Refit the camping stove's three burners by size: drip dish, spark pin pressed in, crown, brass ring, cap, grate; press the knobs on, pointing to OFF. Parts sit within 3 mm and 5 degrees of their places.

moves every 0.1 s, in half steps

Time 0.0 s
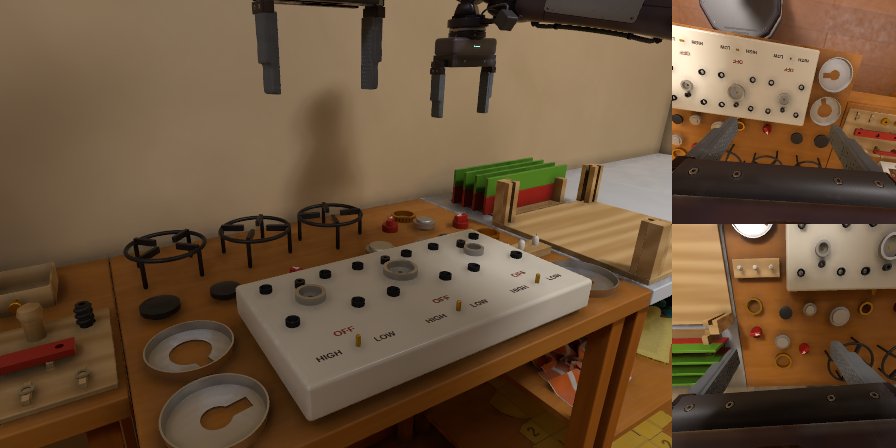C520 R558523465500600500416500446110e621487403 L496506377500600500416500446110e491399313

R504498498 L504498498
B501503500
B504510499
B508520497
B513530495
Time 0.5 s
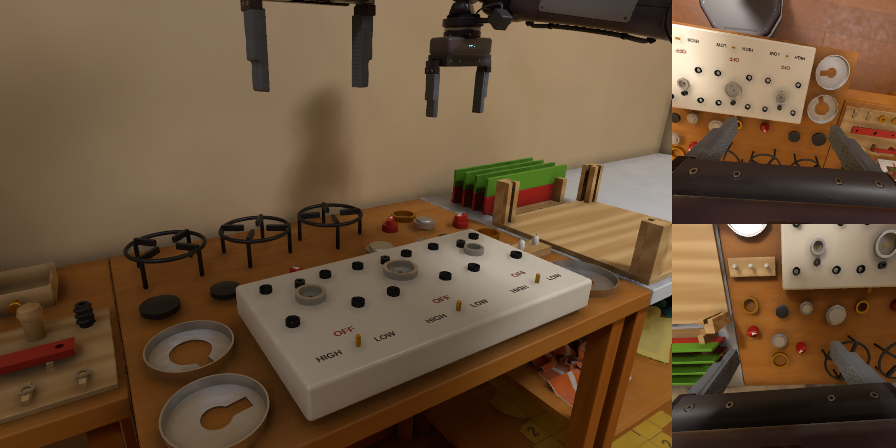C520 R554523464500600500415500447110e617487403 L492506377500600500415500447110e487399313

B516538494
B519544494
B521549493
B522551492
B521552492
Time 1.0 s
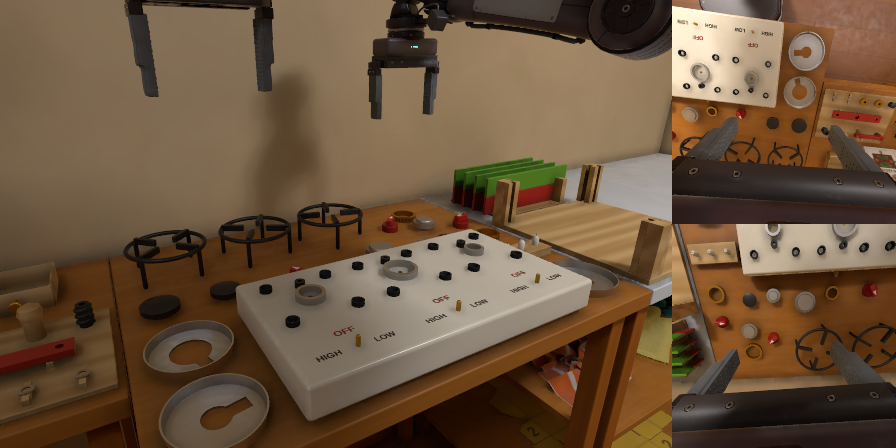C520 R530523461500600500414500449110e592487398 L467506376500600500414500449110e459399312

B521550493
B520546493
B517541494
B514535495
B511526496
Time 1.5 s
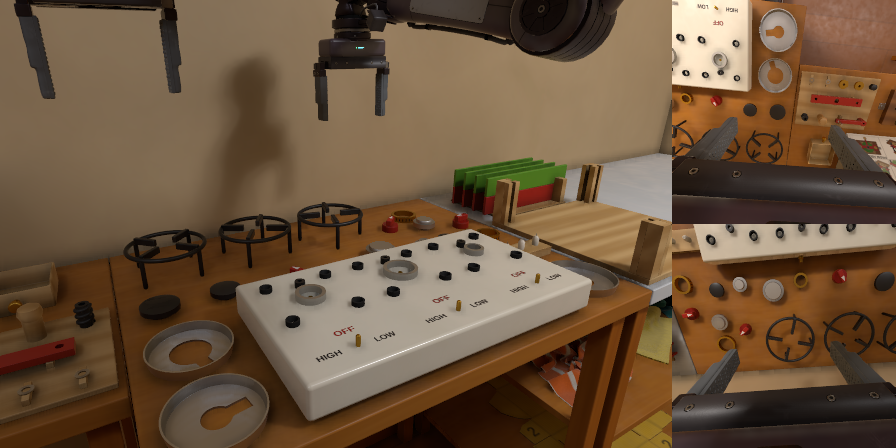C520 R506523459501600500413500451110e568487394 L440507376501600500413500451110e433398312

B507516498
B503507499
hold
hold
hold
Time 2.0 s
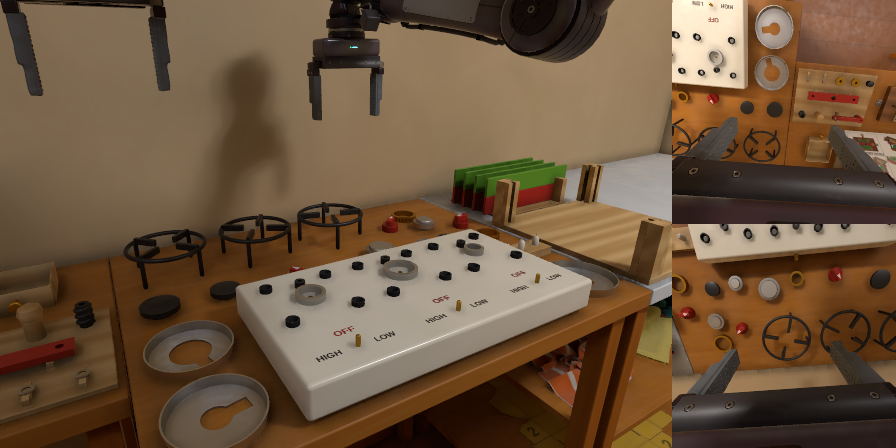C520 R505523459500600500413500452110e564487394 L438506376500600500412500452110e428398312

hold
hold
hold
hold
hold
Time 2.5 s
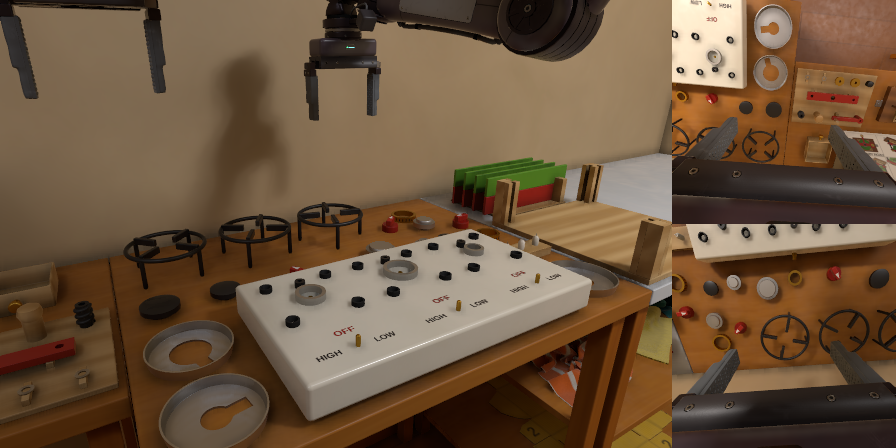C520 R503523459500600500413500451110e563487394 L437507375500600500413500451110e428399312

hold
hold
hold
R502500500502500498500
R506502501504502498500
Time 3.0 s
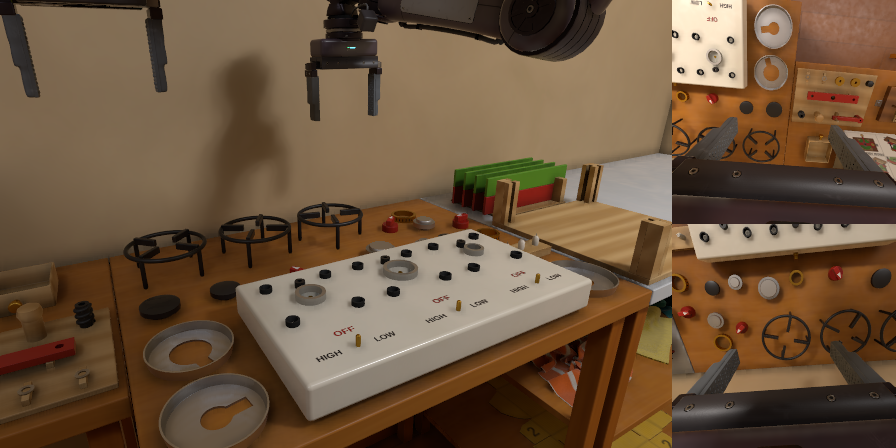C520 R504523459501600501412501452110e563487394 L437506376500600500413500452110e428399312

R510504503506502497500
R513508505508502497500
R517508508511502495500e509500511 L504498498
R517506512515500494500e512498515
R515498528525490495500e523496525
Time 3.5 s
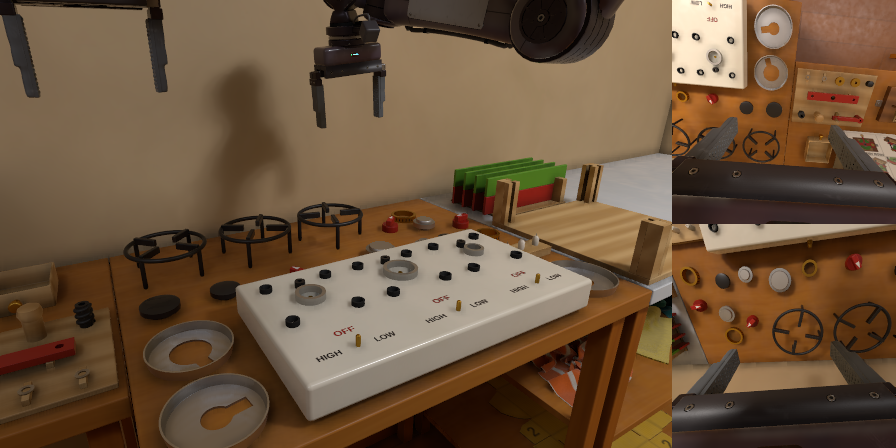C520 R506525461505599510412509453110e567488396 L437506376500600500413500452110e428399312

R511482543533472496500
R506464553537454494500
R502456553538442488500
R503458547536434484500
R506468535533428477500
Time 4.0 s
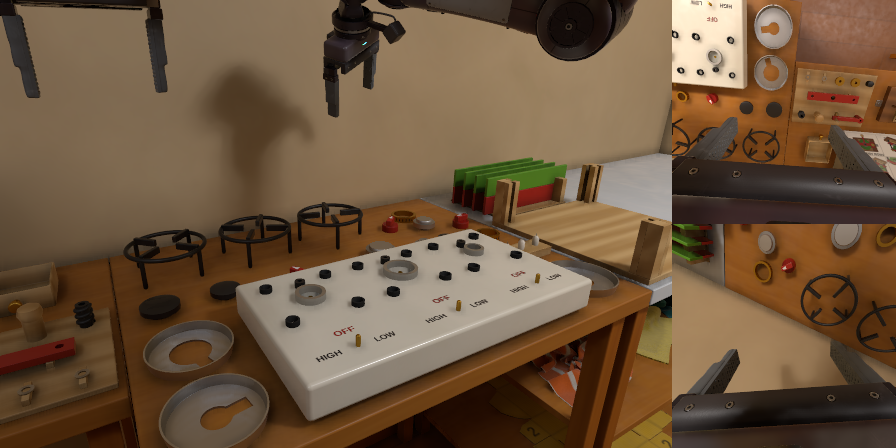C520 R507516476499588547448540424110e580486407 L437506376500600500413500452110e428399312

R514480522530426469500
R523490513524420462500e562460557
R525492511521414454500e562450557
R525490511520416450500e557450548
R525492509518418450500e552450542
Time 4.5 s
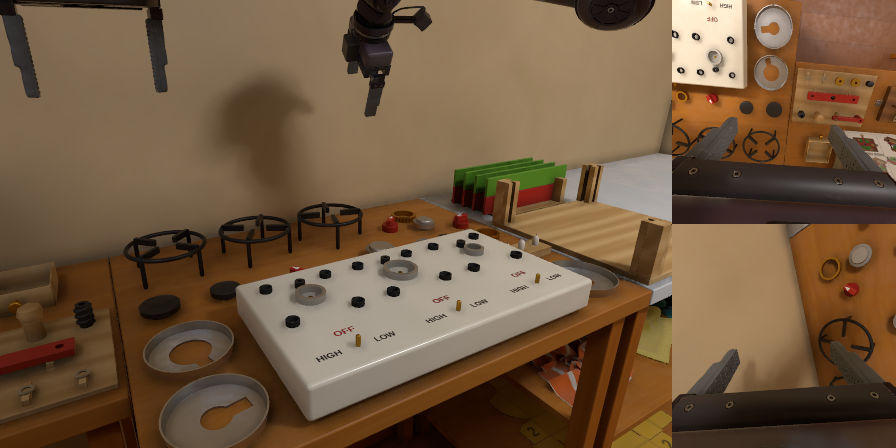C520 R512513480489578562534562429110e597475421 L437506376500600500413500452110e428398312

R530496505516420447500e552450536
R540504502514420445500e553448530
R551514497510422443500
R563522493509424441500
R572526488504424442500e557446514
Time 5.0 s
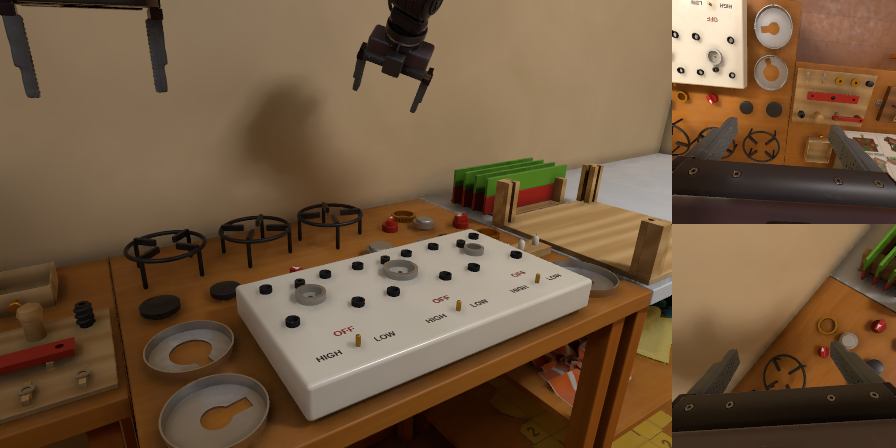C520 R526517479485578560595529487110e613461429 L437506376500600500413500452110e428399312

R582532483500426444500e557444508
R591534478496430445500e556448502
R598538470494432447500e553452496
R600538467489434451500e551456492
R603536461485438456500e550458487
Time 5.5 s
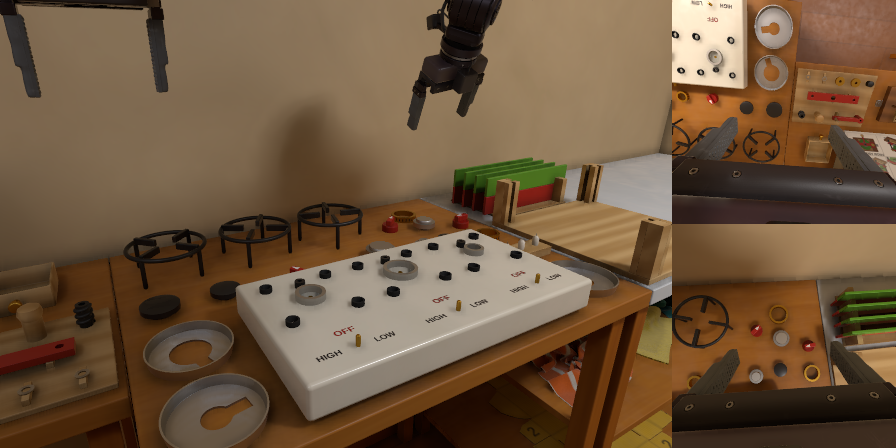C520 R552527472490588547585483550110e630447428 L438506376500600500413500452110e428399312

R602532453482442460500e550464483
R600530447482444466500e543466479
R595528444479448472500e541466478
R587524441479452476500e537472478
R577522438478456481500e533480475
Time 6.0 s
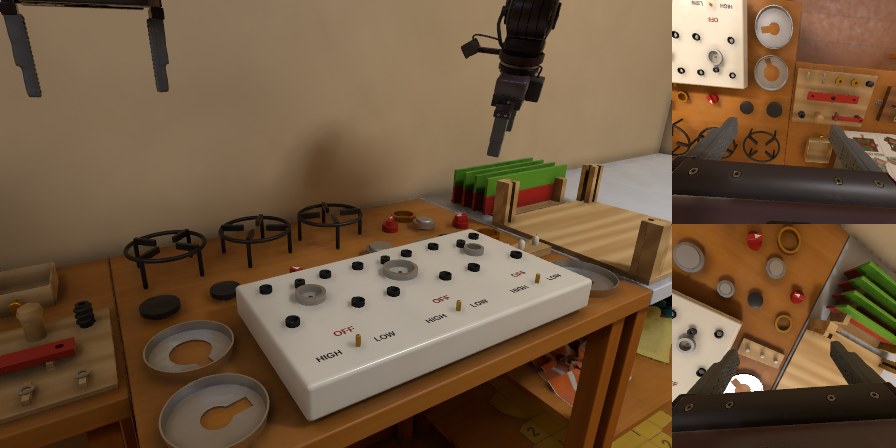C520 R578535458499596526543477587110e643437422 L438506376500600500413500452110e428399312

R569518437477462485500e531480477
R561514438479466490500e526480479
R551510441481468494500
R542508446482472496500
R535508452484478498500
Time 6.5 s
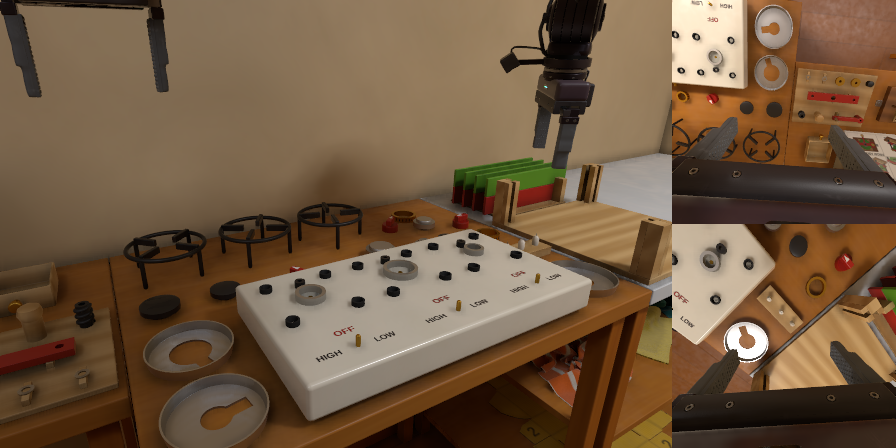C520 R592539442500600508513492599110e652432414 L438506376500600500413500452110e428399312

R527506459486482498500
R520502466490484499500
R515500473492490501500
R510500483496494502500
R503500492
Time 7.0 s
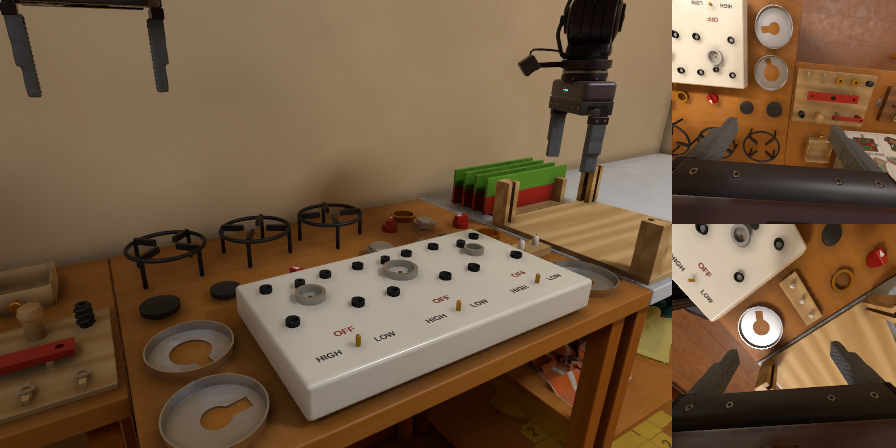C520 R597540435500600500502500600110e655431410 L438506376500600500413500452110e428399312

R500500496
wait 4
R500498496
hold
hold
R500498498498498500460 L500498498500502500460
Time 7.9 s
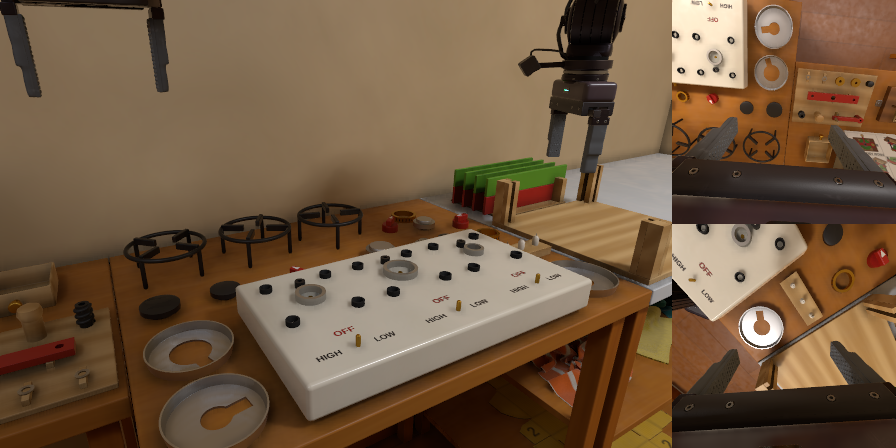C520 R597540435500600500502500600110e655431410 L438506376500600500413500452110e428399312

R500504498492488499460 L500500500500514500460
R500510498488476499460e479502526 L502500502500532500460
R500520496482464498500e466504538 L501500506500552500460
R502526498478456496460e457510546 L503500510500570500460
R502526496480462496460e457518540 L503500510500582500460
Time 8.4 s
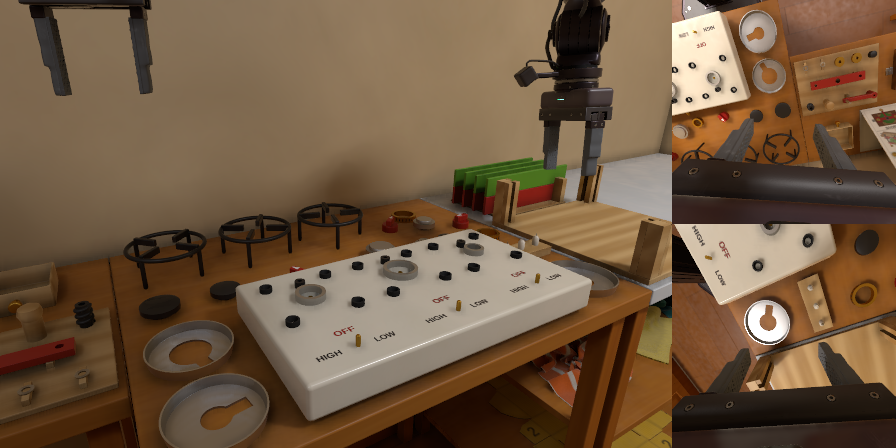C520 R597544435503599487476513596074e649433417 L438506377500600499401500488070e429396315

R500522496488476497460e467516529 L503500510500590500460
R502512496494488497460 L503500508500592500460
R502502496498496500468 L505500509500592500460
L505500511502592500467
L503500510502592500500e508496521
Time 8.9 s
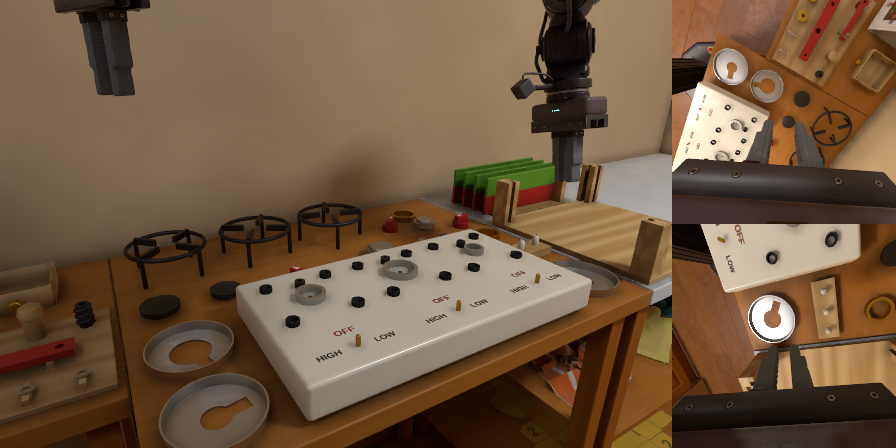C520 R597547435507598481465520592014e645435421 L439507381500600500427500568019e433391322

L501500510500592500500e502502516
L501502512500592500500e500508518
L503502512500592500500e500506518
L503502510500592500500e500506516
L503500510500592500500e502504516
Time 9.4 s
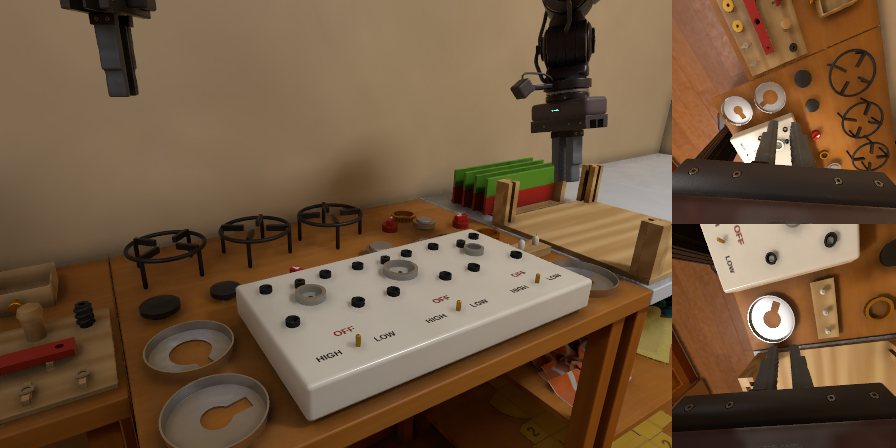C520 R597547435507598481465520592014e645435421 L439507385500600500497500600014e433392325

L505500509500592500500e504502519
L505500511500594500500e502504516
L503500512500594500500e502504516
L501502510500592500500e500506514
L503502510500592500500e502504516
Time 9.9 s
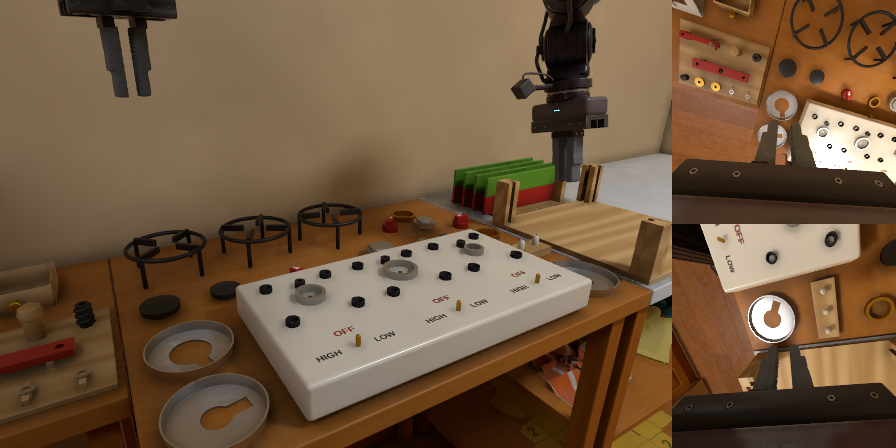C520 R597547435507598481465520592014e645435421 L440508389500600500576501565014e433393328

L503500510500592500500e502506516
L503500510500592500500e504504517
L503500508500584500500e501508512
L501500508500574500500e502504514
L499500506500554500500e504498515
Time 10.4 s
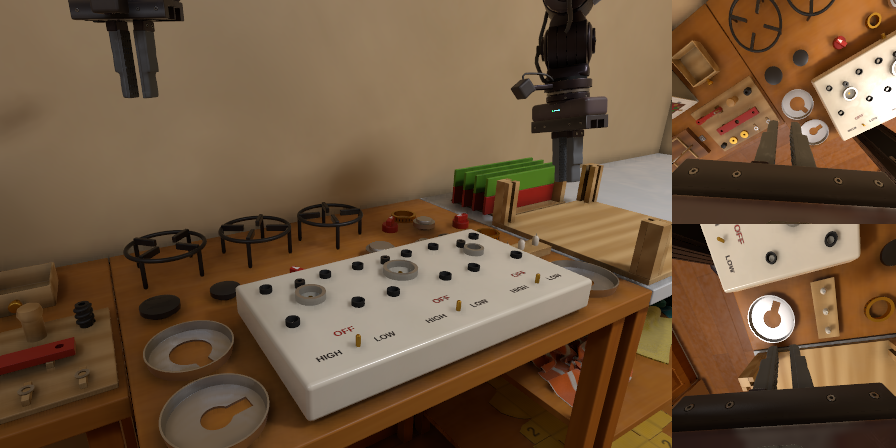C520 R597548435507598481465520592014e645435421 L441508392499600500599501487014e434394331

L500500502500536500500
L502500500500518498500e498506504
hold
L500500496500500500500
hold
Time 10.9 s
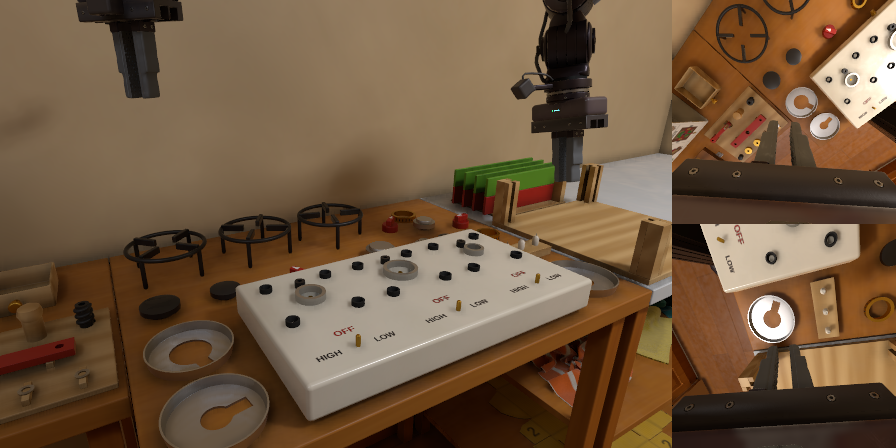C520 R597547435507598481465520592014e645435421 L441509393500600500593500464014e434394332

R500500498
R500508498e496510504 L500508496e500510502
R500522496e496524504 L498522496e500526502
R500536496e496538504 L498536498e502538504
R500546498e493546505 L500546498e501546508
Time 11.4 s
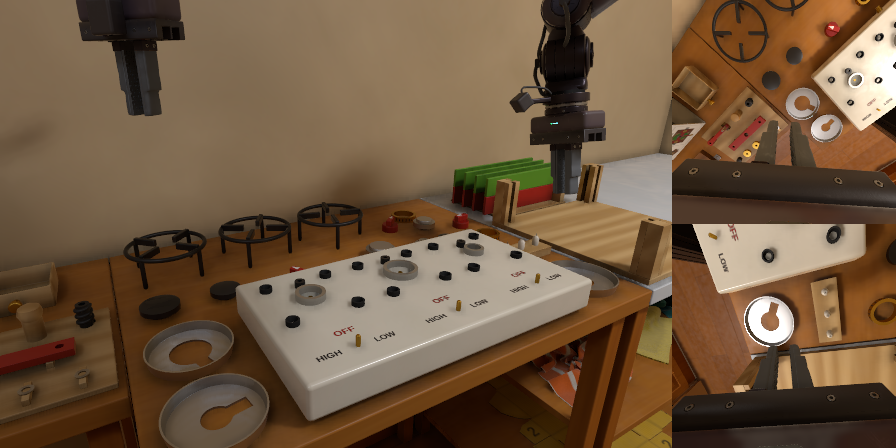C520 R597554434507598481465520592014e645439421 L441515393500600500593500464014e434399332

R500548500e491546505 L500550498e501546508
R500544498e493544505 L500546498e501544506
R500544496e496546504 L500542498e500544504
R500538496e498542502 L500536498e500542502
R500536498e496540504 L500536496e502540502
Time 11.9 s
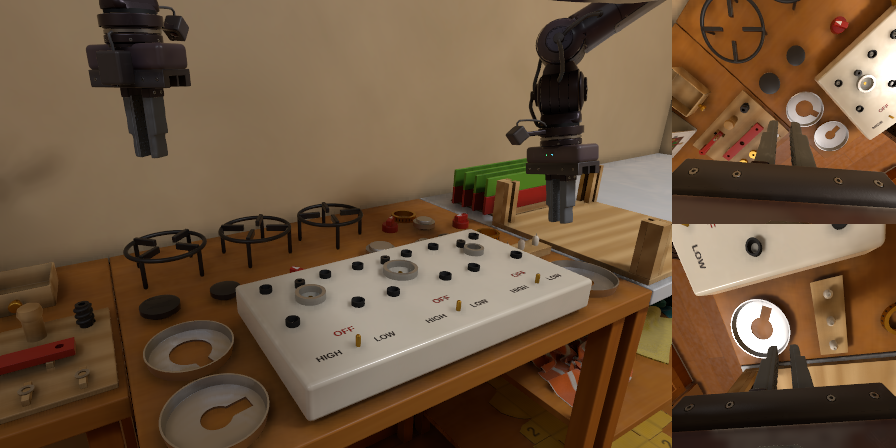C520 R597567435507598481465520592014e644451421 L441527393500600500593500464014e434411333

R498534498e498542502 L500536496e502540502
R498526498e500538500 L500528498e502536500
R500512498e500520500
hold
L500500496
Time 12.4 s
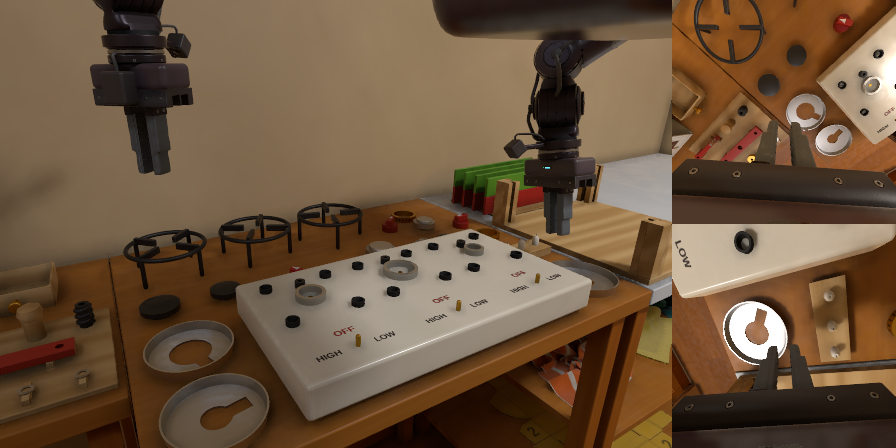C520 R597571435507598481465520592014e645458421 L441532393500600500593500464014e434418332

hold
hold
R498514496502498500500
R499532494
R499546492500496498500
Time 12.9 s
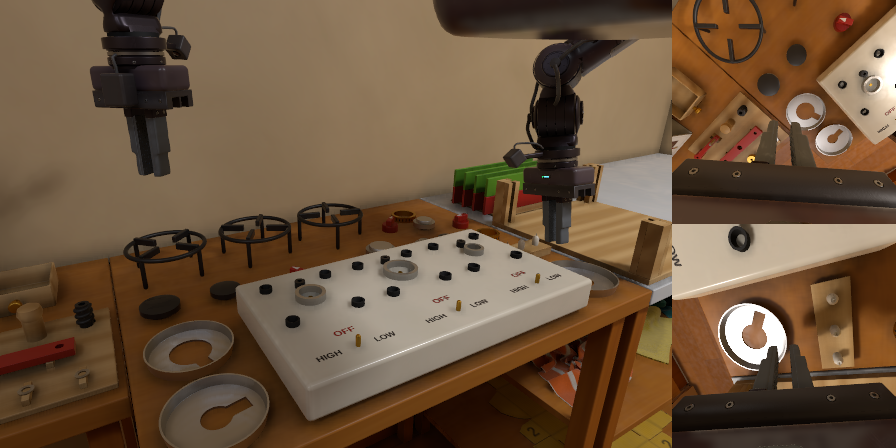C520 R597576434507598482464519591014e644460421 L441532393500600500593500464014e434418332

R499554490500494498500
R499548490502496500500
R501534492502500502486
R503518494
hold
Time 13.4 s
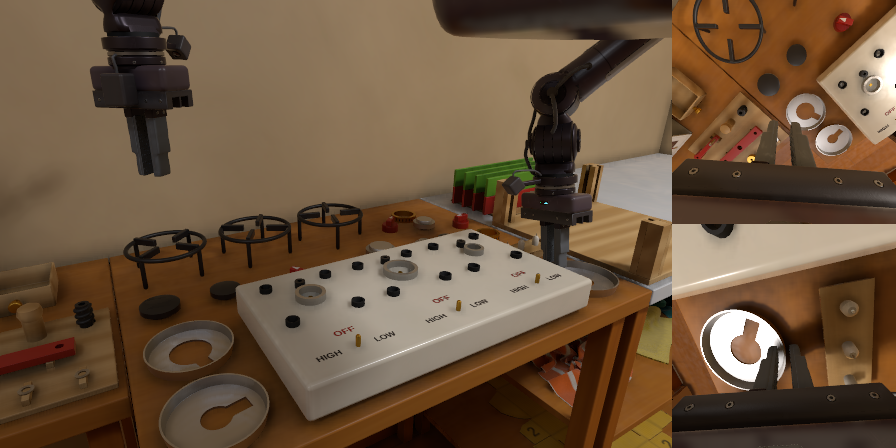C520 R597586432507598483462519591013e640464424 L441532393500600500593500464014e434418332

R500500496
hold
hold
hold
hold
R500478498
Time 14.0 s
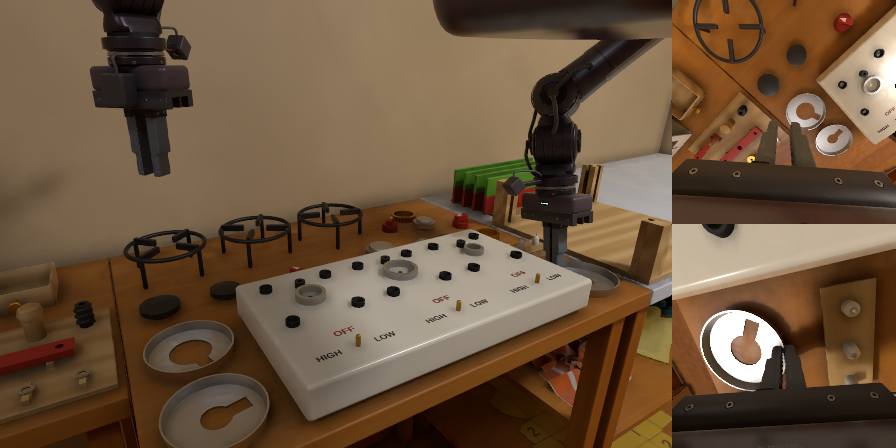C520 R597586432507598483462519591004e640465424 L441532393500600500593500464014e434418332

R498456498
R490434495500502500500
R479420490500506498500
R460426484500514498500
R438442477500520500500
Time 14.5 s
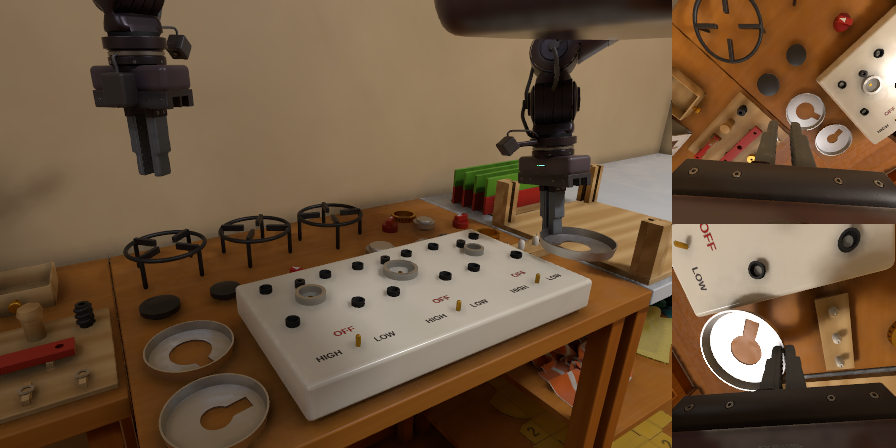C520 R590568430506598483469518593004e644459421 L441532393500600500593500464014e434418332

R421464469498524500500e463500530
R409482466498526500500e448508539
R397494463500530500500e433520541
R388498458500536500500e425524540
R384498455500536500500e417528537
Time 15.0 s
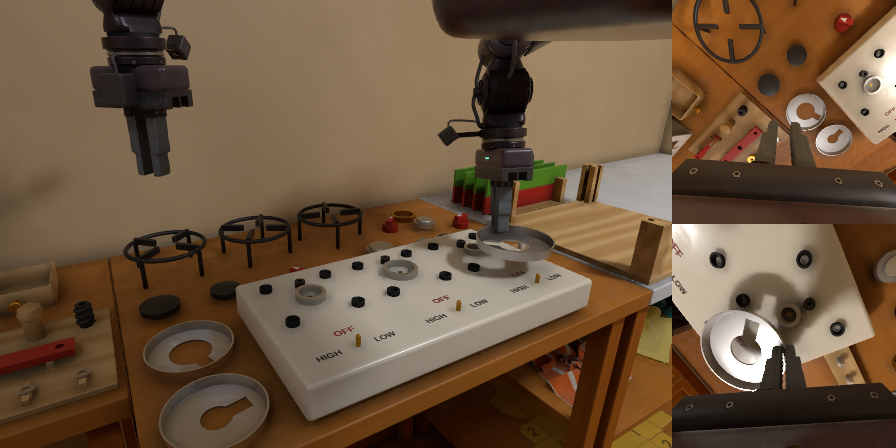C520 R563564420501598481497519598004e630462430 L441532393500600500593500464014e434418332

R384500455500536500500e410528532
R384500455500538500500
R382498457502538502500
R384498457500536502500
R388498458500536502500
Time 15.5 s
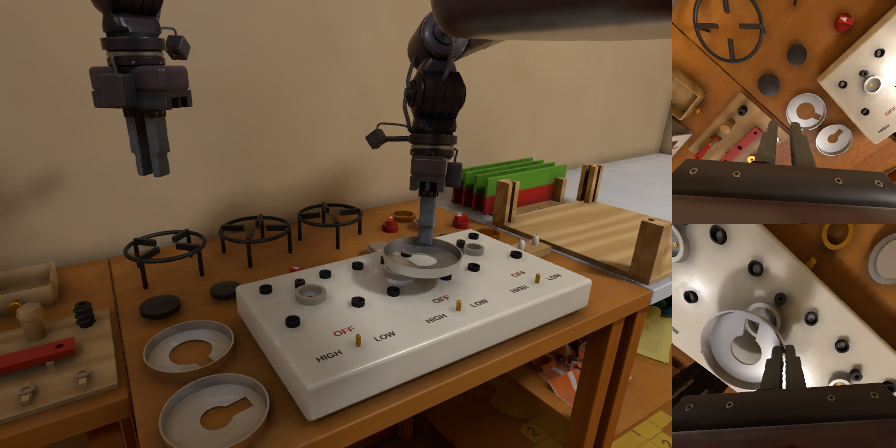C520 R530564408495598482531519593004e604471436 L441533393500600500593500464014e434418332

R401498463500532500500
R417498469500526500500
R440500477500520502500
R460498484502514502500
R469498487500512500500
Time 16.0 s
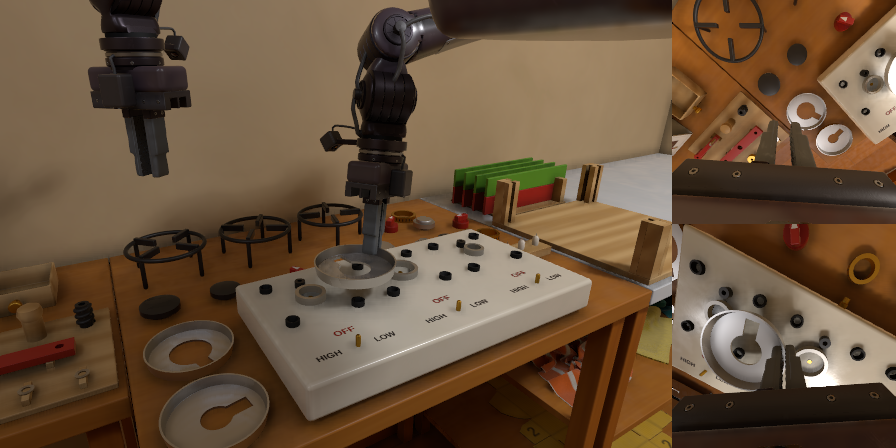C520 R511564401491598484550518585004e586476434 L440533393500600500593500464014e434418332

R471500489500510500500
R469500489500510502500
R469500489500510502500
R469502487500510500500
R469504487500510500500
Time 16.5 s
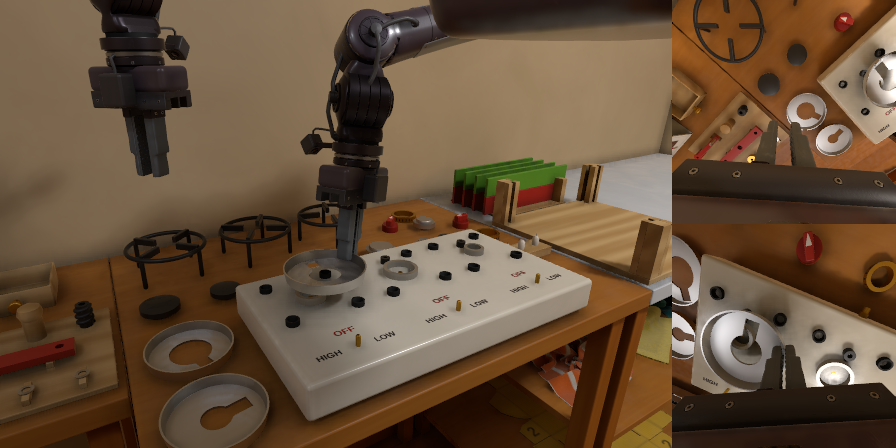C520 R503565398490598485557518580004e577478431 L441533393500600500593500464014e434418332

R473506489500508502500
R481508492500508502500
R490506495
hold
hold
hold
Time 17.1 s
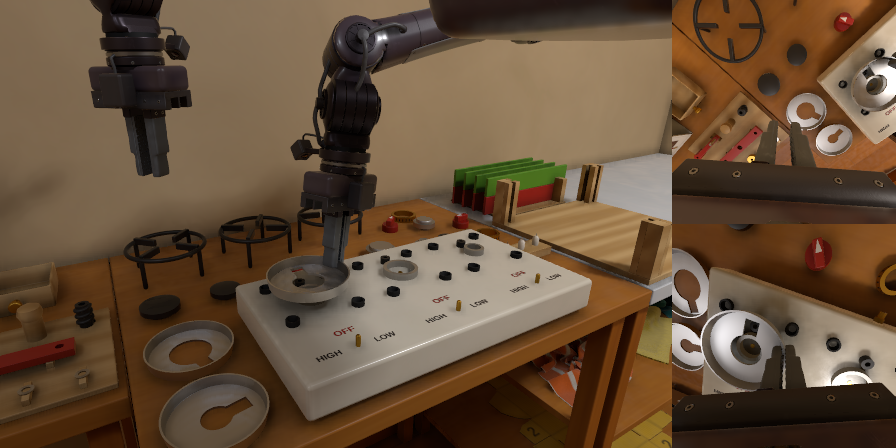C520 R498567396488598485561519577004e573480429 L441533393500600500593500464014e434418332

hold
hold
R504498500
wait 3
R504506496500498500500
R505512492
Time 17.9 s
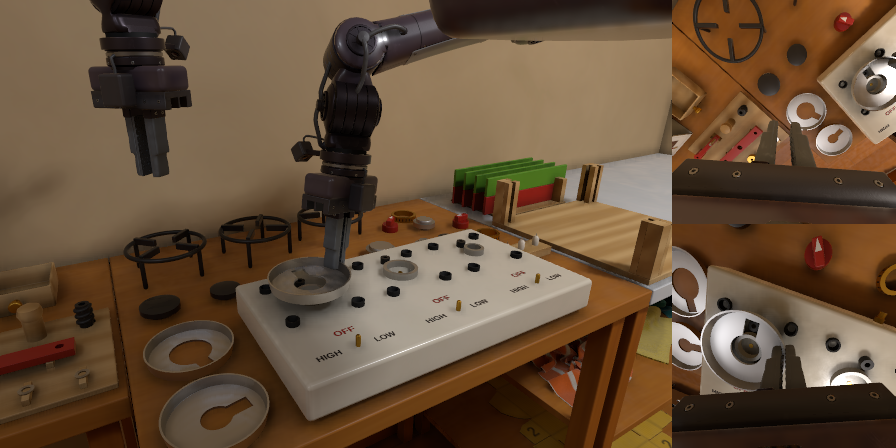C520 R498568396489598485561519577004e574480429 L441533393500600500593500464014e434418332

R505518494
R504520496
R504516498
R502512500
hold
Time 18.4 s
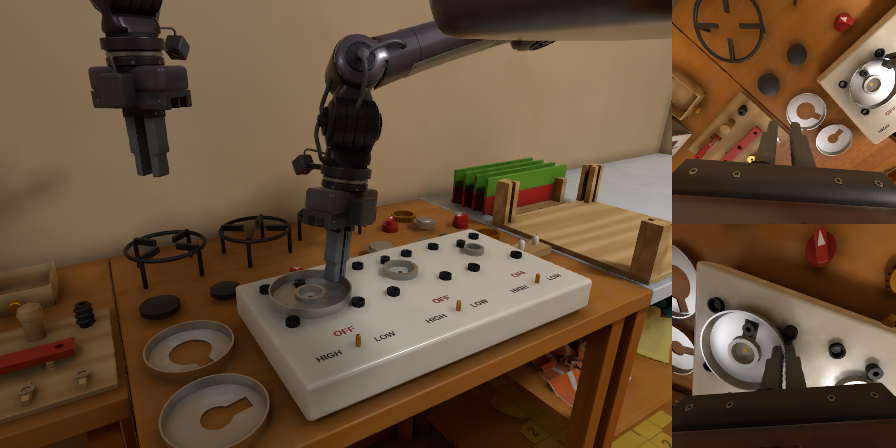C520 R498572396488598485560519577004e573482428 L441532393500600500593500464014e434418332

hold
R504502498500500500510
hold
hold
hold
R502496498 L504498496
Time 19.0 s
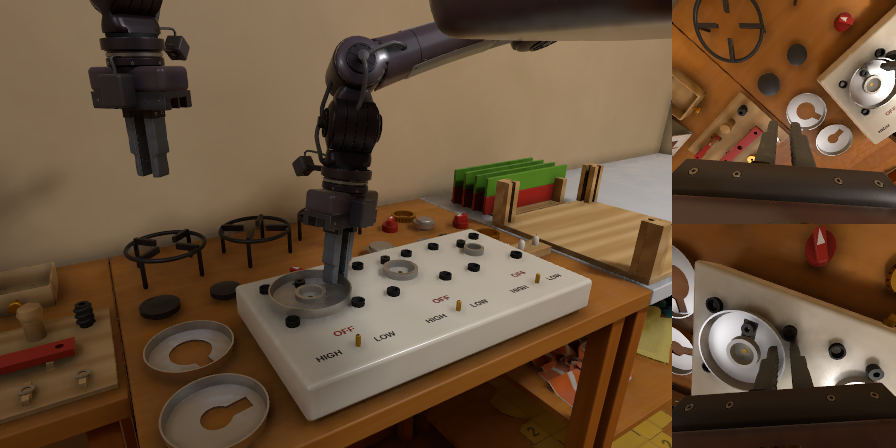C520 R499573396489598485561519577014e573482428 L441533393500600500593500464014e434418332

R504482500 L510502479500502500500
R508468505 L515508457500504500500
R515464512502506500500 L524514432500506498500
R521468514502512500500 L529516419500506498500
R515482510 L522510444e482522460
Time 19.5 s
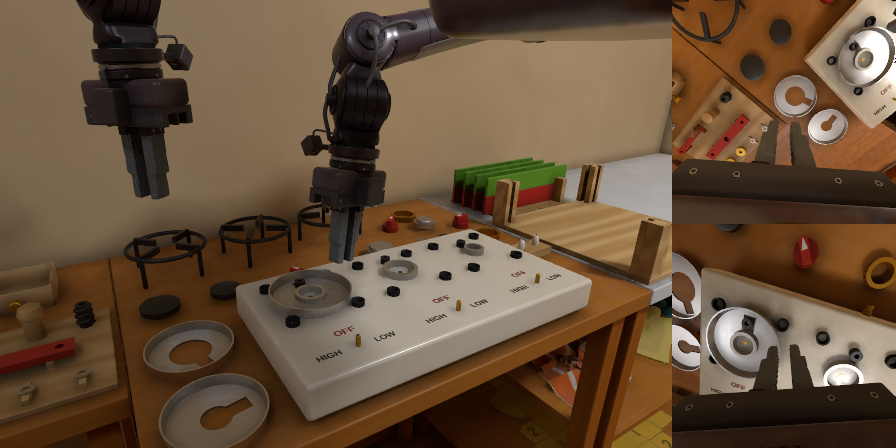C520 R501566398488598486564518575014e577479431 L445536379501600500592499461014e431418323

Re500490504 L510502481e484530480
R504500502500502500510 L502500496e487528491
R511492511500508498500 L512508467498504500500e490516477
R524484521500516498500 L527518422498508500500
R533480526502520500500 L535522397500508498500
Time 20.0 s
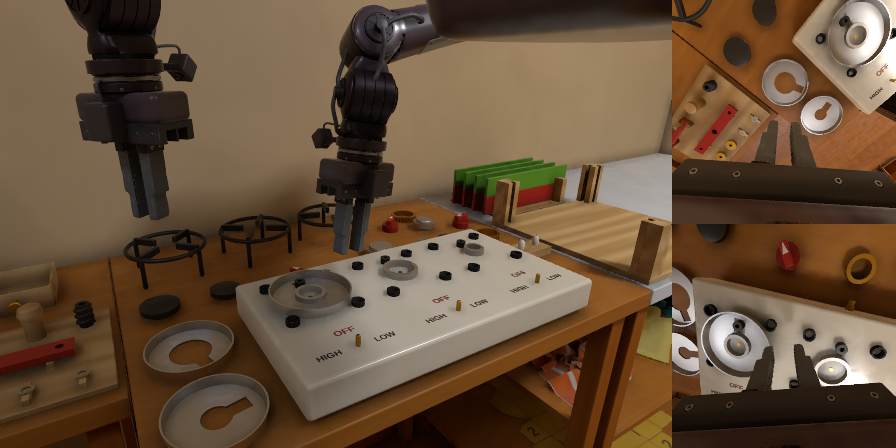C520 R504563402487598488571518568024e580477432 L449539366502600499590498457014e427425313

R536482524502522498500 L538522393500508498500
R535484526500522498500 L535522397498508498500
R533484530500522498500 L531522403498506498500
R535486534502522498500 L526518426498506500500e506560412
R537486532502524498500 L520512450498504500500e509554437
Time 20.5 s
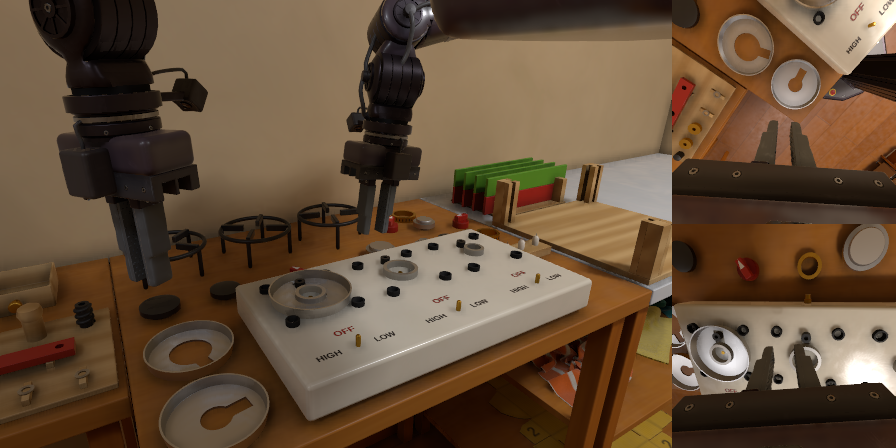C520 R514559410487599492584515552024e591475435 L458545342503600499587496451014e427439286

R539484532502524498500 L512508461498504500500e513532459
R544482539500528498500e537470510 L509510477498506500500e512550463
R553478546500534496500e545460509 L501514494498508500500e515608457
R559474551502540496500e554470504 L498518502498508498500e522614468
R557478547500538496500e550476499 L497518510498508498500e513586495
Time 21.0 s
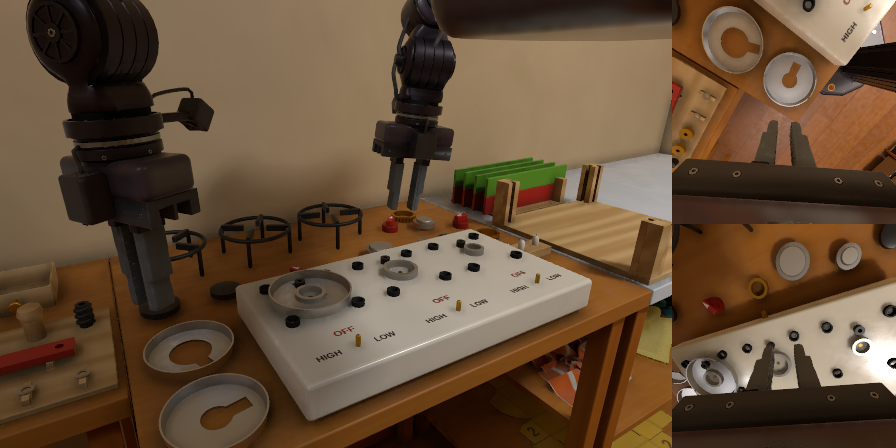C520 R527553422488599498597512523024e604468437 L459549340505600497584494446014e431459276

R550480542500532496500e540468502 L496516520496508498500e502562520
R544484537500528496500e532472500 L493514531498510498500e494546534
R542484537500528498500e535480496 L492516533498510498500e492534537
R544482537500528498500 L490518535498510498500e489524543
R550478542500532496500e537476494 L487520545498512498500e488524555
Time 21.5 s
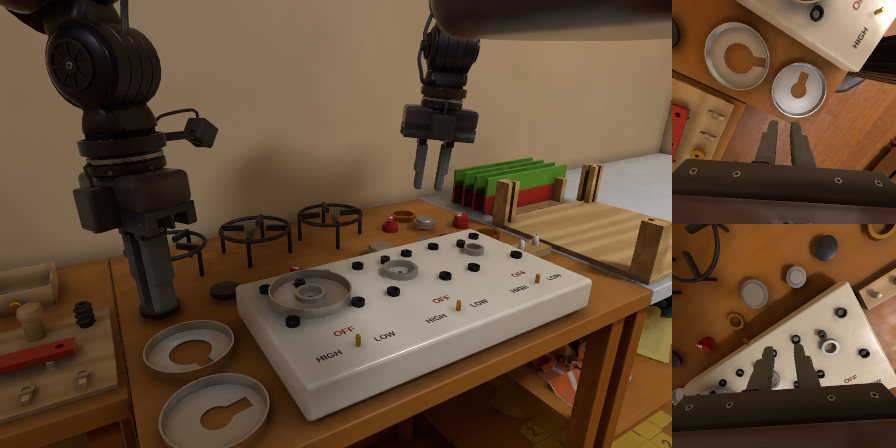C520 R539549433490600501599510495024e616462436 L456555349507600494578491438014e430469284

R556476544500534496500e535468494 L486524553498514498500e489528563
R559476549498536496500e539474490 L484528559498514498500e490526569
R570472558498546496500e546480485 L480534570496518498500e493526584
R583466571499556494500e546468481 L477540580496522496500e498526596
R590464576497560494500e542462480 L480536572496520496500e500516589
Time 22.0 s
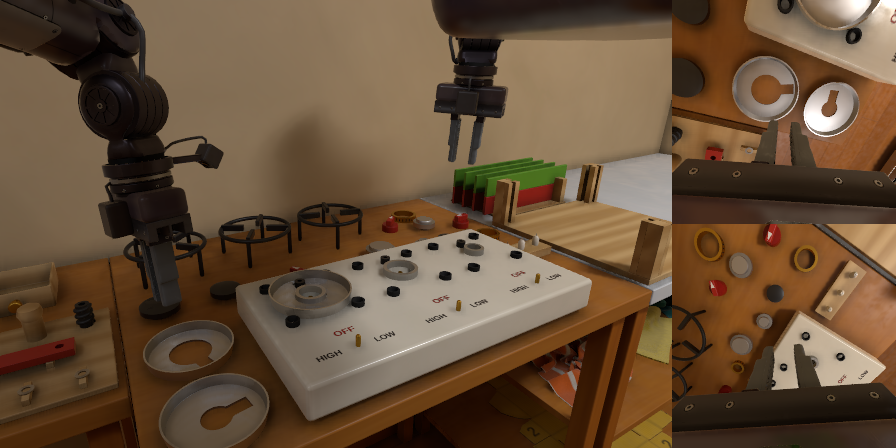C520 R558541450496600502588505452024e628453432 L450564368510599489566486426014e428476304

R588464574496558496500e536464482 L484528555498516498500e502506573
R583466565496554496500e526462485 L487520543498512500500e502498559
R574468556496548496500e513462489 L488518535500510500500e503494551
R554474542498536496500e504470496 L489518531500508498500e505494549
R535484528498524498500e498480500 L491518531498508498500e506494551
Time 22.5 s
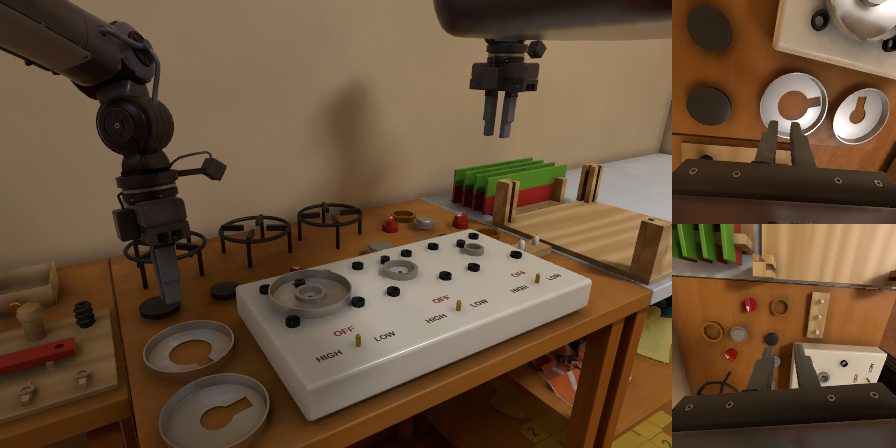C520 R576533466499600500560501420024e636444427 L446570379510599487558483420014e428476320

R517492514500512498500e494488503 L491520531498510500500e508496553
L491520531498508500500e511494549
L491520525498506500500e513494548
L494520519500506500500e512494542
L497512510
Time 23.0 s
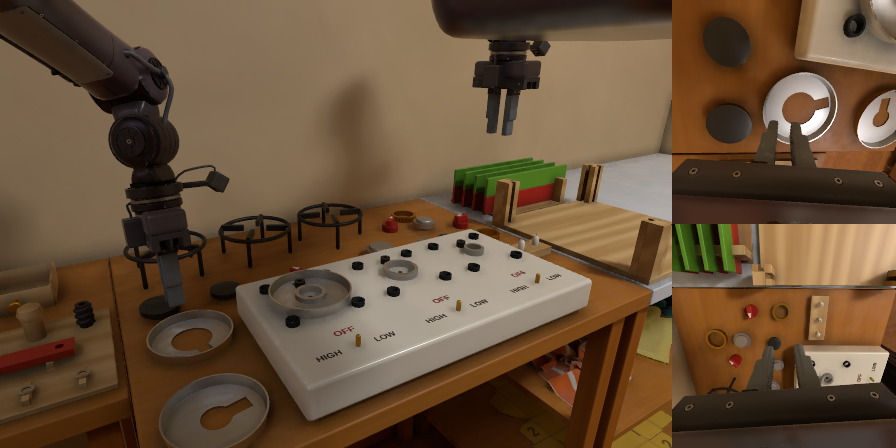C520 R578533468500600500556500417024e636442427 L444576387510598484551481416014e430474333

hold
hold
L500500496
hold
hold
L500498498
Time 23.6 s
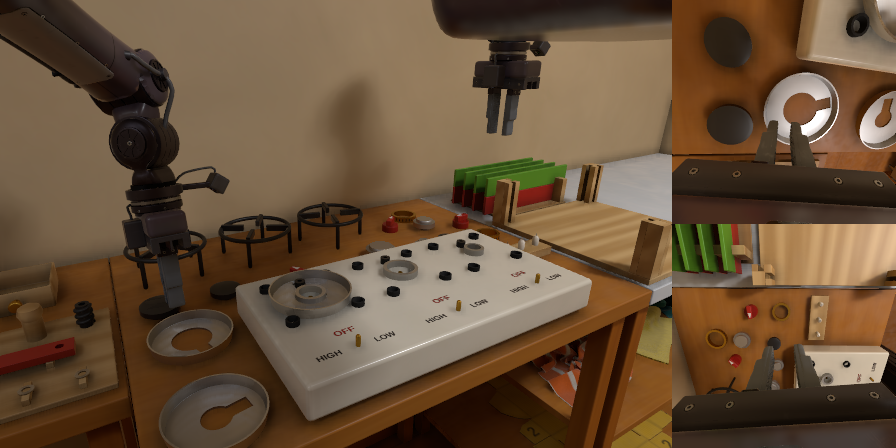C520 R578532468500600500556500417024e636442427 L444577387510598484551481416014e431474333

R498500498 L500498496
hold
hold
hold
L500484500500502500500e499486510
L499472506500504500500e498476518
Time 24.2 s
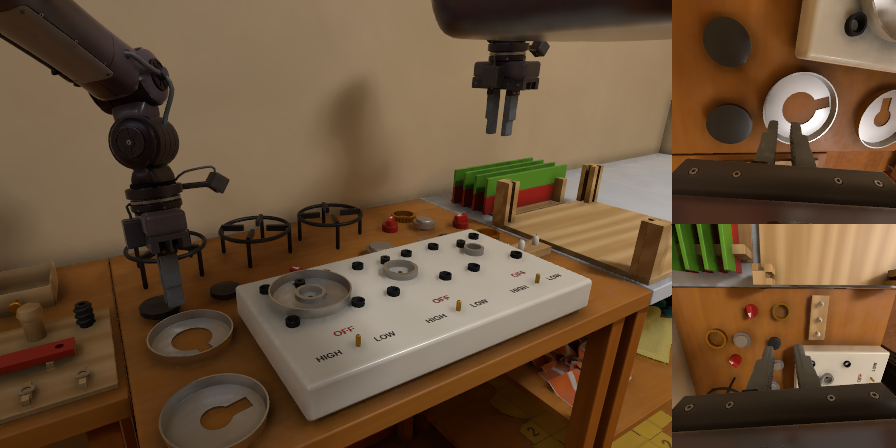C520 R578533468500600500556500417024e636442427 L443575387509598484551481416014e430473333

L500478514500508500500e503478525
L502492518500510498500e509488531
L502502522500512498500e514494538
L502508522500512500500e518500542
L502514516500510500500e516500534
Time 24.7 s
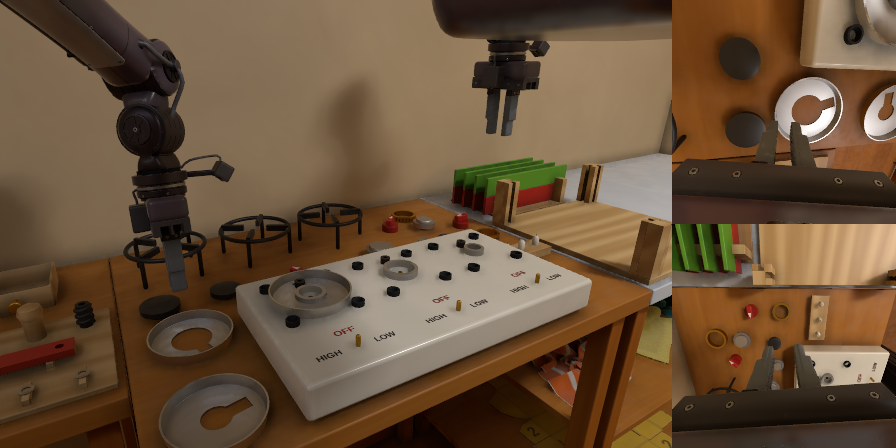C520 R578533468500600500556500417024e636442427 L444574393509598483543481412014e432469340

L501518512500508500500e517502530
L499512506
hold
R500498496
hold
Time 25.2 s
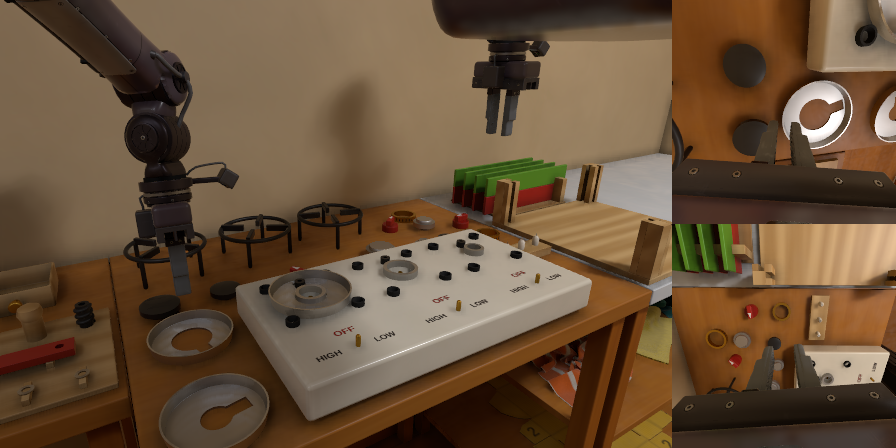C520 R578533468500600500556500417024e636442427 L444576395508598483539481410014e434469344

L500500496
L502510496
L503520494
L503530492
L503534490
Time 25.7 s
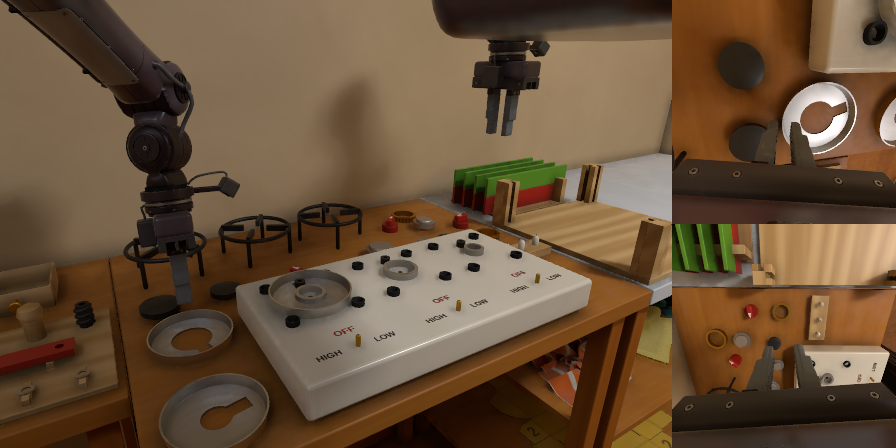C520 R578533468500600500556500417024e636442427 L444580394508598482539481410014e435471344

L503530490
L501520494502502500486
L500512496
L500506496
hold
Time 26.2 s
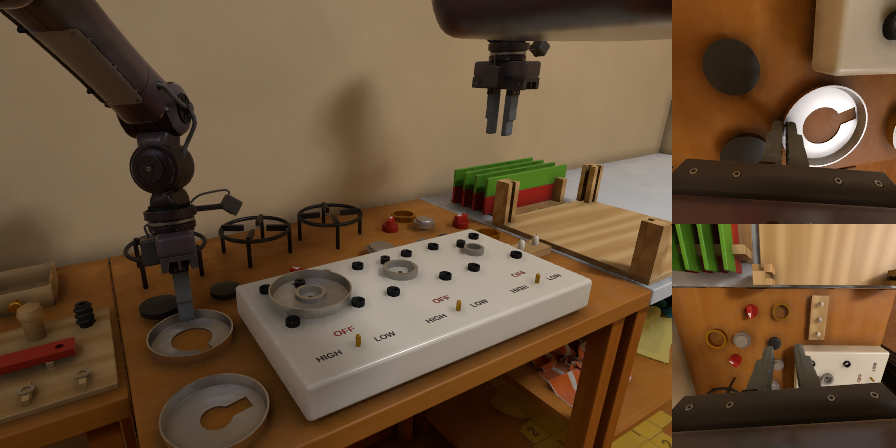C520 R578533468500600500556500417024e636442427 L444586393508598483539481410004e436474345

hold
hold
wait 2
L500480498
L500456498500498500500
L502428498500496500500
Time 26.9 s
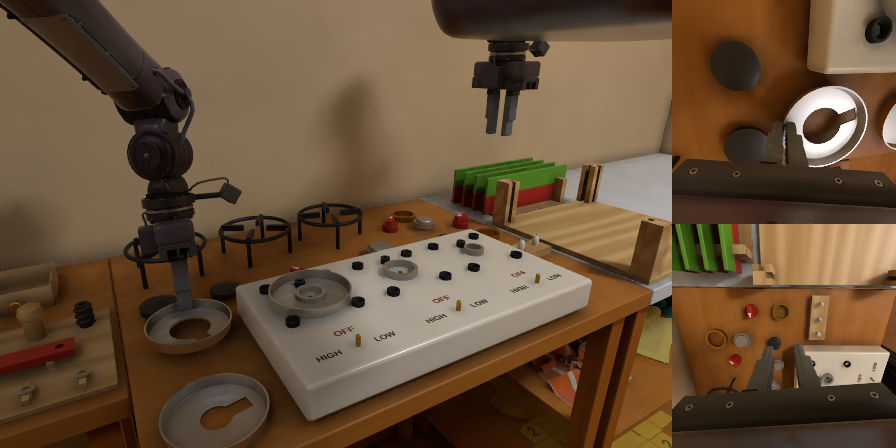C520 R578533468500600500556500417024e636442427 L445580393508598483540481410004e434472343

L511414495500490500500e481450494
L529414495498474500500e483442492
L547426493498456500500e487456493
L563454493498440500500e491484487
L575478496500430498500
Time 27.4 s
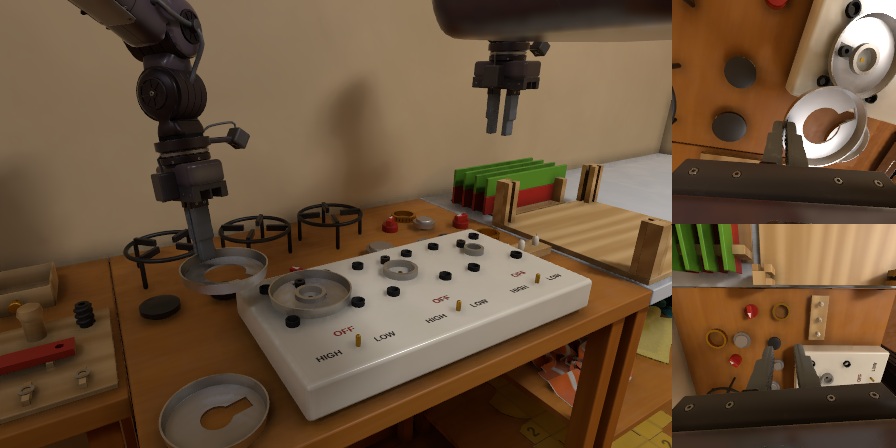C520 R578533468500600500556500417024e636442427 L456562392513598487571481432004e429460338

L583494495500418498500
L589500496500408500500
L595502494500404500500
L597502495500404498500
L597502495500402498500
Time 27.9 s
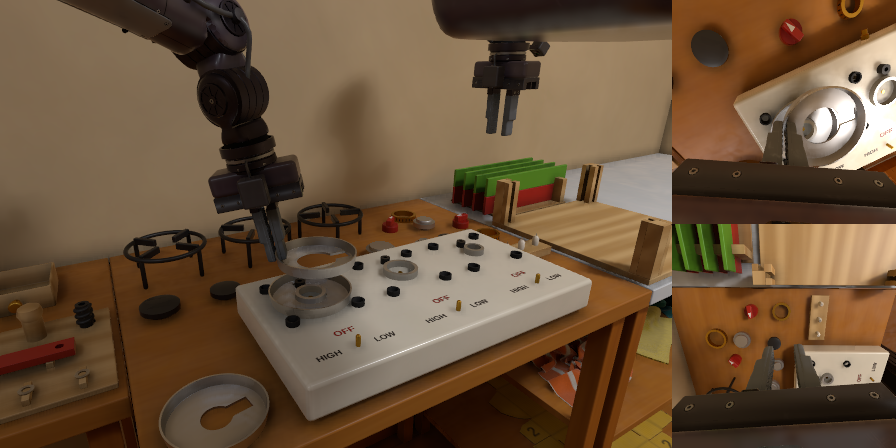C520 R578533468500600500556500417024e636442427 L479562392519598501598481502004e429469333

L595502496500402500500
L593502496500402500500
L591502496500404498500e532540538
L585502495500412498500e539538547
L573502494500424498500e545536549
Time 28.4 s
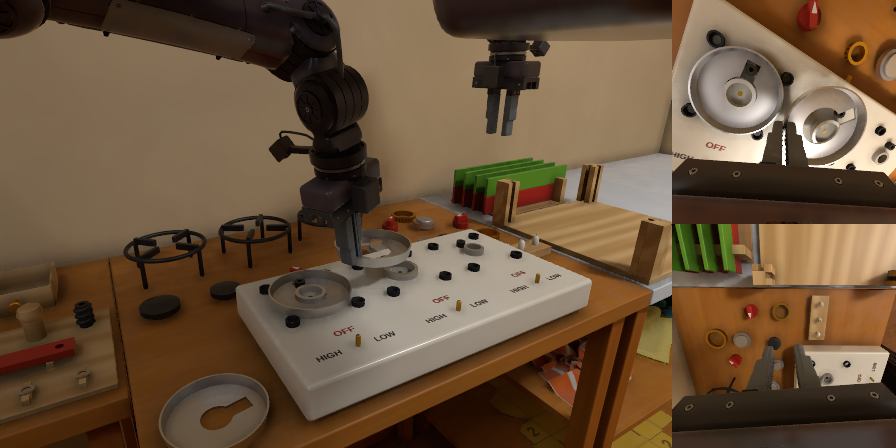C520 R578533468500600500556500417024e636442427 L507563391511598516554481582004e436480340

L555500494500442500500e540532541
L537500494500458500500e533522532
L529500495500466498500e527506531
L525502495500470500500e524494539
L525500497500472500500e525486543
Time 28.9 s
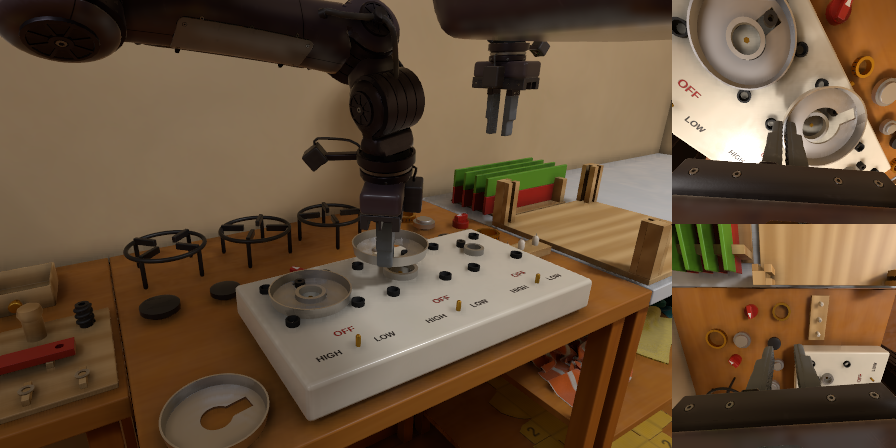C520 R578533468500600500556500417024e636442428 L517564391504598519520481596004e445484351

L526500497500472500500e528486541
L527502495500472500500e532486542
L525506495500472500500e530488539
L523508494500474500500e528488535
L519510496500480500500e527488529
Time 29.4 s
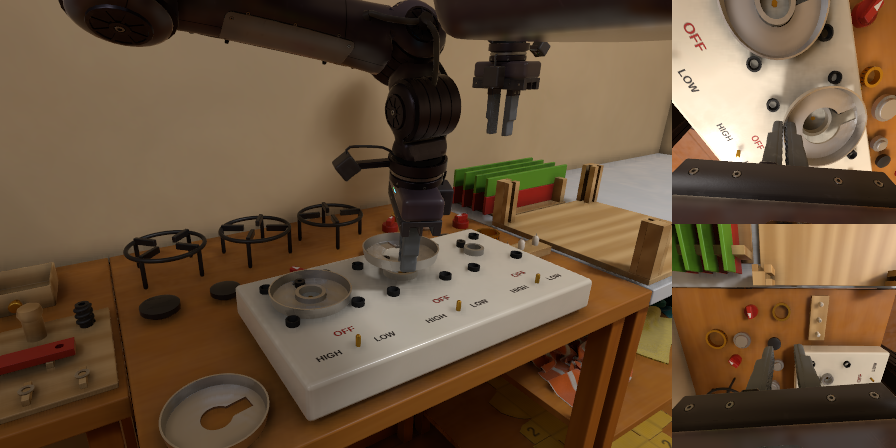C520 R578533468500600500556500417024e636442427 L523565390499598519497481598004e453481362

L510506497500488500500e514490518
L502502496
hold
hold
hold
hold
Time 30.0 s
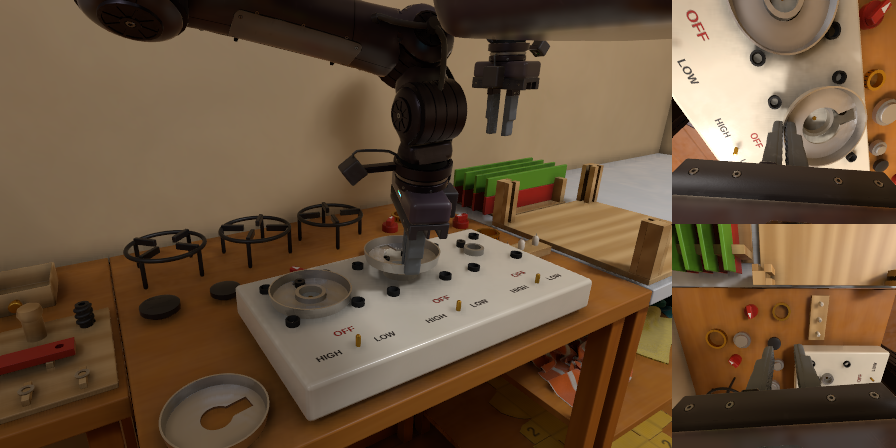C520 R578533468500600500556500417024e636442428 L525566390498598519491481598004e455480364

L498508496
L498516496502500500500
L498520498
L498522498
L498518498
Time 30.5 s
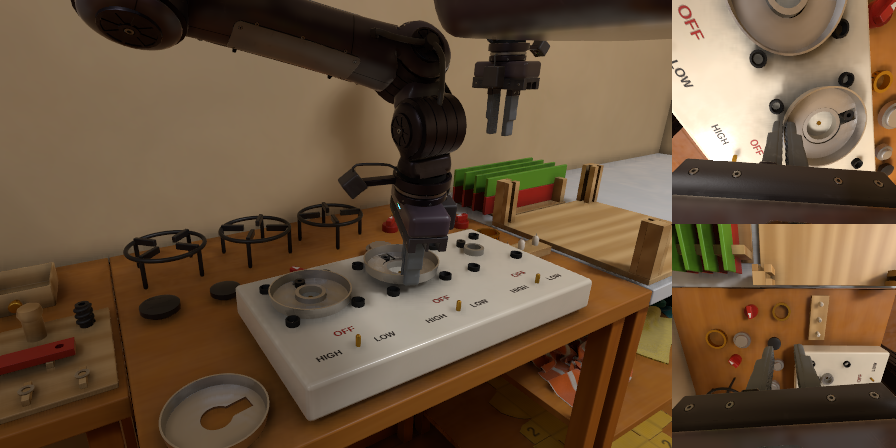C520 R578533468500600500556500417024e636442428 L524571390498598519491481598004e456482363

L498512498
hold
L500500496
hold
hold
L500500496500500500510
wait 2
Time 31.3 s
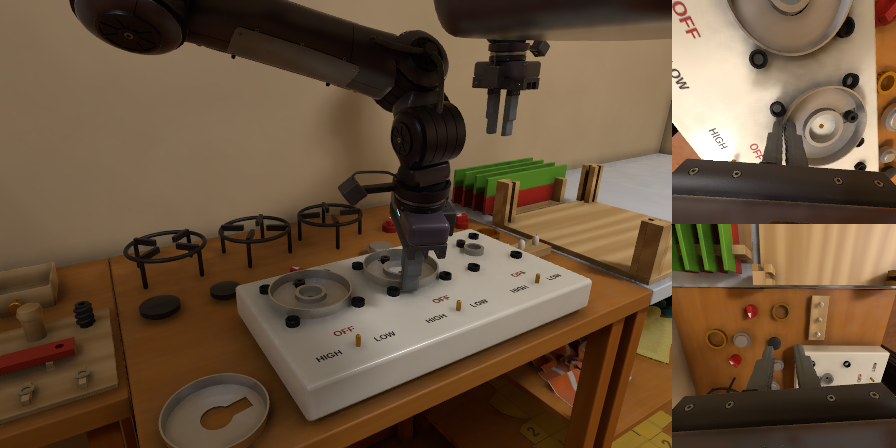C520 R578533468500600500556500417024e636442428 L524572390498598519491480598004e456483363

hold
hold
hold
L498490496
L499476494
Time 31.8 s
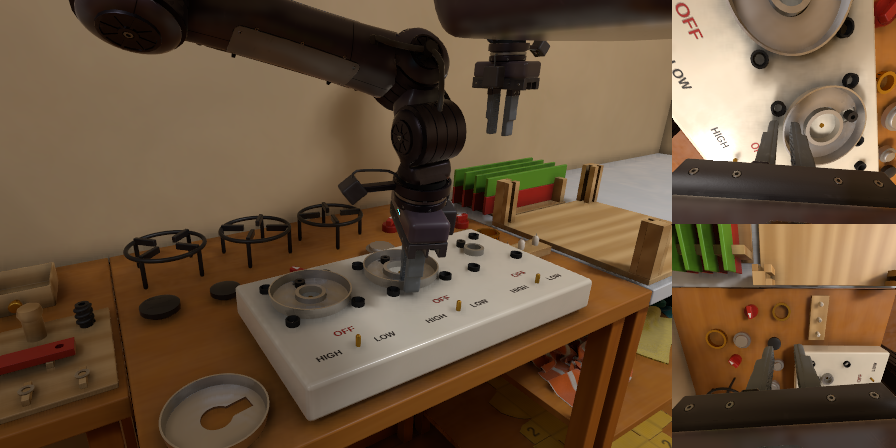C520 R578533468500600500556500417024e636442428 L524572390498598519491481598014e456482363

L493470491498500498500
L481474488496498500500e482476500
L471480485496498500500e478464502
L466488480494498499500e472466495
L464494480494496499500e473478487
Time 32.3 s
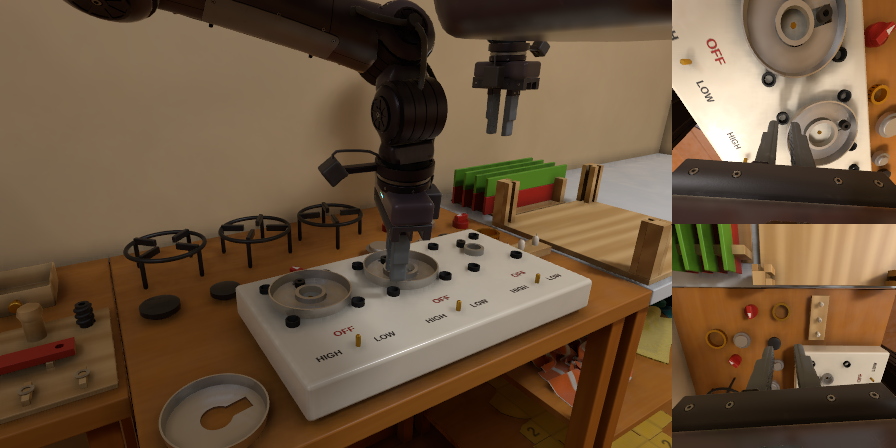C520 R578533468500600500556500417024e636442428 L518566386499599515489485598014e450476362

L464496480494496499500
L464498480494498499500
L464500482494498499500
L460500480492498499500
L454500475490496499500
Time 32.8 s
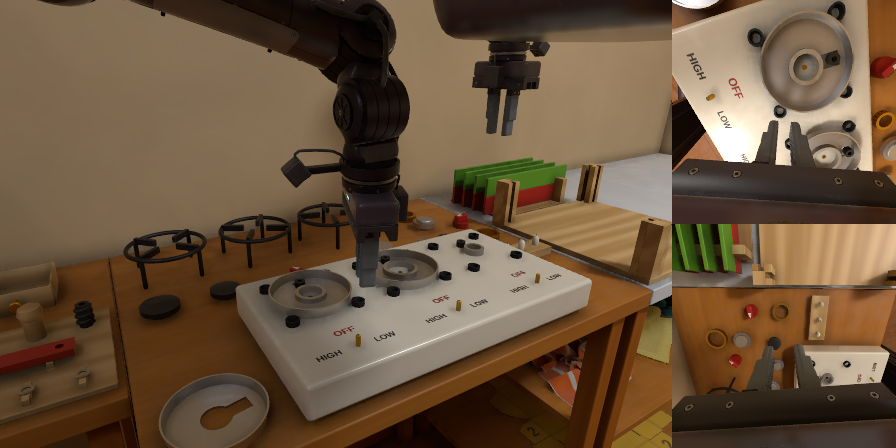C520 R578533468500600500556500417024e636442427 L507566381499600509487491599014e442473355

L441500469490494499500
L424502461488494499500
L410502456484494498500
L406502454484492496500e457468429
L412502456484492496500e465470434
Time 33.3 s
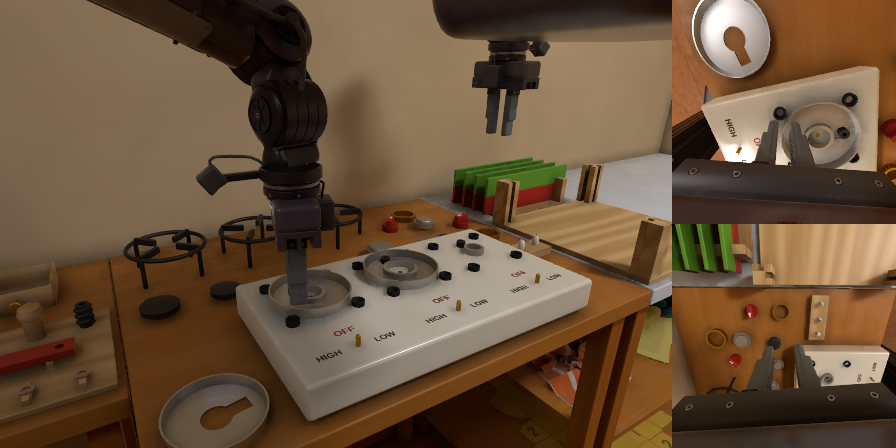C520 R578533468500600500556500417024e636442427 L485566370501600495480505598014e430467337

L426502462486494496500
L433506467488496499500
L439510469488496499500
L445516472490494499500
L448528474492496499500
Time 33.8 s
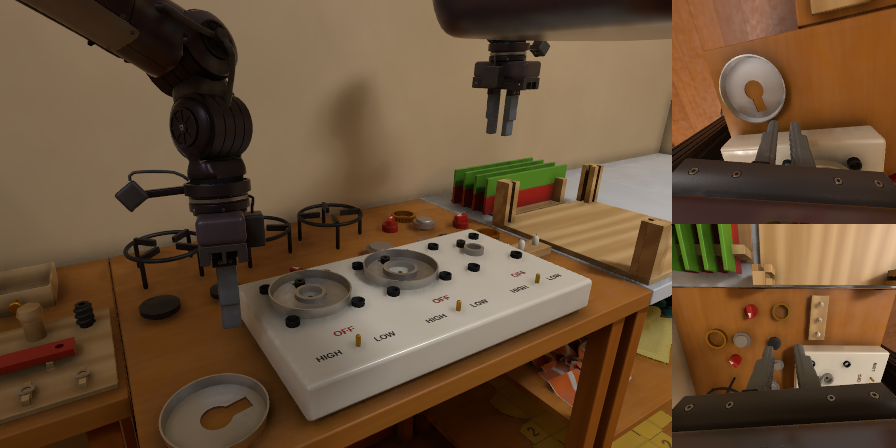C520 R578533468500600500556500417024e636442427 L468570362504599485476516596014e425464324

L460536480494498499500
L479536488496498500500
L491526493
L498512498
L500502498500500500500
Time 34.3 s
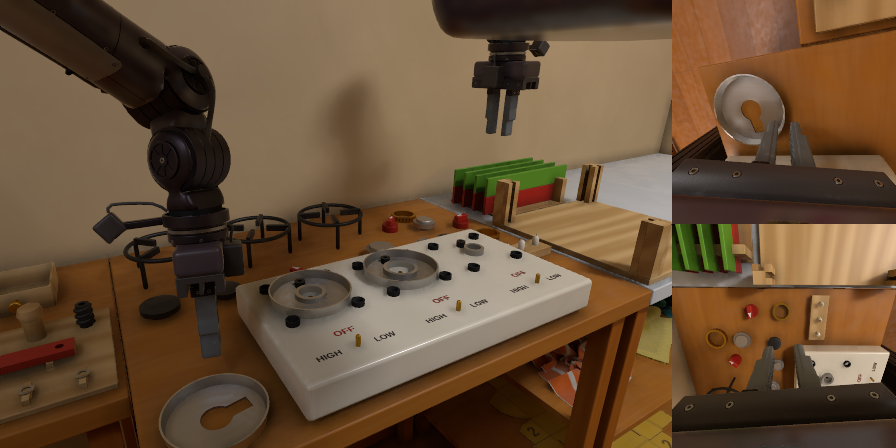C520 R578533468500600500556500417024e636442427 L463577360505598482475519595014e426466322

hold
L500498498
L502502498500502500500
L504512496500506500500
L505524492500508500500
L507534491500508500500
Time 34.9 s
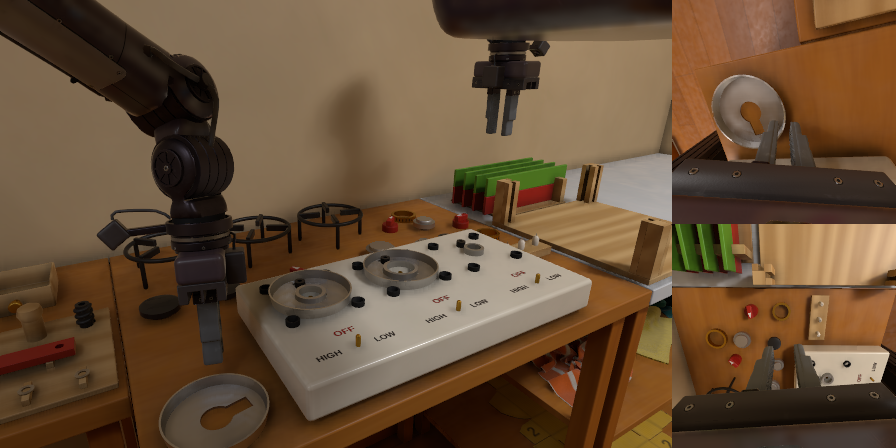C520 R578533468500600500556500417024e636442427 L464579359504598481478519596014e426468323

L505534492500506500500
L503526494
L501516494502500500487
L501510494
L500504496500500500500
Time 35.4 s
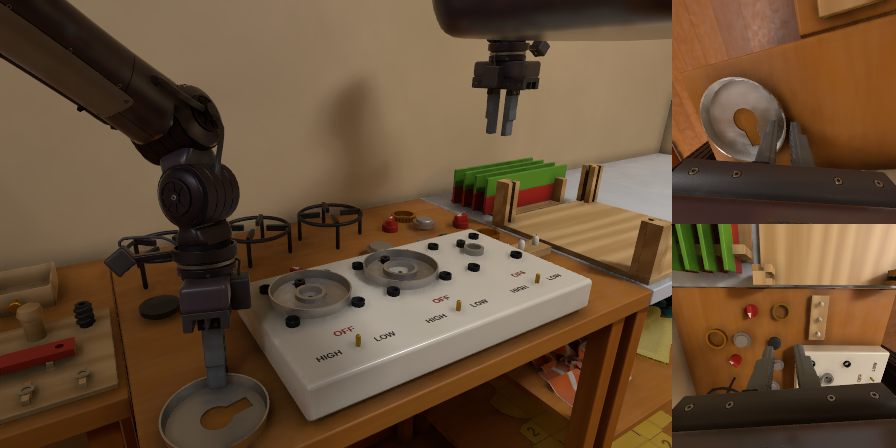C520 R578533468500600500556500417024e636442427 L465586358504598482481519596014e427471325

hold
hold
hold
hold
hold
L500480498
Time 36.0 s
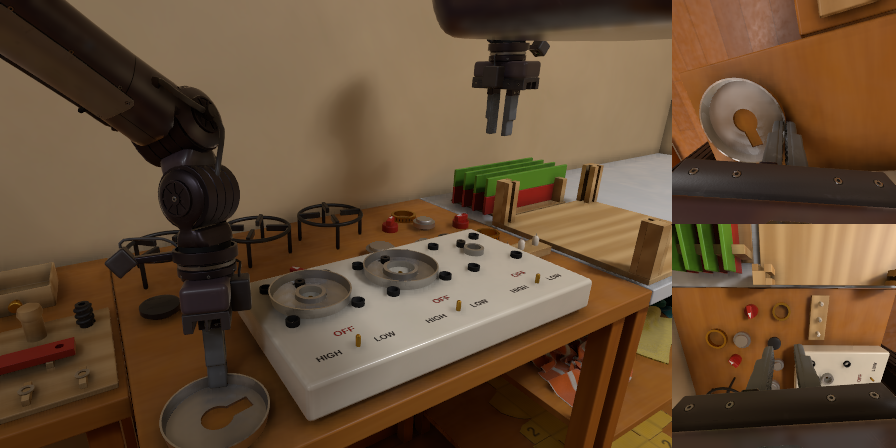C520 R578533468500600500556500417024e636442427 L465586358504598481481519596003e427471325

L502458498
L508436503500496500500
L515422510500492500500
L532426522500484500500
L548440535500474500500
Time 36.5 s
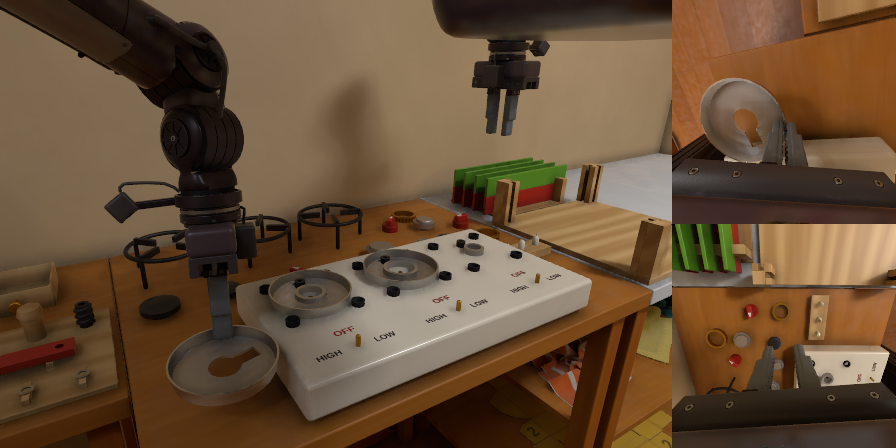C520 R578533468500600500556500417024e636442427 L467571360505598482476518595003e425465323

L563462547498468500500
L573480554498464500500e523514569
L584492561500456500500e530518576
L593498567500452498500e538524577
L597498571500450498500e546526577
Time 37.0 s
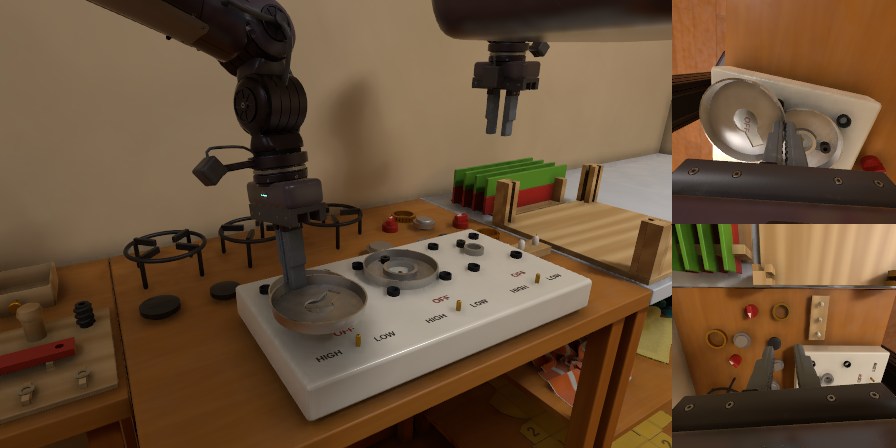C520 R578533468500600500556500417024e636442427 L489564377512598485441519578003e432469341

L597498571500448500500e552514580
L597498571500448500500e558508579
L595498573502448500500e563516569
L593498573502448500500e566524560
L589498568500450498500e569524554
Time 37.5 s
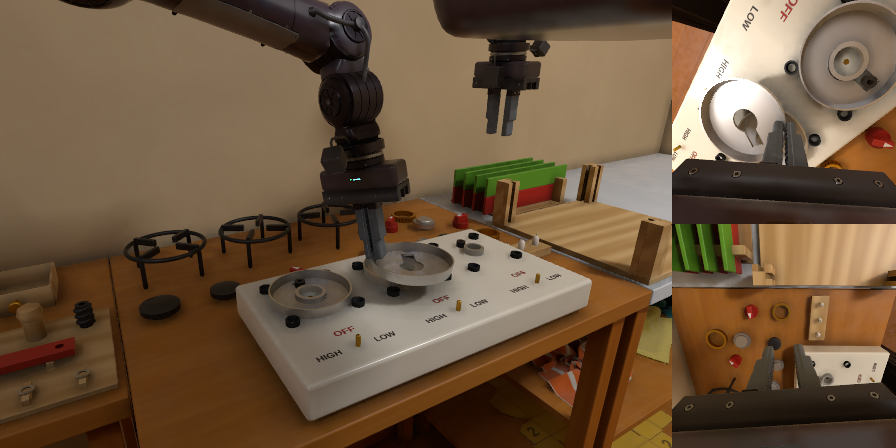C520 R578533468500600500556500417024e636442427 L516564398517598492411519541003e449474361

L576498559500458498500
L561496547502466500500
L545498531502476500500
L532498522500482498500
L526498519500486498500
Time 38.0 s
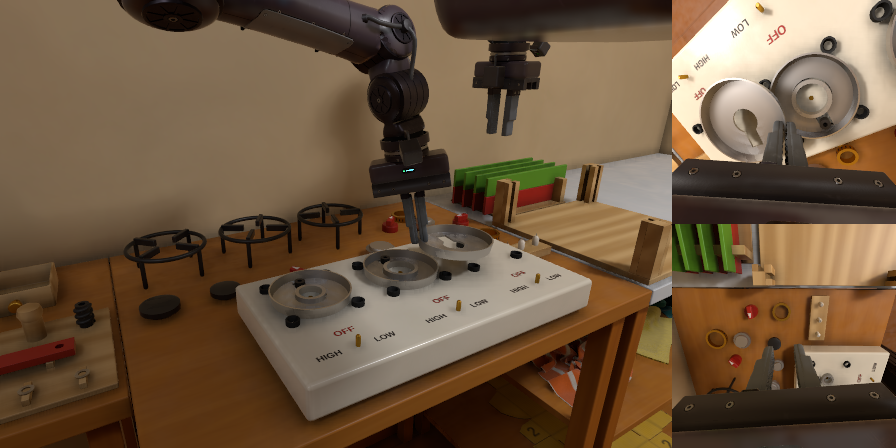C520 R578533468500600500556500417024e636442427 L532564411519598497403519512003e462478369

L524498519502486500500
L526500519502486500500
L528500519500486500500
L526502519500486500500
L524502519500486500500
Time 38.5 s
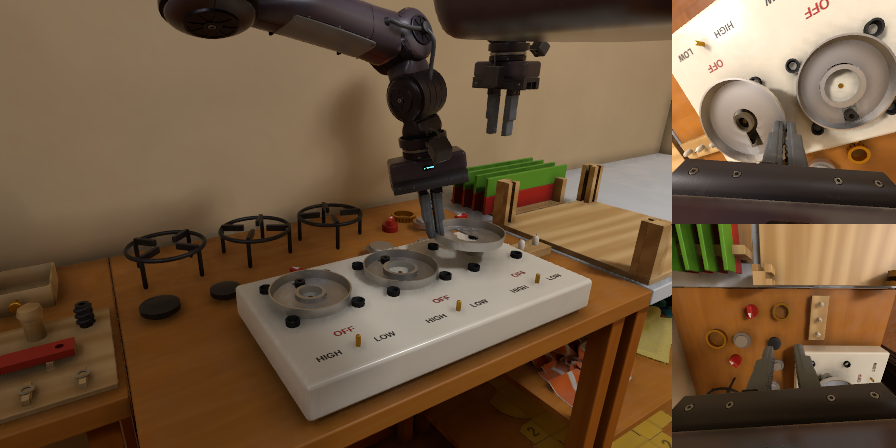C520 R578533468500600500556500417024e636442427 L539564417519598500402519499003e470479373

L521506514502486498500
L517510510502490498500
L510506505
L504500500500498500500
hold
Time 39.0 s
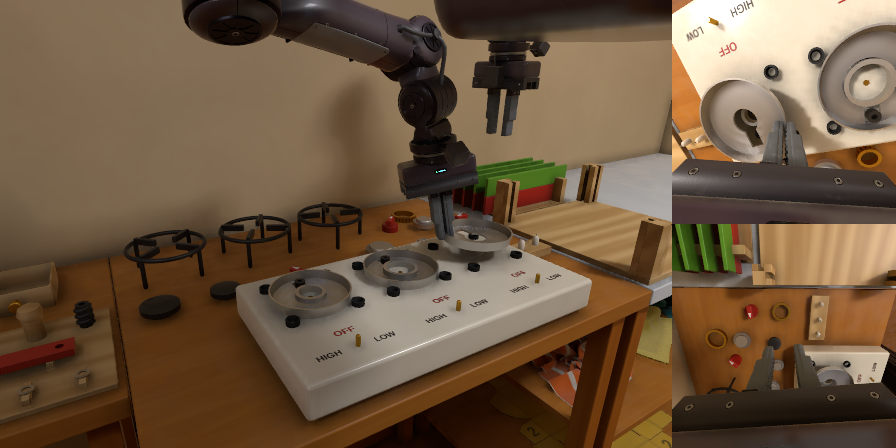C520 R578533468500600500556500417024e636442427 L543566420519598502402519492003e474481374

hold
L498506498
L498516498
L500522496
L500520496e510502503
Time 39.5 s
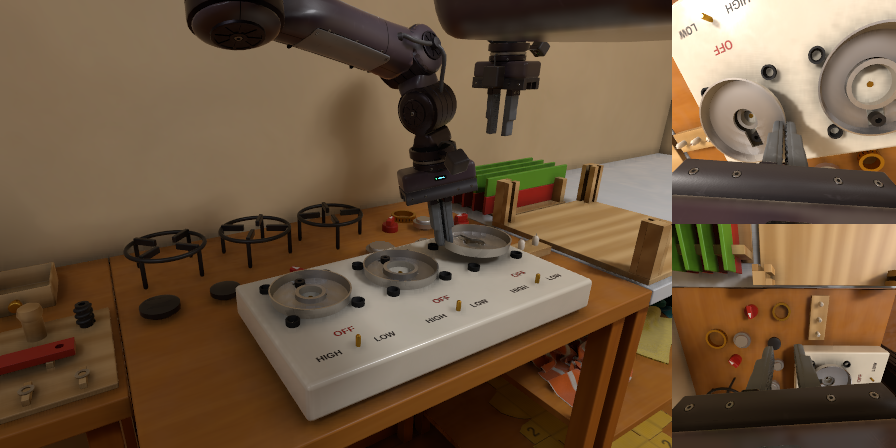C520 R578533468500600500556500417024e636442428 L543570420519598502402519492003e475482374

L498516498
L498510498
L500506496
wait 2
L500500496500500500511
hold
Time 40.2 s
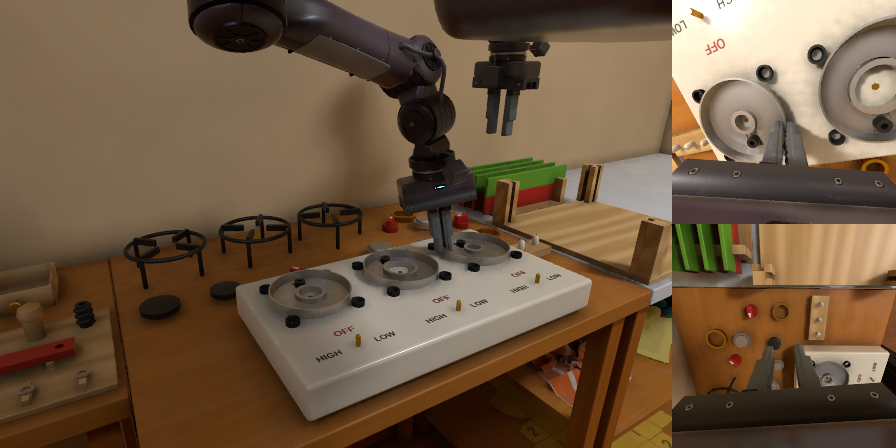C520 R578533468500600500556500417024e636442427 L543572420519598502402519491003e476482374

hold
hold
hold
hold
R503506492 L498490498
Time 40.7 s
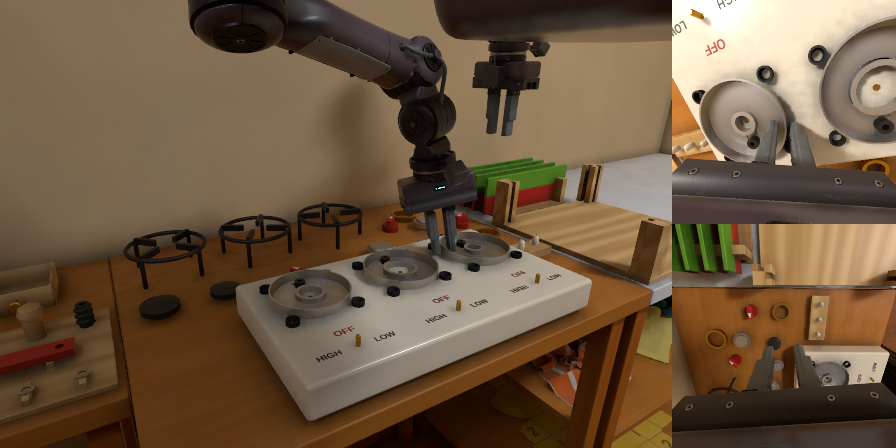C520 R578533468500600500556500417024e636442427 L544573420519598502402519491014e476483374

R509520487500502500500 L494474497
R521540478500504500500 L487460495500506500500
R530560469500504500500 L477452491500518502500
R536572466500506500500 L467452488500532502540
R536572466 L458460483500542502540
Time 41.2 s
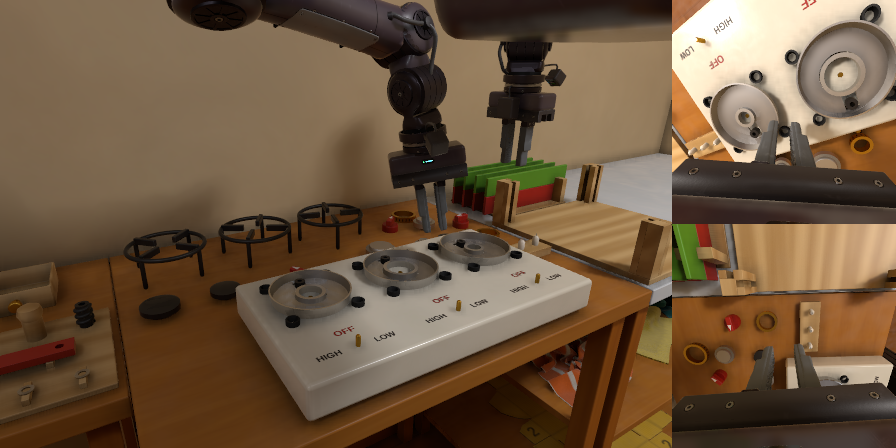C520 R585548461500600500553500415024e641447425 L538562419518598499402518509014e470477374

R534566467500504500500 L448470480500548502540e472458503
R527554473500504500500 L444478480502552504540e471442505
R521544476502504500500 L440480481502558504540e474440503
R521542478502504500500 L426478476502570504540e472432501
R520540480500504500500 L414474473502582504540e468430495
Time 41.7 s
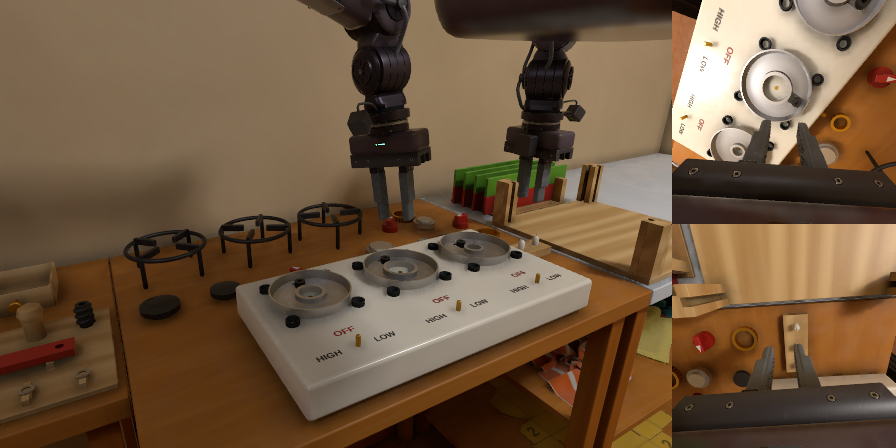C520 R593563455500600500550500413024e644452422 L520555413511599491423514562038e461462374

R518542480e504518496 L403472471504592504530e462438484
R516540482500502500500 L399472471504596502500e458442477
R514534485 L397472471504598502500e459444471
R507522491 L398470473506598503500e460442465
L401472471506598501500e460442459
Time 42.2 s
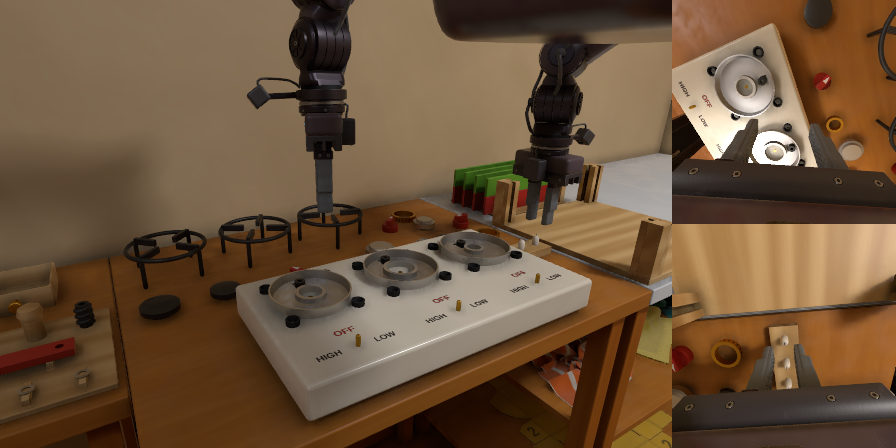C520 R596572452500600500549500413024e645455421 L492548406500600491503509600061e449445366

R500500498 L401470471504600498500e453454449
L398470473504598498500
L400472473504598498500
L402472473504598498500
L402470473504600496500
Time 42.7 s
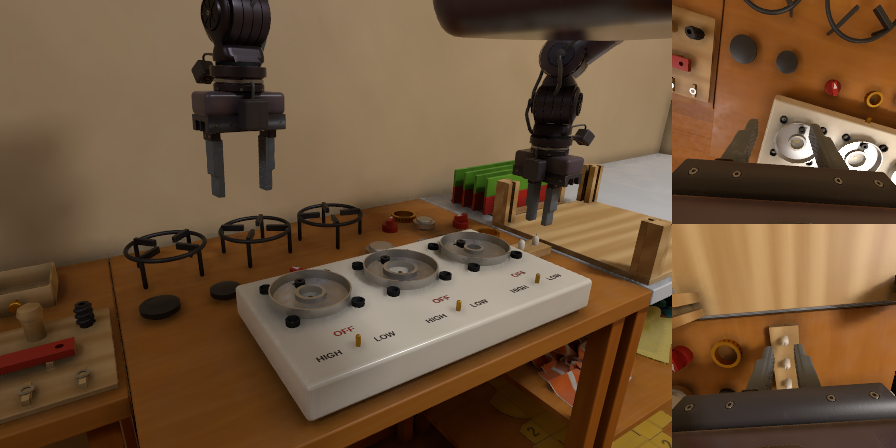C520 R596572452500600500549500413024e645455421 L465540399496600497582505557061e436433348

L402470473502600496500e474464429
L406472474500596496500e475482433
L414474477500588496500e469514432
L430480478500572496500e472530443
L450486482500552498500e484524464
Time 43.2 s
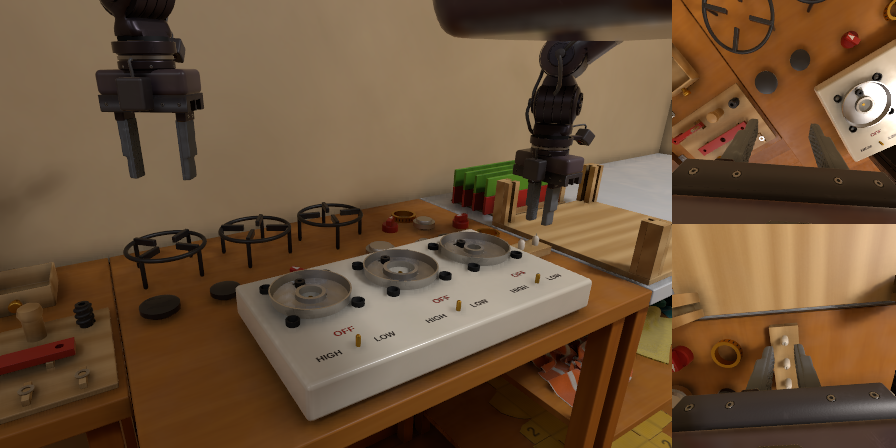C520 R596572452500600500549500413024e645455421 L442533392500600501598500481061e427431328

L471492489500530498500e494514485
L490496495498512500500e498508500
L500498498
hold
hold
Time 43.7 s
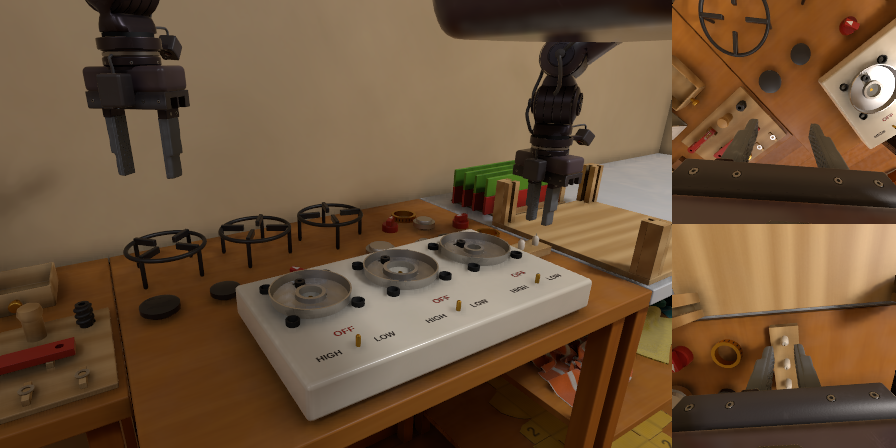C520 R596572452500600500549500413024e645455421 L440532392500600500596500472061e426433325

R500508496
R500520496
R500530496
R498534498
R500530498
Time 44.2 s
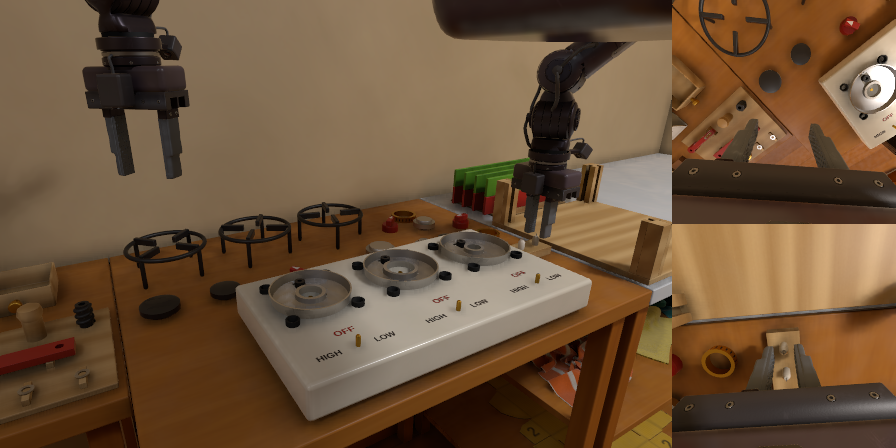C520 R596579452500600500549500413024e642458423 L440533392500600500596500472061e426433325

R500522498502500502483
R500512498
R500504496500502500500 L500498496
hold
hold
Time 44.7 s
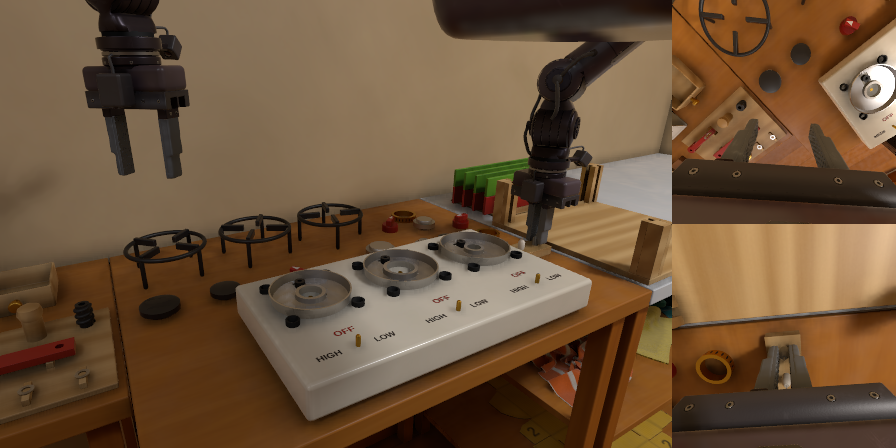C520 R596582452500600500548500412012e641459424 L440532392500600500596500472061e426433325

hold
hold
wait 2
R500484498
R498466498
R493450493500506500500
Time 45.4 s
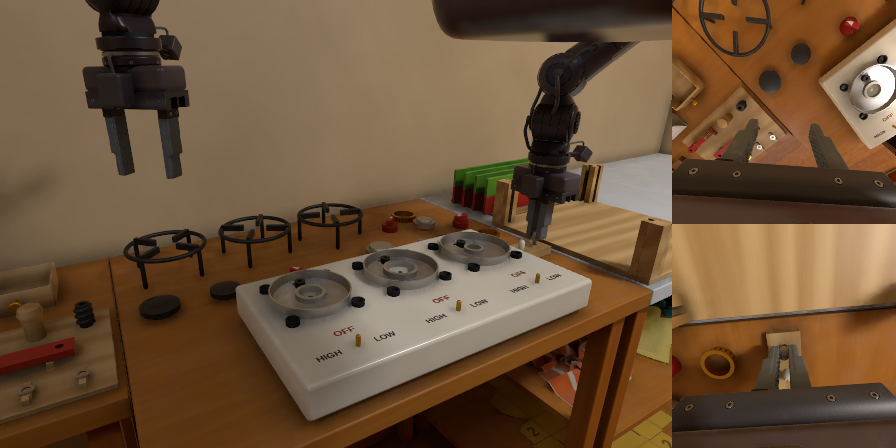C520 R596578452500600500548500412011e643458423 L440532392500600500596500472061e426433325

R483442488500516500500
R466448480500530500500
R453458473500540500500
R445470468500546498500e476494521
R439478465500552500500
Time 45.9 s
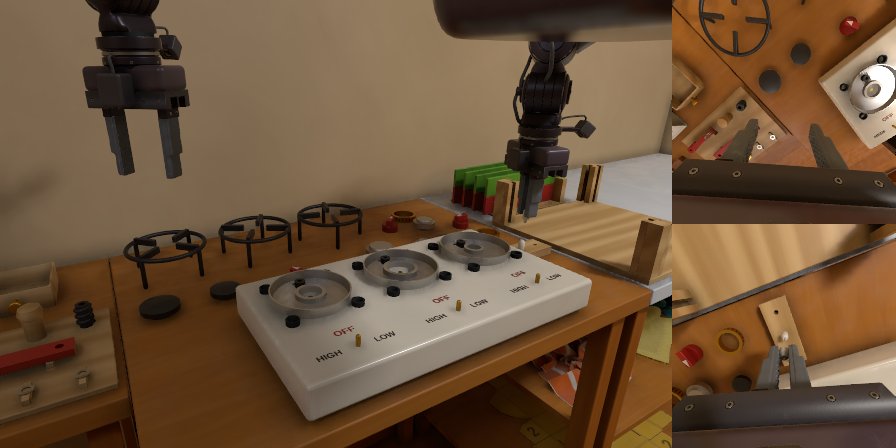C520 R586566446500600501520501402011e643455423 L440532392500600500596500472061e426433325

R432484462500558500500
R428488458498562500500
R434488461498556500500
R447490470500548500500
R460492476500538502500
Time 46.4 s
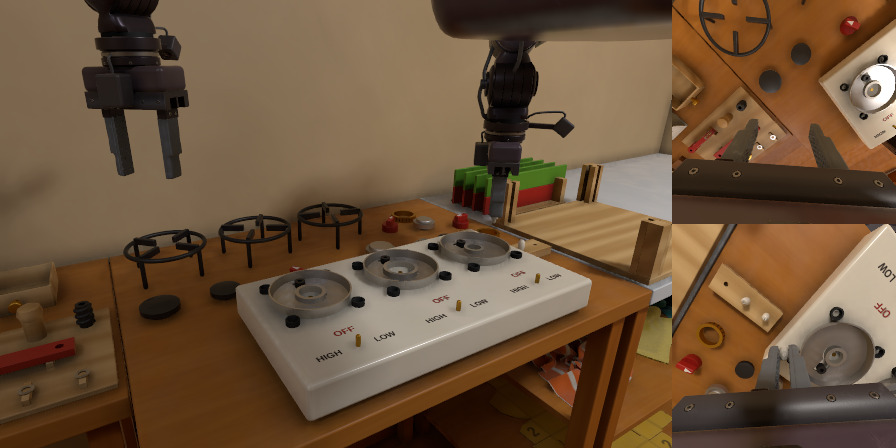C520 R569563437500600500472500404011e633458429 L440533392500600500596500472061e426433325

R470494481500528502500
R474496483500524500500
R472496483500524500500e468504515
R472496483500524500500e468500515
R474496483500524500500
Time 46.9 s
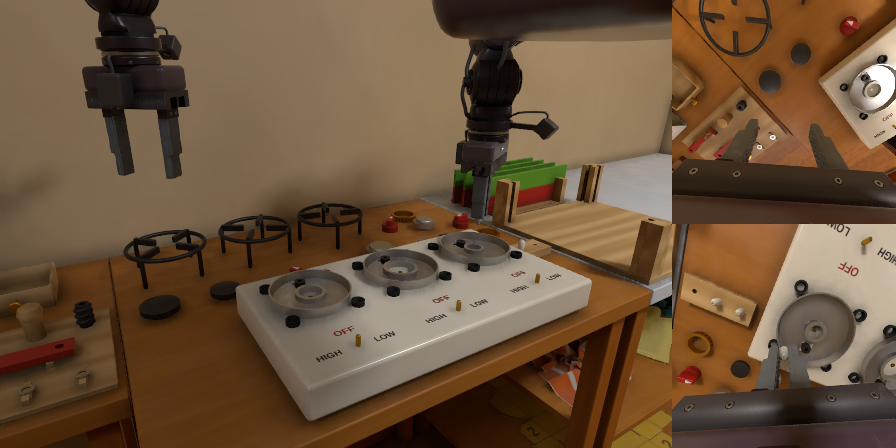C520 R560562432500600500445500416011e626459433 L440532392500600500596500472061e426433325

R474496483500524500500
R474500483500524500500
R475504485500522500500
R481506488500518500500
R491504493500510500500
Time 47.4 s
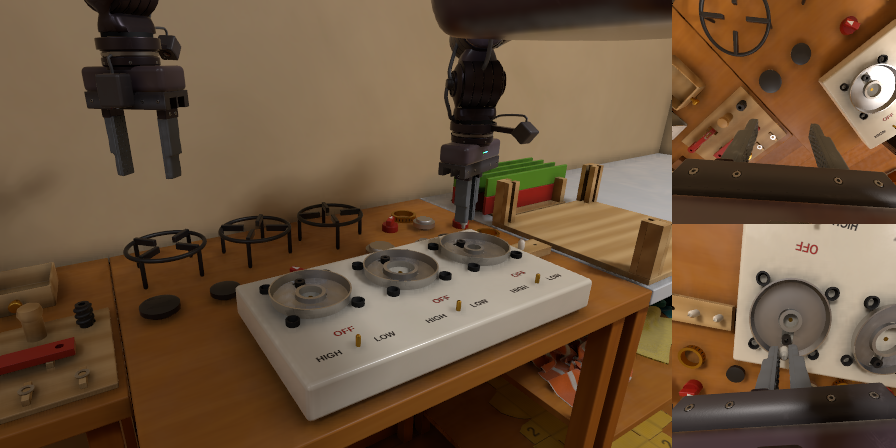C520 R553562428500600500429500430011e619461435 L440533392500600500596500472061e426433325

hold
hold
hold
hold
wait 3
R504512498
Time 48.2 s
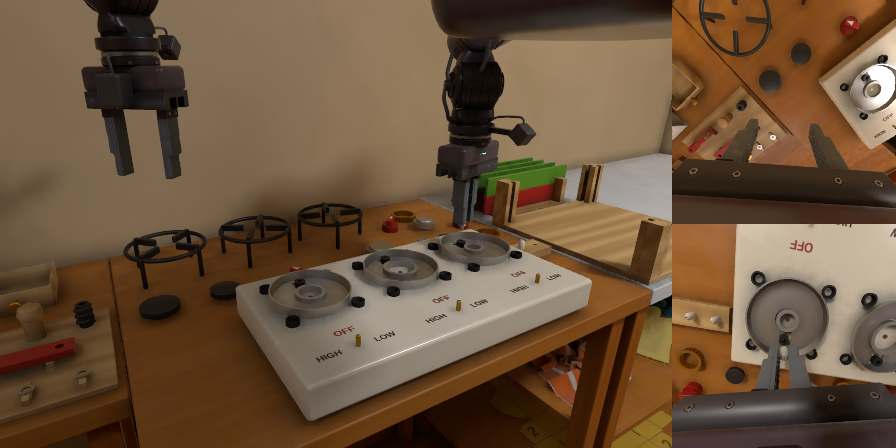C520 R552563428500600500428500431011e619462435 L440533392500600500596500472061e426433325

R504526498
R502528496
R500524498
R500516498
R502510500
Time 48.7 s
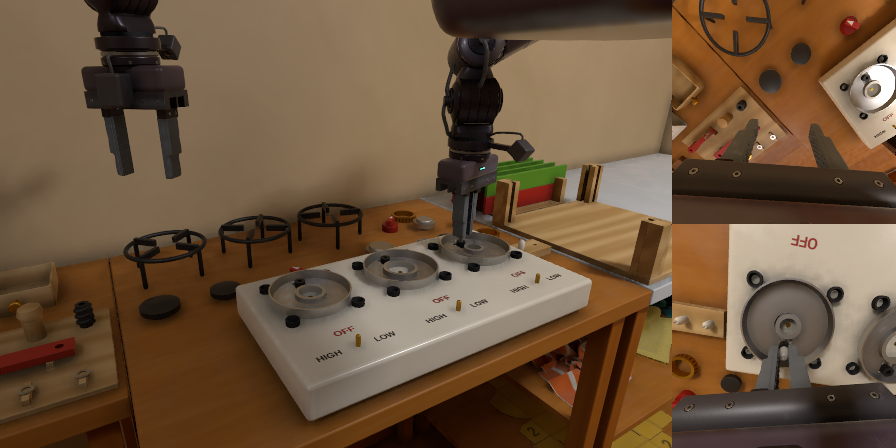C520 R553568428500600500428500431011e618465435 L440532392500600500596500472061e426433325

R502508500
hold
hold
R502514500
R502520500
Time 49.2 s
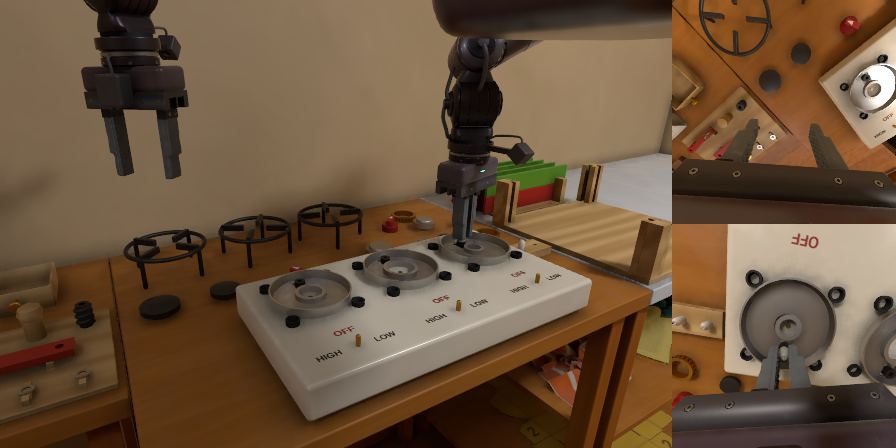C520 R553569428500600500428500431011e617465435 L440533392500600500596500472061e426433325

R502516500
R502512498
R502504498
R502498498
R502496498
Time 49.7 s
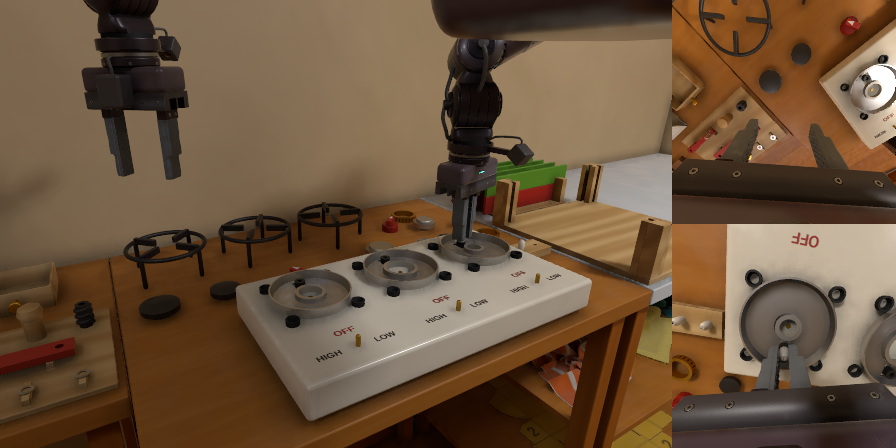C520 R553570428500600500428500431011e618465435 L440533392500600500596500472061e426433325

hold
hold
R502496498502500500513
hold
hold
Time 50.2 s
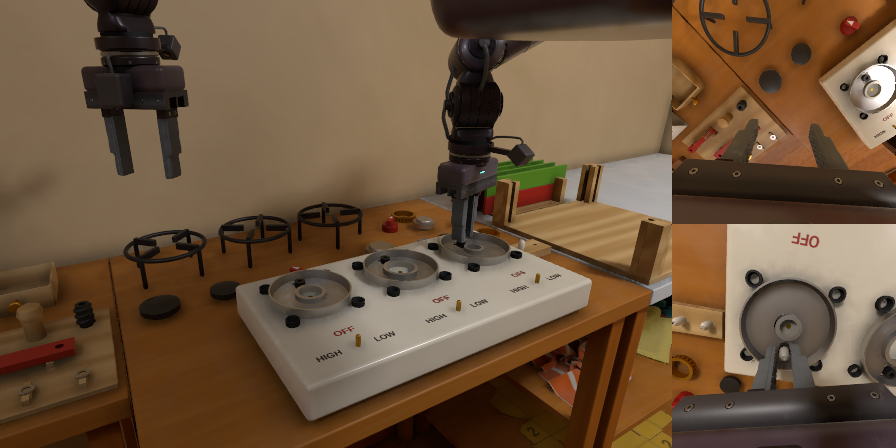C520 R553570428500600500428500431023e618465434 L440532392500600500596500472061e426433325

hold
hold
hold
R500490500
R500472498e502482504
R508460501
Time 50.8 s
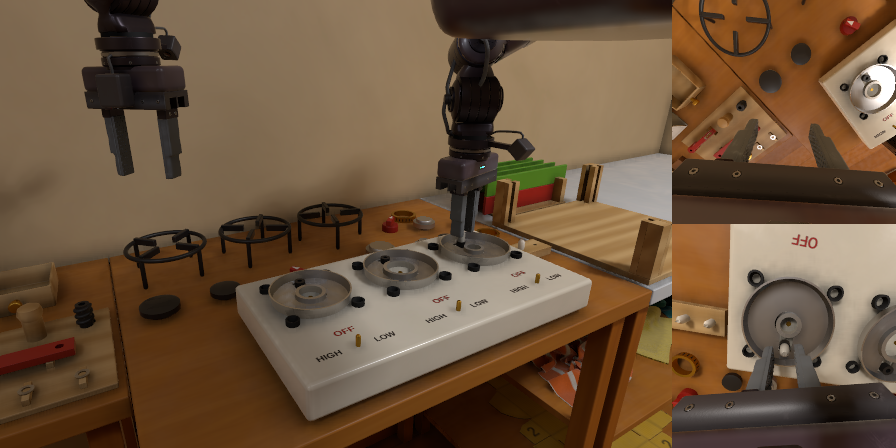C520 R553567428500600500428500431024e618463435 L440533392500600500596500472061e426433325

R521460508500496500500
R534474516500490500500
R544494521500488500500
R548508523500486500500
R546514523500486500500
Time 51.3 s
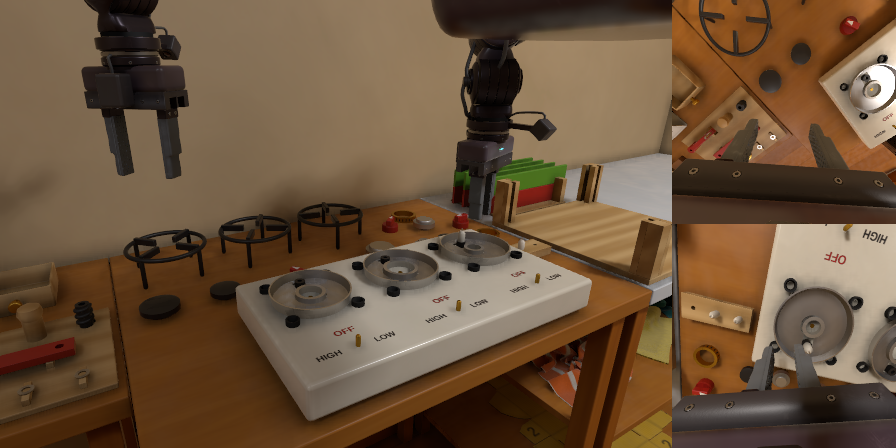C520 R562562433500600501434500425024e628459432 L440532392500600500596500472061e426433325

R542516521500488500500
R536516518500490500500
R534514516500490500500
R532514516500492500500
R532516516500492500500
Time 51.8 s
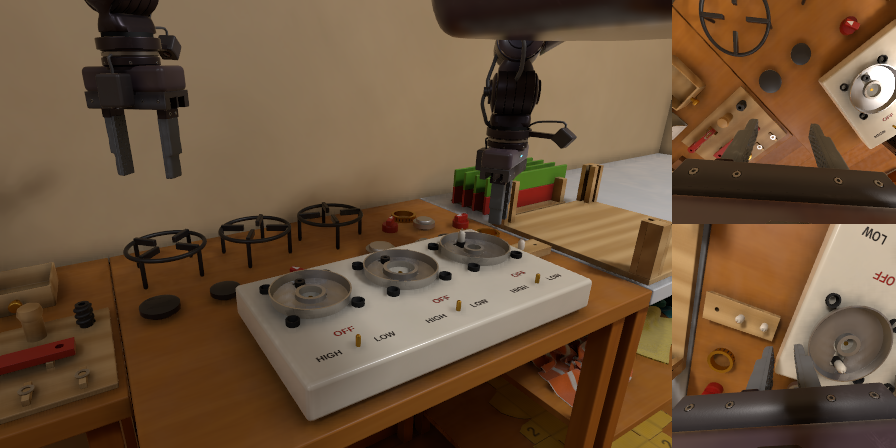C520 R572566438500600500442500418024e635459428 L440532392500600500596500472061e426433325

R531516515500490500500
R529518515500492500500
R525520511500494500500e500498500
R515516506
R506506503502498500500
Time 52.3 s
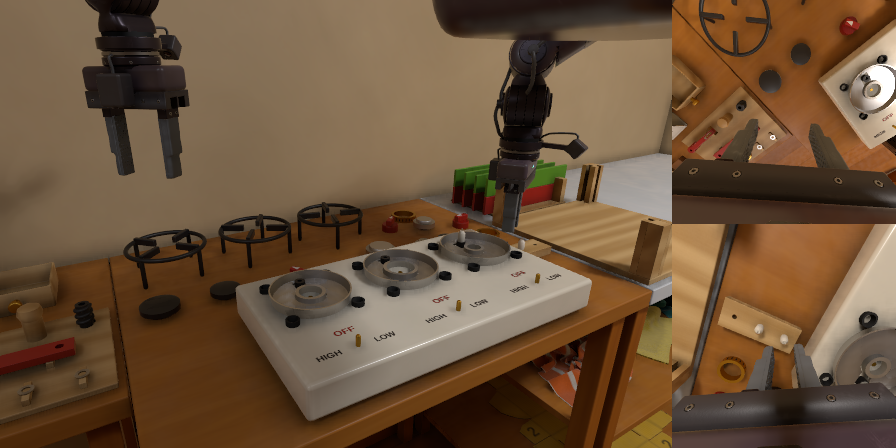C520 R579571442500600500448500415024e637459426 L440532392500600500596500472061e426433325

hold
hold
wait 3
R498498498
hold
hold
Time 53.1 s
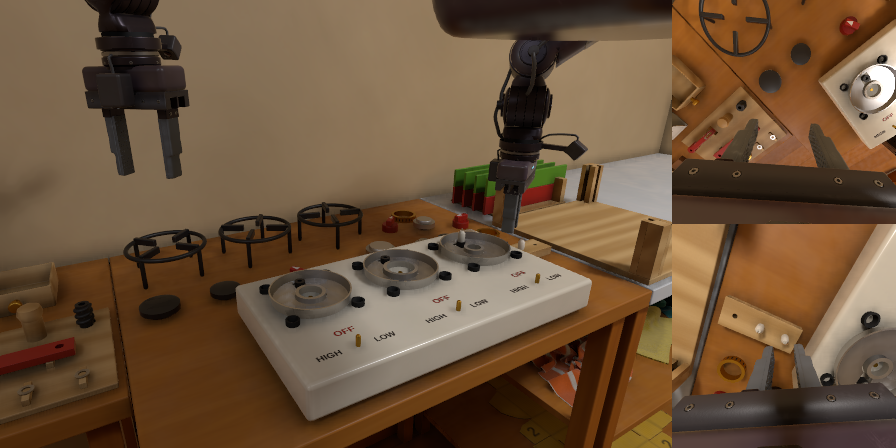C520 R578572442500600500448500415024e637459426 L440532392500600500596500472061e426433325

hold
R500510496
R498522496
R498530496
R500534498
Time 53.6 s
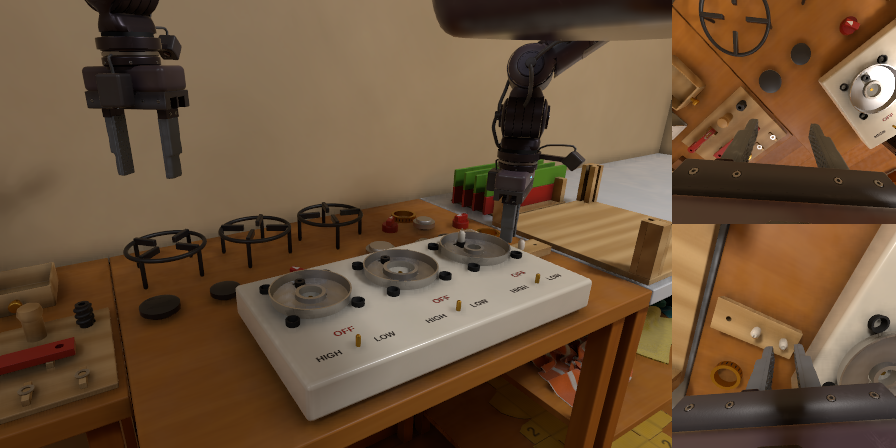C520 R578576442500600500448500415024e636461427 L440532392500600500596500472061e426433325

R500530498
R500522498500500500483
R502512498
R502506496
hold
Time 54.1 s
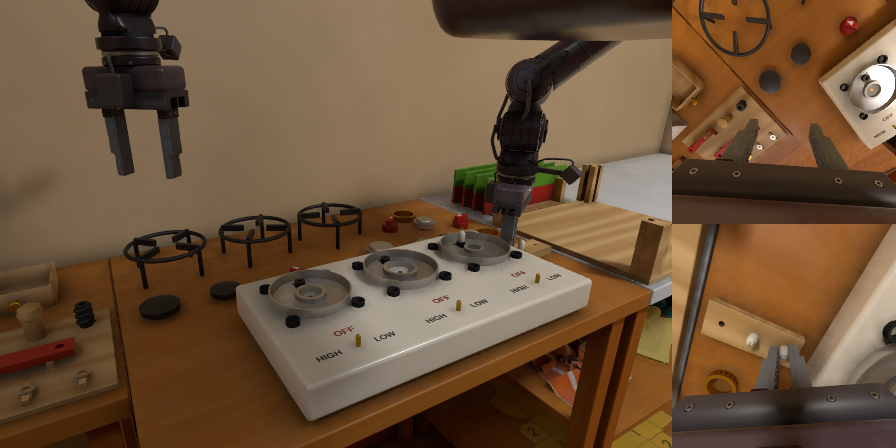C520 R578582442500600500448500415011e634464428 L440532392500600500596500472061e426433325

hold
hold
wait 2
R500484498
R500464498
R498442498
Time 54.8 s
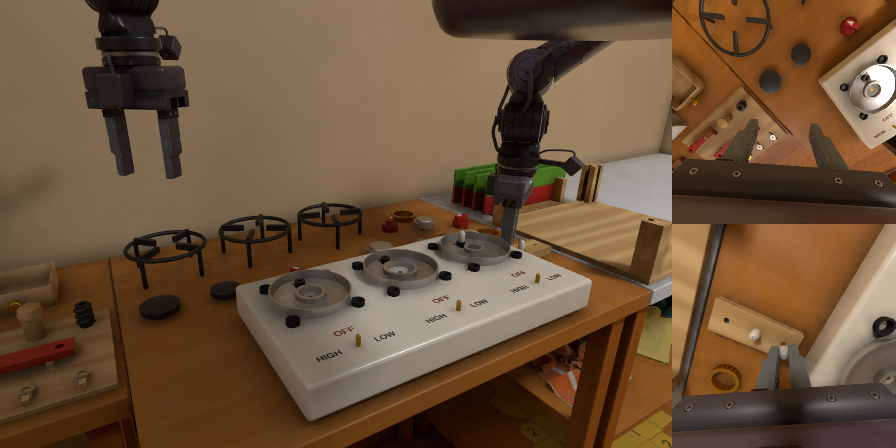C520 R578578442500600500448500414011e635462427 L440533392500600500596500472061e426433325

R494428495
R481422488e506472501
R464424480e487478511
R443444472e463488524
R428468462
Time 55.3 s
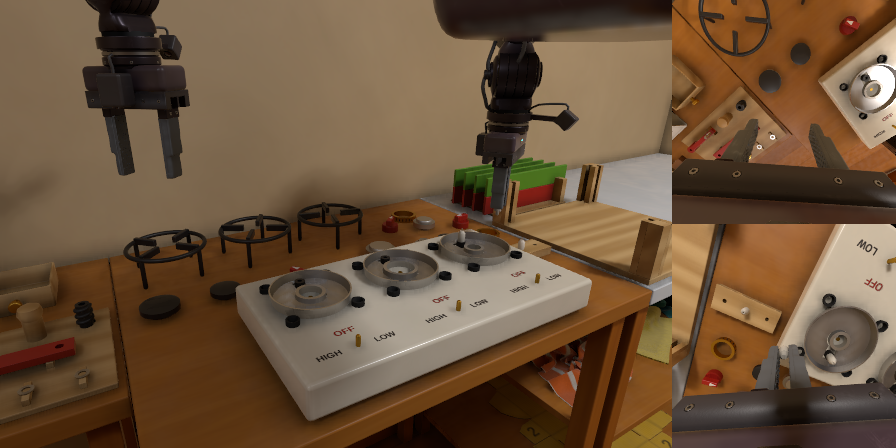C520 R568559437500600500448500415011e635456428 L440532392500600500596500472061e426433325

R416486457
R410498454
R407504452
R407504452e398518527
R412504454e403514520
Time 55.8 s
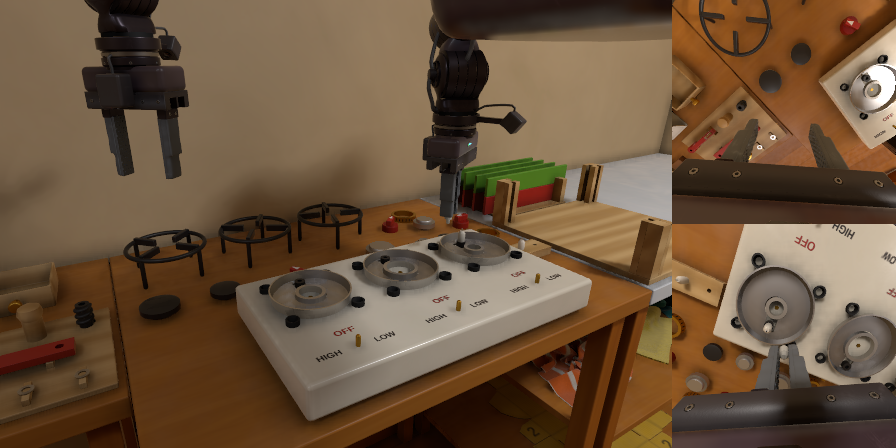C520 R543559425500600500448501415011e612460437 L440533392500600500596500472061e426433325

R424502459e412512511
R443502468
R460502478
R470502483
R472500483
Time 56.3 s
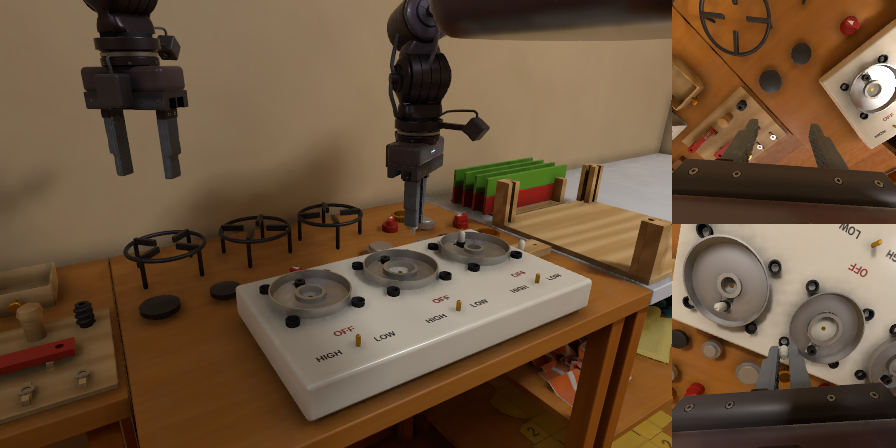C520 R530559418500600500448500415011e595463438 L439533392500600500596500472061e426433325

R471502485
R470504483
R470504483
R472504483
R477508487
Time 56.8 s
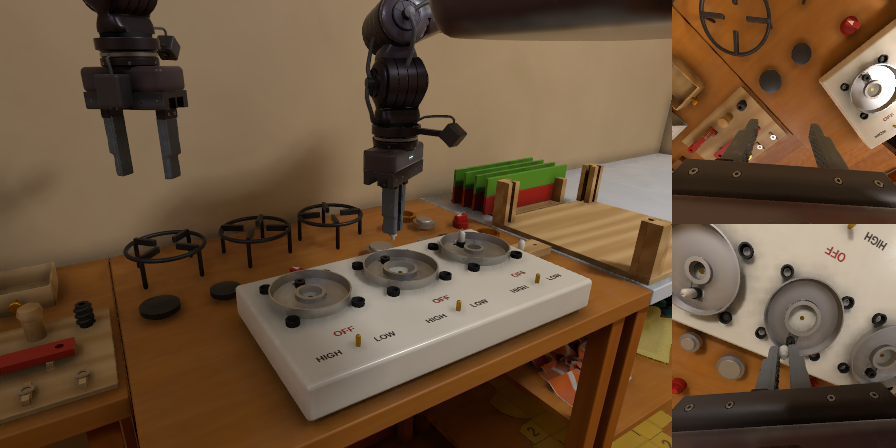C520 R521561413500600500448500415011e585466437 L439533392500600500596500472061e426433325

R481512490
R491508493
hold
hold
hold
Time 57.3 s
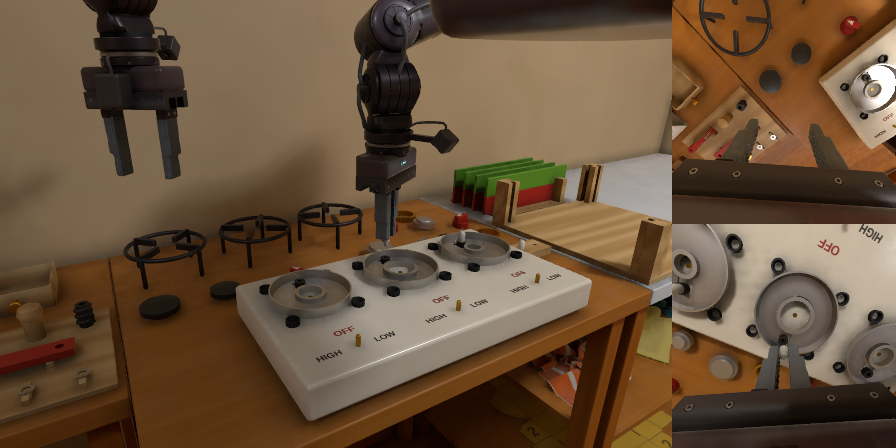C520 R518562412500600500448500415011e582467436 L440533392500600500596500472061e426433325

hold
hold
R504500500
hold
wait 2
R502512500
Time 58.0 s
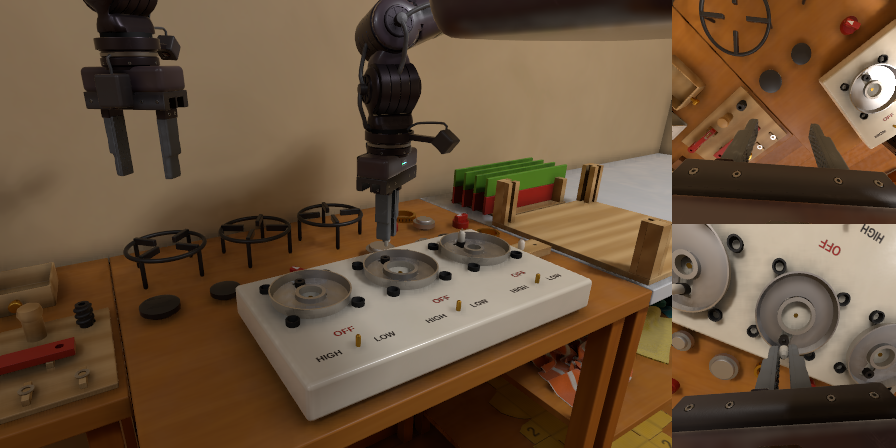C520 R518563412500600500448500415011e583467436 L439533392500600500596500472061e426433325

R502524500e494506497
R502528498
R502522500
R504516500
R504510498
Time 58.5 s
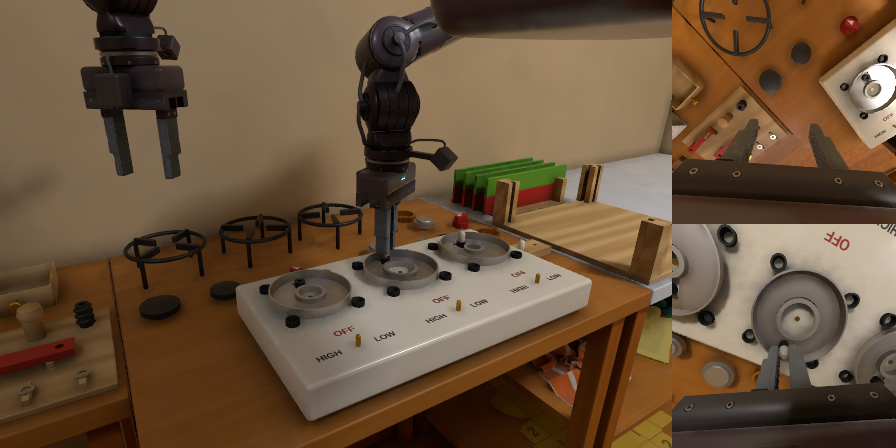C520 R518568412500600500448500414011e582469435 L440532392500600500596500472061e426433325

R504508498
hold
hold
R504514498
R504520498
R504516500
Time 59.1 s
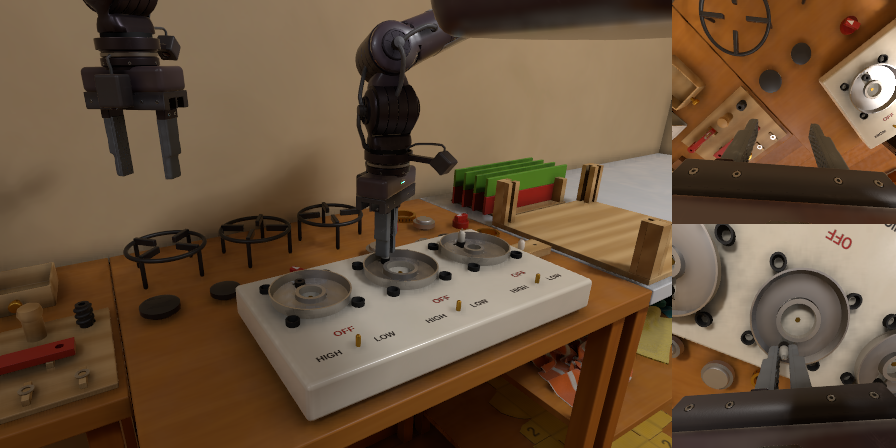C520 R518570412500600500448500415011e581470435 L440533392500600500596500472061e426433325

hold
R504506498
R504498498
hold
hold
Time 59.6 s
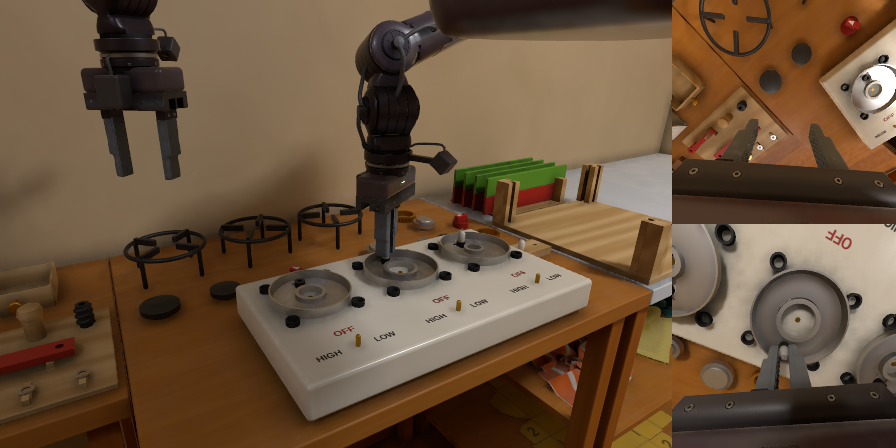C520 R518570412500600500448500414011e582470435 L439533392500600500596500472061e426433325

hold
hold
R504496498500500500513
hold
hold
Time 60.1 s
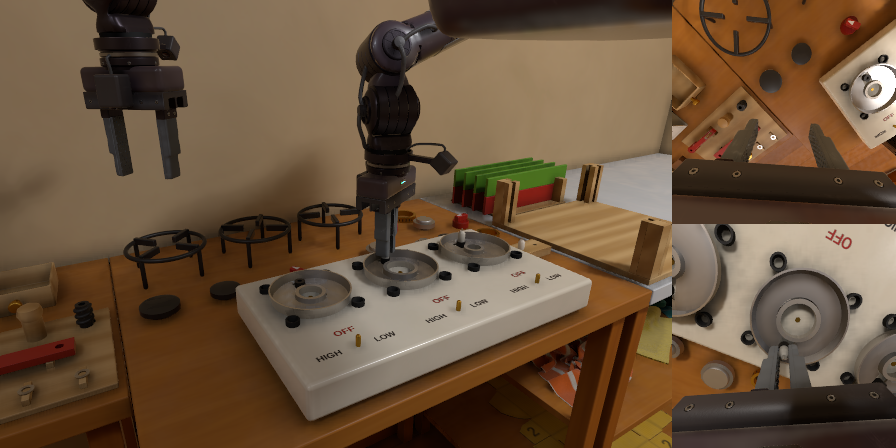C520 R518570412500600500448500415013e582470435 L439533392500600500596500472061e426433325

hold
R502496500
R502482500
R504464500
R513456505500494500500
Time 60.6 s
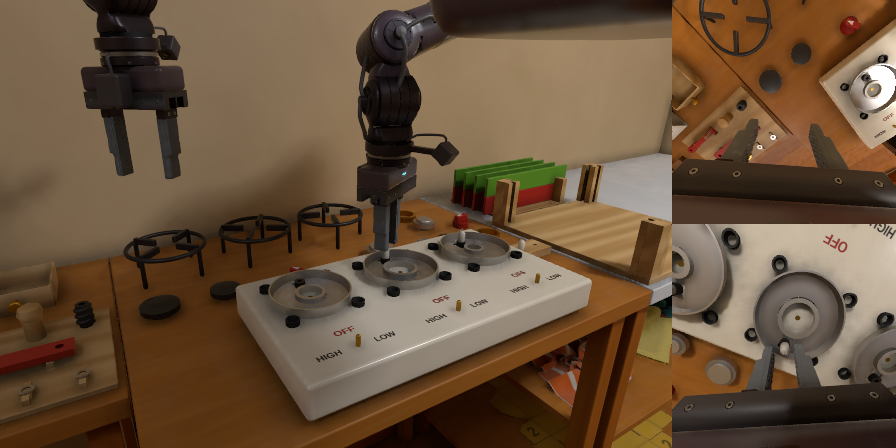C520 R519567412500600500448500415024e583468436 L439533392500600500596500472061e426433325

R527460511500488500500
R538472516500484500500
R546486519500482500500e541478509
R552494522500480500500e546478507
R552500524500478500500
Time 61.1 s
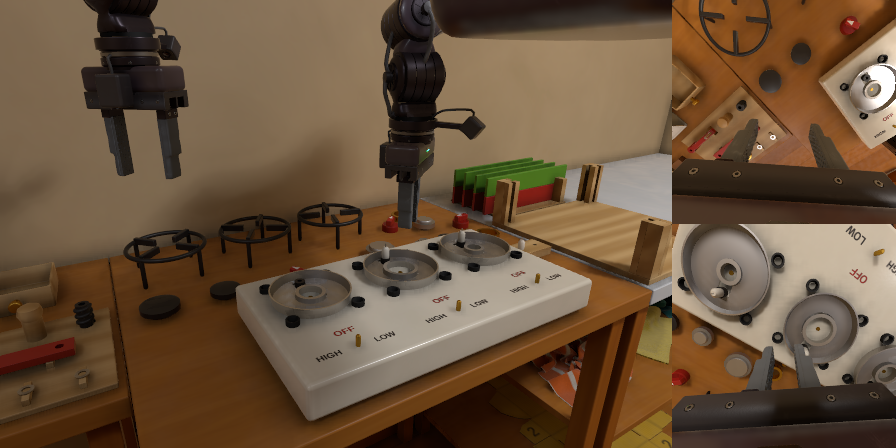C520 R527559417500600500460500408024e594462438 L440533392500600500596500472061e426433325

R555504526500476500500
R561506529500474500500
R576508537500468500500
R594510544500460500500
R603510550500456500500e589478480
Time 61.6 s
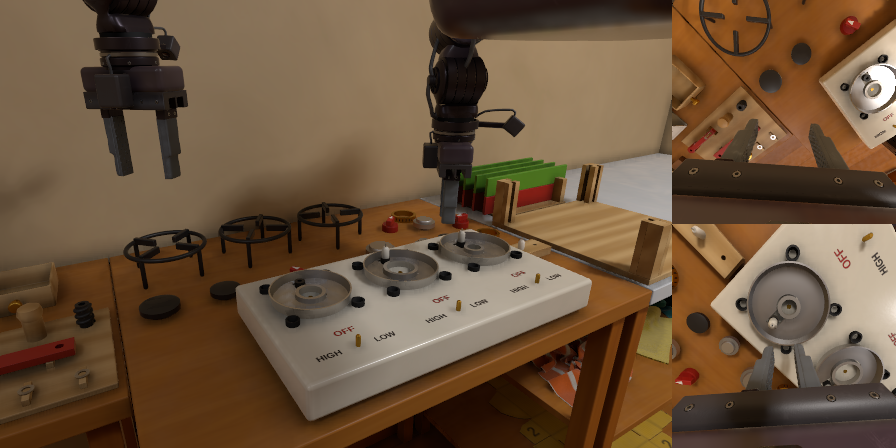C520 R548561427500600500490500400024e614459437 L439533392500600500596500472061e426433325

R603512548500456500500
R595510547500458500500
R586510542500462500500
R571508534500470500500
R556506524500476498500
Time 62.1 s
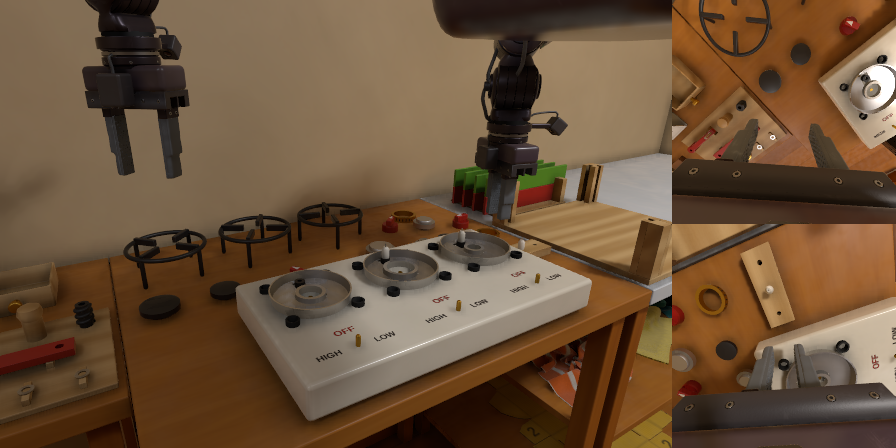C520 R572564440499600500526500404024e635455429 L440532392500600500596500472061e426433325

R548508521502478498500
R546510521502480500500
R546514521500480500500
R542520519500482500500e507498495
R531526513500486500500
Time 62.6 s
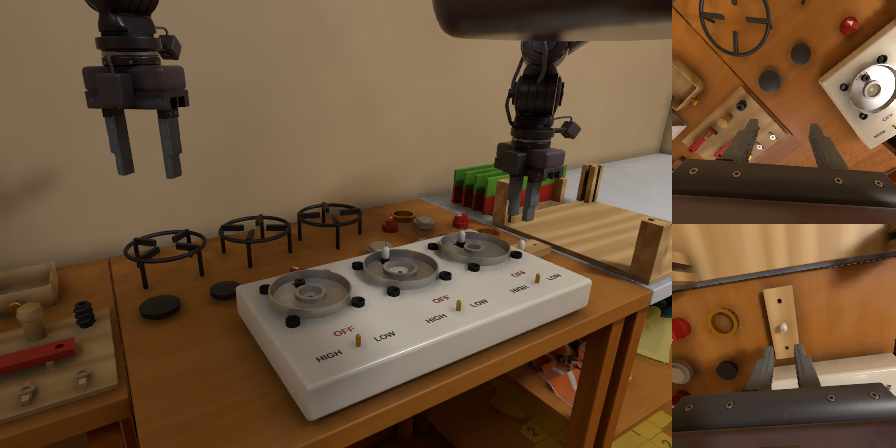C520 R585568446500600500545500411024e641454424 L440532392500600500596500472061e426433325

R519524508502492500500
R508516501
R502504498
hold
hold
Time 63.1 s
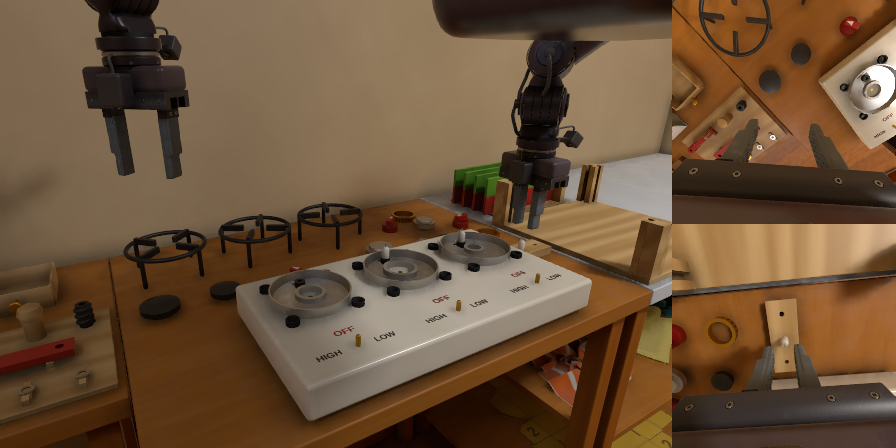C520 R588572447500600500548500412024e641455424 L440532392500600500596500472061e426433325

hold
hold
R498498498
R496498498
hold
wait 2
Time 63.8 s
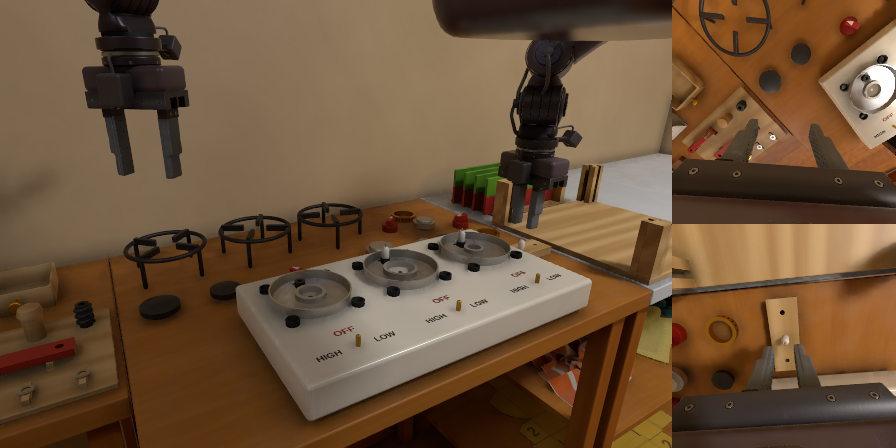C520 R587572447500600500548501412024e641455424 L440532392500600500596500472061e426433325

R500510496
R501522494
R498530496
R500534498
R500530498500498500500
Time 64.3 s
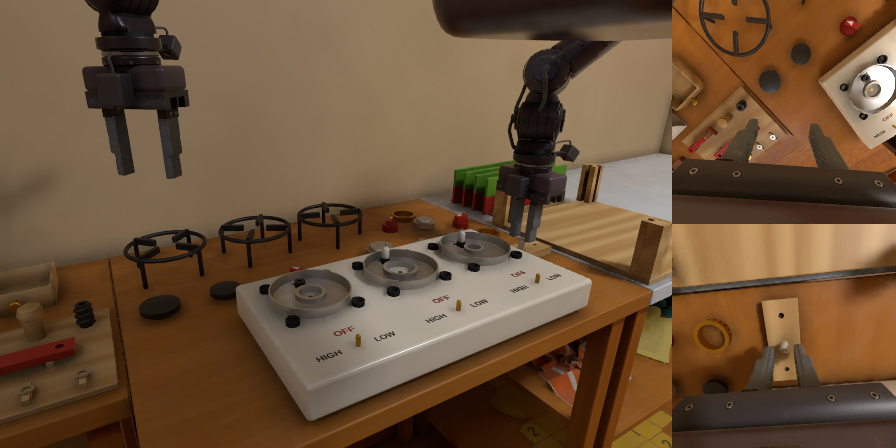C520 R587578447500600500548500412024e638458426 L440532392500600500596500472061e426433325

R500522498500498500483
R500512498500500500500
R500504496
R500500498
hold
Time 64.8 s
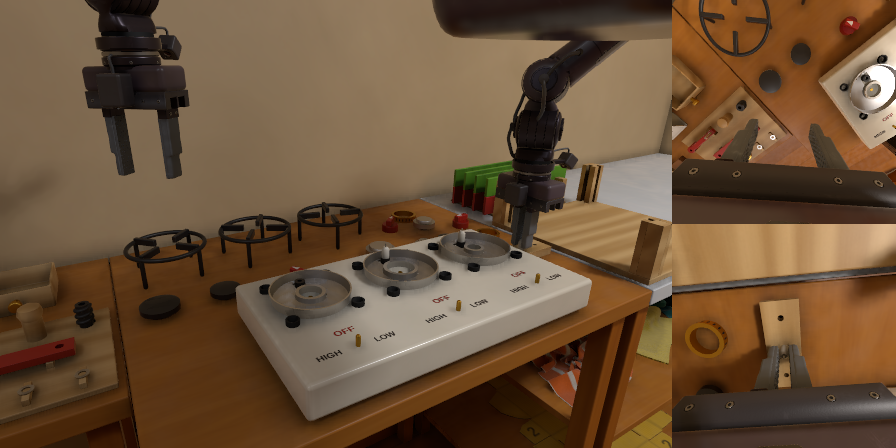C520 R587582447500600500548500412011e637459427 L440532392500600500596500472061e426433325

hold
hold
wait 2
R500484498
R500464498
R498442496
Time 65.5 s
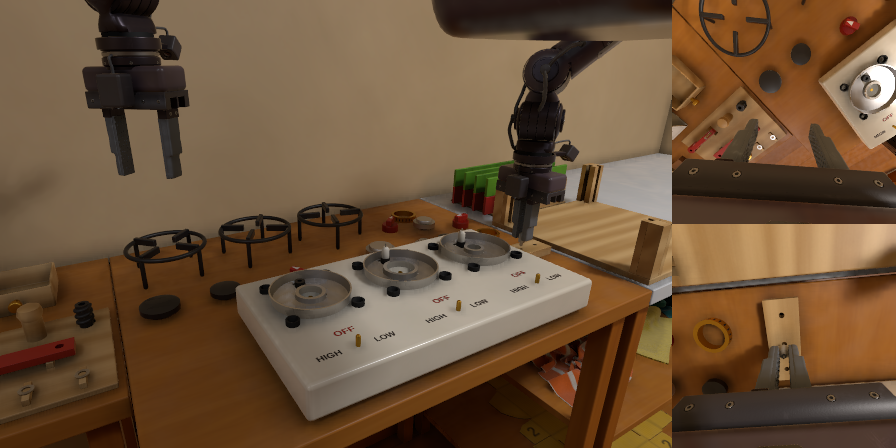C520 R587577447500600500548500412011e638458426 L440533392500600500596500472061e426433325

R495426493500498500500
R481420488500490500500
R464424478500484500500
R445442470500476498500
R428462462498468498500
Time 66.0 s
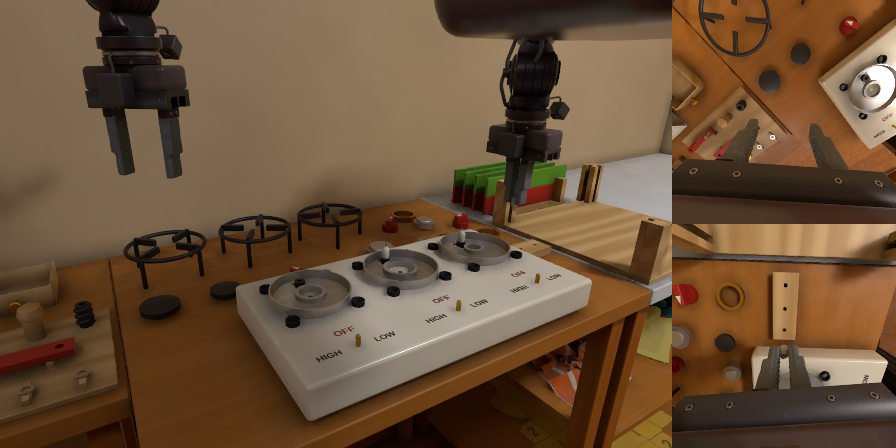C520 R577558441500600501561500421011e641453424 L440532392500600500596500472061e426433325

R414482454498462500500e429496545
R407494448500458500500e416494549
R400498443500456500500
R394498442500454500500
R392498440500452502500
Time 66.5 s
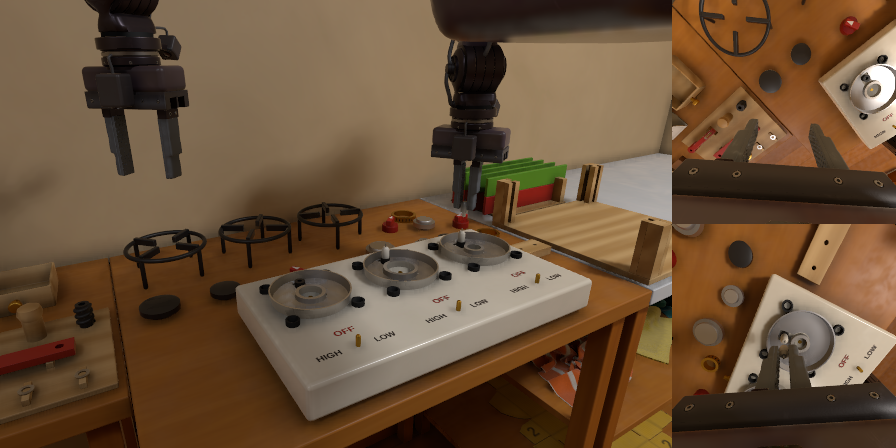C520 R550557427500600500588500453011e617452436 L440532392500600500596500472061e426433325

R394498440500452502500
R394498440500452500500e372504512
R394498442500452500500e369504500
R392498442500452502500e377506489
R394498442500452502500e384504479
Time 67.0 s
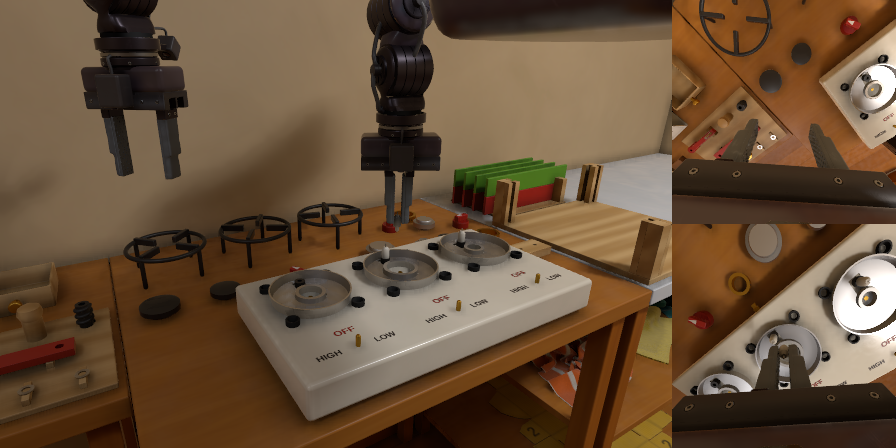C520 R523557412500600500600500493011e583454438 L439533392500600500596500472061e426433325

R399498445500454500500
R409498448500458500500
R426498458500464502500
R443498468500472502500
R453500473500478502500
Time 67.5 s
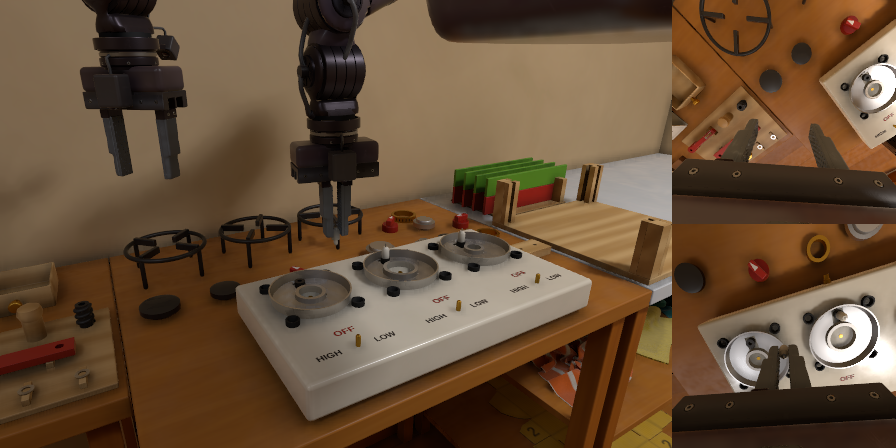C520 R498557399501600500595499531011e559455429 L439533392500600500596500472061e426433325

R454504475500478502500
R456510475500480500500
R458514475500482500500
R468520480502486502500
R483524488500490502500
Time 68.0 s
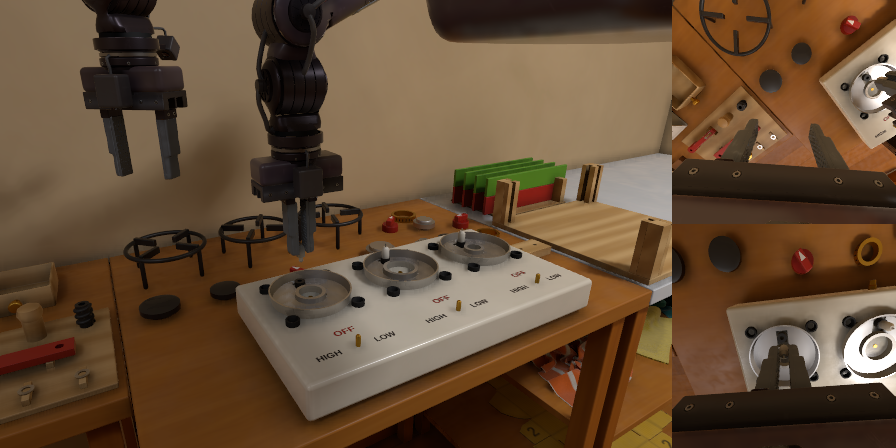C520 R487560393500600500589500546011e547457420 L439533392500600500596500472061e426433325

R494516495
R502504500
hold
hold
hold
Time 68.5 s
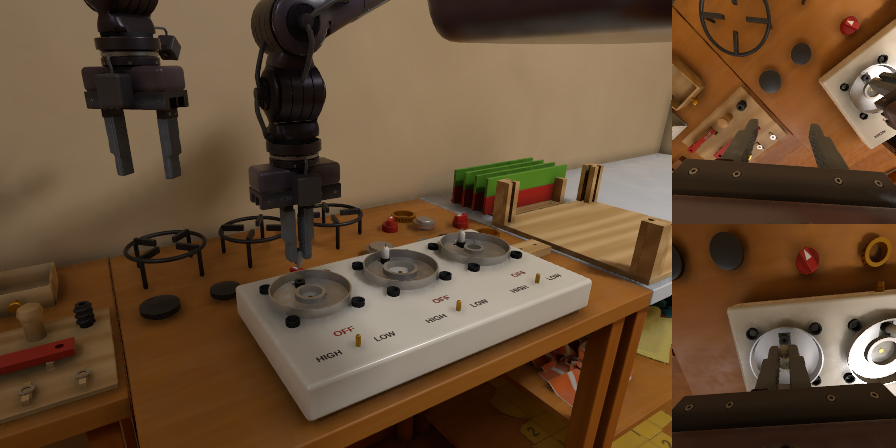C520 R486562393500600500588500548011e546459420 L440533392500600500596500472061e426433325

hold
hold
R504498498
hold
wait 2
R504512498
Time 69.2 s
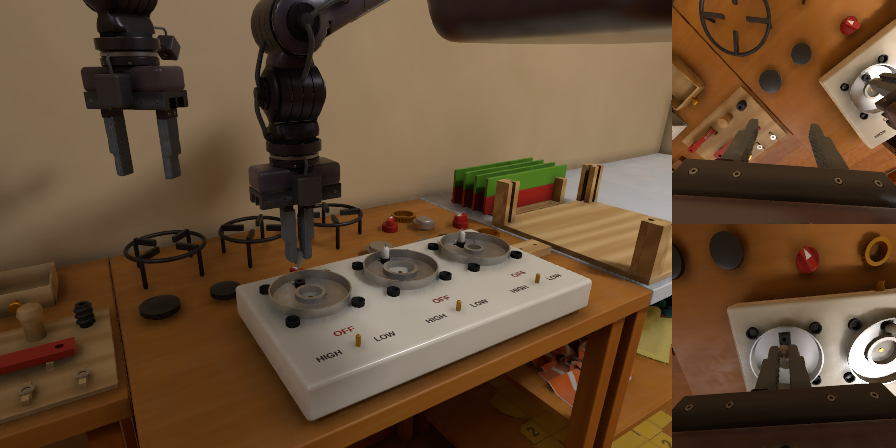C520 R486562393500600500588500548011e546459420 L439533392500600500596500472061e426433325

R504526498
R504528498
R502522500502500500500
R502514500
R502510500
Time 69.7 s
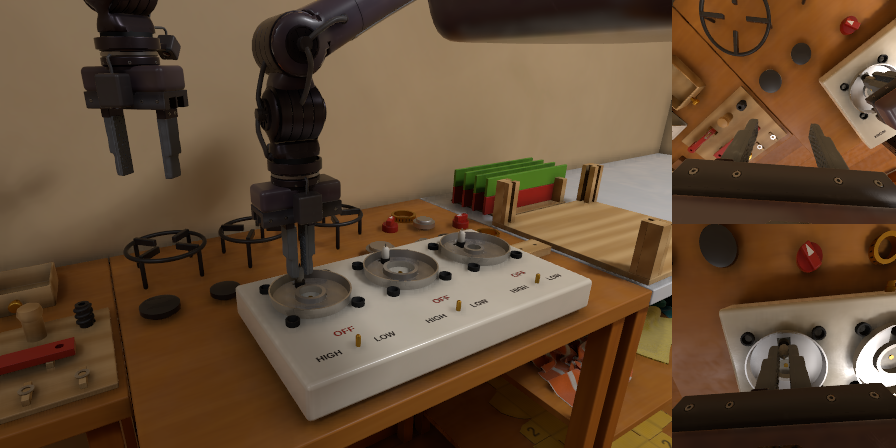C520 R486568393500600500588500548011e545462418 L440532392500600500596500472061e426433325

R502508500
hold
hold
R502514500
R502520500e493506491
hold
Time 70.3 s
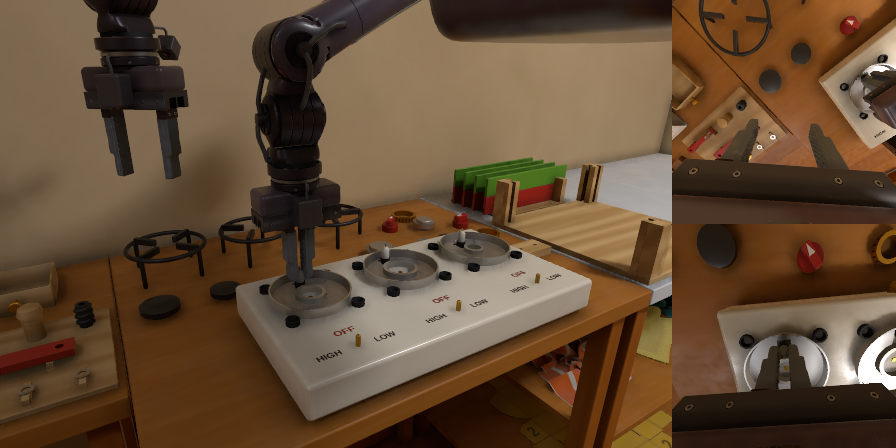C520 R486570393500600500588500548011e545463417 L440532392500600500596500472061e426433325

hold
R504504498
R504496498
hold
hold
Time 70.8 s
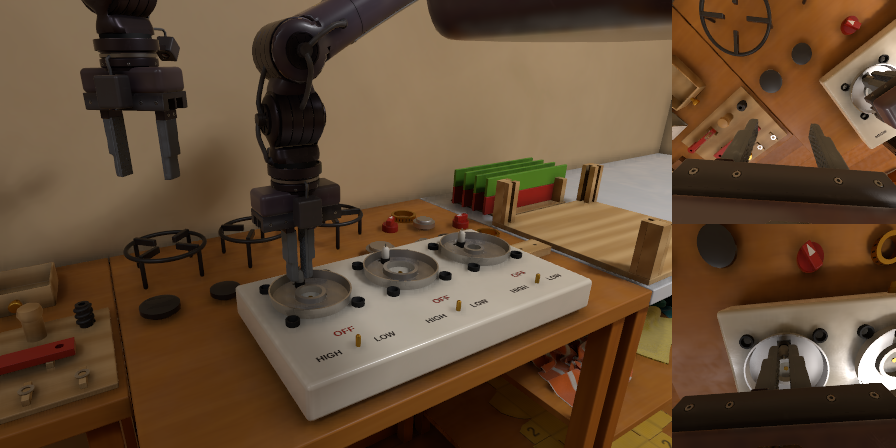C520 R486570393500600500588500548011e545462418 L439533392500600500596500472061e426433325

hold
hold
R502496498500500500513
hold
hold
hold
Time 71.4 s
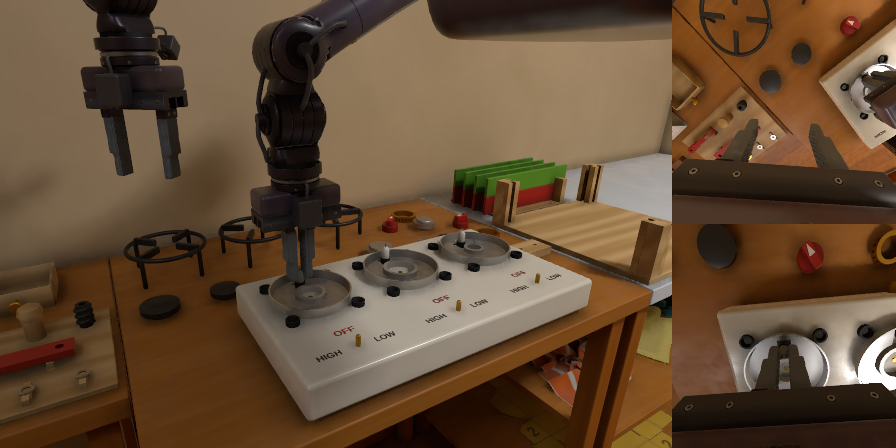C520 R486570393500600500588500548016e545462418 L439533392500600500596500472061e426433325

hold
R504496498
R504496500
R504480500
R504464500
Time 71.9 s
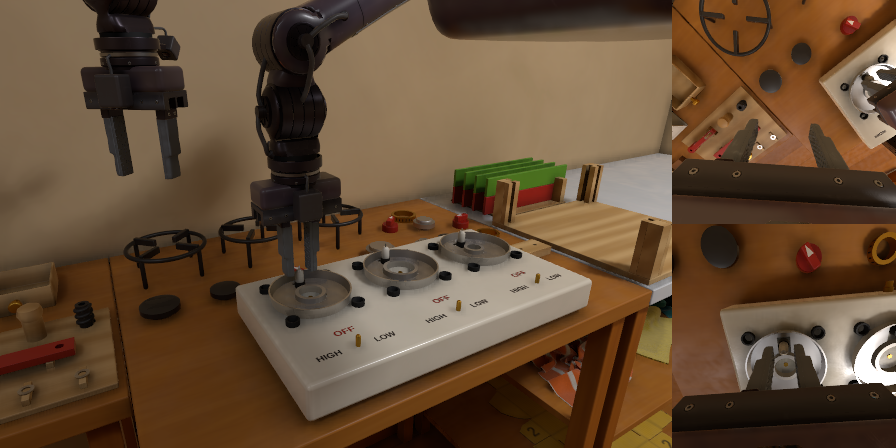C520 R486567393500600500588500548024e545461418 L439533392500600500596500472061e426433325

R509466511
R517474524500500500540
R523484531500500500540
R524490535500500500540
R526496535500500500540
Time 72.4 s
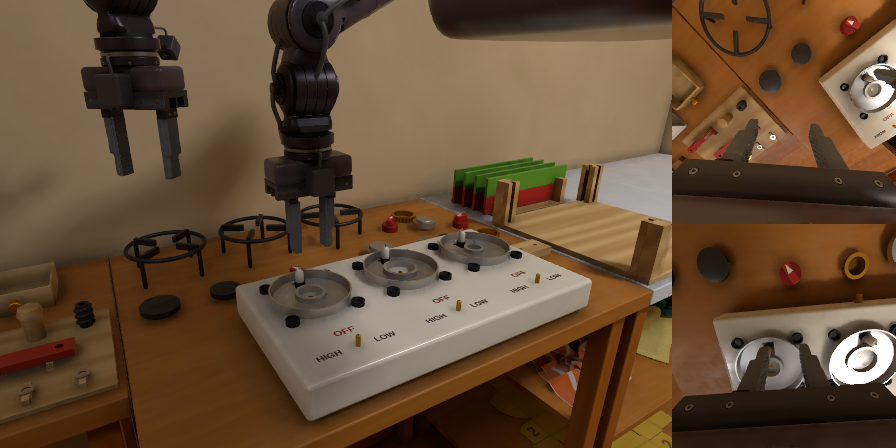C520 R490561399500600500588500548036e551456423 L440533392500600500596500472061e426433325

R526498535500500500535
R524498535
R526498537
R533500548
R542500561
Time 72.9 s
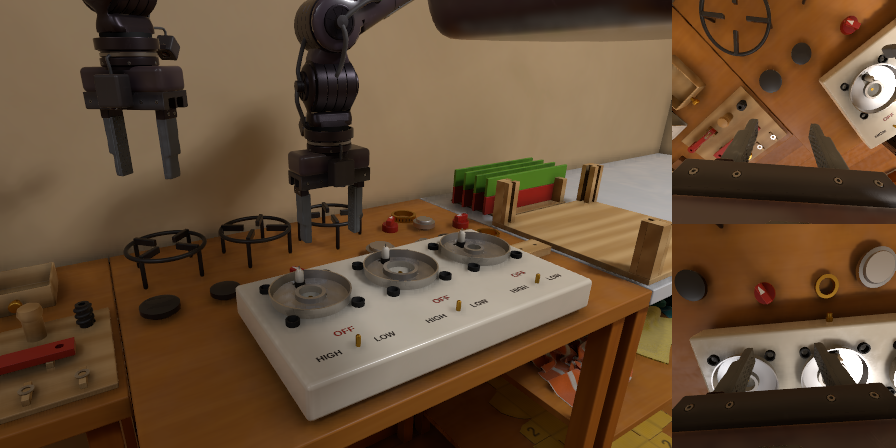C520 R498561412500600501588500548071e559455429 L439533392500600500596500472061e426433325

R552500576
R557500587
R557500589e550482520
R555502584
R550508576
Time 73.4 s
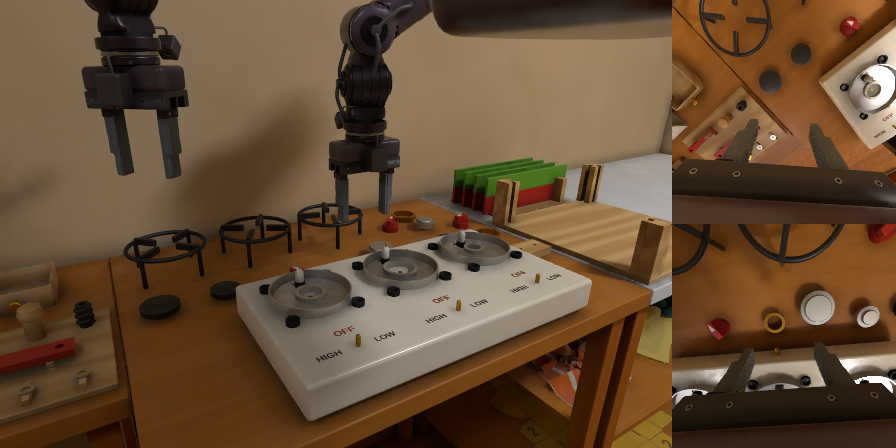C520 R513562436500600500588500548071e573451436 L440533392500600500596500472061e426433325

R545516569500500500500
R538534556
R531550546
R521550526
R509540511
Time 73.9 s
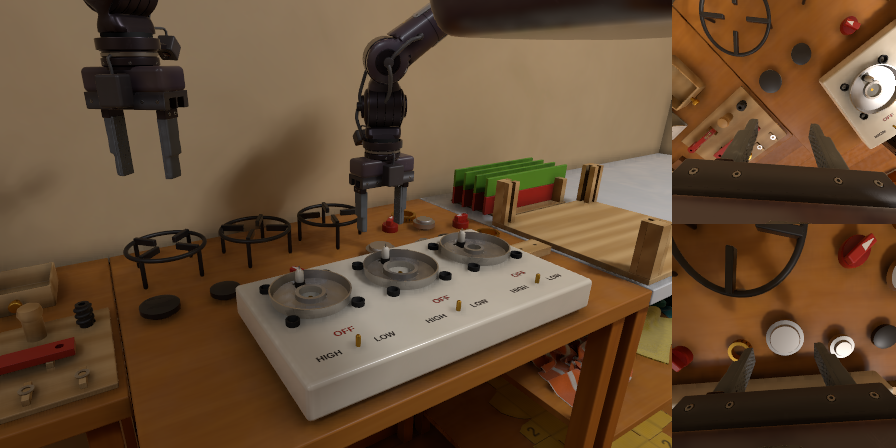C520 R520573448500600500588500548071e578456437 L440533392500600500596500472061e426433325

R504522500
R502506498
hold
hold
R504508498
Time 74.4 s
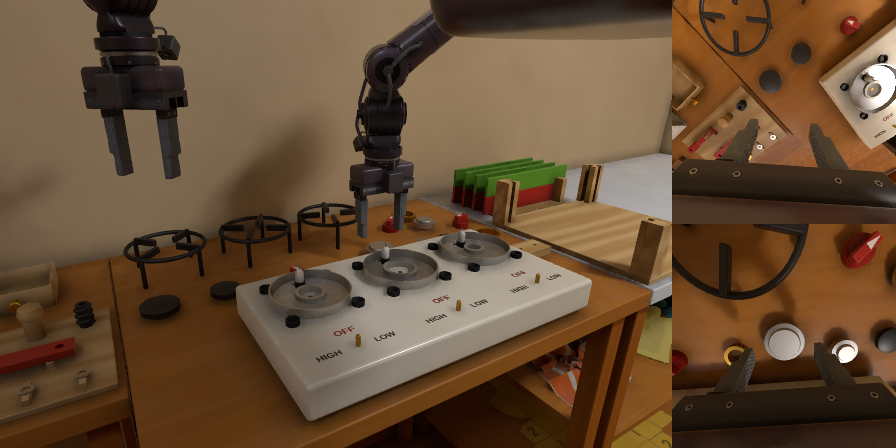C520 R520575449500600500588500548071e577458436 L439533392500600500596500472061e426433325

R504520496
R504532496
R502536498
R502530498
R502520498500500500477
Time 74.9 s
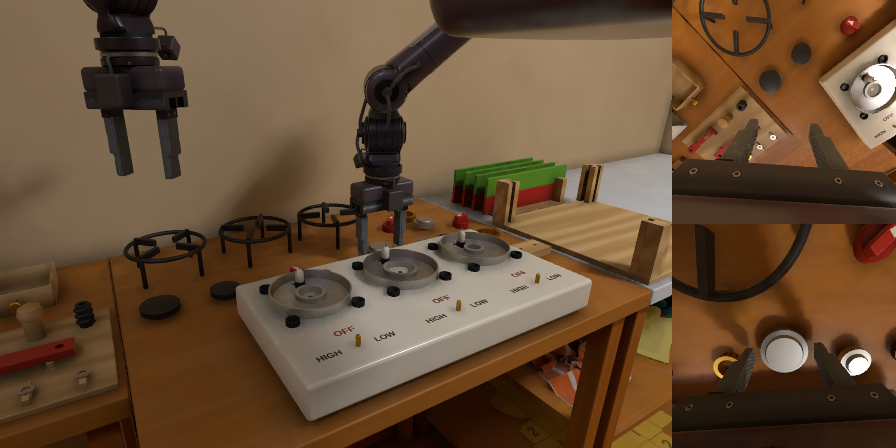C520 R520584448500600500588500548071e575464435 L439533392500600500596500472061e426433325

R502512498
R502506498
hold
hold
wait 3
R502480498
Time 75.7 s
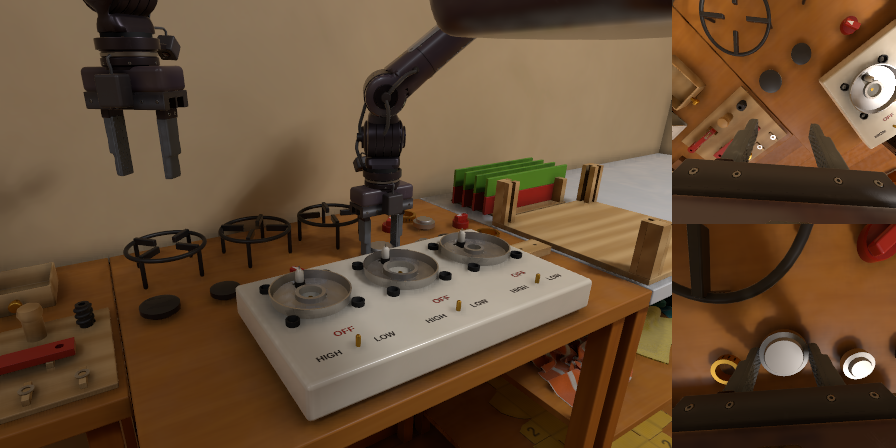C520 R520585448500600500588500548057e574465434 L439533392500600500596500472061e426433325

R503458494
R504434484
R505420470
R508424449
R506436430
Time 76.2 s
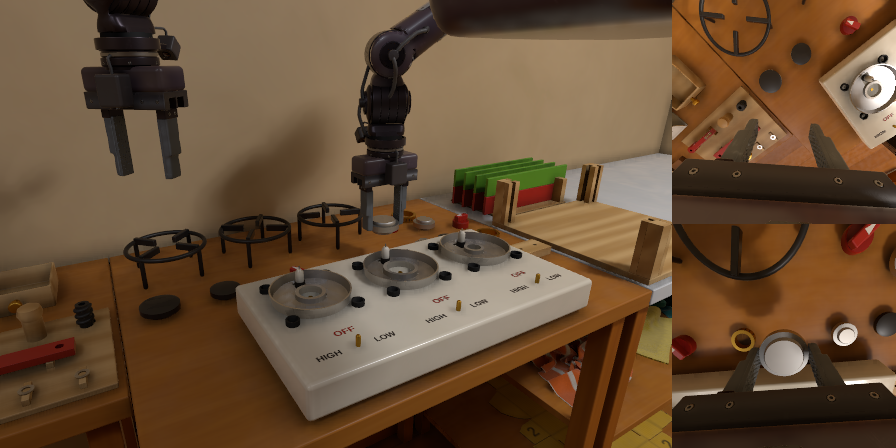C520 R521568442500600500588500548057e581454438 L440533392500600500596500472061e426433325

R507454414
R508466408
R508476412
R506480424
R506486430
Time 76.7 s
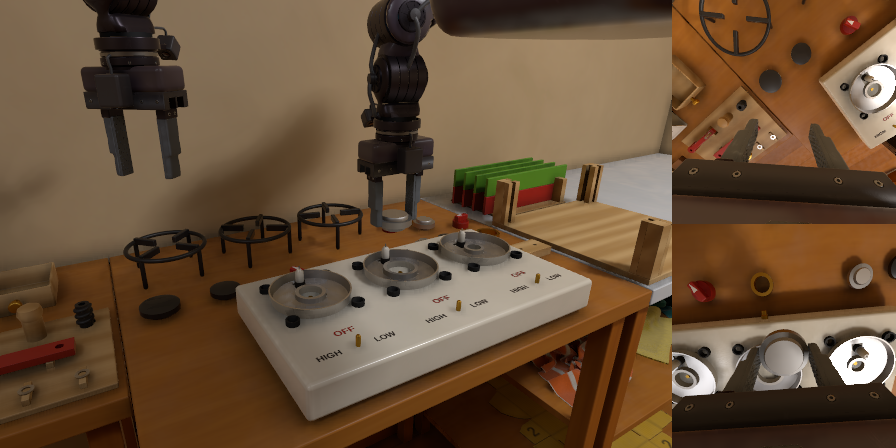C520 R522560421500600500588500548057e583451438 L439533392500600500596500472061e426433325

R507494434
R507506438e478510496
R504516444e473514493
R504526462
R504530482
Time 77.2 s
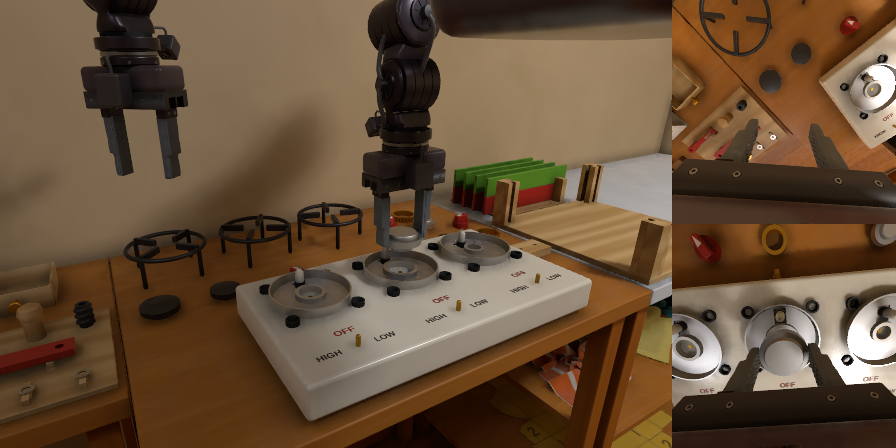C520 R523562404500600500588500548057e577454437 L439532392500600500596500472061e426433325

R503520492
hold
hold
hold
R502510500
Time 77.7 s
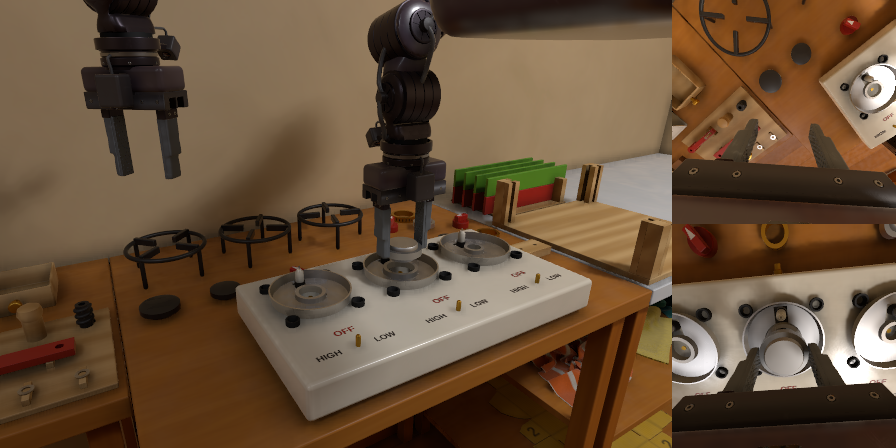C520 R523565403500600500588500548057e576456436 L440533392500600500596500472061e426433325

R502520500
R502524500
R504520500
R504516500
R502510498
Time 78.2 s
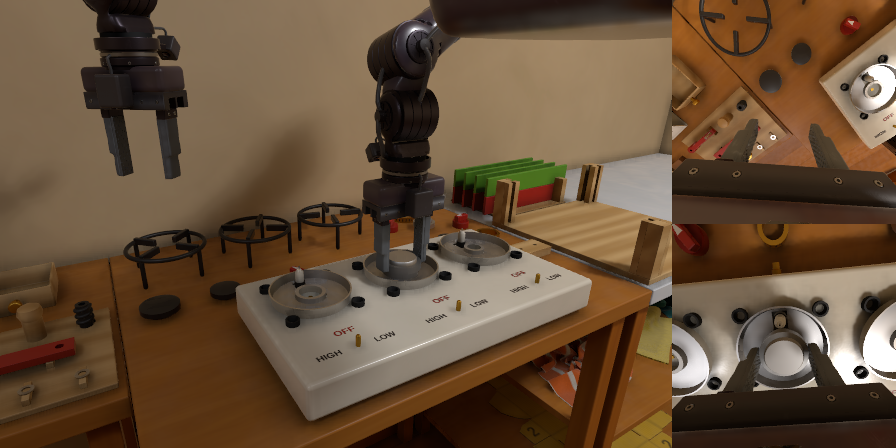C520 R523570403500600500588500548057e576460436 L439533392500600500596500472061e426433325

hold
hold
hold
R502500498500500500514
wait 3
R502500500
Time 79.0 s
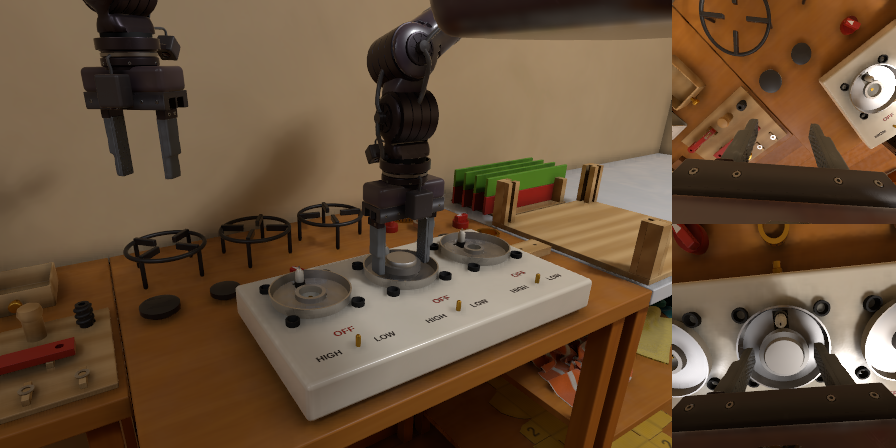C520 R523571403501600500588500548071e575460436 L439533392500600500596500472061e426433325

hold
R502490500
R504474498
R506462505
R510458517
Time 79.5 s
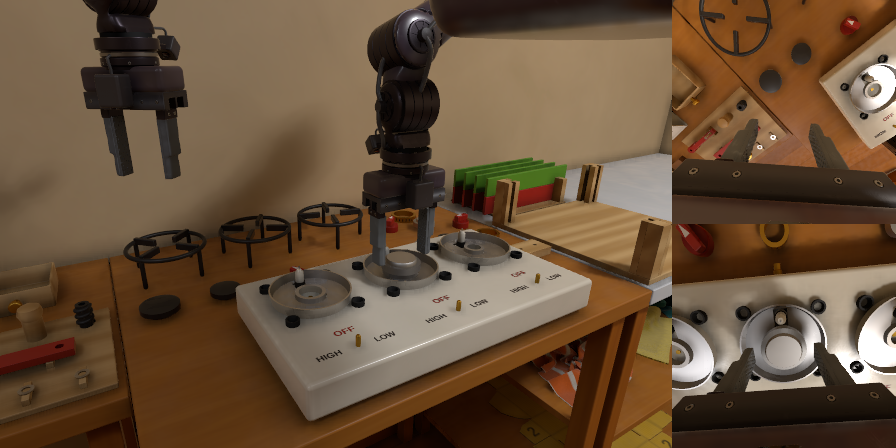C520 R524566404500600500588500548071e577457436 L439533392500600500596500472061e426433325

R515466532500500502480
R518480542
R521490547
R521496549
R522500553e526488503
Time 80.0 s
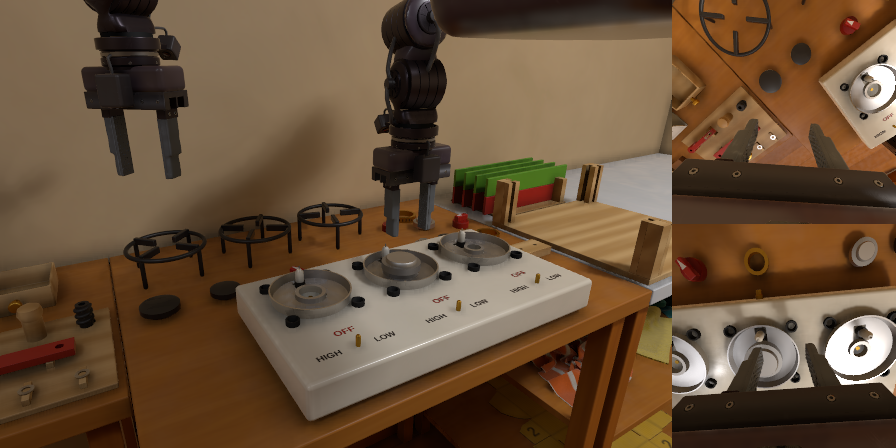C520 R528561415500600500588500548051e586452439 L440533392500600500596500472061e426433325

R524504555e526488503
R527506565
R532508578
R535510582
R532508576
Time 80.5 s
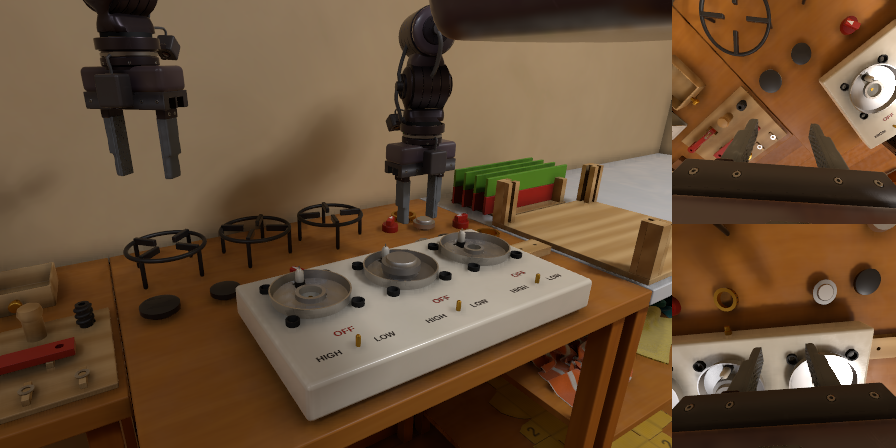C520 R535563435500600500588500548051e595450439 L440533392500600500596500472061e426433325

R529510568e520514500
R524514559e514520500
R524524553e502520500
R521532549e496522500
R516538536
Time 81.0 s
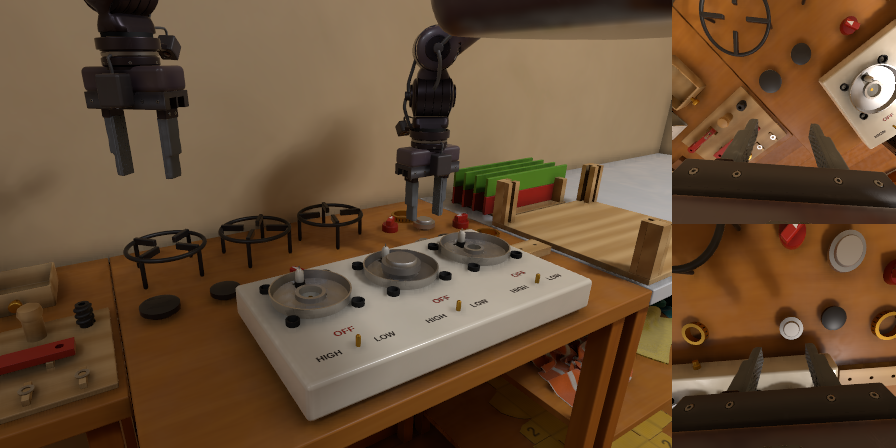C520 R541569451500600500588500548051e600454439 L440533392500600500596500472061e426433325

R508536519
R503526506
hold
R502500498
hold
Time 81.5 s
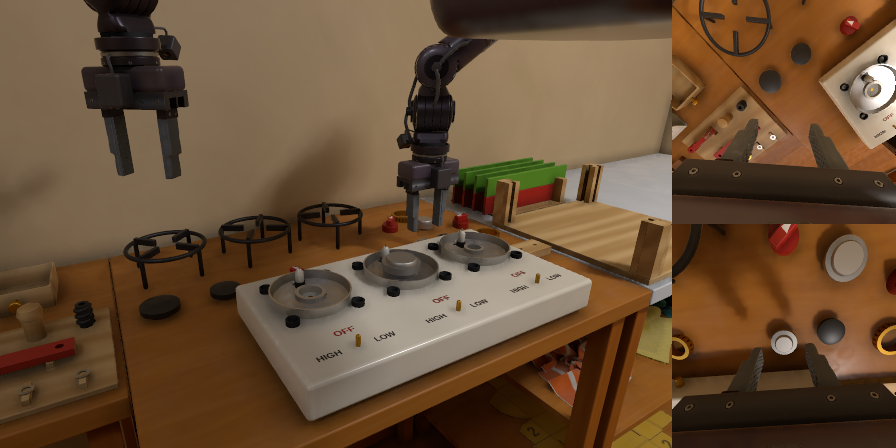C520 R542575454500600500588500548051e598458439 L440533392500600500596500472061e426433325

hold
R502510498
R502522496
R503530494
R502534496
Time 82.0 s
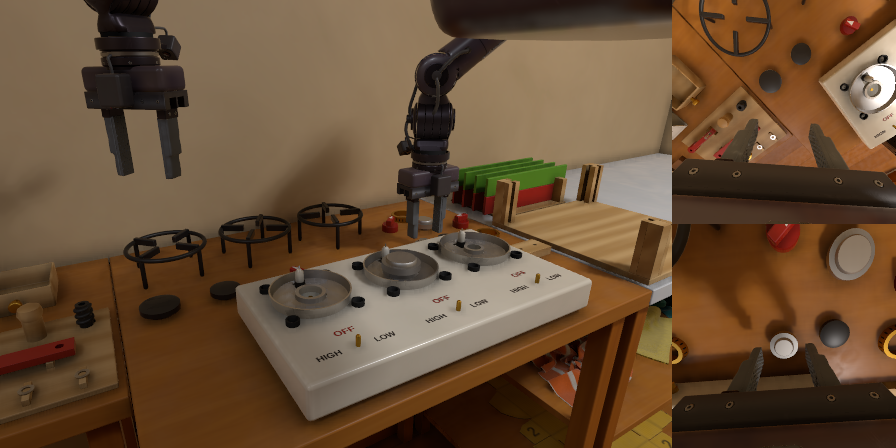C520 R543579454500600500588500548051e597460439 L440533392500600500596500472061e426433325

R502530498
R502522498500500500478
R502512498
hold
R500500498
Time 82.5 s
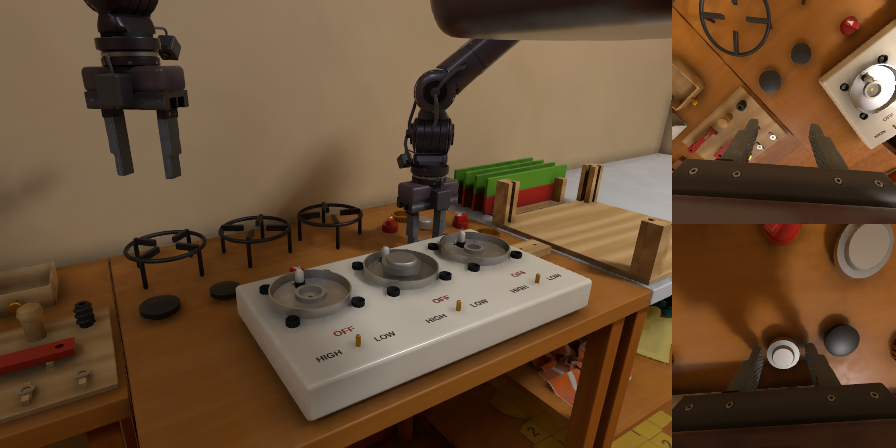C520 R543585454500600500588500548051e595464438 L440533392500600500596500472061e426433325

hold
hold
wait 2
R500498498500500500492
hold
hold
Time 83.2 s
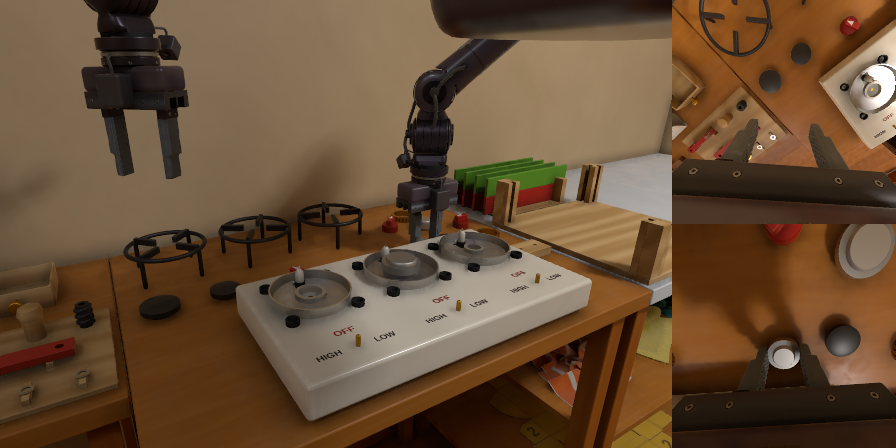C520 R542585454500600500588500548036e595464438 L440533392500600500596500472061e426433325

hold
R502480498
R505456494e522488502
R510432485
R515420471
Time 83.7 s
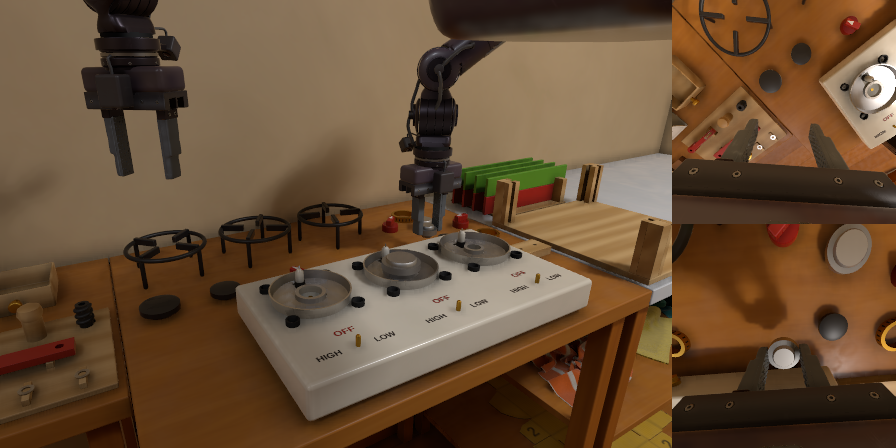C520 R543574452500600500588500548036e600460438 L440533392500600500596500472061e426433325

R521420452
R529434435
R530452429
R530468431
R527478435
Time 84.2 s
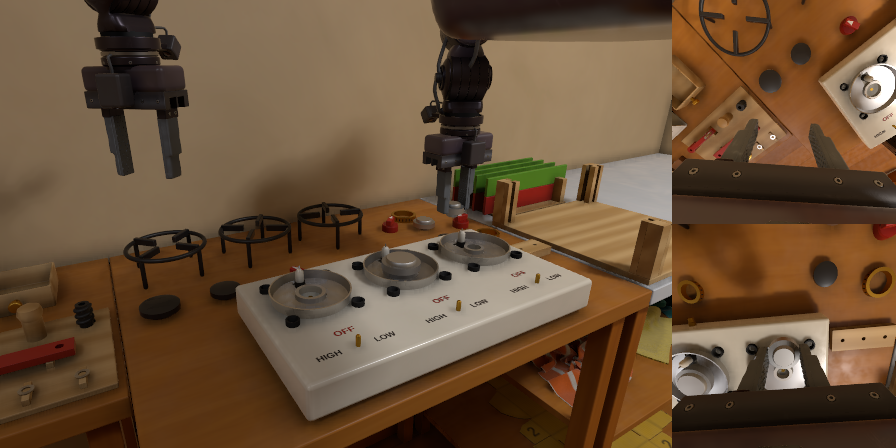C520 R551560434500600500588500548036e614452437 L440532392500600500596500472061e426433325

R525488440
R524502442
R524514446e506504499
R516524462e494510499
R508530481
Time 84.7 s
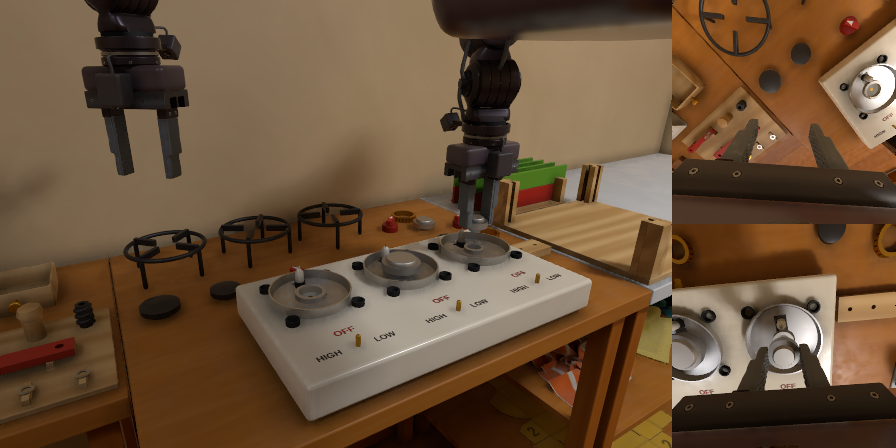C520 R556563422500600500588500548036e618454436 L440532392500600500596500472061e426433325

R503522492
R502506498
hold
hold
R502508498
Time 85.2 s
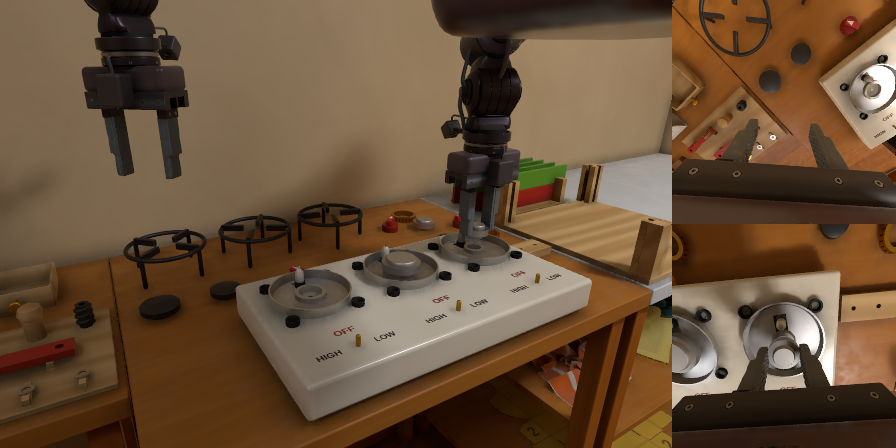C520 R556565421500600500588500548036e617455436 L440533392500600500596500472061e426433325

R502520498
R502524498
R502522498502500500500
R500516498
R502510498
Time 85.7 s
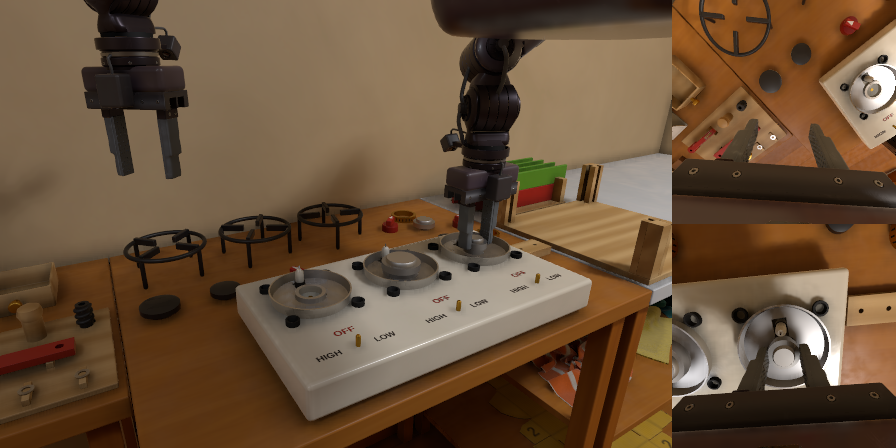C520 R556571421500600500588500548036e616458436 L440533392500600500596500472061e426433325

hold
hold
R502500498500500500515
hold
hold
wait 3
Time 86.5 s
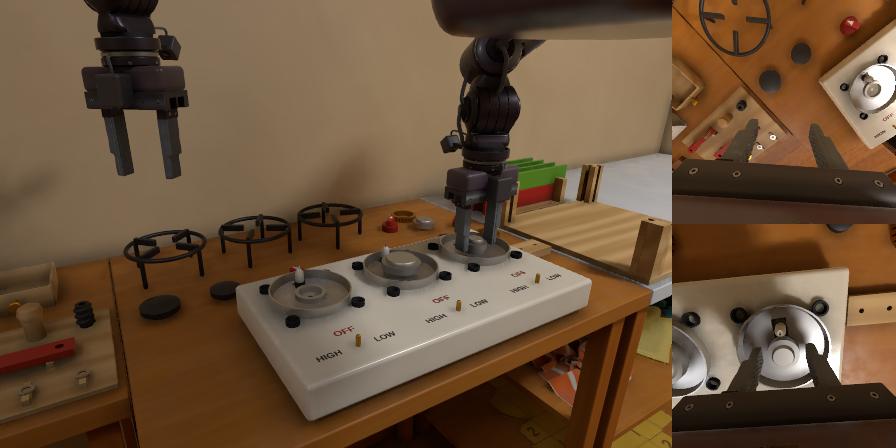C520 R557571421500600500588500548051e616458436 L440533392500600500596500472061e426433325

R500496500
R500482500
R500466500
R501460512
R499464526500500500510
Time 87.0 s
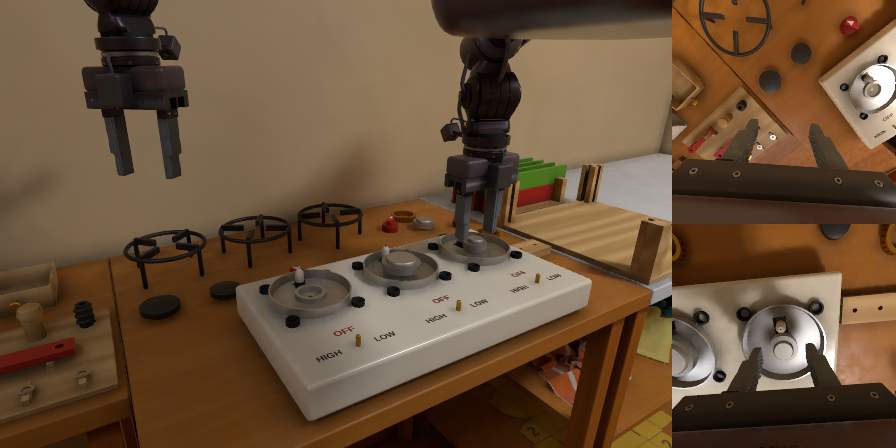C520 R556565423500600500588500548051e618456436 L440533392500600500596500472061e426433325

R495476542
R494490552
R496500554
R496506554e485496504
R493510560e475494507
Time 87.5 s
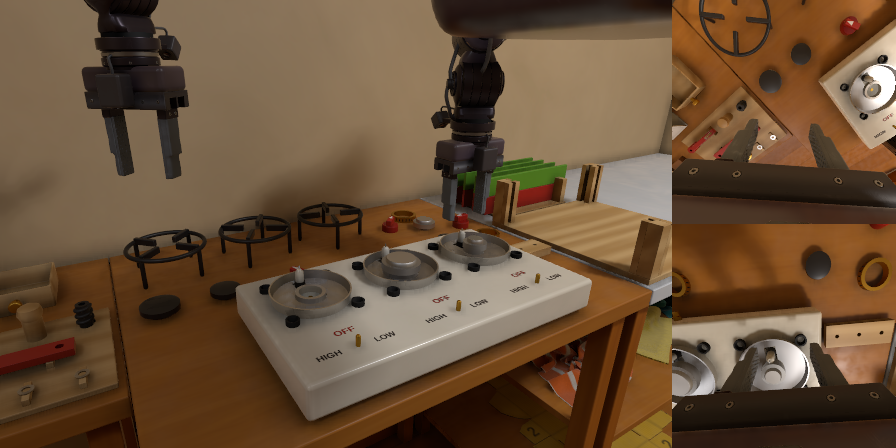C520 R555563437500600500588500548061e617453436 L440533392500600500596500472061e426433325

R492512570e473500507
R491514585
R490518595
R490518593
R491516585
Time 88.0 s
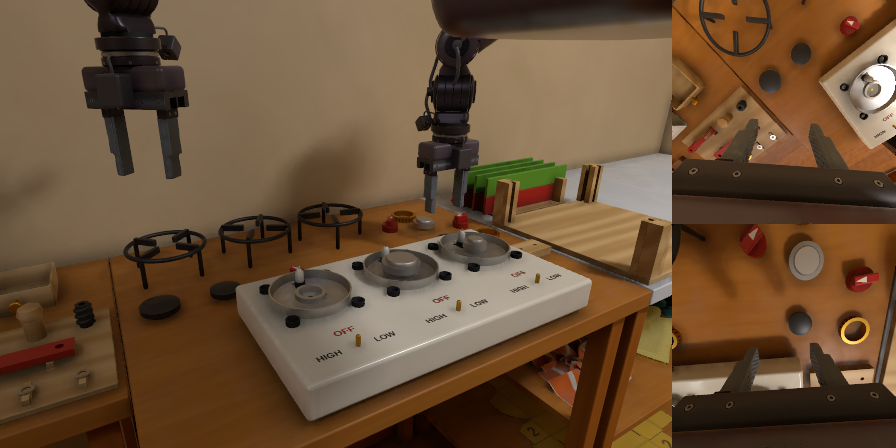C520 R552567460500600500588500548061e608455438 L440533392500600500596500472061e426433325

R495512566
R497508546
R498506536
R497506532
R496506534
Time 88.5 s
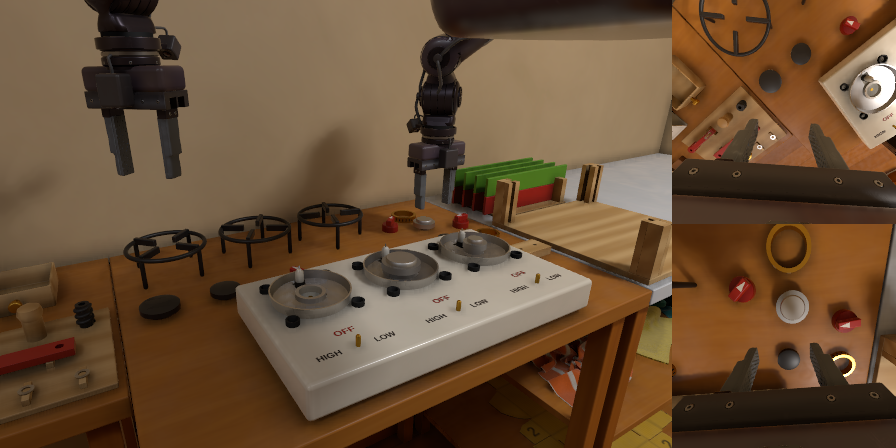C520 R550570475500600500588500548061e600458439 L440532392500600500596500472061e426433325

R496508534
R498508534
R499510532
R497512526
R498514520
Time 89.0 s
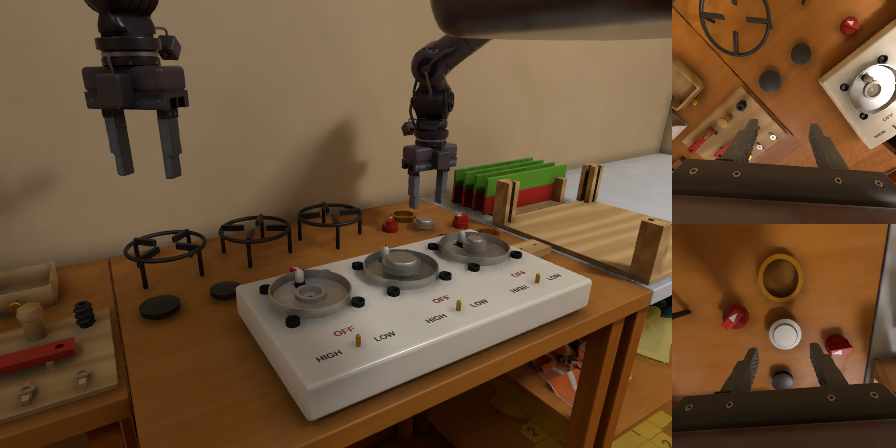C520 R549574484500600500588500548061e592462438 L440533392500600500596500472061e426433325

R501508510
hold
hold
R502498498
hold
hold
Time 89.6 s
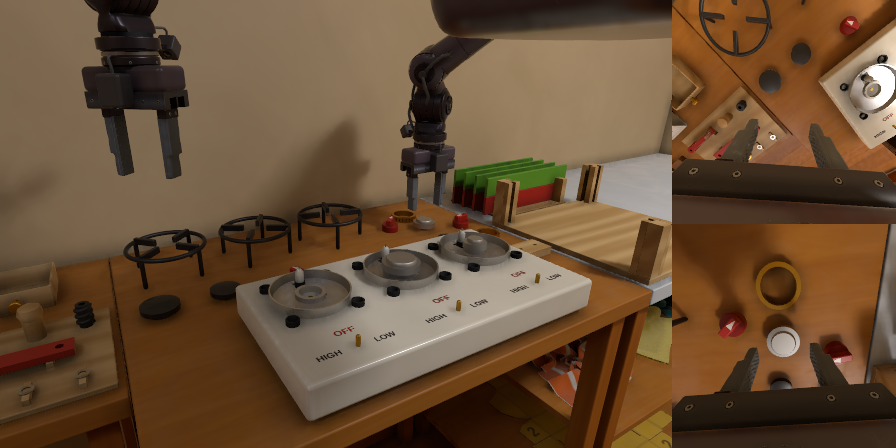C520 R548575486500600500588500548061e590463438 L440532392500600500596500472061e426433325

R502510496
R502522496
R500530496
R500532498500500500500
R502530496
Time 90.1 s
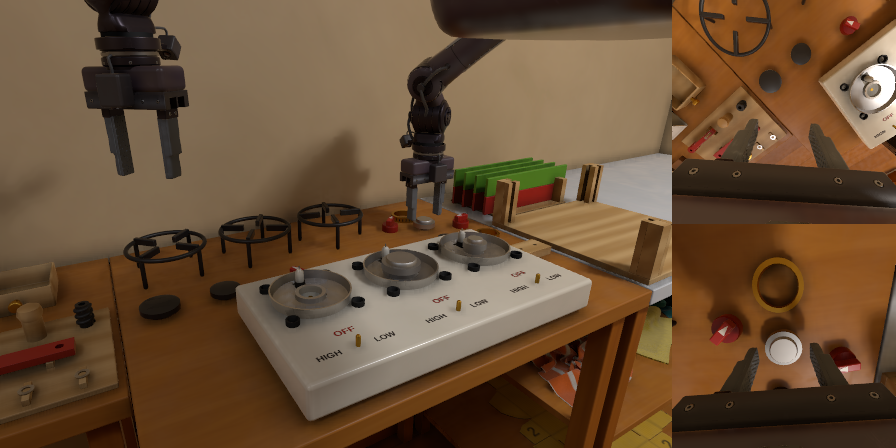C520 R548581486500600500588500548061e586468436 L440533392500600500596500472061e426433325

R502522498500500500478
R500510498
R502504496
hold
hold
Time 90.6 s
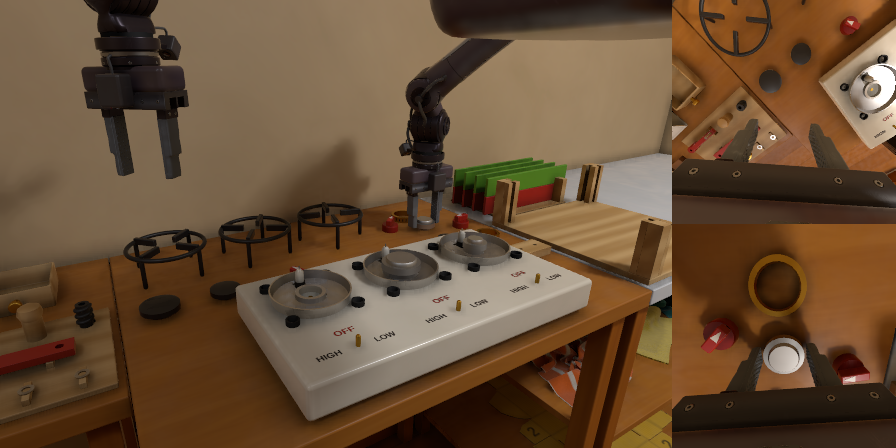C520 R548585486500600500588500548047e584471435 L440533392500600500596500472061e426433325

hold
hold
R502498496500500500492
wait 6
R499484488
R494472479
R489470473
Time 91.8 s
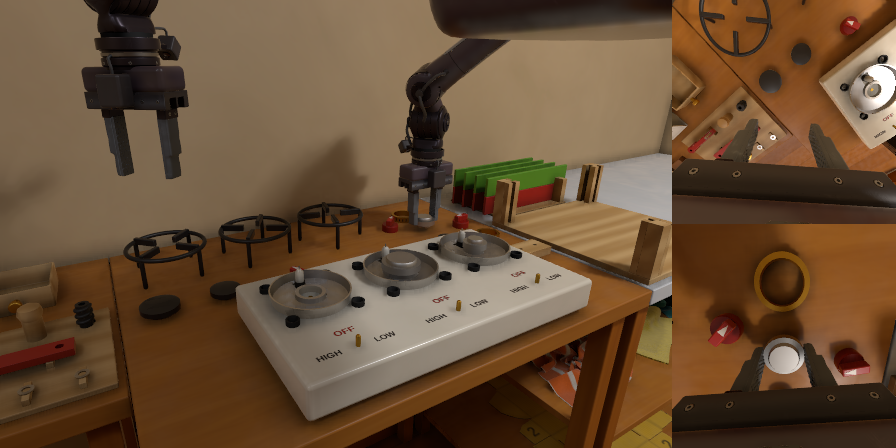C520 R547582484500600500588500548046e587468436 L440533392500600500596500472061e426433325

R484476466
R480482462
R478484461
R480486460
R480488458e498488502
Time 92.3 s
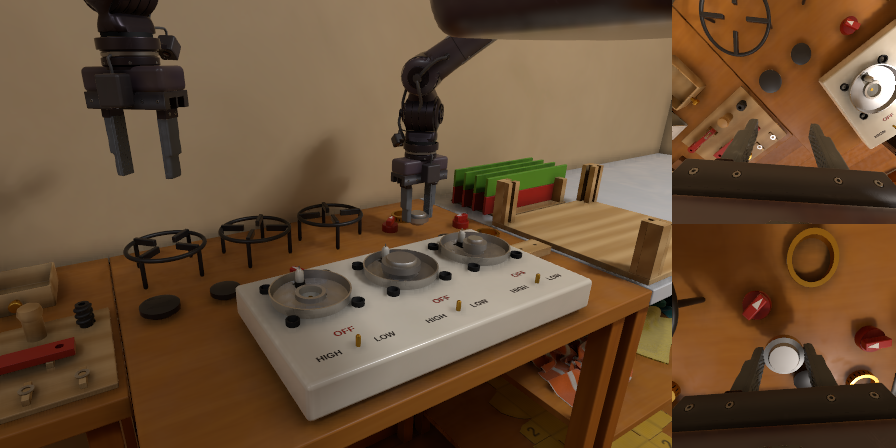C520 R542578474500600500588500548046e591464438 L440533392500600500596500472061e426433325

R475486453
R470484442
R458478423
R446474406
R441474397
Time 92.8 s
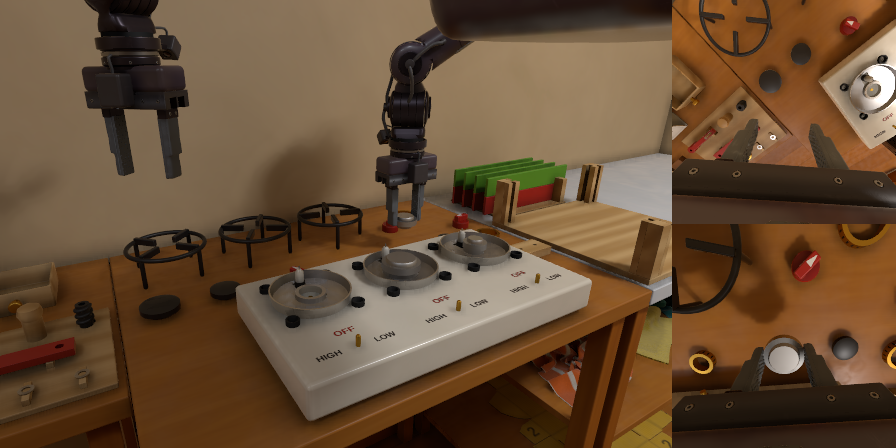C520 R531573456500600500588500548046e590461438 L440532392500600500596500472061e426433325

R439474393
R439472393
R441472393e445496492
R441472393
R441472395
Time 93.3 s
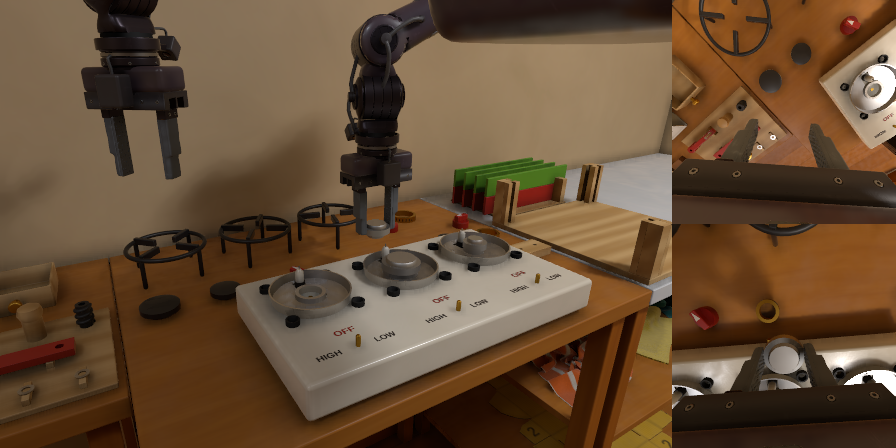C520 R514566426500600500588500548046e578460436 L440533392500600500596500472061e426433325

R441472395
R443474395
R450476406
R458480421
R463486434
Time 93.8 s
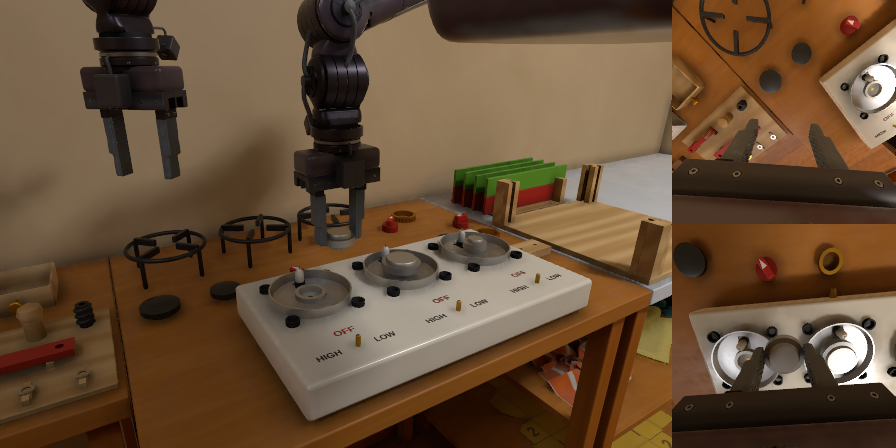C520 R499559400500600500588500548046e560462429 L439533392500600500596500472061e426433325

R468492442
R470504444
R473516449
R484528466
R492532483
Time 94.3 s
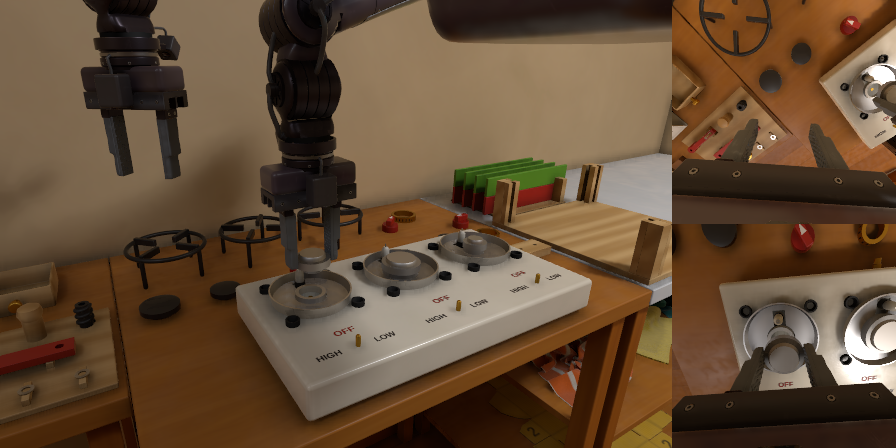C520 R491561386500600500588500548046e549466421 L439533392500600500596500472061e426433325

R501520494
R502504498
hold
hold
hold
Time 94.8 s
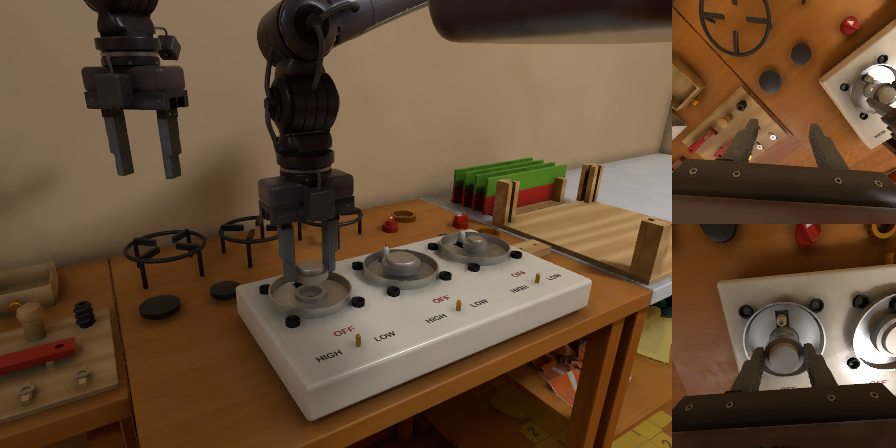C520 R490565385500600500588500548046e549468420 L440533392500600500596500472061e426433325

hold
R504500500
R504500502
hold
hold
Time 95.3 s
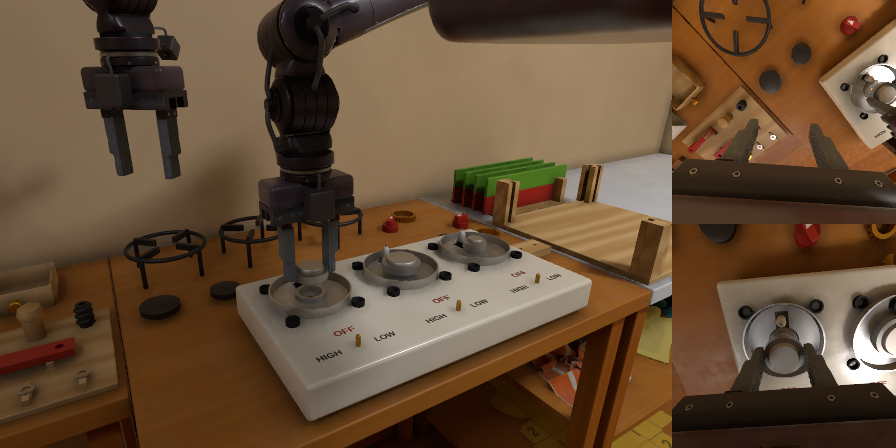C520 R490565385500600500588500548046e549468420 L439533392500600500596500472061e426433325

hold
R502508500
R502518500
R504522500
R502520500
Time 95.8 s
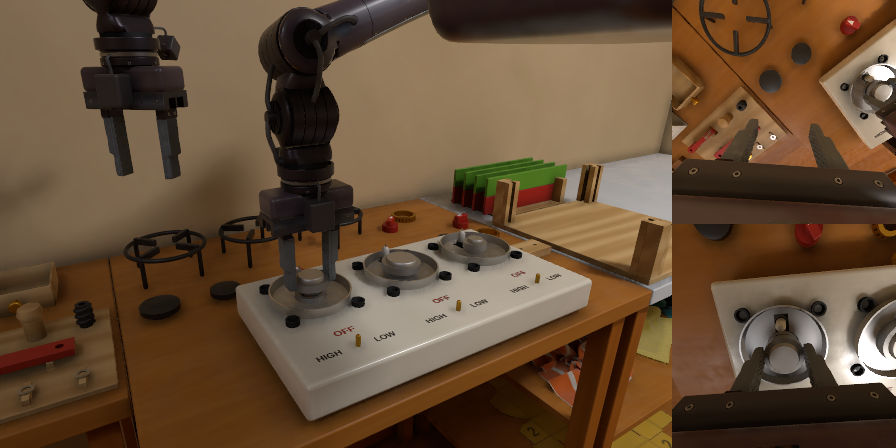C520 R490569386500600500588500548046e549470419 L439533392500600500596500472061e426433325

R502516500
R504510498
R504504498
hold
hold
R502500498500500500515
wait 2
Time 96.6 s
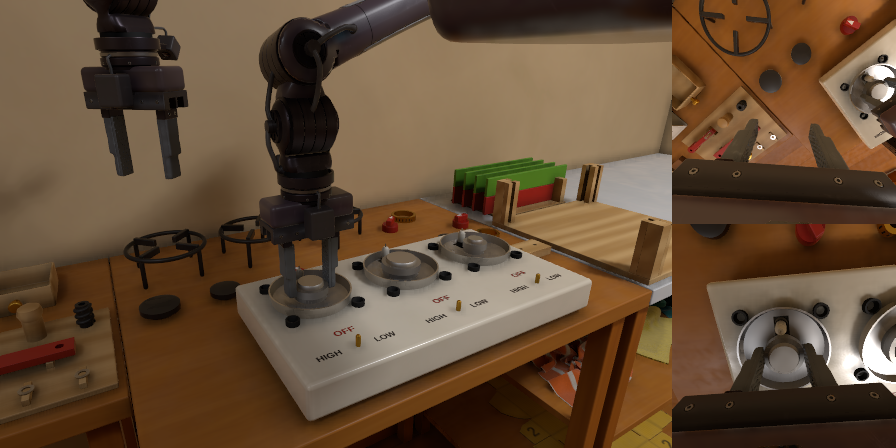C520 R490571386500600500588500548046e548471418 L440533392500600500596500472061e426433325

hold
hold
hold
R504490500
R504474500
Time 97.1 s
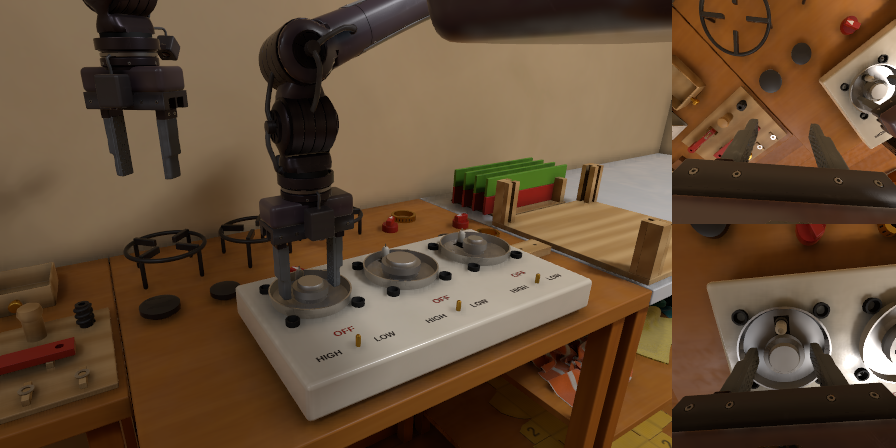C520 R490570386500600500588500548061e549471419 L439533392500600500596500472061e426433325

R505462507
R510458521
R514464536500500500490
R519480546e524476523
R520494553
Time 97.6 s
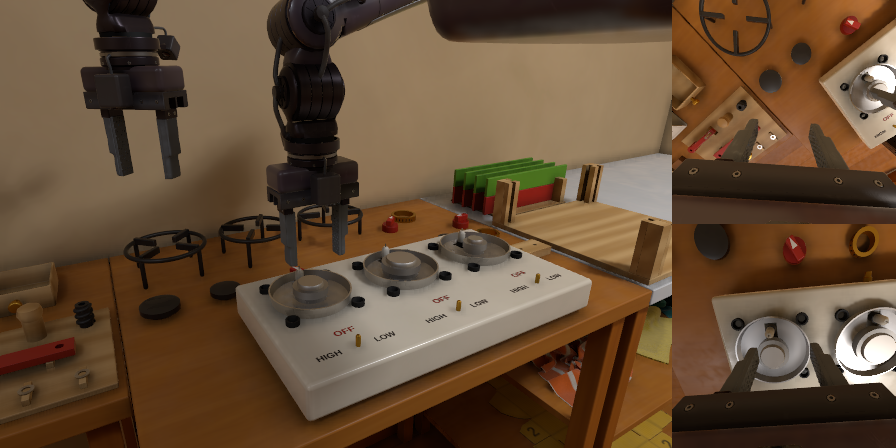C520 R492562392500600500588500548061e553465424 L439533392500600500596500472061e426433325

R522500555
R524506559
R527508569
R530510580
R531512584
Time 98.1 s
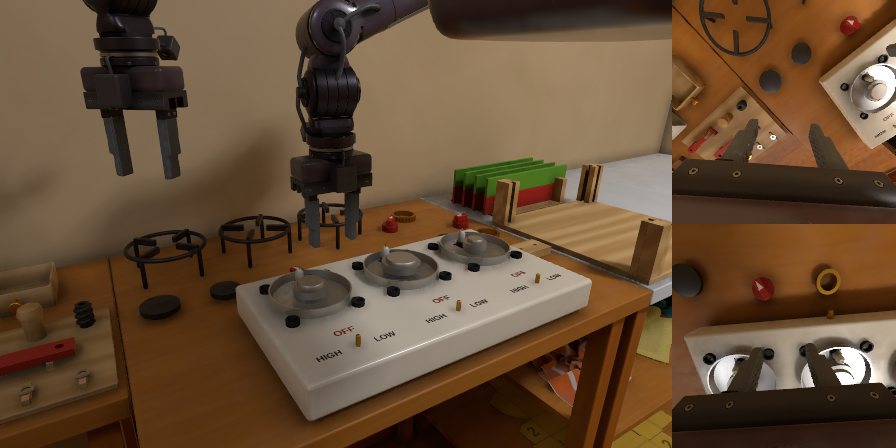C520 R498563409501600500588500548051e563463430 L439533392500600500596500472061e426433325

R529514582
R528516573
R523522563
R522534555
R518540542
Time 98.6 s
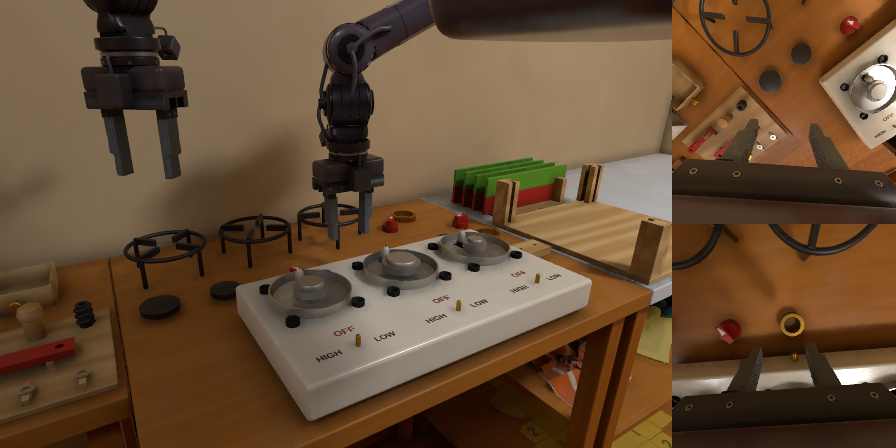C520 R505569430501600500588500548051e569464433 L440533392500600500596500472061e426433325

R511540525
R505530511
hold
hold
R504498498
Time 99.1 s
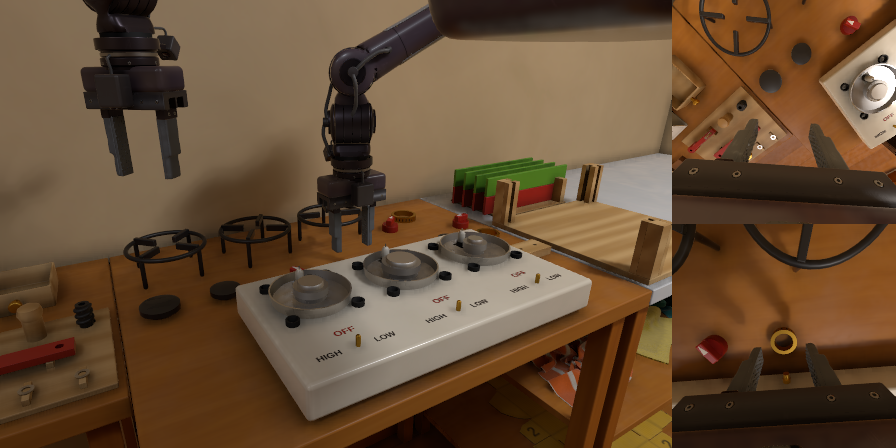C520 R506577435501600500588500548051e569467432 L439533392500600500596500472061e426433325

hold
hold
R502508498
R502520498
R502530498
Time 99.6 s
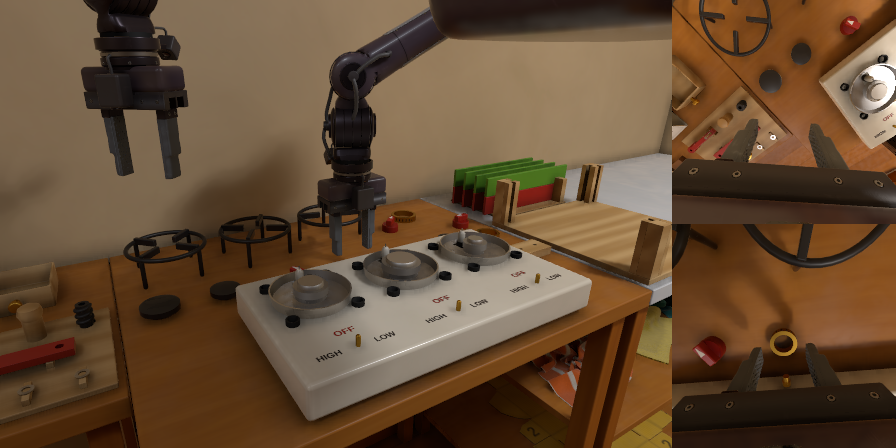C520 R506579435500600500588500548051e568469431 L439533392500600500596500472061e426433325

R504536498
R502530498
R502520498502500502477
R502512500
R504506498500500500500
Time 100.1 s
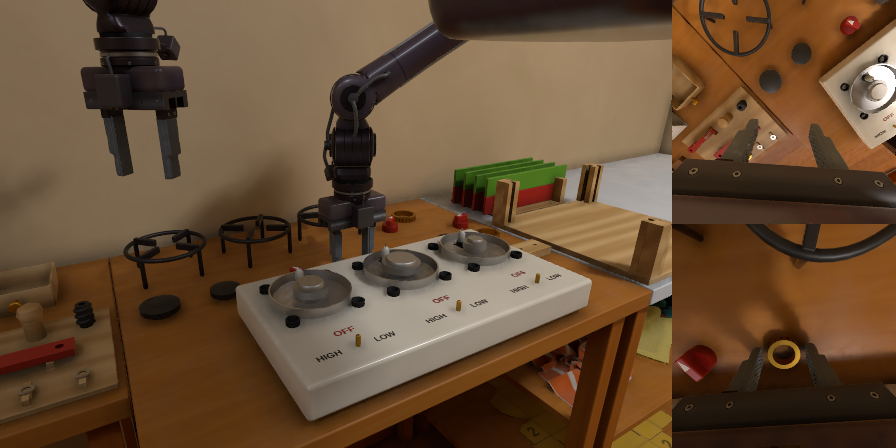C520 R506586435500600500588500548051e567473429 L439533392500600500596500472061e426433325

hold
hold
hold
hold
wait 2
R504480500
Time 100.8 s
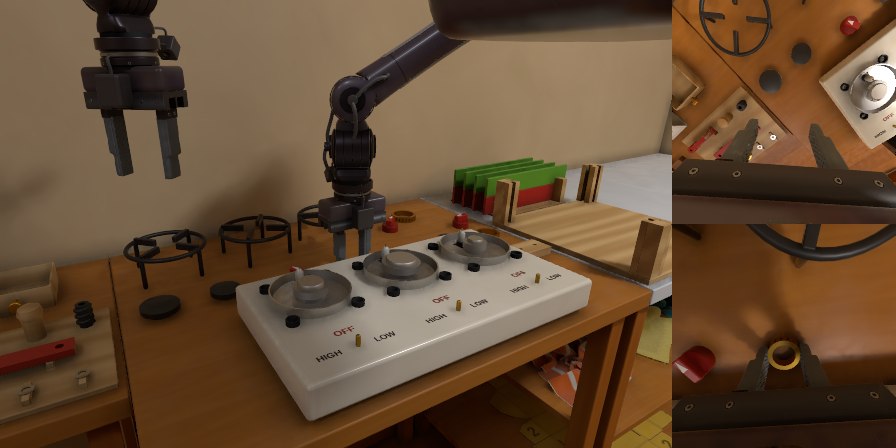C520 R506587435500600500588500548037e567473429 L439533392500600500596500472061e426433325

R504460498
R508438497e512458517
R517422494e524450523
R535422492
R556434486
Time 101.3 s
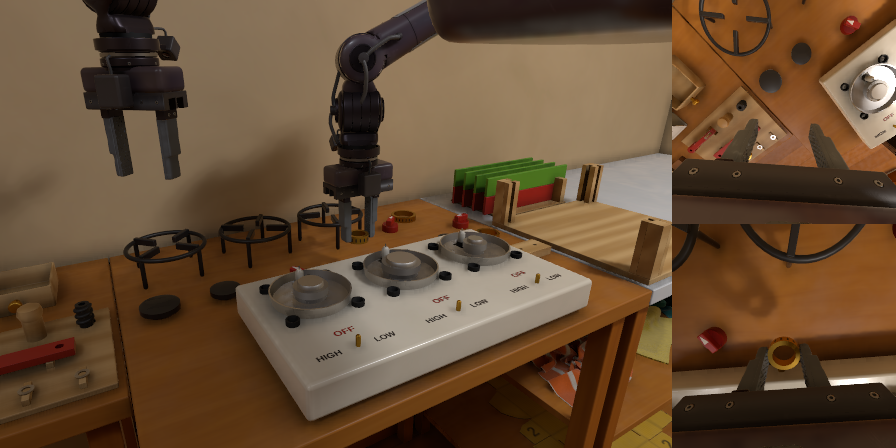C520 R510570434500600500588500548037e574462435 L439533392500600500596500472061e426433325

R573454480
R581472477
R589484476
R589488476
R577492476
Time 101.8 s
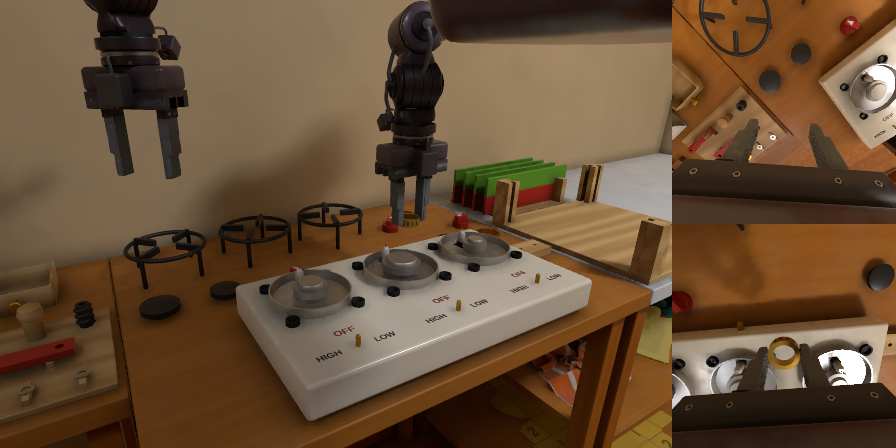C520 R532562428500600500588500548037e596457439 L440533392500600500596500472061e426433325

R562494481
R548496487
R535498490
R531498491
R531496491
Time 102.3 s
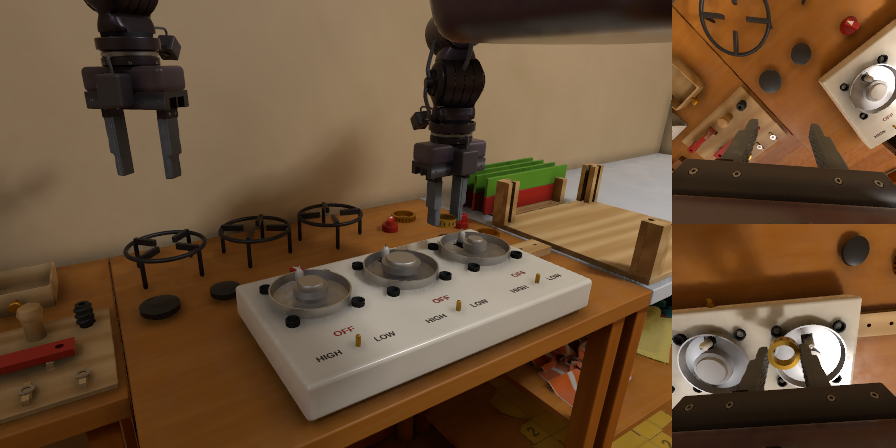C520 R545561425500600500588500548037e608456438 L440533392500600500596500472061e426433325

R533498490e525490497
R533498490
R531500489
R531502489
R529506491
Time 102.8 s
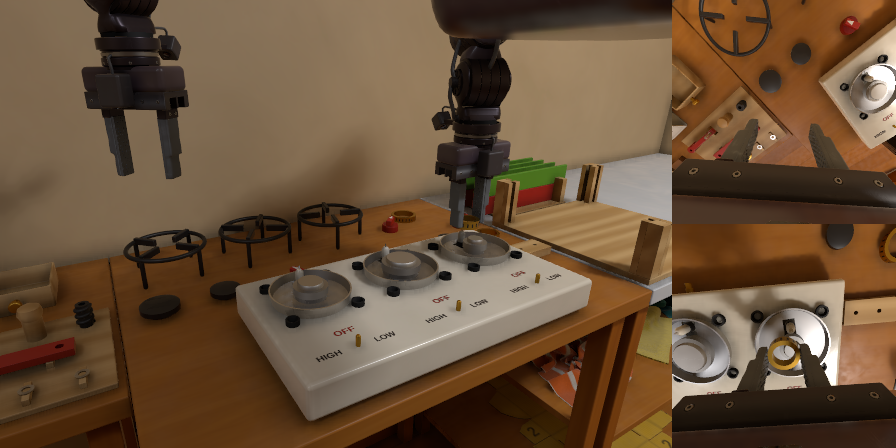C520 R553561422500600500588500548037e616454437 L440533392500600500596500472061e426433325

R523508492
R515504496
hold
hold
hold
hold
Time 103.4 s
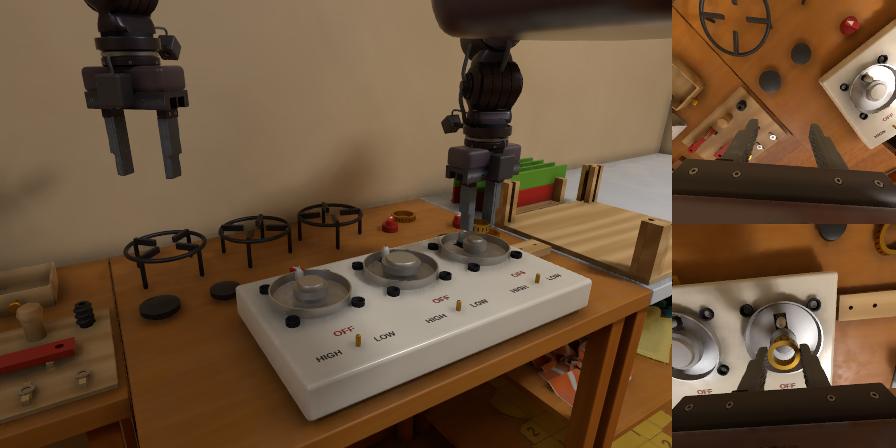C520 R556563421500600500588500548037e618455436 L440533392500600500596500472061e426433325

R500508498
R502518498
R502520498
R502518498
R500514498
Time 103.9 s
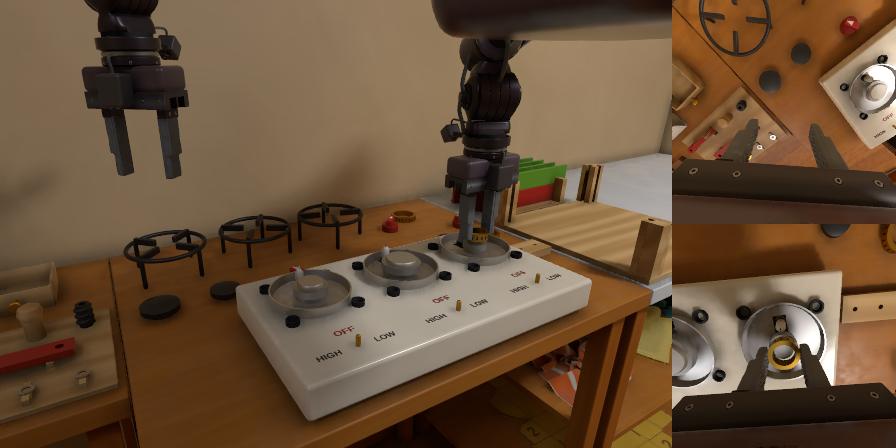C520 R556566421500600500588500548037e617457436 L440533392500600500596500472061e426433325

R500508498
hold
hold
R502502498500500500514
hold
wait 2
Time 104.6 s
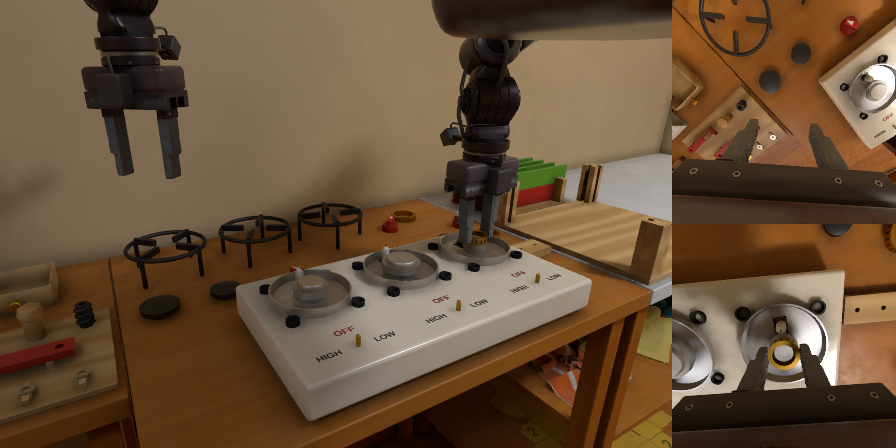C520 R556568421500600500588500548041e617458436 L440533392500600500596500472061e426433325

hold
hold
R500490498
R500474498
R504468504500506500500
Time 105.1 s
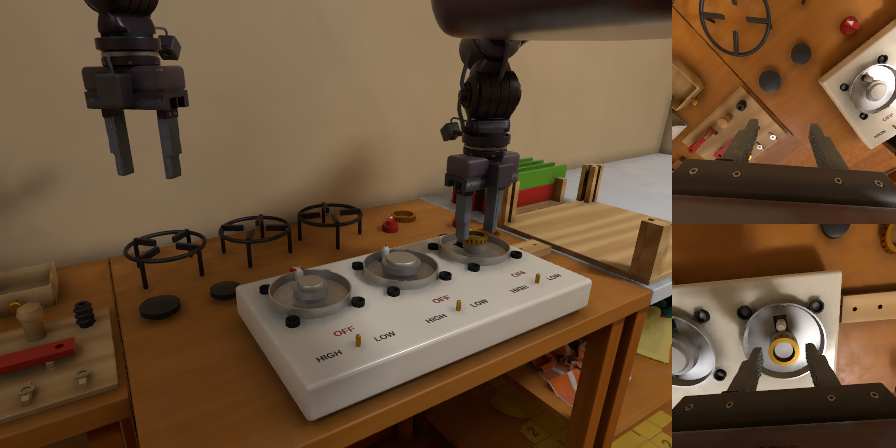C520 R556565422500600500588500548051e618457436 L440533392500600500596500472061e426433325

R510474515500514500500
R515484526500520500510
R517492532500524500500
R518498534500526500500
R518500534500526500500
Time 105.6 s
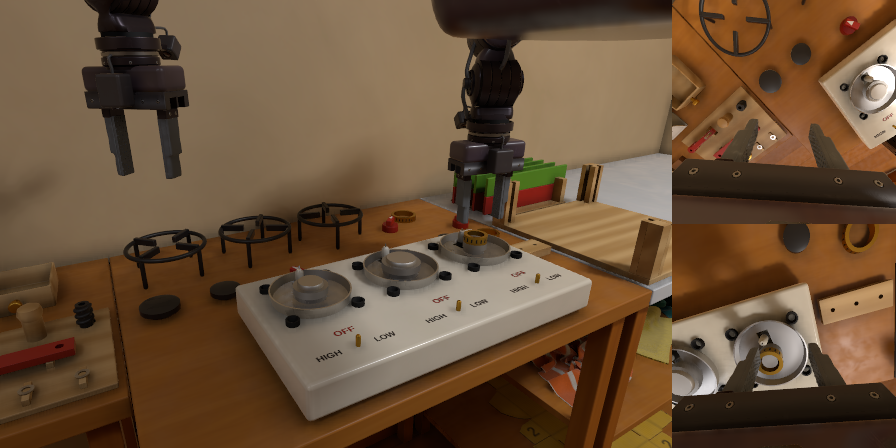C520 R560562430500600500596500528061e623455434 L440533392500600500596500472061e426433325

R516500534500526500500
R517502532500526500500
R518504534502528500500
R522504541502532500500e508496497
R528506555500542500500
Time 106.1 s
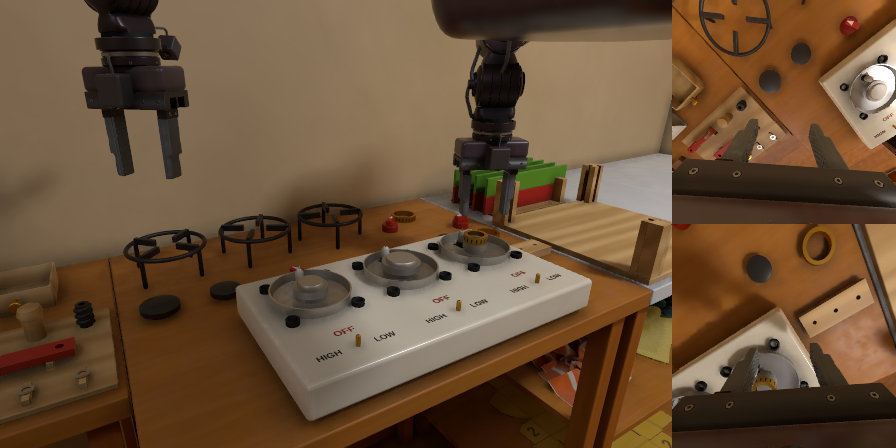C520 R565563441500600500600500499061e627454432 L440533392500600500596500472061e426433325

R534508574500556500500
R538510579500562500500
R536508574500558500500
R533510564500550500500
R528514559502546500500
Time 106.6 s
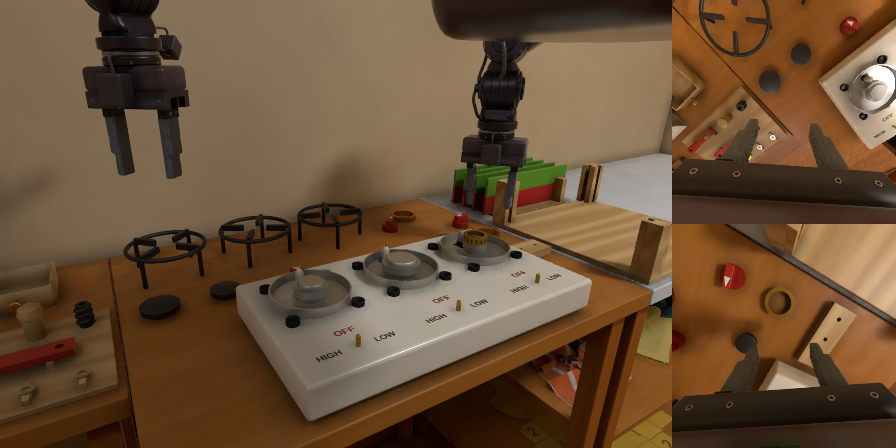C520 R575566461500600500586500449061e630456431 L440532392500600500596500472061e426433325

R526524553502542500500
R523534547502538500500
R516538534500528500500
R510536517500514500500e473516509
R505526507502506500500
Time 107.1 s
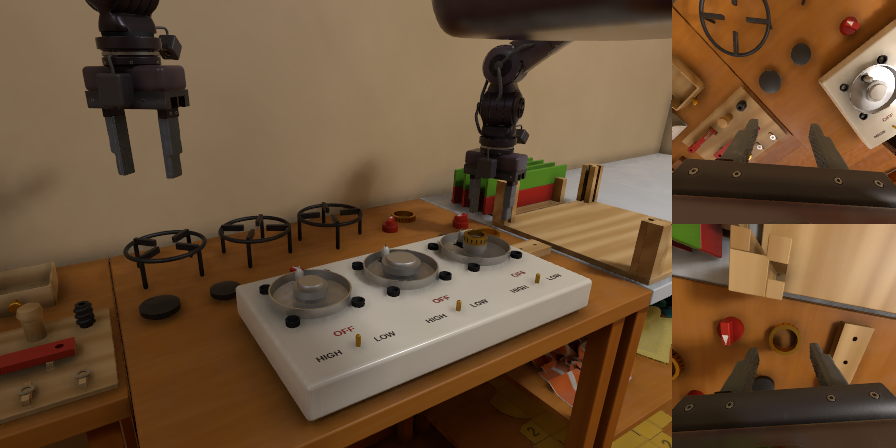C520 R579576471500600500570500428061e625461433 L440532392500600500596500472061e426433325

R502510500
hold
hold
hold
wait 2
R498498498
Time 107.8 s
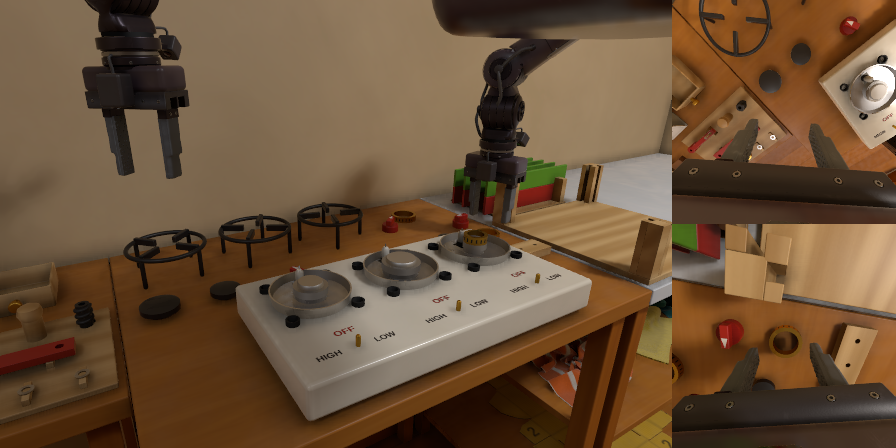C520 R579577471500600500569500428061e625462433 L440532392500600500596500472061e426433325

hold
hold
hold
R500510496
R501520494
R501530494
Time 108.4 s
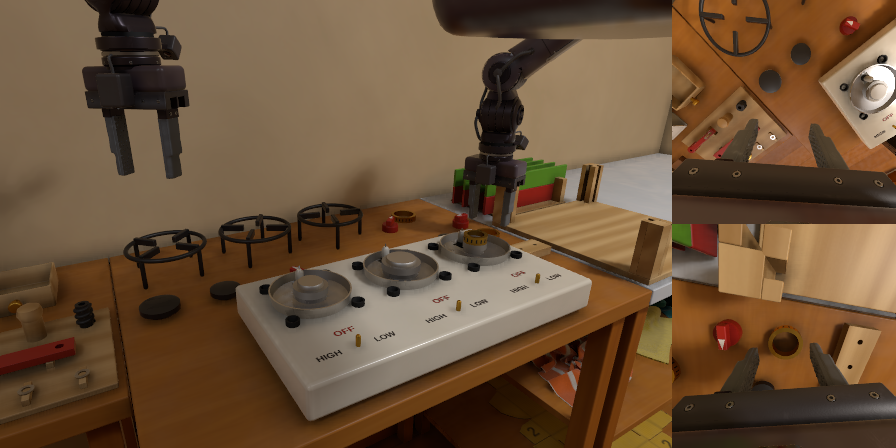C520 R579579471500600500569500428061e624463433 L440532392500600500596500472061e426433325

R500534496
R502530496
R500520498500500500478
R502512496
R500506498
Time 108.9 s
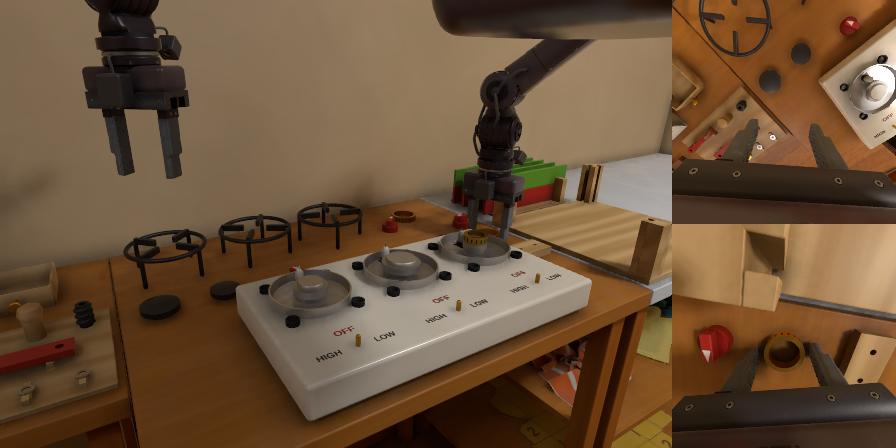C520 R579586471500600500569500428061e621467433 L440533392500600500596500472061e426433325

hold
hold
hold
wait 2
R500478498
R500456498
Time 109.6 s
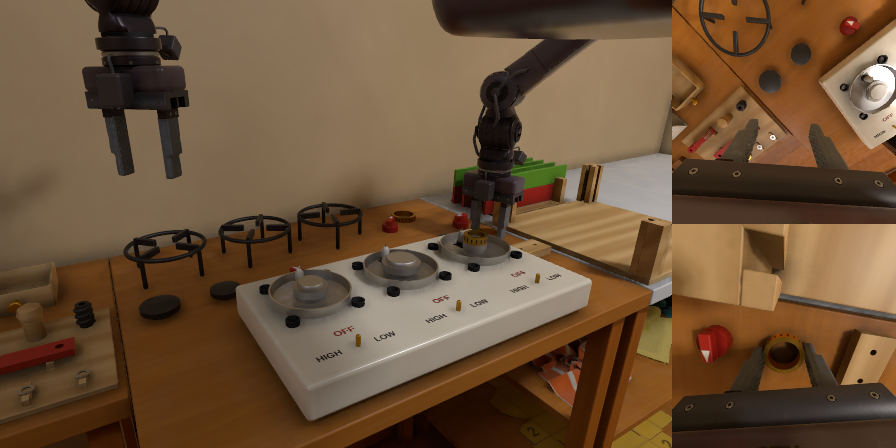C520 R579585471500600500569500428047e621466433 L440533392500600500596500472061e426433325

R498432496
R495416489
R482416478500496500500e516460500
R466426464500494500500
R451448452500492500500
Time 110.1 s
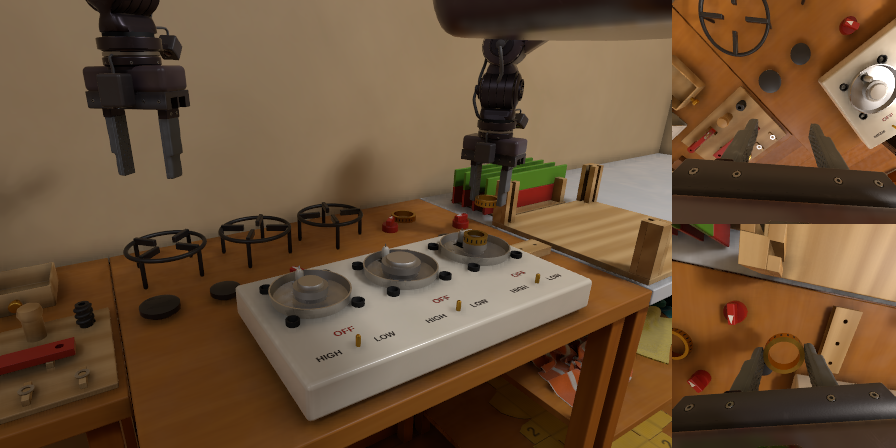C520 R576567468500600500571501429047e628456432 L440532392500600500596500472061e426433325

R440468441500490500500
R429486430498488498500
R422494425500486500500
R416498418500486500500e439508522
R413498414500486500500e427508522
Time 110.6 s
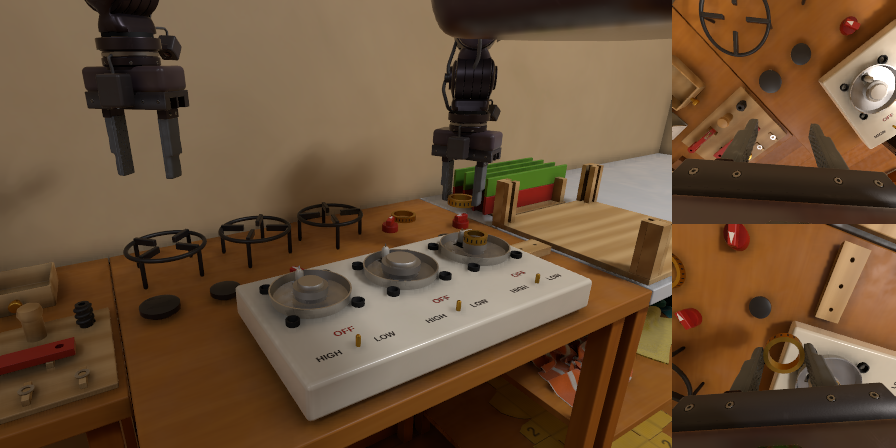C520 R555561447500600500579500438047e619457435 L440533392500600500596500472061e426433325

R413498414500484500500e421510520
R413498414498484500500
R413498416500486502500
R413498416500486502500
R415498414500486500500
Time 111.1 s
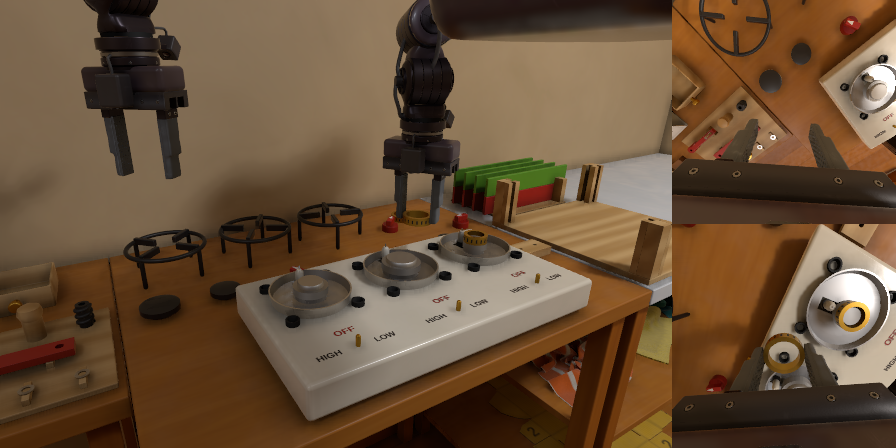C520 R530561424500600500587500450047e596461438 L440533392500600500596500472061e426433325

R415496416500486500500e393514488
R415498416500484500500e394510480
R416498418500484502500e398512473
R429498428500488502500
R444498444500490500500
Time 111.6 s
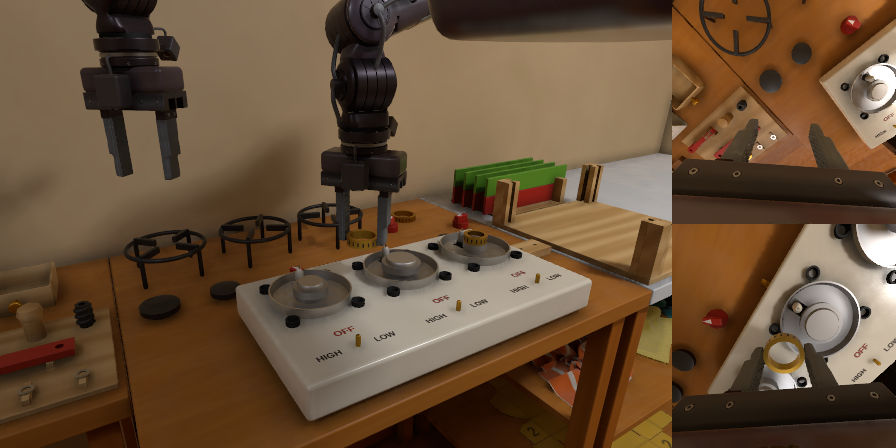C520 R509561403500600500592500462047e569465432 L439533392500600500596500472061e426433325

R460498459500492500500
R473498471
R477498475500496502500
R479498476500496502500
R477500475500496500500
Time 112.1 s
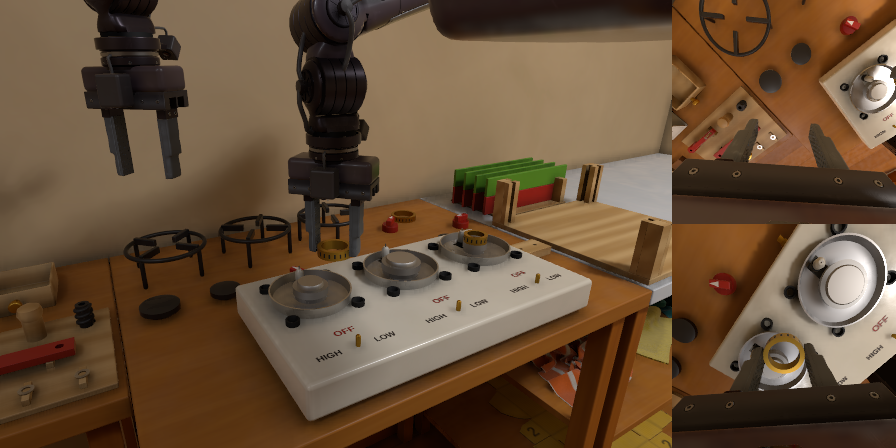C520 R498561393500600500595500467047e558466427 L440533392500600500596500472061e426433325

R477500475500496500500
R477502475500496500500
R479502476500496500500
R482506478500496502500
R486510482500496502500
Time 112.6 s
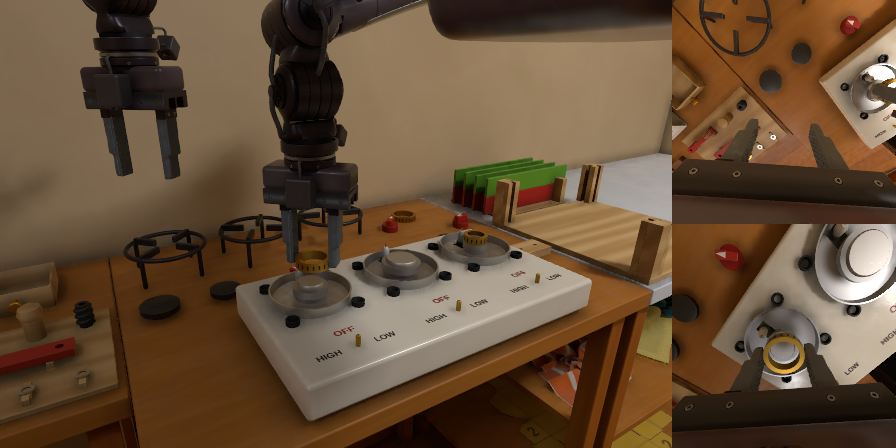C520 R492561387500600500596500471047e551468421 L439533392500600500596500472061e426433325

hold
R500500498
hold
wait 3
R504500498
R506500499
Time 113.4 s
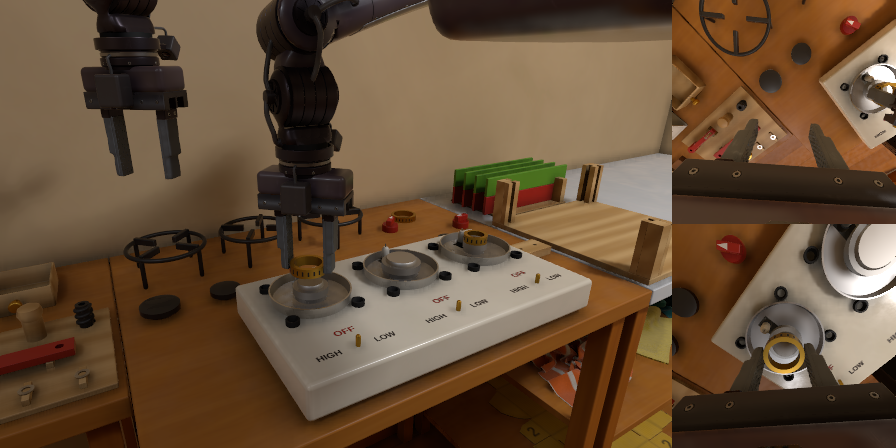C520 R490563385500600500596500472047e550468420 L439533392500600500596500472061e426433325

hold
R504498500
hold
hold
R502506500
R504516498
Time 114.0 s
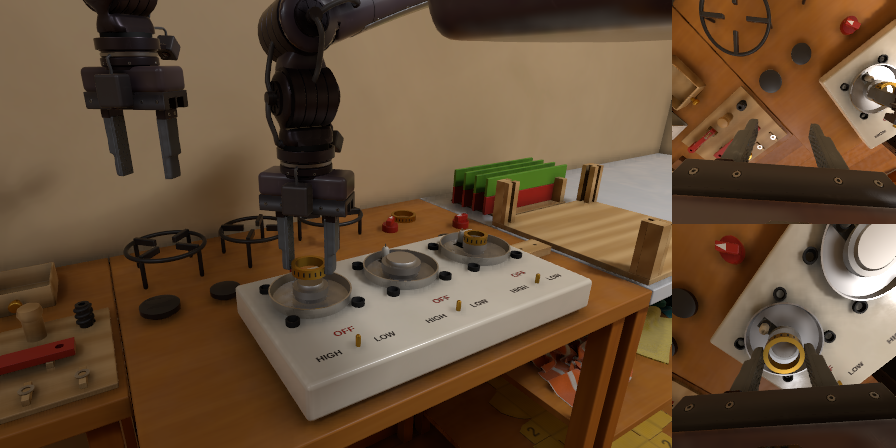C520 R490563386500600500596500472047e550469420 L439533392500600500596500472061e426433325

R504518498
R502516498
R502514498
R502508498
hold
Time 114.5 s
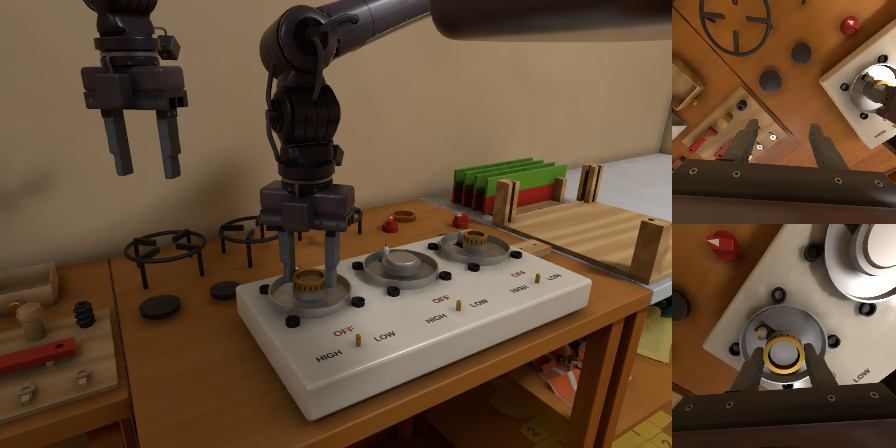C520 R490568385500600500596500472047e550471419 L440533392500600500596500472061e426433325

hold
R502502500500500500514
hold
hold
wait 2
R504498498
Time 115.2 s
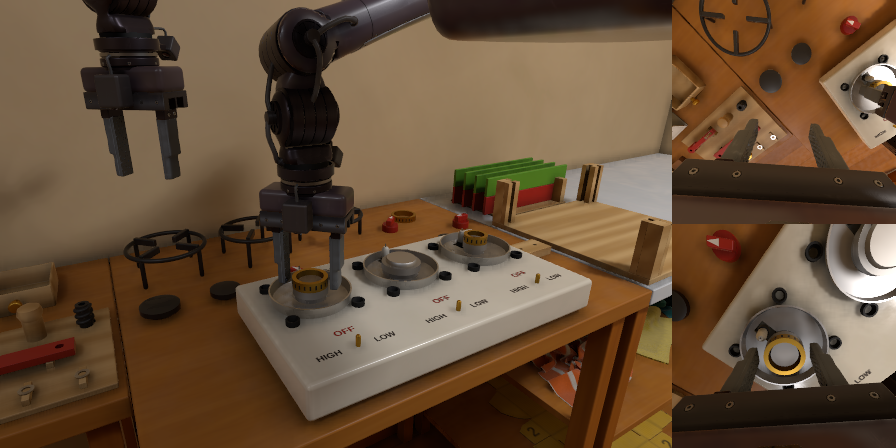C520 R490568386500600500596500472061e549471419 L439533392500600500596500472061e426433325

R504488498
R504474498
R505468507
R510474517502498500500
R517482528502496500510
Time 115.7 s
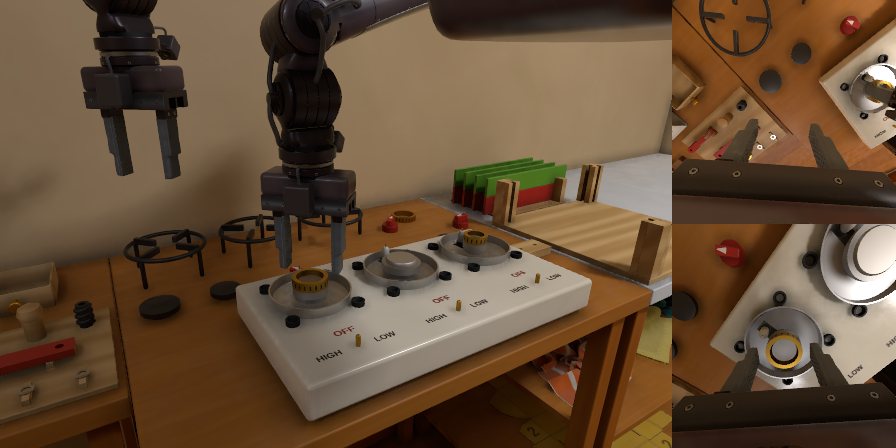C520 R491563387500600501596500473061e551468421 L439533392500600500596500472061e426433325

R518490534502496500500e514482516
R520496536502494498500
R520498536502494498500
R520500536502496500500
R518500536502496500500
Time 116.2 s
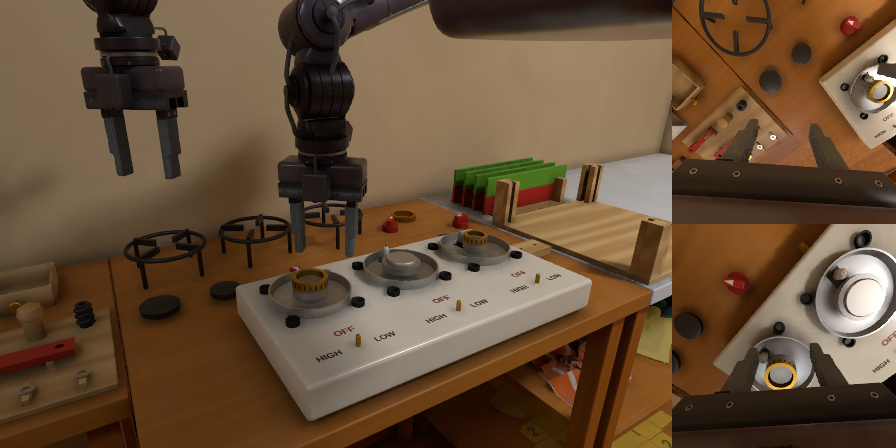C520 R495562396501600502597500477061e556465426 L439533392500600500596500472061e426433325

R521502543502494500500
R527504551502492500500
R535504568504490498500
R543506589504488498500
R549508604506488501500
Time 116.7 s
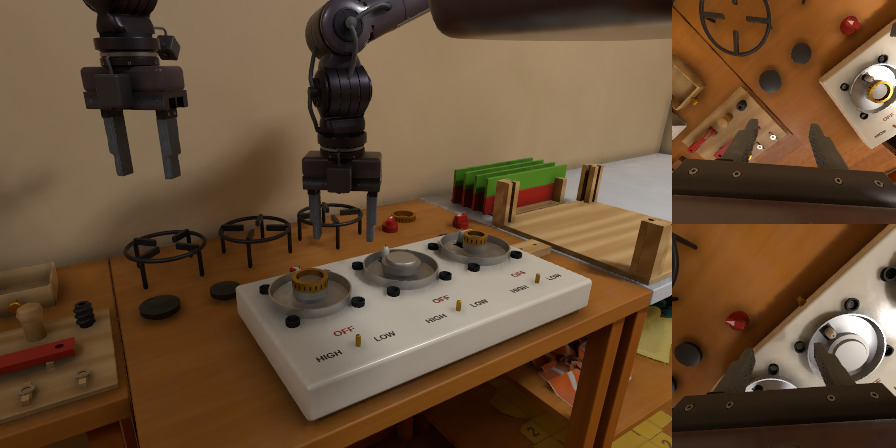C520 R503563415501600505599500486071e566462432 L439533392500600500596500472061e426433325

R552508610506486501500
R552508612506486499500e542482517
R550508610506486499500e539484512
R550508610506484501500e539486512
R552510610506484501500
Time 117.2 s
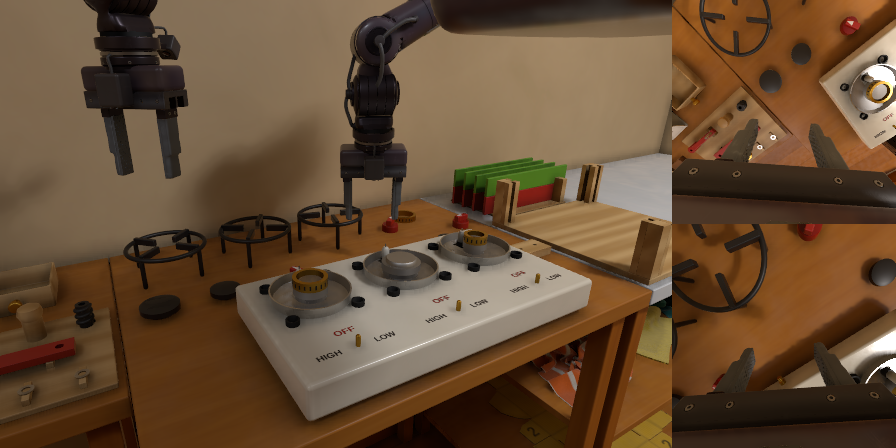C520 R517566446500599511600500499071e580457437 L439533392500600500596500472061e426433325

R552506612508486501500
R552506612508486501500
R551508608506486501500
R547508602506486501500
R541506587506488501500
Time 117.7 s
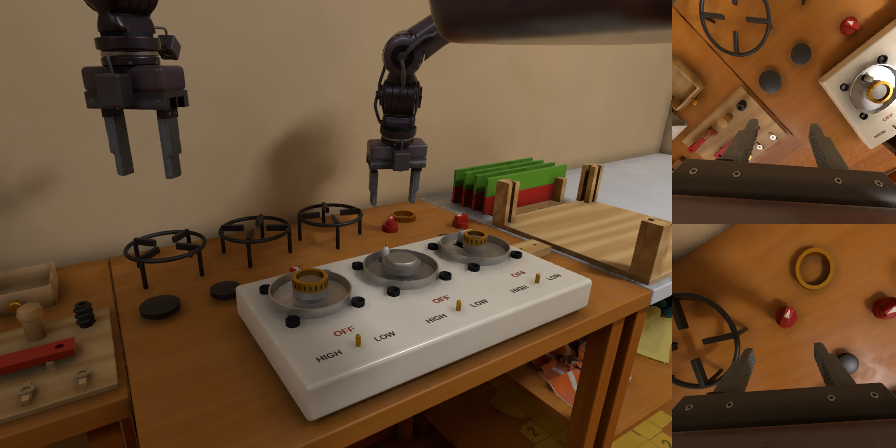C520 R530569477498599516599500513071e587457438 L440532392500600500596500472061e426434325

R533504570504490500500
R528504555504492500500
R523506549504494502500
R523510547504494502500
R523514545504494500500
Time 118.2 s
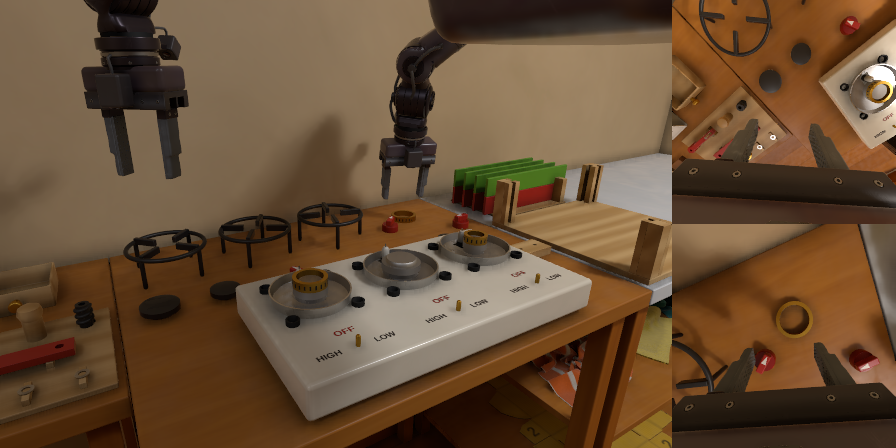C520 R537571493496598519598500520071e587460438 L440533392500600500596500472061e426434325

R520522536502496500500
R511526525502496500500
R507522511e477538487
R504508502
hold
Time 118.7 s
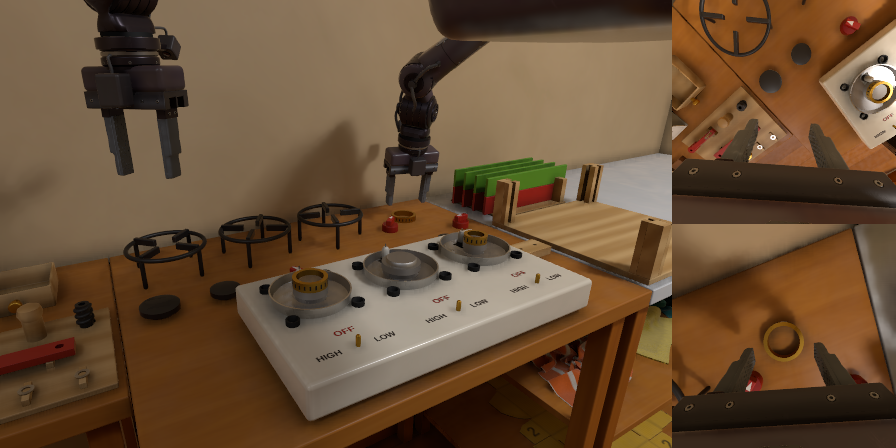C520 R540577501495598520597500524071e583467436 L440533392500600500596500472061e426433325

hold
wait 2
R502498496
hold
hold
R502508496
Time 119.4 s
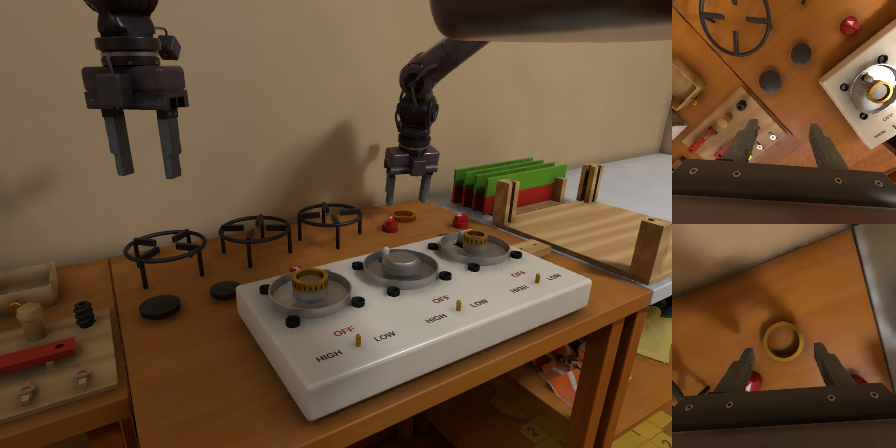C520 R540577501495598520597500524071e583467436 L440533392500600500596500472061e426433325

R500520498
R500530500
R500534504
R502530502
R502518500500500500478
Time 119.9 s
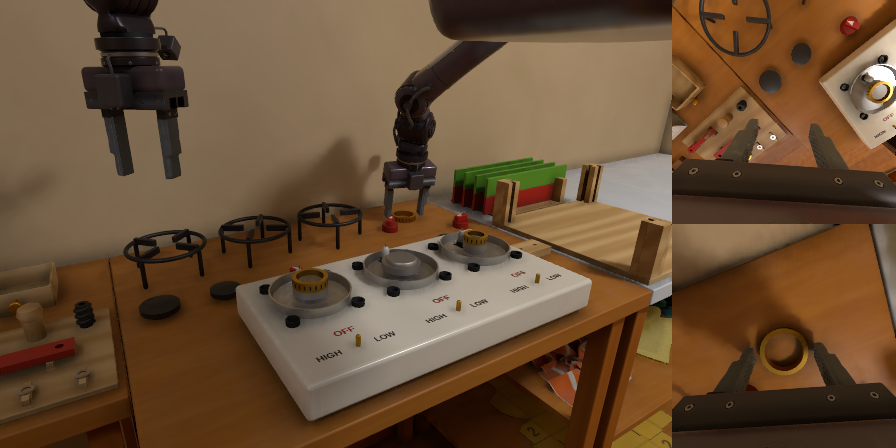C520 R539585502495598520597500524071e575476432 L440533392500600500596500472061e426433325

R502508498
R502502496
hold
hold
hold
hold
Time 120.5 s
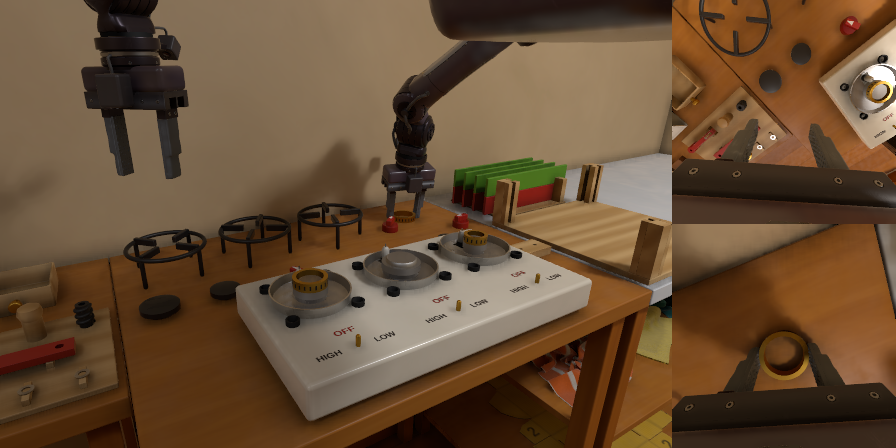C520 R539587503495598520597500524056e572480429 L440533392500600500596500472061e426433325

R505496492502500500492
hold
hold
hold
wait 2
R507494493
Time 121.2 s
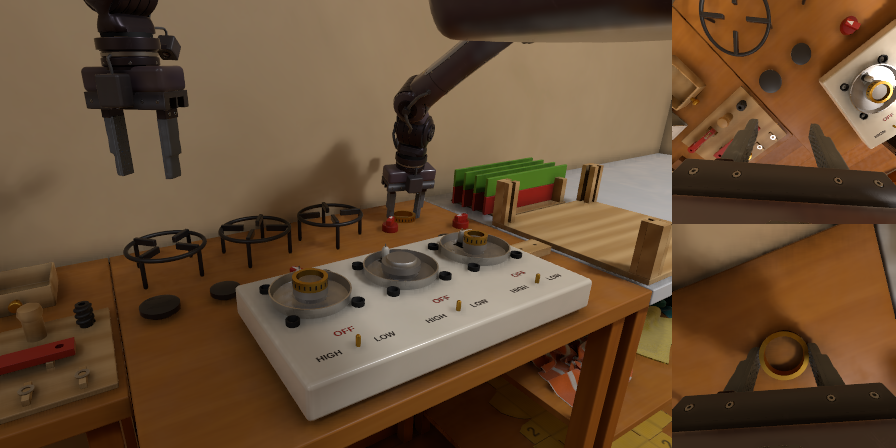C520 R539587502495598521597500524056e573479430 L440533392500600500596500472061e426433325

hold
hold
R505496492
hold
R505494494
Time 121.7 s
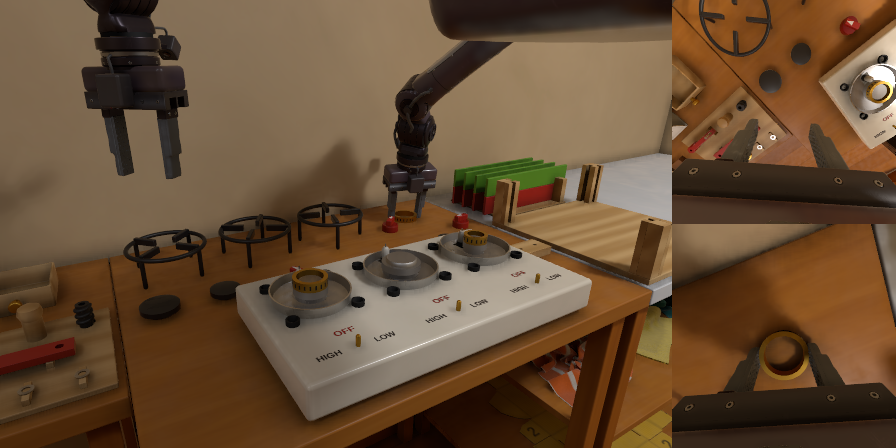C520 R540586502495598521597500524056e575477431 L440533392500600500596500472061e426433325

R503478494
R503458490
R502436480
R498422464e564446525
R494426443e560450519
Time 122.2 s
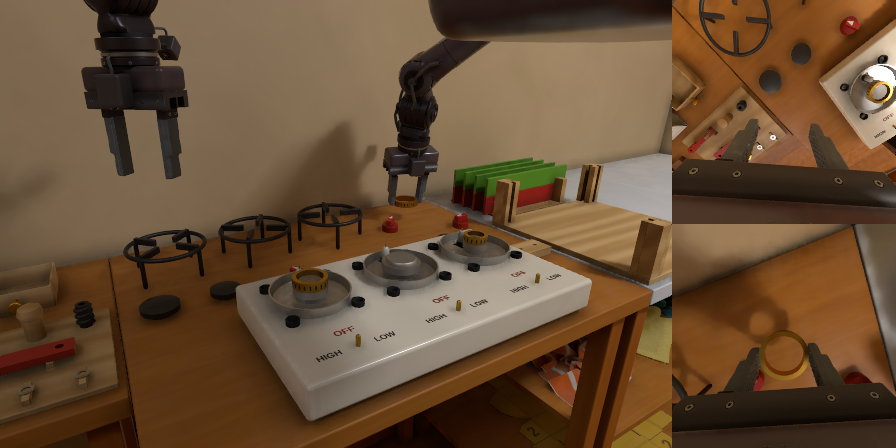C520 R539574498495598521597500523056e587466437 L440533392500600500596500472061e426433325

R490446422e549464511
R486468408e540478504
R483482402e528488501
R483490398498500500500e518492500
R483492394e508494501
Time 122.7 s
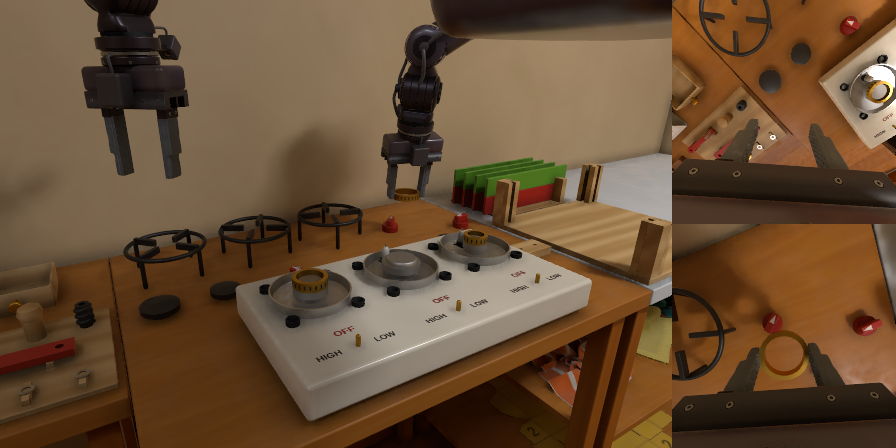C520 R536566477495598521597500524056e599458439 L440532392500600500596500472061e426433325

R484492392e502500500
R484490392
R483490394
R484492392
R483492394
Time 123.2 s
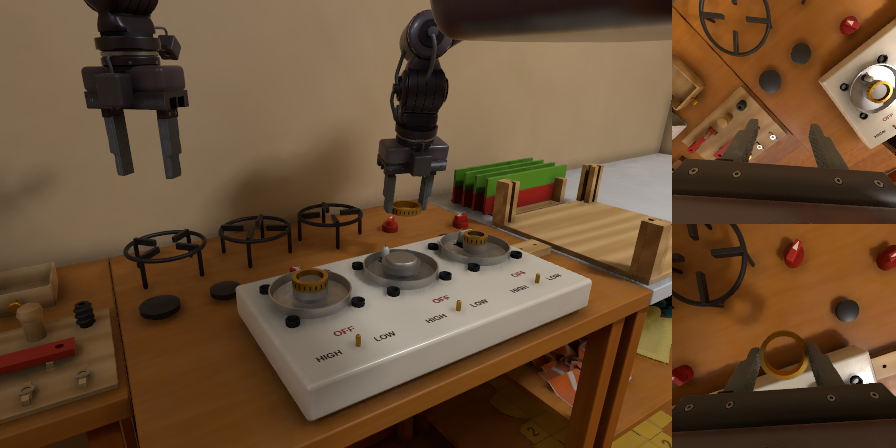C520 R531563444495598520597500524056e599459439 L440532392500600500596500472061e426433325

R483490396
R484492404e456504499
R487494414e450496499
R491494435
R495496455
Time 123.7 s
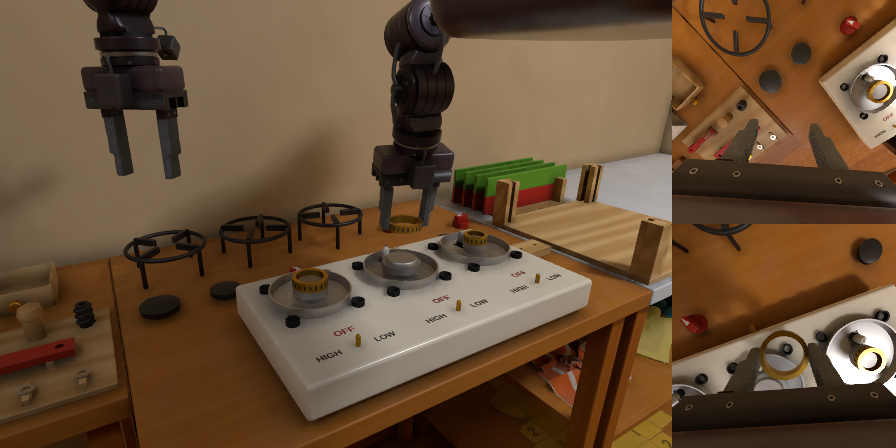C520 R526561420495598521597500524056e588460438 L439533392500600500596500472061e426433325

R496496463
R498496466
R498498466
R496498465
R496498465
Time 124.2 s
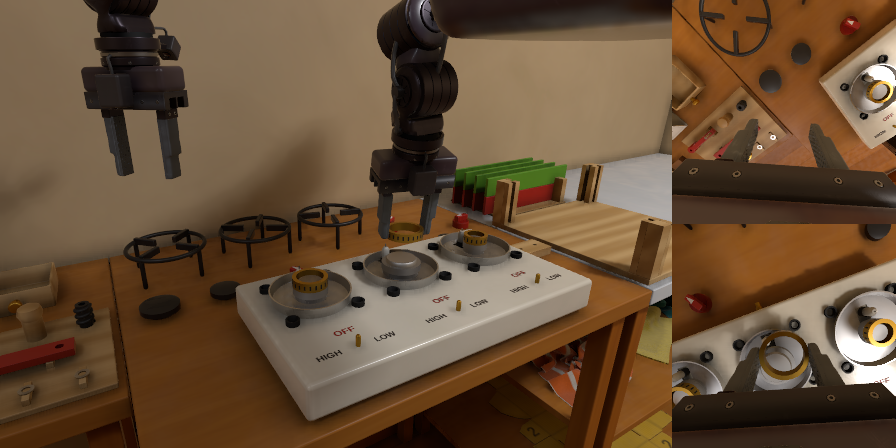C520 R525561410495598520597500524056e582463437 L440533392500600500596500472061e426433325

R496500465e468494495
R498504468e467494492
R499508474
R500506484
hold
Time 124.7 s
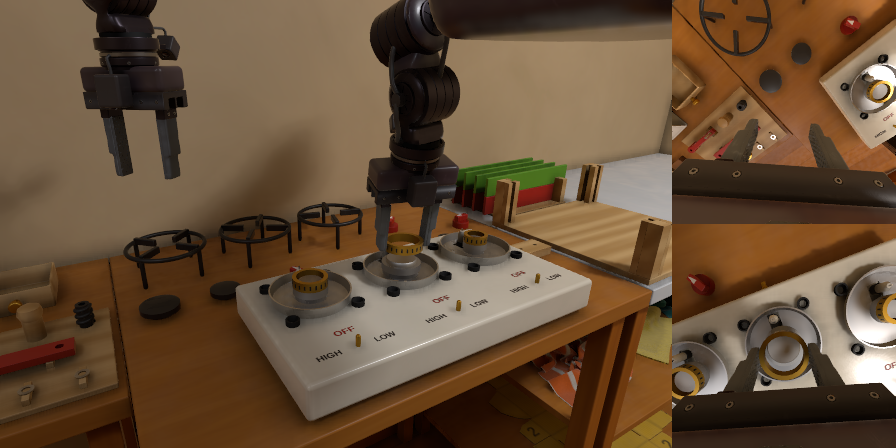C520 R523562403495598520597500524056e575463435 L439533392500600500596500472061e426433325

hold
hold
hold
R502500500
R502502502
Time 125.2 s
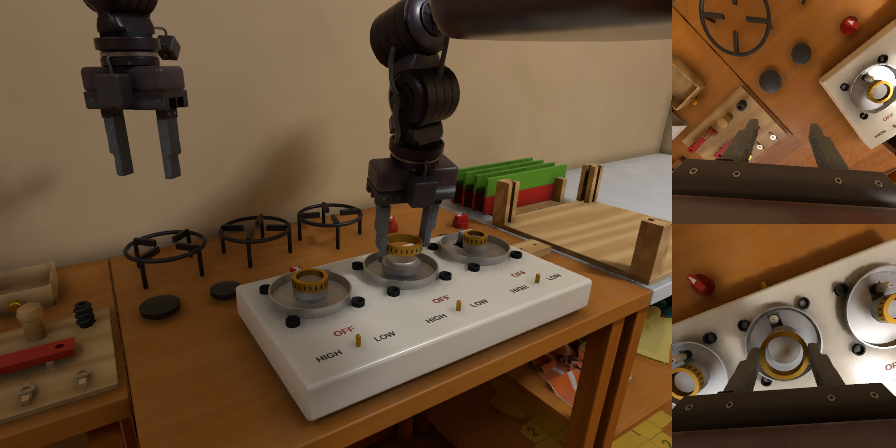C520 R523563403495598520597500524056e575463435 L439533392500600500596500472061e426433325

R502502502
hold
R502498500
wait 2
R502506500502500500500
R502516500504500500500
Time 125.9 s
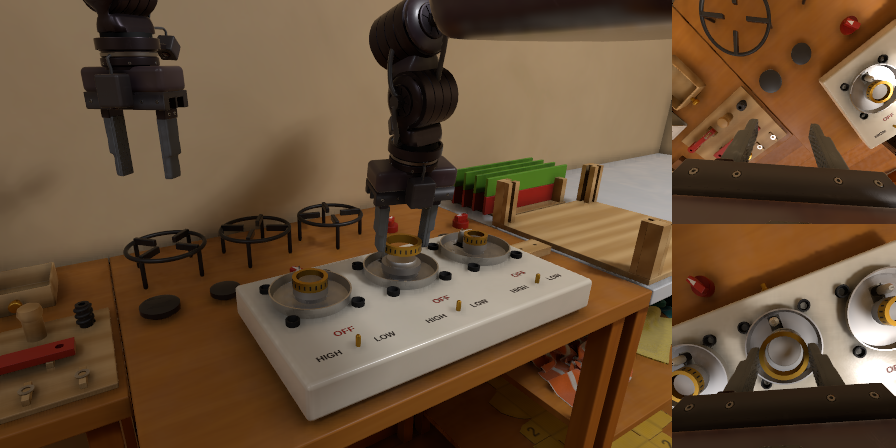C520 R523563404495598520597500524056e575464435 L439533392500600500596500472061e426433325

R502520500
R502518500
R504512500
R502508498500500502500
hold
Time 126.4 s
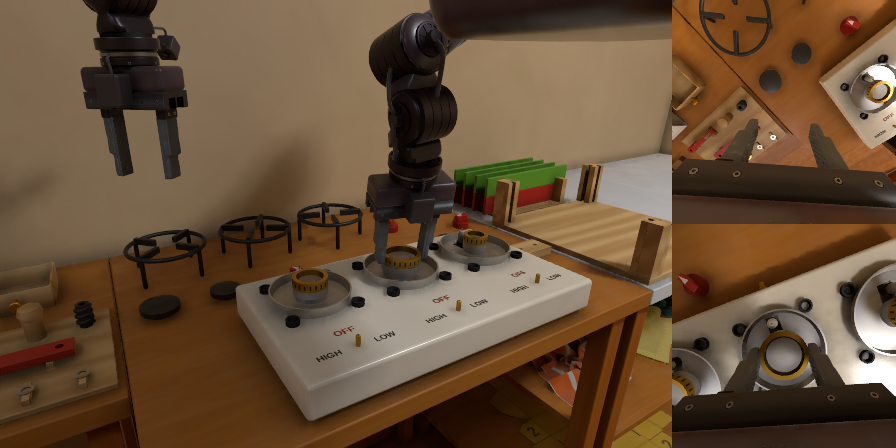C520 R523568404495597522597500524056e574466434 L439533392500600500596500472061e426433325

hold
hold
R502500500500500500515
hold
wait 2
R504500498
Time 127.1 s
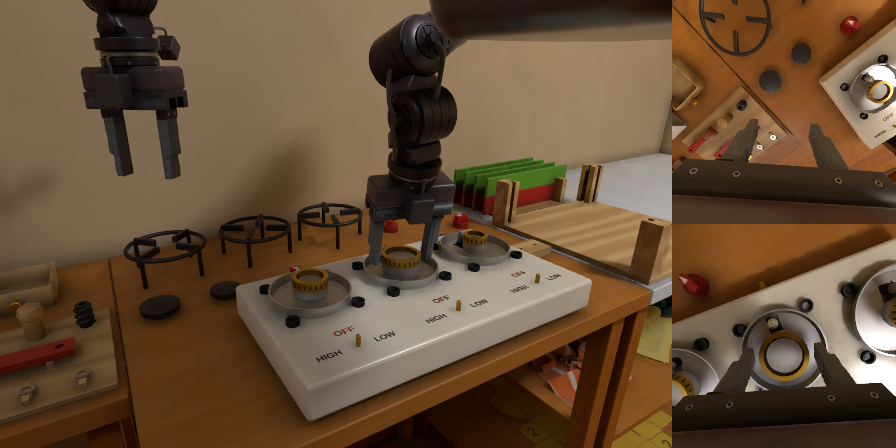C520 R523568404495597522597500524071e574466434 L439533392500600500596500472061e426433325

hold
R502492498
R502478500
R506466505
R512460515498500500500
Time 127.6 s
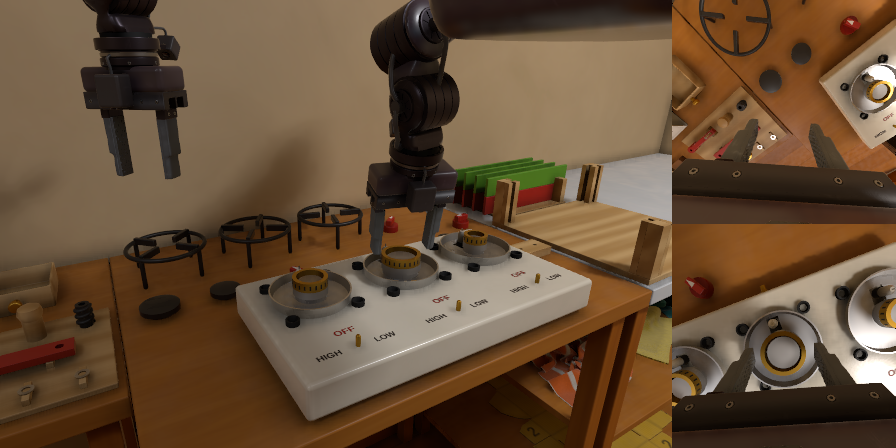C520 R524563405495597522597500524071e575464435 L439533392500600500596500472061e426433325

R521468530496500500480
R526484541496500500500
R529498547496500500500
R531504550494500499500
R531510552494500499500
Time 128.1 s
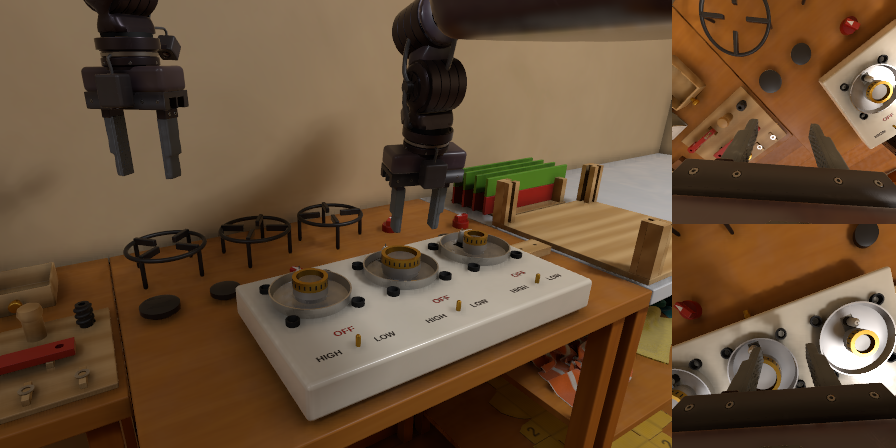C520 R530561417496598517597500524051e589459438 L440533392500600500596500472061e426433325

R536514560494500497500
R544518573492500497500e556490500
R553522588490500499500e563490497
R556524597490500499500e557490496
R554524592490500499500
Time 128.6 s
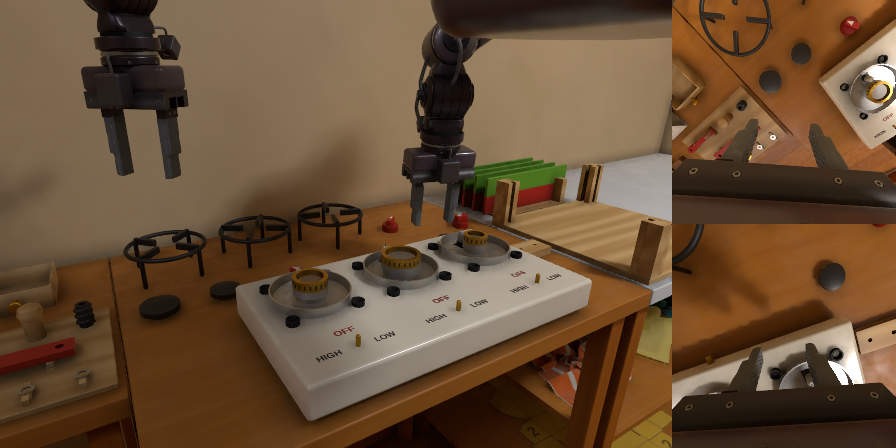C520 R543567441498600509597500524051e606457438 L440533392500600500596500472061e426433325

R546520579492500499500
R534514558494500499500
R524510539
R521508530498500498500
R519508530498500498500
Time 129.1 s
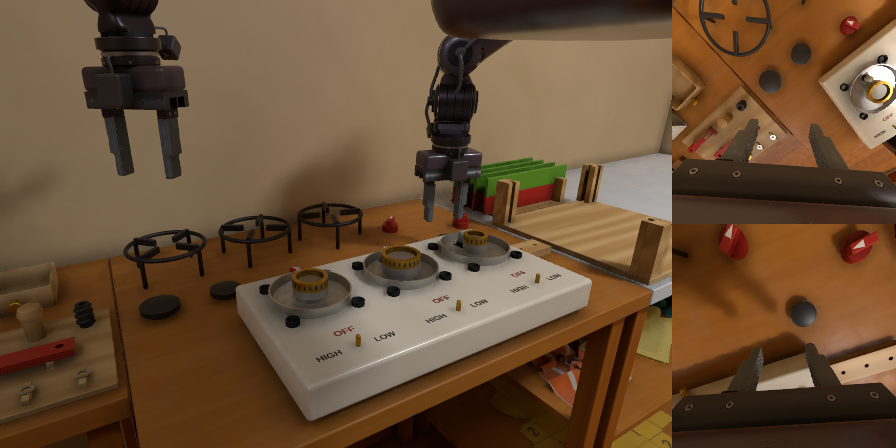C520 R551571455499600504597500524051e610457438 L440533392500600500596500472061e426433325

R517508530496500500500
R519510530
R519510528498500500500
R517512526498500498500
R514516522498500500500
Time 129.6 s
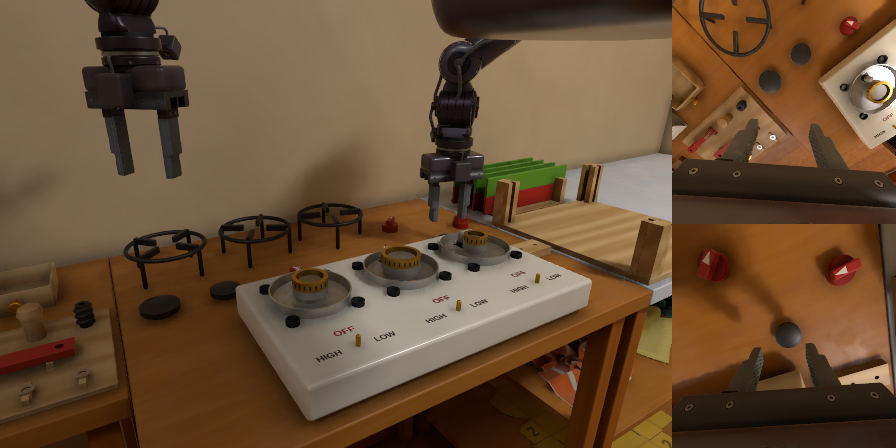C520 R555574463500600501597500524051e609459438 L440532392500600500596500472061e426433325

R510514515498500500500
R507506507
hold
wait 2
R500498498
hold
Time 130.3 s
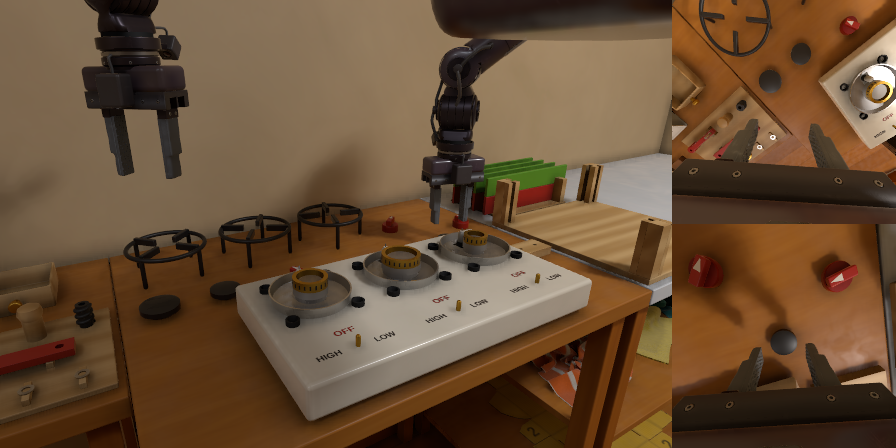C520 R556576465500600500597500524051e609460438 L440532392500600500596500472061e426433325

R498498498
hold
hold
hold
R500508496
R503520494
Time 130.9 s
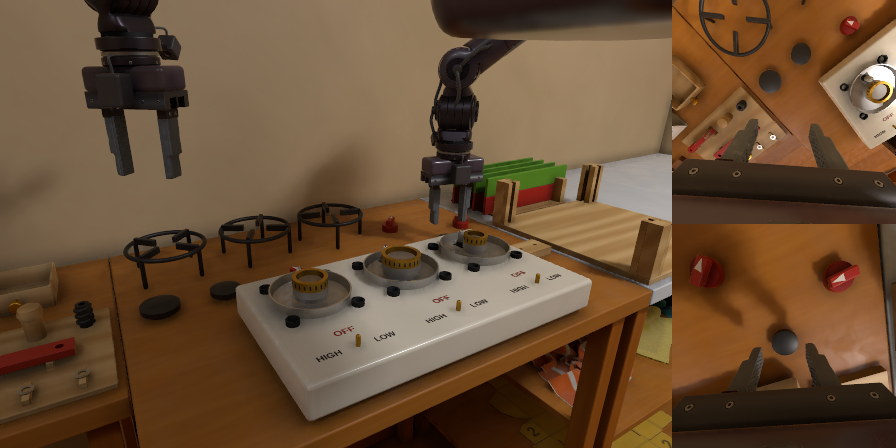C520 R556576465500600500597500524051e608460438 L440533392500600500596500472061e426433325

R503530494
R502534498
R502530498
R502520498500500500478
R500512498
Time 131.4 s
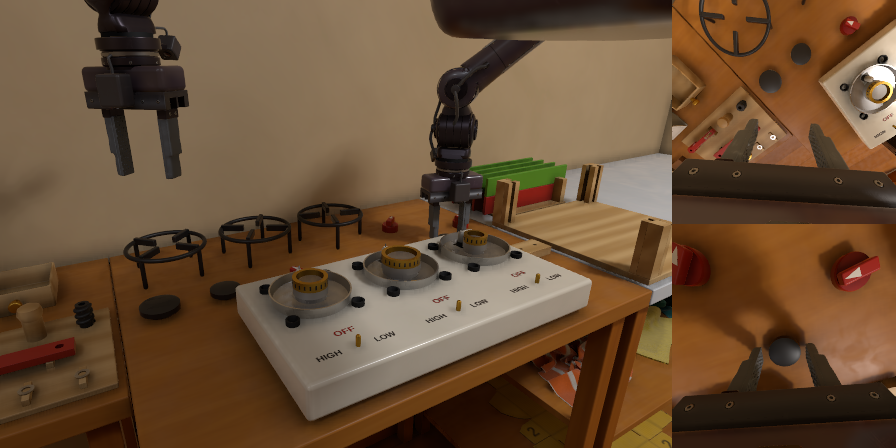C520 R556585464500600500597500524051e605465437 L440533392500600500596500472061e426433325

R500506498
hold
hold
hold
hold
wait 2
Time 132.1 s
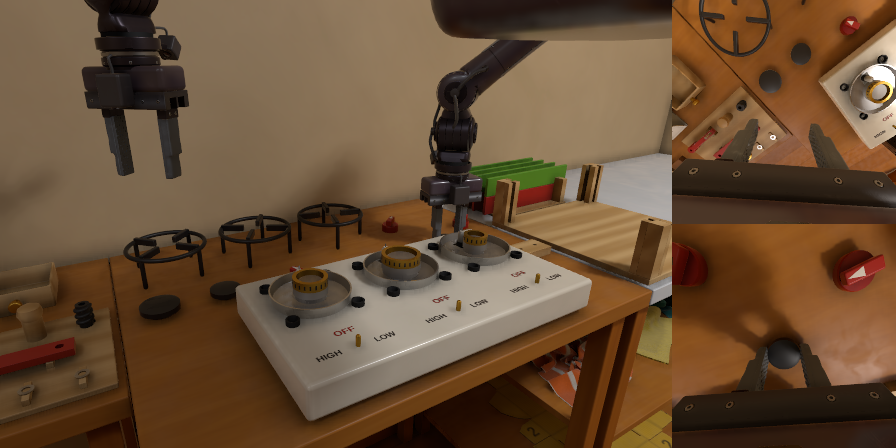C520 R556586464500600500597500524038e605466437 L440533392500600500596500472061e426433325

R502480498
R503458494
R500436486e522462502
R501424472e528458501
R501428452500500500500e532460498
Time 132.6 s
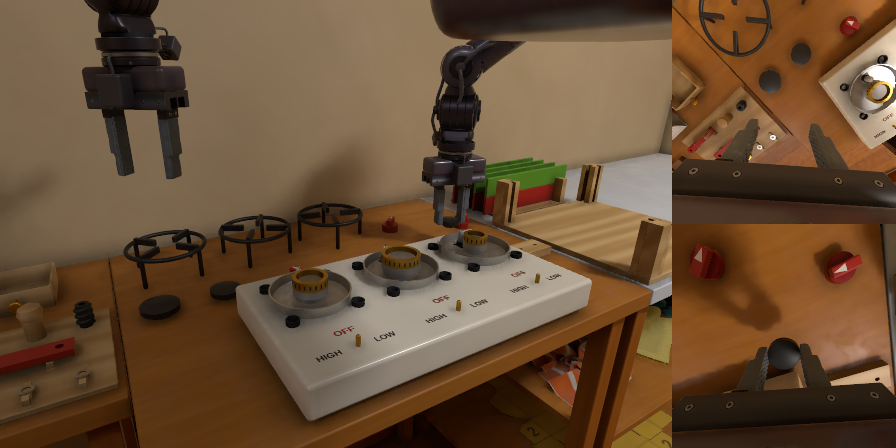C520 R556573461500600500597500524038e611458437 L440533392500600500596500472061e426433325

R501440434
R501454422
R499468417
R500480428
R500486444
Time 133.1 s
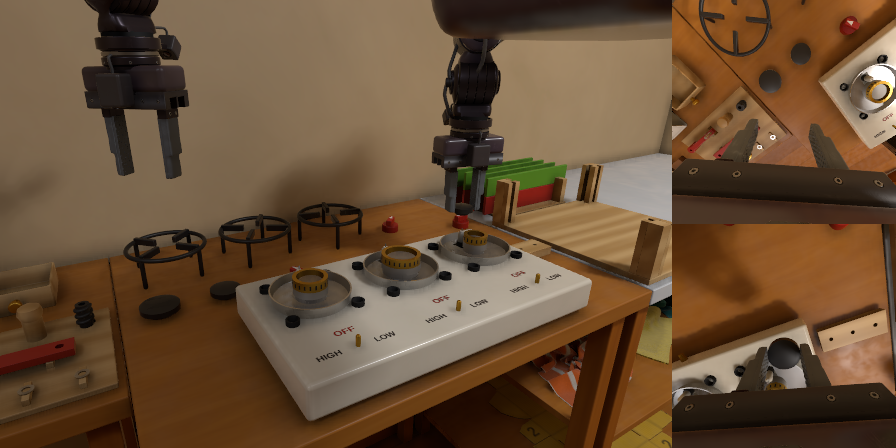C520 R556562443500600500597500524038e619453436 L440532392500600500596500472061e426433325

R501490456
R500494464
R500494468
R501494468
R502494466
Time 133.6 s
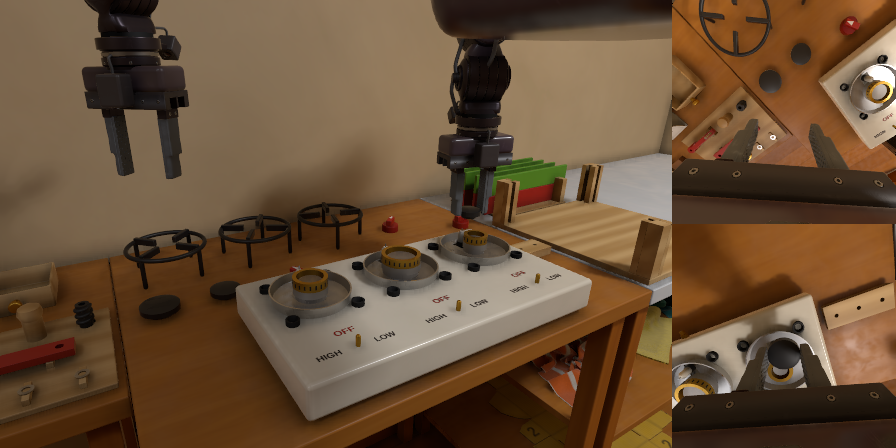C520 R556560432500600500597500524038e620453435 L440533392500600500596500472061e426433325

R502494466
R500494468e492498503
R500496468e491494505
R501502470
R501506476
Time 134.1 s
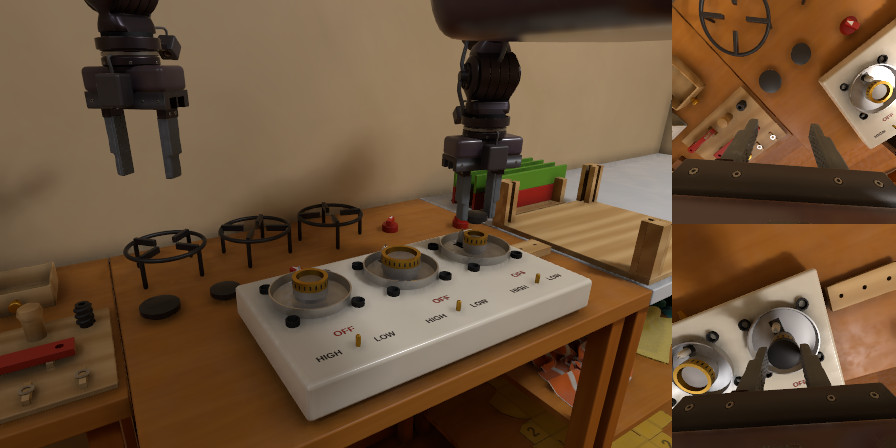C520 R556560423500600500597500524038e619453436 L440532392500600500596500472061e426433325

R502504486
hold
R502498498
hold
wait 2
R500508498
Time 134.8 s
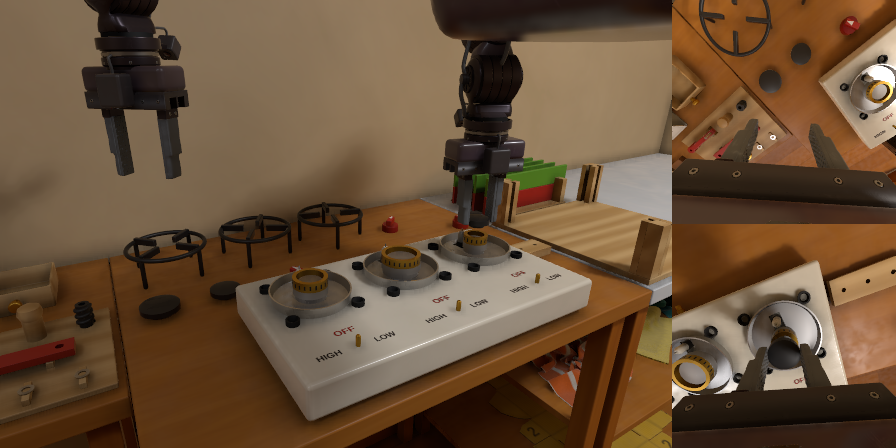C520 R556560421500600500597500524038e619454436 L440533392500600500596500472061e426433325

R502516498
R502520498
R500518498
R500514498
R502508498
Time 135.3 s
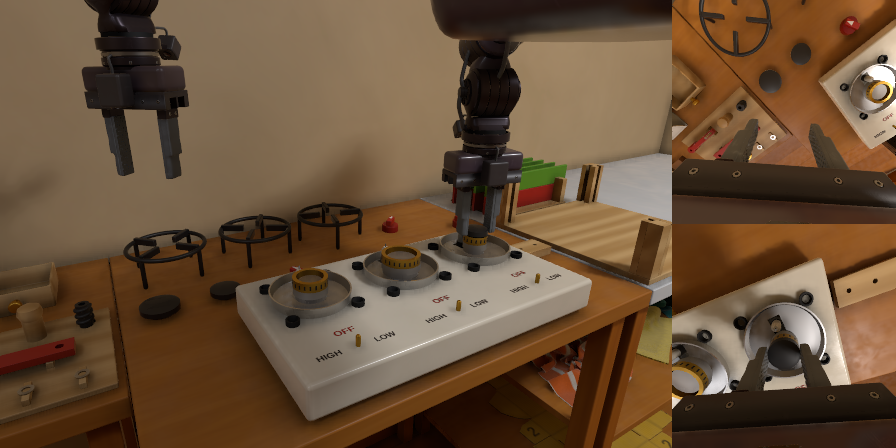C520 R556565421500600500597500524038e617456436 L440533392500600500596500472061e426433325

hold
hold
R502498498
hold
hold
hold
R500498498500500500513
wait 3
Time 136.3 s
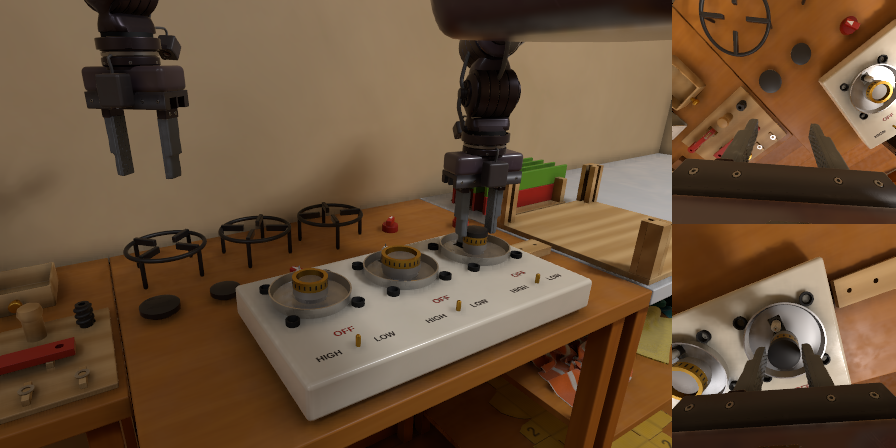C520 R556565421500600500597500524049e617456436 L440533392500600500596500472061e426433325

hold
hold
R502494498 L504504500
R502482498 L509520509
R504470502 L516540520
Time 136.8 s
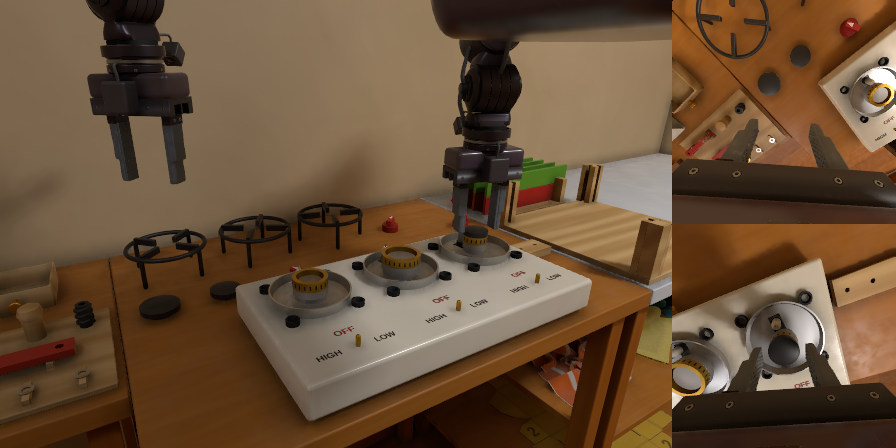C520 R556563421500600500597500524051e618456436 L441536393500600500596500472061e427434327

R509464513 L523562529
R513464526500500500471 L528576537
R517468532 L532582540
R518472534 L532578538502500500500
R520476534 L527564531
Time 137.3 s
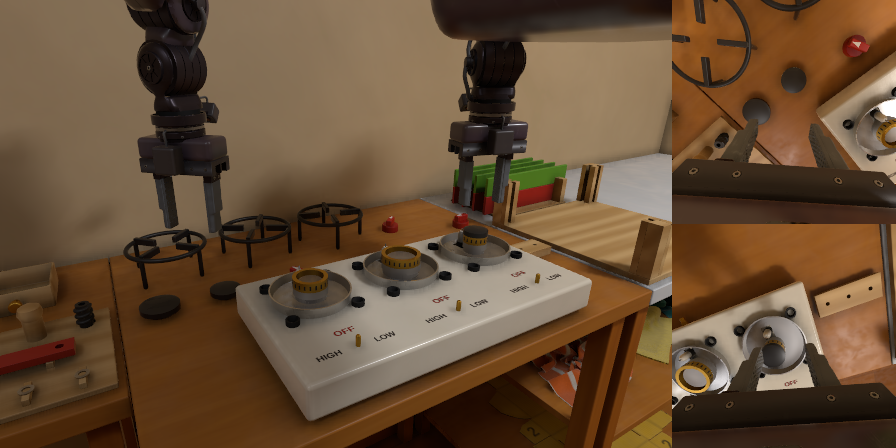C520 R559555428500600500597500524051e625451434 L448555403500600499596500472061e431444343

R520476536 L521552524
R518474536 L518546522
R521472543 L516546520
R530466560 L516546520
R536458572 L514544518
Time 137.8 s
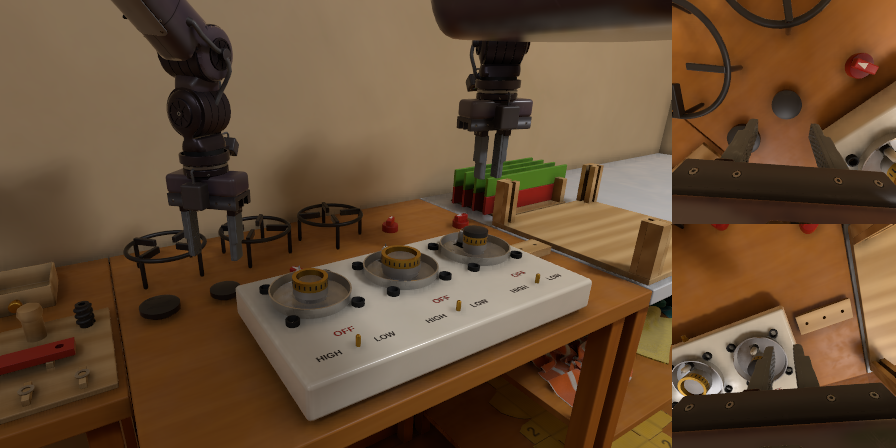C520 R567546444500600500597500524022e632448430 L453570410500600500596500472061e437454353

R539454581e517478490 L511538513e523524529
R539452581e509478493 L507528507
R540452577e502480496 L502512502
R533458568e498486500
R525470549
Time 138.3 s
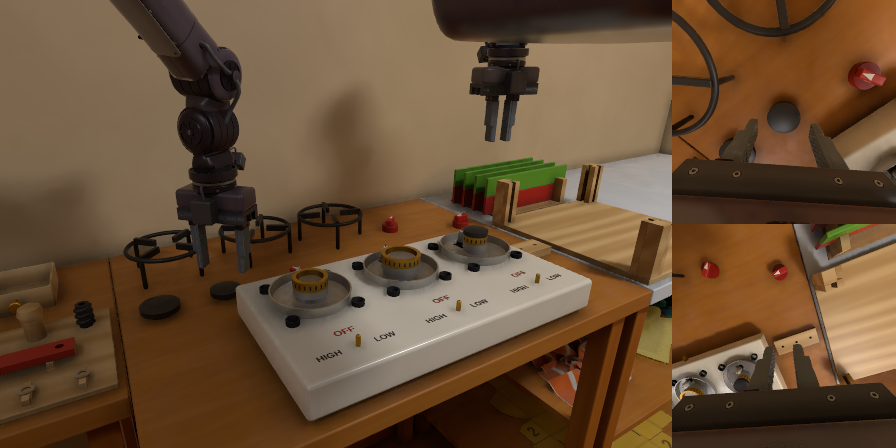C520 R576535464500600500597501524022e636443427 L454576412500600500596500472061e440457357

R515480530
hold
R500496500
L500500496
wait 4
R498498496
hold
hold
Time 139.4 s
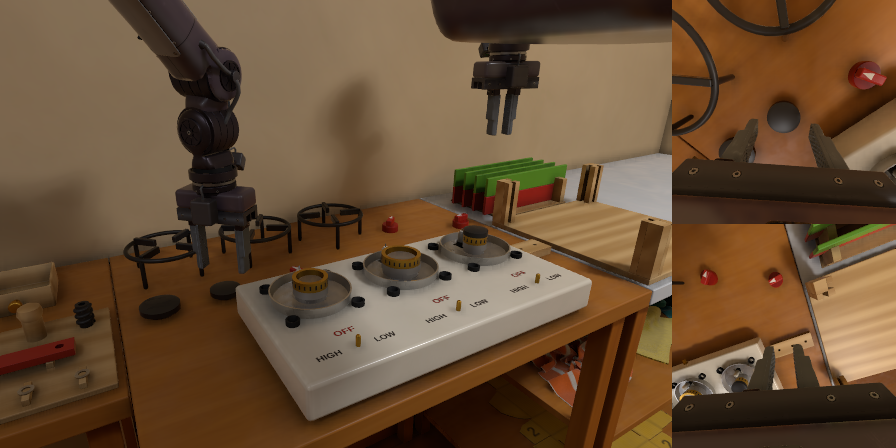C520 R578533468500600500597500524022e636442427 L454576412500600500596500472061e440458356

L498508498
L498520496
L498532496
L498536498
L500530496
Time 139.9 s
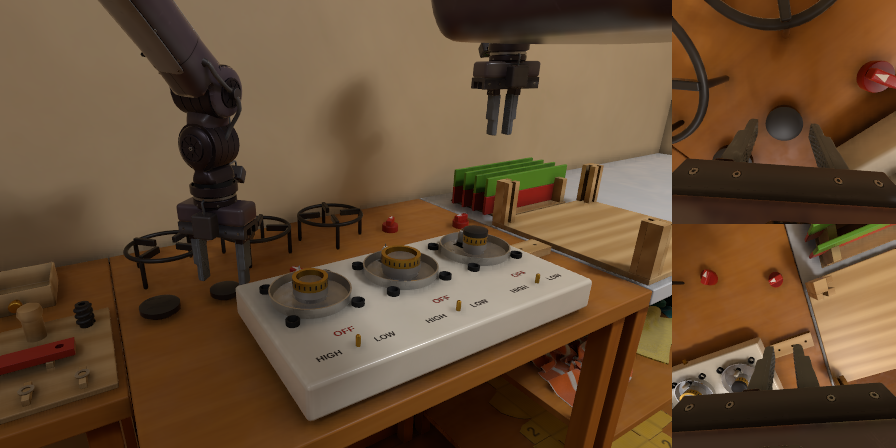C520 R578533468500600500597500524022e636442427 L454582412500600500596500472061e441462358

L500520496500500500478
R500498496 L500512498
L498506498
hold
hold
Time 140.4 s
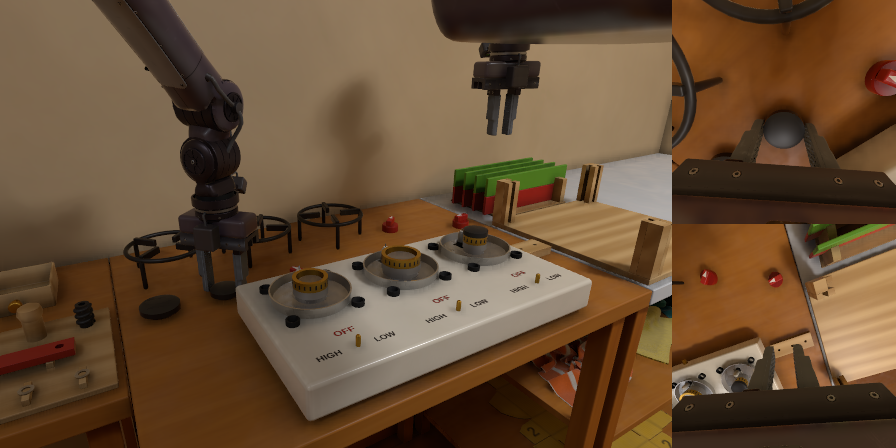C520 R578533468500600500597500524022e636442427 L454586412500600500596500472048e443464359

hold
hold
hold
L500478498
L500456496
L505432492
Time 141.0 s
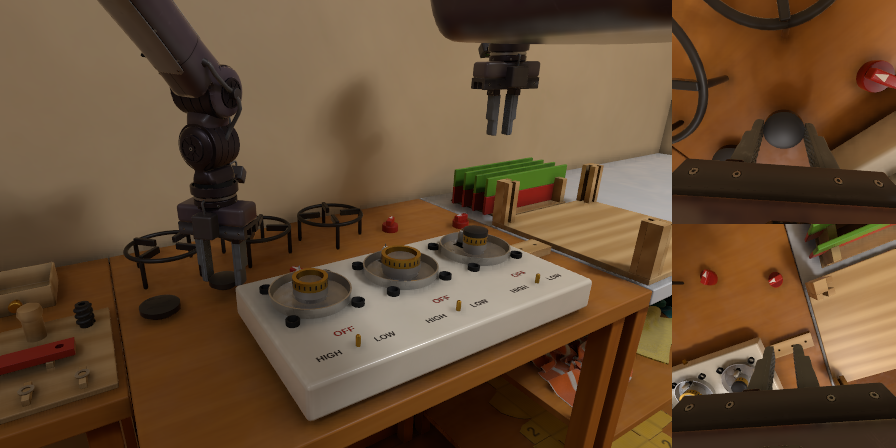C520 R578533468500600500597500524022e636442427 L454580412500600500596500472048e441461357

L516418486
L531420475
L547432461
L562452450
L570470447
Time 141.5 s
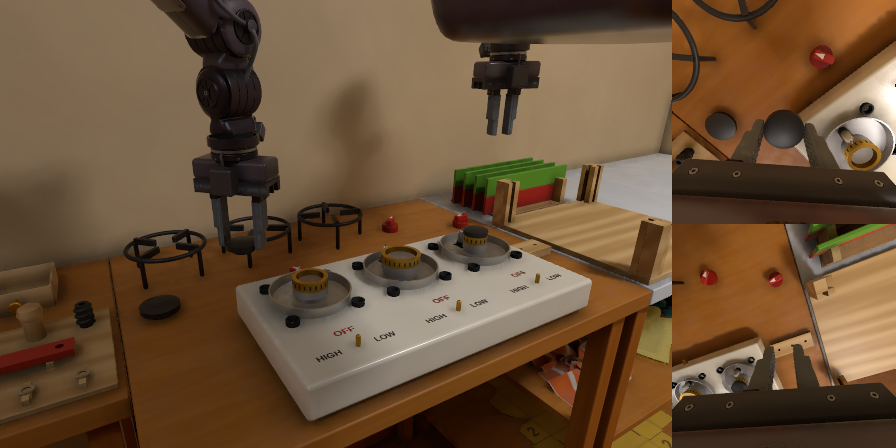C520 R578533468500600500597500524022e636442427 L465563404500600500596500472048e435450351

L566482449
L557486456
L542492464
L531496473
L527496477
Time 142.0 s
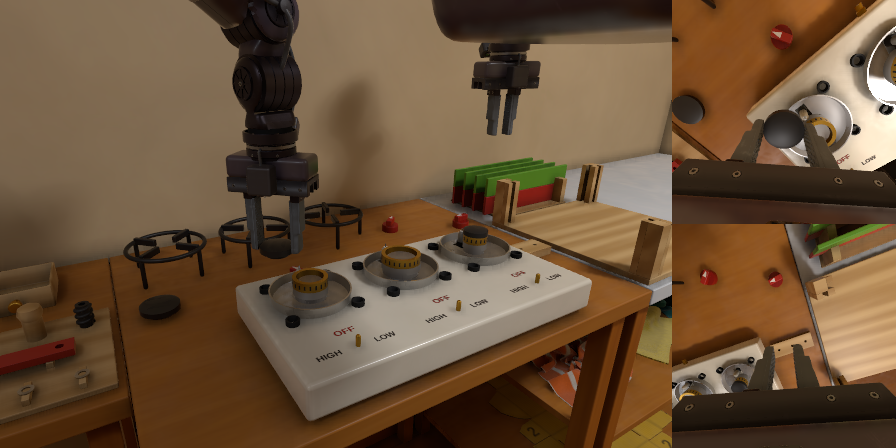C520 R578533468500600500597500524022e636442427 L479560394500600500596500472048e435450350

L526494479
L526496479
L527496477
L527498477
L527500477
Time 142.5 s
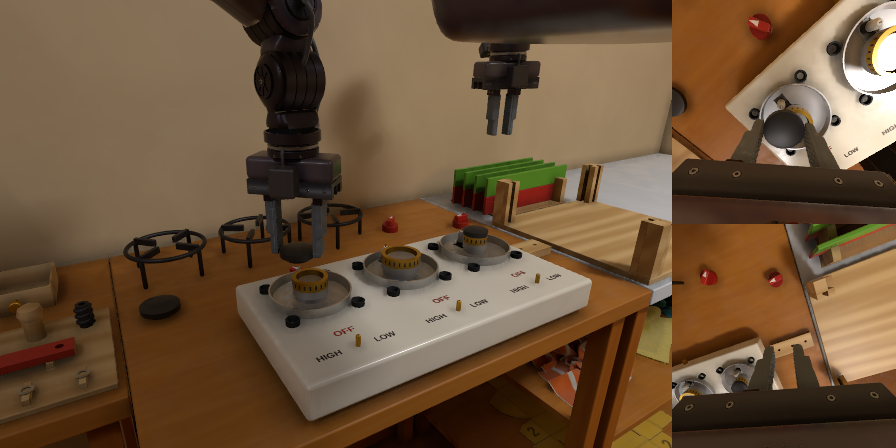C520 R578533468500600500597500524022e636442427 L486559389500600500596500472048e435451351

L522504480
L518506482
L509504489
hold
hold
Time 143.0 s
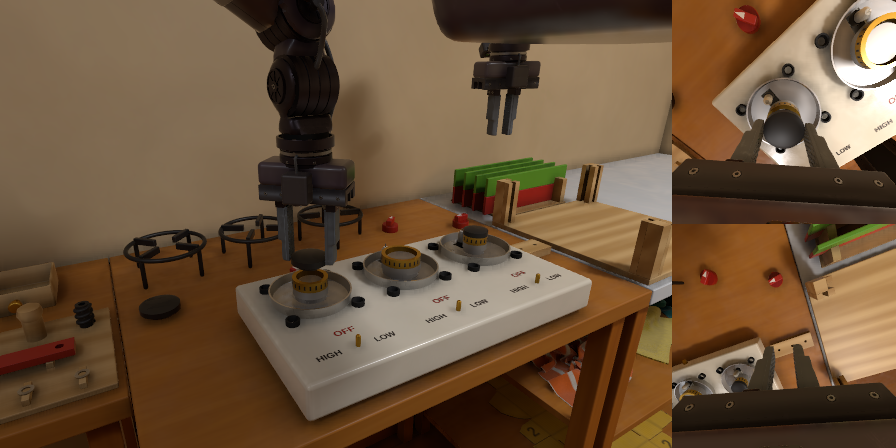C520 R578533468500600500597500524022e636442427 L490560386500600500596500472048e436452353

L500508496
L500518496
L498520498
L498518500
L500512498
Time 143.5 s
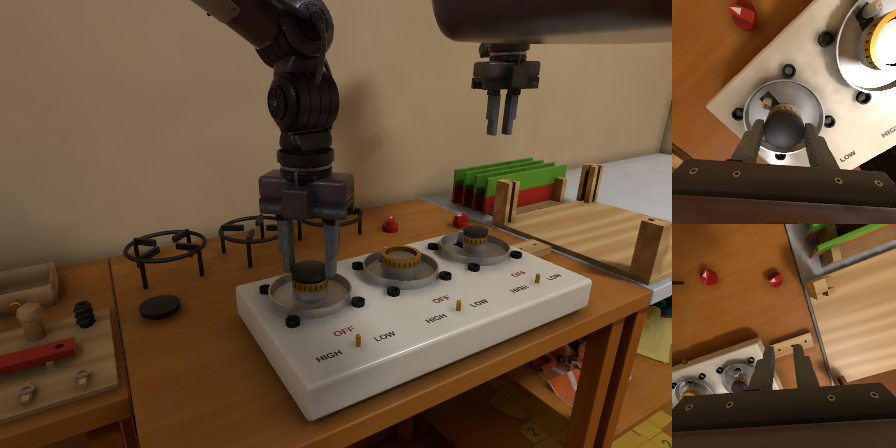C520 R578533468500600500597500524022e636442427 L490565386500600500596500472048e437455353

L500508496
hold
hold
L498498498
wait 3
L500498498500500500514
hold
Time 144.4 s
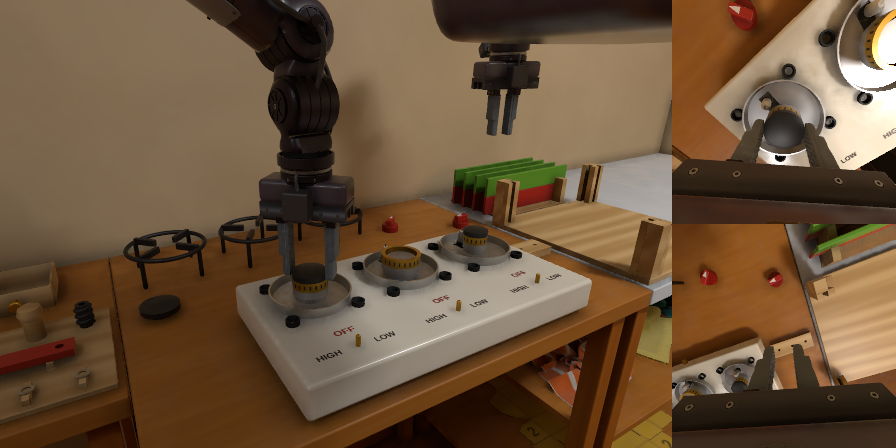C520 R578533468500600500597500524022e636442427 L490565386500600500596500472048e437456353

hold
hold
hold
hold
L498494496
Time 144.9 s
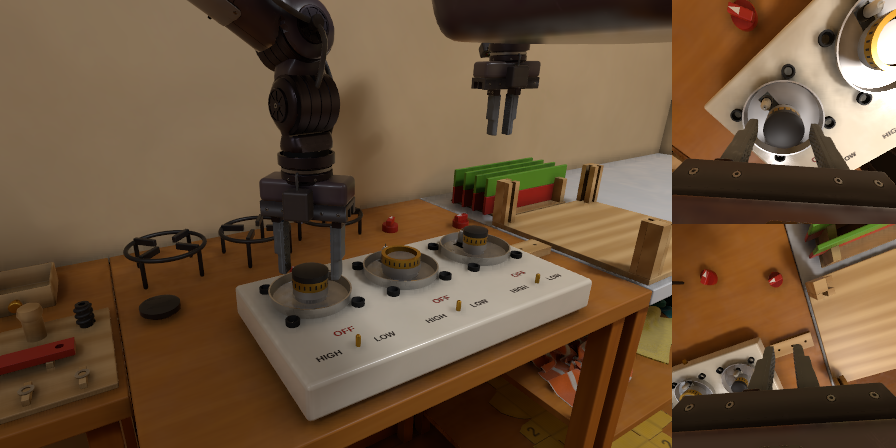C520 R578533468500600500597500524022e636442427 L491565386500600500596500472062e437456353

L498482496502500500500
L494472499
L484474502
L471480505500500500510
L463488504
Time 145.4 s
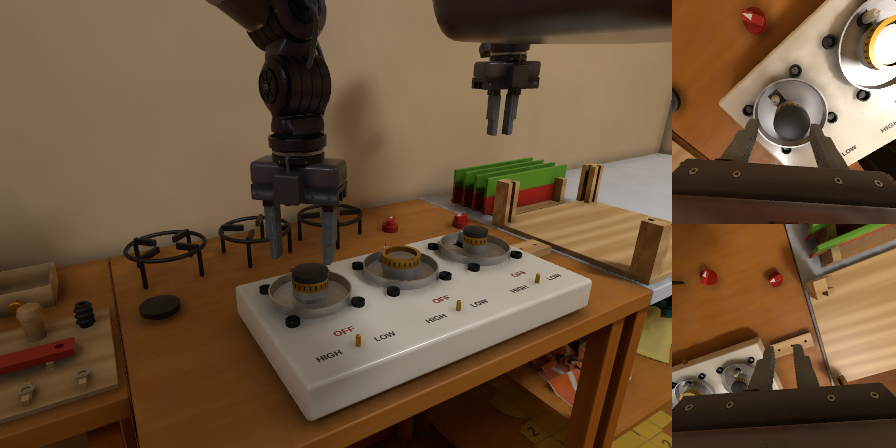C520 R578533468500600500597500524022e636442427 L488560386500600500596500472062e435452350

L459496508
L461500508
L461500508
L461500508
L457500507
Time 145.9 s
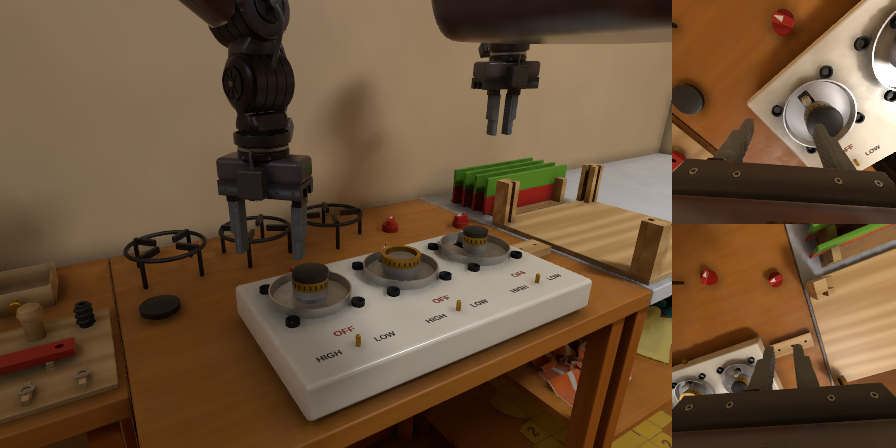C520 R578533468500600500597500524022e636442427 L476559389500600500596500472072e431450345

L449502508
L434504515
L417506519
L405508522
L407508522
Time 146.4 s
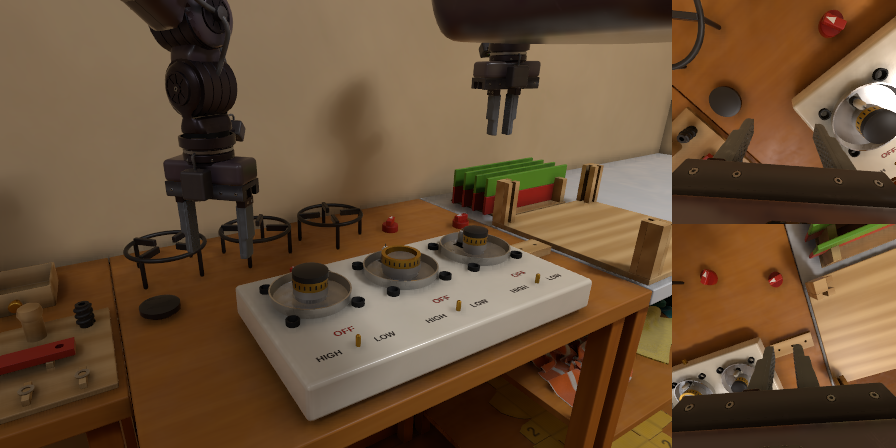C520 R578533468500600500597500524022e636442427 L459561393500600500596500472072e429449339

L413510519e495516491
L420516517
L428528514
L442544512
L459552510
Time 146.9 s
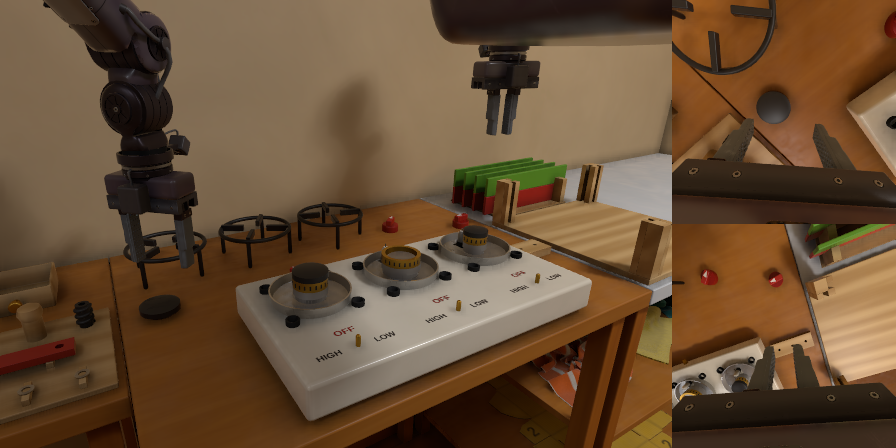C520 R578533468500600500597500524022e636442427 L435568399500600500596500472072e429454339

L479546504
L494534499
L500516498
L500502498
hold
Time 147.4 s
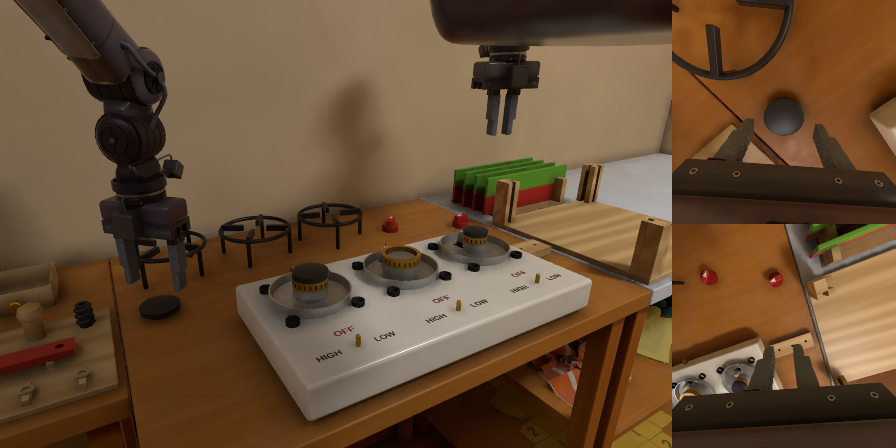C520 R578533468500600500597500524022e636442427 L432576400500600500596500472072e430459341

hold
L500508498
L498520496
L498532496
L500536498
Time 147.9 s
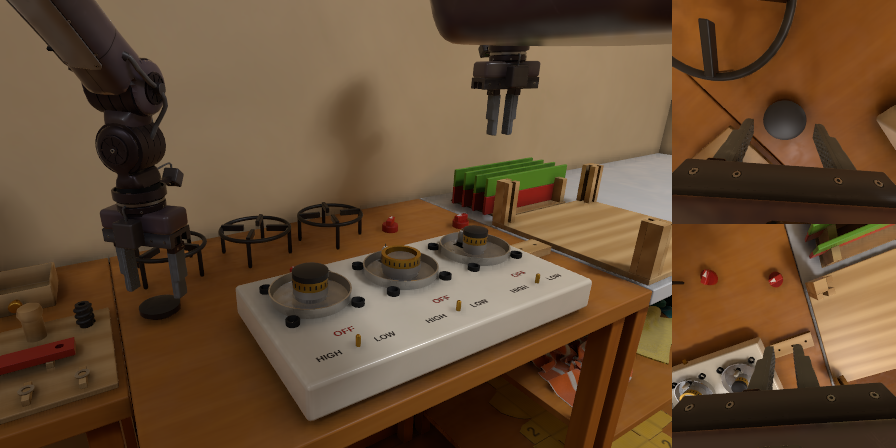C520 R578533468500600500597500524022e636442427 L432580400500600500596500472072e431461343

L502530498
L500520498500500500478
L500512496
L500504498
L500500498
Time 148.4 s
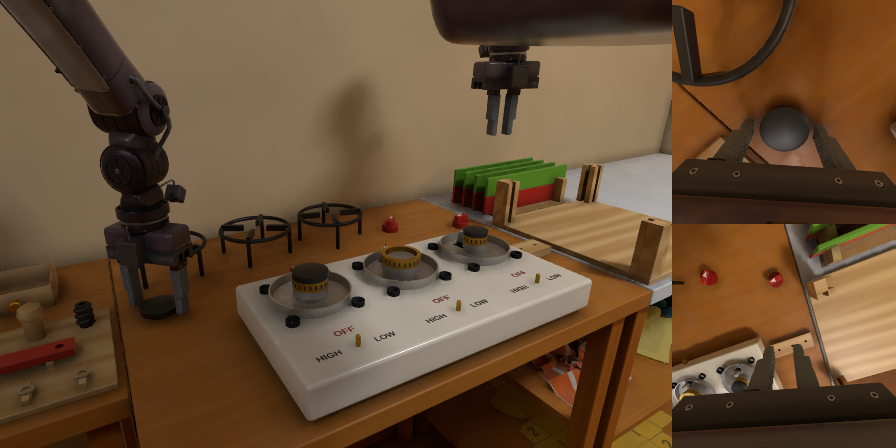C520 R578533468500600500597500524022e636442427 L432586400500600500596500472072e433465344

hold
hold
hold
hold
hold
hold
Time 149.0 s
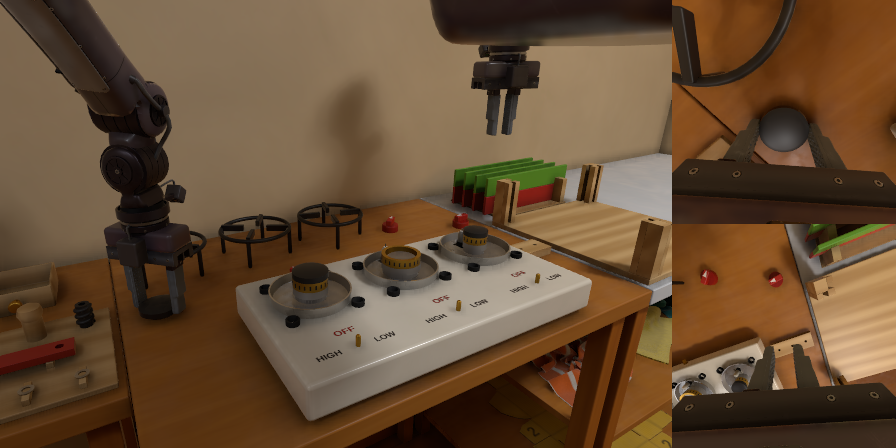C520 R578533468500600500597500524022e636442427 L432586400500600500596500472058e433465344

L500478498500500500491
L502454498
L510430499
L523416496
L545420497
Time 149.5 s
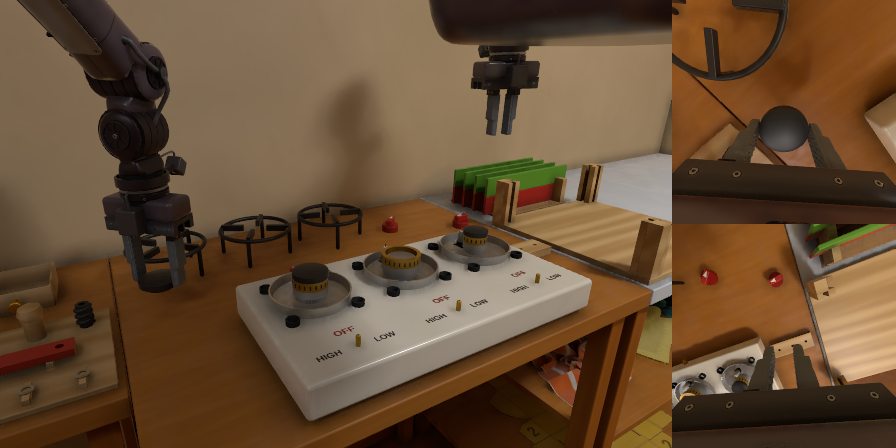C520 R578533468500600500597500524022e636442427 L434572400500600500596500472058e429457340

L566436499e499470506
L584460501e508482521
L596478502e513496528
L608488502e520506540
L620490503e527508549
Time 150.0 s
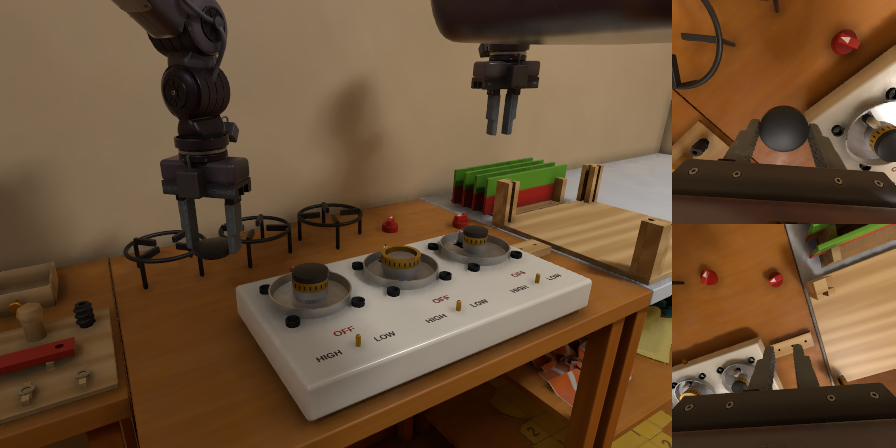C520 R578533468500600500597500524022e636442427 L458562401500600500596500472058e431453344

L625490502e534510556
L625488502
L623490501
L621492501
L609492500
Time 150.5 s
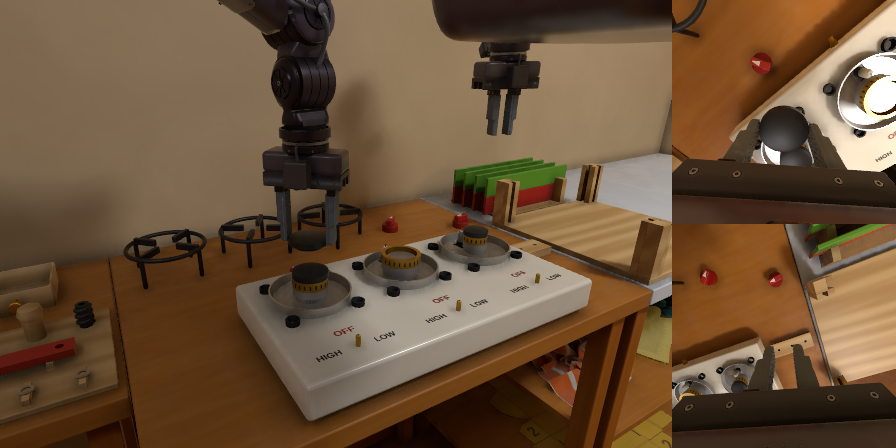C520 R578533468500600500597500524022e636442427 L489560402500600500596500472058e443456360

L589492500
L564494499
L544494499
L536496498
L534496500
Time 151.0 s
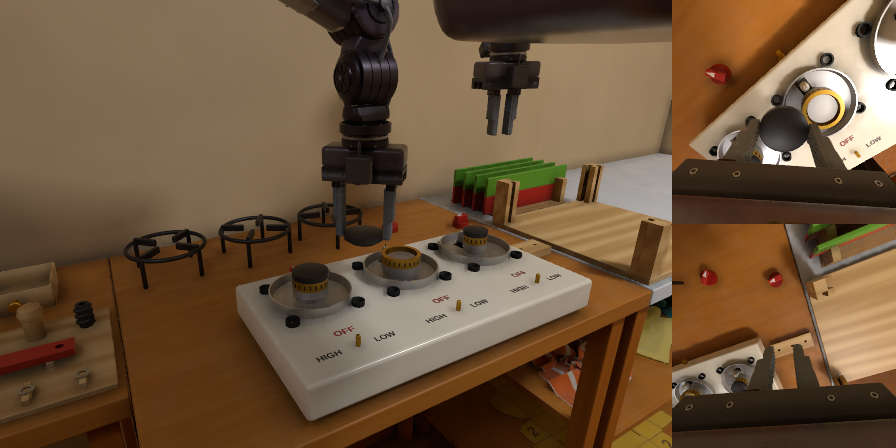C520 R578533468500600500597500524022e636442427 L510559403500600500596500472058e452459369

L534498500
L534498498
L534498498
L532500500
L528506499
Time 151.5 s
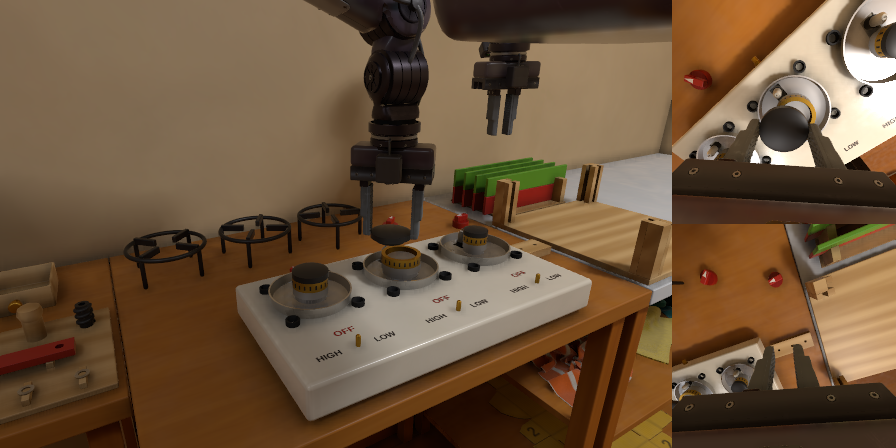C520 R578533468500600500597500524022e636442427 L519559403500600500596500472058e459461373

L525508497
L515504496
hold
L498498498
hold
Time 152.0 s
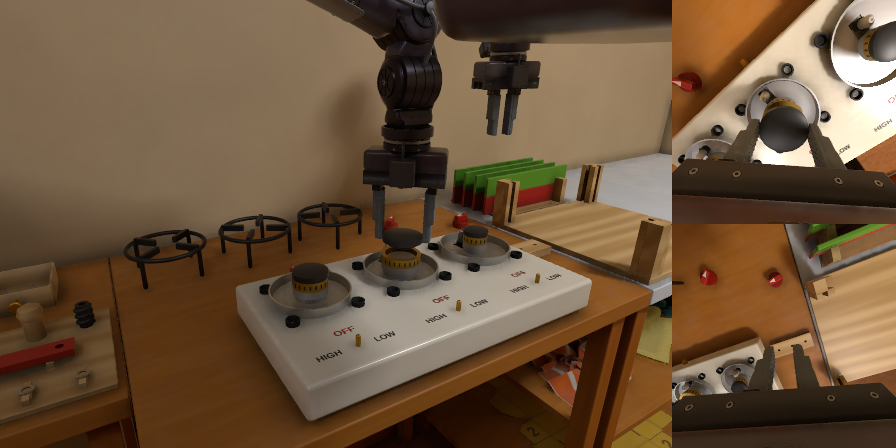C520 R578533468500600500597500524022e636442427 L523560404500600500596500472058e462462375

L498500498
L498508498
L498514498
L498516498
L498516496
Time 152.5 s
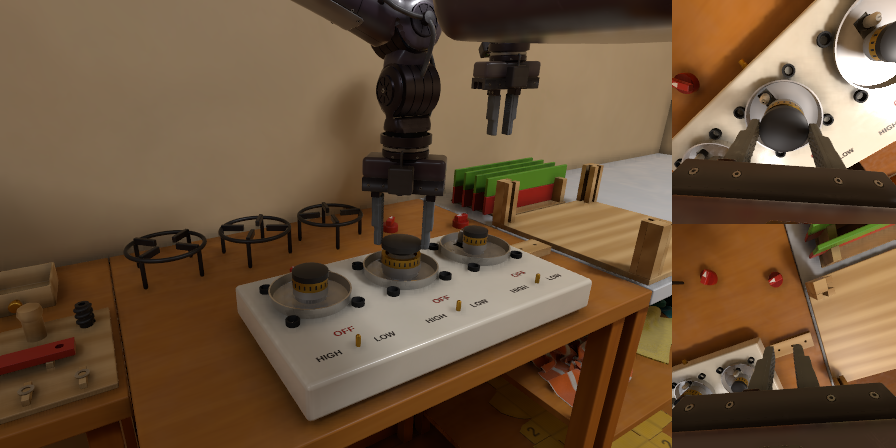C520 R578533468500600500597500524022e636442427 L523563404500600500596500472058e463463375

L498514496
L500508498
L500502498
hold
hold
L500498498
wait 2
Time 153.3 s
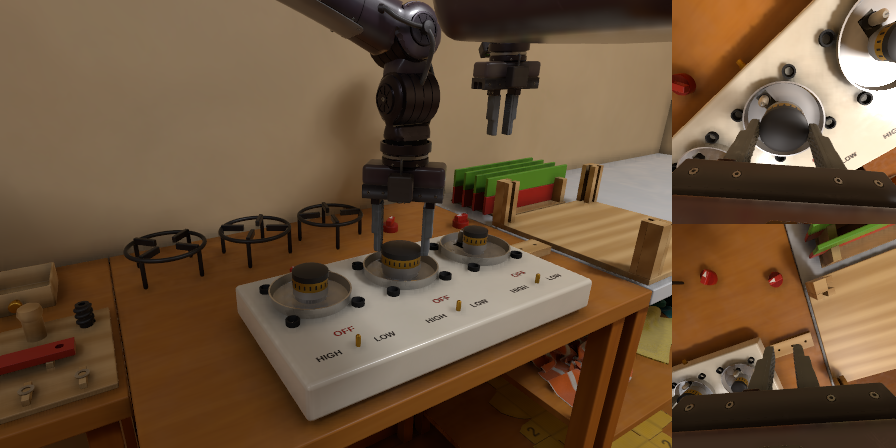C520 R578533468500600500597500524022e636442427 L523565404500600500596500472058e463465375

hold
L498498498500500500513
hold
hold
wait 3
L498494496
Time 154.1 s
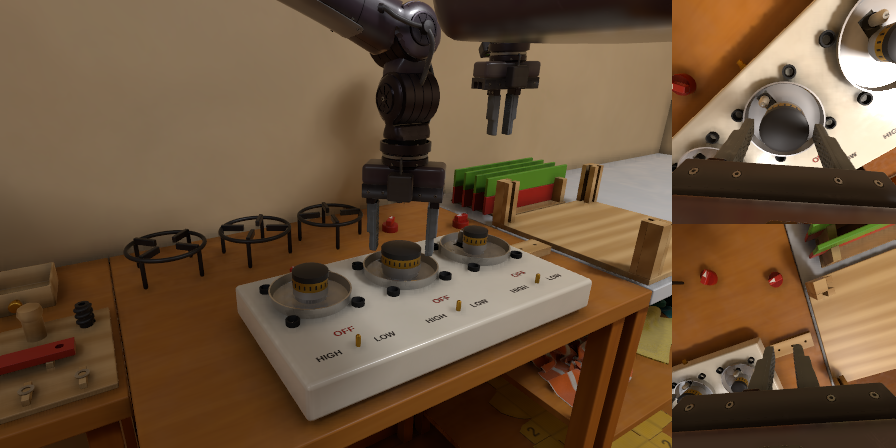C520 R578533468500600500597500524022e636442427 L523565404500600500596500472071e463465375

L498480496
L496472500
L485474506502498500500
L474480513502496500460
L468488517500496500460
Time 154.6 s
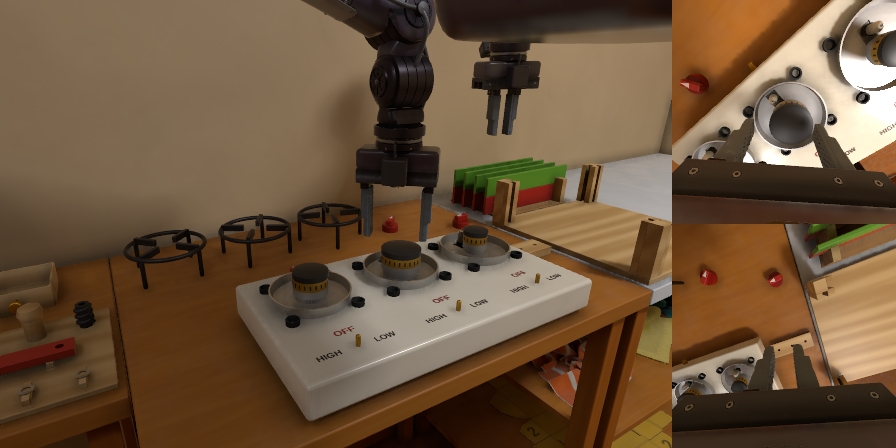C520 R578533468500600500597500524022e636442427 L520559406500600501596500473071e460461374

L466494518500496500460
L466496520500496500500
L466498520500496500467
L468500521500496500500
L463502522500496500500
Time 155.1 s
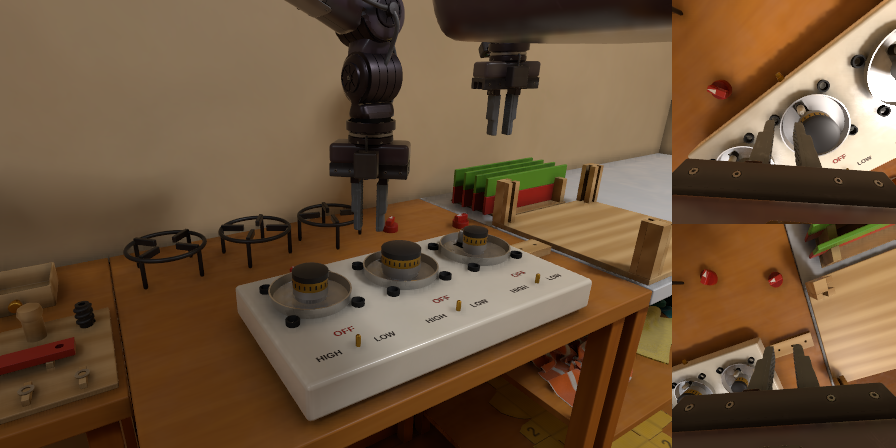C520 R578533468500600500597500524022e636442427 L512559411500600500597500477022e457460372

L453502527500496500500
L440502536500494500500
L427504546502490500500
L416506553502490500500
L411506557500490500500
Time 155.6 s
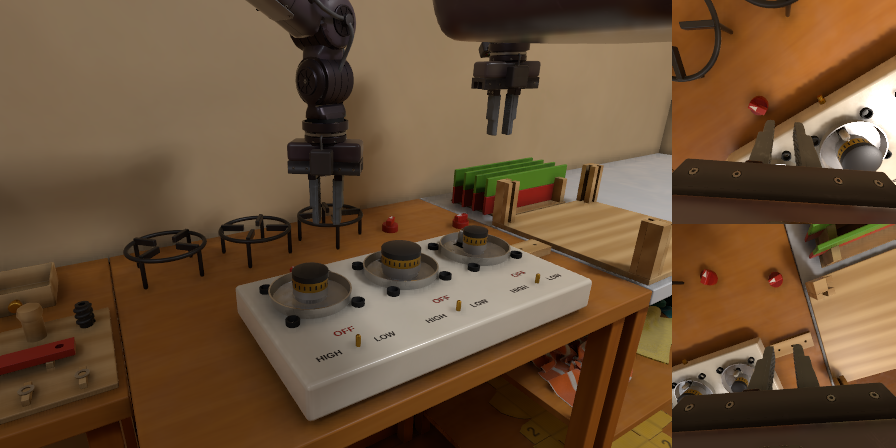C520 R578533468500600500597500524022e636442427 L493560423500600500599500484022e453459370

L414504555500490500500
L422504548500490500500
L435504539502492500500
L453502529502494500500
L464500520
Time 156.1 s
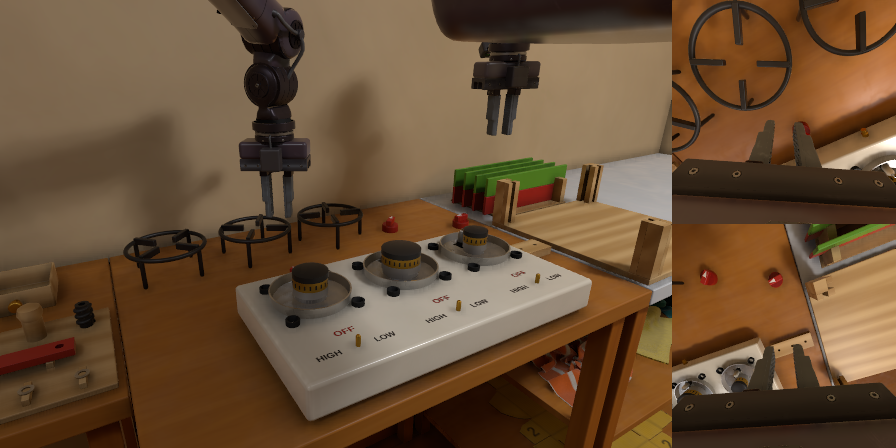C520 R578533468500600500597500524022e636442427 L474562436500600500600500492022e456460371

L468500517500496500500
L470502517
L472502517502496500500
L470504515
L470506515500496502500
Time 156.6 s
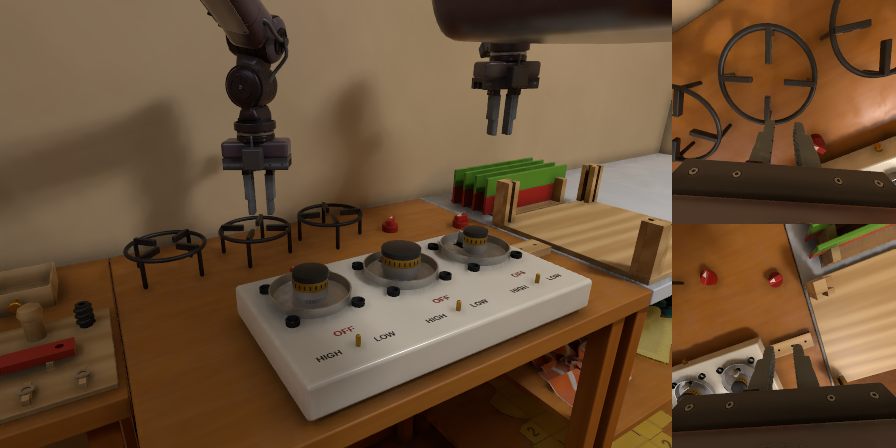C520 R578533468500600500597500524022e636442427 L466563442500600500600500495022e460462374

L472506513
L479508512500498500500
L483510506
L492506499502498500500
L496498496
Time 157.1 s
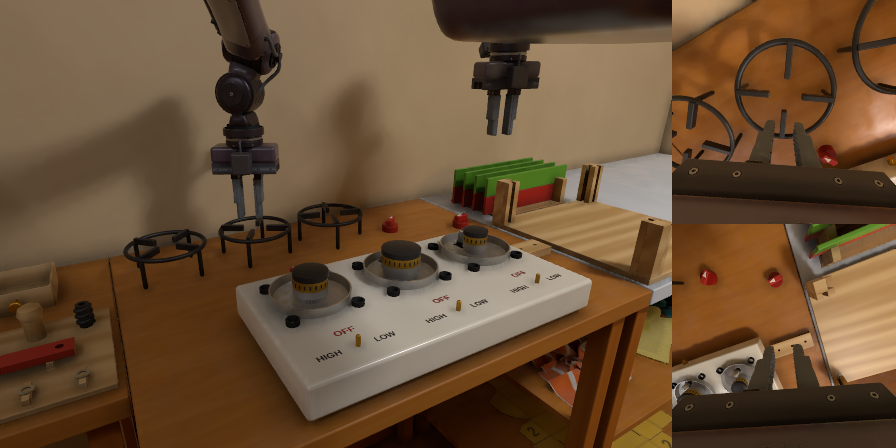C520 R578533468500600500597500524022e636442427 L460566446500600500600500498022e468466377

hold
hold
hold
hold
L503496490
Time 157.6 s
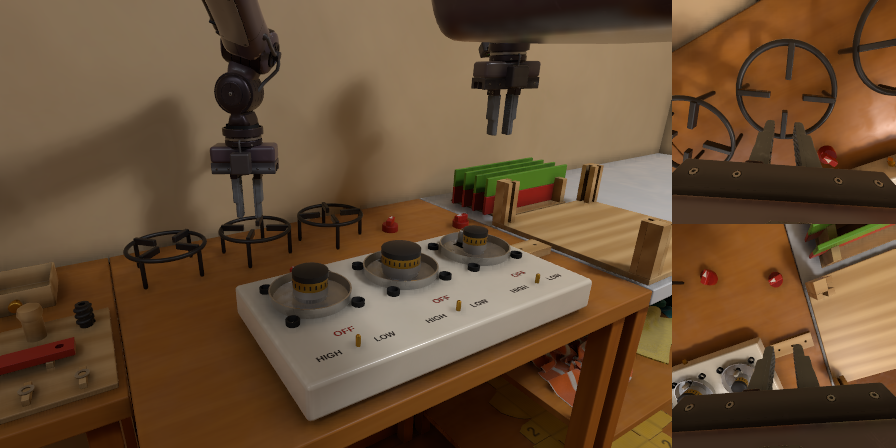C520 R578533468500600500597500524022e636442427 L459565446500600500600500498022e468466377

hold
hold
L499498492
hold
hold
L501504492
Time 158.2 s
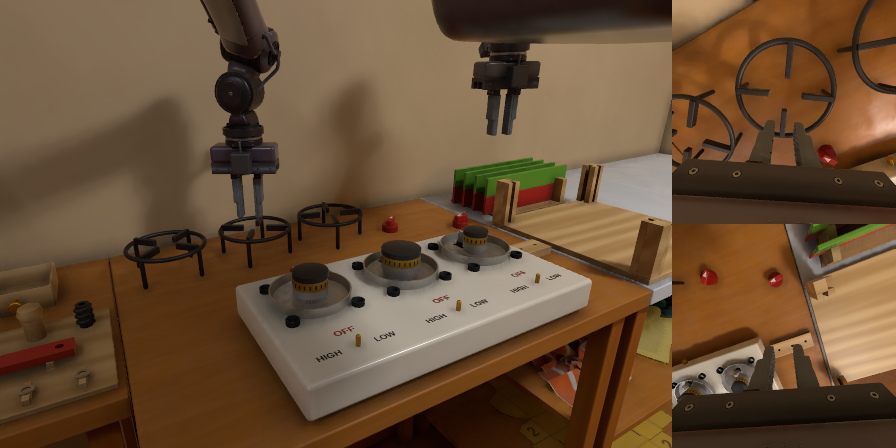C520 R578533468500600500597500524022e636442427 L460565446500600500600500498022e467465376

L499514492
L499526492
L499536492
L501534492
L501524494500500500478
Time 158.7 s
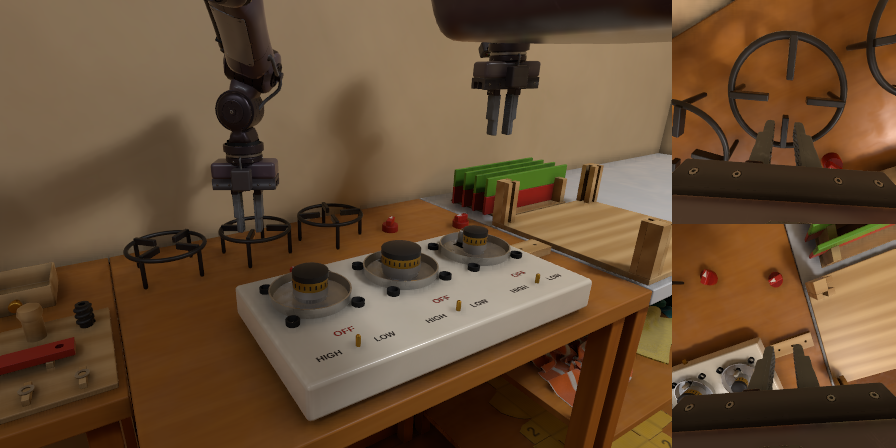C520 R578533468500600500597500524022e636442427 L459572445500600500600500498022e474472377

L501512492
L503504492
hold
hold
hold
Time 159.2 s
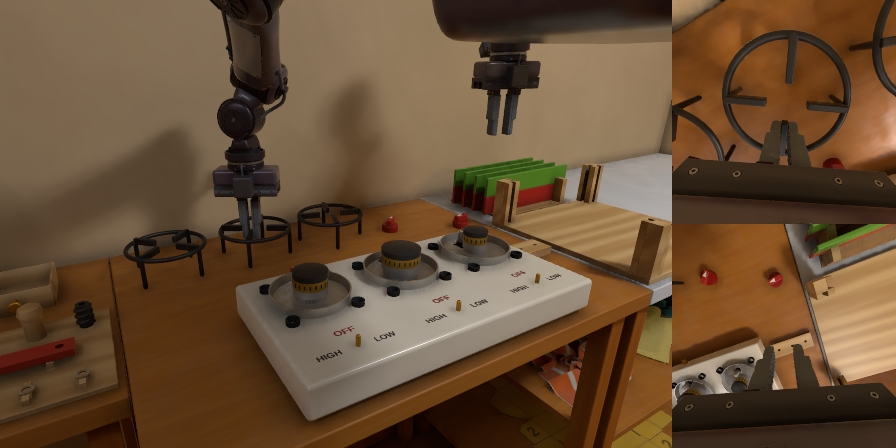C520 R578533468500600500597500524022e636442427 L460576446500600500600500498008e478475378

hold
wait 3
L499496490
L499494488
hold
hold
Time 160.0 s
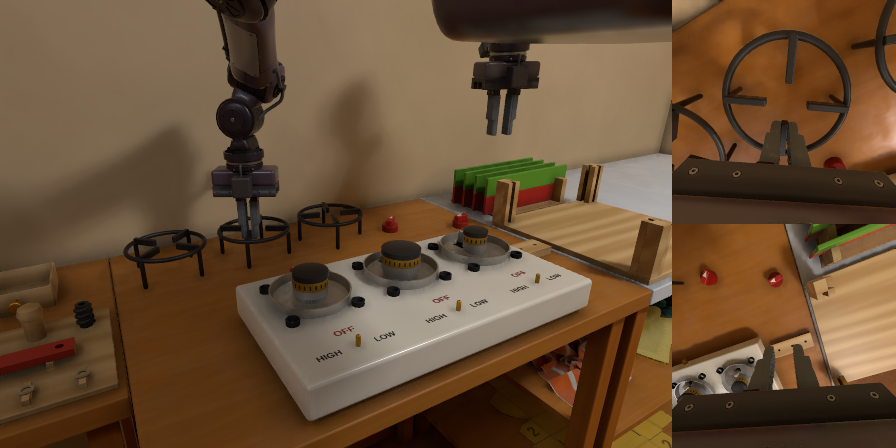C520 R578533468500600500597500524022e636442427 L459576445500600500600500498008e477474378

hold
L501494490
L506482485
L512468481500502500500
L521462476
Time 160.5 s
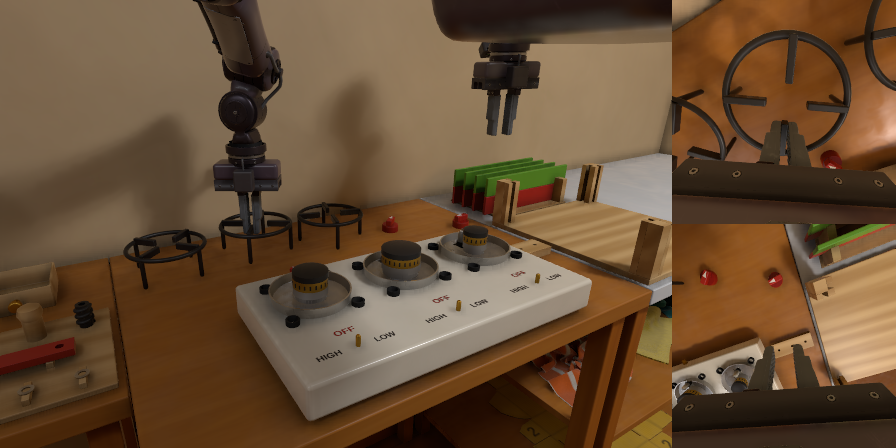C520 R578533468500600500597500524022e636442427 L461572443499600499600500497008e470470376

L530464469500504498500
L534468467
L536472468500504500500
L536476468502506500500
L536476468
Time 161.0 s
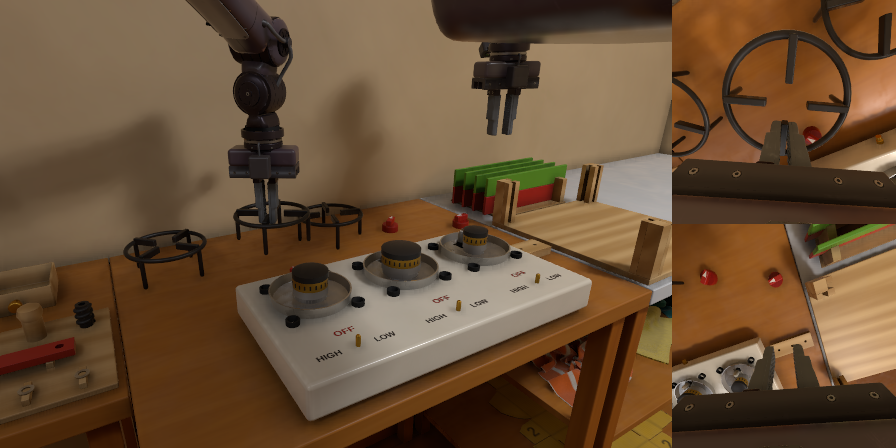C520 R578533468500600500597500524022e636442427 L470564436499600500600501493008e455464370

L541472460500504498500
L551468453500508498500
L565462443500508500500
L573456436500508500500
L578452434500510500500
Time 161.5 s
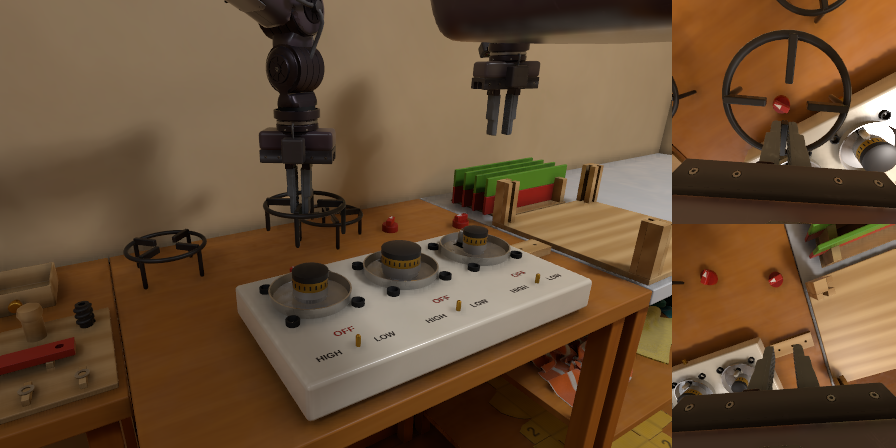C520 R578533468500600500597500524022e636442427 L487555422500600501599500486008e448460365

L578452434500510500500e500466504
L576454434500510500500e509448513
Re491500505 L576456434498510498500e514446516
L573458436498510498500e520446516
L569462439500508500500e526446519
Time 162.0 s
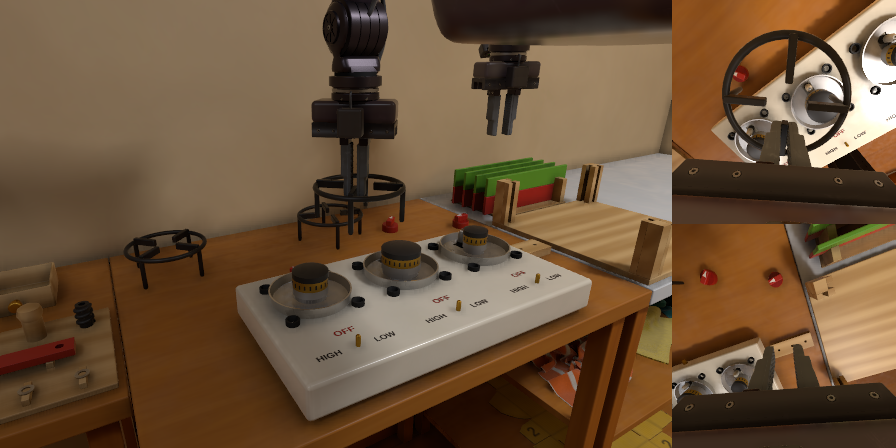C520 R578533468500600500597500524022e636442427 L508543404500600500597500477008e450447367

L567480441500508500500e532460522
L560504444500508500500e534490524
L545538459500506500500e526526521
L527560475500504498500e520542516
L511558487e509546509
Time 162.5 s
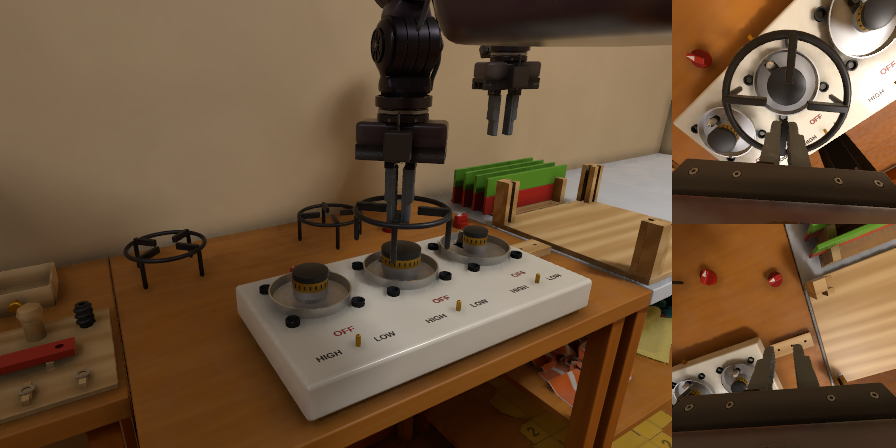C520 R578533468500600500597500524022e636442427 L521551394500600499596500472008e458447373

L502542496e504538502
L498522496
hold
hold
L500496498
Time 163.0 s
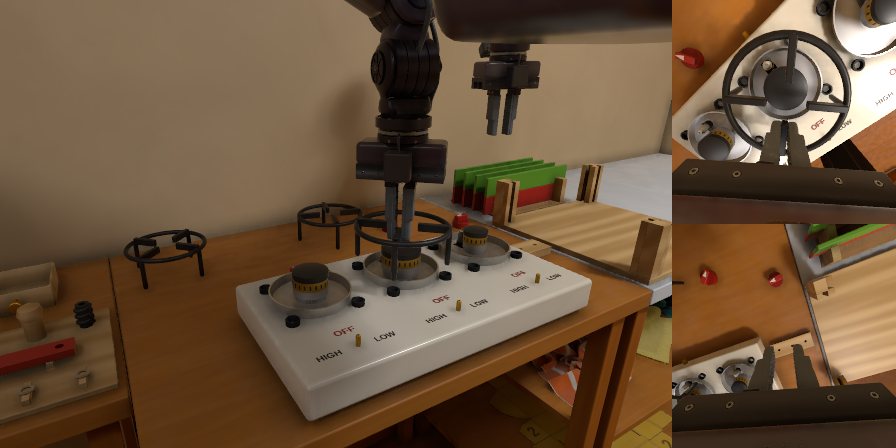C520 R578533468500600500597500524022e636442427 L521556394500600500596500472008e458453373

hold
hold
L500498500
L500500502
L500500502
hold
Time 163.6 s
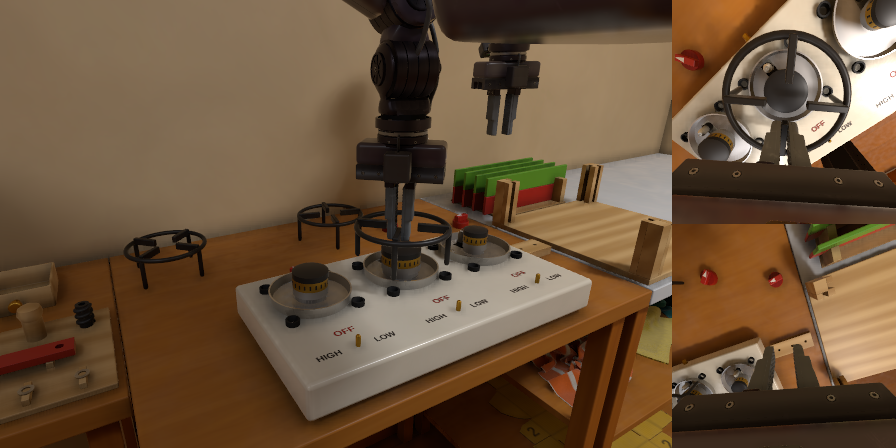C520 R578533468500600500597500524022e636442427 L521556395500600500596500472008e459453374

L498496500502500500500
hold
hold
L500508498
L500516500
L500520500
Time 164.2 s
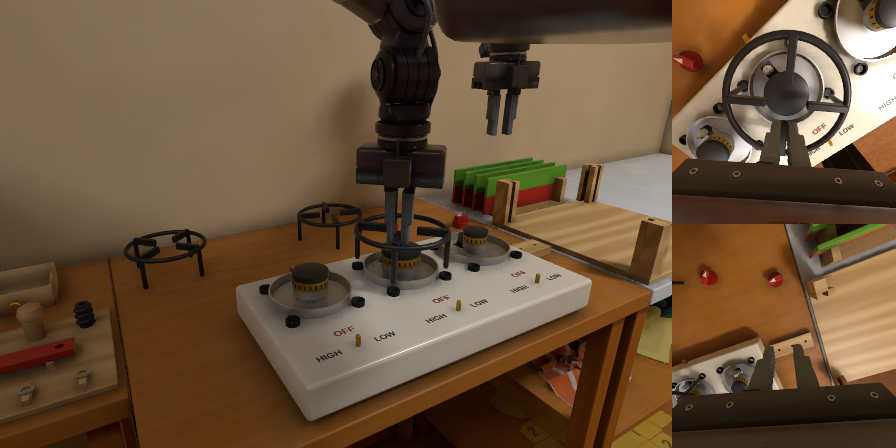C520 R578533468500600500597500524022e636442427 L521558395500600500596500472008e459454374

L500518500
L500512498
L498506496
L498502496
hold
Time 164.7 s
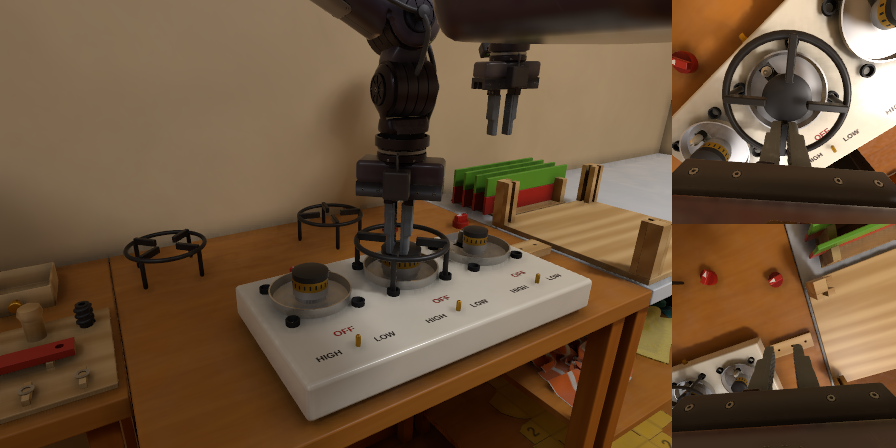C520 R578533468500600500597500524022e636442427 L521562395500600500596500472008e460456374

hold
L500498498500500500515
hold
hold
L498500498
hold
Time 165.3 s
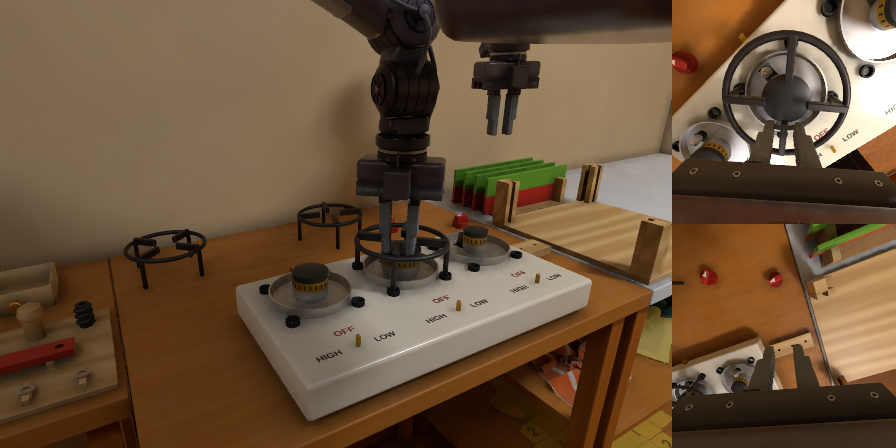C520 R578533468500600500597500524022e636442427 L521562396500600500596500472023e460456374

hold
R488502497 L498490496
R470510495 L498474496
R446518496 L492466497500496500500
R422526495 L480468498500488500500
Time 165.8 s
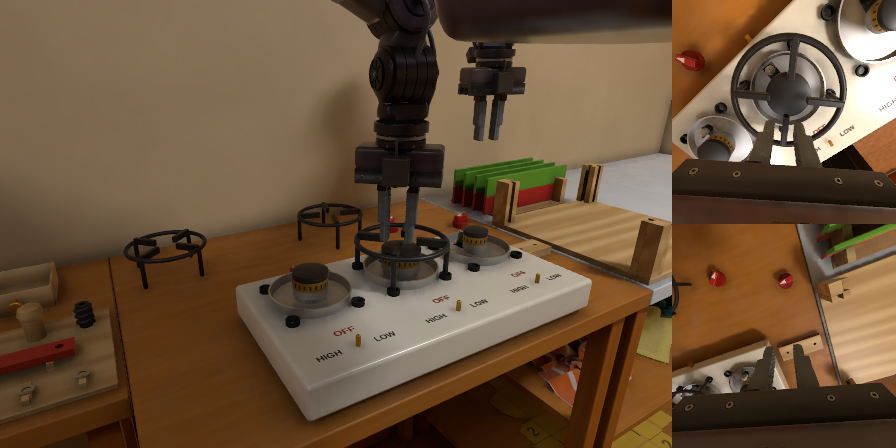C520 R572535468500600500597500524022e631442430 L520557395500600500596500473023e458454373

R404534494 L468472497500484500500
R398536495 L460476496500480500500
R398536495 L458482495500476500500
R400536495e399518521 L458484495500476500500
R398536495e394520515 L458484495500476500500
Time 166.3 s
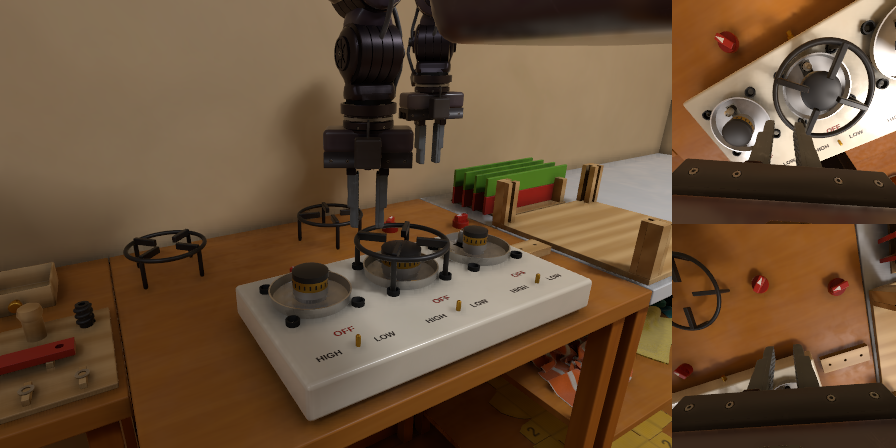C520 R542547467500600500597500524022e606447438 L509551395500600500600500495023e450450367

R400534495e395528507 L456486495500476500500
R400534493e394532498 L448486494500472500500
R402534495e391532488 L434482495500464500500
R414530495 L414474495500452500500
R436522495 L394470494500442500500
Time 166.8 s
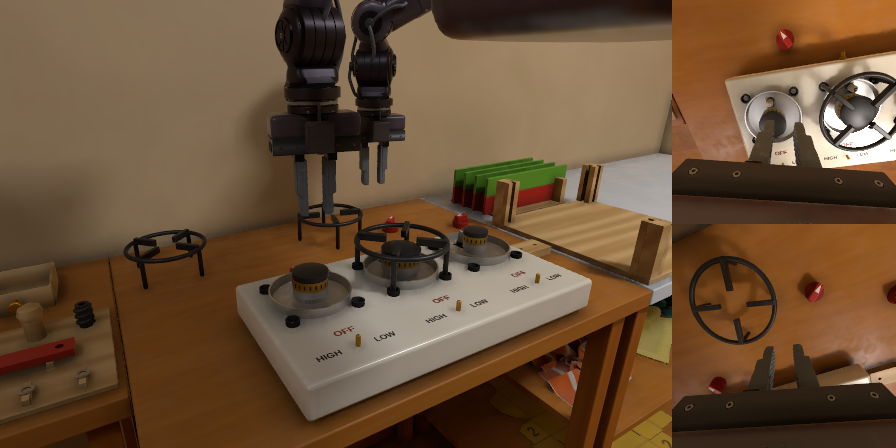C520 R516556466500600499597500524022e578454437 L489546394500600500595500531023e438447355

R452516497 L386468494500436500500
R462514496 L384466493500434500500
R466512496 L384468493500434502500e468484428
R468514499 L384468493500434502500e479470437
R468514499 L390468494500438500500e488472448
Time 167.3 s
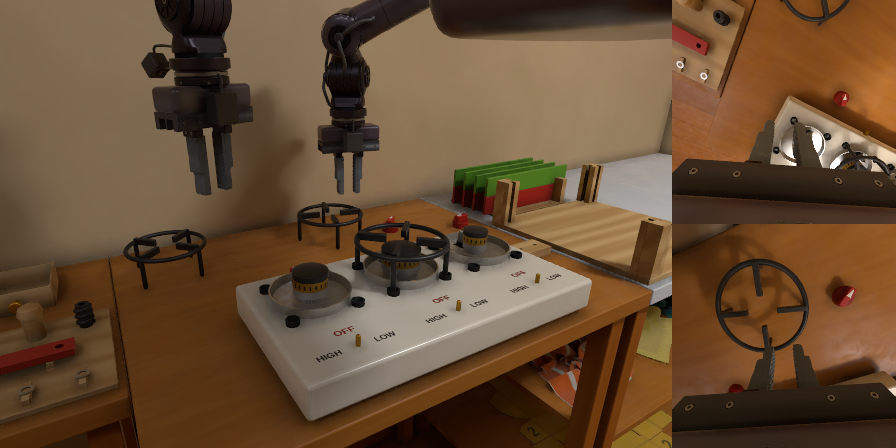C520 R505561466500600500597500524022e564459432 L457537392500600500558500582023e427442332

R470516497 L400470495500442500500e489488455
R472516499 L418476497500452502500e493496471
R478520498 L442482498500468502500
R486516496 L470488499500482502500
L492494499
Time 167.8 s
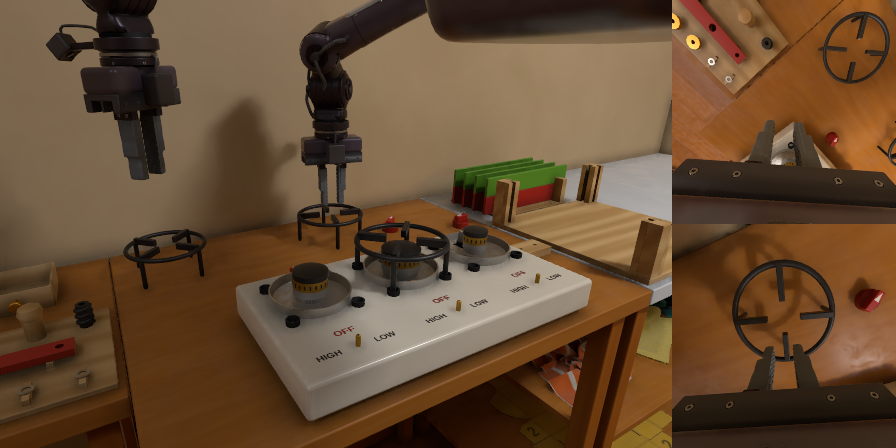C520 R497566465500600500597500524022e552466423 L439533392500600500528500596023e425440323

L502498498
L504498498500500500500
hold
hold
hold
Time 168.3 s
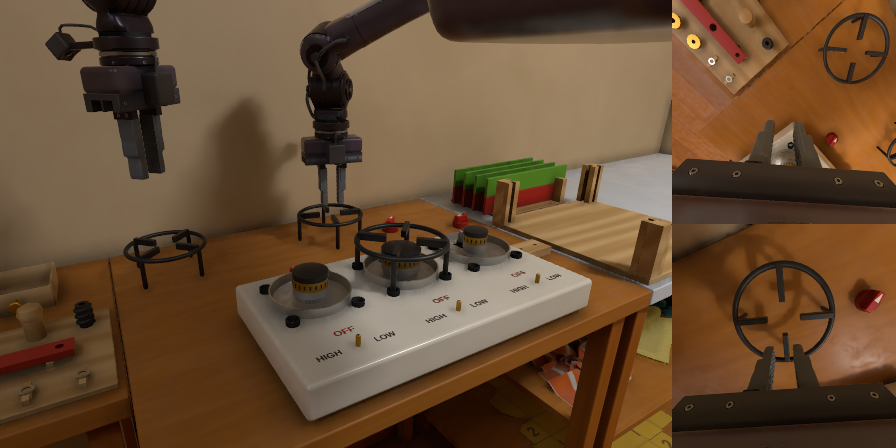C520 R497566466500600500597500524022e552466423 L439532392500600500528500596023e425440323

hold
R511496495 L506498499
hold
L506498499
R507498495
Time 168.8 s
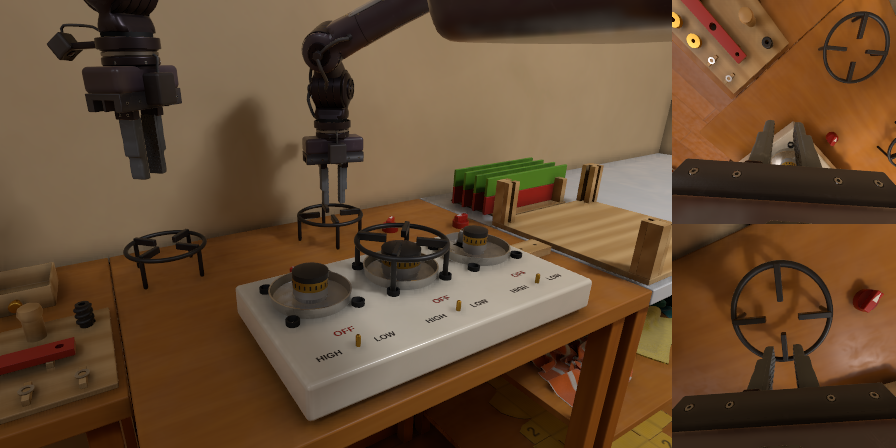C520 R498565466500600500597500524022e553465424 L440532392500600500528500596023e425440323

hold
hold
R506508497
R506520497
R507530495
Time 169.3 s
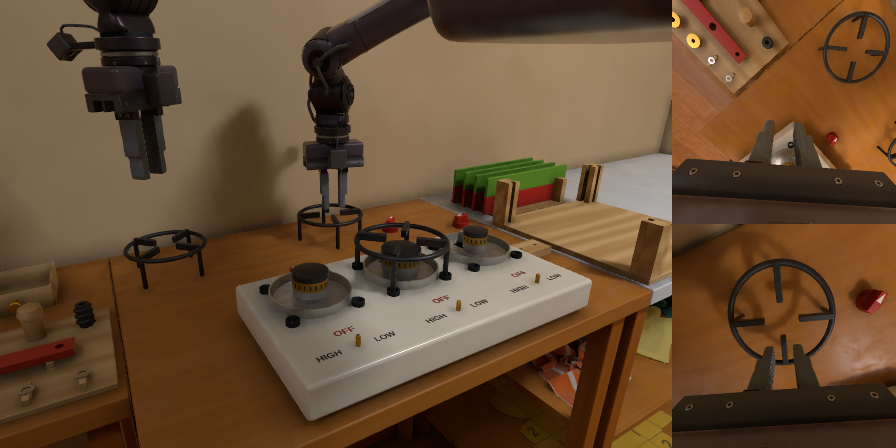C520 R498569466500600500597500524022e552467423 L440533392500600500528500596023e425440323

R507536495
R507530495
R505518494502500500478
R507508495
R507504495
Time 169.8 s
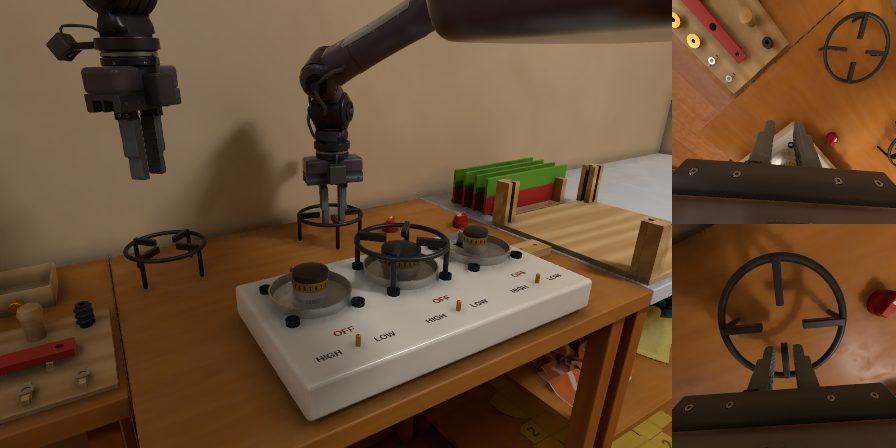C520 R498575465500600500597500524016e547474416 L440533392500600500528500596023e425440323

R509500495e500502498
hold
hold
hold
hold
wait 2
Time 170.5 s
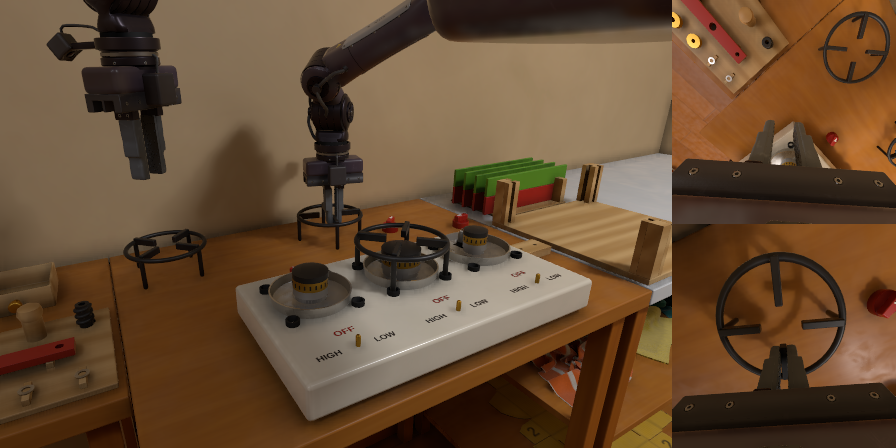C520 R498576465500600500597500524008e548474417 L440533392500600500528500596023e425440323

R511496495
hold
hold
R507494495
hold
R507492495
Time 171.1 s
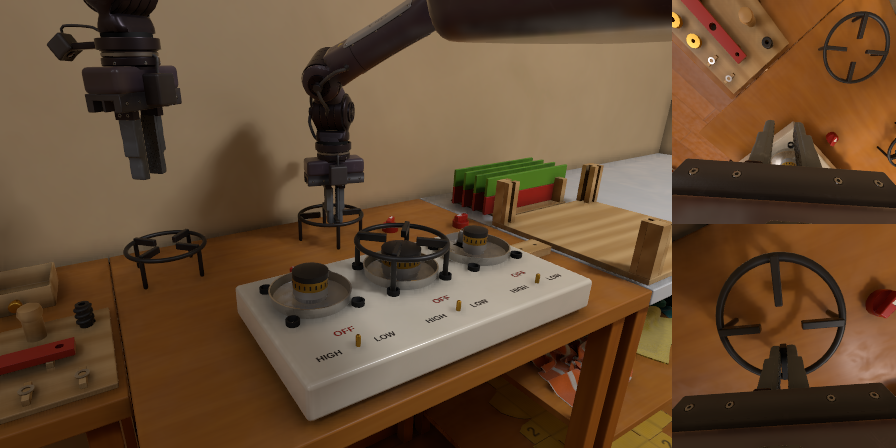C520 R498576465500600500597500524008e548473417 L440533392500600500528500596023e425440323

R509478493
R513458489500502500500
R524442481500506500500
R536436468500508502500
R545440459500510502500 L504498498
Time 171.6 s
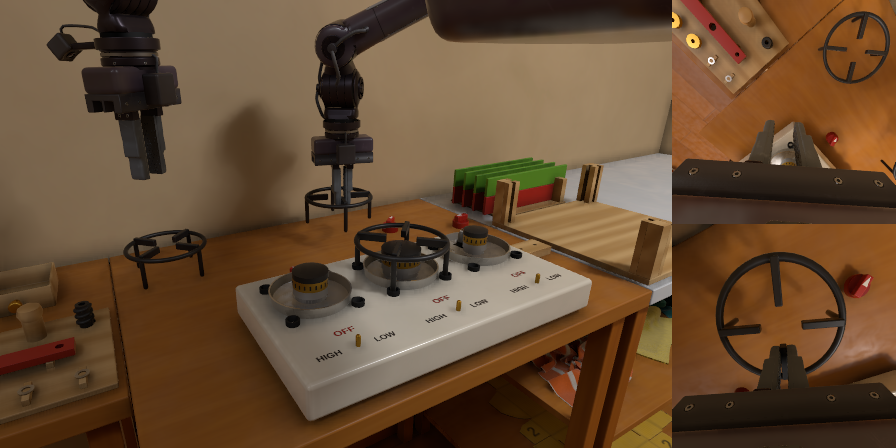C520 R502565462500600501598500520008e563463430 L440533392500600500528500596023e425440323

R552452451498512500500
R556462444498514500500
R559466440500516500500
R565466435500516500500
R572464431498518500500
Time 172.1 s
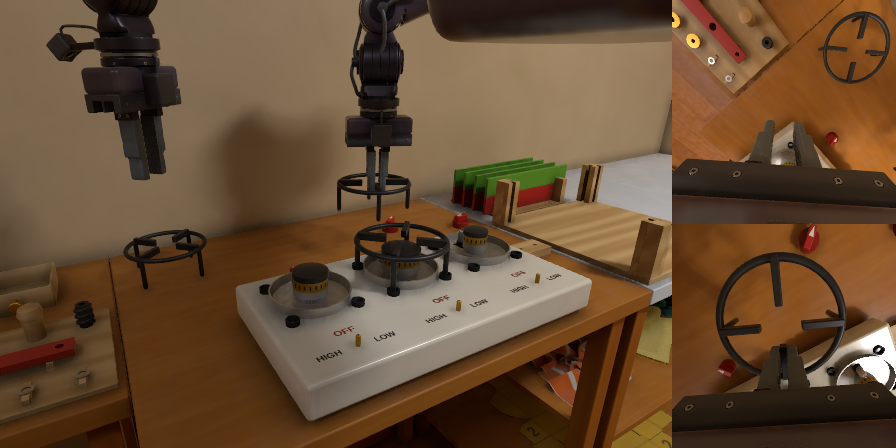C520 R520553445500600501600500504008e586457438 L440533392500600500528500596023e425440323

R574462430498520500500e574484506
R574462430500520500500e562468503
R574464428500518498500e558460500
R574464428498518498500e555458496 Le501504508
R570468431498518500500e555466492
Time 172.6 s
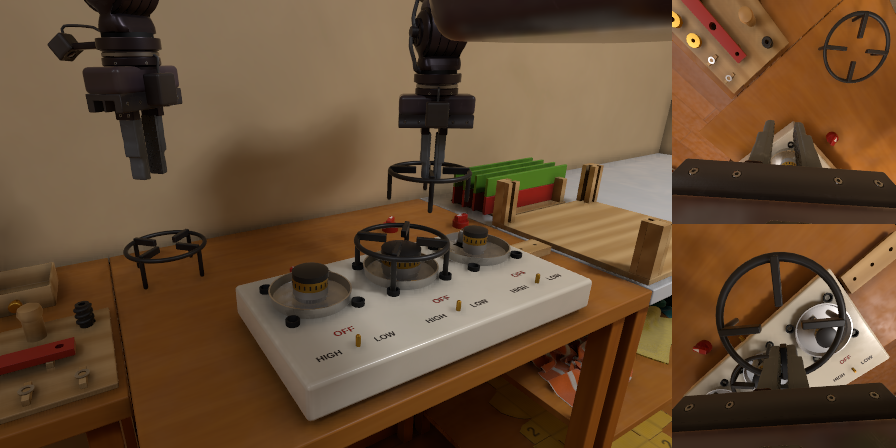C520 R540543427500600500599500485008e606448439 L440533392500600500528500596023e425441323

R565474437500516500500
R563494440500516498500
R556516446498516498500
R543546458498510500500
R527564475500506500500
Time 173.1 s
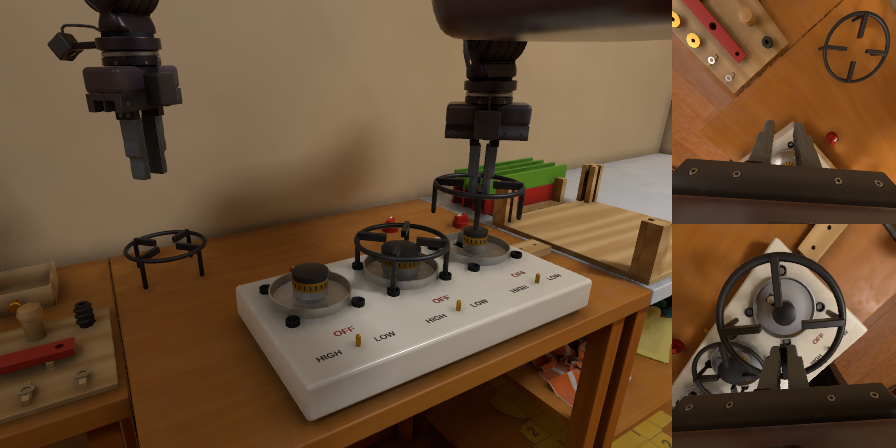C520 R554548413500600500596500473008e618450436 L440533392500600500528500596023e425441323

R511558489
R502540496
R500520498
hold
R502496498
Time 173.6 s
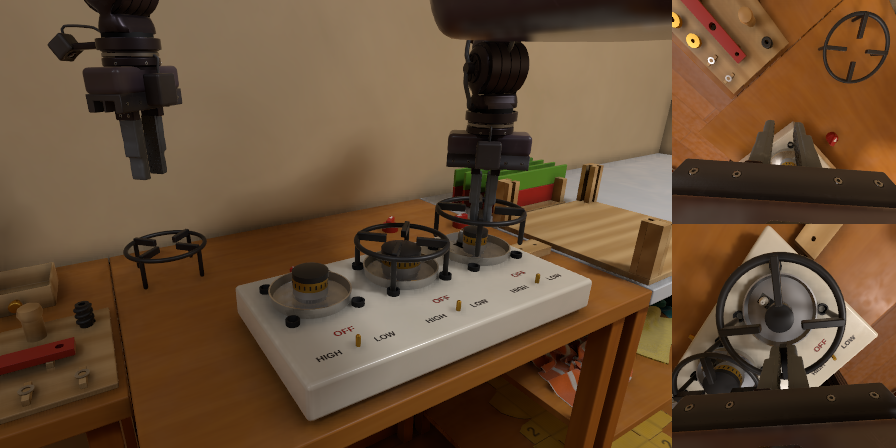C520 R554556413500600500596500472008e617455436 L440533392500600500528500596023e425441323

hold
hold
hold
R500498500
R496498500
R494498499
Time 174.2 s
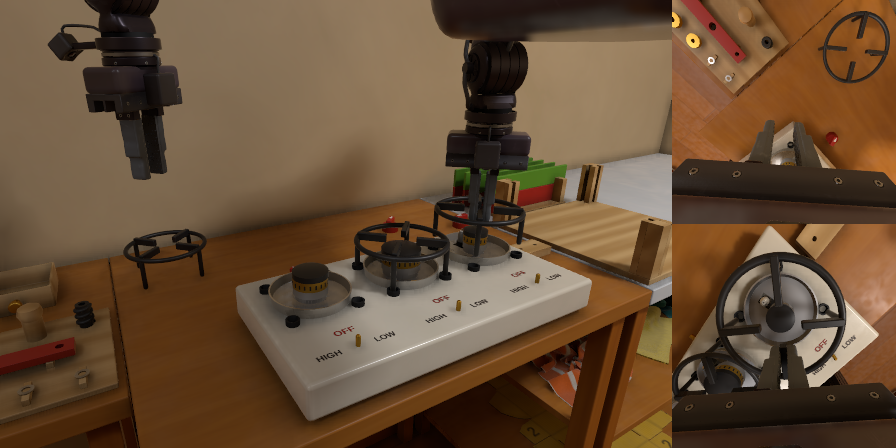C520 R554556413500600500596500472008e617455436 L440533392500600500528500596023e425441323

R498498500
hold
hold
R502508498
R502518498
R502520498
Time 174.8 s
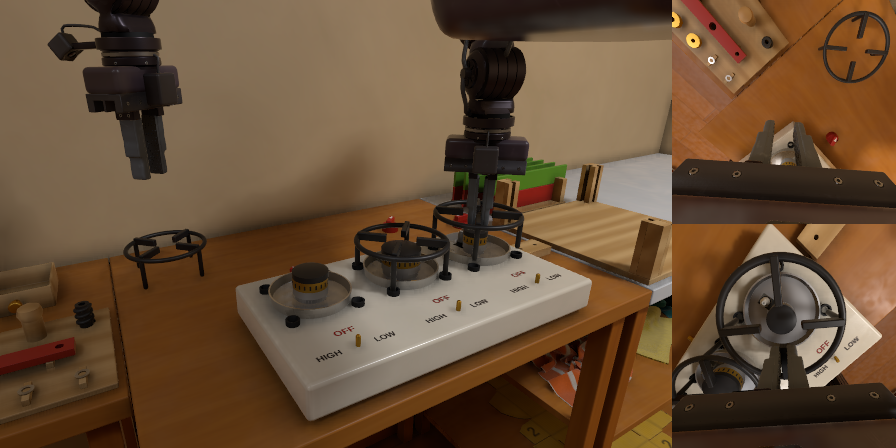C520 R554558413500600500596500472008e616457436 L440533392500600500528500596023e425441323

R500518500
R502512500
R502506498
hold
hold
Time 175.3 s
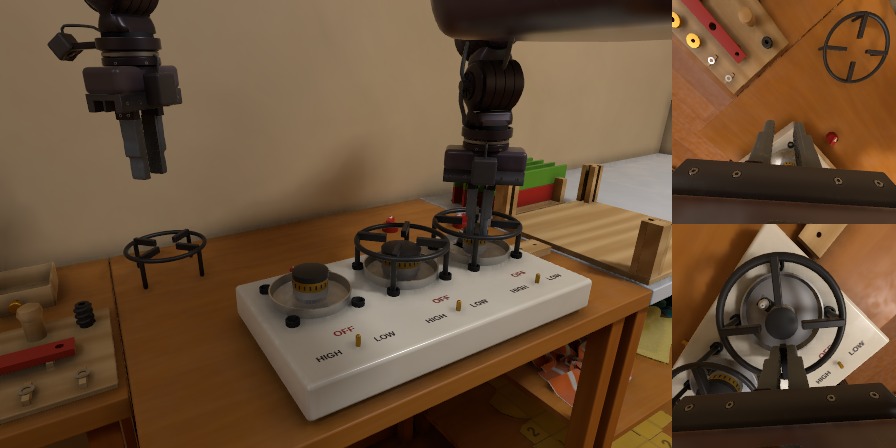C520 R554562413500600500596500472008e615458436 L440533392500600500528500596023e425441323

R500500498
hold
R502498498
hold
hold
hold
R502500498500500500515
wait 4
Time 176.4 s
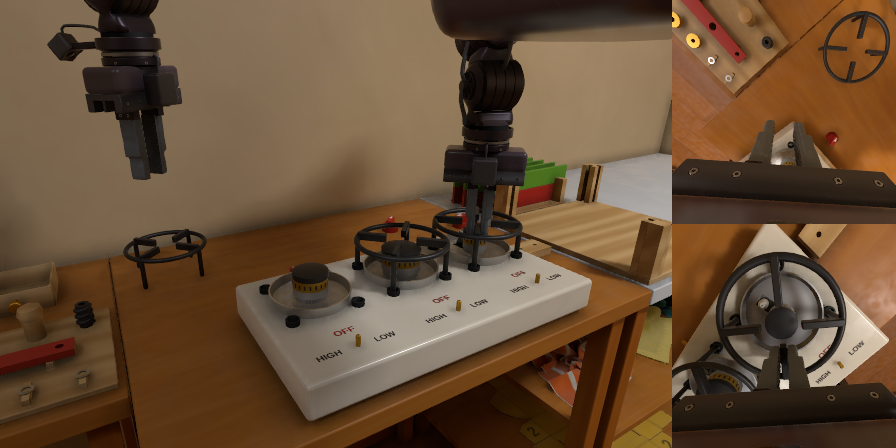C520 R554562413500600500596500472009e615459436 L440533392500600500528500596023e425441323

hold
R500498500 L502498500
R500486498 L499508510
R502472498 L497520526
R505460509500492500500 L493536547
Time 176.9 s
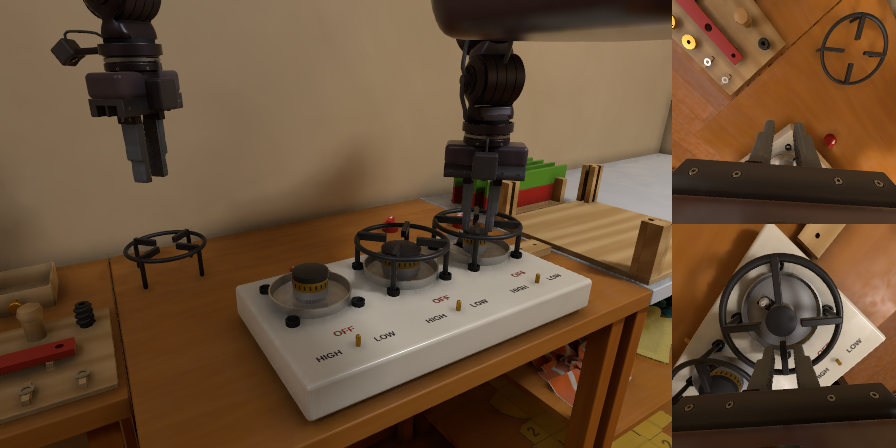C520 R554560413500600500596500472023e616457436 L439534394500600500528500596023e425441326

R510454519500482500504 L491550567
R515456530500472500500 L488558575
R520464540500464500500 L488558577
R523470547500460500500 L488550569
R525474547500456500500 L492542555
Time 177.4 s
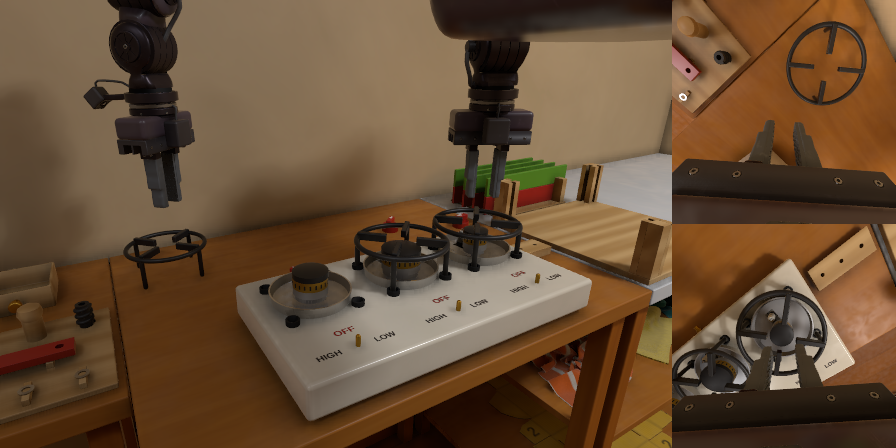C520 R558549423500600500600500500027e624450434 L435550415501600500528500596023e433449347

R527476551500452500500 L493532542
R530476558500446500500e526476487 L494526534
R536474572500434500500 L495524532
R541470587502422500500 L495526532
R544466595500414500500 L495528530
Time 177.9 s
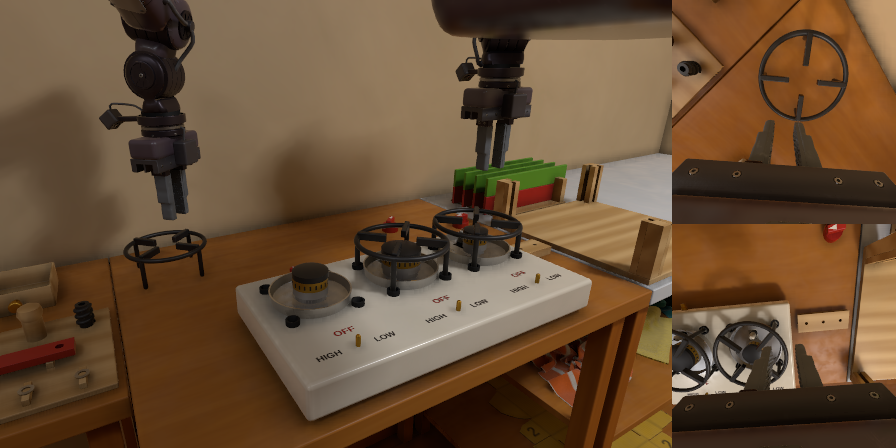C520 R565542439500600500588500548027e634445429 L434558425500600500528500596023e441456359

R546464598500412500500 L495526530
R543466589502418500500 L495526524
R538470577502426498500 L496524516
R528478557500444498500 L497516508
R516484538500462500500
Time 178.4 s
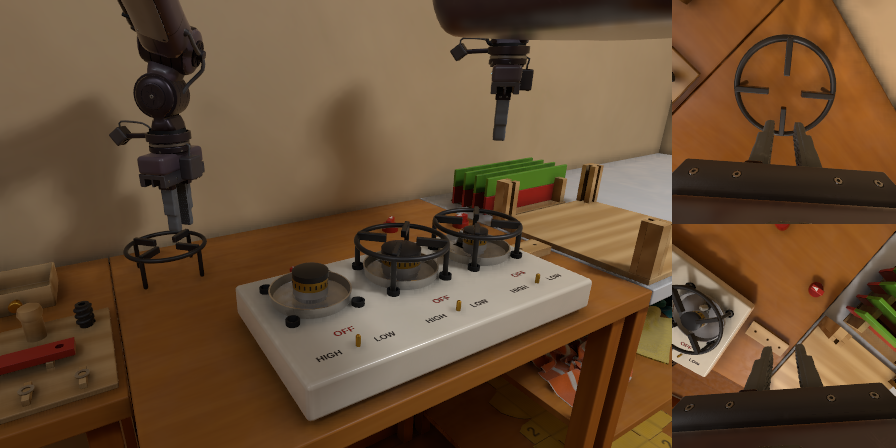C520 R577534465500600499528501596027e636442427 L432565432500600500528500596023e450462367

R508490519502478500500e489490505
hold
hold
hold
hold
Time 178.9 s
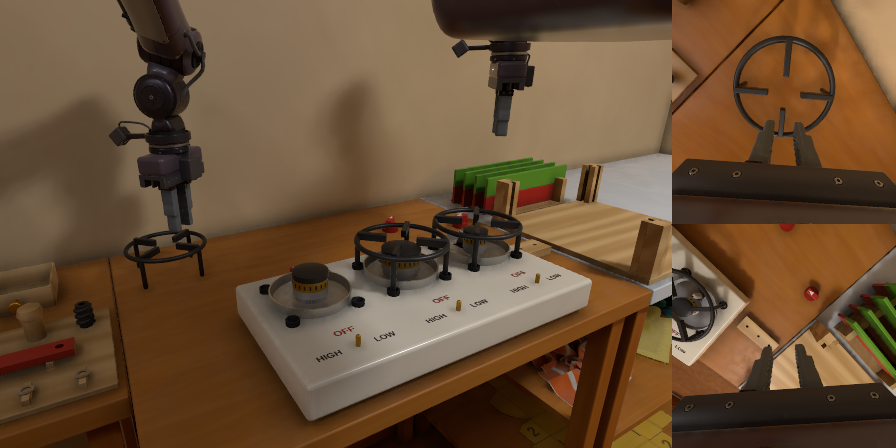C520 R578533468500600500519500598027e636441427 L432565432500600500528500596023e450463366

hold
R498498496 L501498492
L499500490
R499498494
hold
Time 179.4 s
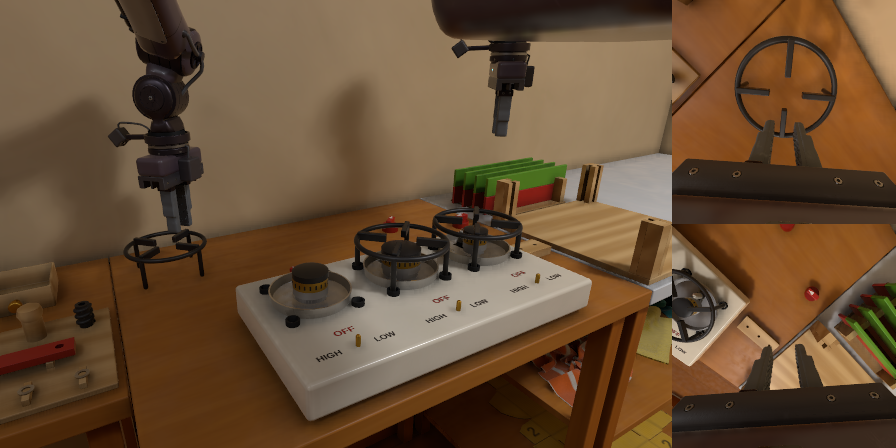C520 R578533468500600500519500598027e636441427 L432566432500600500528500596023e450462366

hold
L501508494
L499520494
L501530494
L501536494
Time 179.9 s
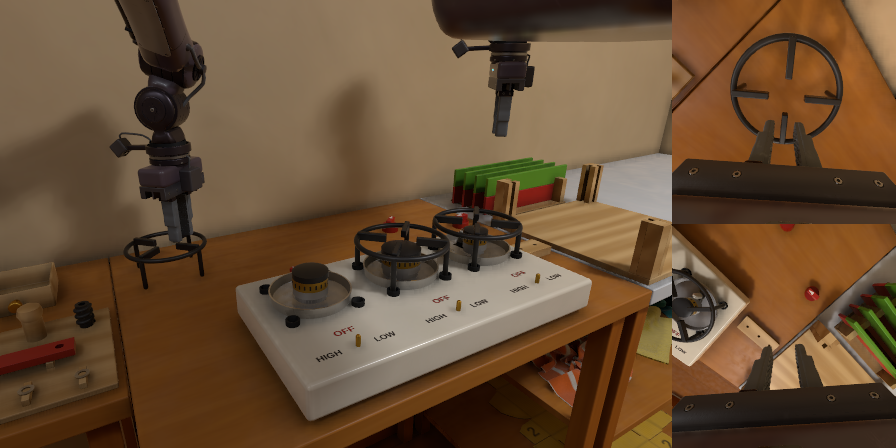C520 R578533468500600500519500598027e636441427 L432571432500600500528500596023e452466367

L501530494
L501520494500500500478
L500510496
L501504494
hold
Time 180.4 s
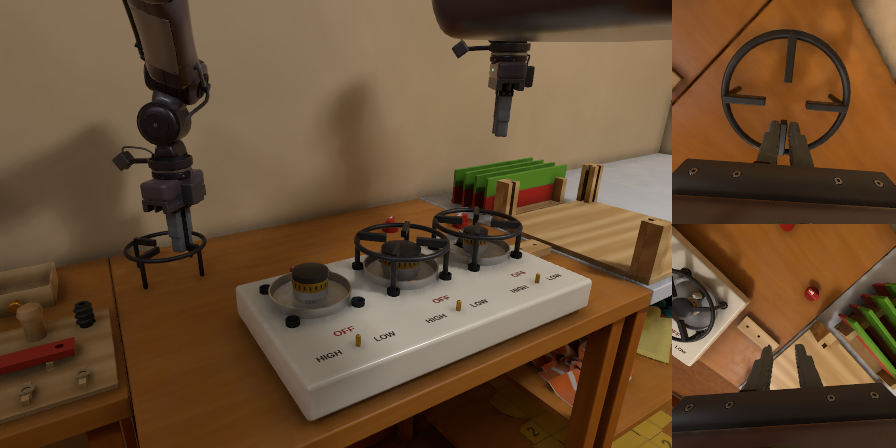C520 R578533468500600500519500598027e636441427 L432576432500600500528500596008e457471369

hold
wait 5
L501498492
L501496490
hold
hold
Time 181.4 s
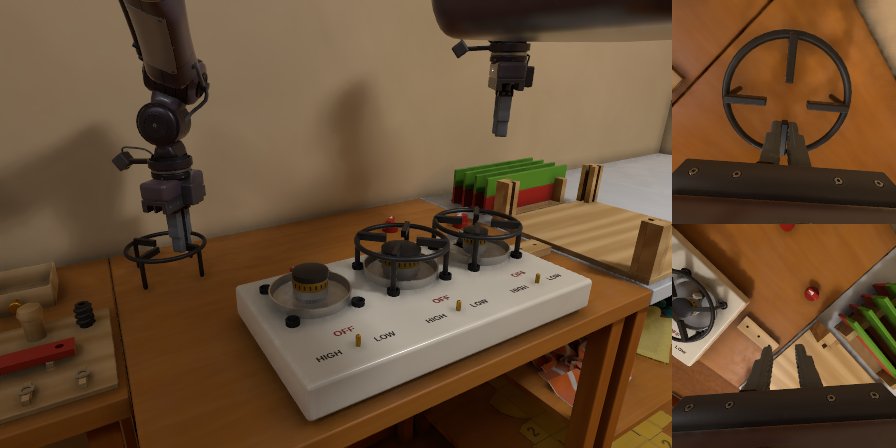C520 R578533468500600500519500598027e636441427 L432576432500600500528500596008e456470368

hold
L505484489
L514470483
L520462480
L529466473
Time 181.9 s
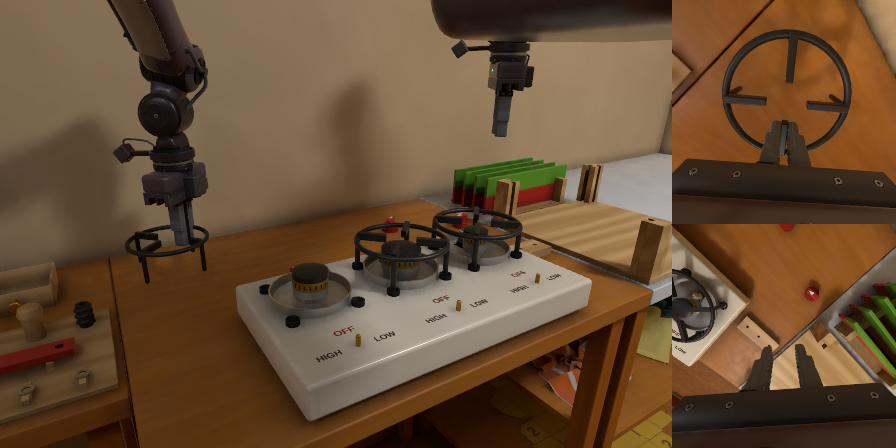C520 R578533468500600500519500598027e636441427 L434571429500600500528500596008e448465364

L533470471e470472479
L535474472e477476485
R500498498 L535476472
L536476470
L542474466
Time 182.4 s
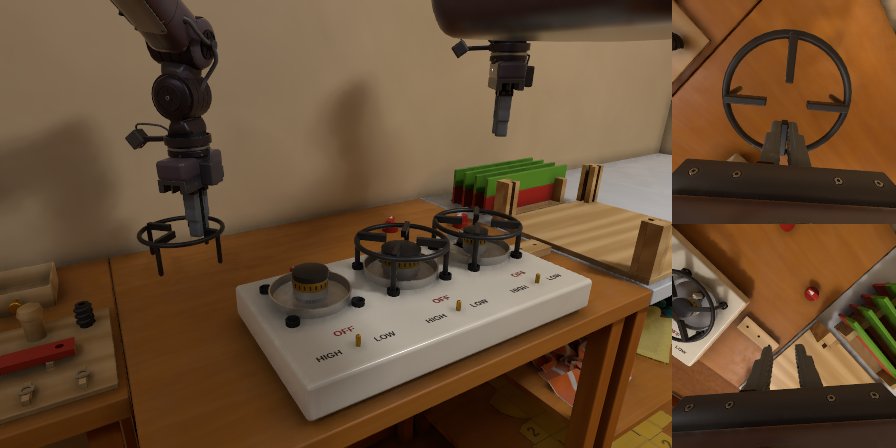C520 R578533468500600500519500598027e636441427 L444564422500600500528500596008e440458357

L553470458
L568462445
L583454437
L590450431
L592450430e491478489
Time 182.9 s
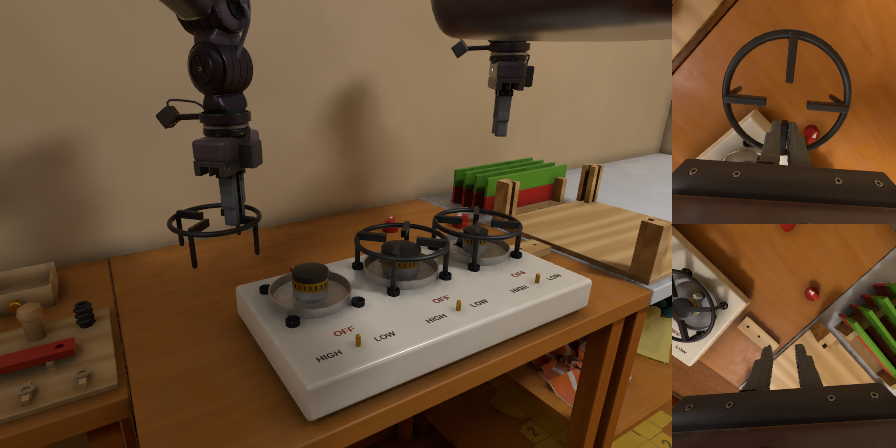C520 R578533468500600500519500598027e636441427 L464554408500600500528500596008e433454347

L592450430
L590452429
Re491500505 L583456437e508470515
L577464442e516462524
L570484445e521468530
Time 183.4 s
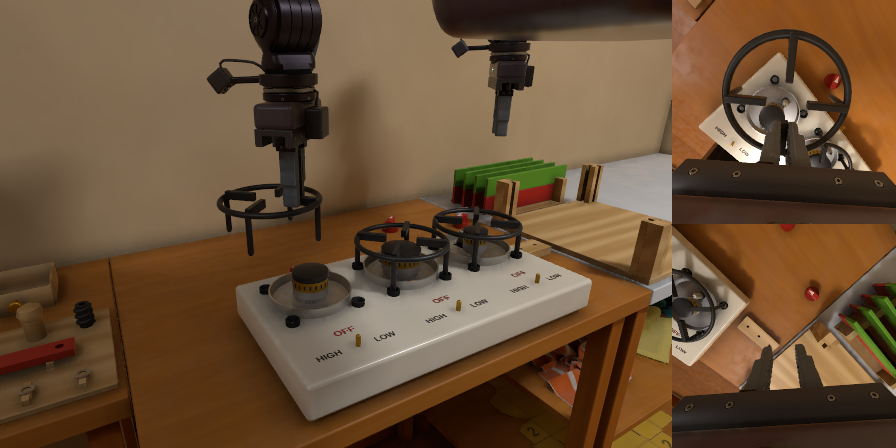C520 R578533468500600500519500598027e636441427 L488542391500600501528499596008e434446348

L564508449e524488535
L546538463e523520533
L529562477e517540528
L511560487
Re496498504 L501542494e506536505
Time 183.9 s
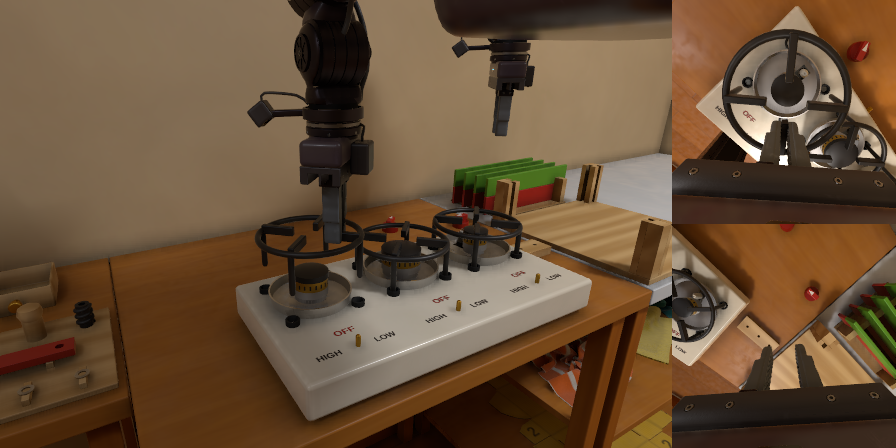C520 R578533468500600500519500598027e636441427 L499553382500600500528500596008e438451356

L498520496e500526498
hold
hold
L500498498
hold
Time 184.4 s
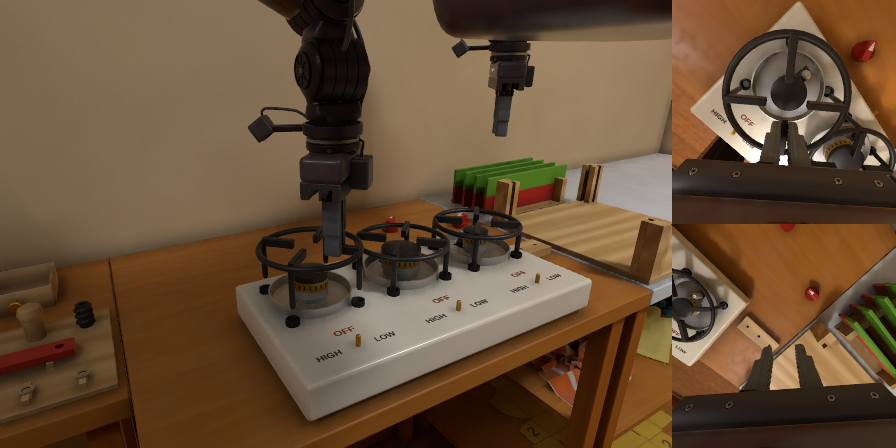C520 R578533468500600500519500598027e636441427 L499556382500600500528500596008e438454355

L498508498
L498516496
L500518496
L498518498
L498514498
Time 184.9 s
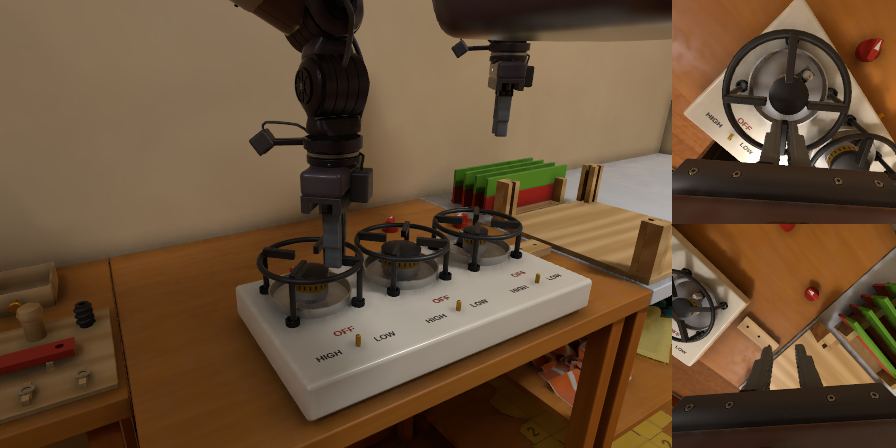C520 R578533468500600500519500598027e636441427 L499560382500600500528500596008e439457356

L500506496
L500502496
hold
hold
L500500496500500500515
hold
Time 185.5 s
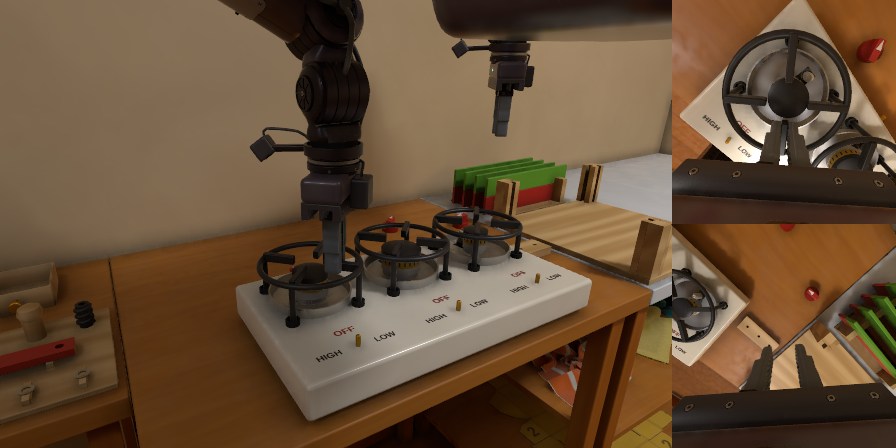C520 R578533468500600500519500598027e636441427 L499562383500600500528500596008e439458356

hold
hold
L498498496
L498498498
L498496498
L498484498
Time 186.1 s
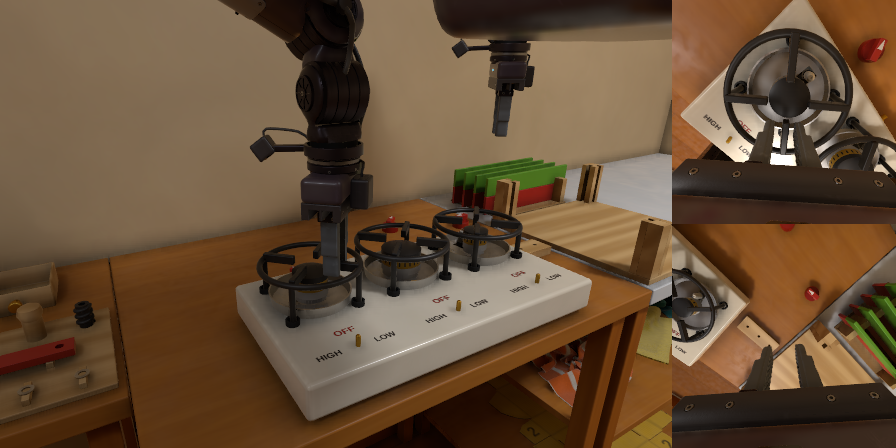C520 R578533468500600500519500598027e636441427 L499562382500600500528500596023e439458356

L498470500
L495462510500502498500
L490462521498504498504
L484472534498506496500
L481486542499508494500
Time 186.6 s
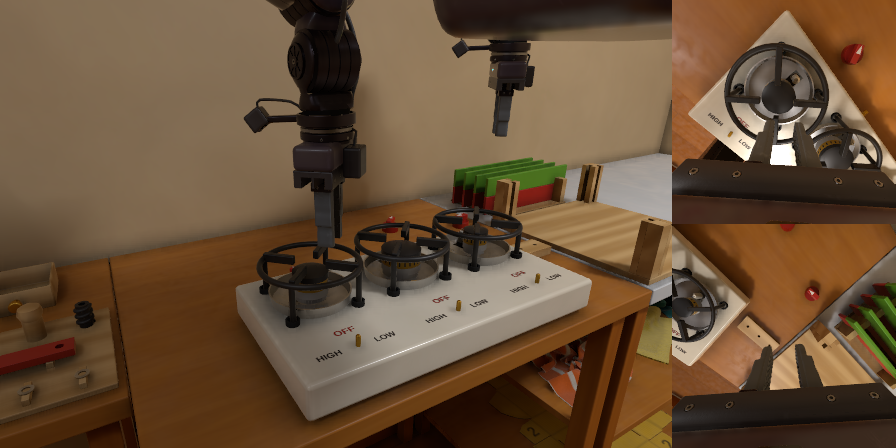C520 R578533468500600500519500598027e636441427 L497553386501600500530500595023e438452354

L481496546499510494500e505490507
L479500546498510496500e509490511
L478504550497510494500
L476506554497510494500
L471510565497512492500
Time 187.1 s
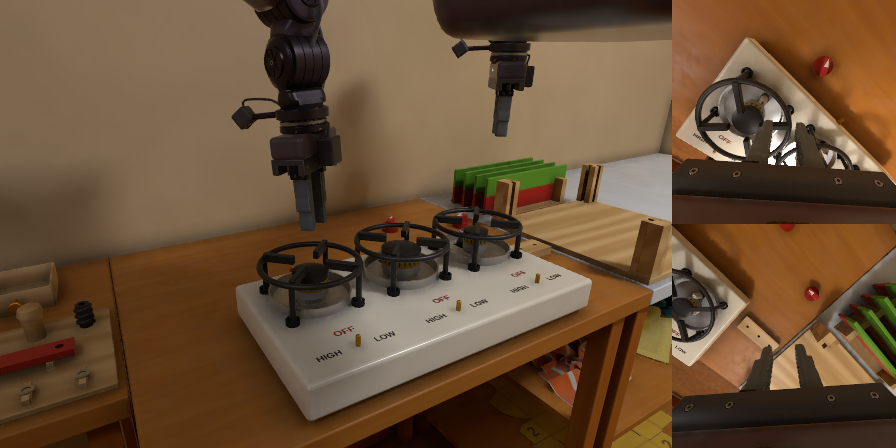C520 R578533468500600500519500598027e636441427 L491554402507600496539501592027e439451357

L468516573497512492500
L470528571497512492500
L473542561497512492500
L479556546498510496500
L485566531500506498500
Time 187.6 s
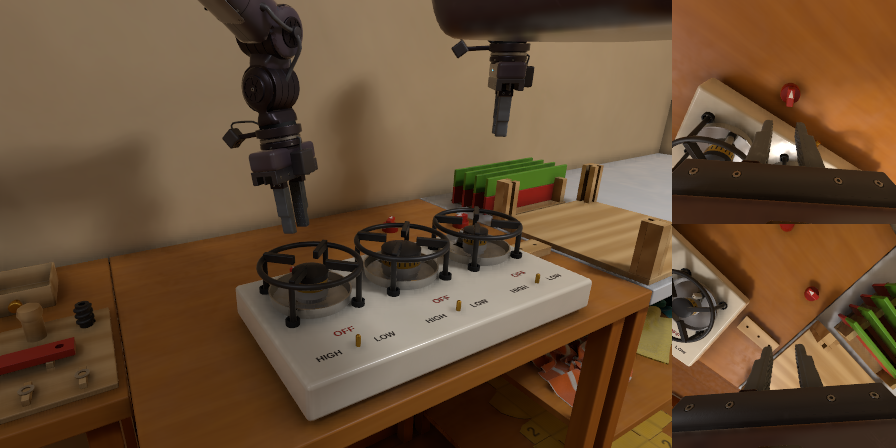C520 R578533468500600500519500598027e636441427 L483562419514599491549501587027e449457366

L492556515
L496540504
L498520498
hold
hold
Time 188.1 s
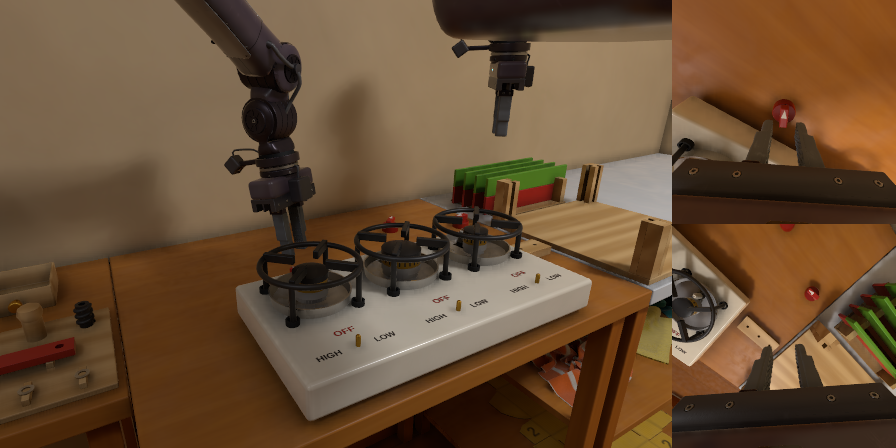C520 R578533468500600500519500598027e636441427 L482573422515599491551500586027e453463368

hold
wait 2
L498498498
L498498500
L498500500
hold
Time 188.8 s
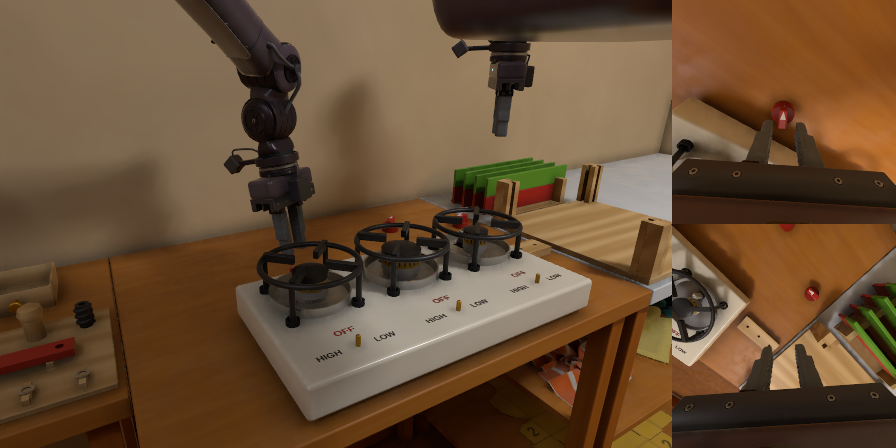C520 R578533468500600500519500598027e636441427 L482573423514599491550500586027e453463369

hold
hold
L501508494
L503520492500502498500
L503530492e519514512
L505534494500500500500e521518508
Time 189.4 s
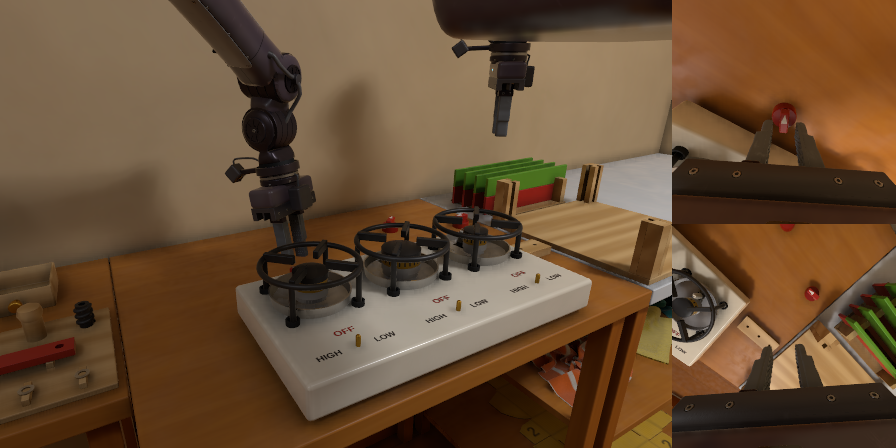C520 R578533468500600500519500598027e636441427 L482578422515598491551500586027e455465369

L505528494
L503522494500500500480
L500512496
L500506496
hold
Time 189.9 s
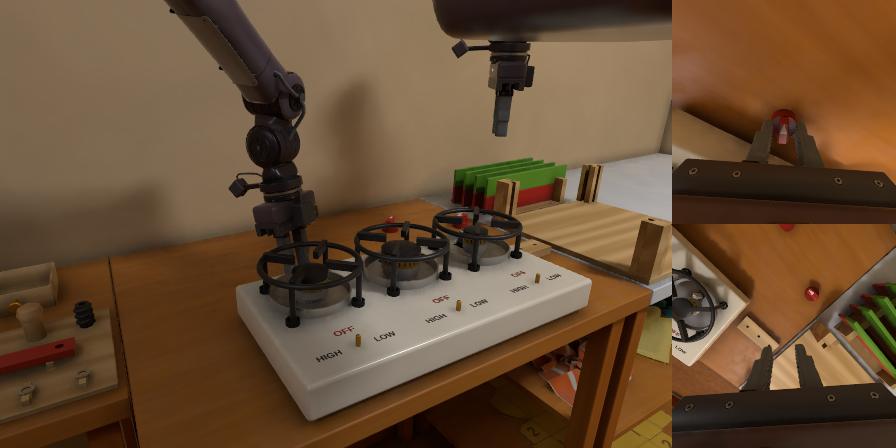C520 R578533468500600500519500598027e636441427 L483583422515598491551500586027e457469370

hold
hold
hold
hold
hold
L498476496
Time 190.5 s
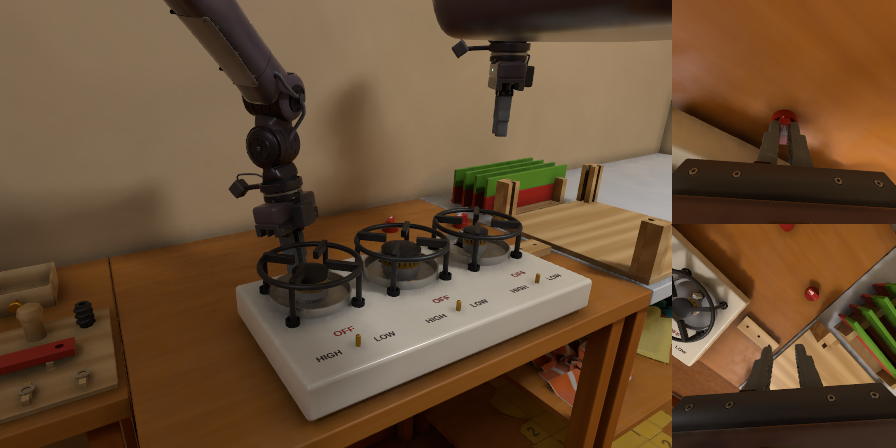C520 R578533468500600500519500598027e636441427 L483583422515598491551500586011e457469370

L498452496
L500426498
L501408494
L504404486500502500500
L509412471500506500500
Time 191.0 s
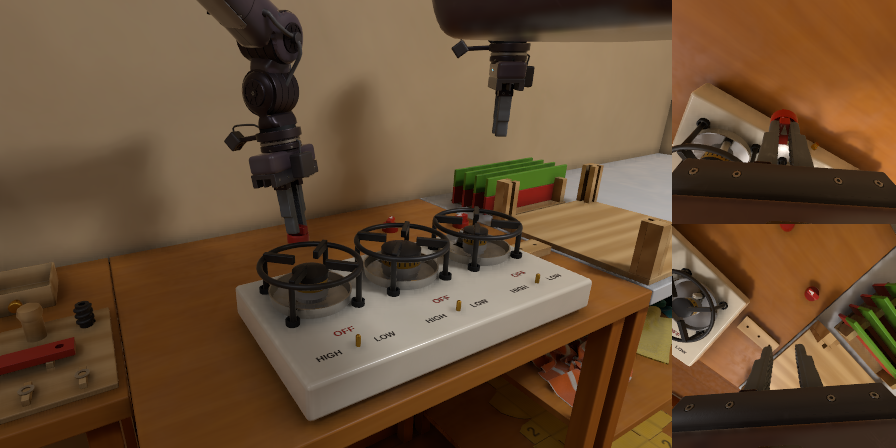C520 R578533468500600500519500598027e636441427 L483563421515599491552500586011e449457366

L516426449500512500500e468452478
L522446430500516500500e469458472
L528470412498520500500
L531488403498524498500
L536496393498526498500
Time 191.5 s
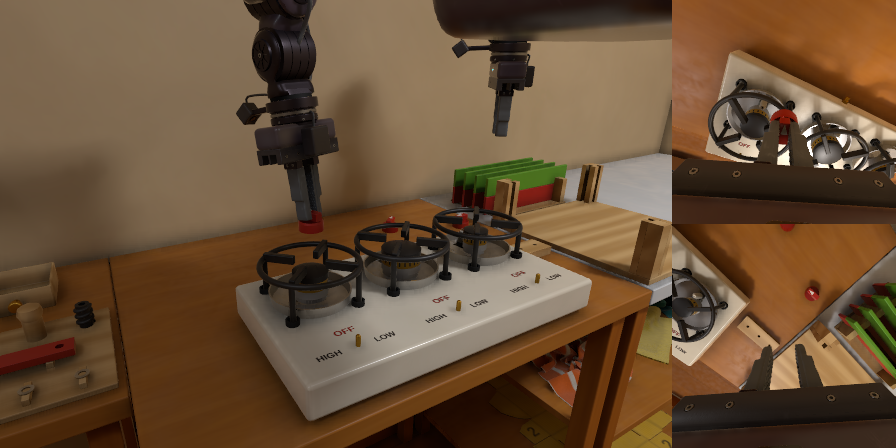C520 R578533468500600500519500598027e636441427 L491551398513599489567500574011e440448357

L537500385500526500500
L536500391500526500500
L530500407500522500500e493496489
L522500430498516500500e494494495
L516500449498512500500
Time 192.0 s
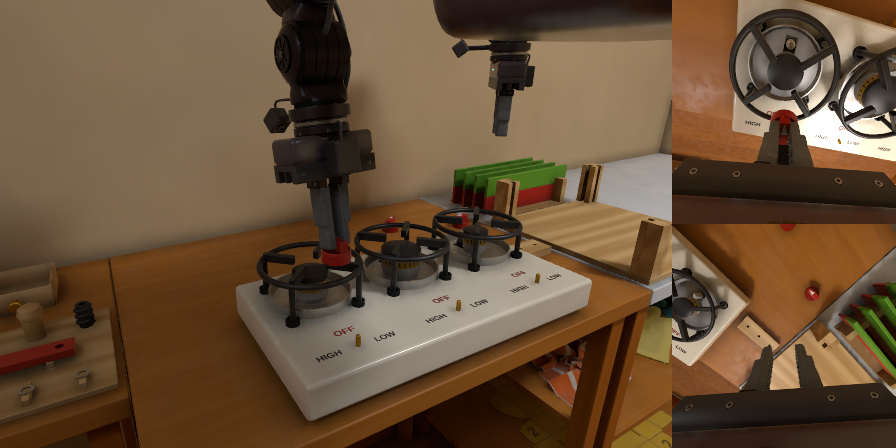C520 R578533468500600500519500598027e636441427 L500551374510599486580500559011e436447352

L513500459498510500500
L510500463500508500500
L510500463500508500500
L510502463500508500500
L512502463500508500500
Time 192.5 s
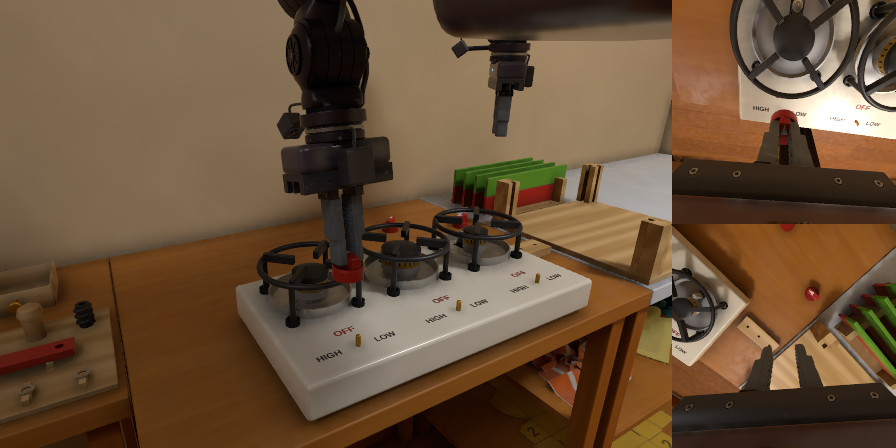C520 R578533468500600500519500598027e636441427 L502551365509598485585500553011e436449352

L512504465500508500500
L509508469500508500500
L507512475500506500500
L504508484
hold
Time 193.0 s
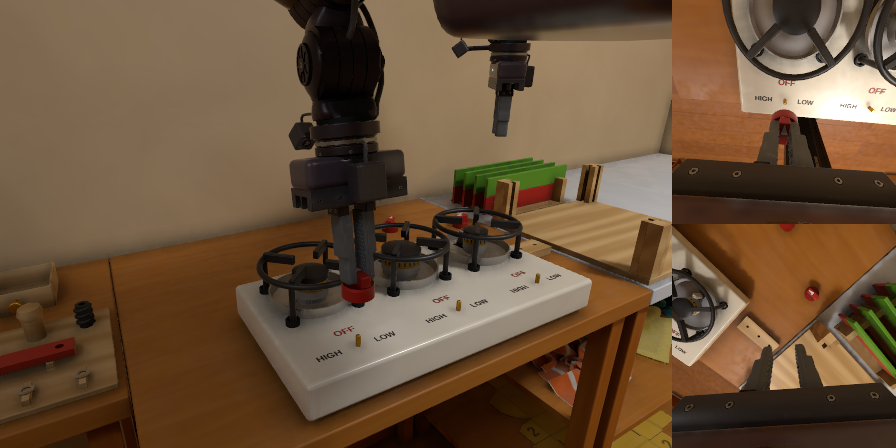C520 R578533468500600500519500598027e636441427 L505553358508598484588501548011e436451353

hold
hold
L500514498
L500528498
L498534496
L498534496
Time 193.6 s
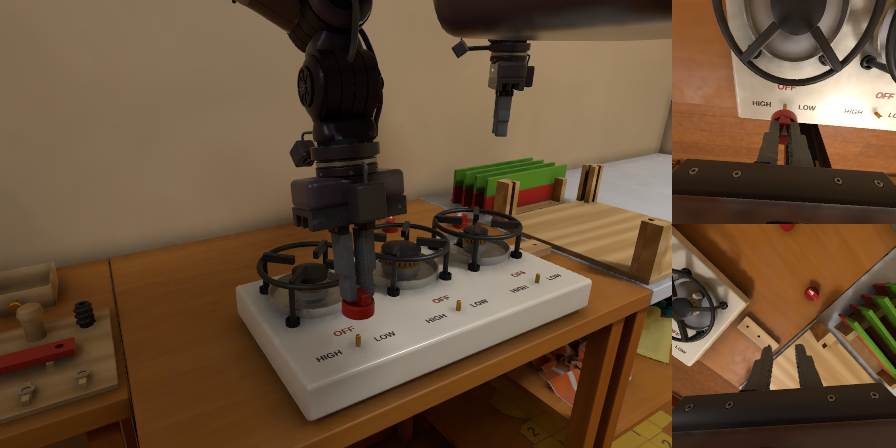C520 R578533468500600500519500598027e636441427 L505559358508598484588501548011e437455353

L500532498
L498532498
L498530496
L500526498e504512504
L500518498e502506504
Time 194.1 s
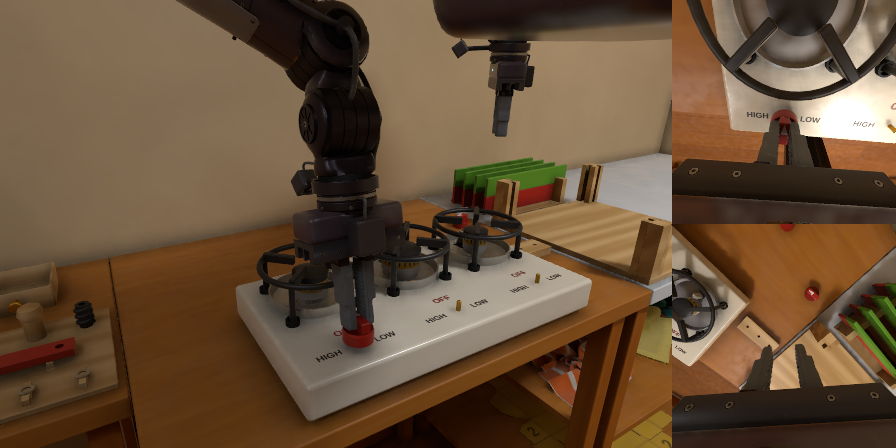C520 R578533468500600500519500598027e636441427 L505568358508598484588501548011e438460354

L498512498e500506500
Le500502500
L500502498
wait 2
L500508498
L500514496
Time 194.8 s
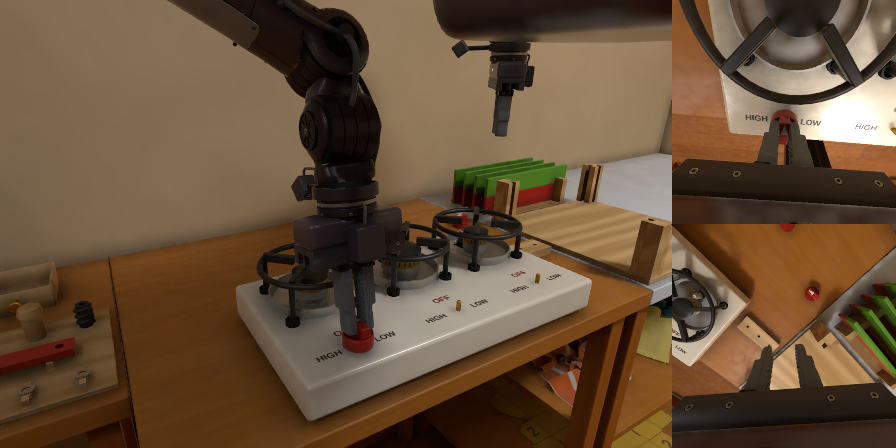C520 R578533468500600500519500598027e636441427 L505569358508598484588501548011e439461355

L500520496
L500526496
L498526496
L498522496
L498510496
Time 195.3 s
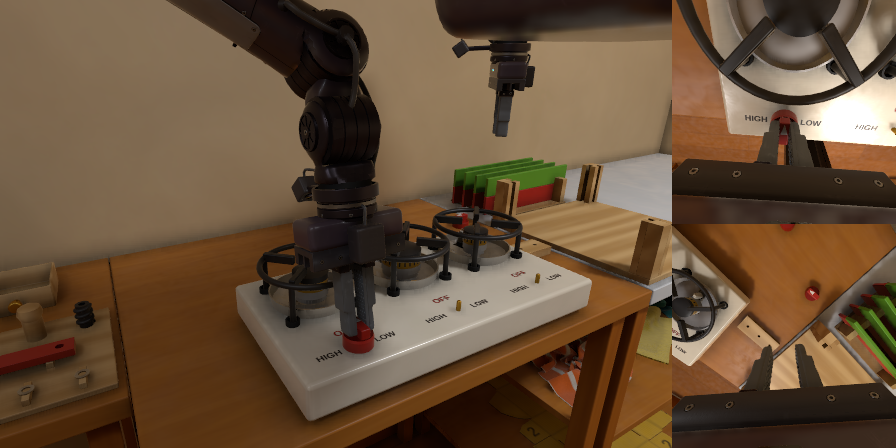C520 R578533467500600500519500598027e636441427 L505569358508598484588500548011e439461354

L498498498
L498496498
L498496498502500500500
hold
hold
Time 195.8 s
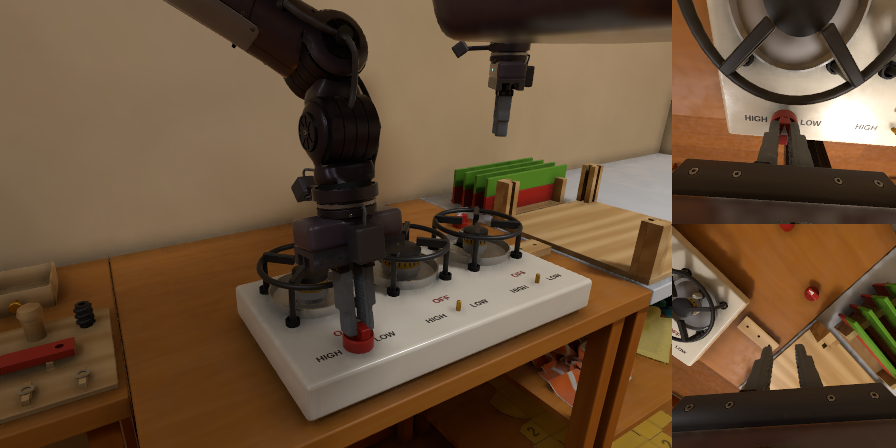C520 R578533468500600500519500598027e636441427 L505569358508598485588500548011e438461354

L500500498500500500500
hold
hold
hold
L498500498500500500515
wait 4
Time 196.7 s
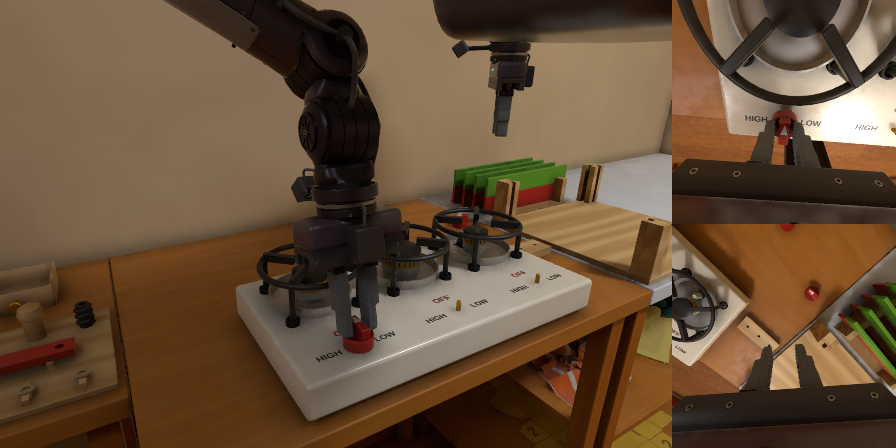C520 R578533468500600500519500598027e636441427 L505569359508598484588500548021e438461354

hold
L502498496
R496510502500492496500 L500484496
R491526509499484492500 L498468498
R486548521497472488500 L488456503502500500500
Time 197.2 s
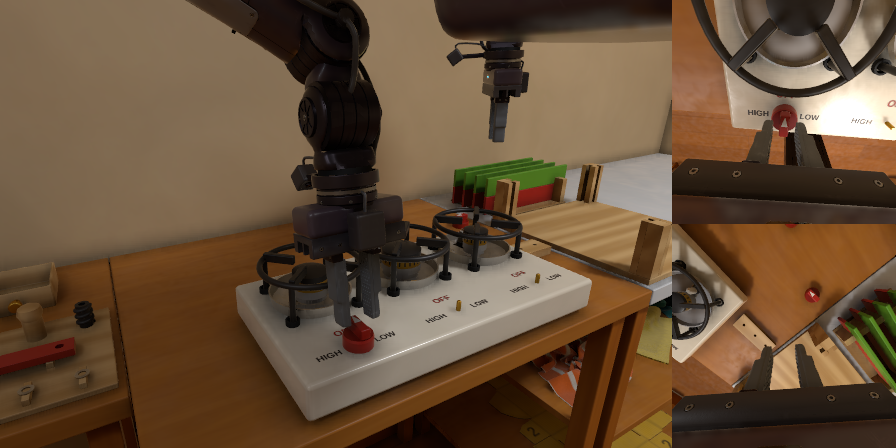C520 R577536469503600500513500599027e632441429 L505566358508598485588500548026e438459354

R481566530500460482500 L477450508
R476576536502452480500 L466454516502500500500
R476576536504452480500 L456462519504500502500
R481566530504458482500 L451468523
R485554525506466485500 L449472525504500502500
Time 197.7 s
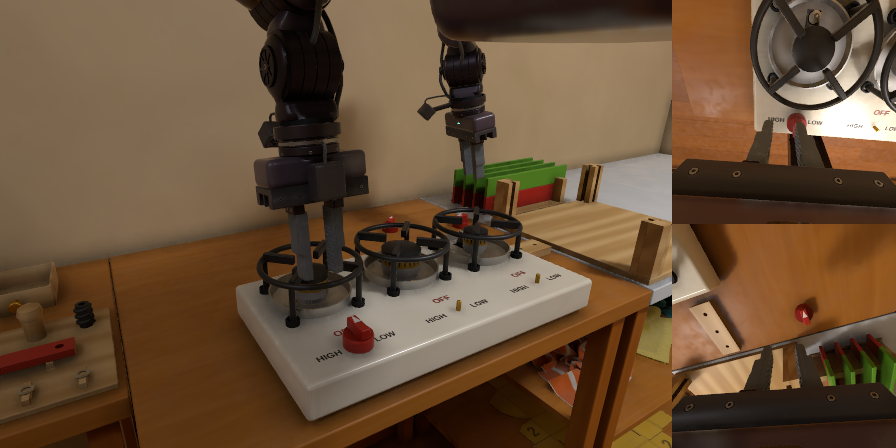C520 R571557479521598506469501595027e609447438 L494553364507599487588500548026e432449346

R487546523505470489500 L441474528504500502500
R488542521505472490500e451538505 L432472533504500502500e482470458
R488542519507474491500e457544503 L421468540506500503500e485464456
R488544519507476491500e462544498 L415466543506500503500
R490540517505480492500e464540496 L411466545506500505500
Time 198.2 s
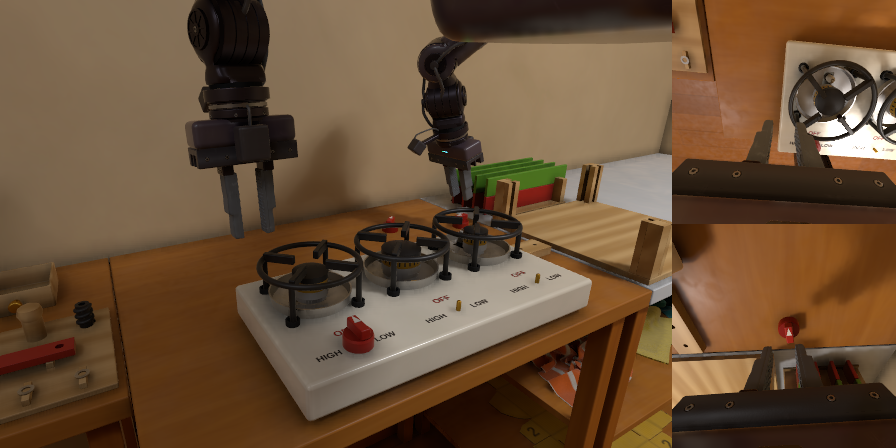C520 R567570485527595517446500584027e597457439 L472545375505600492588500548026e427441333

R493532511505486494500e472532495 L411466545508500505500
R498518504504492498500e482516498 L411464545508500503500
R500506498e492510499 L413464543506500505500
Re494504499 L415466543506500505500
L421468542506500505500
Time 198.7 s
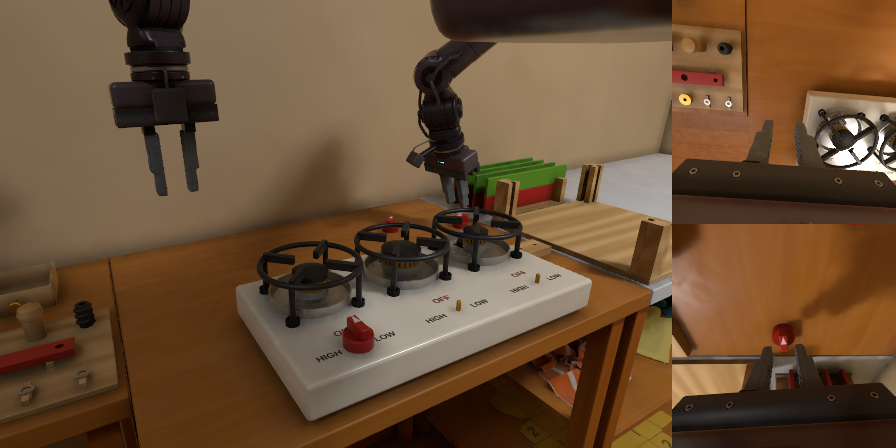C520 R567574487528594520442500582027e594461438 L448536388501600498588500548026e426436325

L438474533506500503500
L459482522
L477488510502500502500
hold
hold
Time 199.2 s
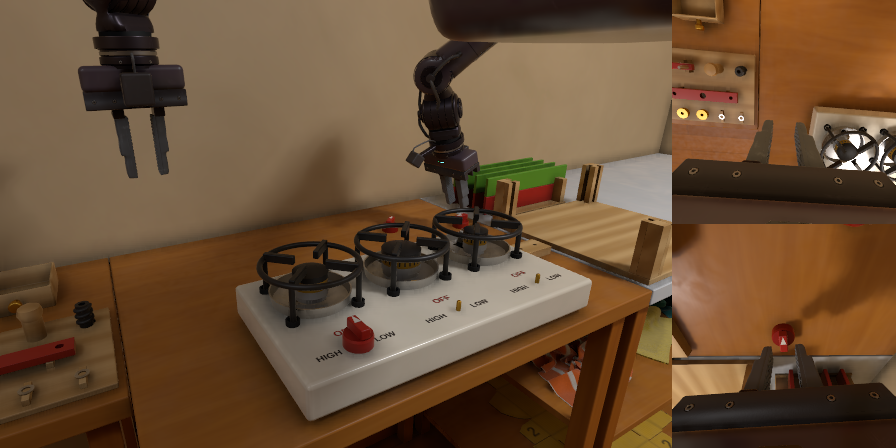C520 R567574487528594520442500582027e594461439 L439532392500600500588500548026e426434324

hold
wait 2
R502498498 L502500498
L504500498
hold
R502498498
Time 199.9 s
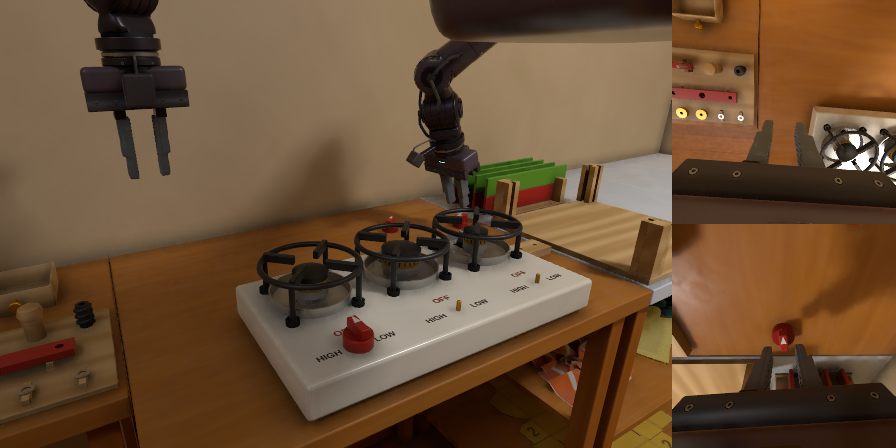C520 R567574487528594520442500582027e594461439 L440533392500600500588500548026e426434324

hold
hold
R506508501
R508520501
R510530503
R512532503500502500500
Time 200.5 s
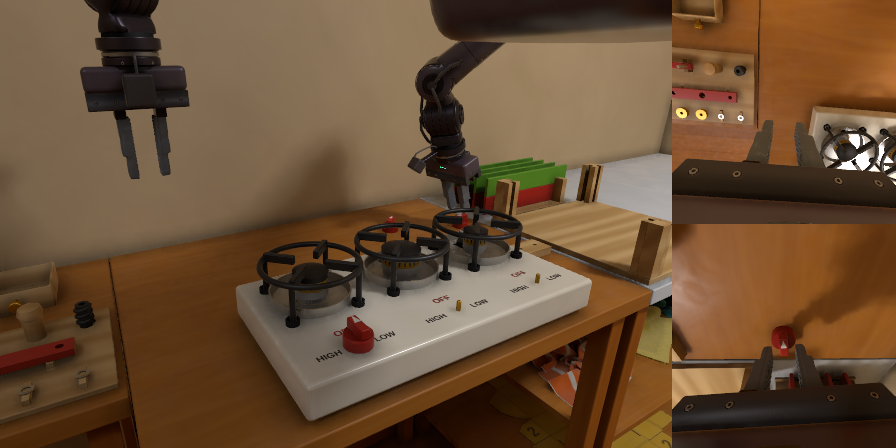C520 R568578487528594520442500582027e593463438 L440533392500600500588500548026e426434324

R510526503
R508520501500500500480
R506510501 L502498498
R504504498
hold
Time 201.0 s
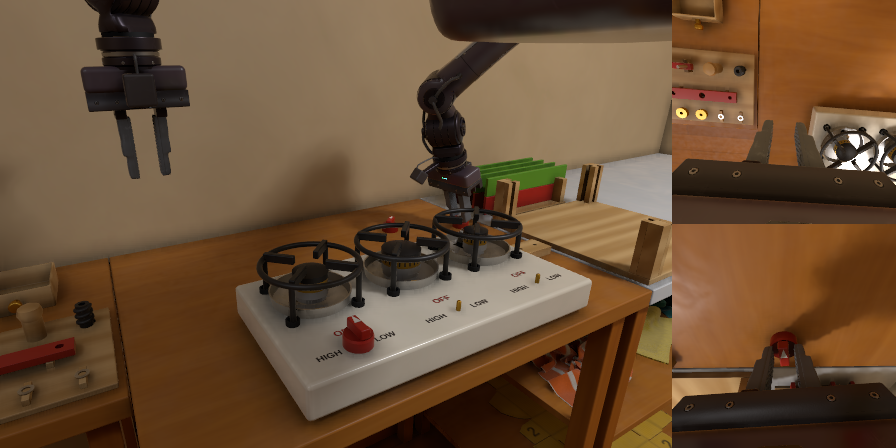C520 R570583488528594520443500582017e591467437 L440532392500600500588500548026e426434325

hold
hold
hold
hold
R502478498
R502454498
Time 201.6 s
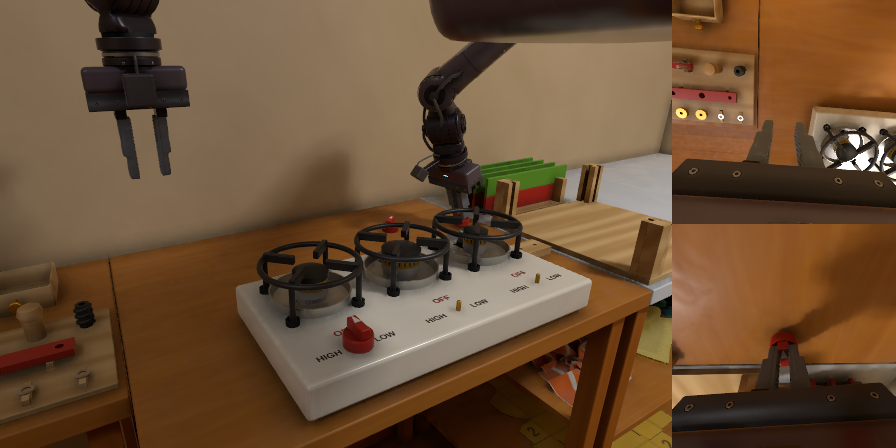C520 R570580489528594520443500582011e592466438 L440533392500600500588500548026e426434325

R502428498
R501410494
R502404486500506500500
R503412474500514500500
R503428450498524500500
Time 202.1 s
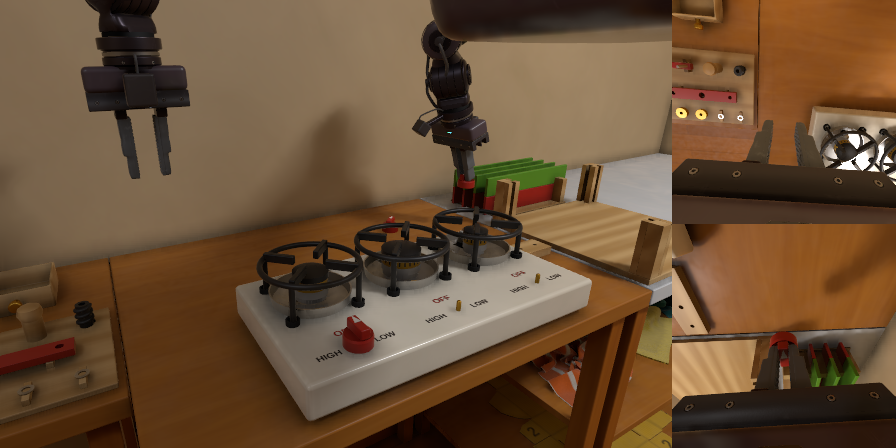C520 R570557485529594518449499586011e602451439 L440532392500600500588500548026e426434325

R504444428498536500500
R506466412500544498500
R505486400500550498500e500488500 Le501500506
R502496386498558500500e494476499
R502498375498564500500e494474499
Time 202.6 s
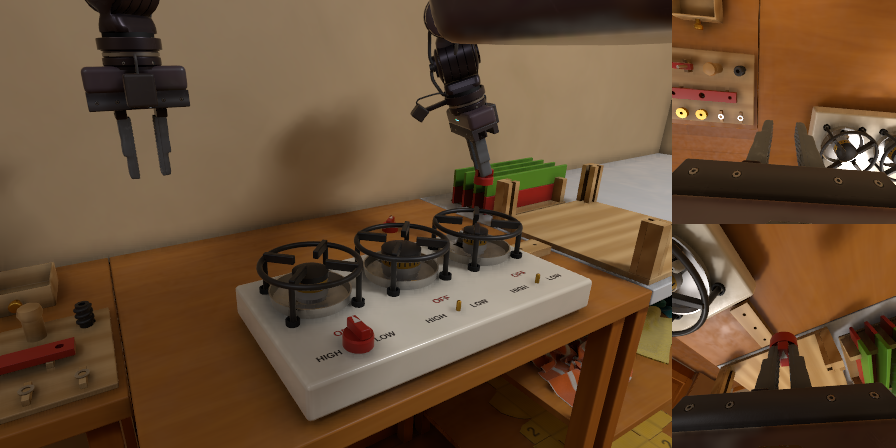C520 R571550458534594503494499600011e606446438 L440533392500600500588500548026e426435325

R502500369498566500500e498474498
R502502367500566500500e506488499
R502502367498566500500e522508498
R502502373498566502500
R502502388498558500500
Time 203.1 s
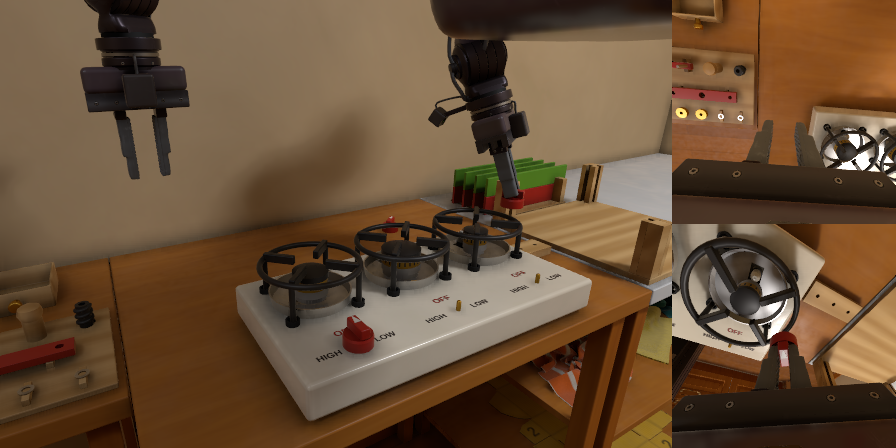C520 R571550423529594482553500585011e612444437 L440533392500600500588500548026e426434325

R500500405498548500500
R498502429500536500500
R499502450500526500500
R500500460500520502500
R500500462500518502500
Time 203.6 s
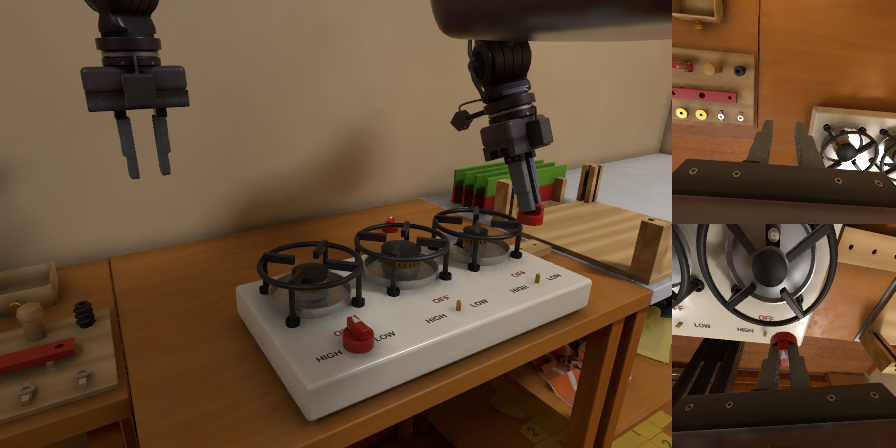C520 R571551407523594475575500566011e617449436 L440533392500600500588500548026e426434325

R500500462500518500500
R500502462500520500500
R500504462500520500500
R500504464500518500500
R501508468498516500500
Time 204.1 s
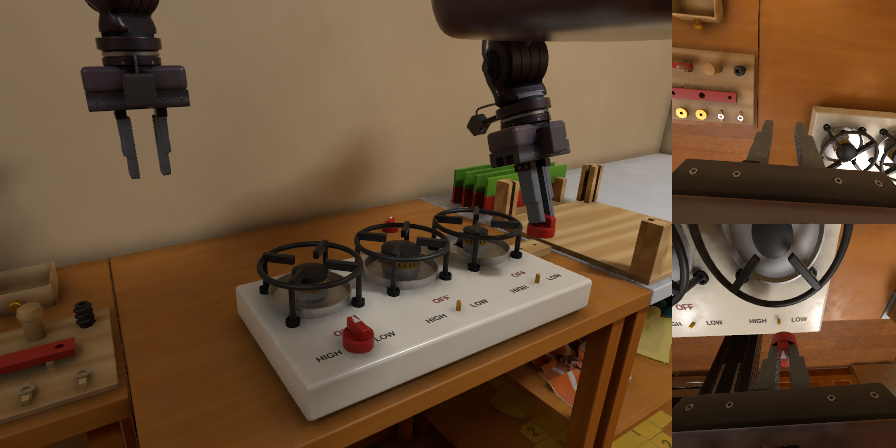C520 R571552398518594472585500553011e620451435 L440532392500600500588500548026e426434325

R501510474498512500500e500506500
R502508484500508500500e496500502
hold
hold
hold
R502514500
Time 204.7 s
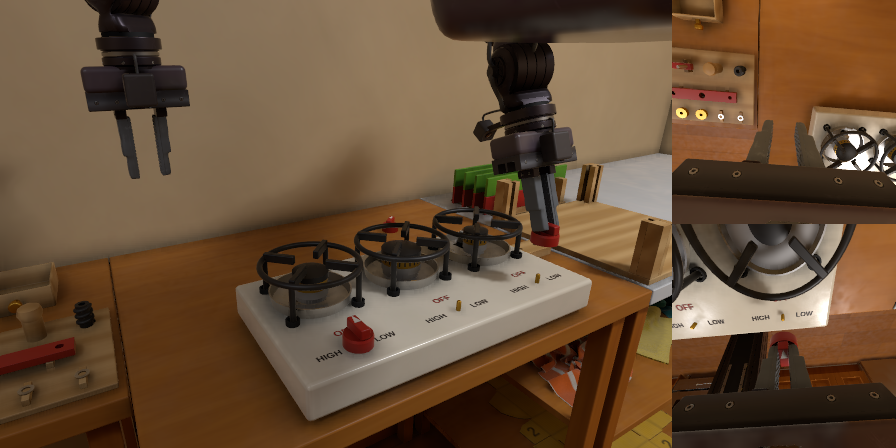C520 R571553394517594470588500548011e620452435 L440532392500600500588500548026e426434325

R502528500
R500532498
R500532498
R502532498
R502532498
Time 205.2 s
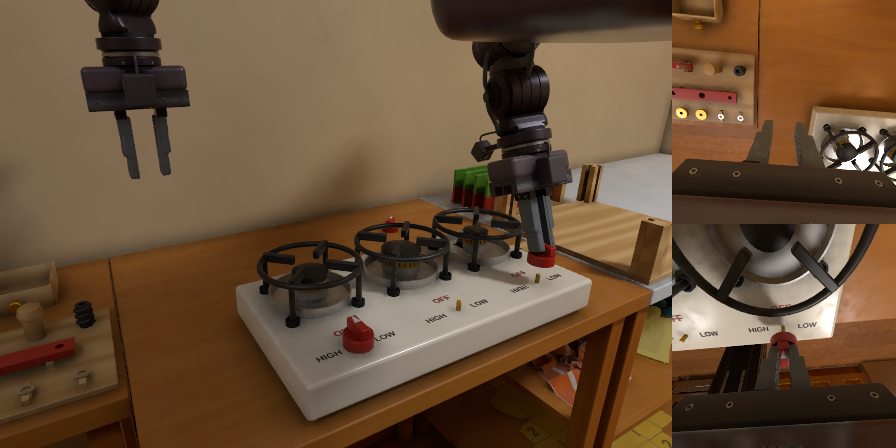C520 R571562394517594470588500548011e618457436 L440533392500600500588500548026e426434325

R502530498
R500526498
R502520498
R502514498
Re502510498
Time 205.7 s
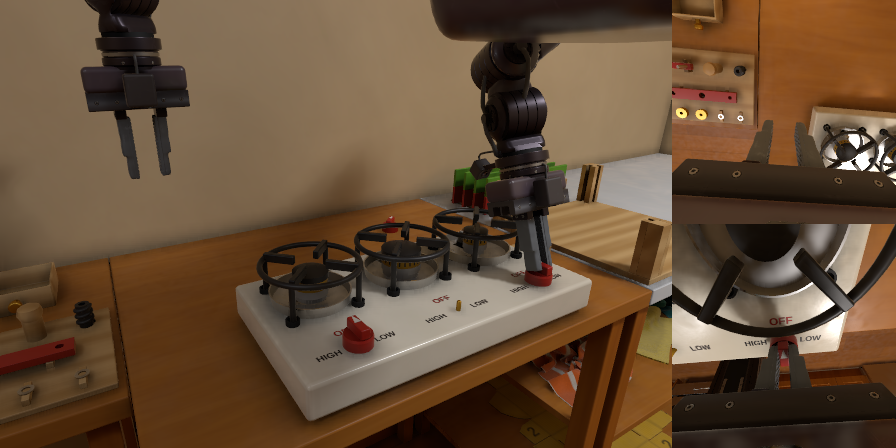C520 R571568394517594470588500548011e616460436 L440533392500600500588500548026e426434325

hold
hold
hold
R502510498
R502516496
R502522496
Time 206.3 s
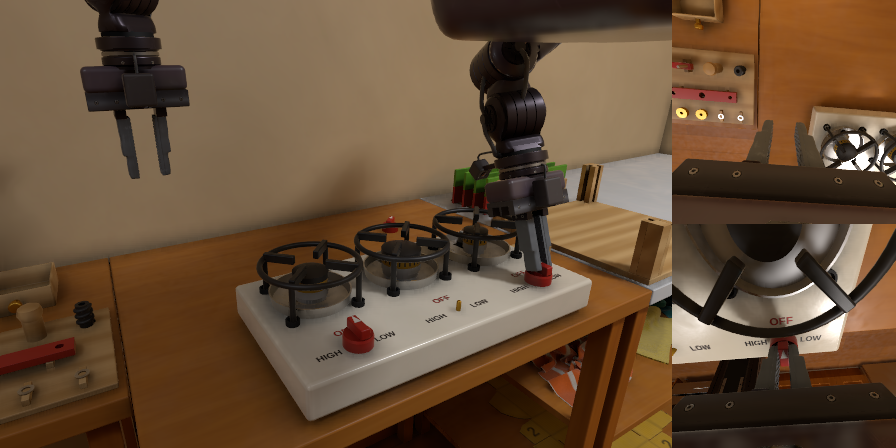C520 R571568394517594470588500548011e616461436 L440532392500600500588500548026e426434325

R502526496502500502500
R503526494
R503524494
R502512496
R502500496 L502498500
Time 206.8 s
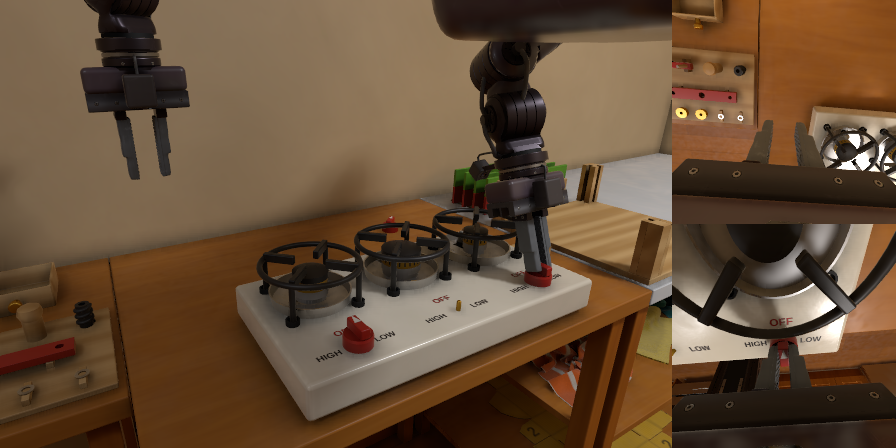C520 R571569395517594470588500548011e616462436 L440533392500600500588500548026e426435325

R502498496
hold
hold
hold
R502498498500500500515
hold
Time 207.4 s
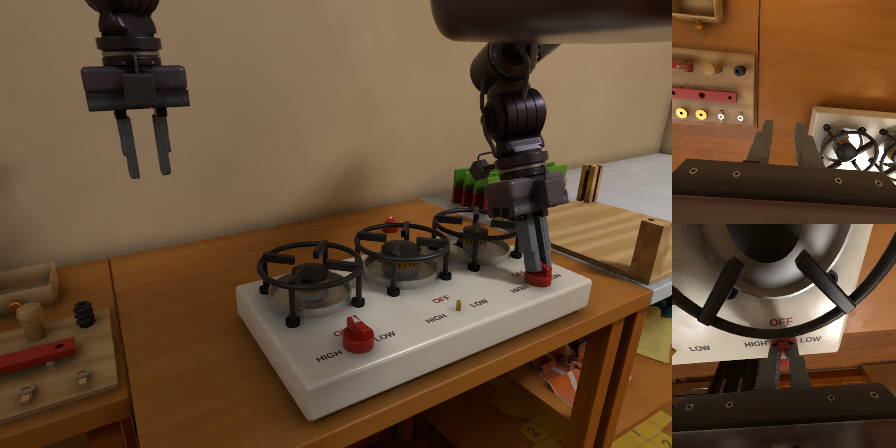C520 R571569395517594470588500548011e616462436 L440532392500600500588500548026e426434325

hold
hold
hold
R500498498
R500496498
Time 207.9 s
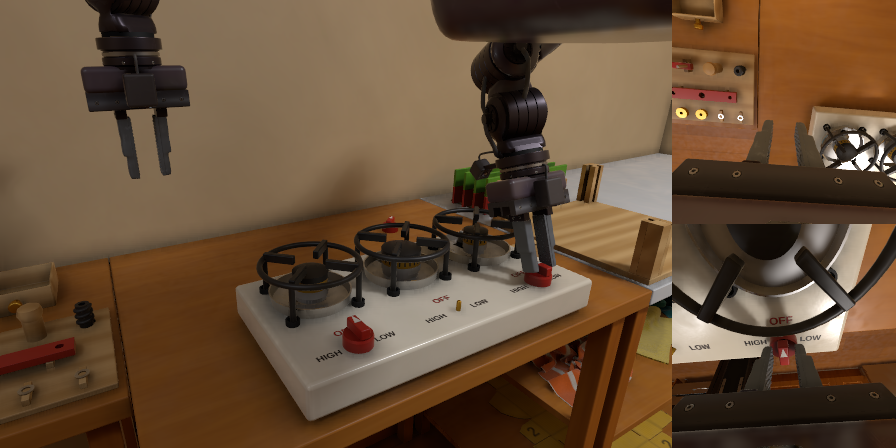C520 R571568394517594470588500548026e617461436 L440533392500600500588500548026e426434325

R500484498
R500468500
R495452510502504502500
R489444523504508502500
R482454540504512502500
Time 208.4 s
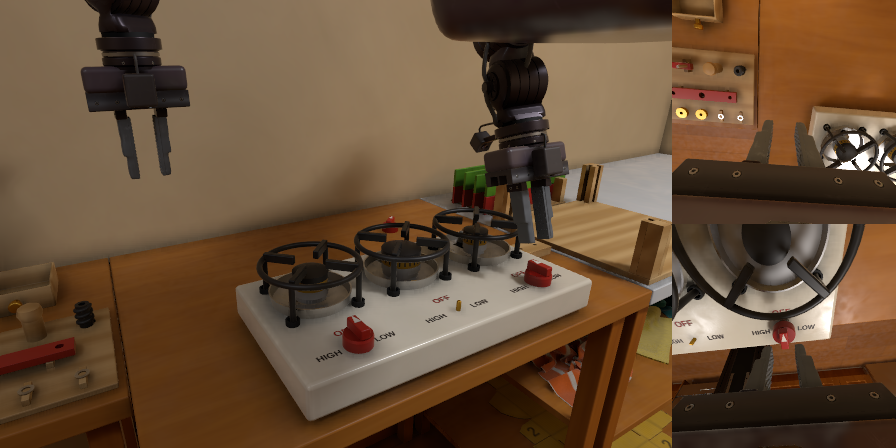C520 R570559397515594471589500545026e621456435 L440533392500600500588500548026e426434325

R474468555506514503500
R471482563506518501500e494482503
R468492569506520501500e485484506
R461496582510522503500
R455498596512526503500
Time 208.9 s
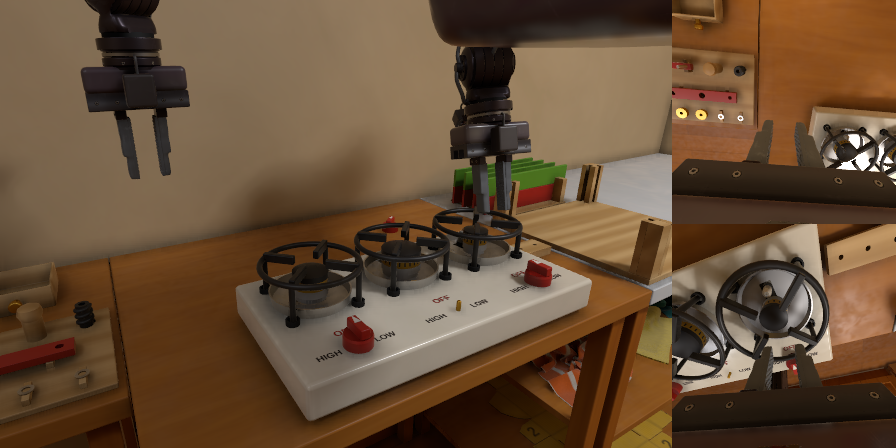C520 R560554416508596475596500529026e620452435 L440533392500600500588500548026e426435325

R450500605512530503500
R447500613514532504500
R447498615514532502500e448494514
R447498615514532500500
R447498617514532500500
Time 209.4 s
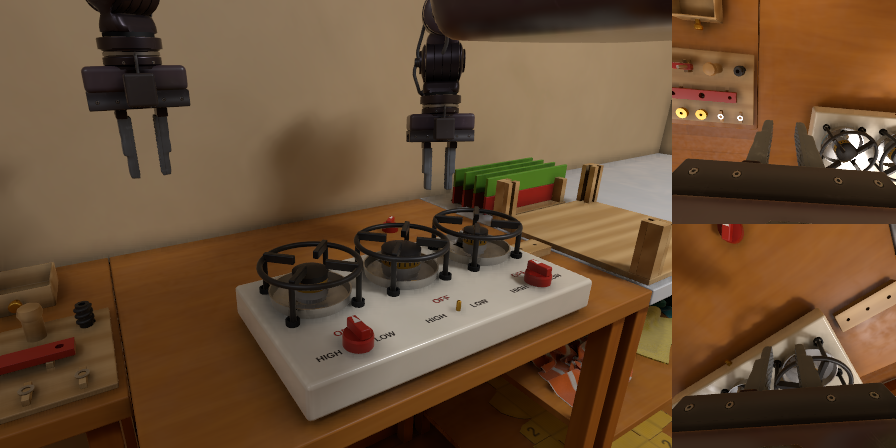C520 R544554450500599486600499496026e609451438 L440533392500600500588500548026e426434325

R449500613514532500500
R452500605514530500500
R459506596512526499500
R465522585512524497500
R468540571510520497500
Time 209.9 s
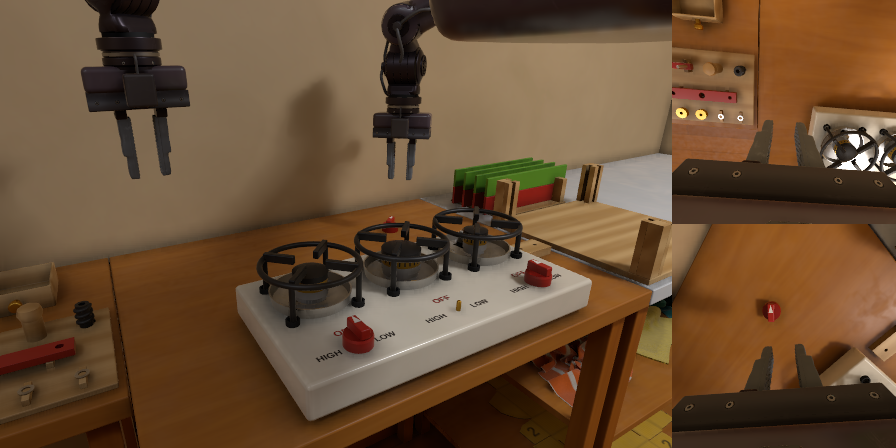C520 R532556476499600496596500472026e589455439 L440533392500600500588500548026e426434325

R478562550506514499500
R489576531504508498500
R497566512504504498500
R500546500
R506524497
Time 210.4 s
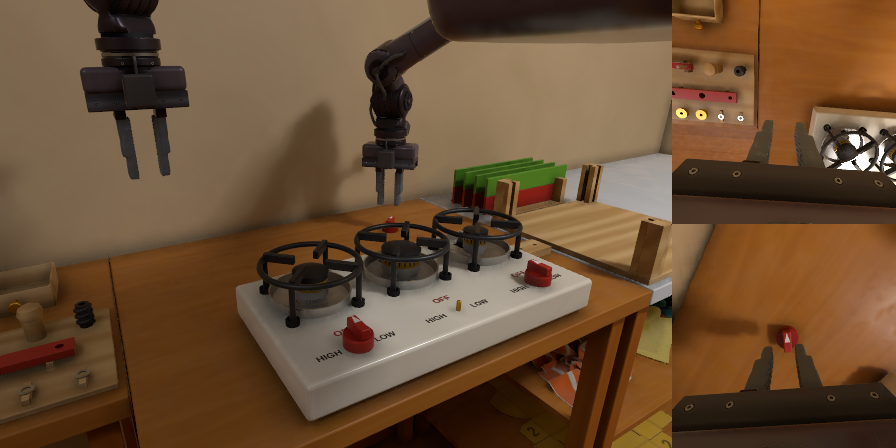C520 R528573485500600500593500464026e571469433 L440533392500600500588500548026e426434324

hold
hold
hold
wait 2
R505498492
R507498493
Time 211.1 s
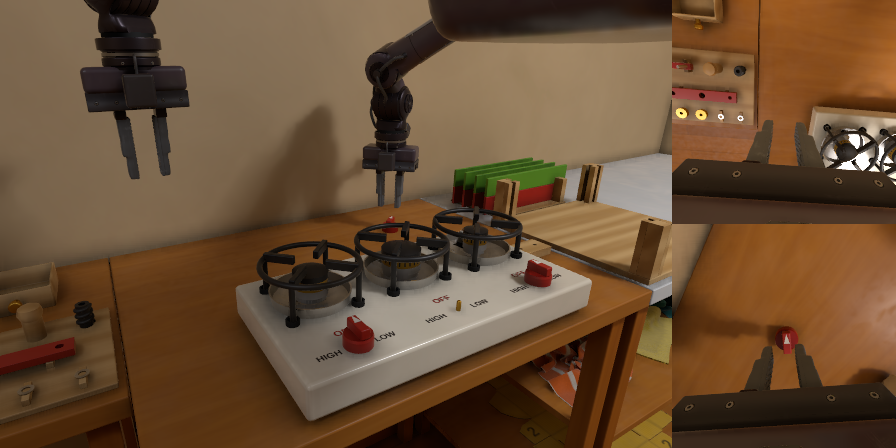C520 R528574484500600500594500465026e571469432 L440533392500600500588500548026e426434325

hold
hold
hold
R507508493
R507520493500502500500
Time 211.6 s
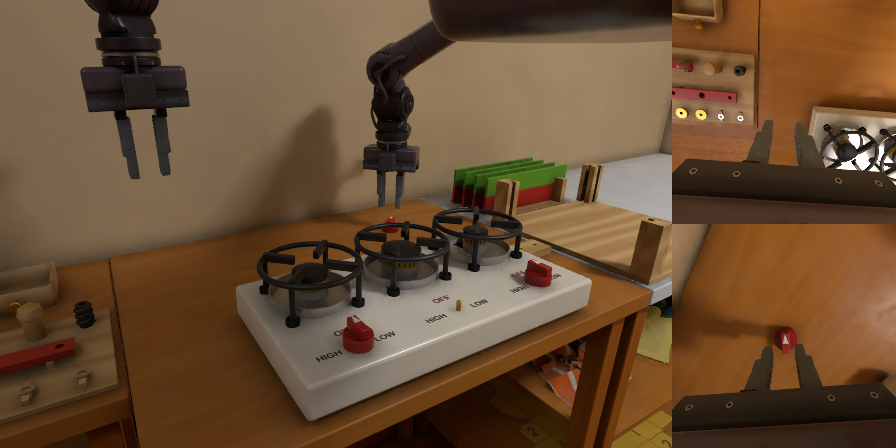C520 R529575484500600500594500465026e572470433 L440533392500600500588500548026e426434325

R507530495
R507534495
R507530493
R503520492500500502481e476524479
R505510494e483516486
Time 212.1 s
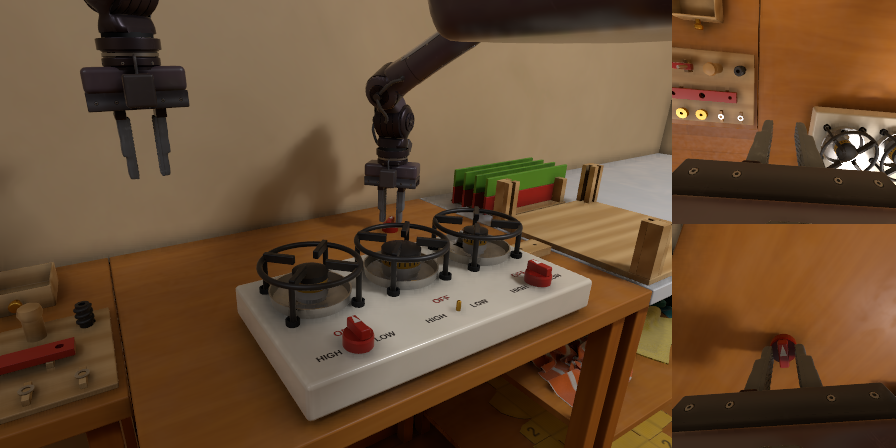C520 R529583484500600500593500464026e566477428 L440533392500600500588500548026e426434325

R505504494
hold
hold
hold
hold
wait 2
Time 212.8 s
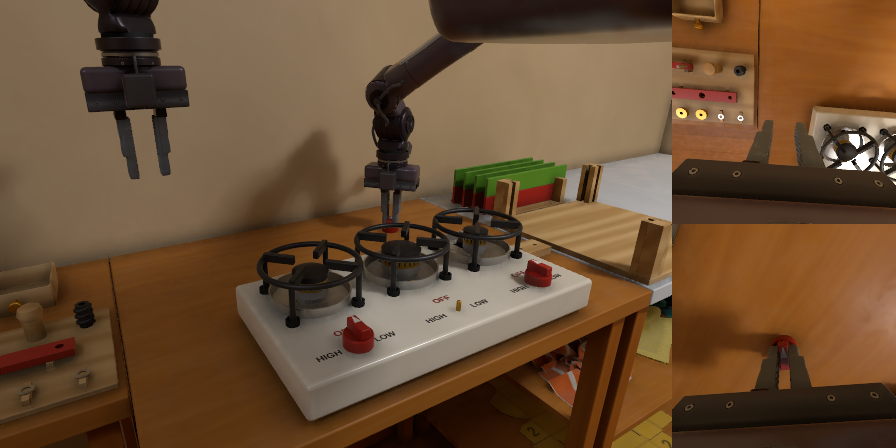C520 R529584484500600500593500464011e565478427 L440533392500600500588500548026e426434325

R507478495
R507454495
R507424495
R507406491500500500500
R508400483500498500500
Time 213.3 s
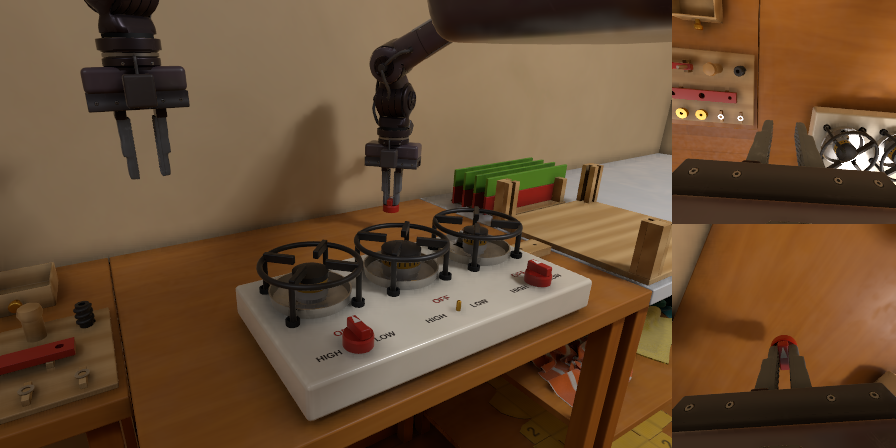C520 R530569484500600500593501464011e577465435 L440533392500600500588500548026e426434324

R505408468498494500500
R506426448498488500500
R506446428500484498500
R508470410500480500500e544472507
R509488398498476500500e538486502
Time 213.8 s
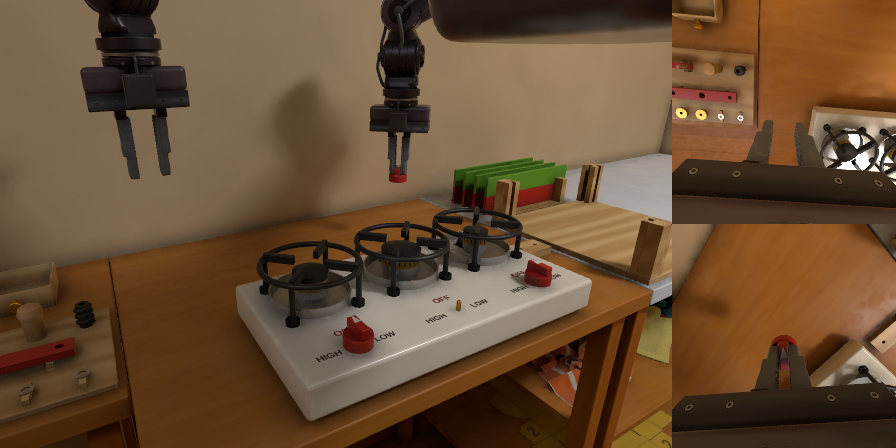C520 R531552468500600501597500475011e594453439 L440533392500600500588500548026e426434324

R510498386498474500500e534498500
R510498376498472500500e524500501
R510500372500470500500e514502500
R512502373500470500500e504504500
R510500374498472500500
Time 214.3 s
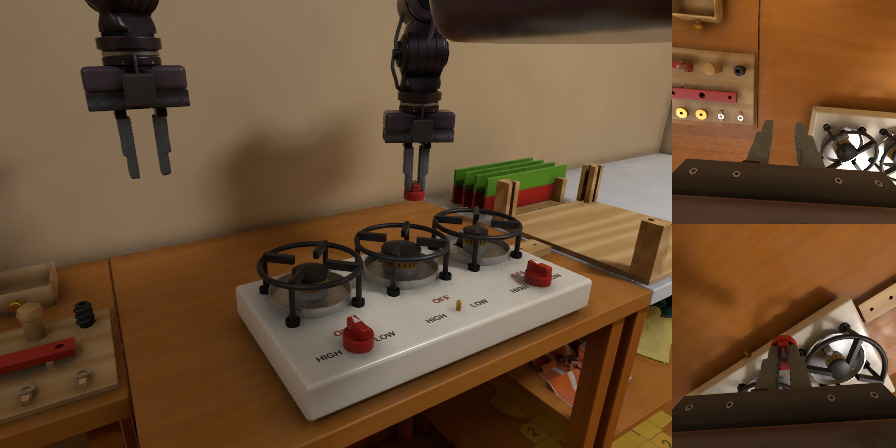C520 R534551435500600501600500502011e601452439 L440533392500600500588500548026e426435325

R510498374498472500500
R510498374500470500500
R511500377500472500500
R510500388498474500500e452504499
R506500404498478500500e440488497
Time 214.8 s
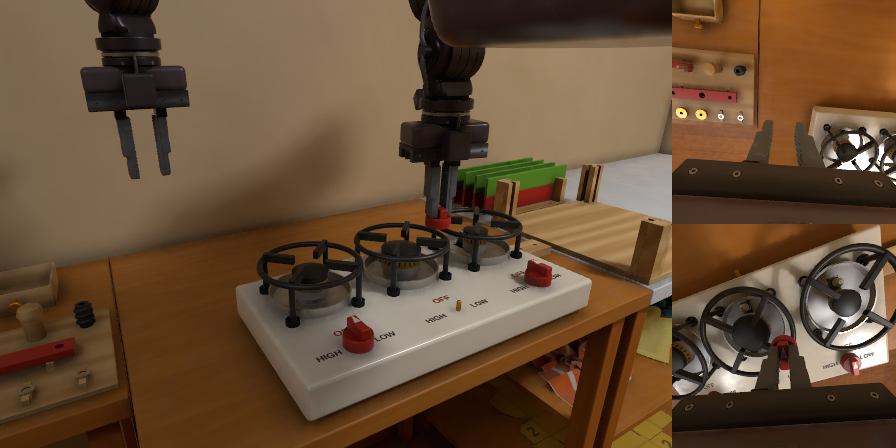C520 R536551405500600501596500526011e593455439 L440533392500600500588500548026e426435325

R506500428500484500500e446488496
R508500449500488500500e464498496
R506498460500490500500
R506500464500492500500
R504500464498492500500
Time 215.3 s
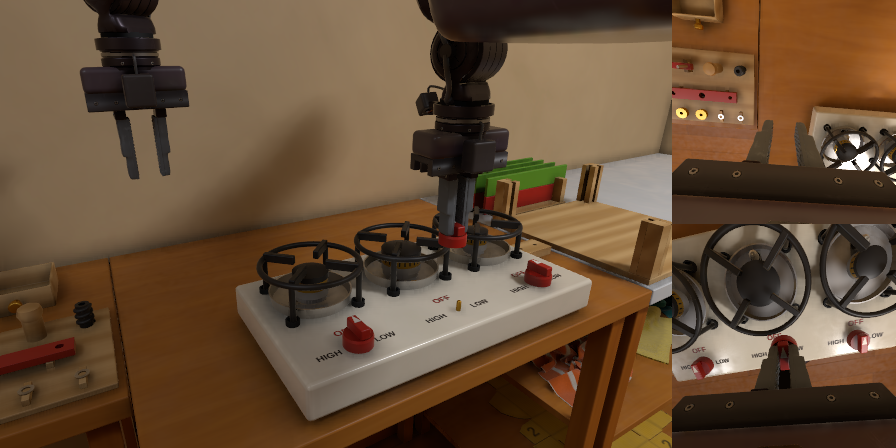C520 R537552387500600501592500540011e582454438 L440533392500600500588500548026e426434325

R504502464498492500500
R504504464500492500500
R506504464500492500500
R506508466500494500500
R505510472500494502500
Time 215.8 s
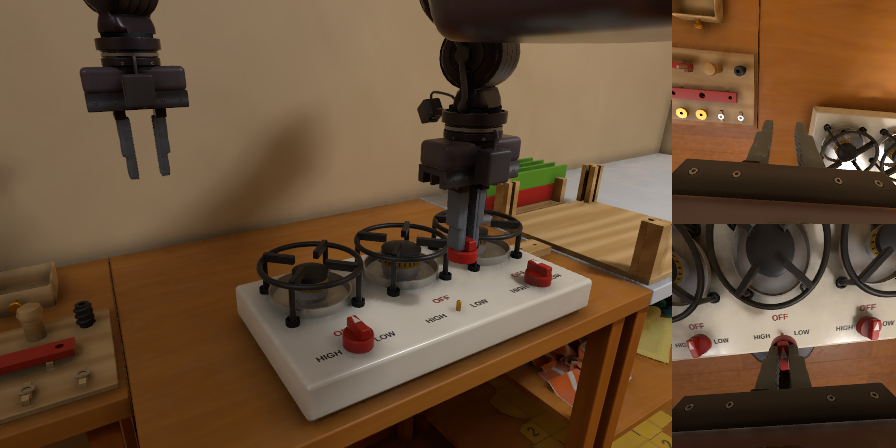C520 R538553378501600500589500546011e574458435 L440533392500600500588500548026e426434325

R504506484
hold
hold
R502500500
R502502500
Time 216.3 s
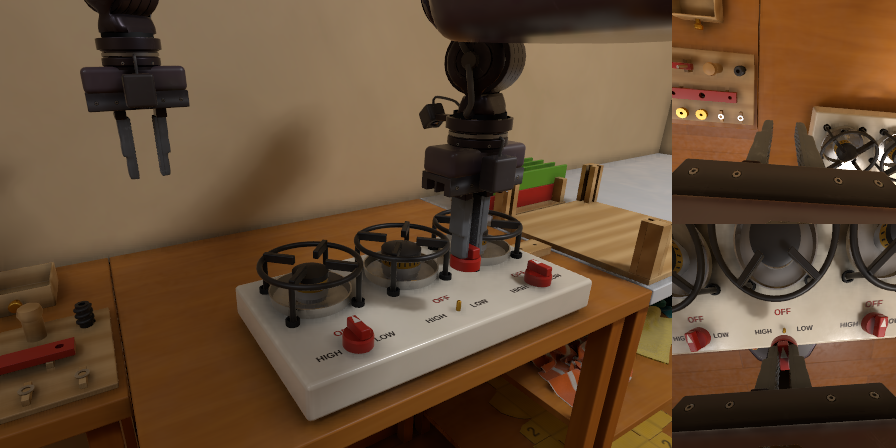C520 R538554376500600500588500548011e573459435 L440533392500600500588500548026e426434325

R502514500
R502528500
R504532500
R504532500
R502532500
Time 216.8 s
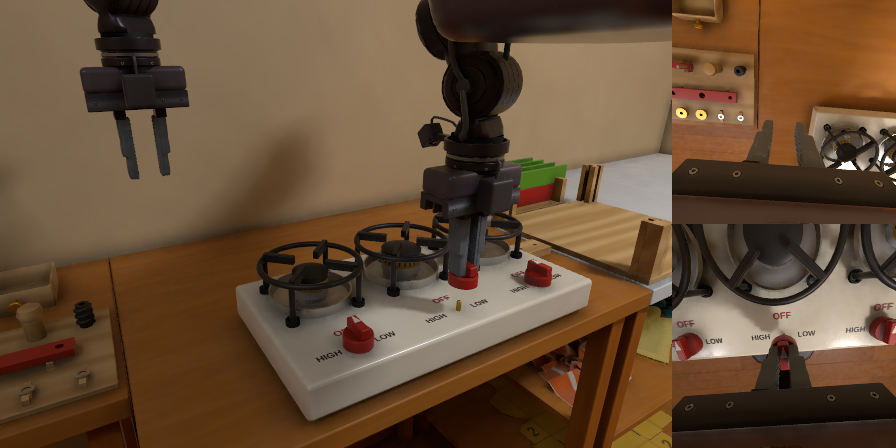C520 R538561376500600500588500548011e573463434 L440533392500600500588500548026e426434325

R502532500
R502530498
R502526498
R502520500
R502522500
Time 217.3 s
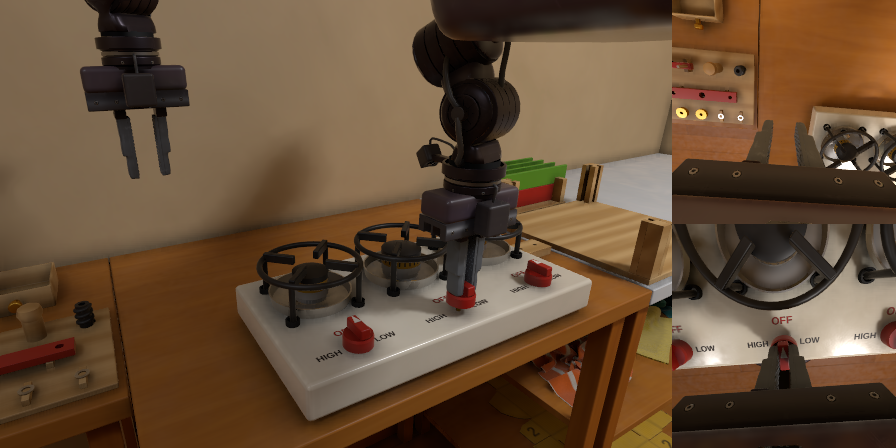C520 R538567376500600500588500548011e573467434 L440532392500600500588500548026e426434325

hold
hold
hold
hold
R504506500
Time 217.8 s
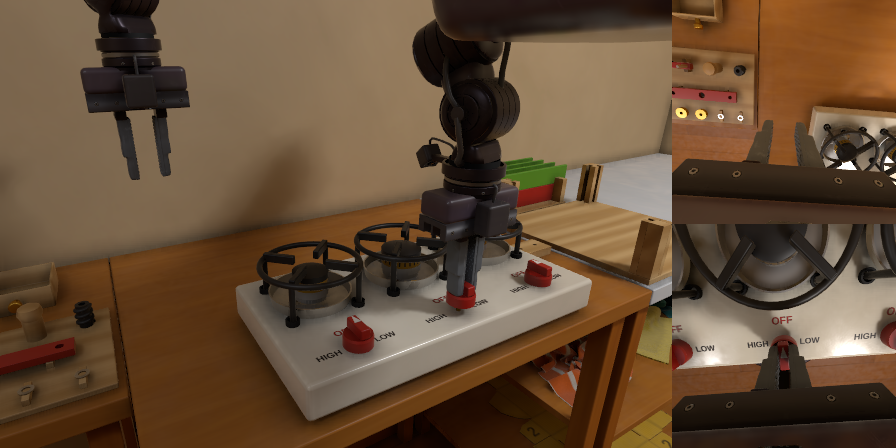C520 R538567376500600500588500548011e573467434 L440533392500600500588500548026e426435325

R504488500e498488500
R502460500
R502438498
R504444496
R504460496
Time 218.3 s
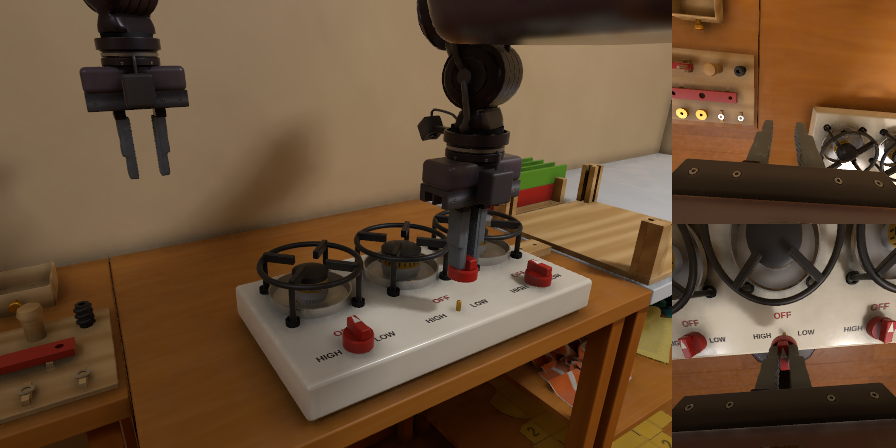C520 R538557376499600500588501548011e573460435 L440533392500600500588500548026e426435325

R502480498
R502494500
hold
hold
hold
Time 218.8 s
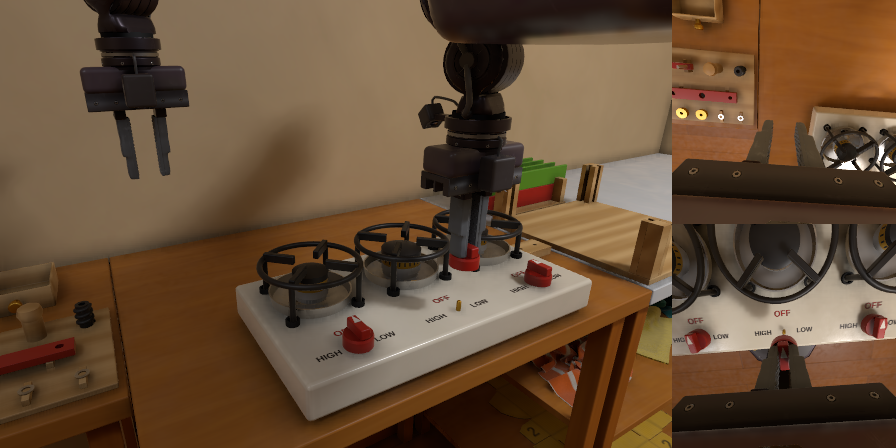C520 R538554376500600500588500548011e573459435 L440533392500600500588500548026e426435325

hold
R502500498
R500502500
hold
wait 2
R504514498
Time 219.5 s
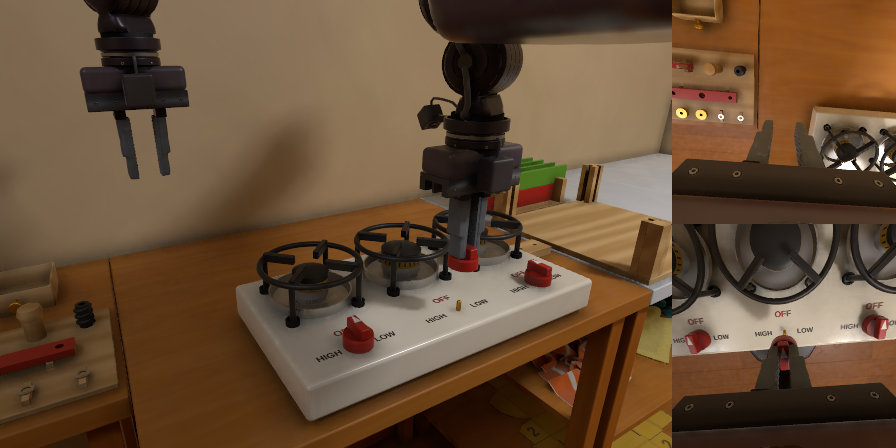C520 R538554376500600500588500548011e573459435 L440533392500600500588500548026e426435325

R504528500
R502532500
R502532500
R502534498
R502532498
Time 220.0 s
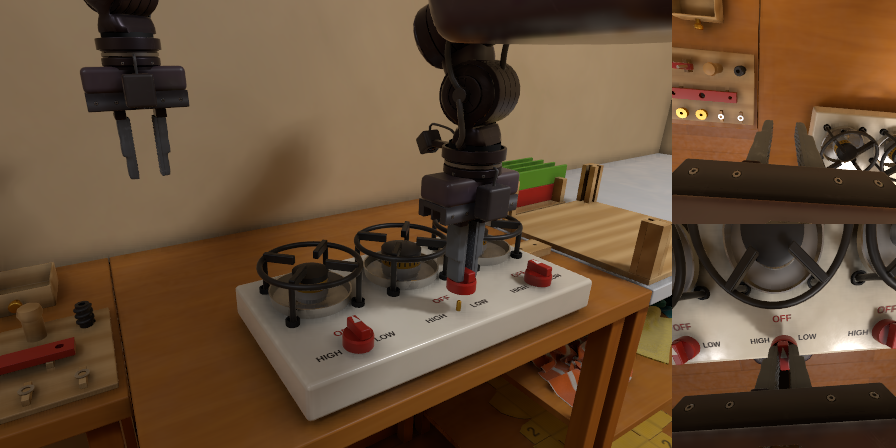C520 R538563376500600500588500548011e573464434 L440533392500600500588500548026e426435325

R502530500
R502526500
R502518498
R502512498
hold
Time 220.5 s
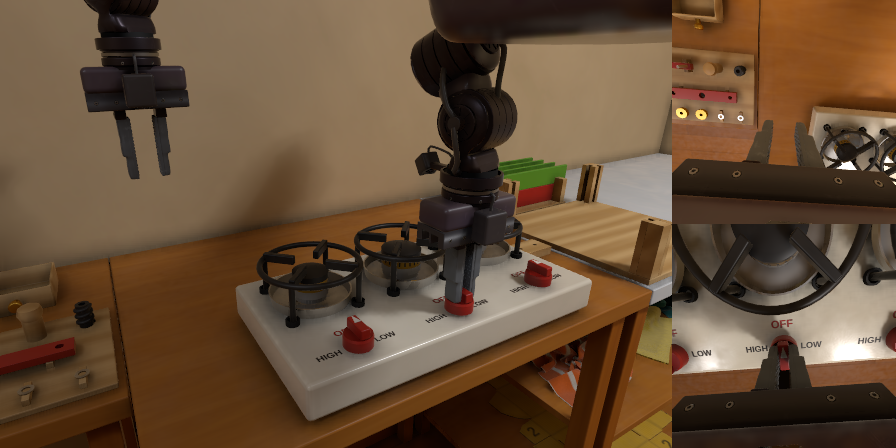C520 R538569377500600500588500548011e573468433 L440533392500600500588500548026e426435325

hold
R502510498
R502516498
R502524498500500500500
R502528498
R502528498
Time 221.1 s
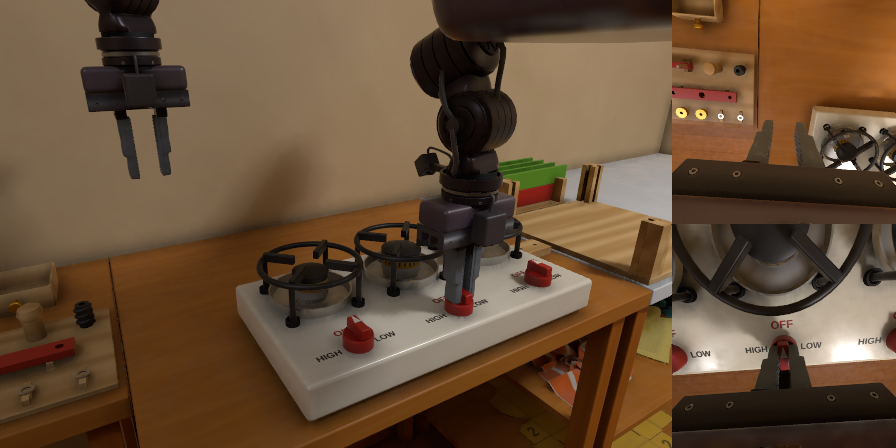C520 R538570377500600500588500548011e573468433 L440533392500600500588500548026e426435325

R502526498
R502514498e496502498
R502502498
R502498498
hold
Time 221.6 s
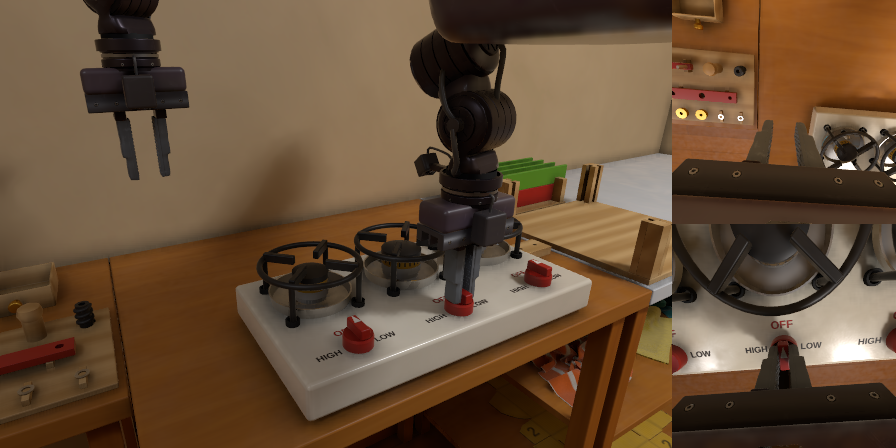C520 R538570377500600500588500548011e573468433 L440533392500600500588500548026e426435325

hold
hold
R502498498500500500515
hold
hold
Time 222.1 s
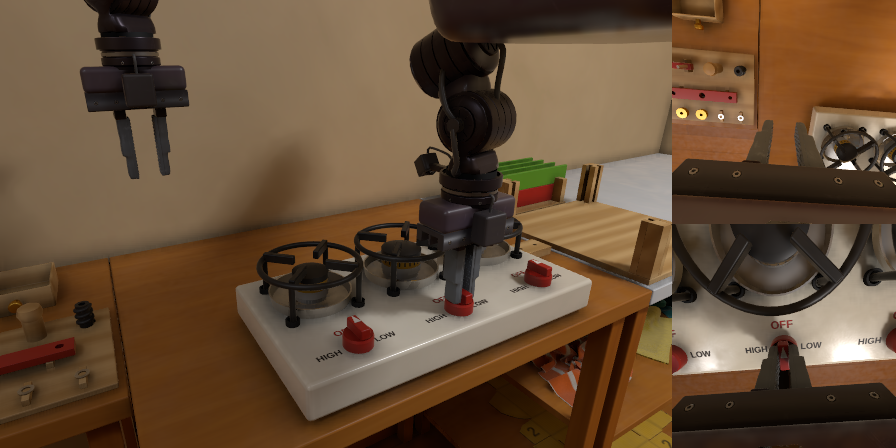C520 R538570377500600500588500548013e572468433 L440533392500600500588500548026e426434325

hold
hold
hold
R502498498
R502484498
R504470500
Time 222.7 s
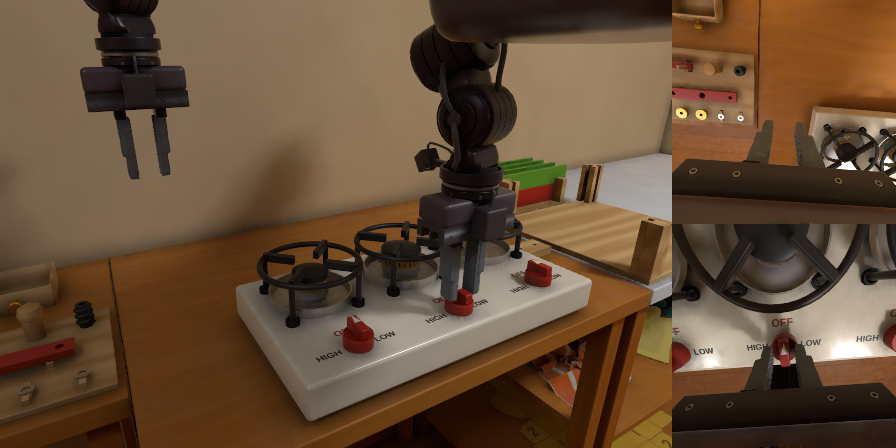C520 R538567376500600500588500548026e572467433 L440533392500600500588500548026e426434325

R509466513
R514468524
R517474530
R518480536
R520482538
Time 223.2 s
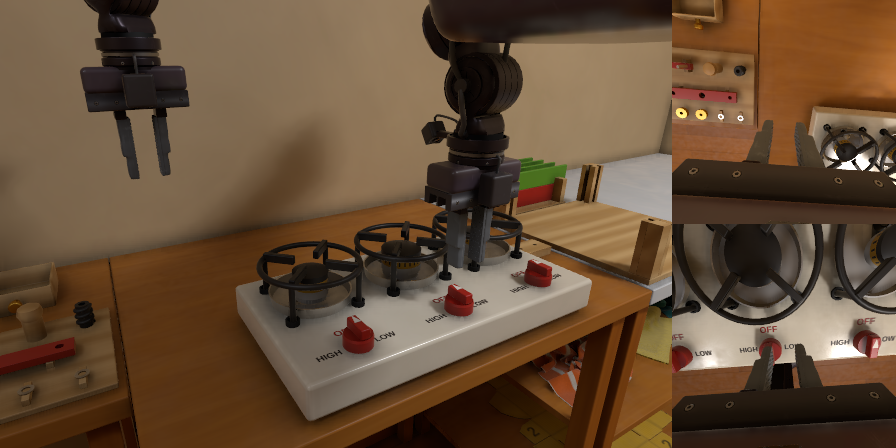C520 R541560384500600500588500548026e580460437 L440533392500600500588500548026e426434325

R520484538
R520486536
R522486541
R526482555
R535478570
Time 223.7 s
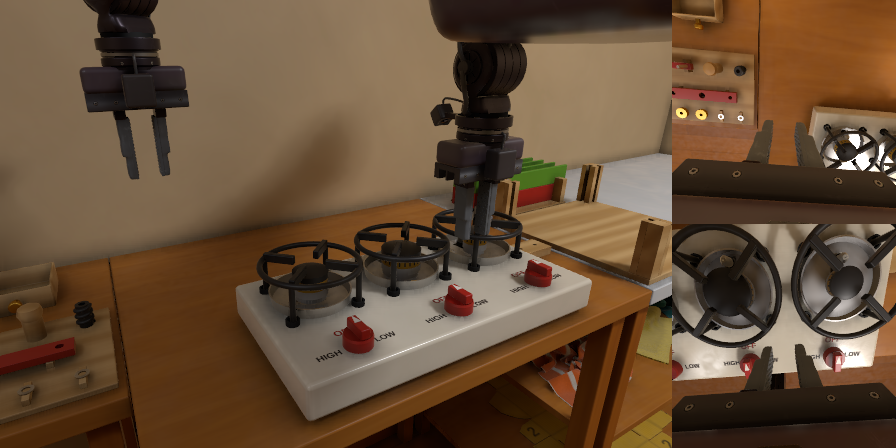C520 R546556396500600500588500548026e596453439 L440533392500600500588500548026e426434325

R541474583e591462494
R545472589e590462486
R544470591e587466479
R544470593
R544470593
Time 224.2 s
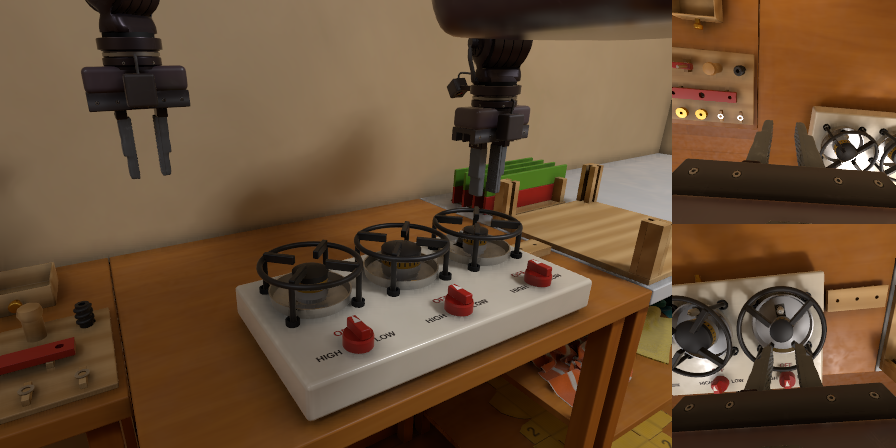C520 R558548421500600500588500548026e621444435 L440533392500600500588500548026e426434325

R544470593
R544470593
R542468593
R542468593
R542470593
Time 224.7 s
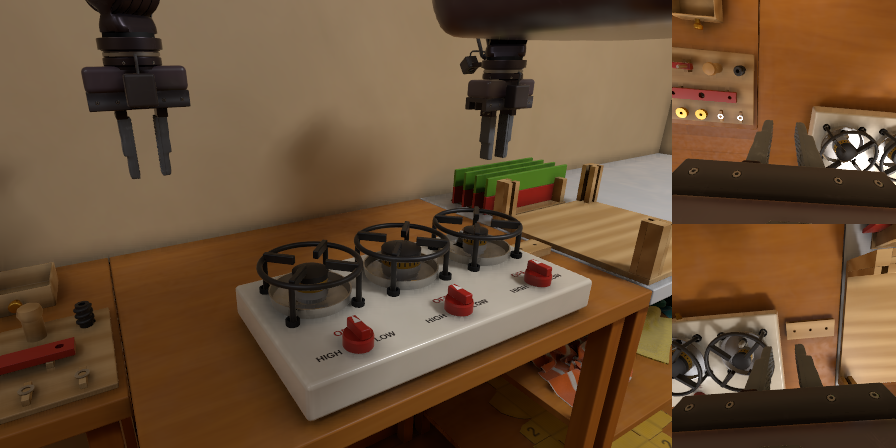C520 R569540447500600500588501548026e635441428 L440533392500600500588500548026e426434325

R543472587
R537472581e496484500
R529478562
R518484540
R510492517
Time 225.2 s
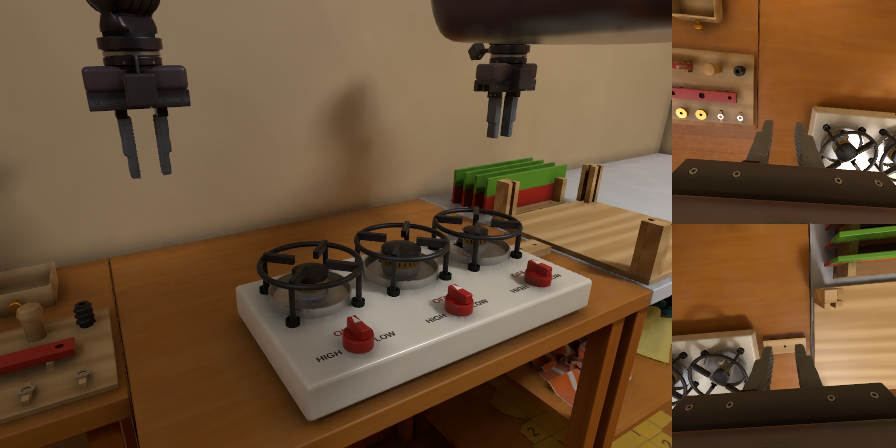C520 R578533468500600500588501548026e635439427 L440532392500600500588500548026e426435325

hold
R500498498
hold
hold
hold
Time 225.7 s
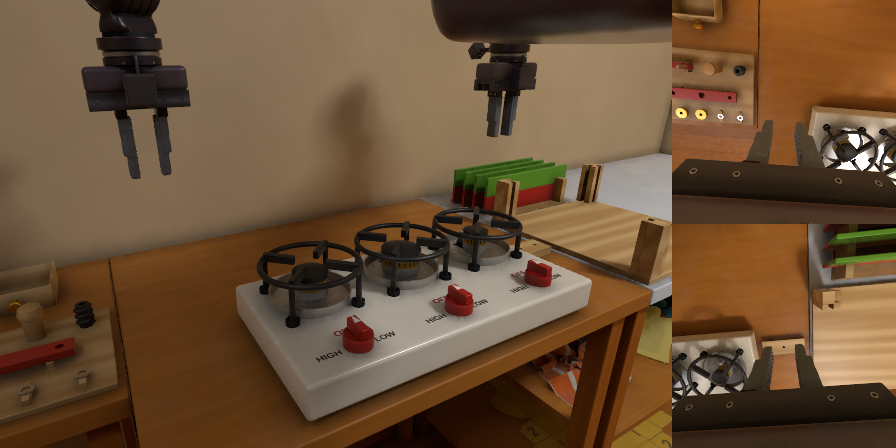C520 R578533468500600500588500548026e635439427 L440533392500600500588500548026e426435325

hold
hold
hold
hold
hold
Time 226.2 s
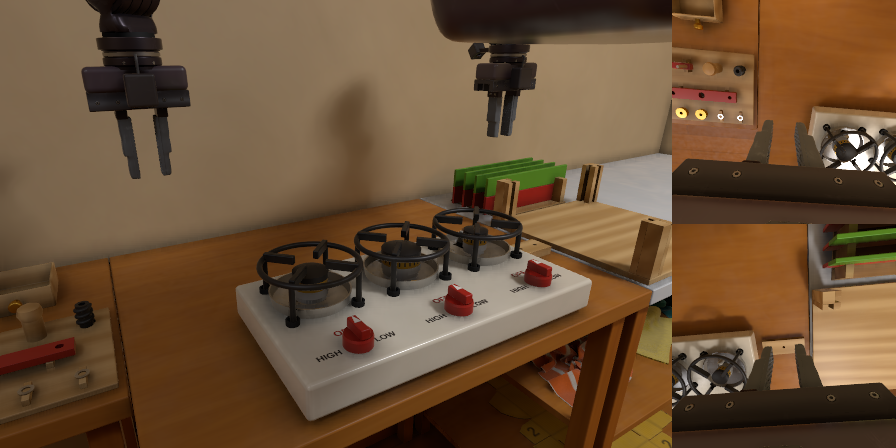C520 R578533468500600500588500548026e635439427 L440533392500600500588500548026e426435325

done
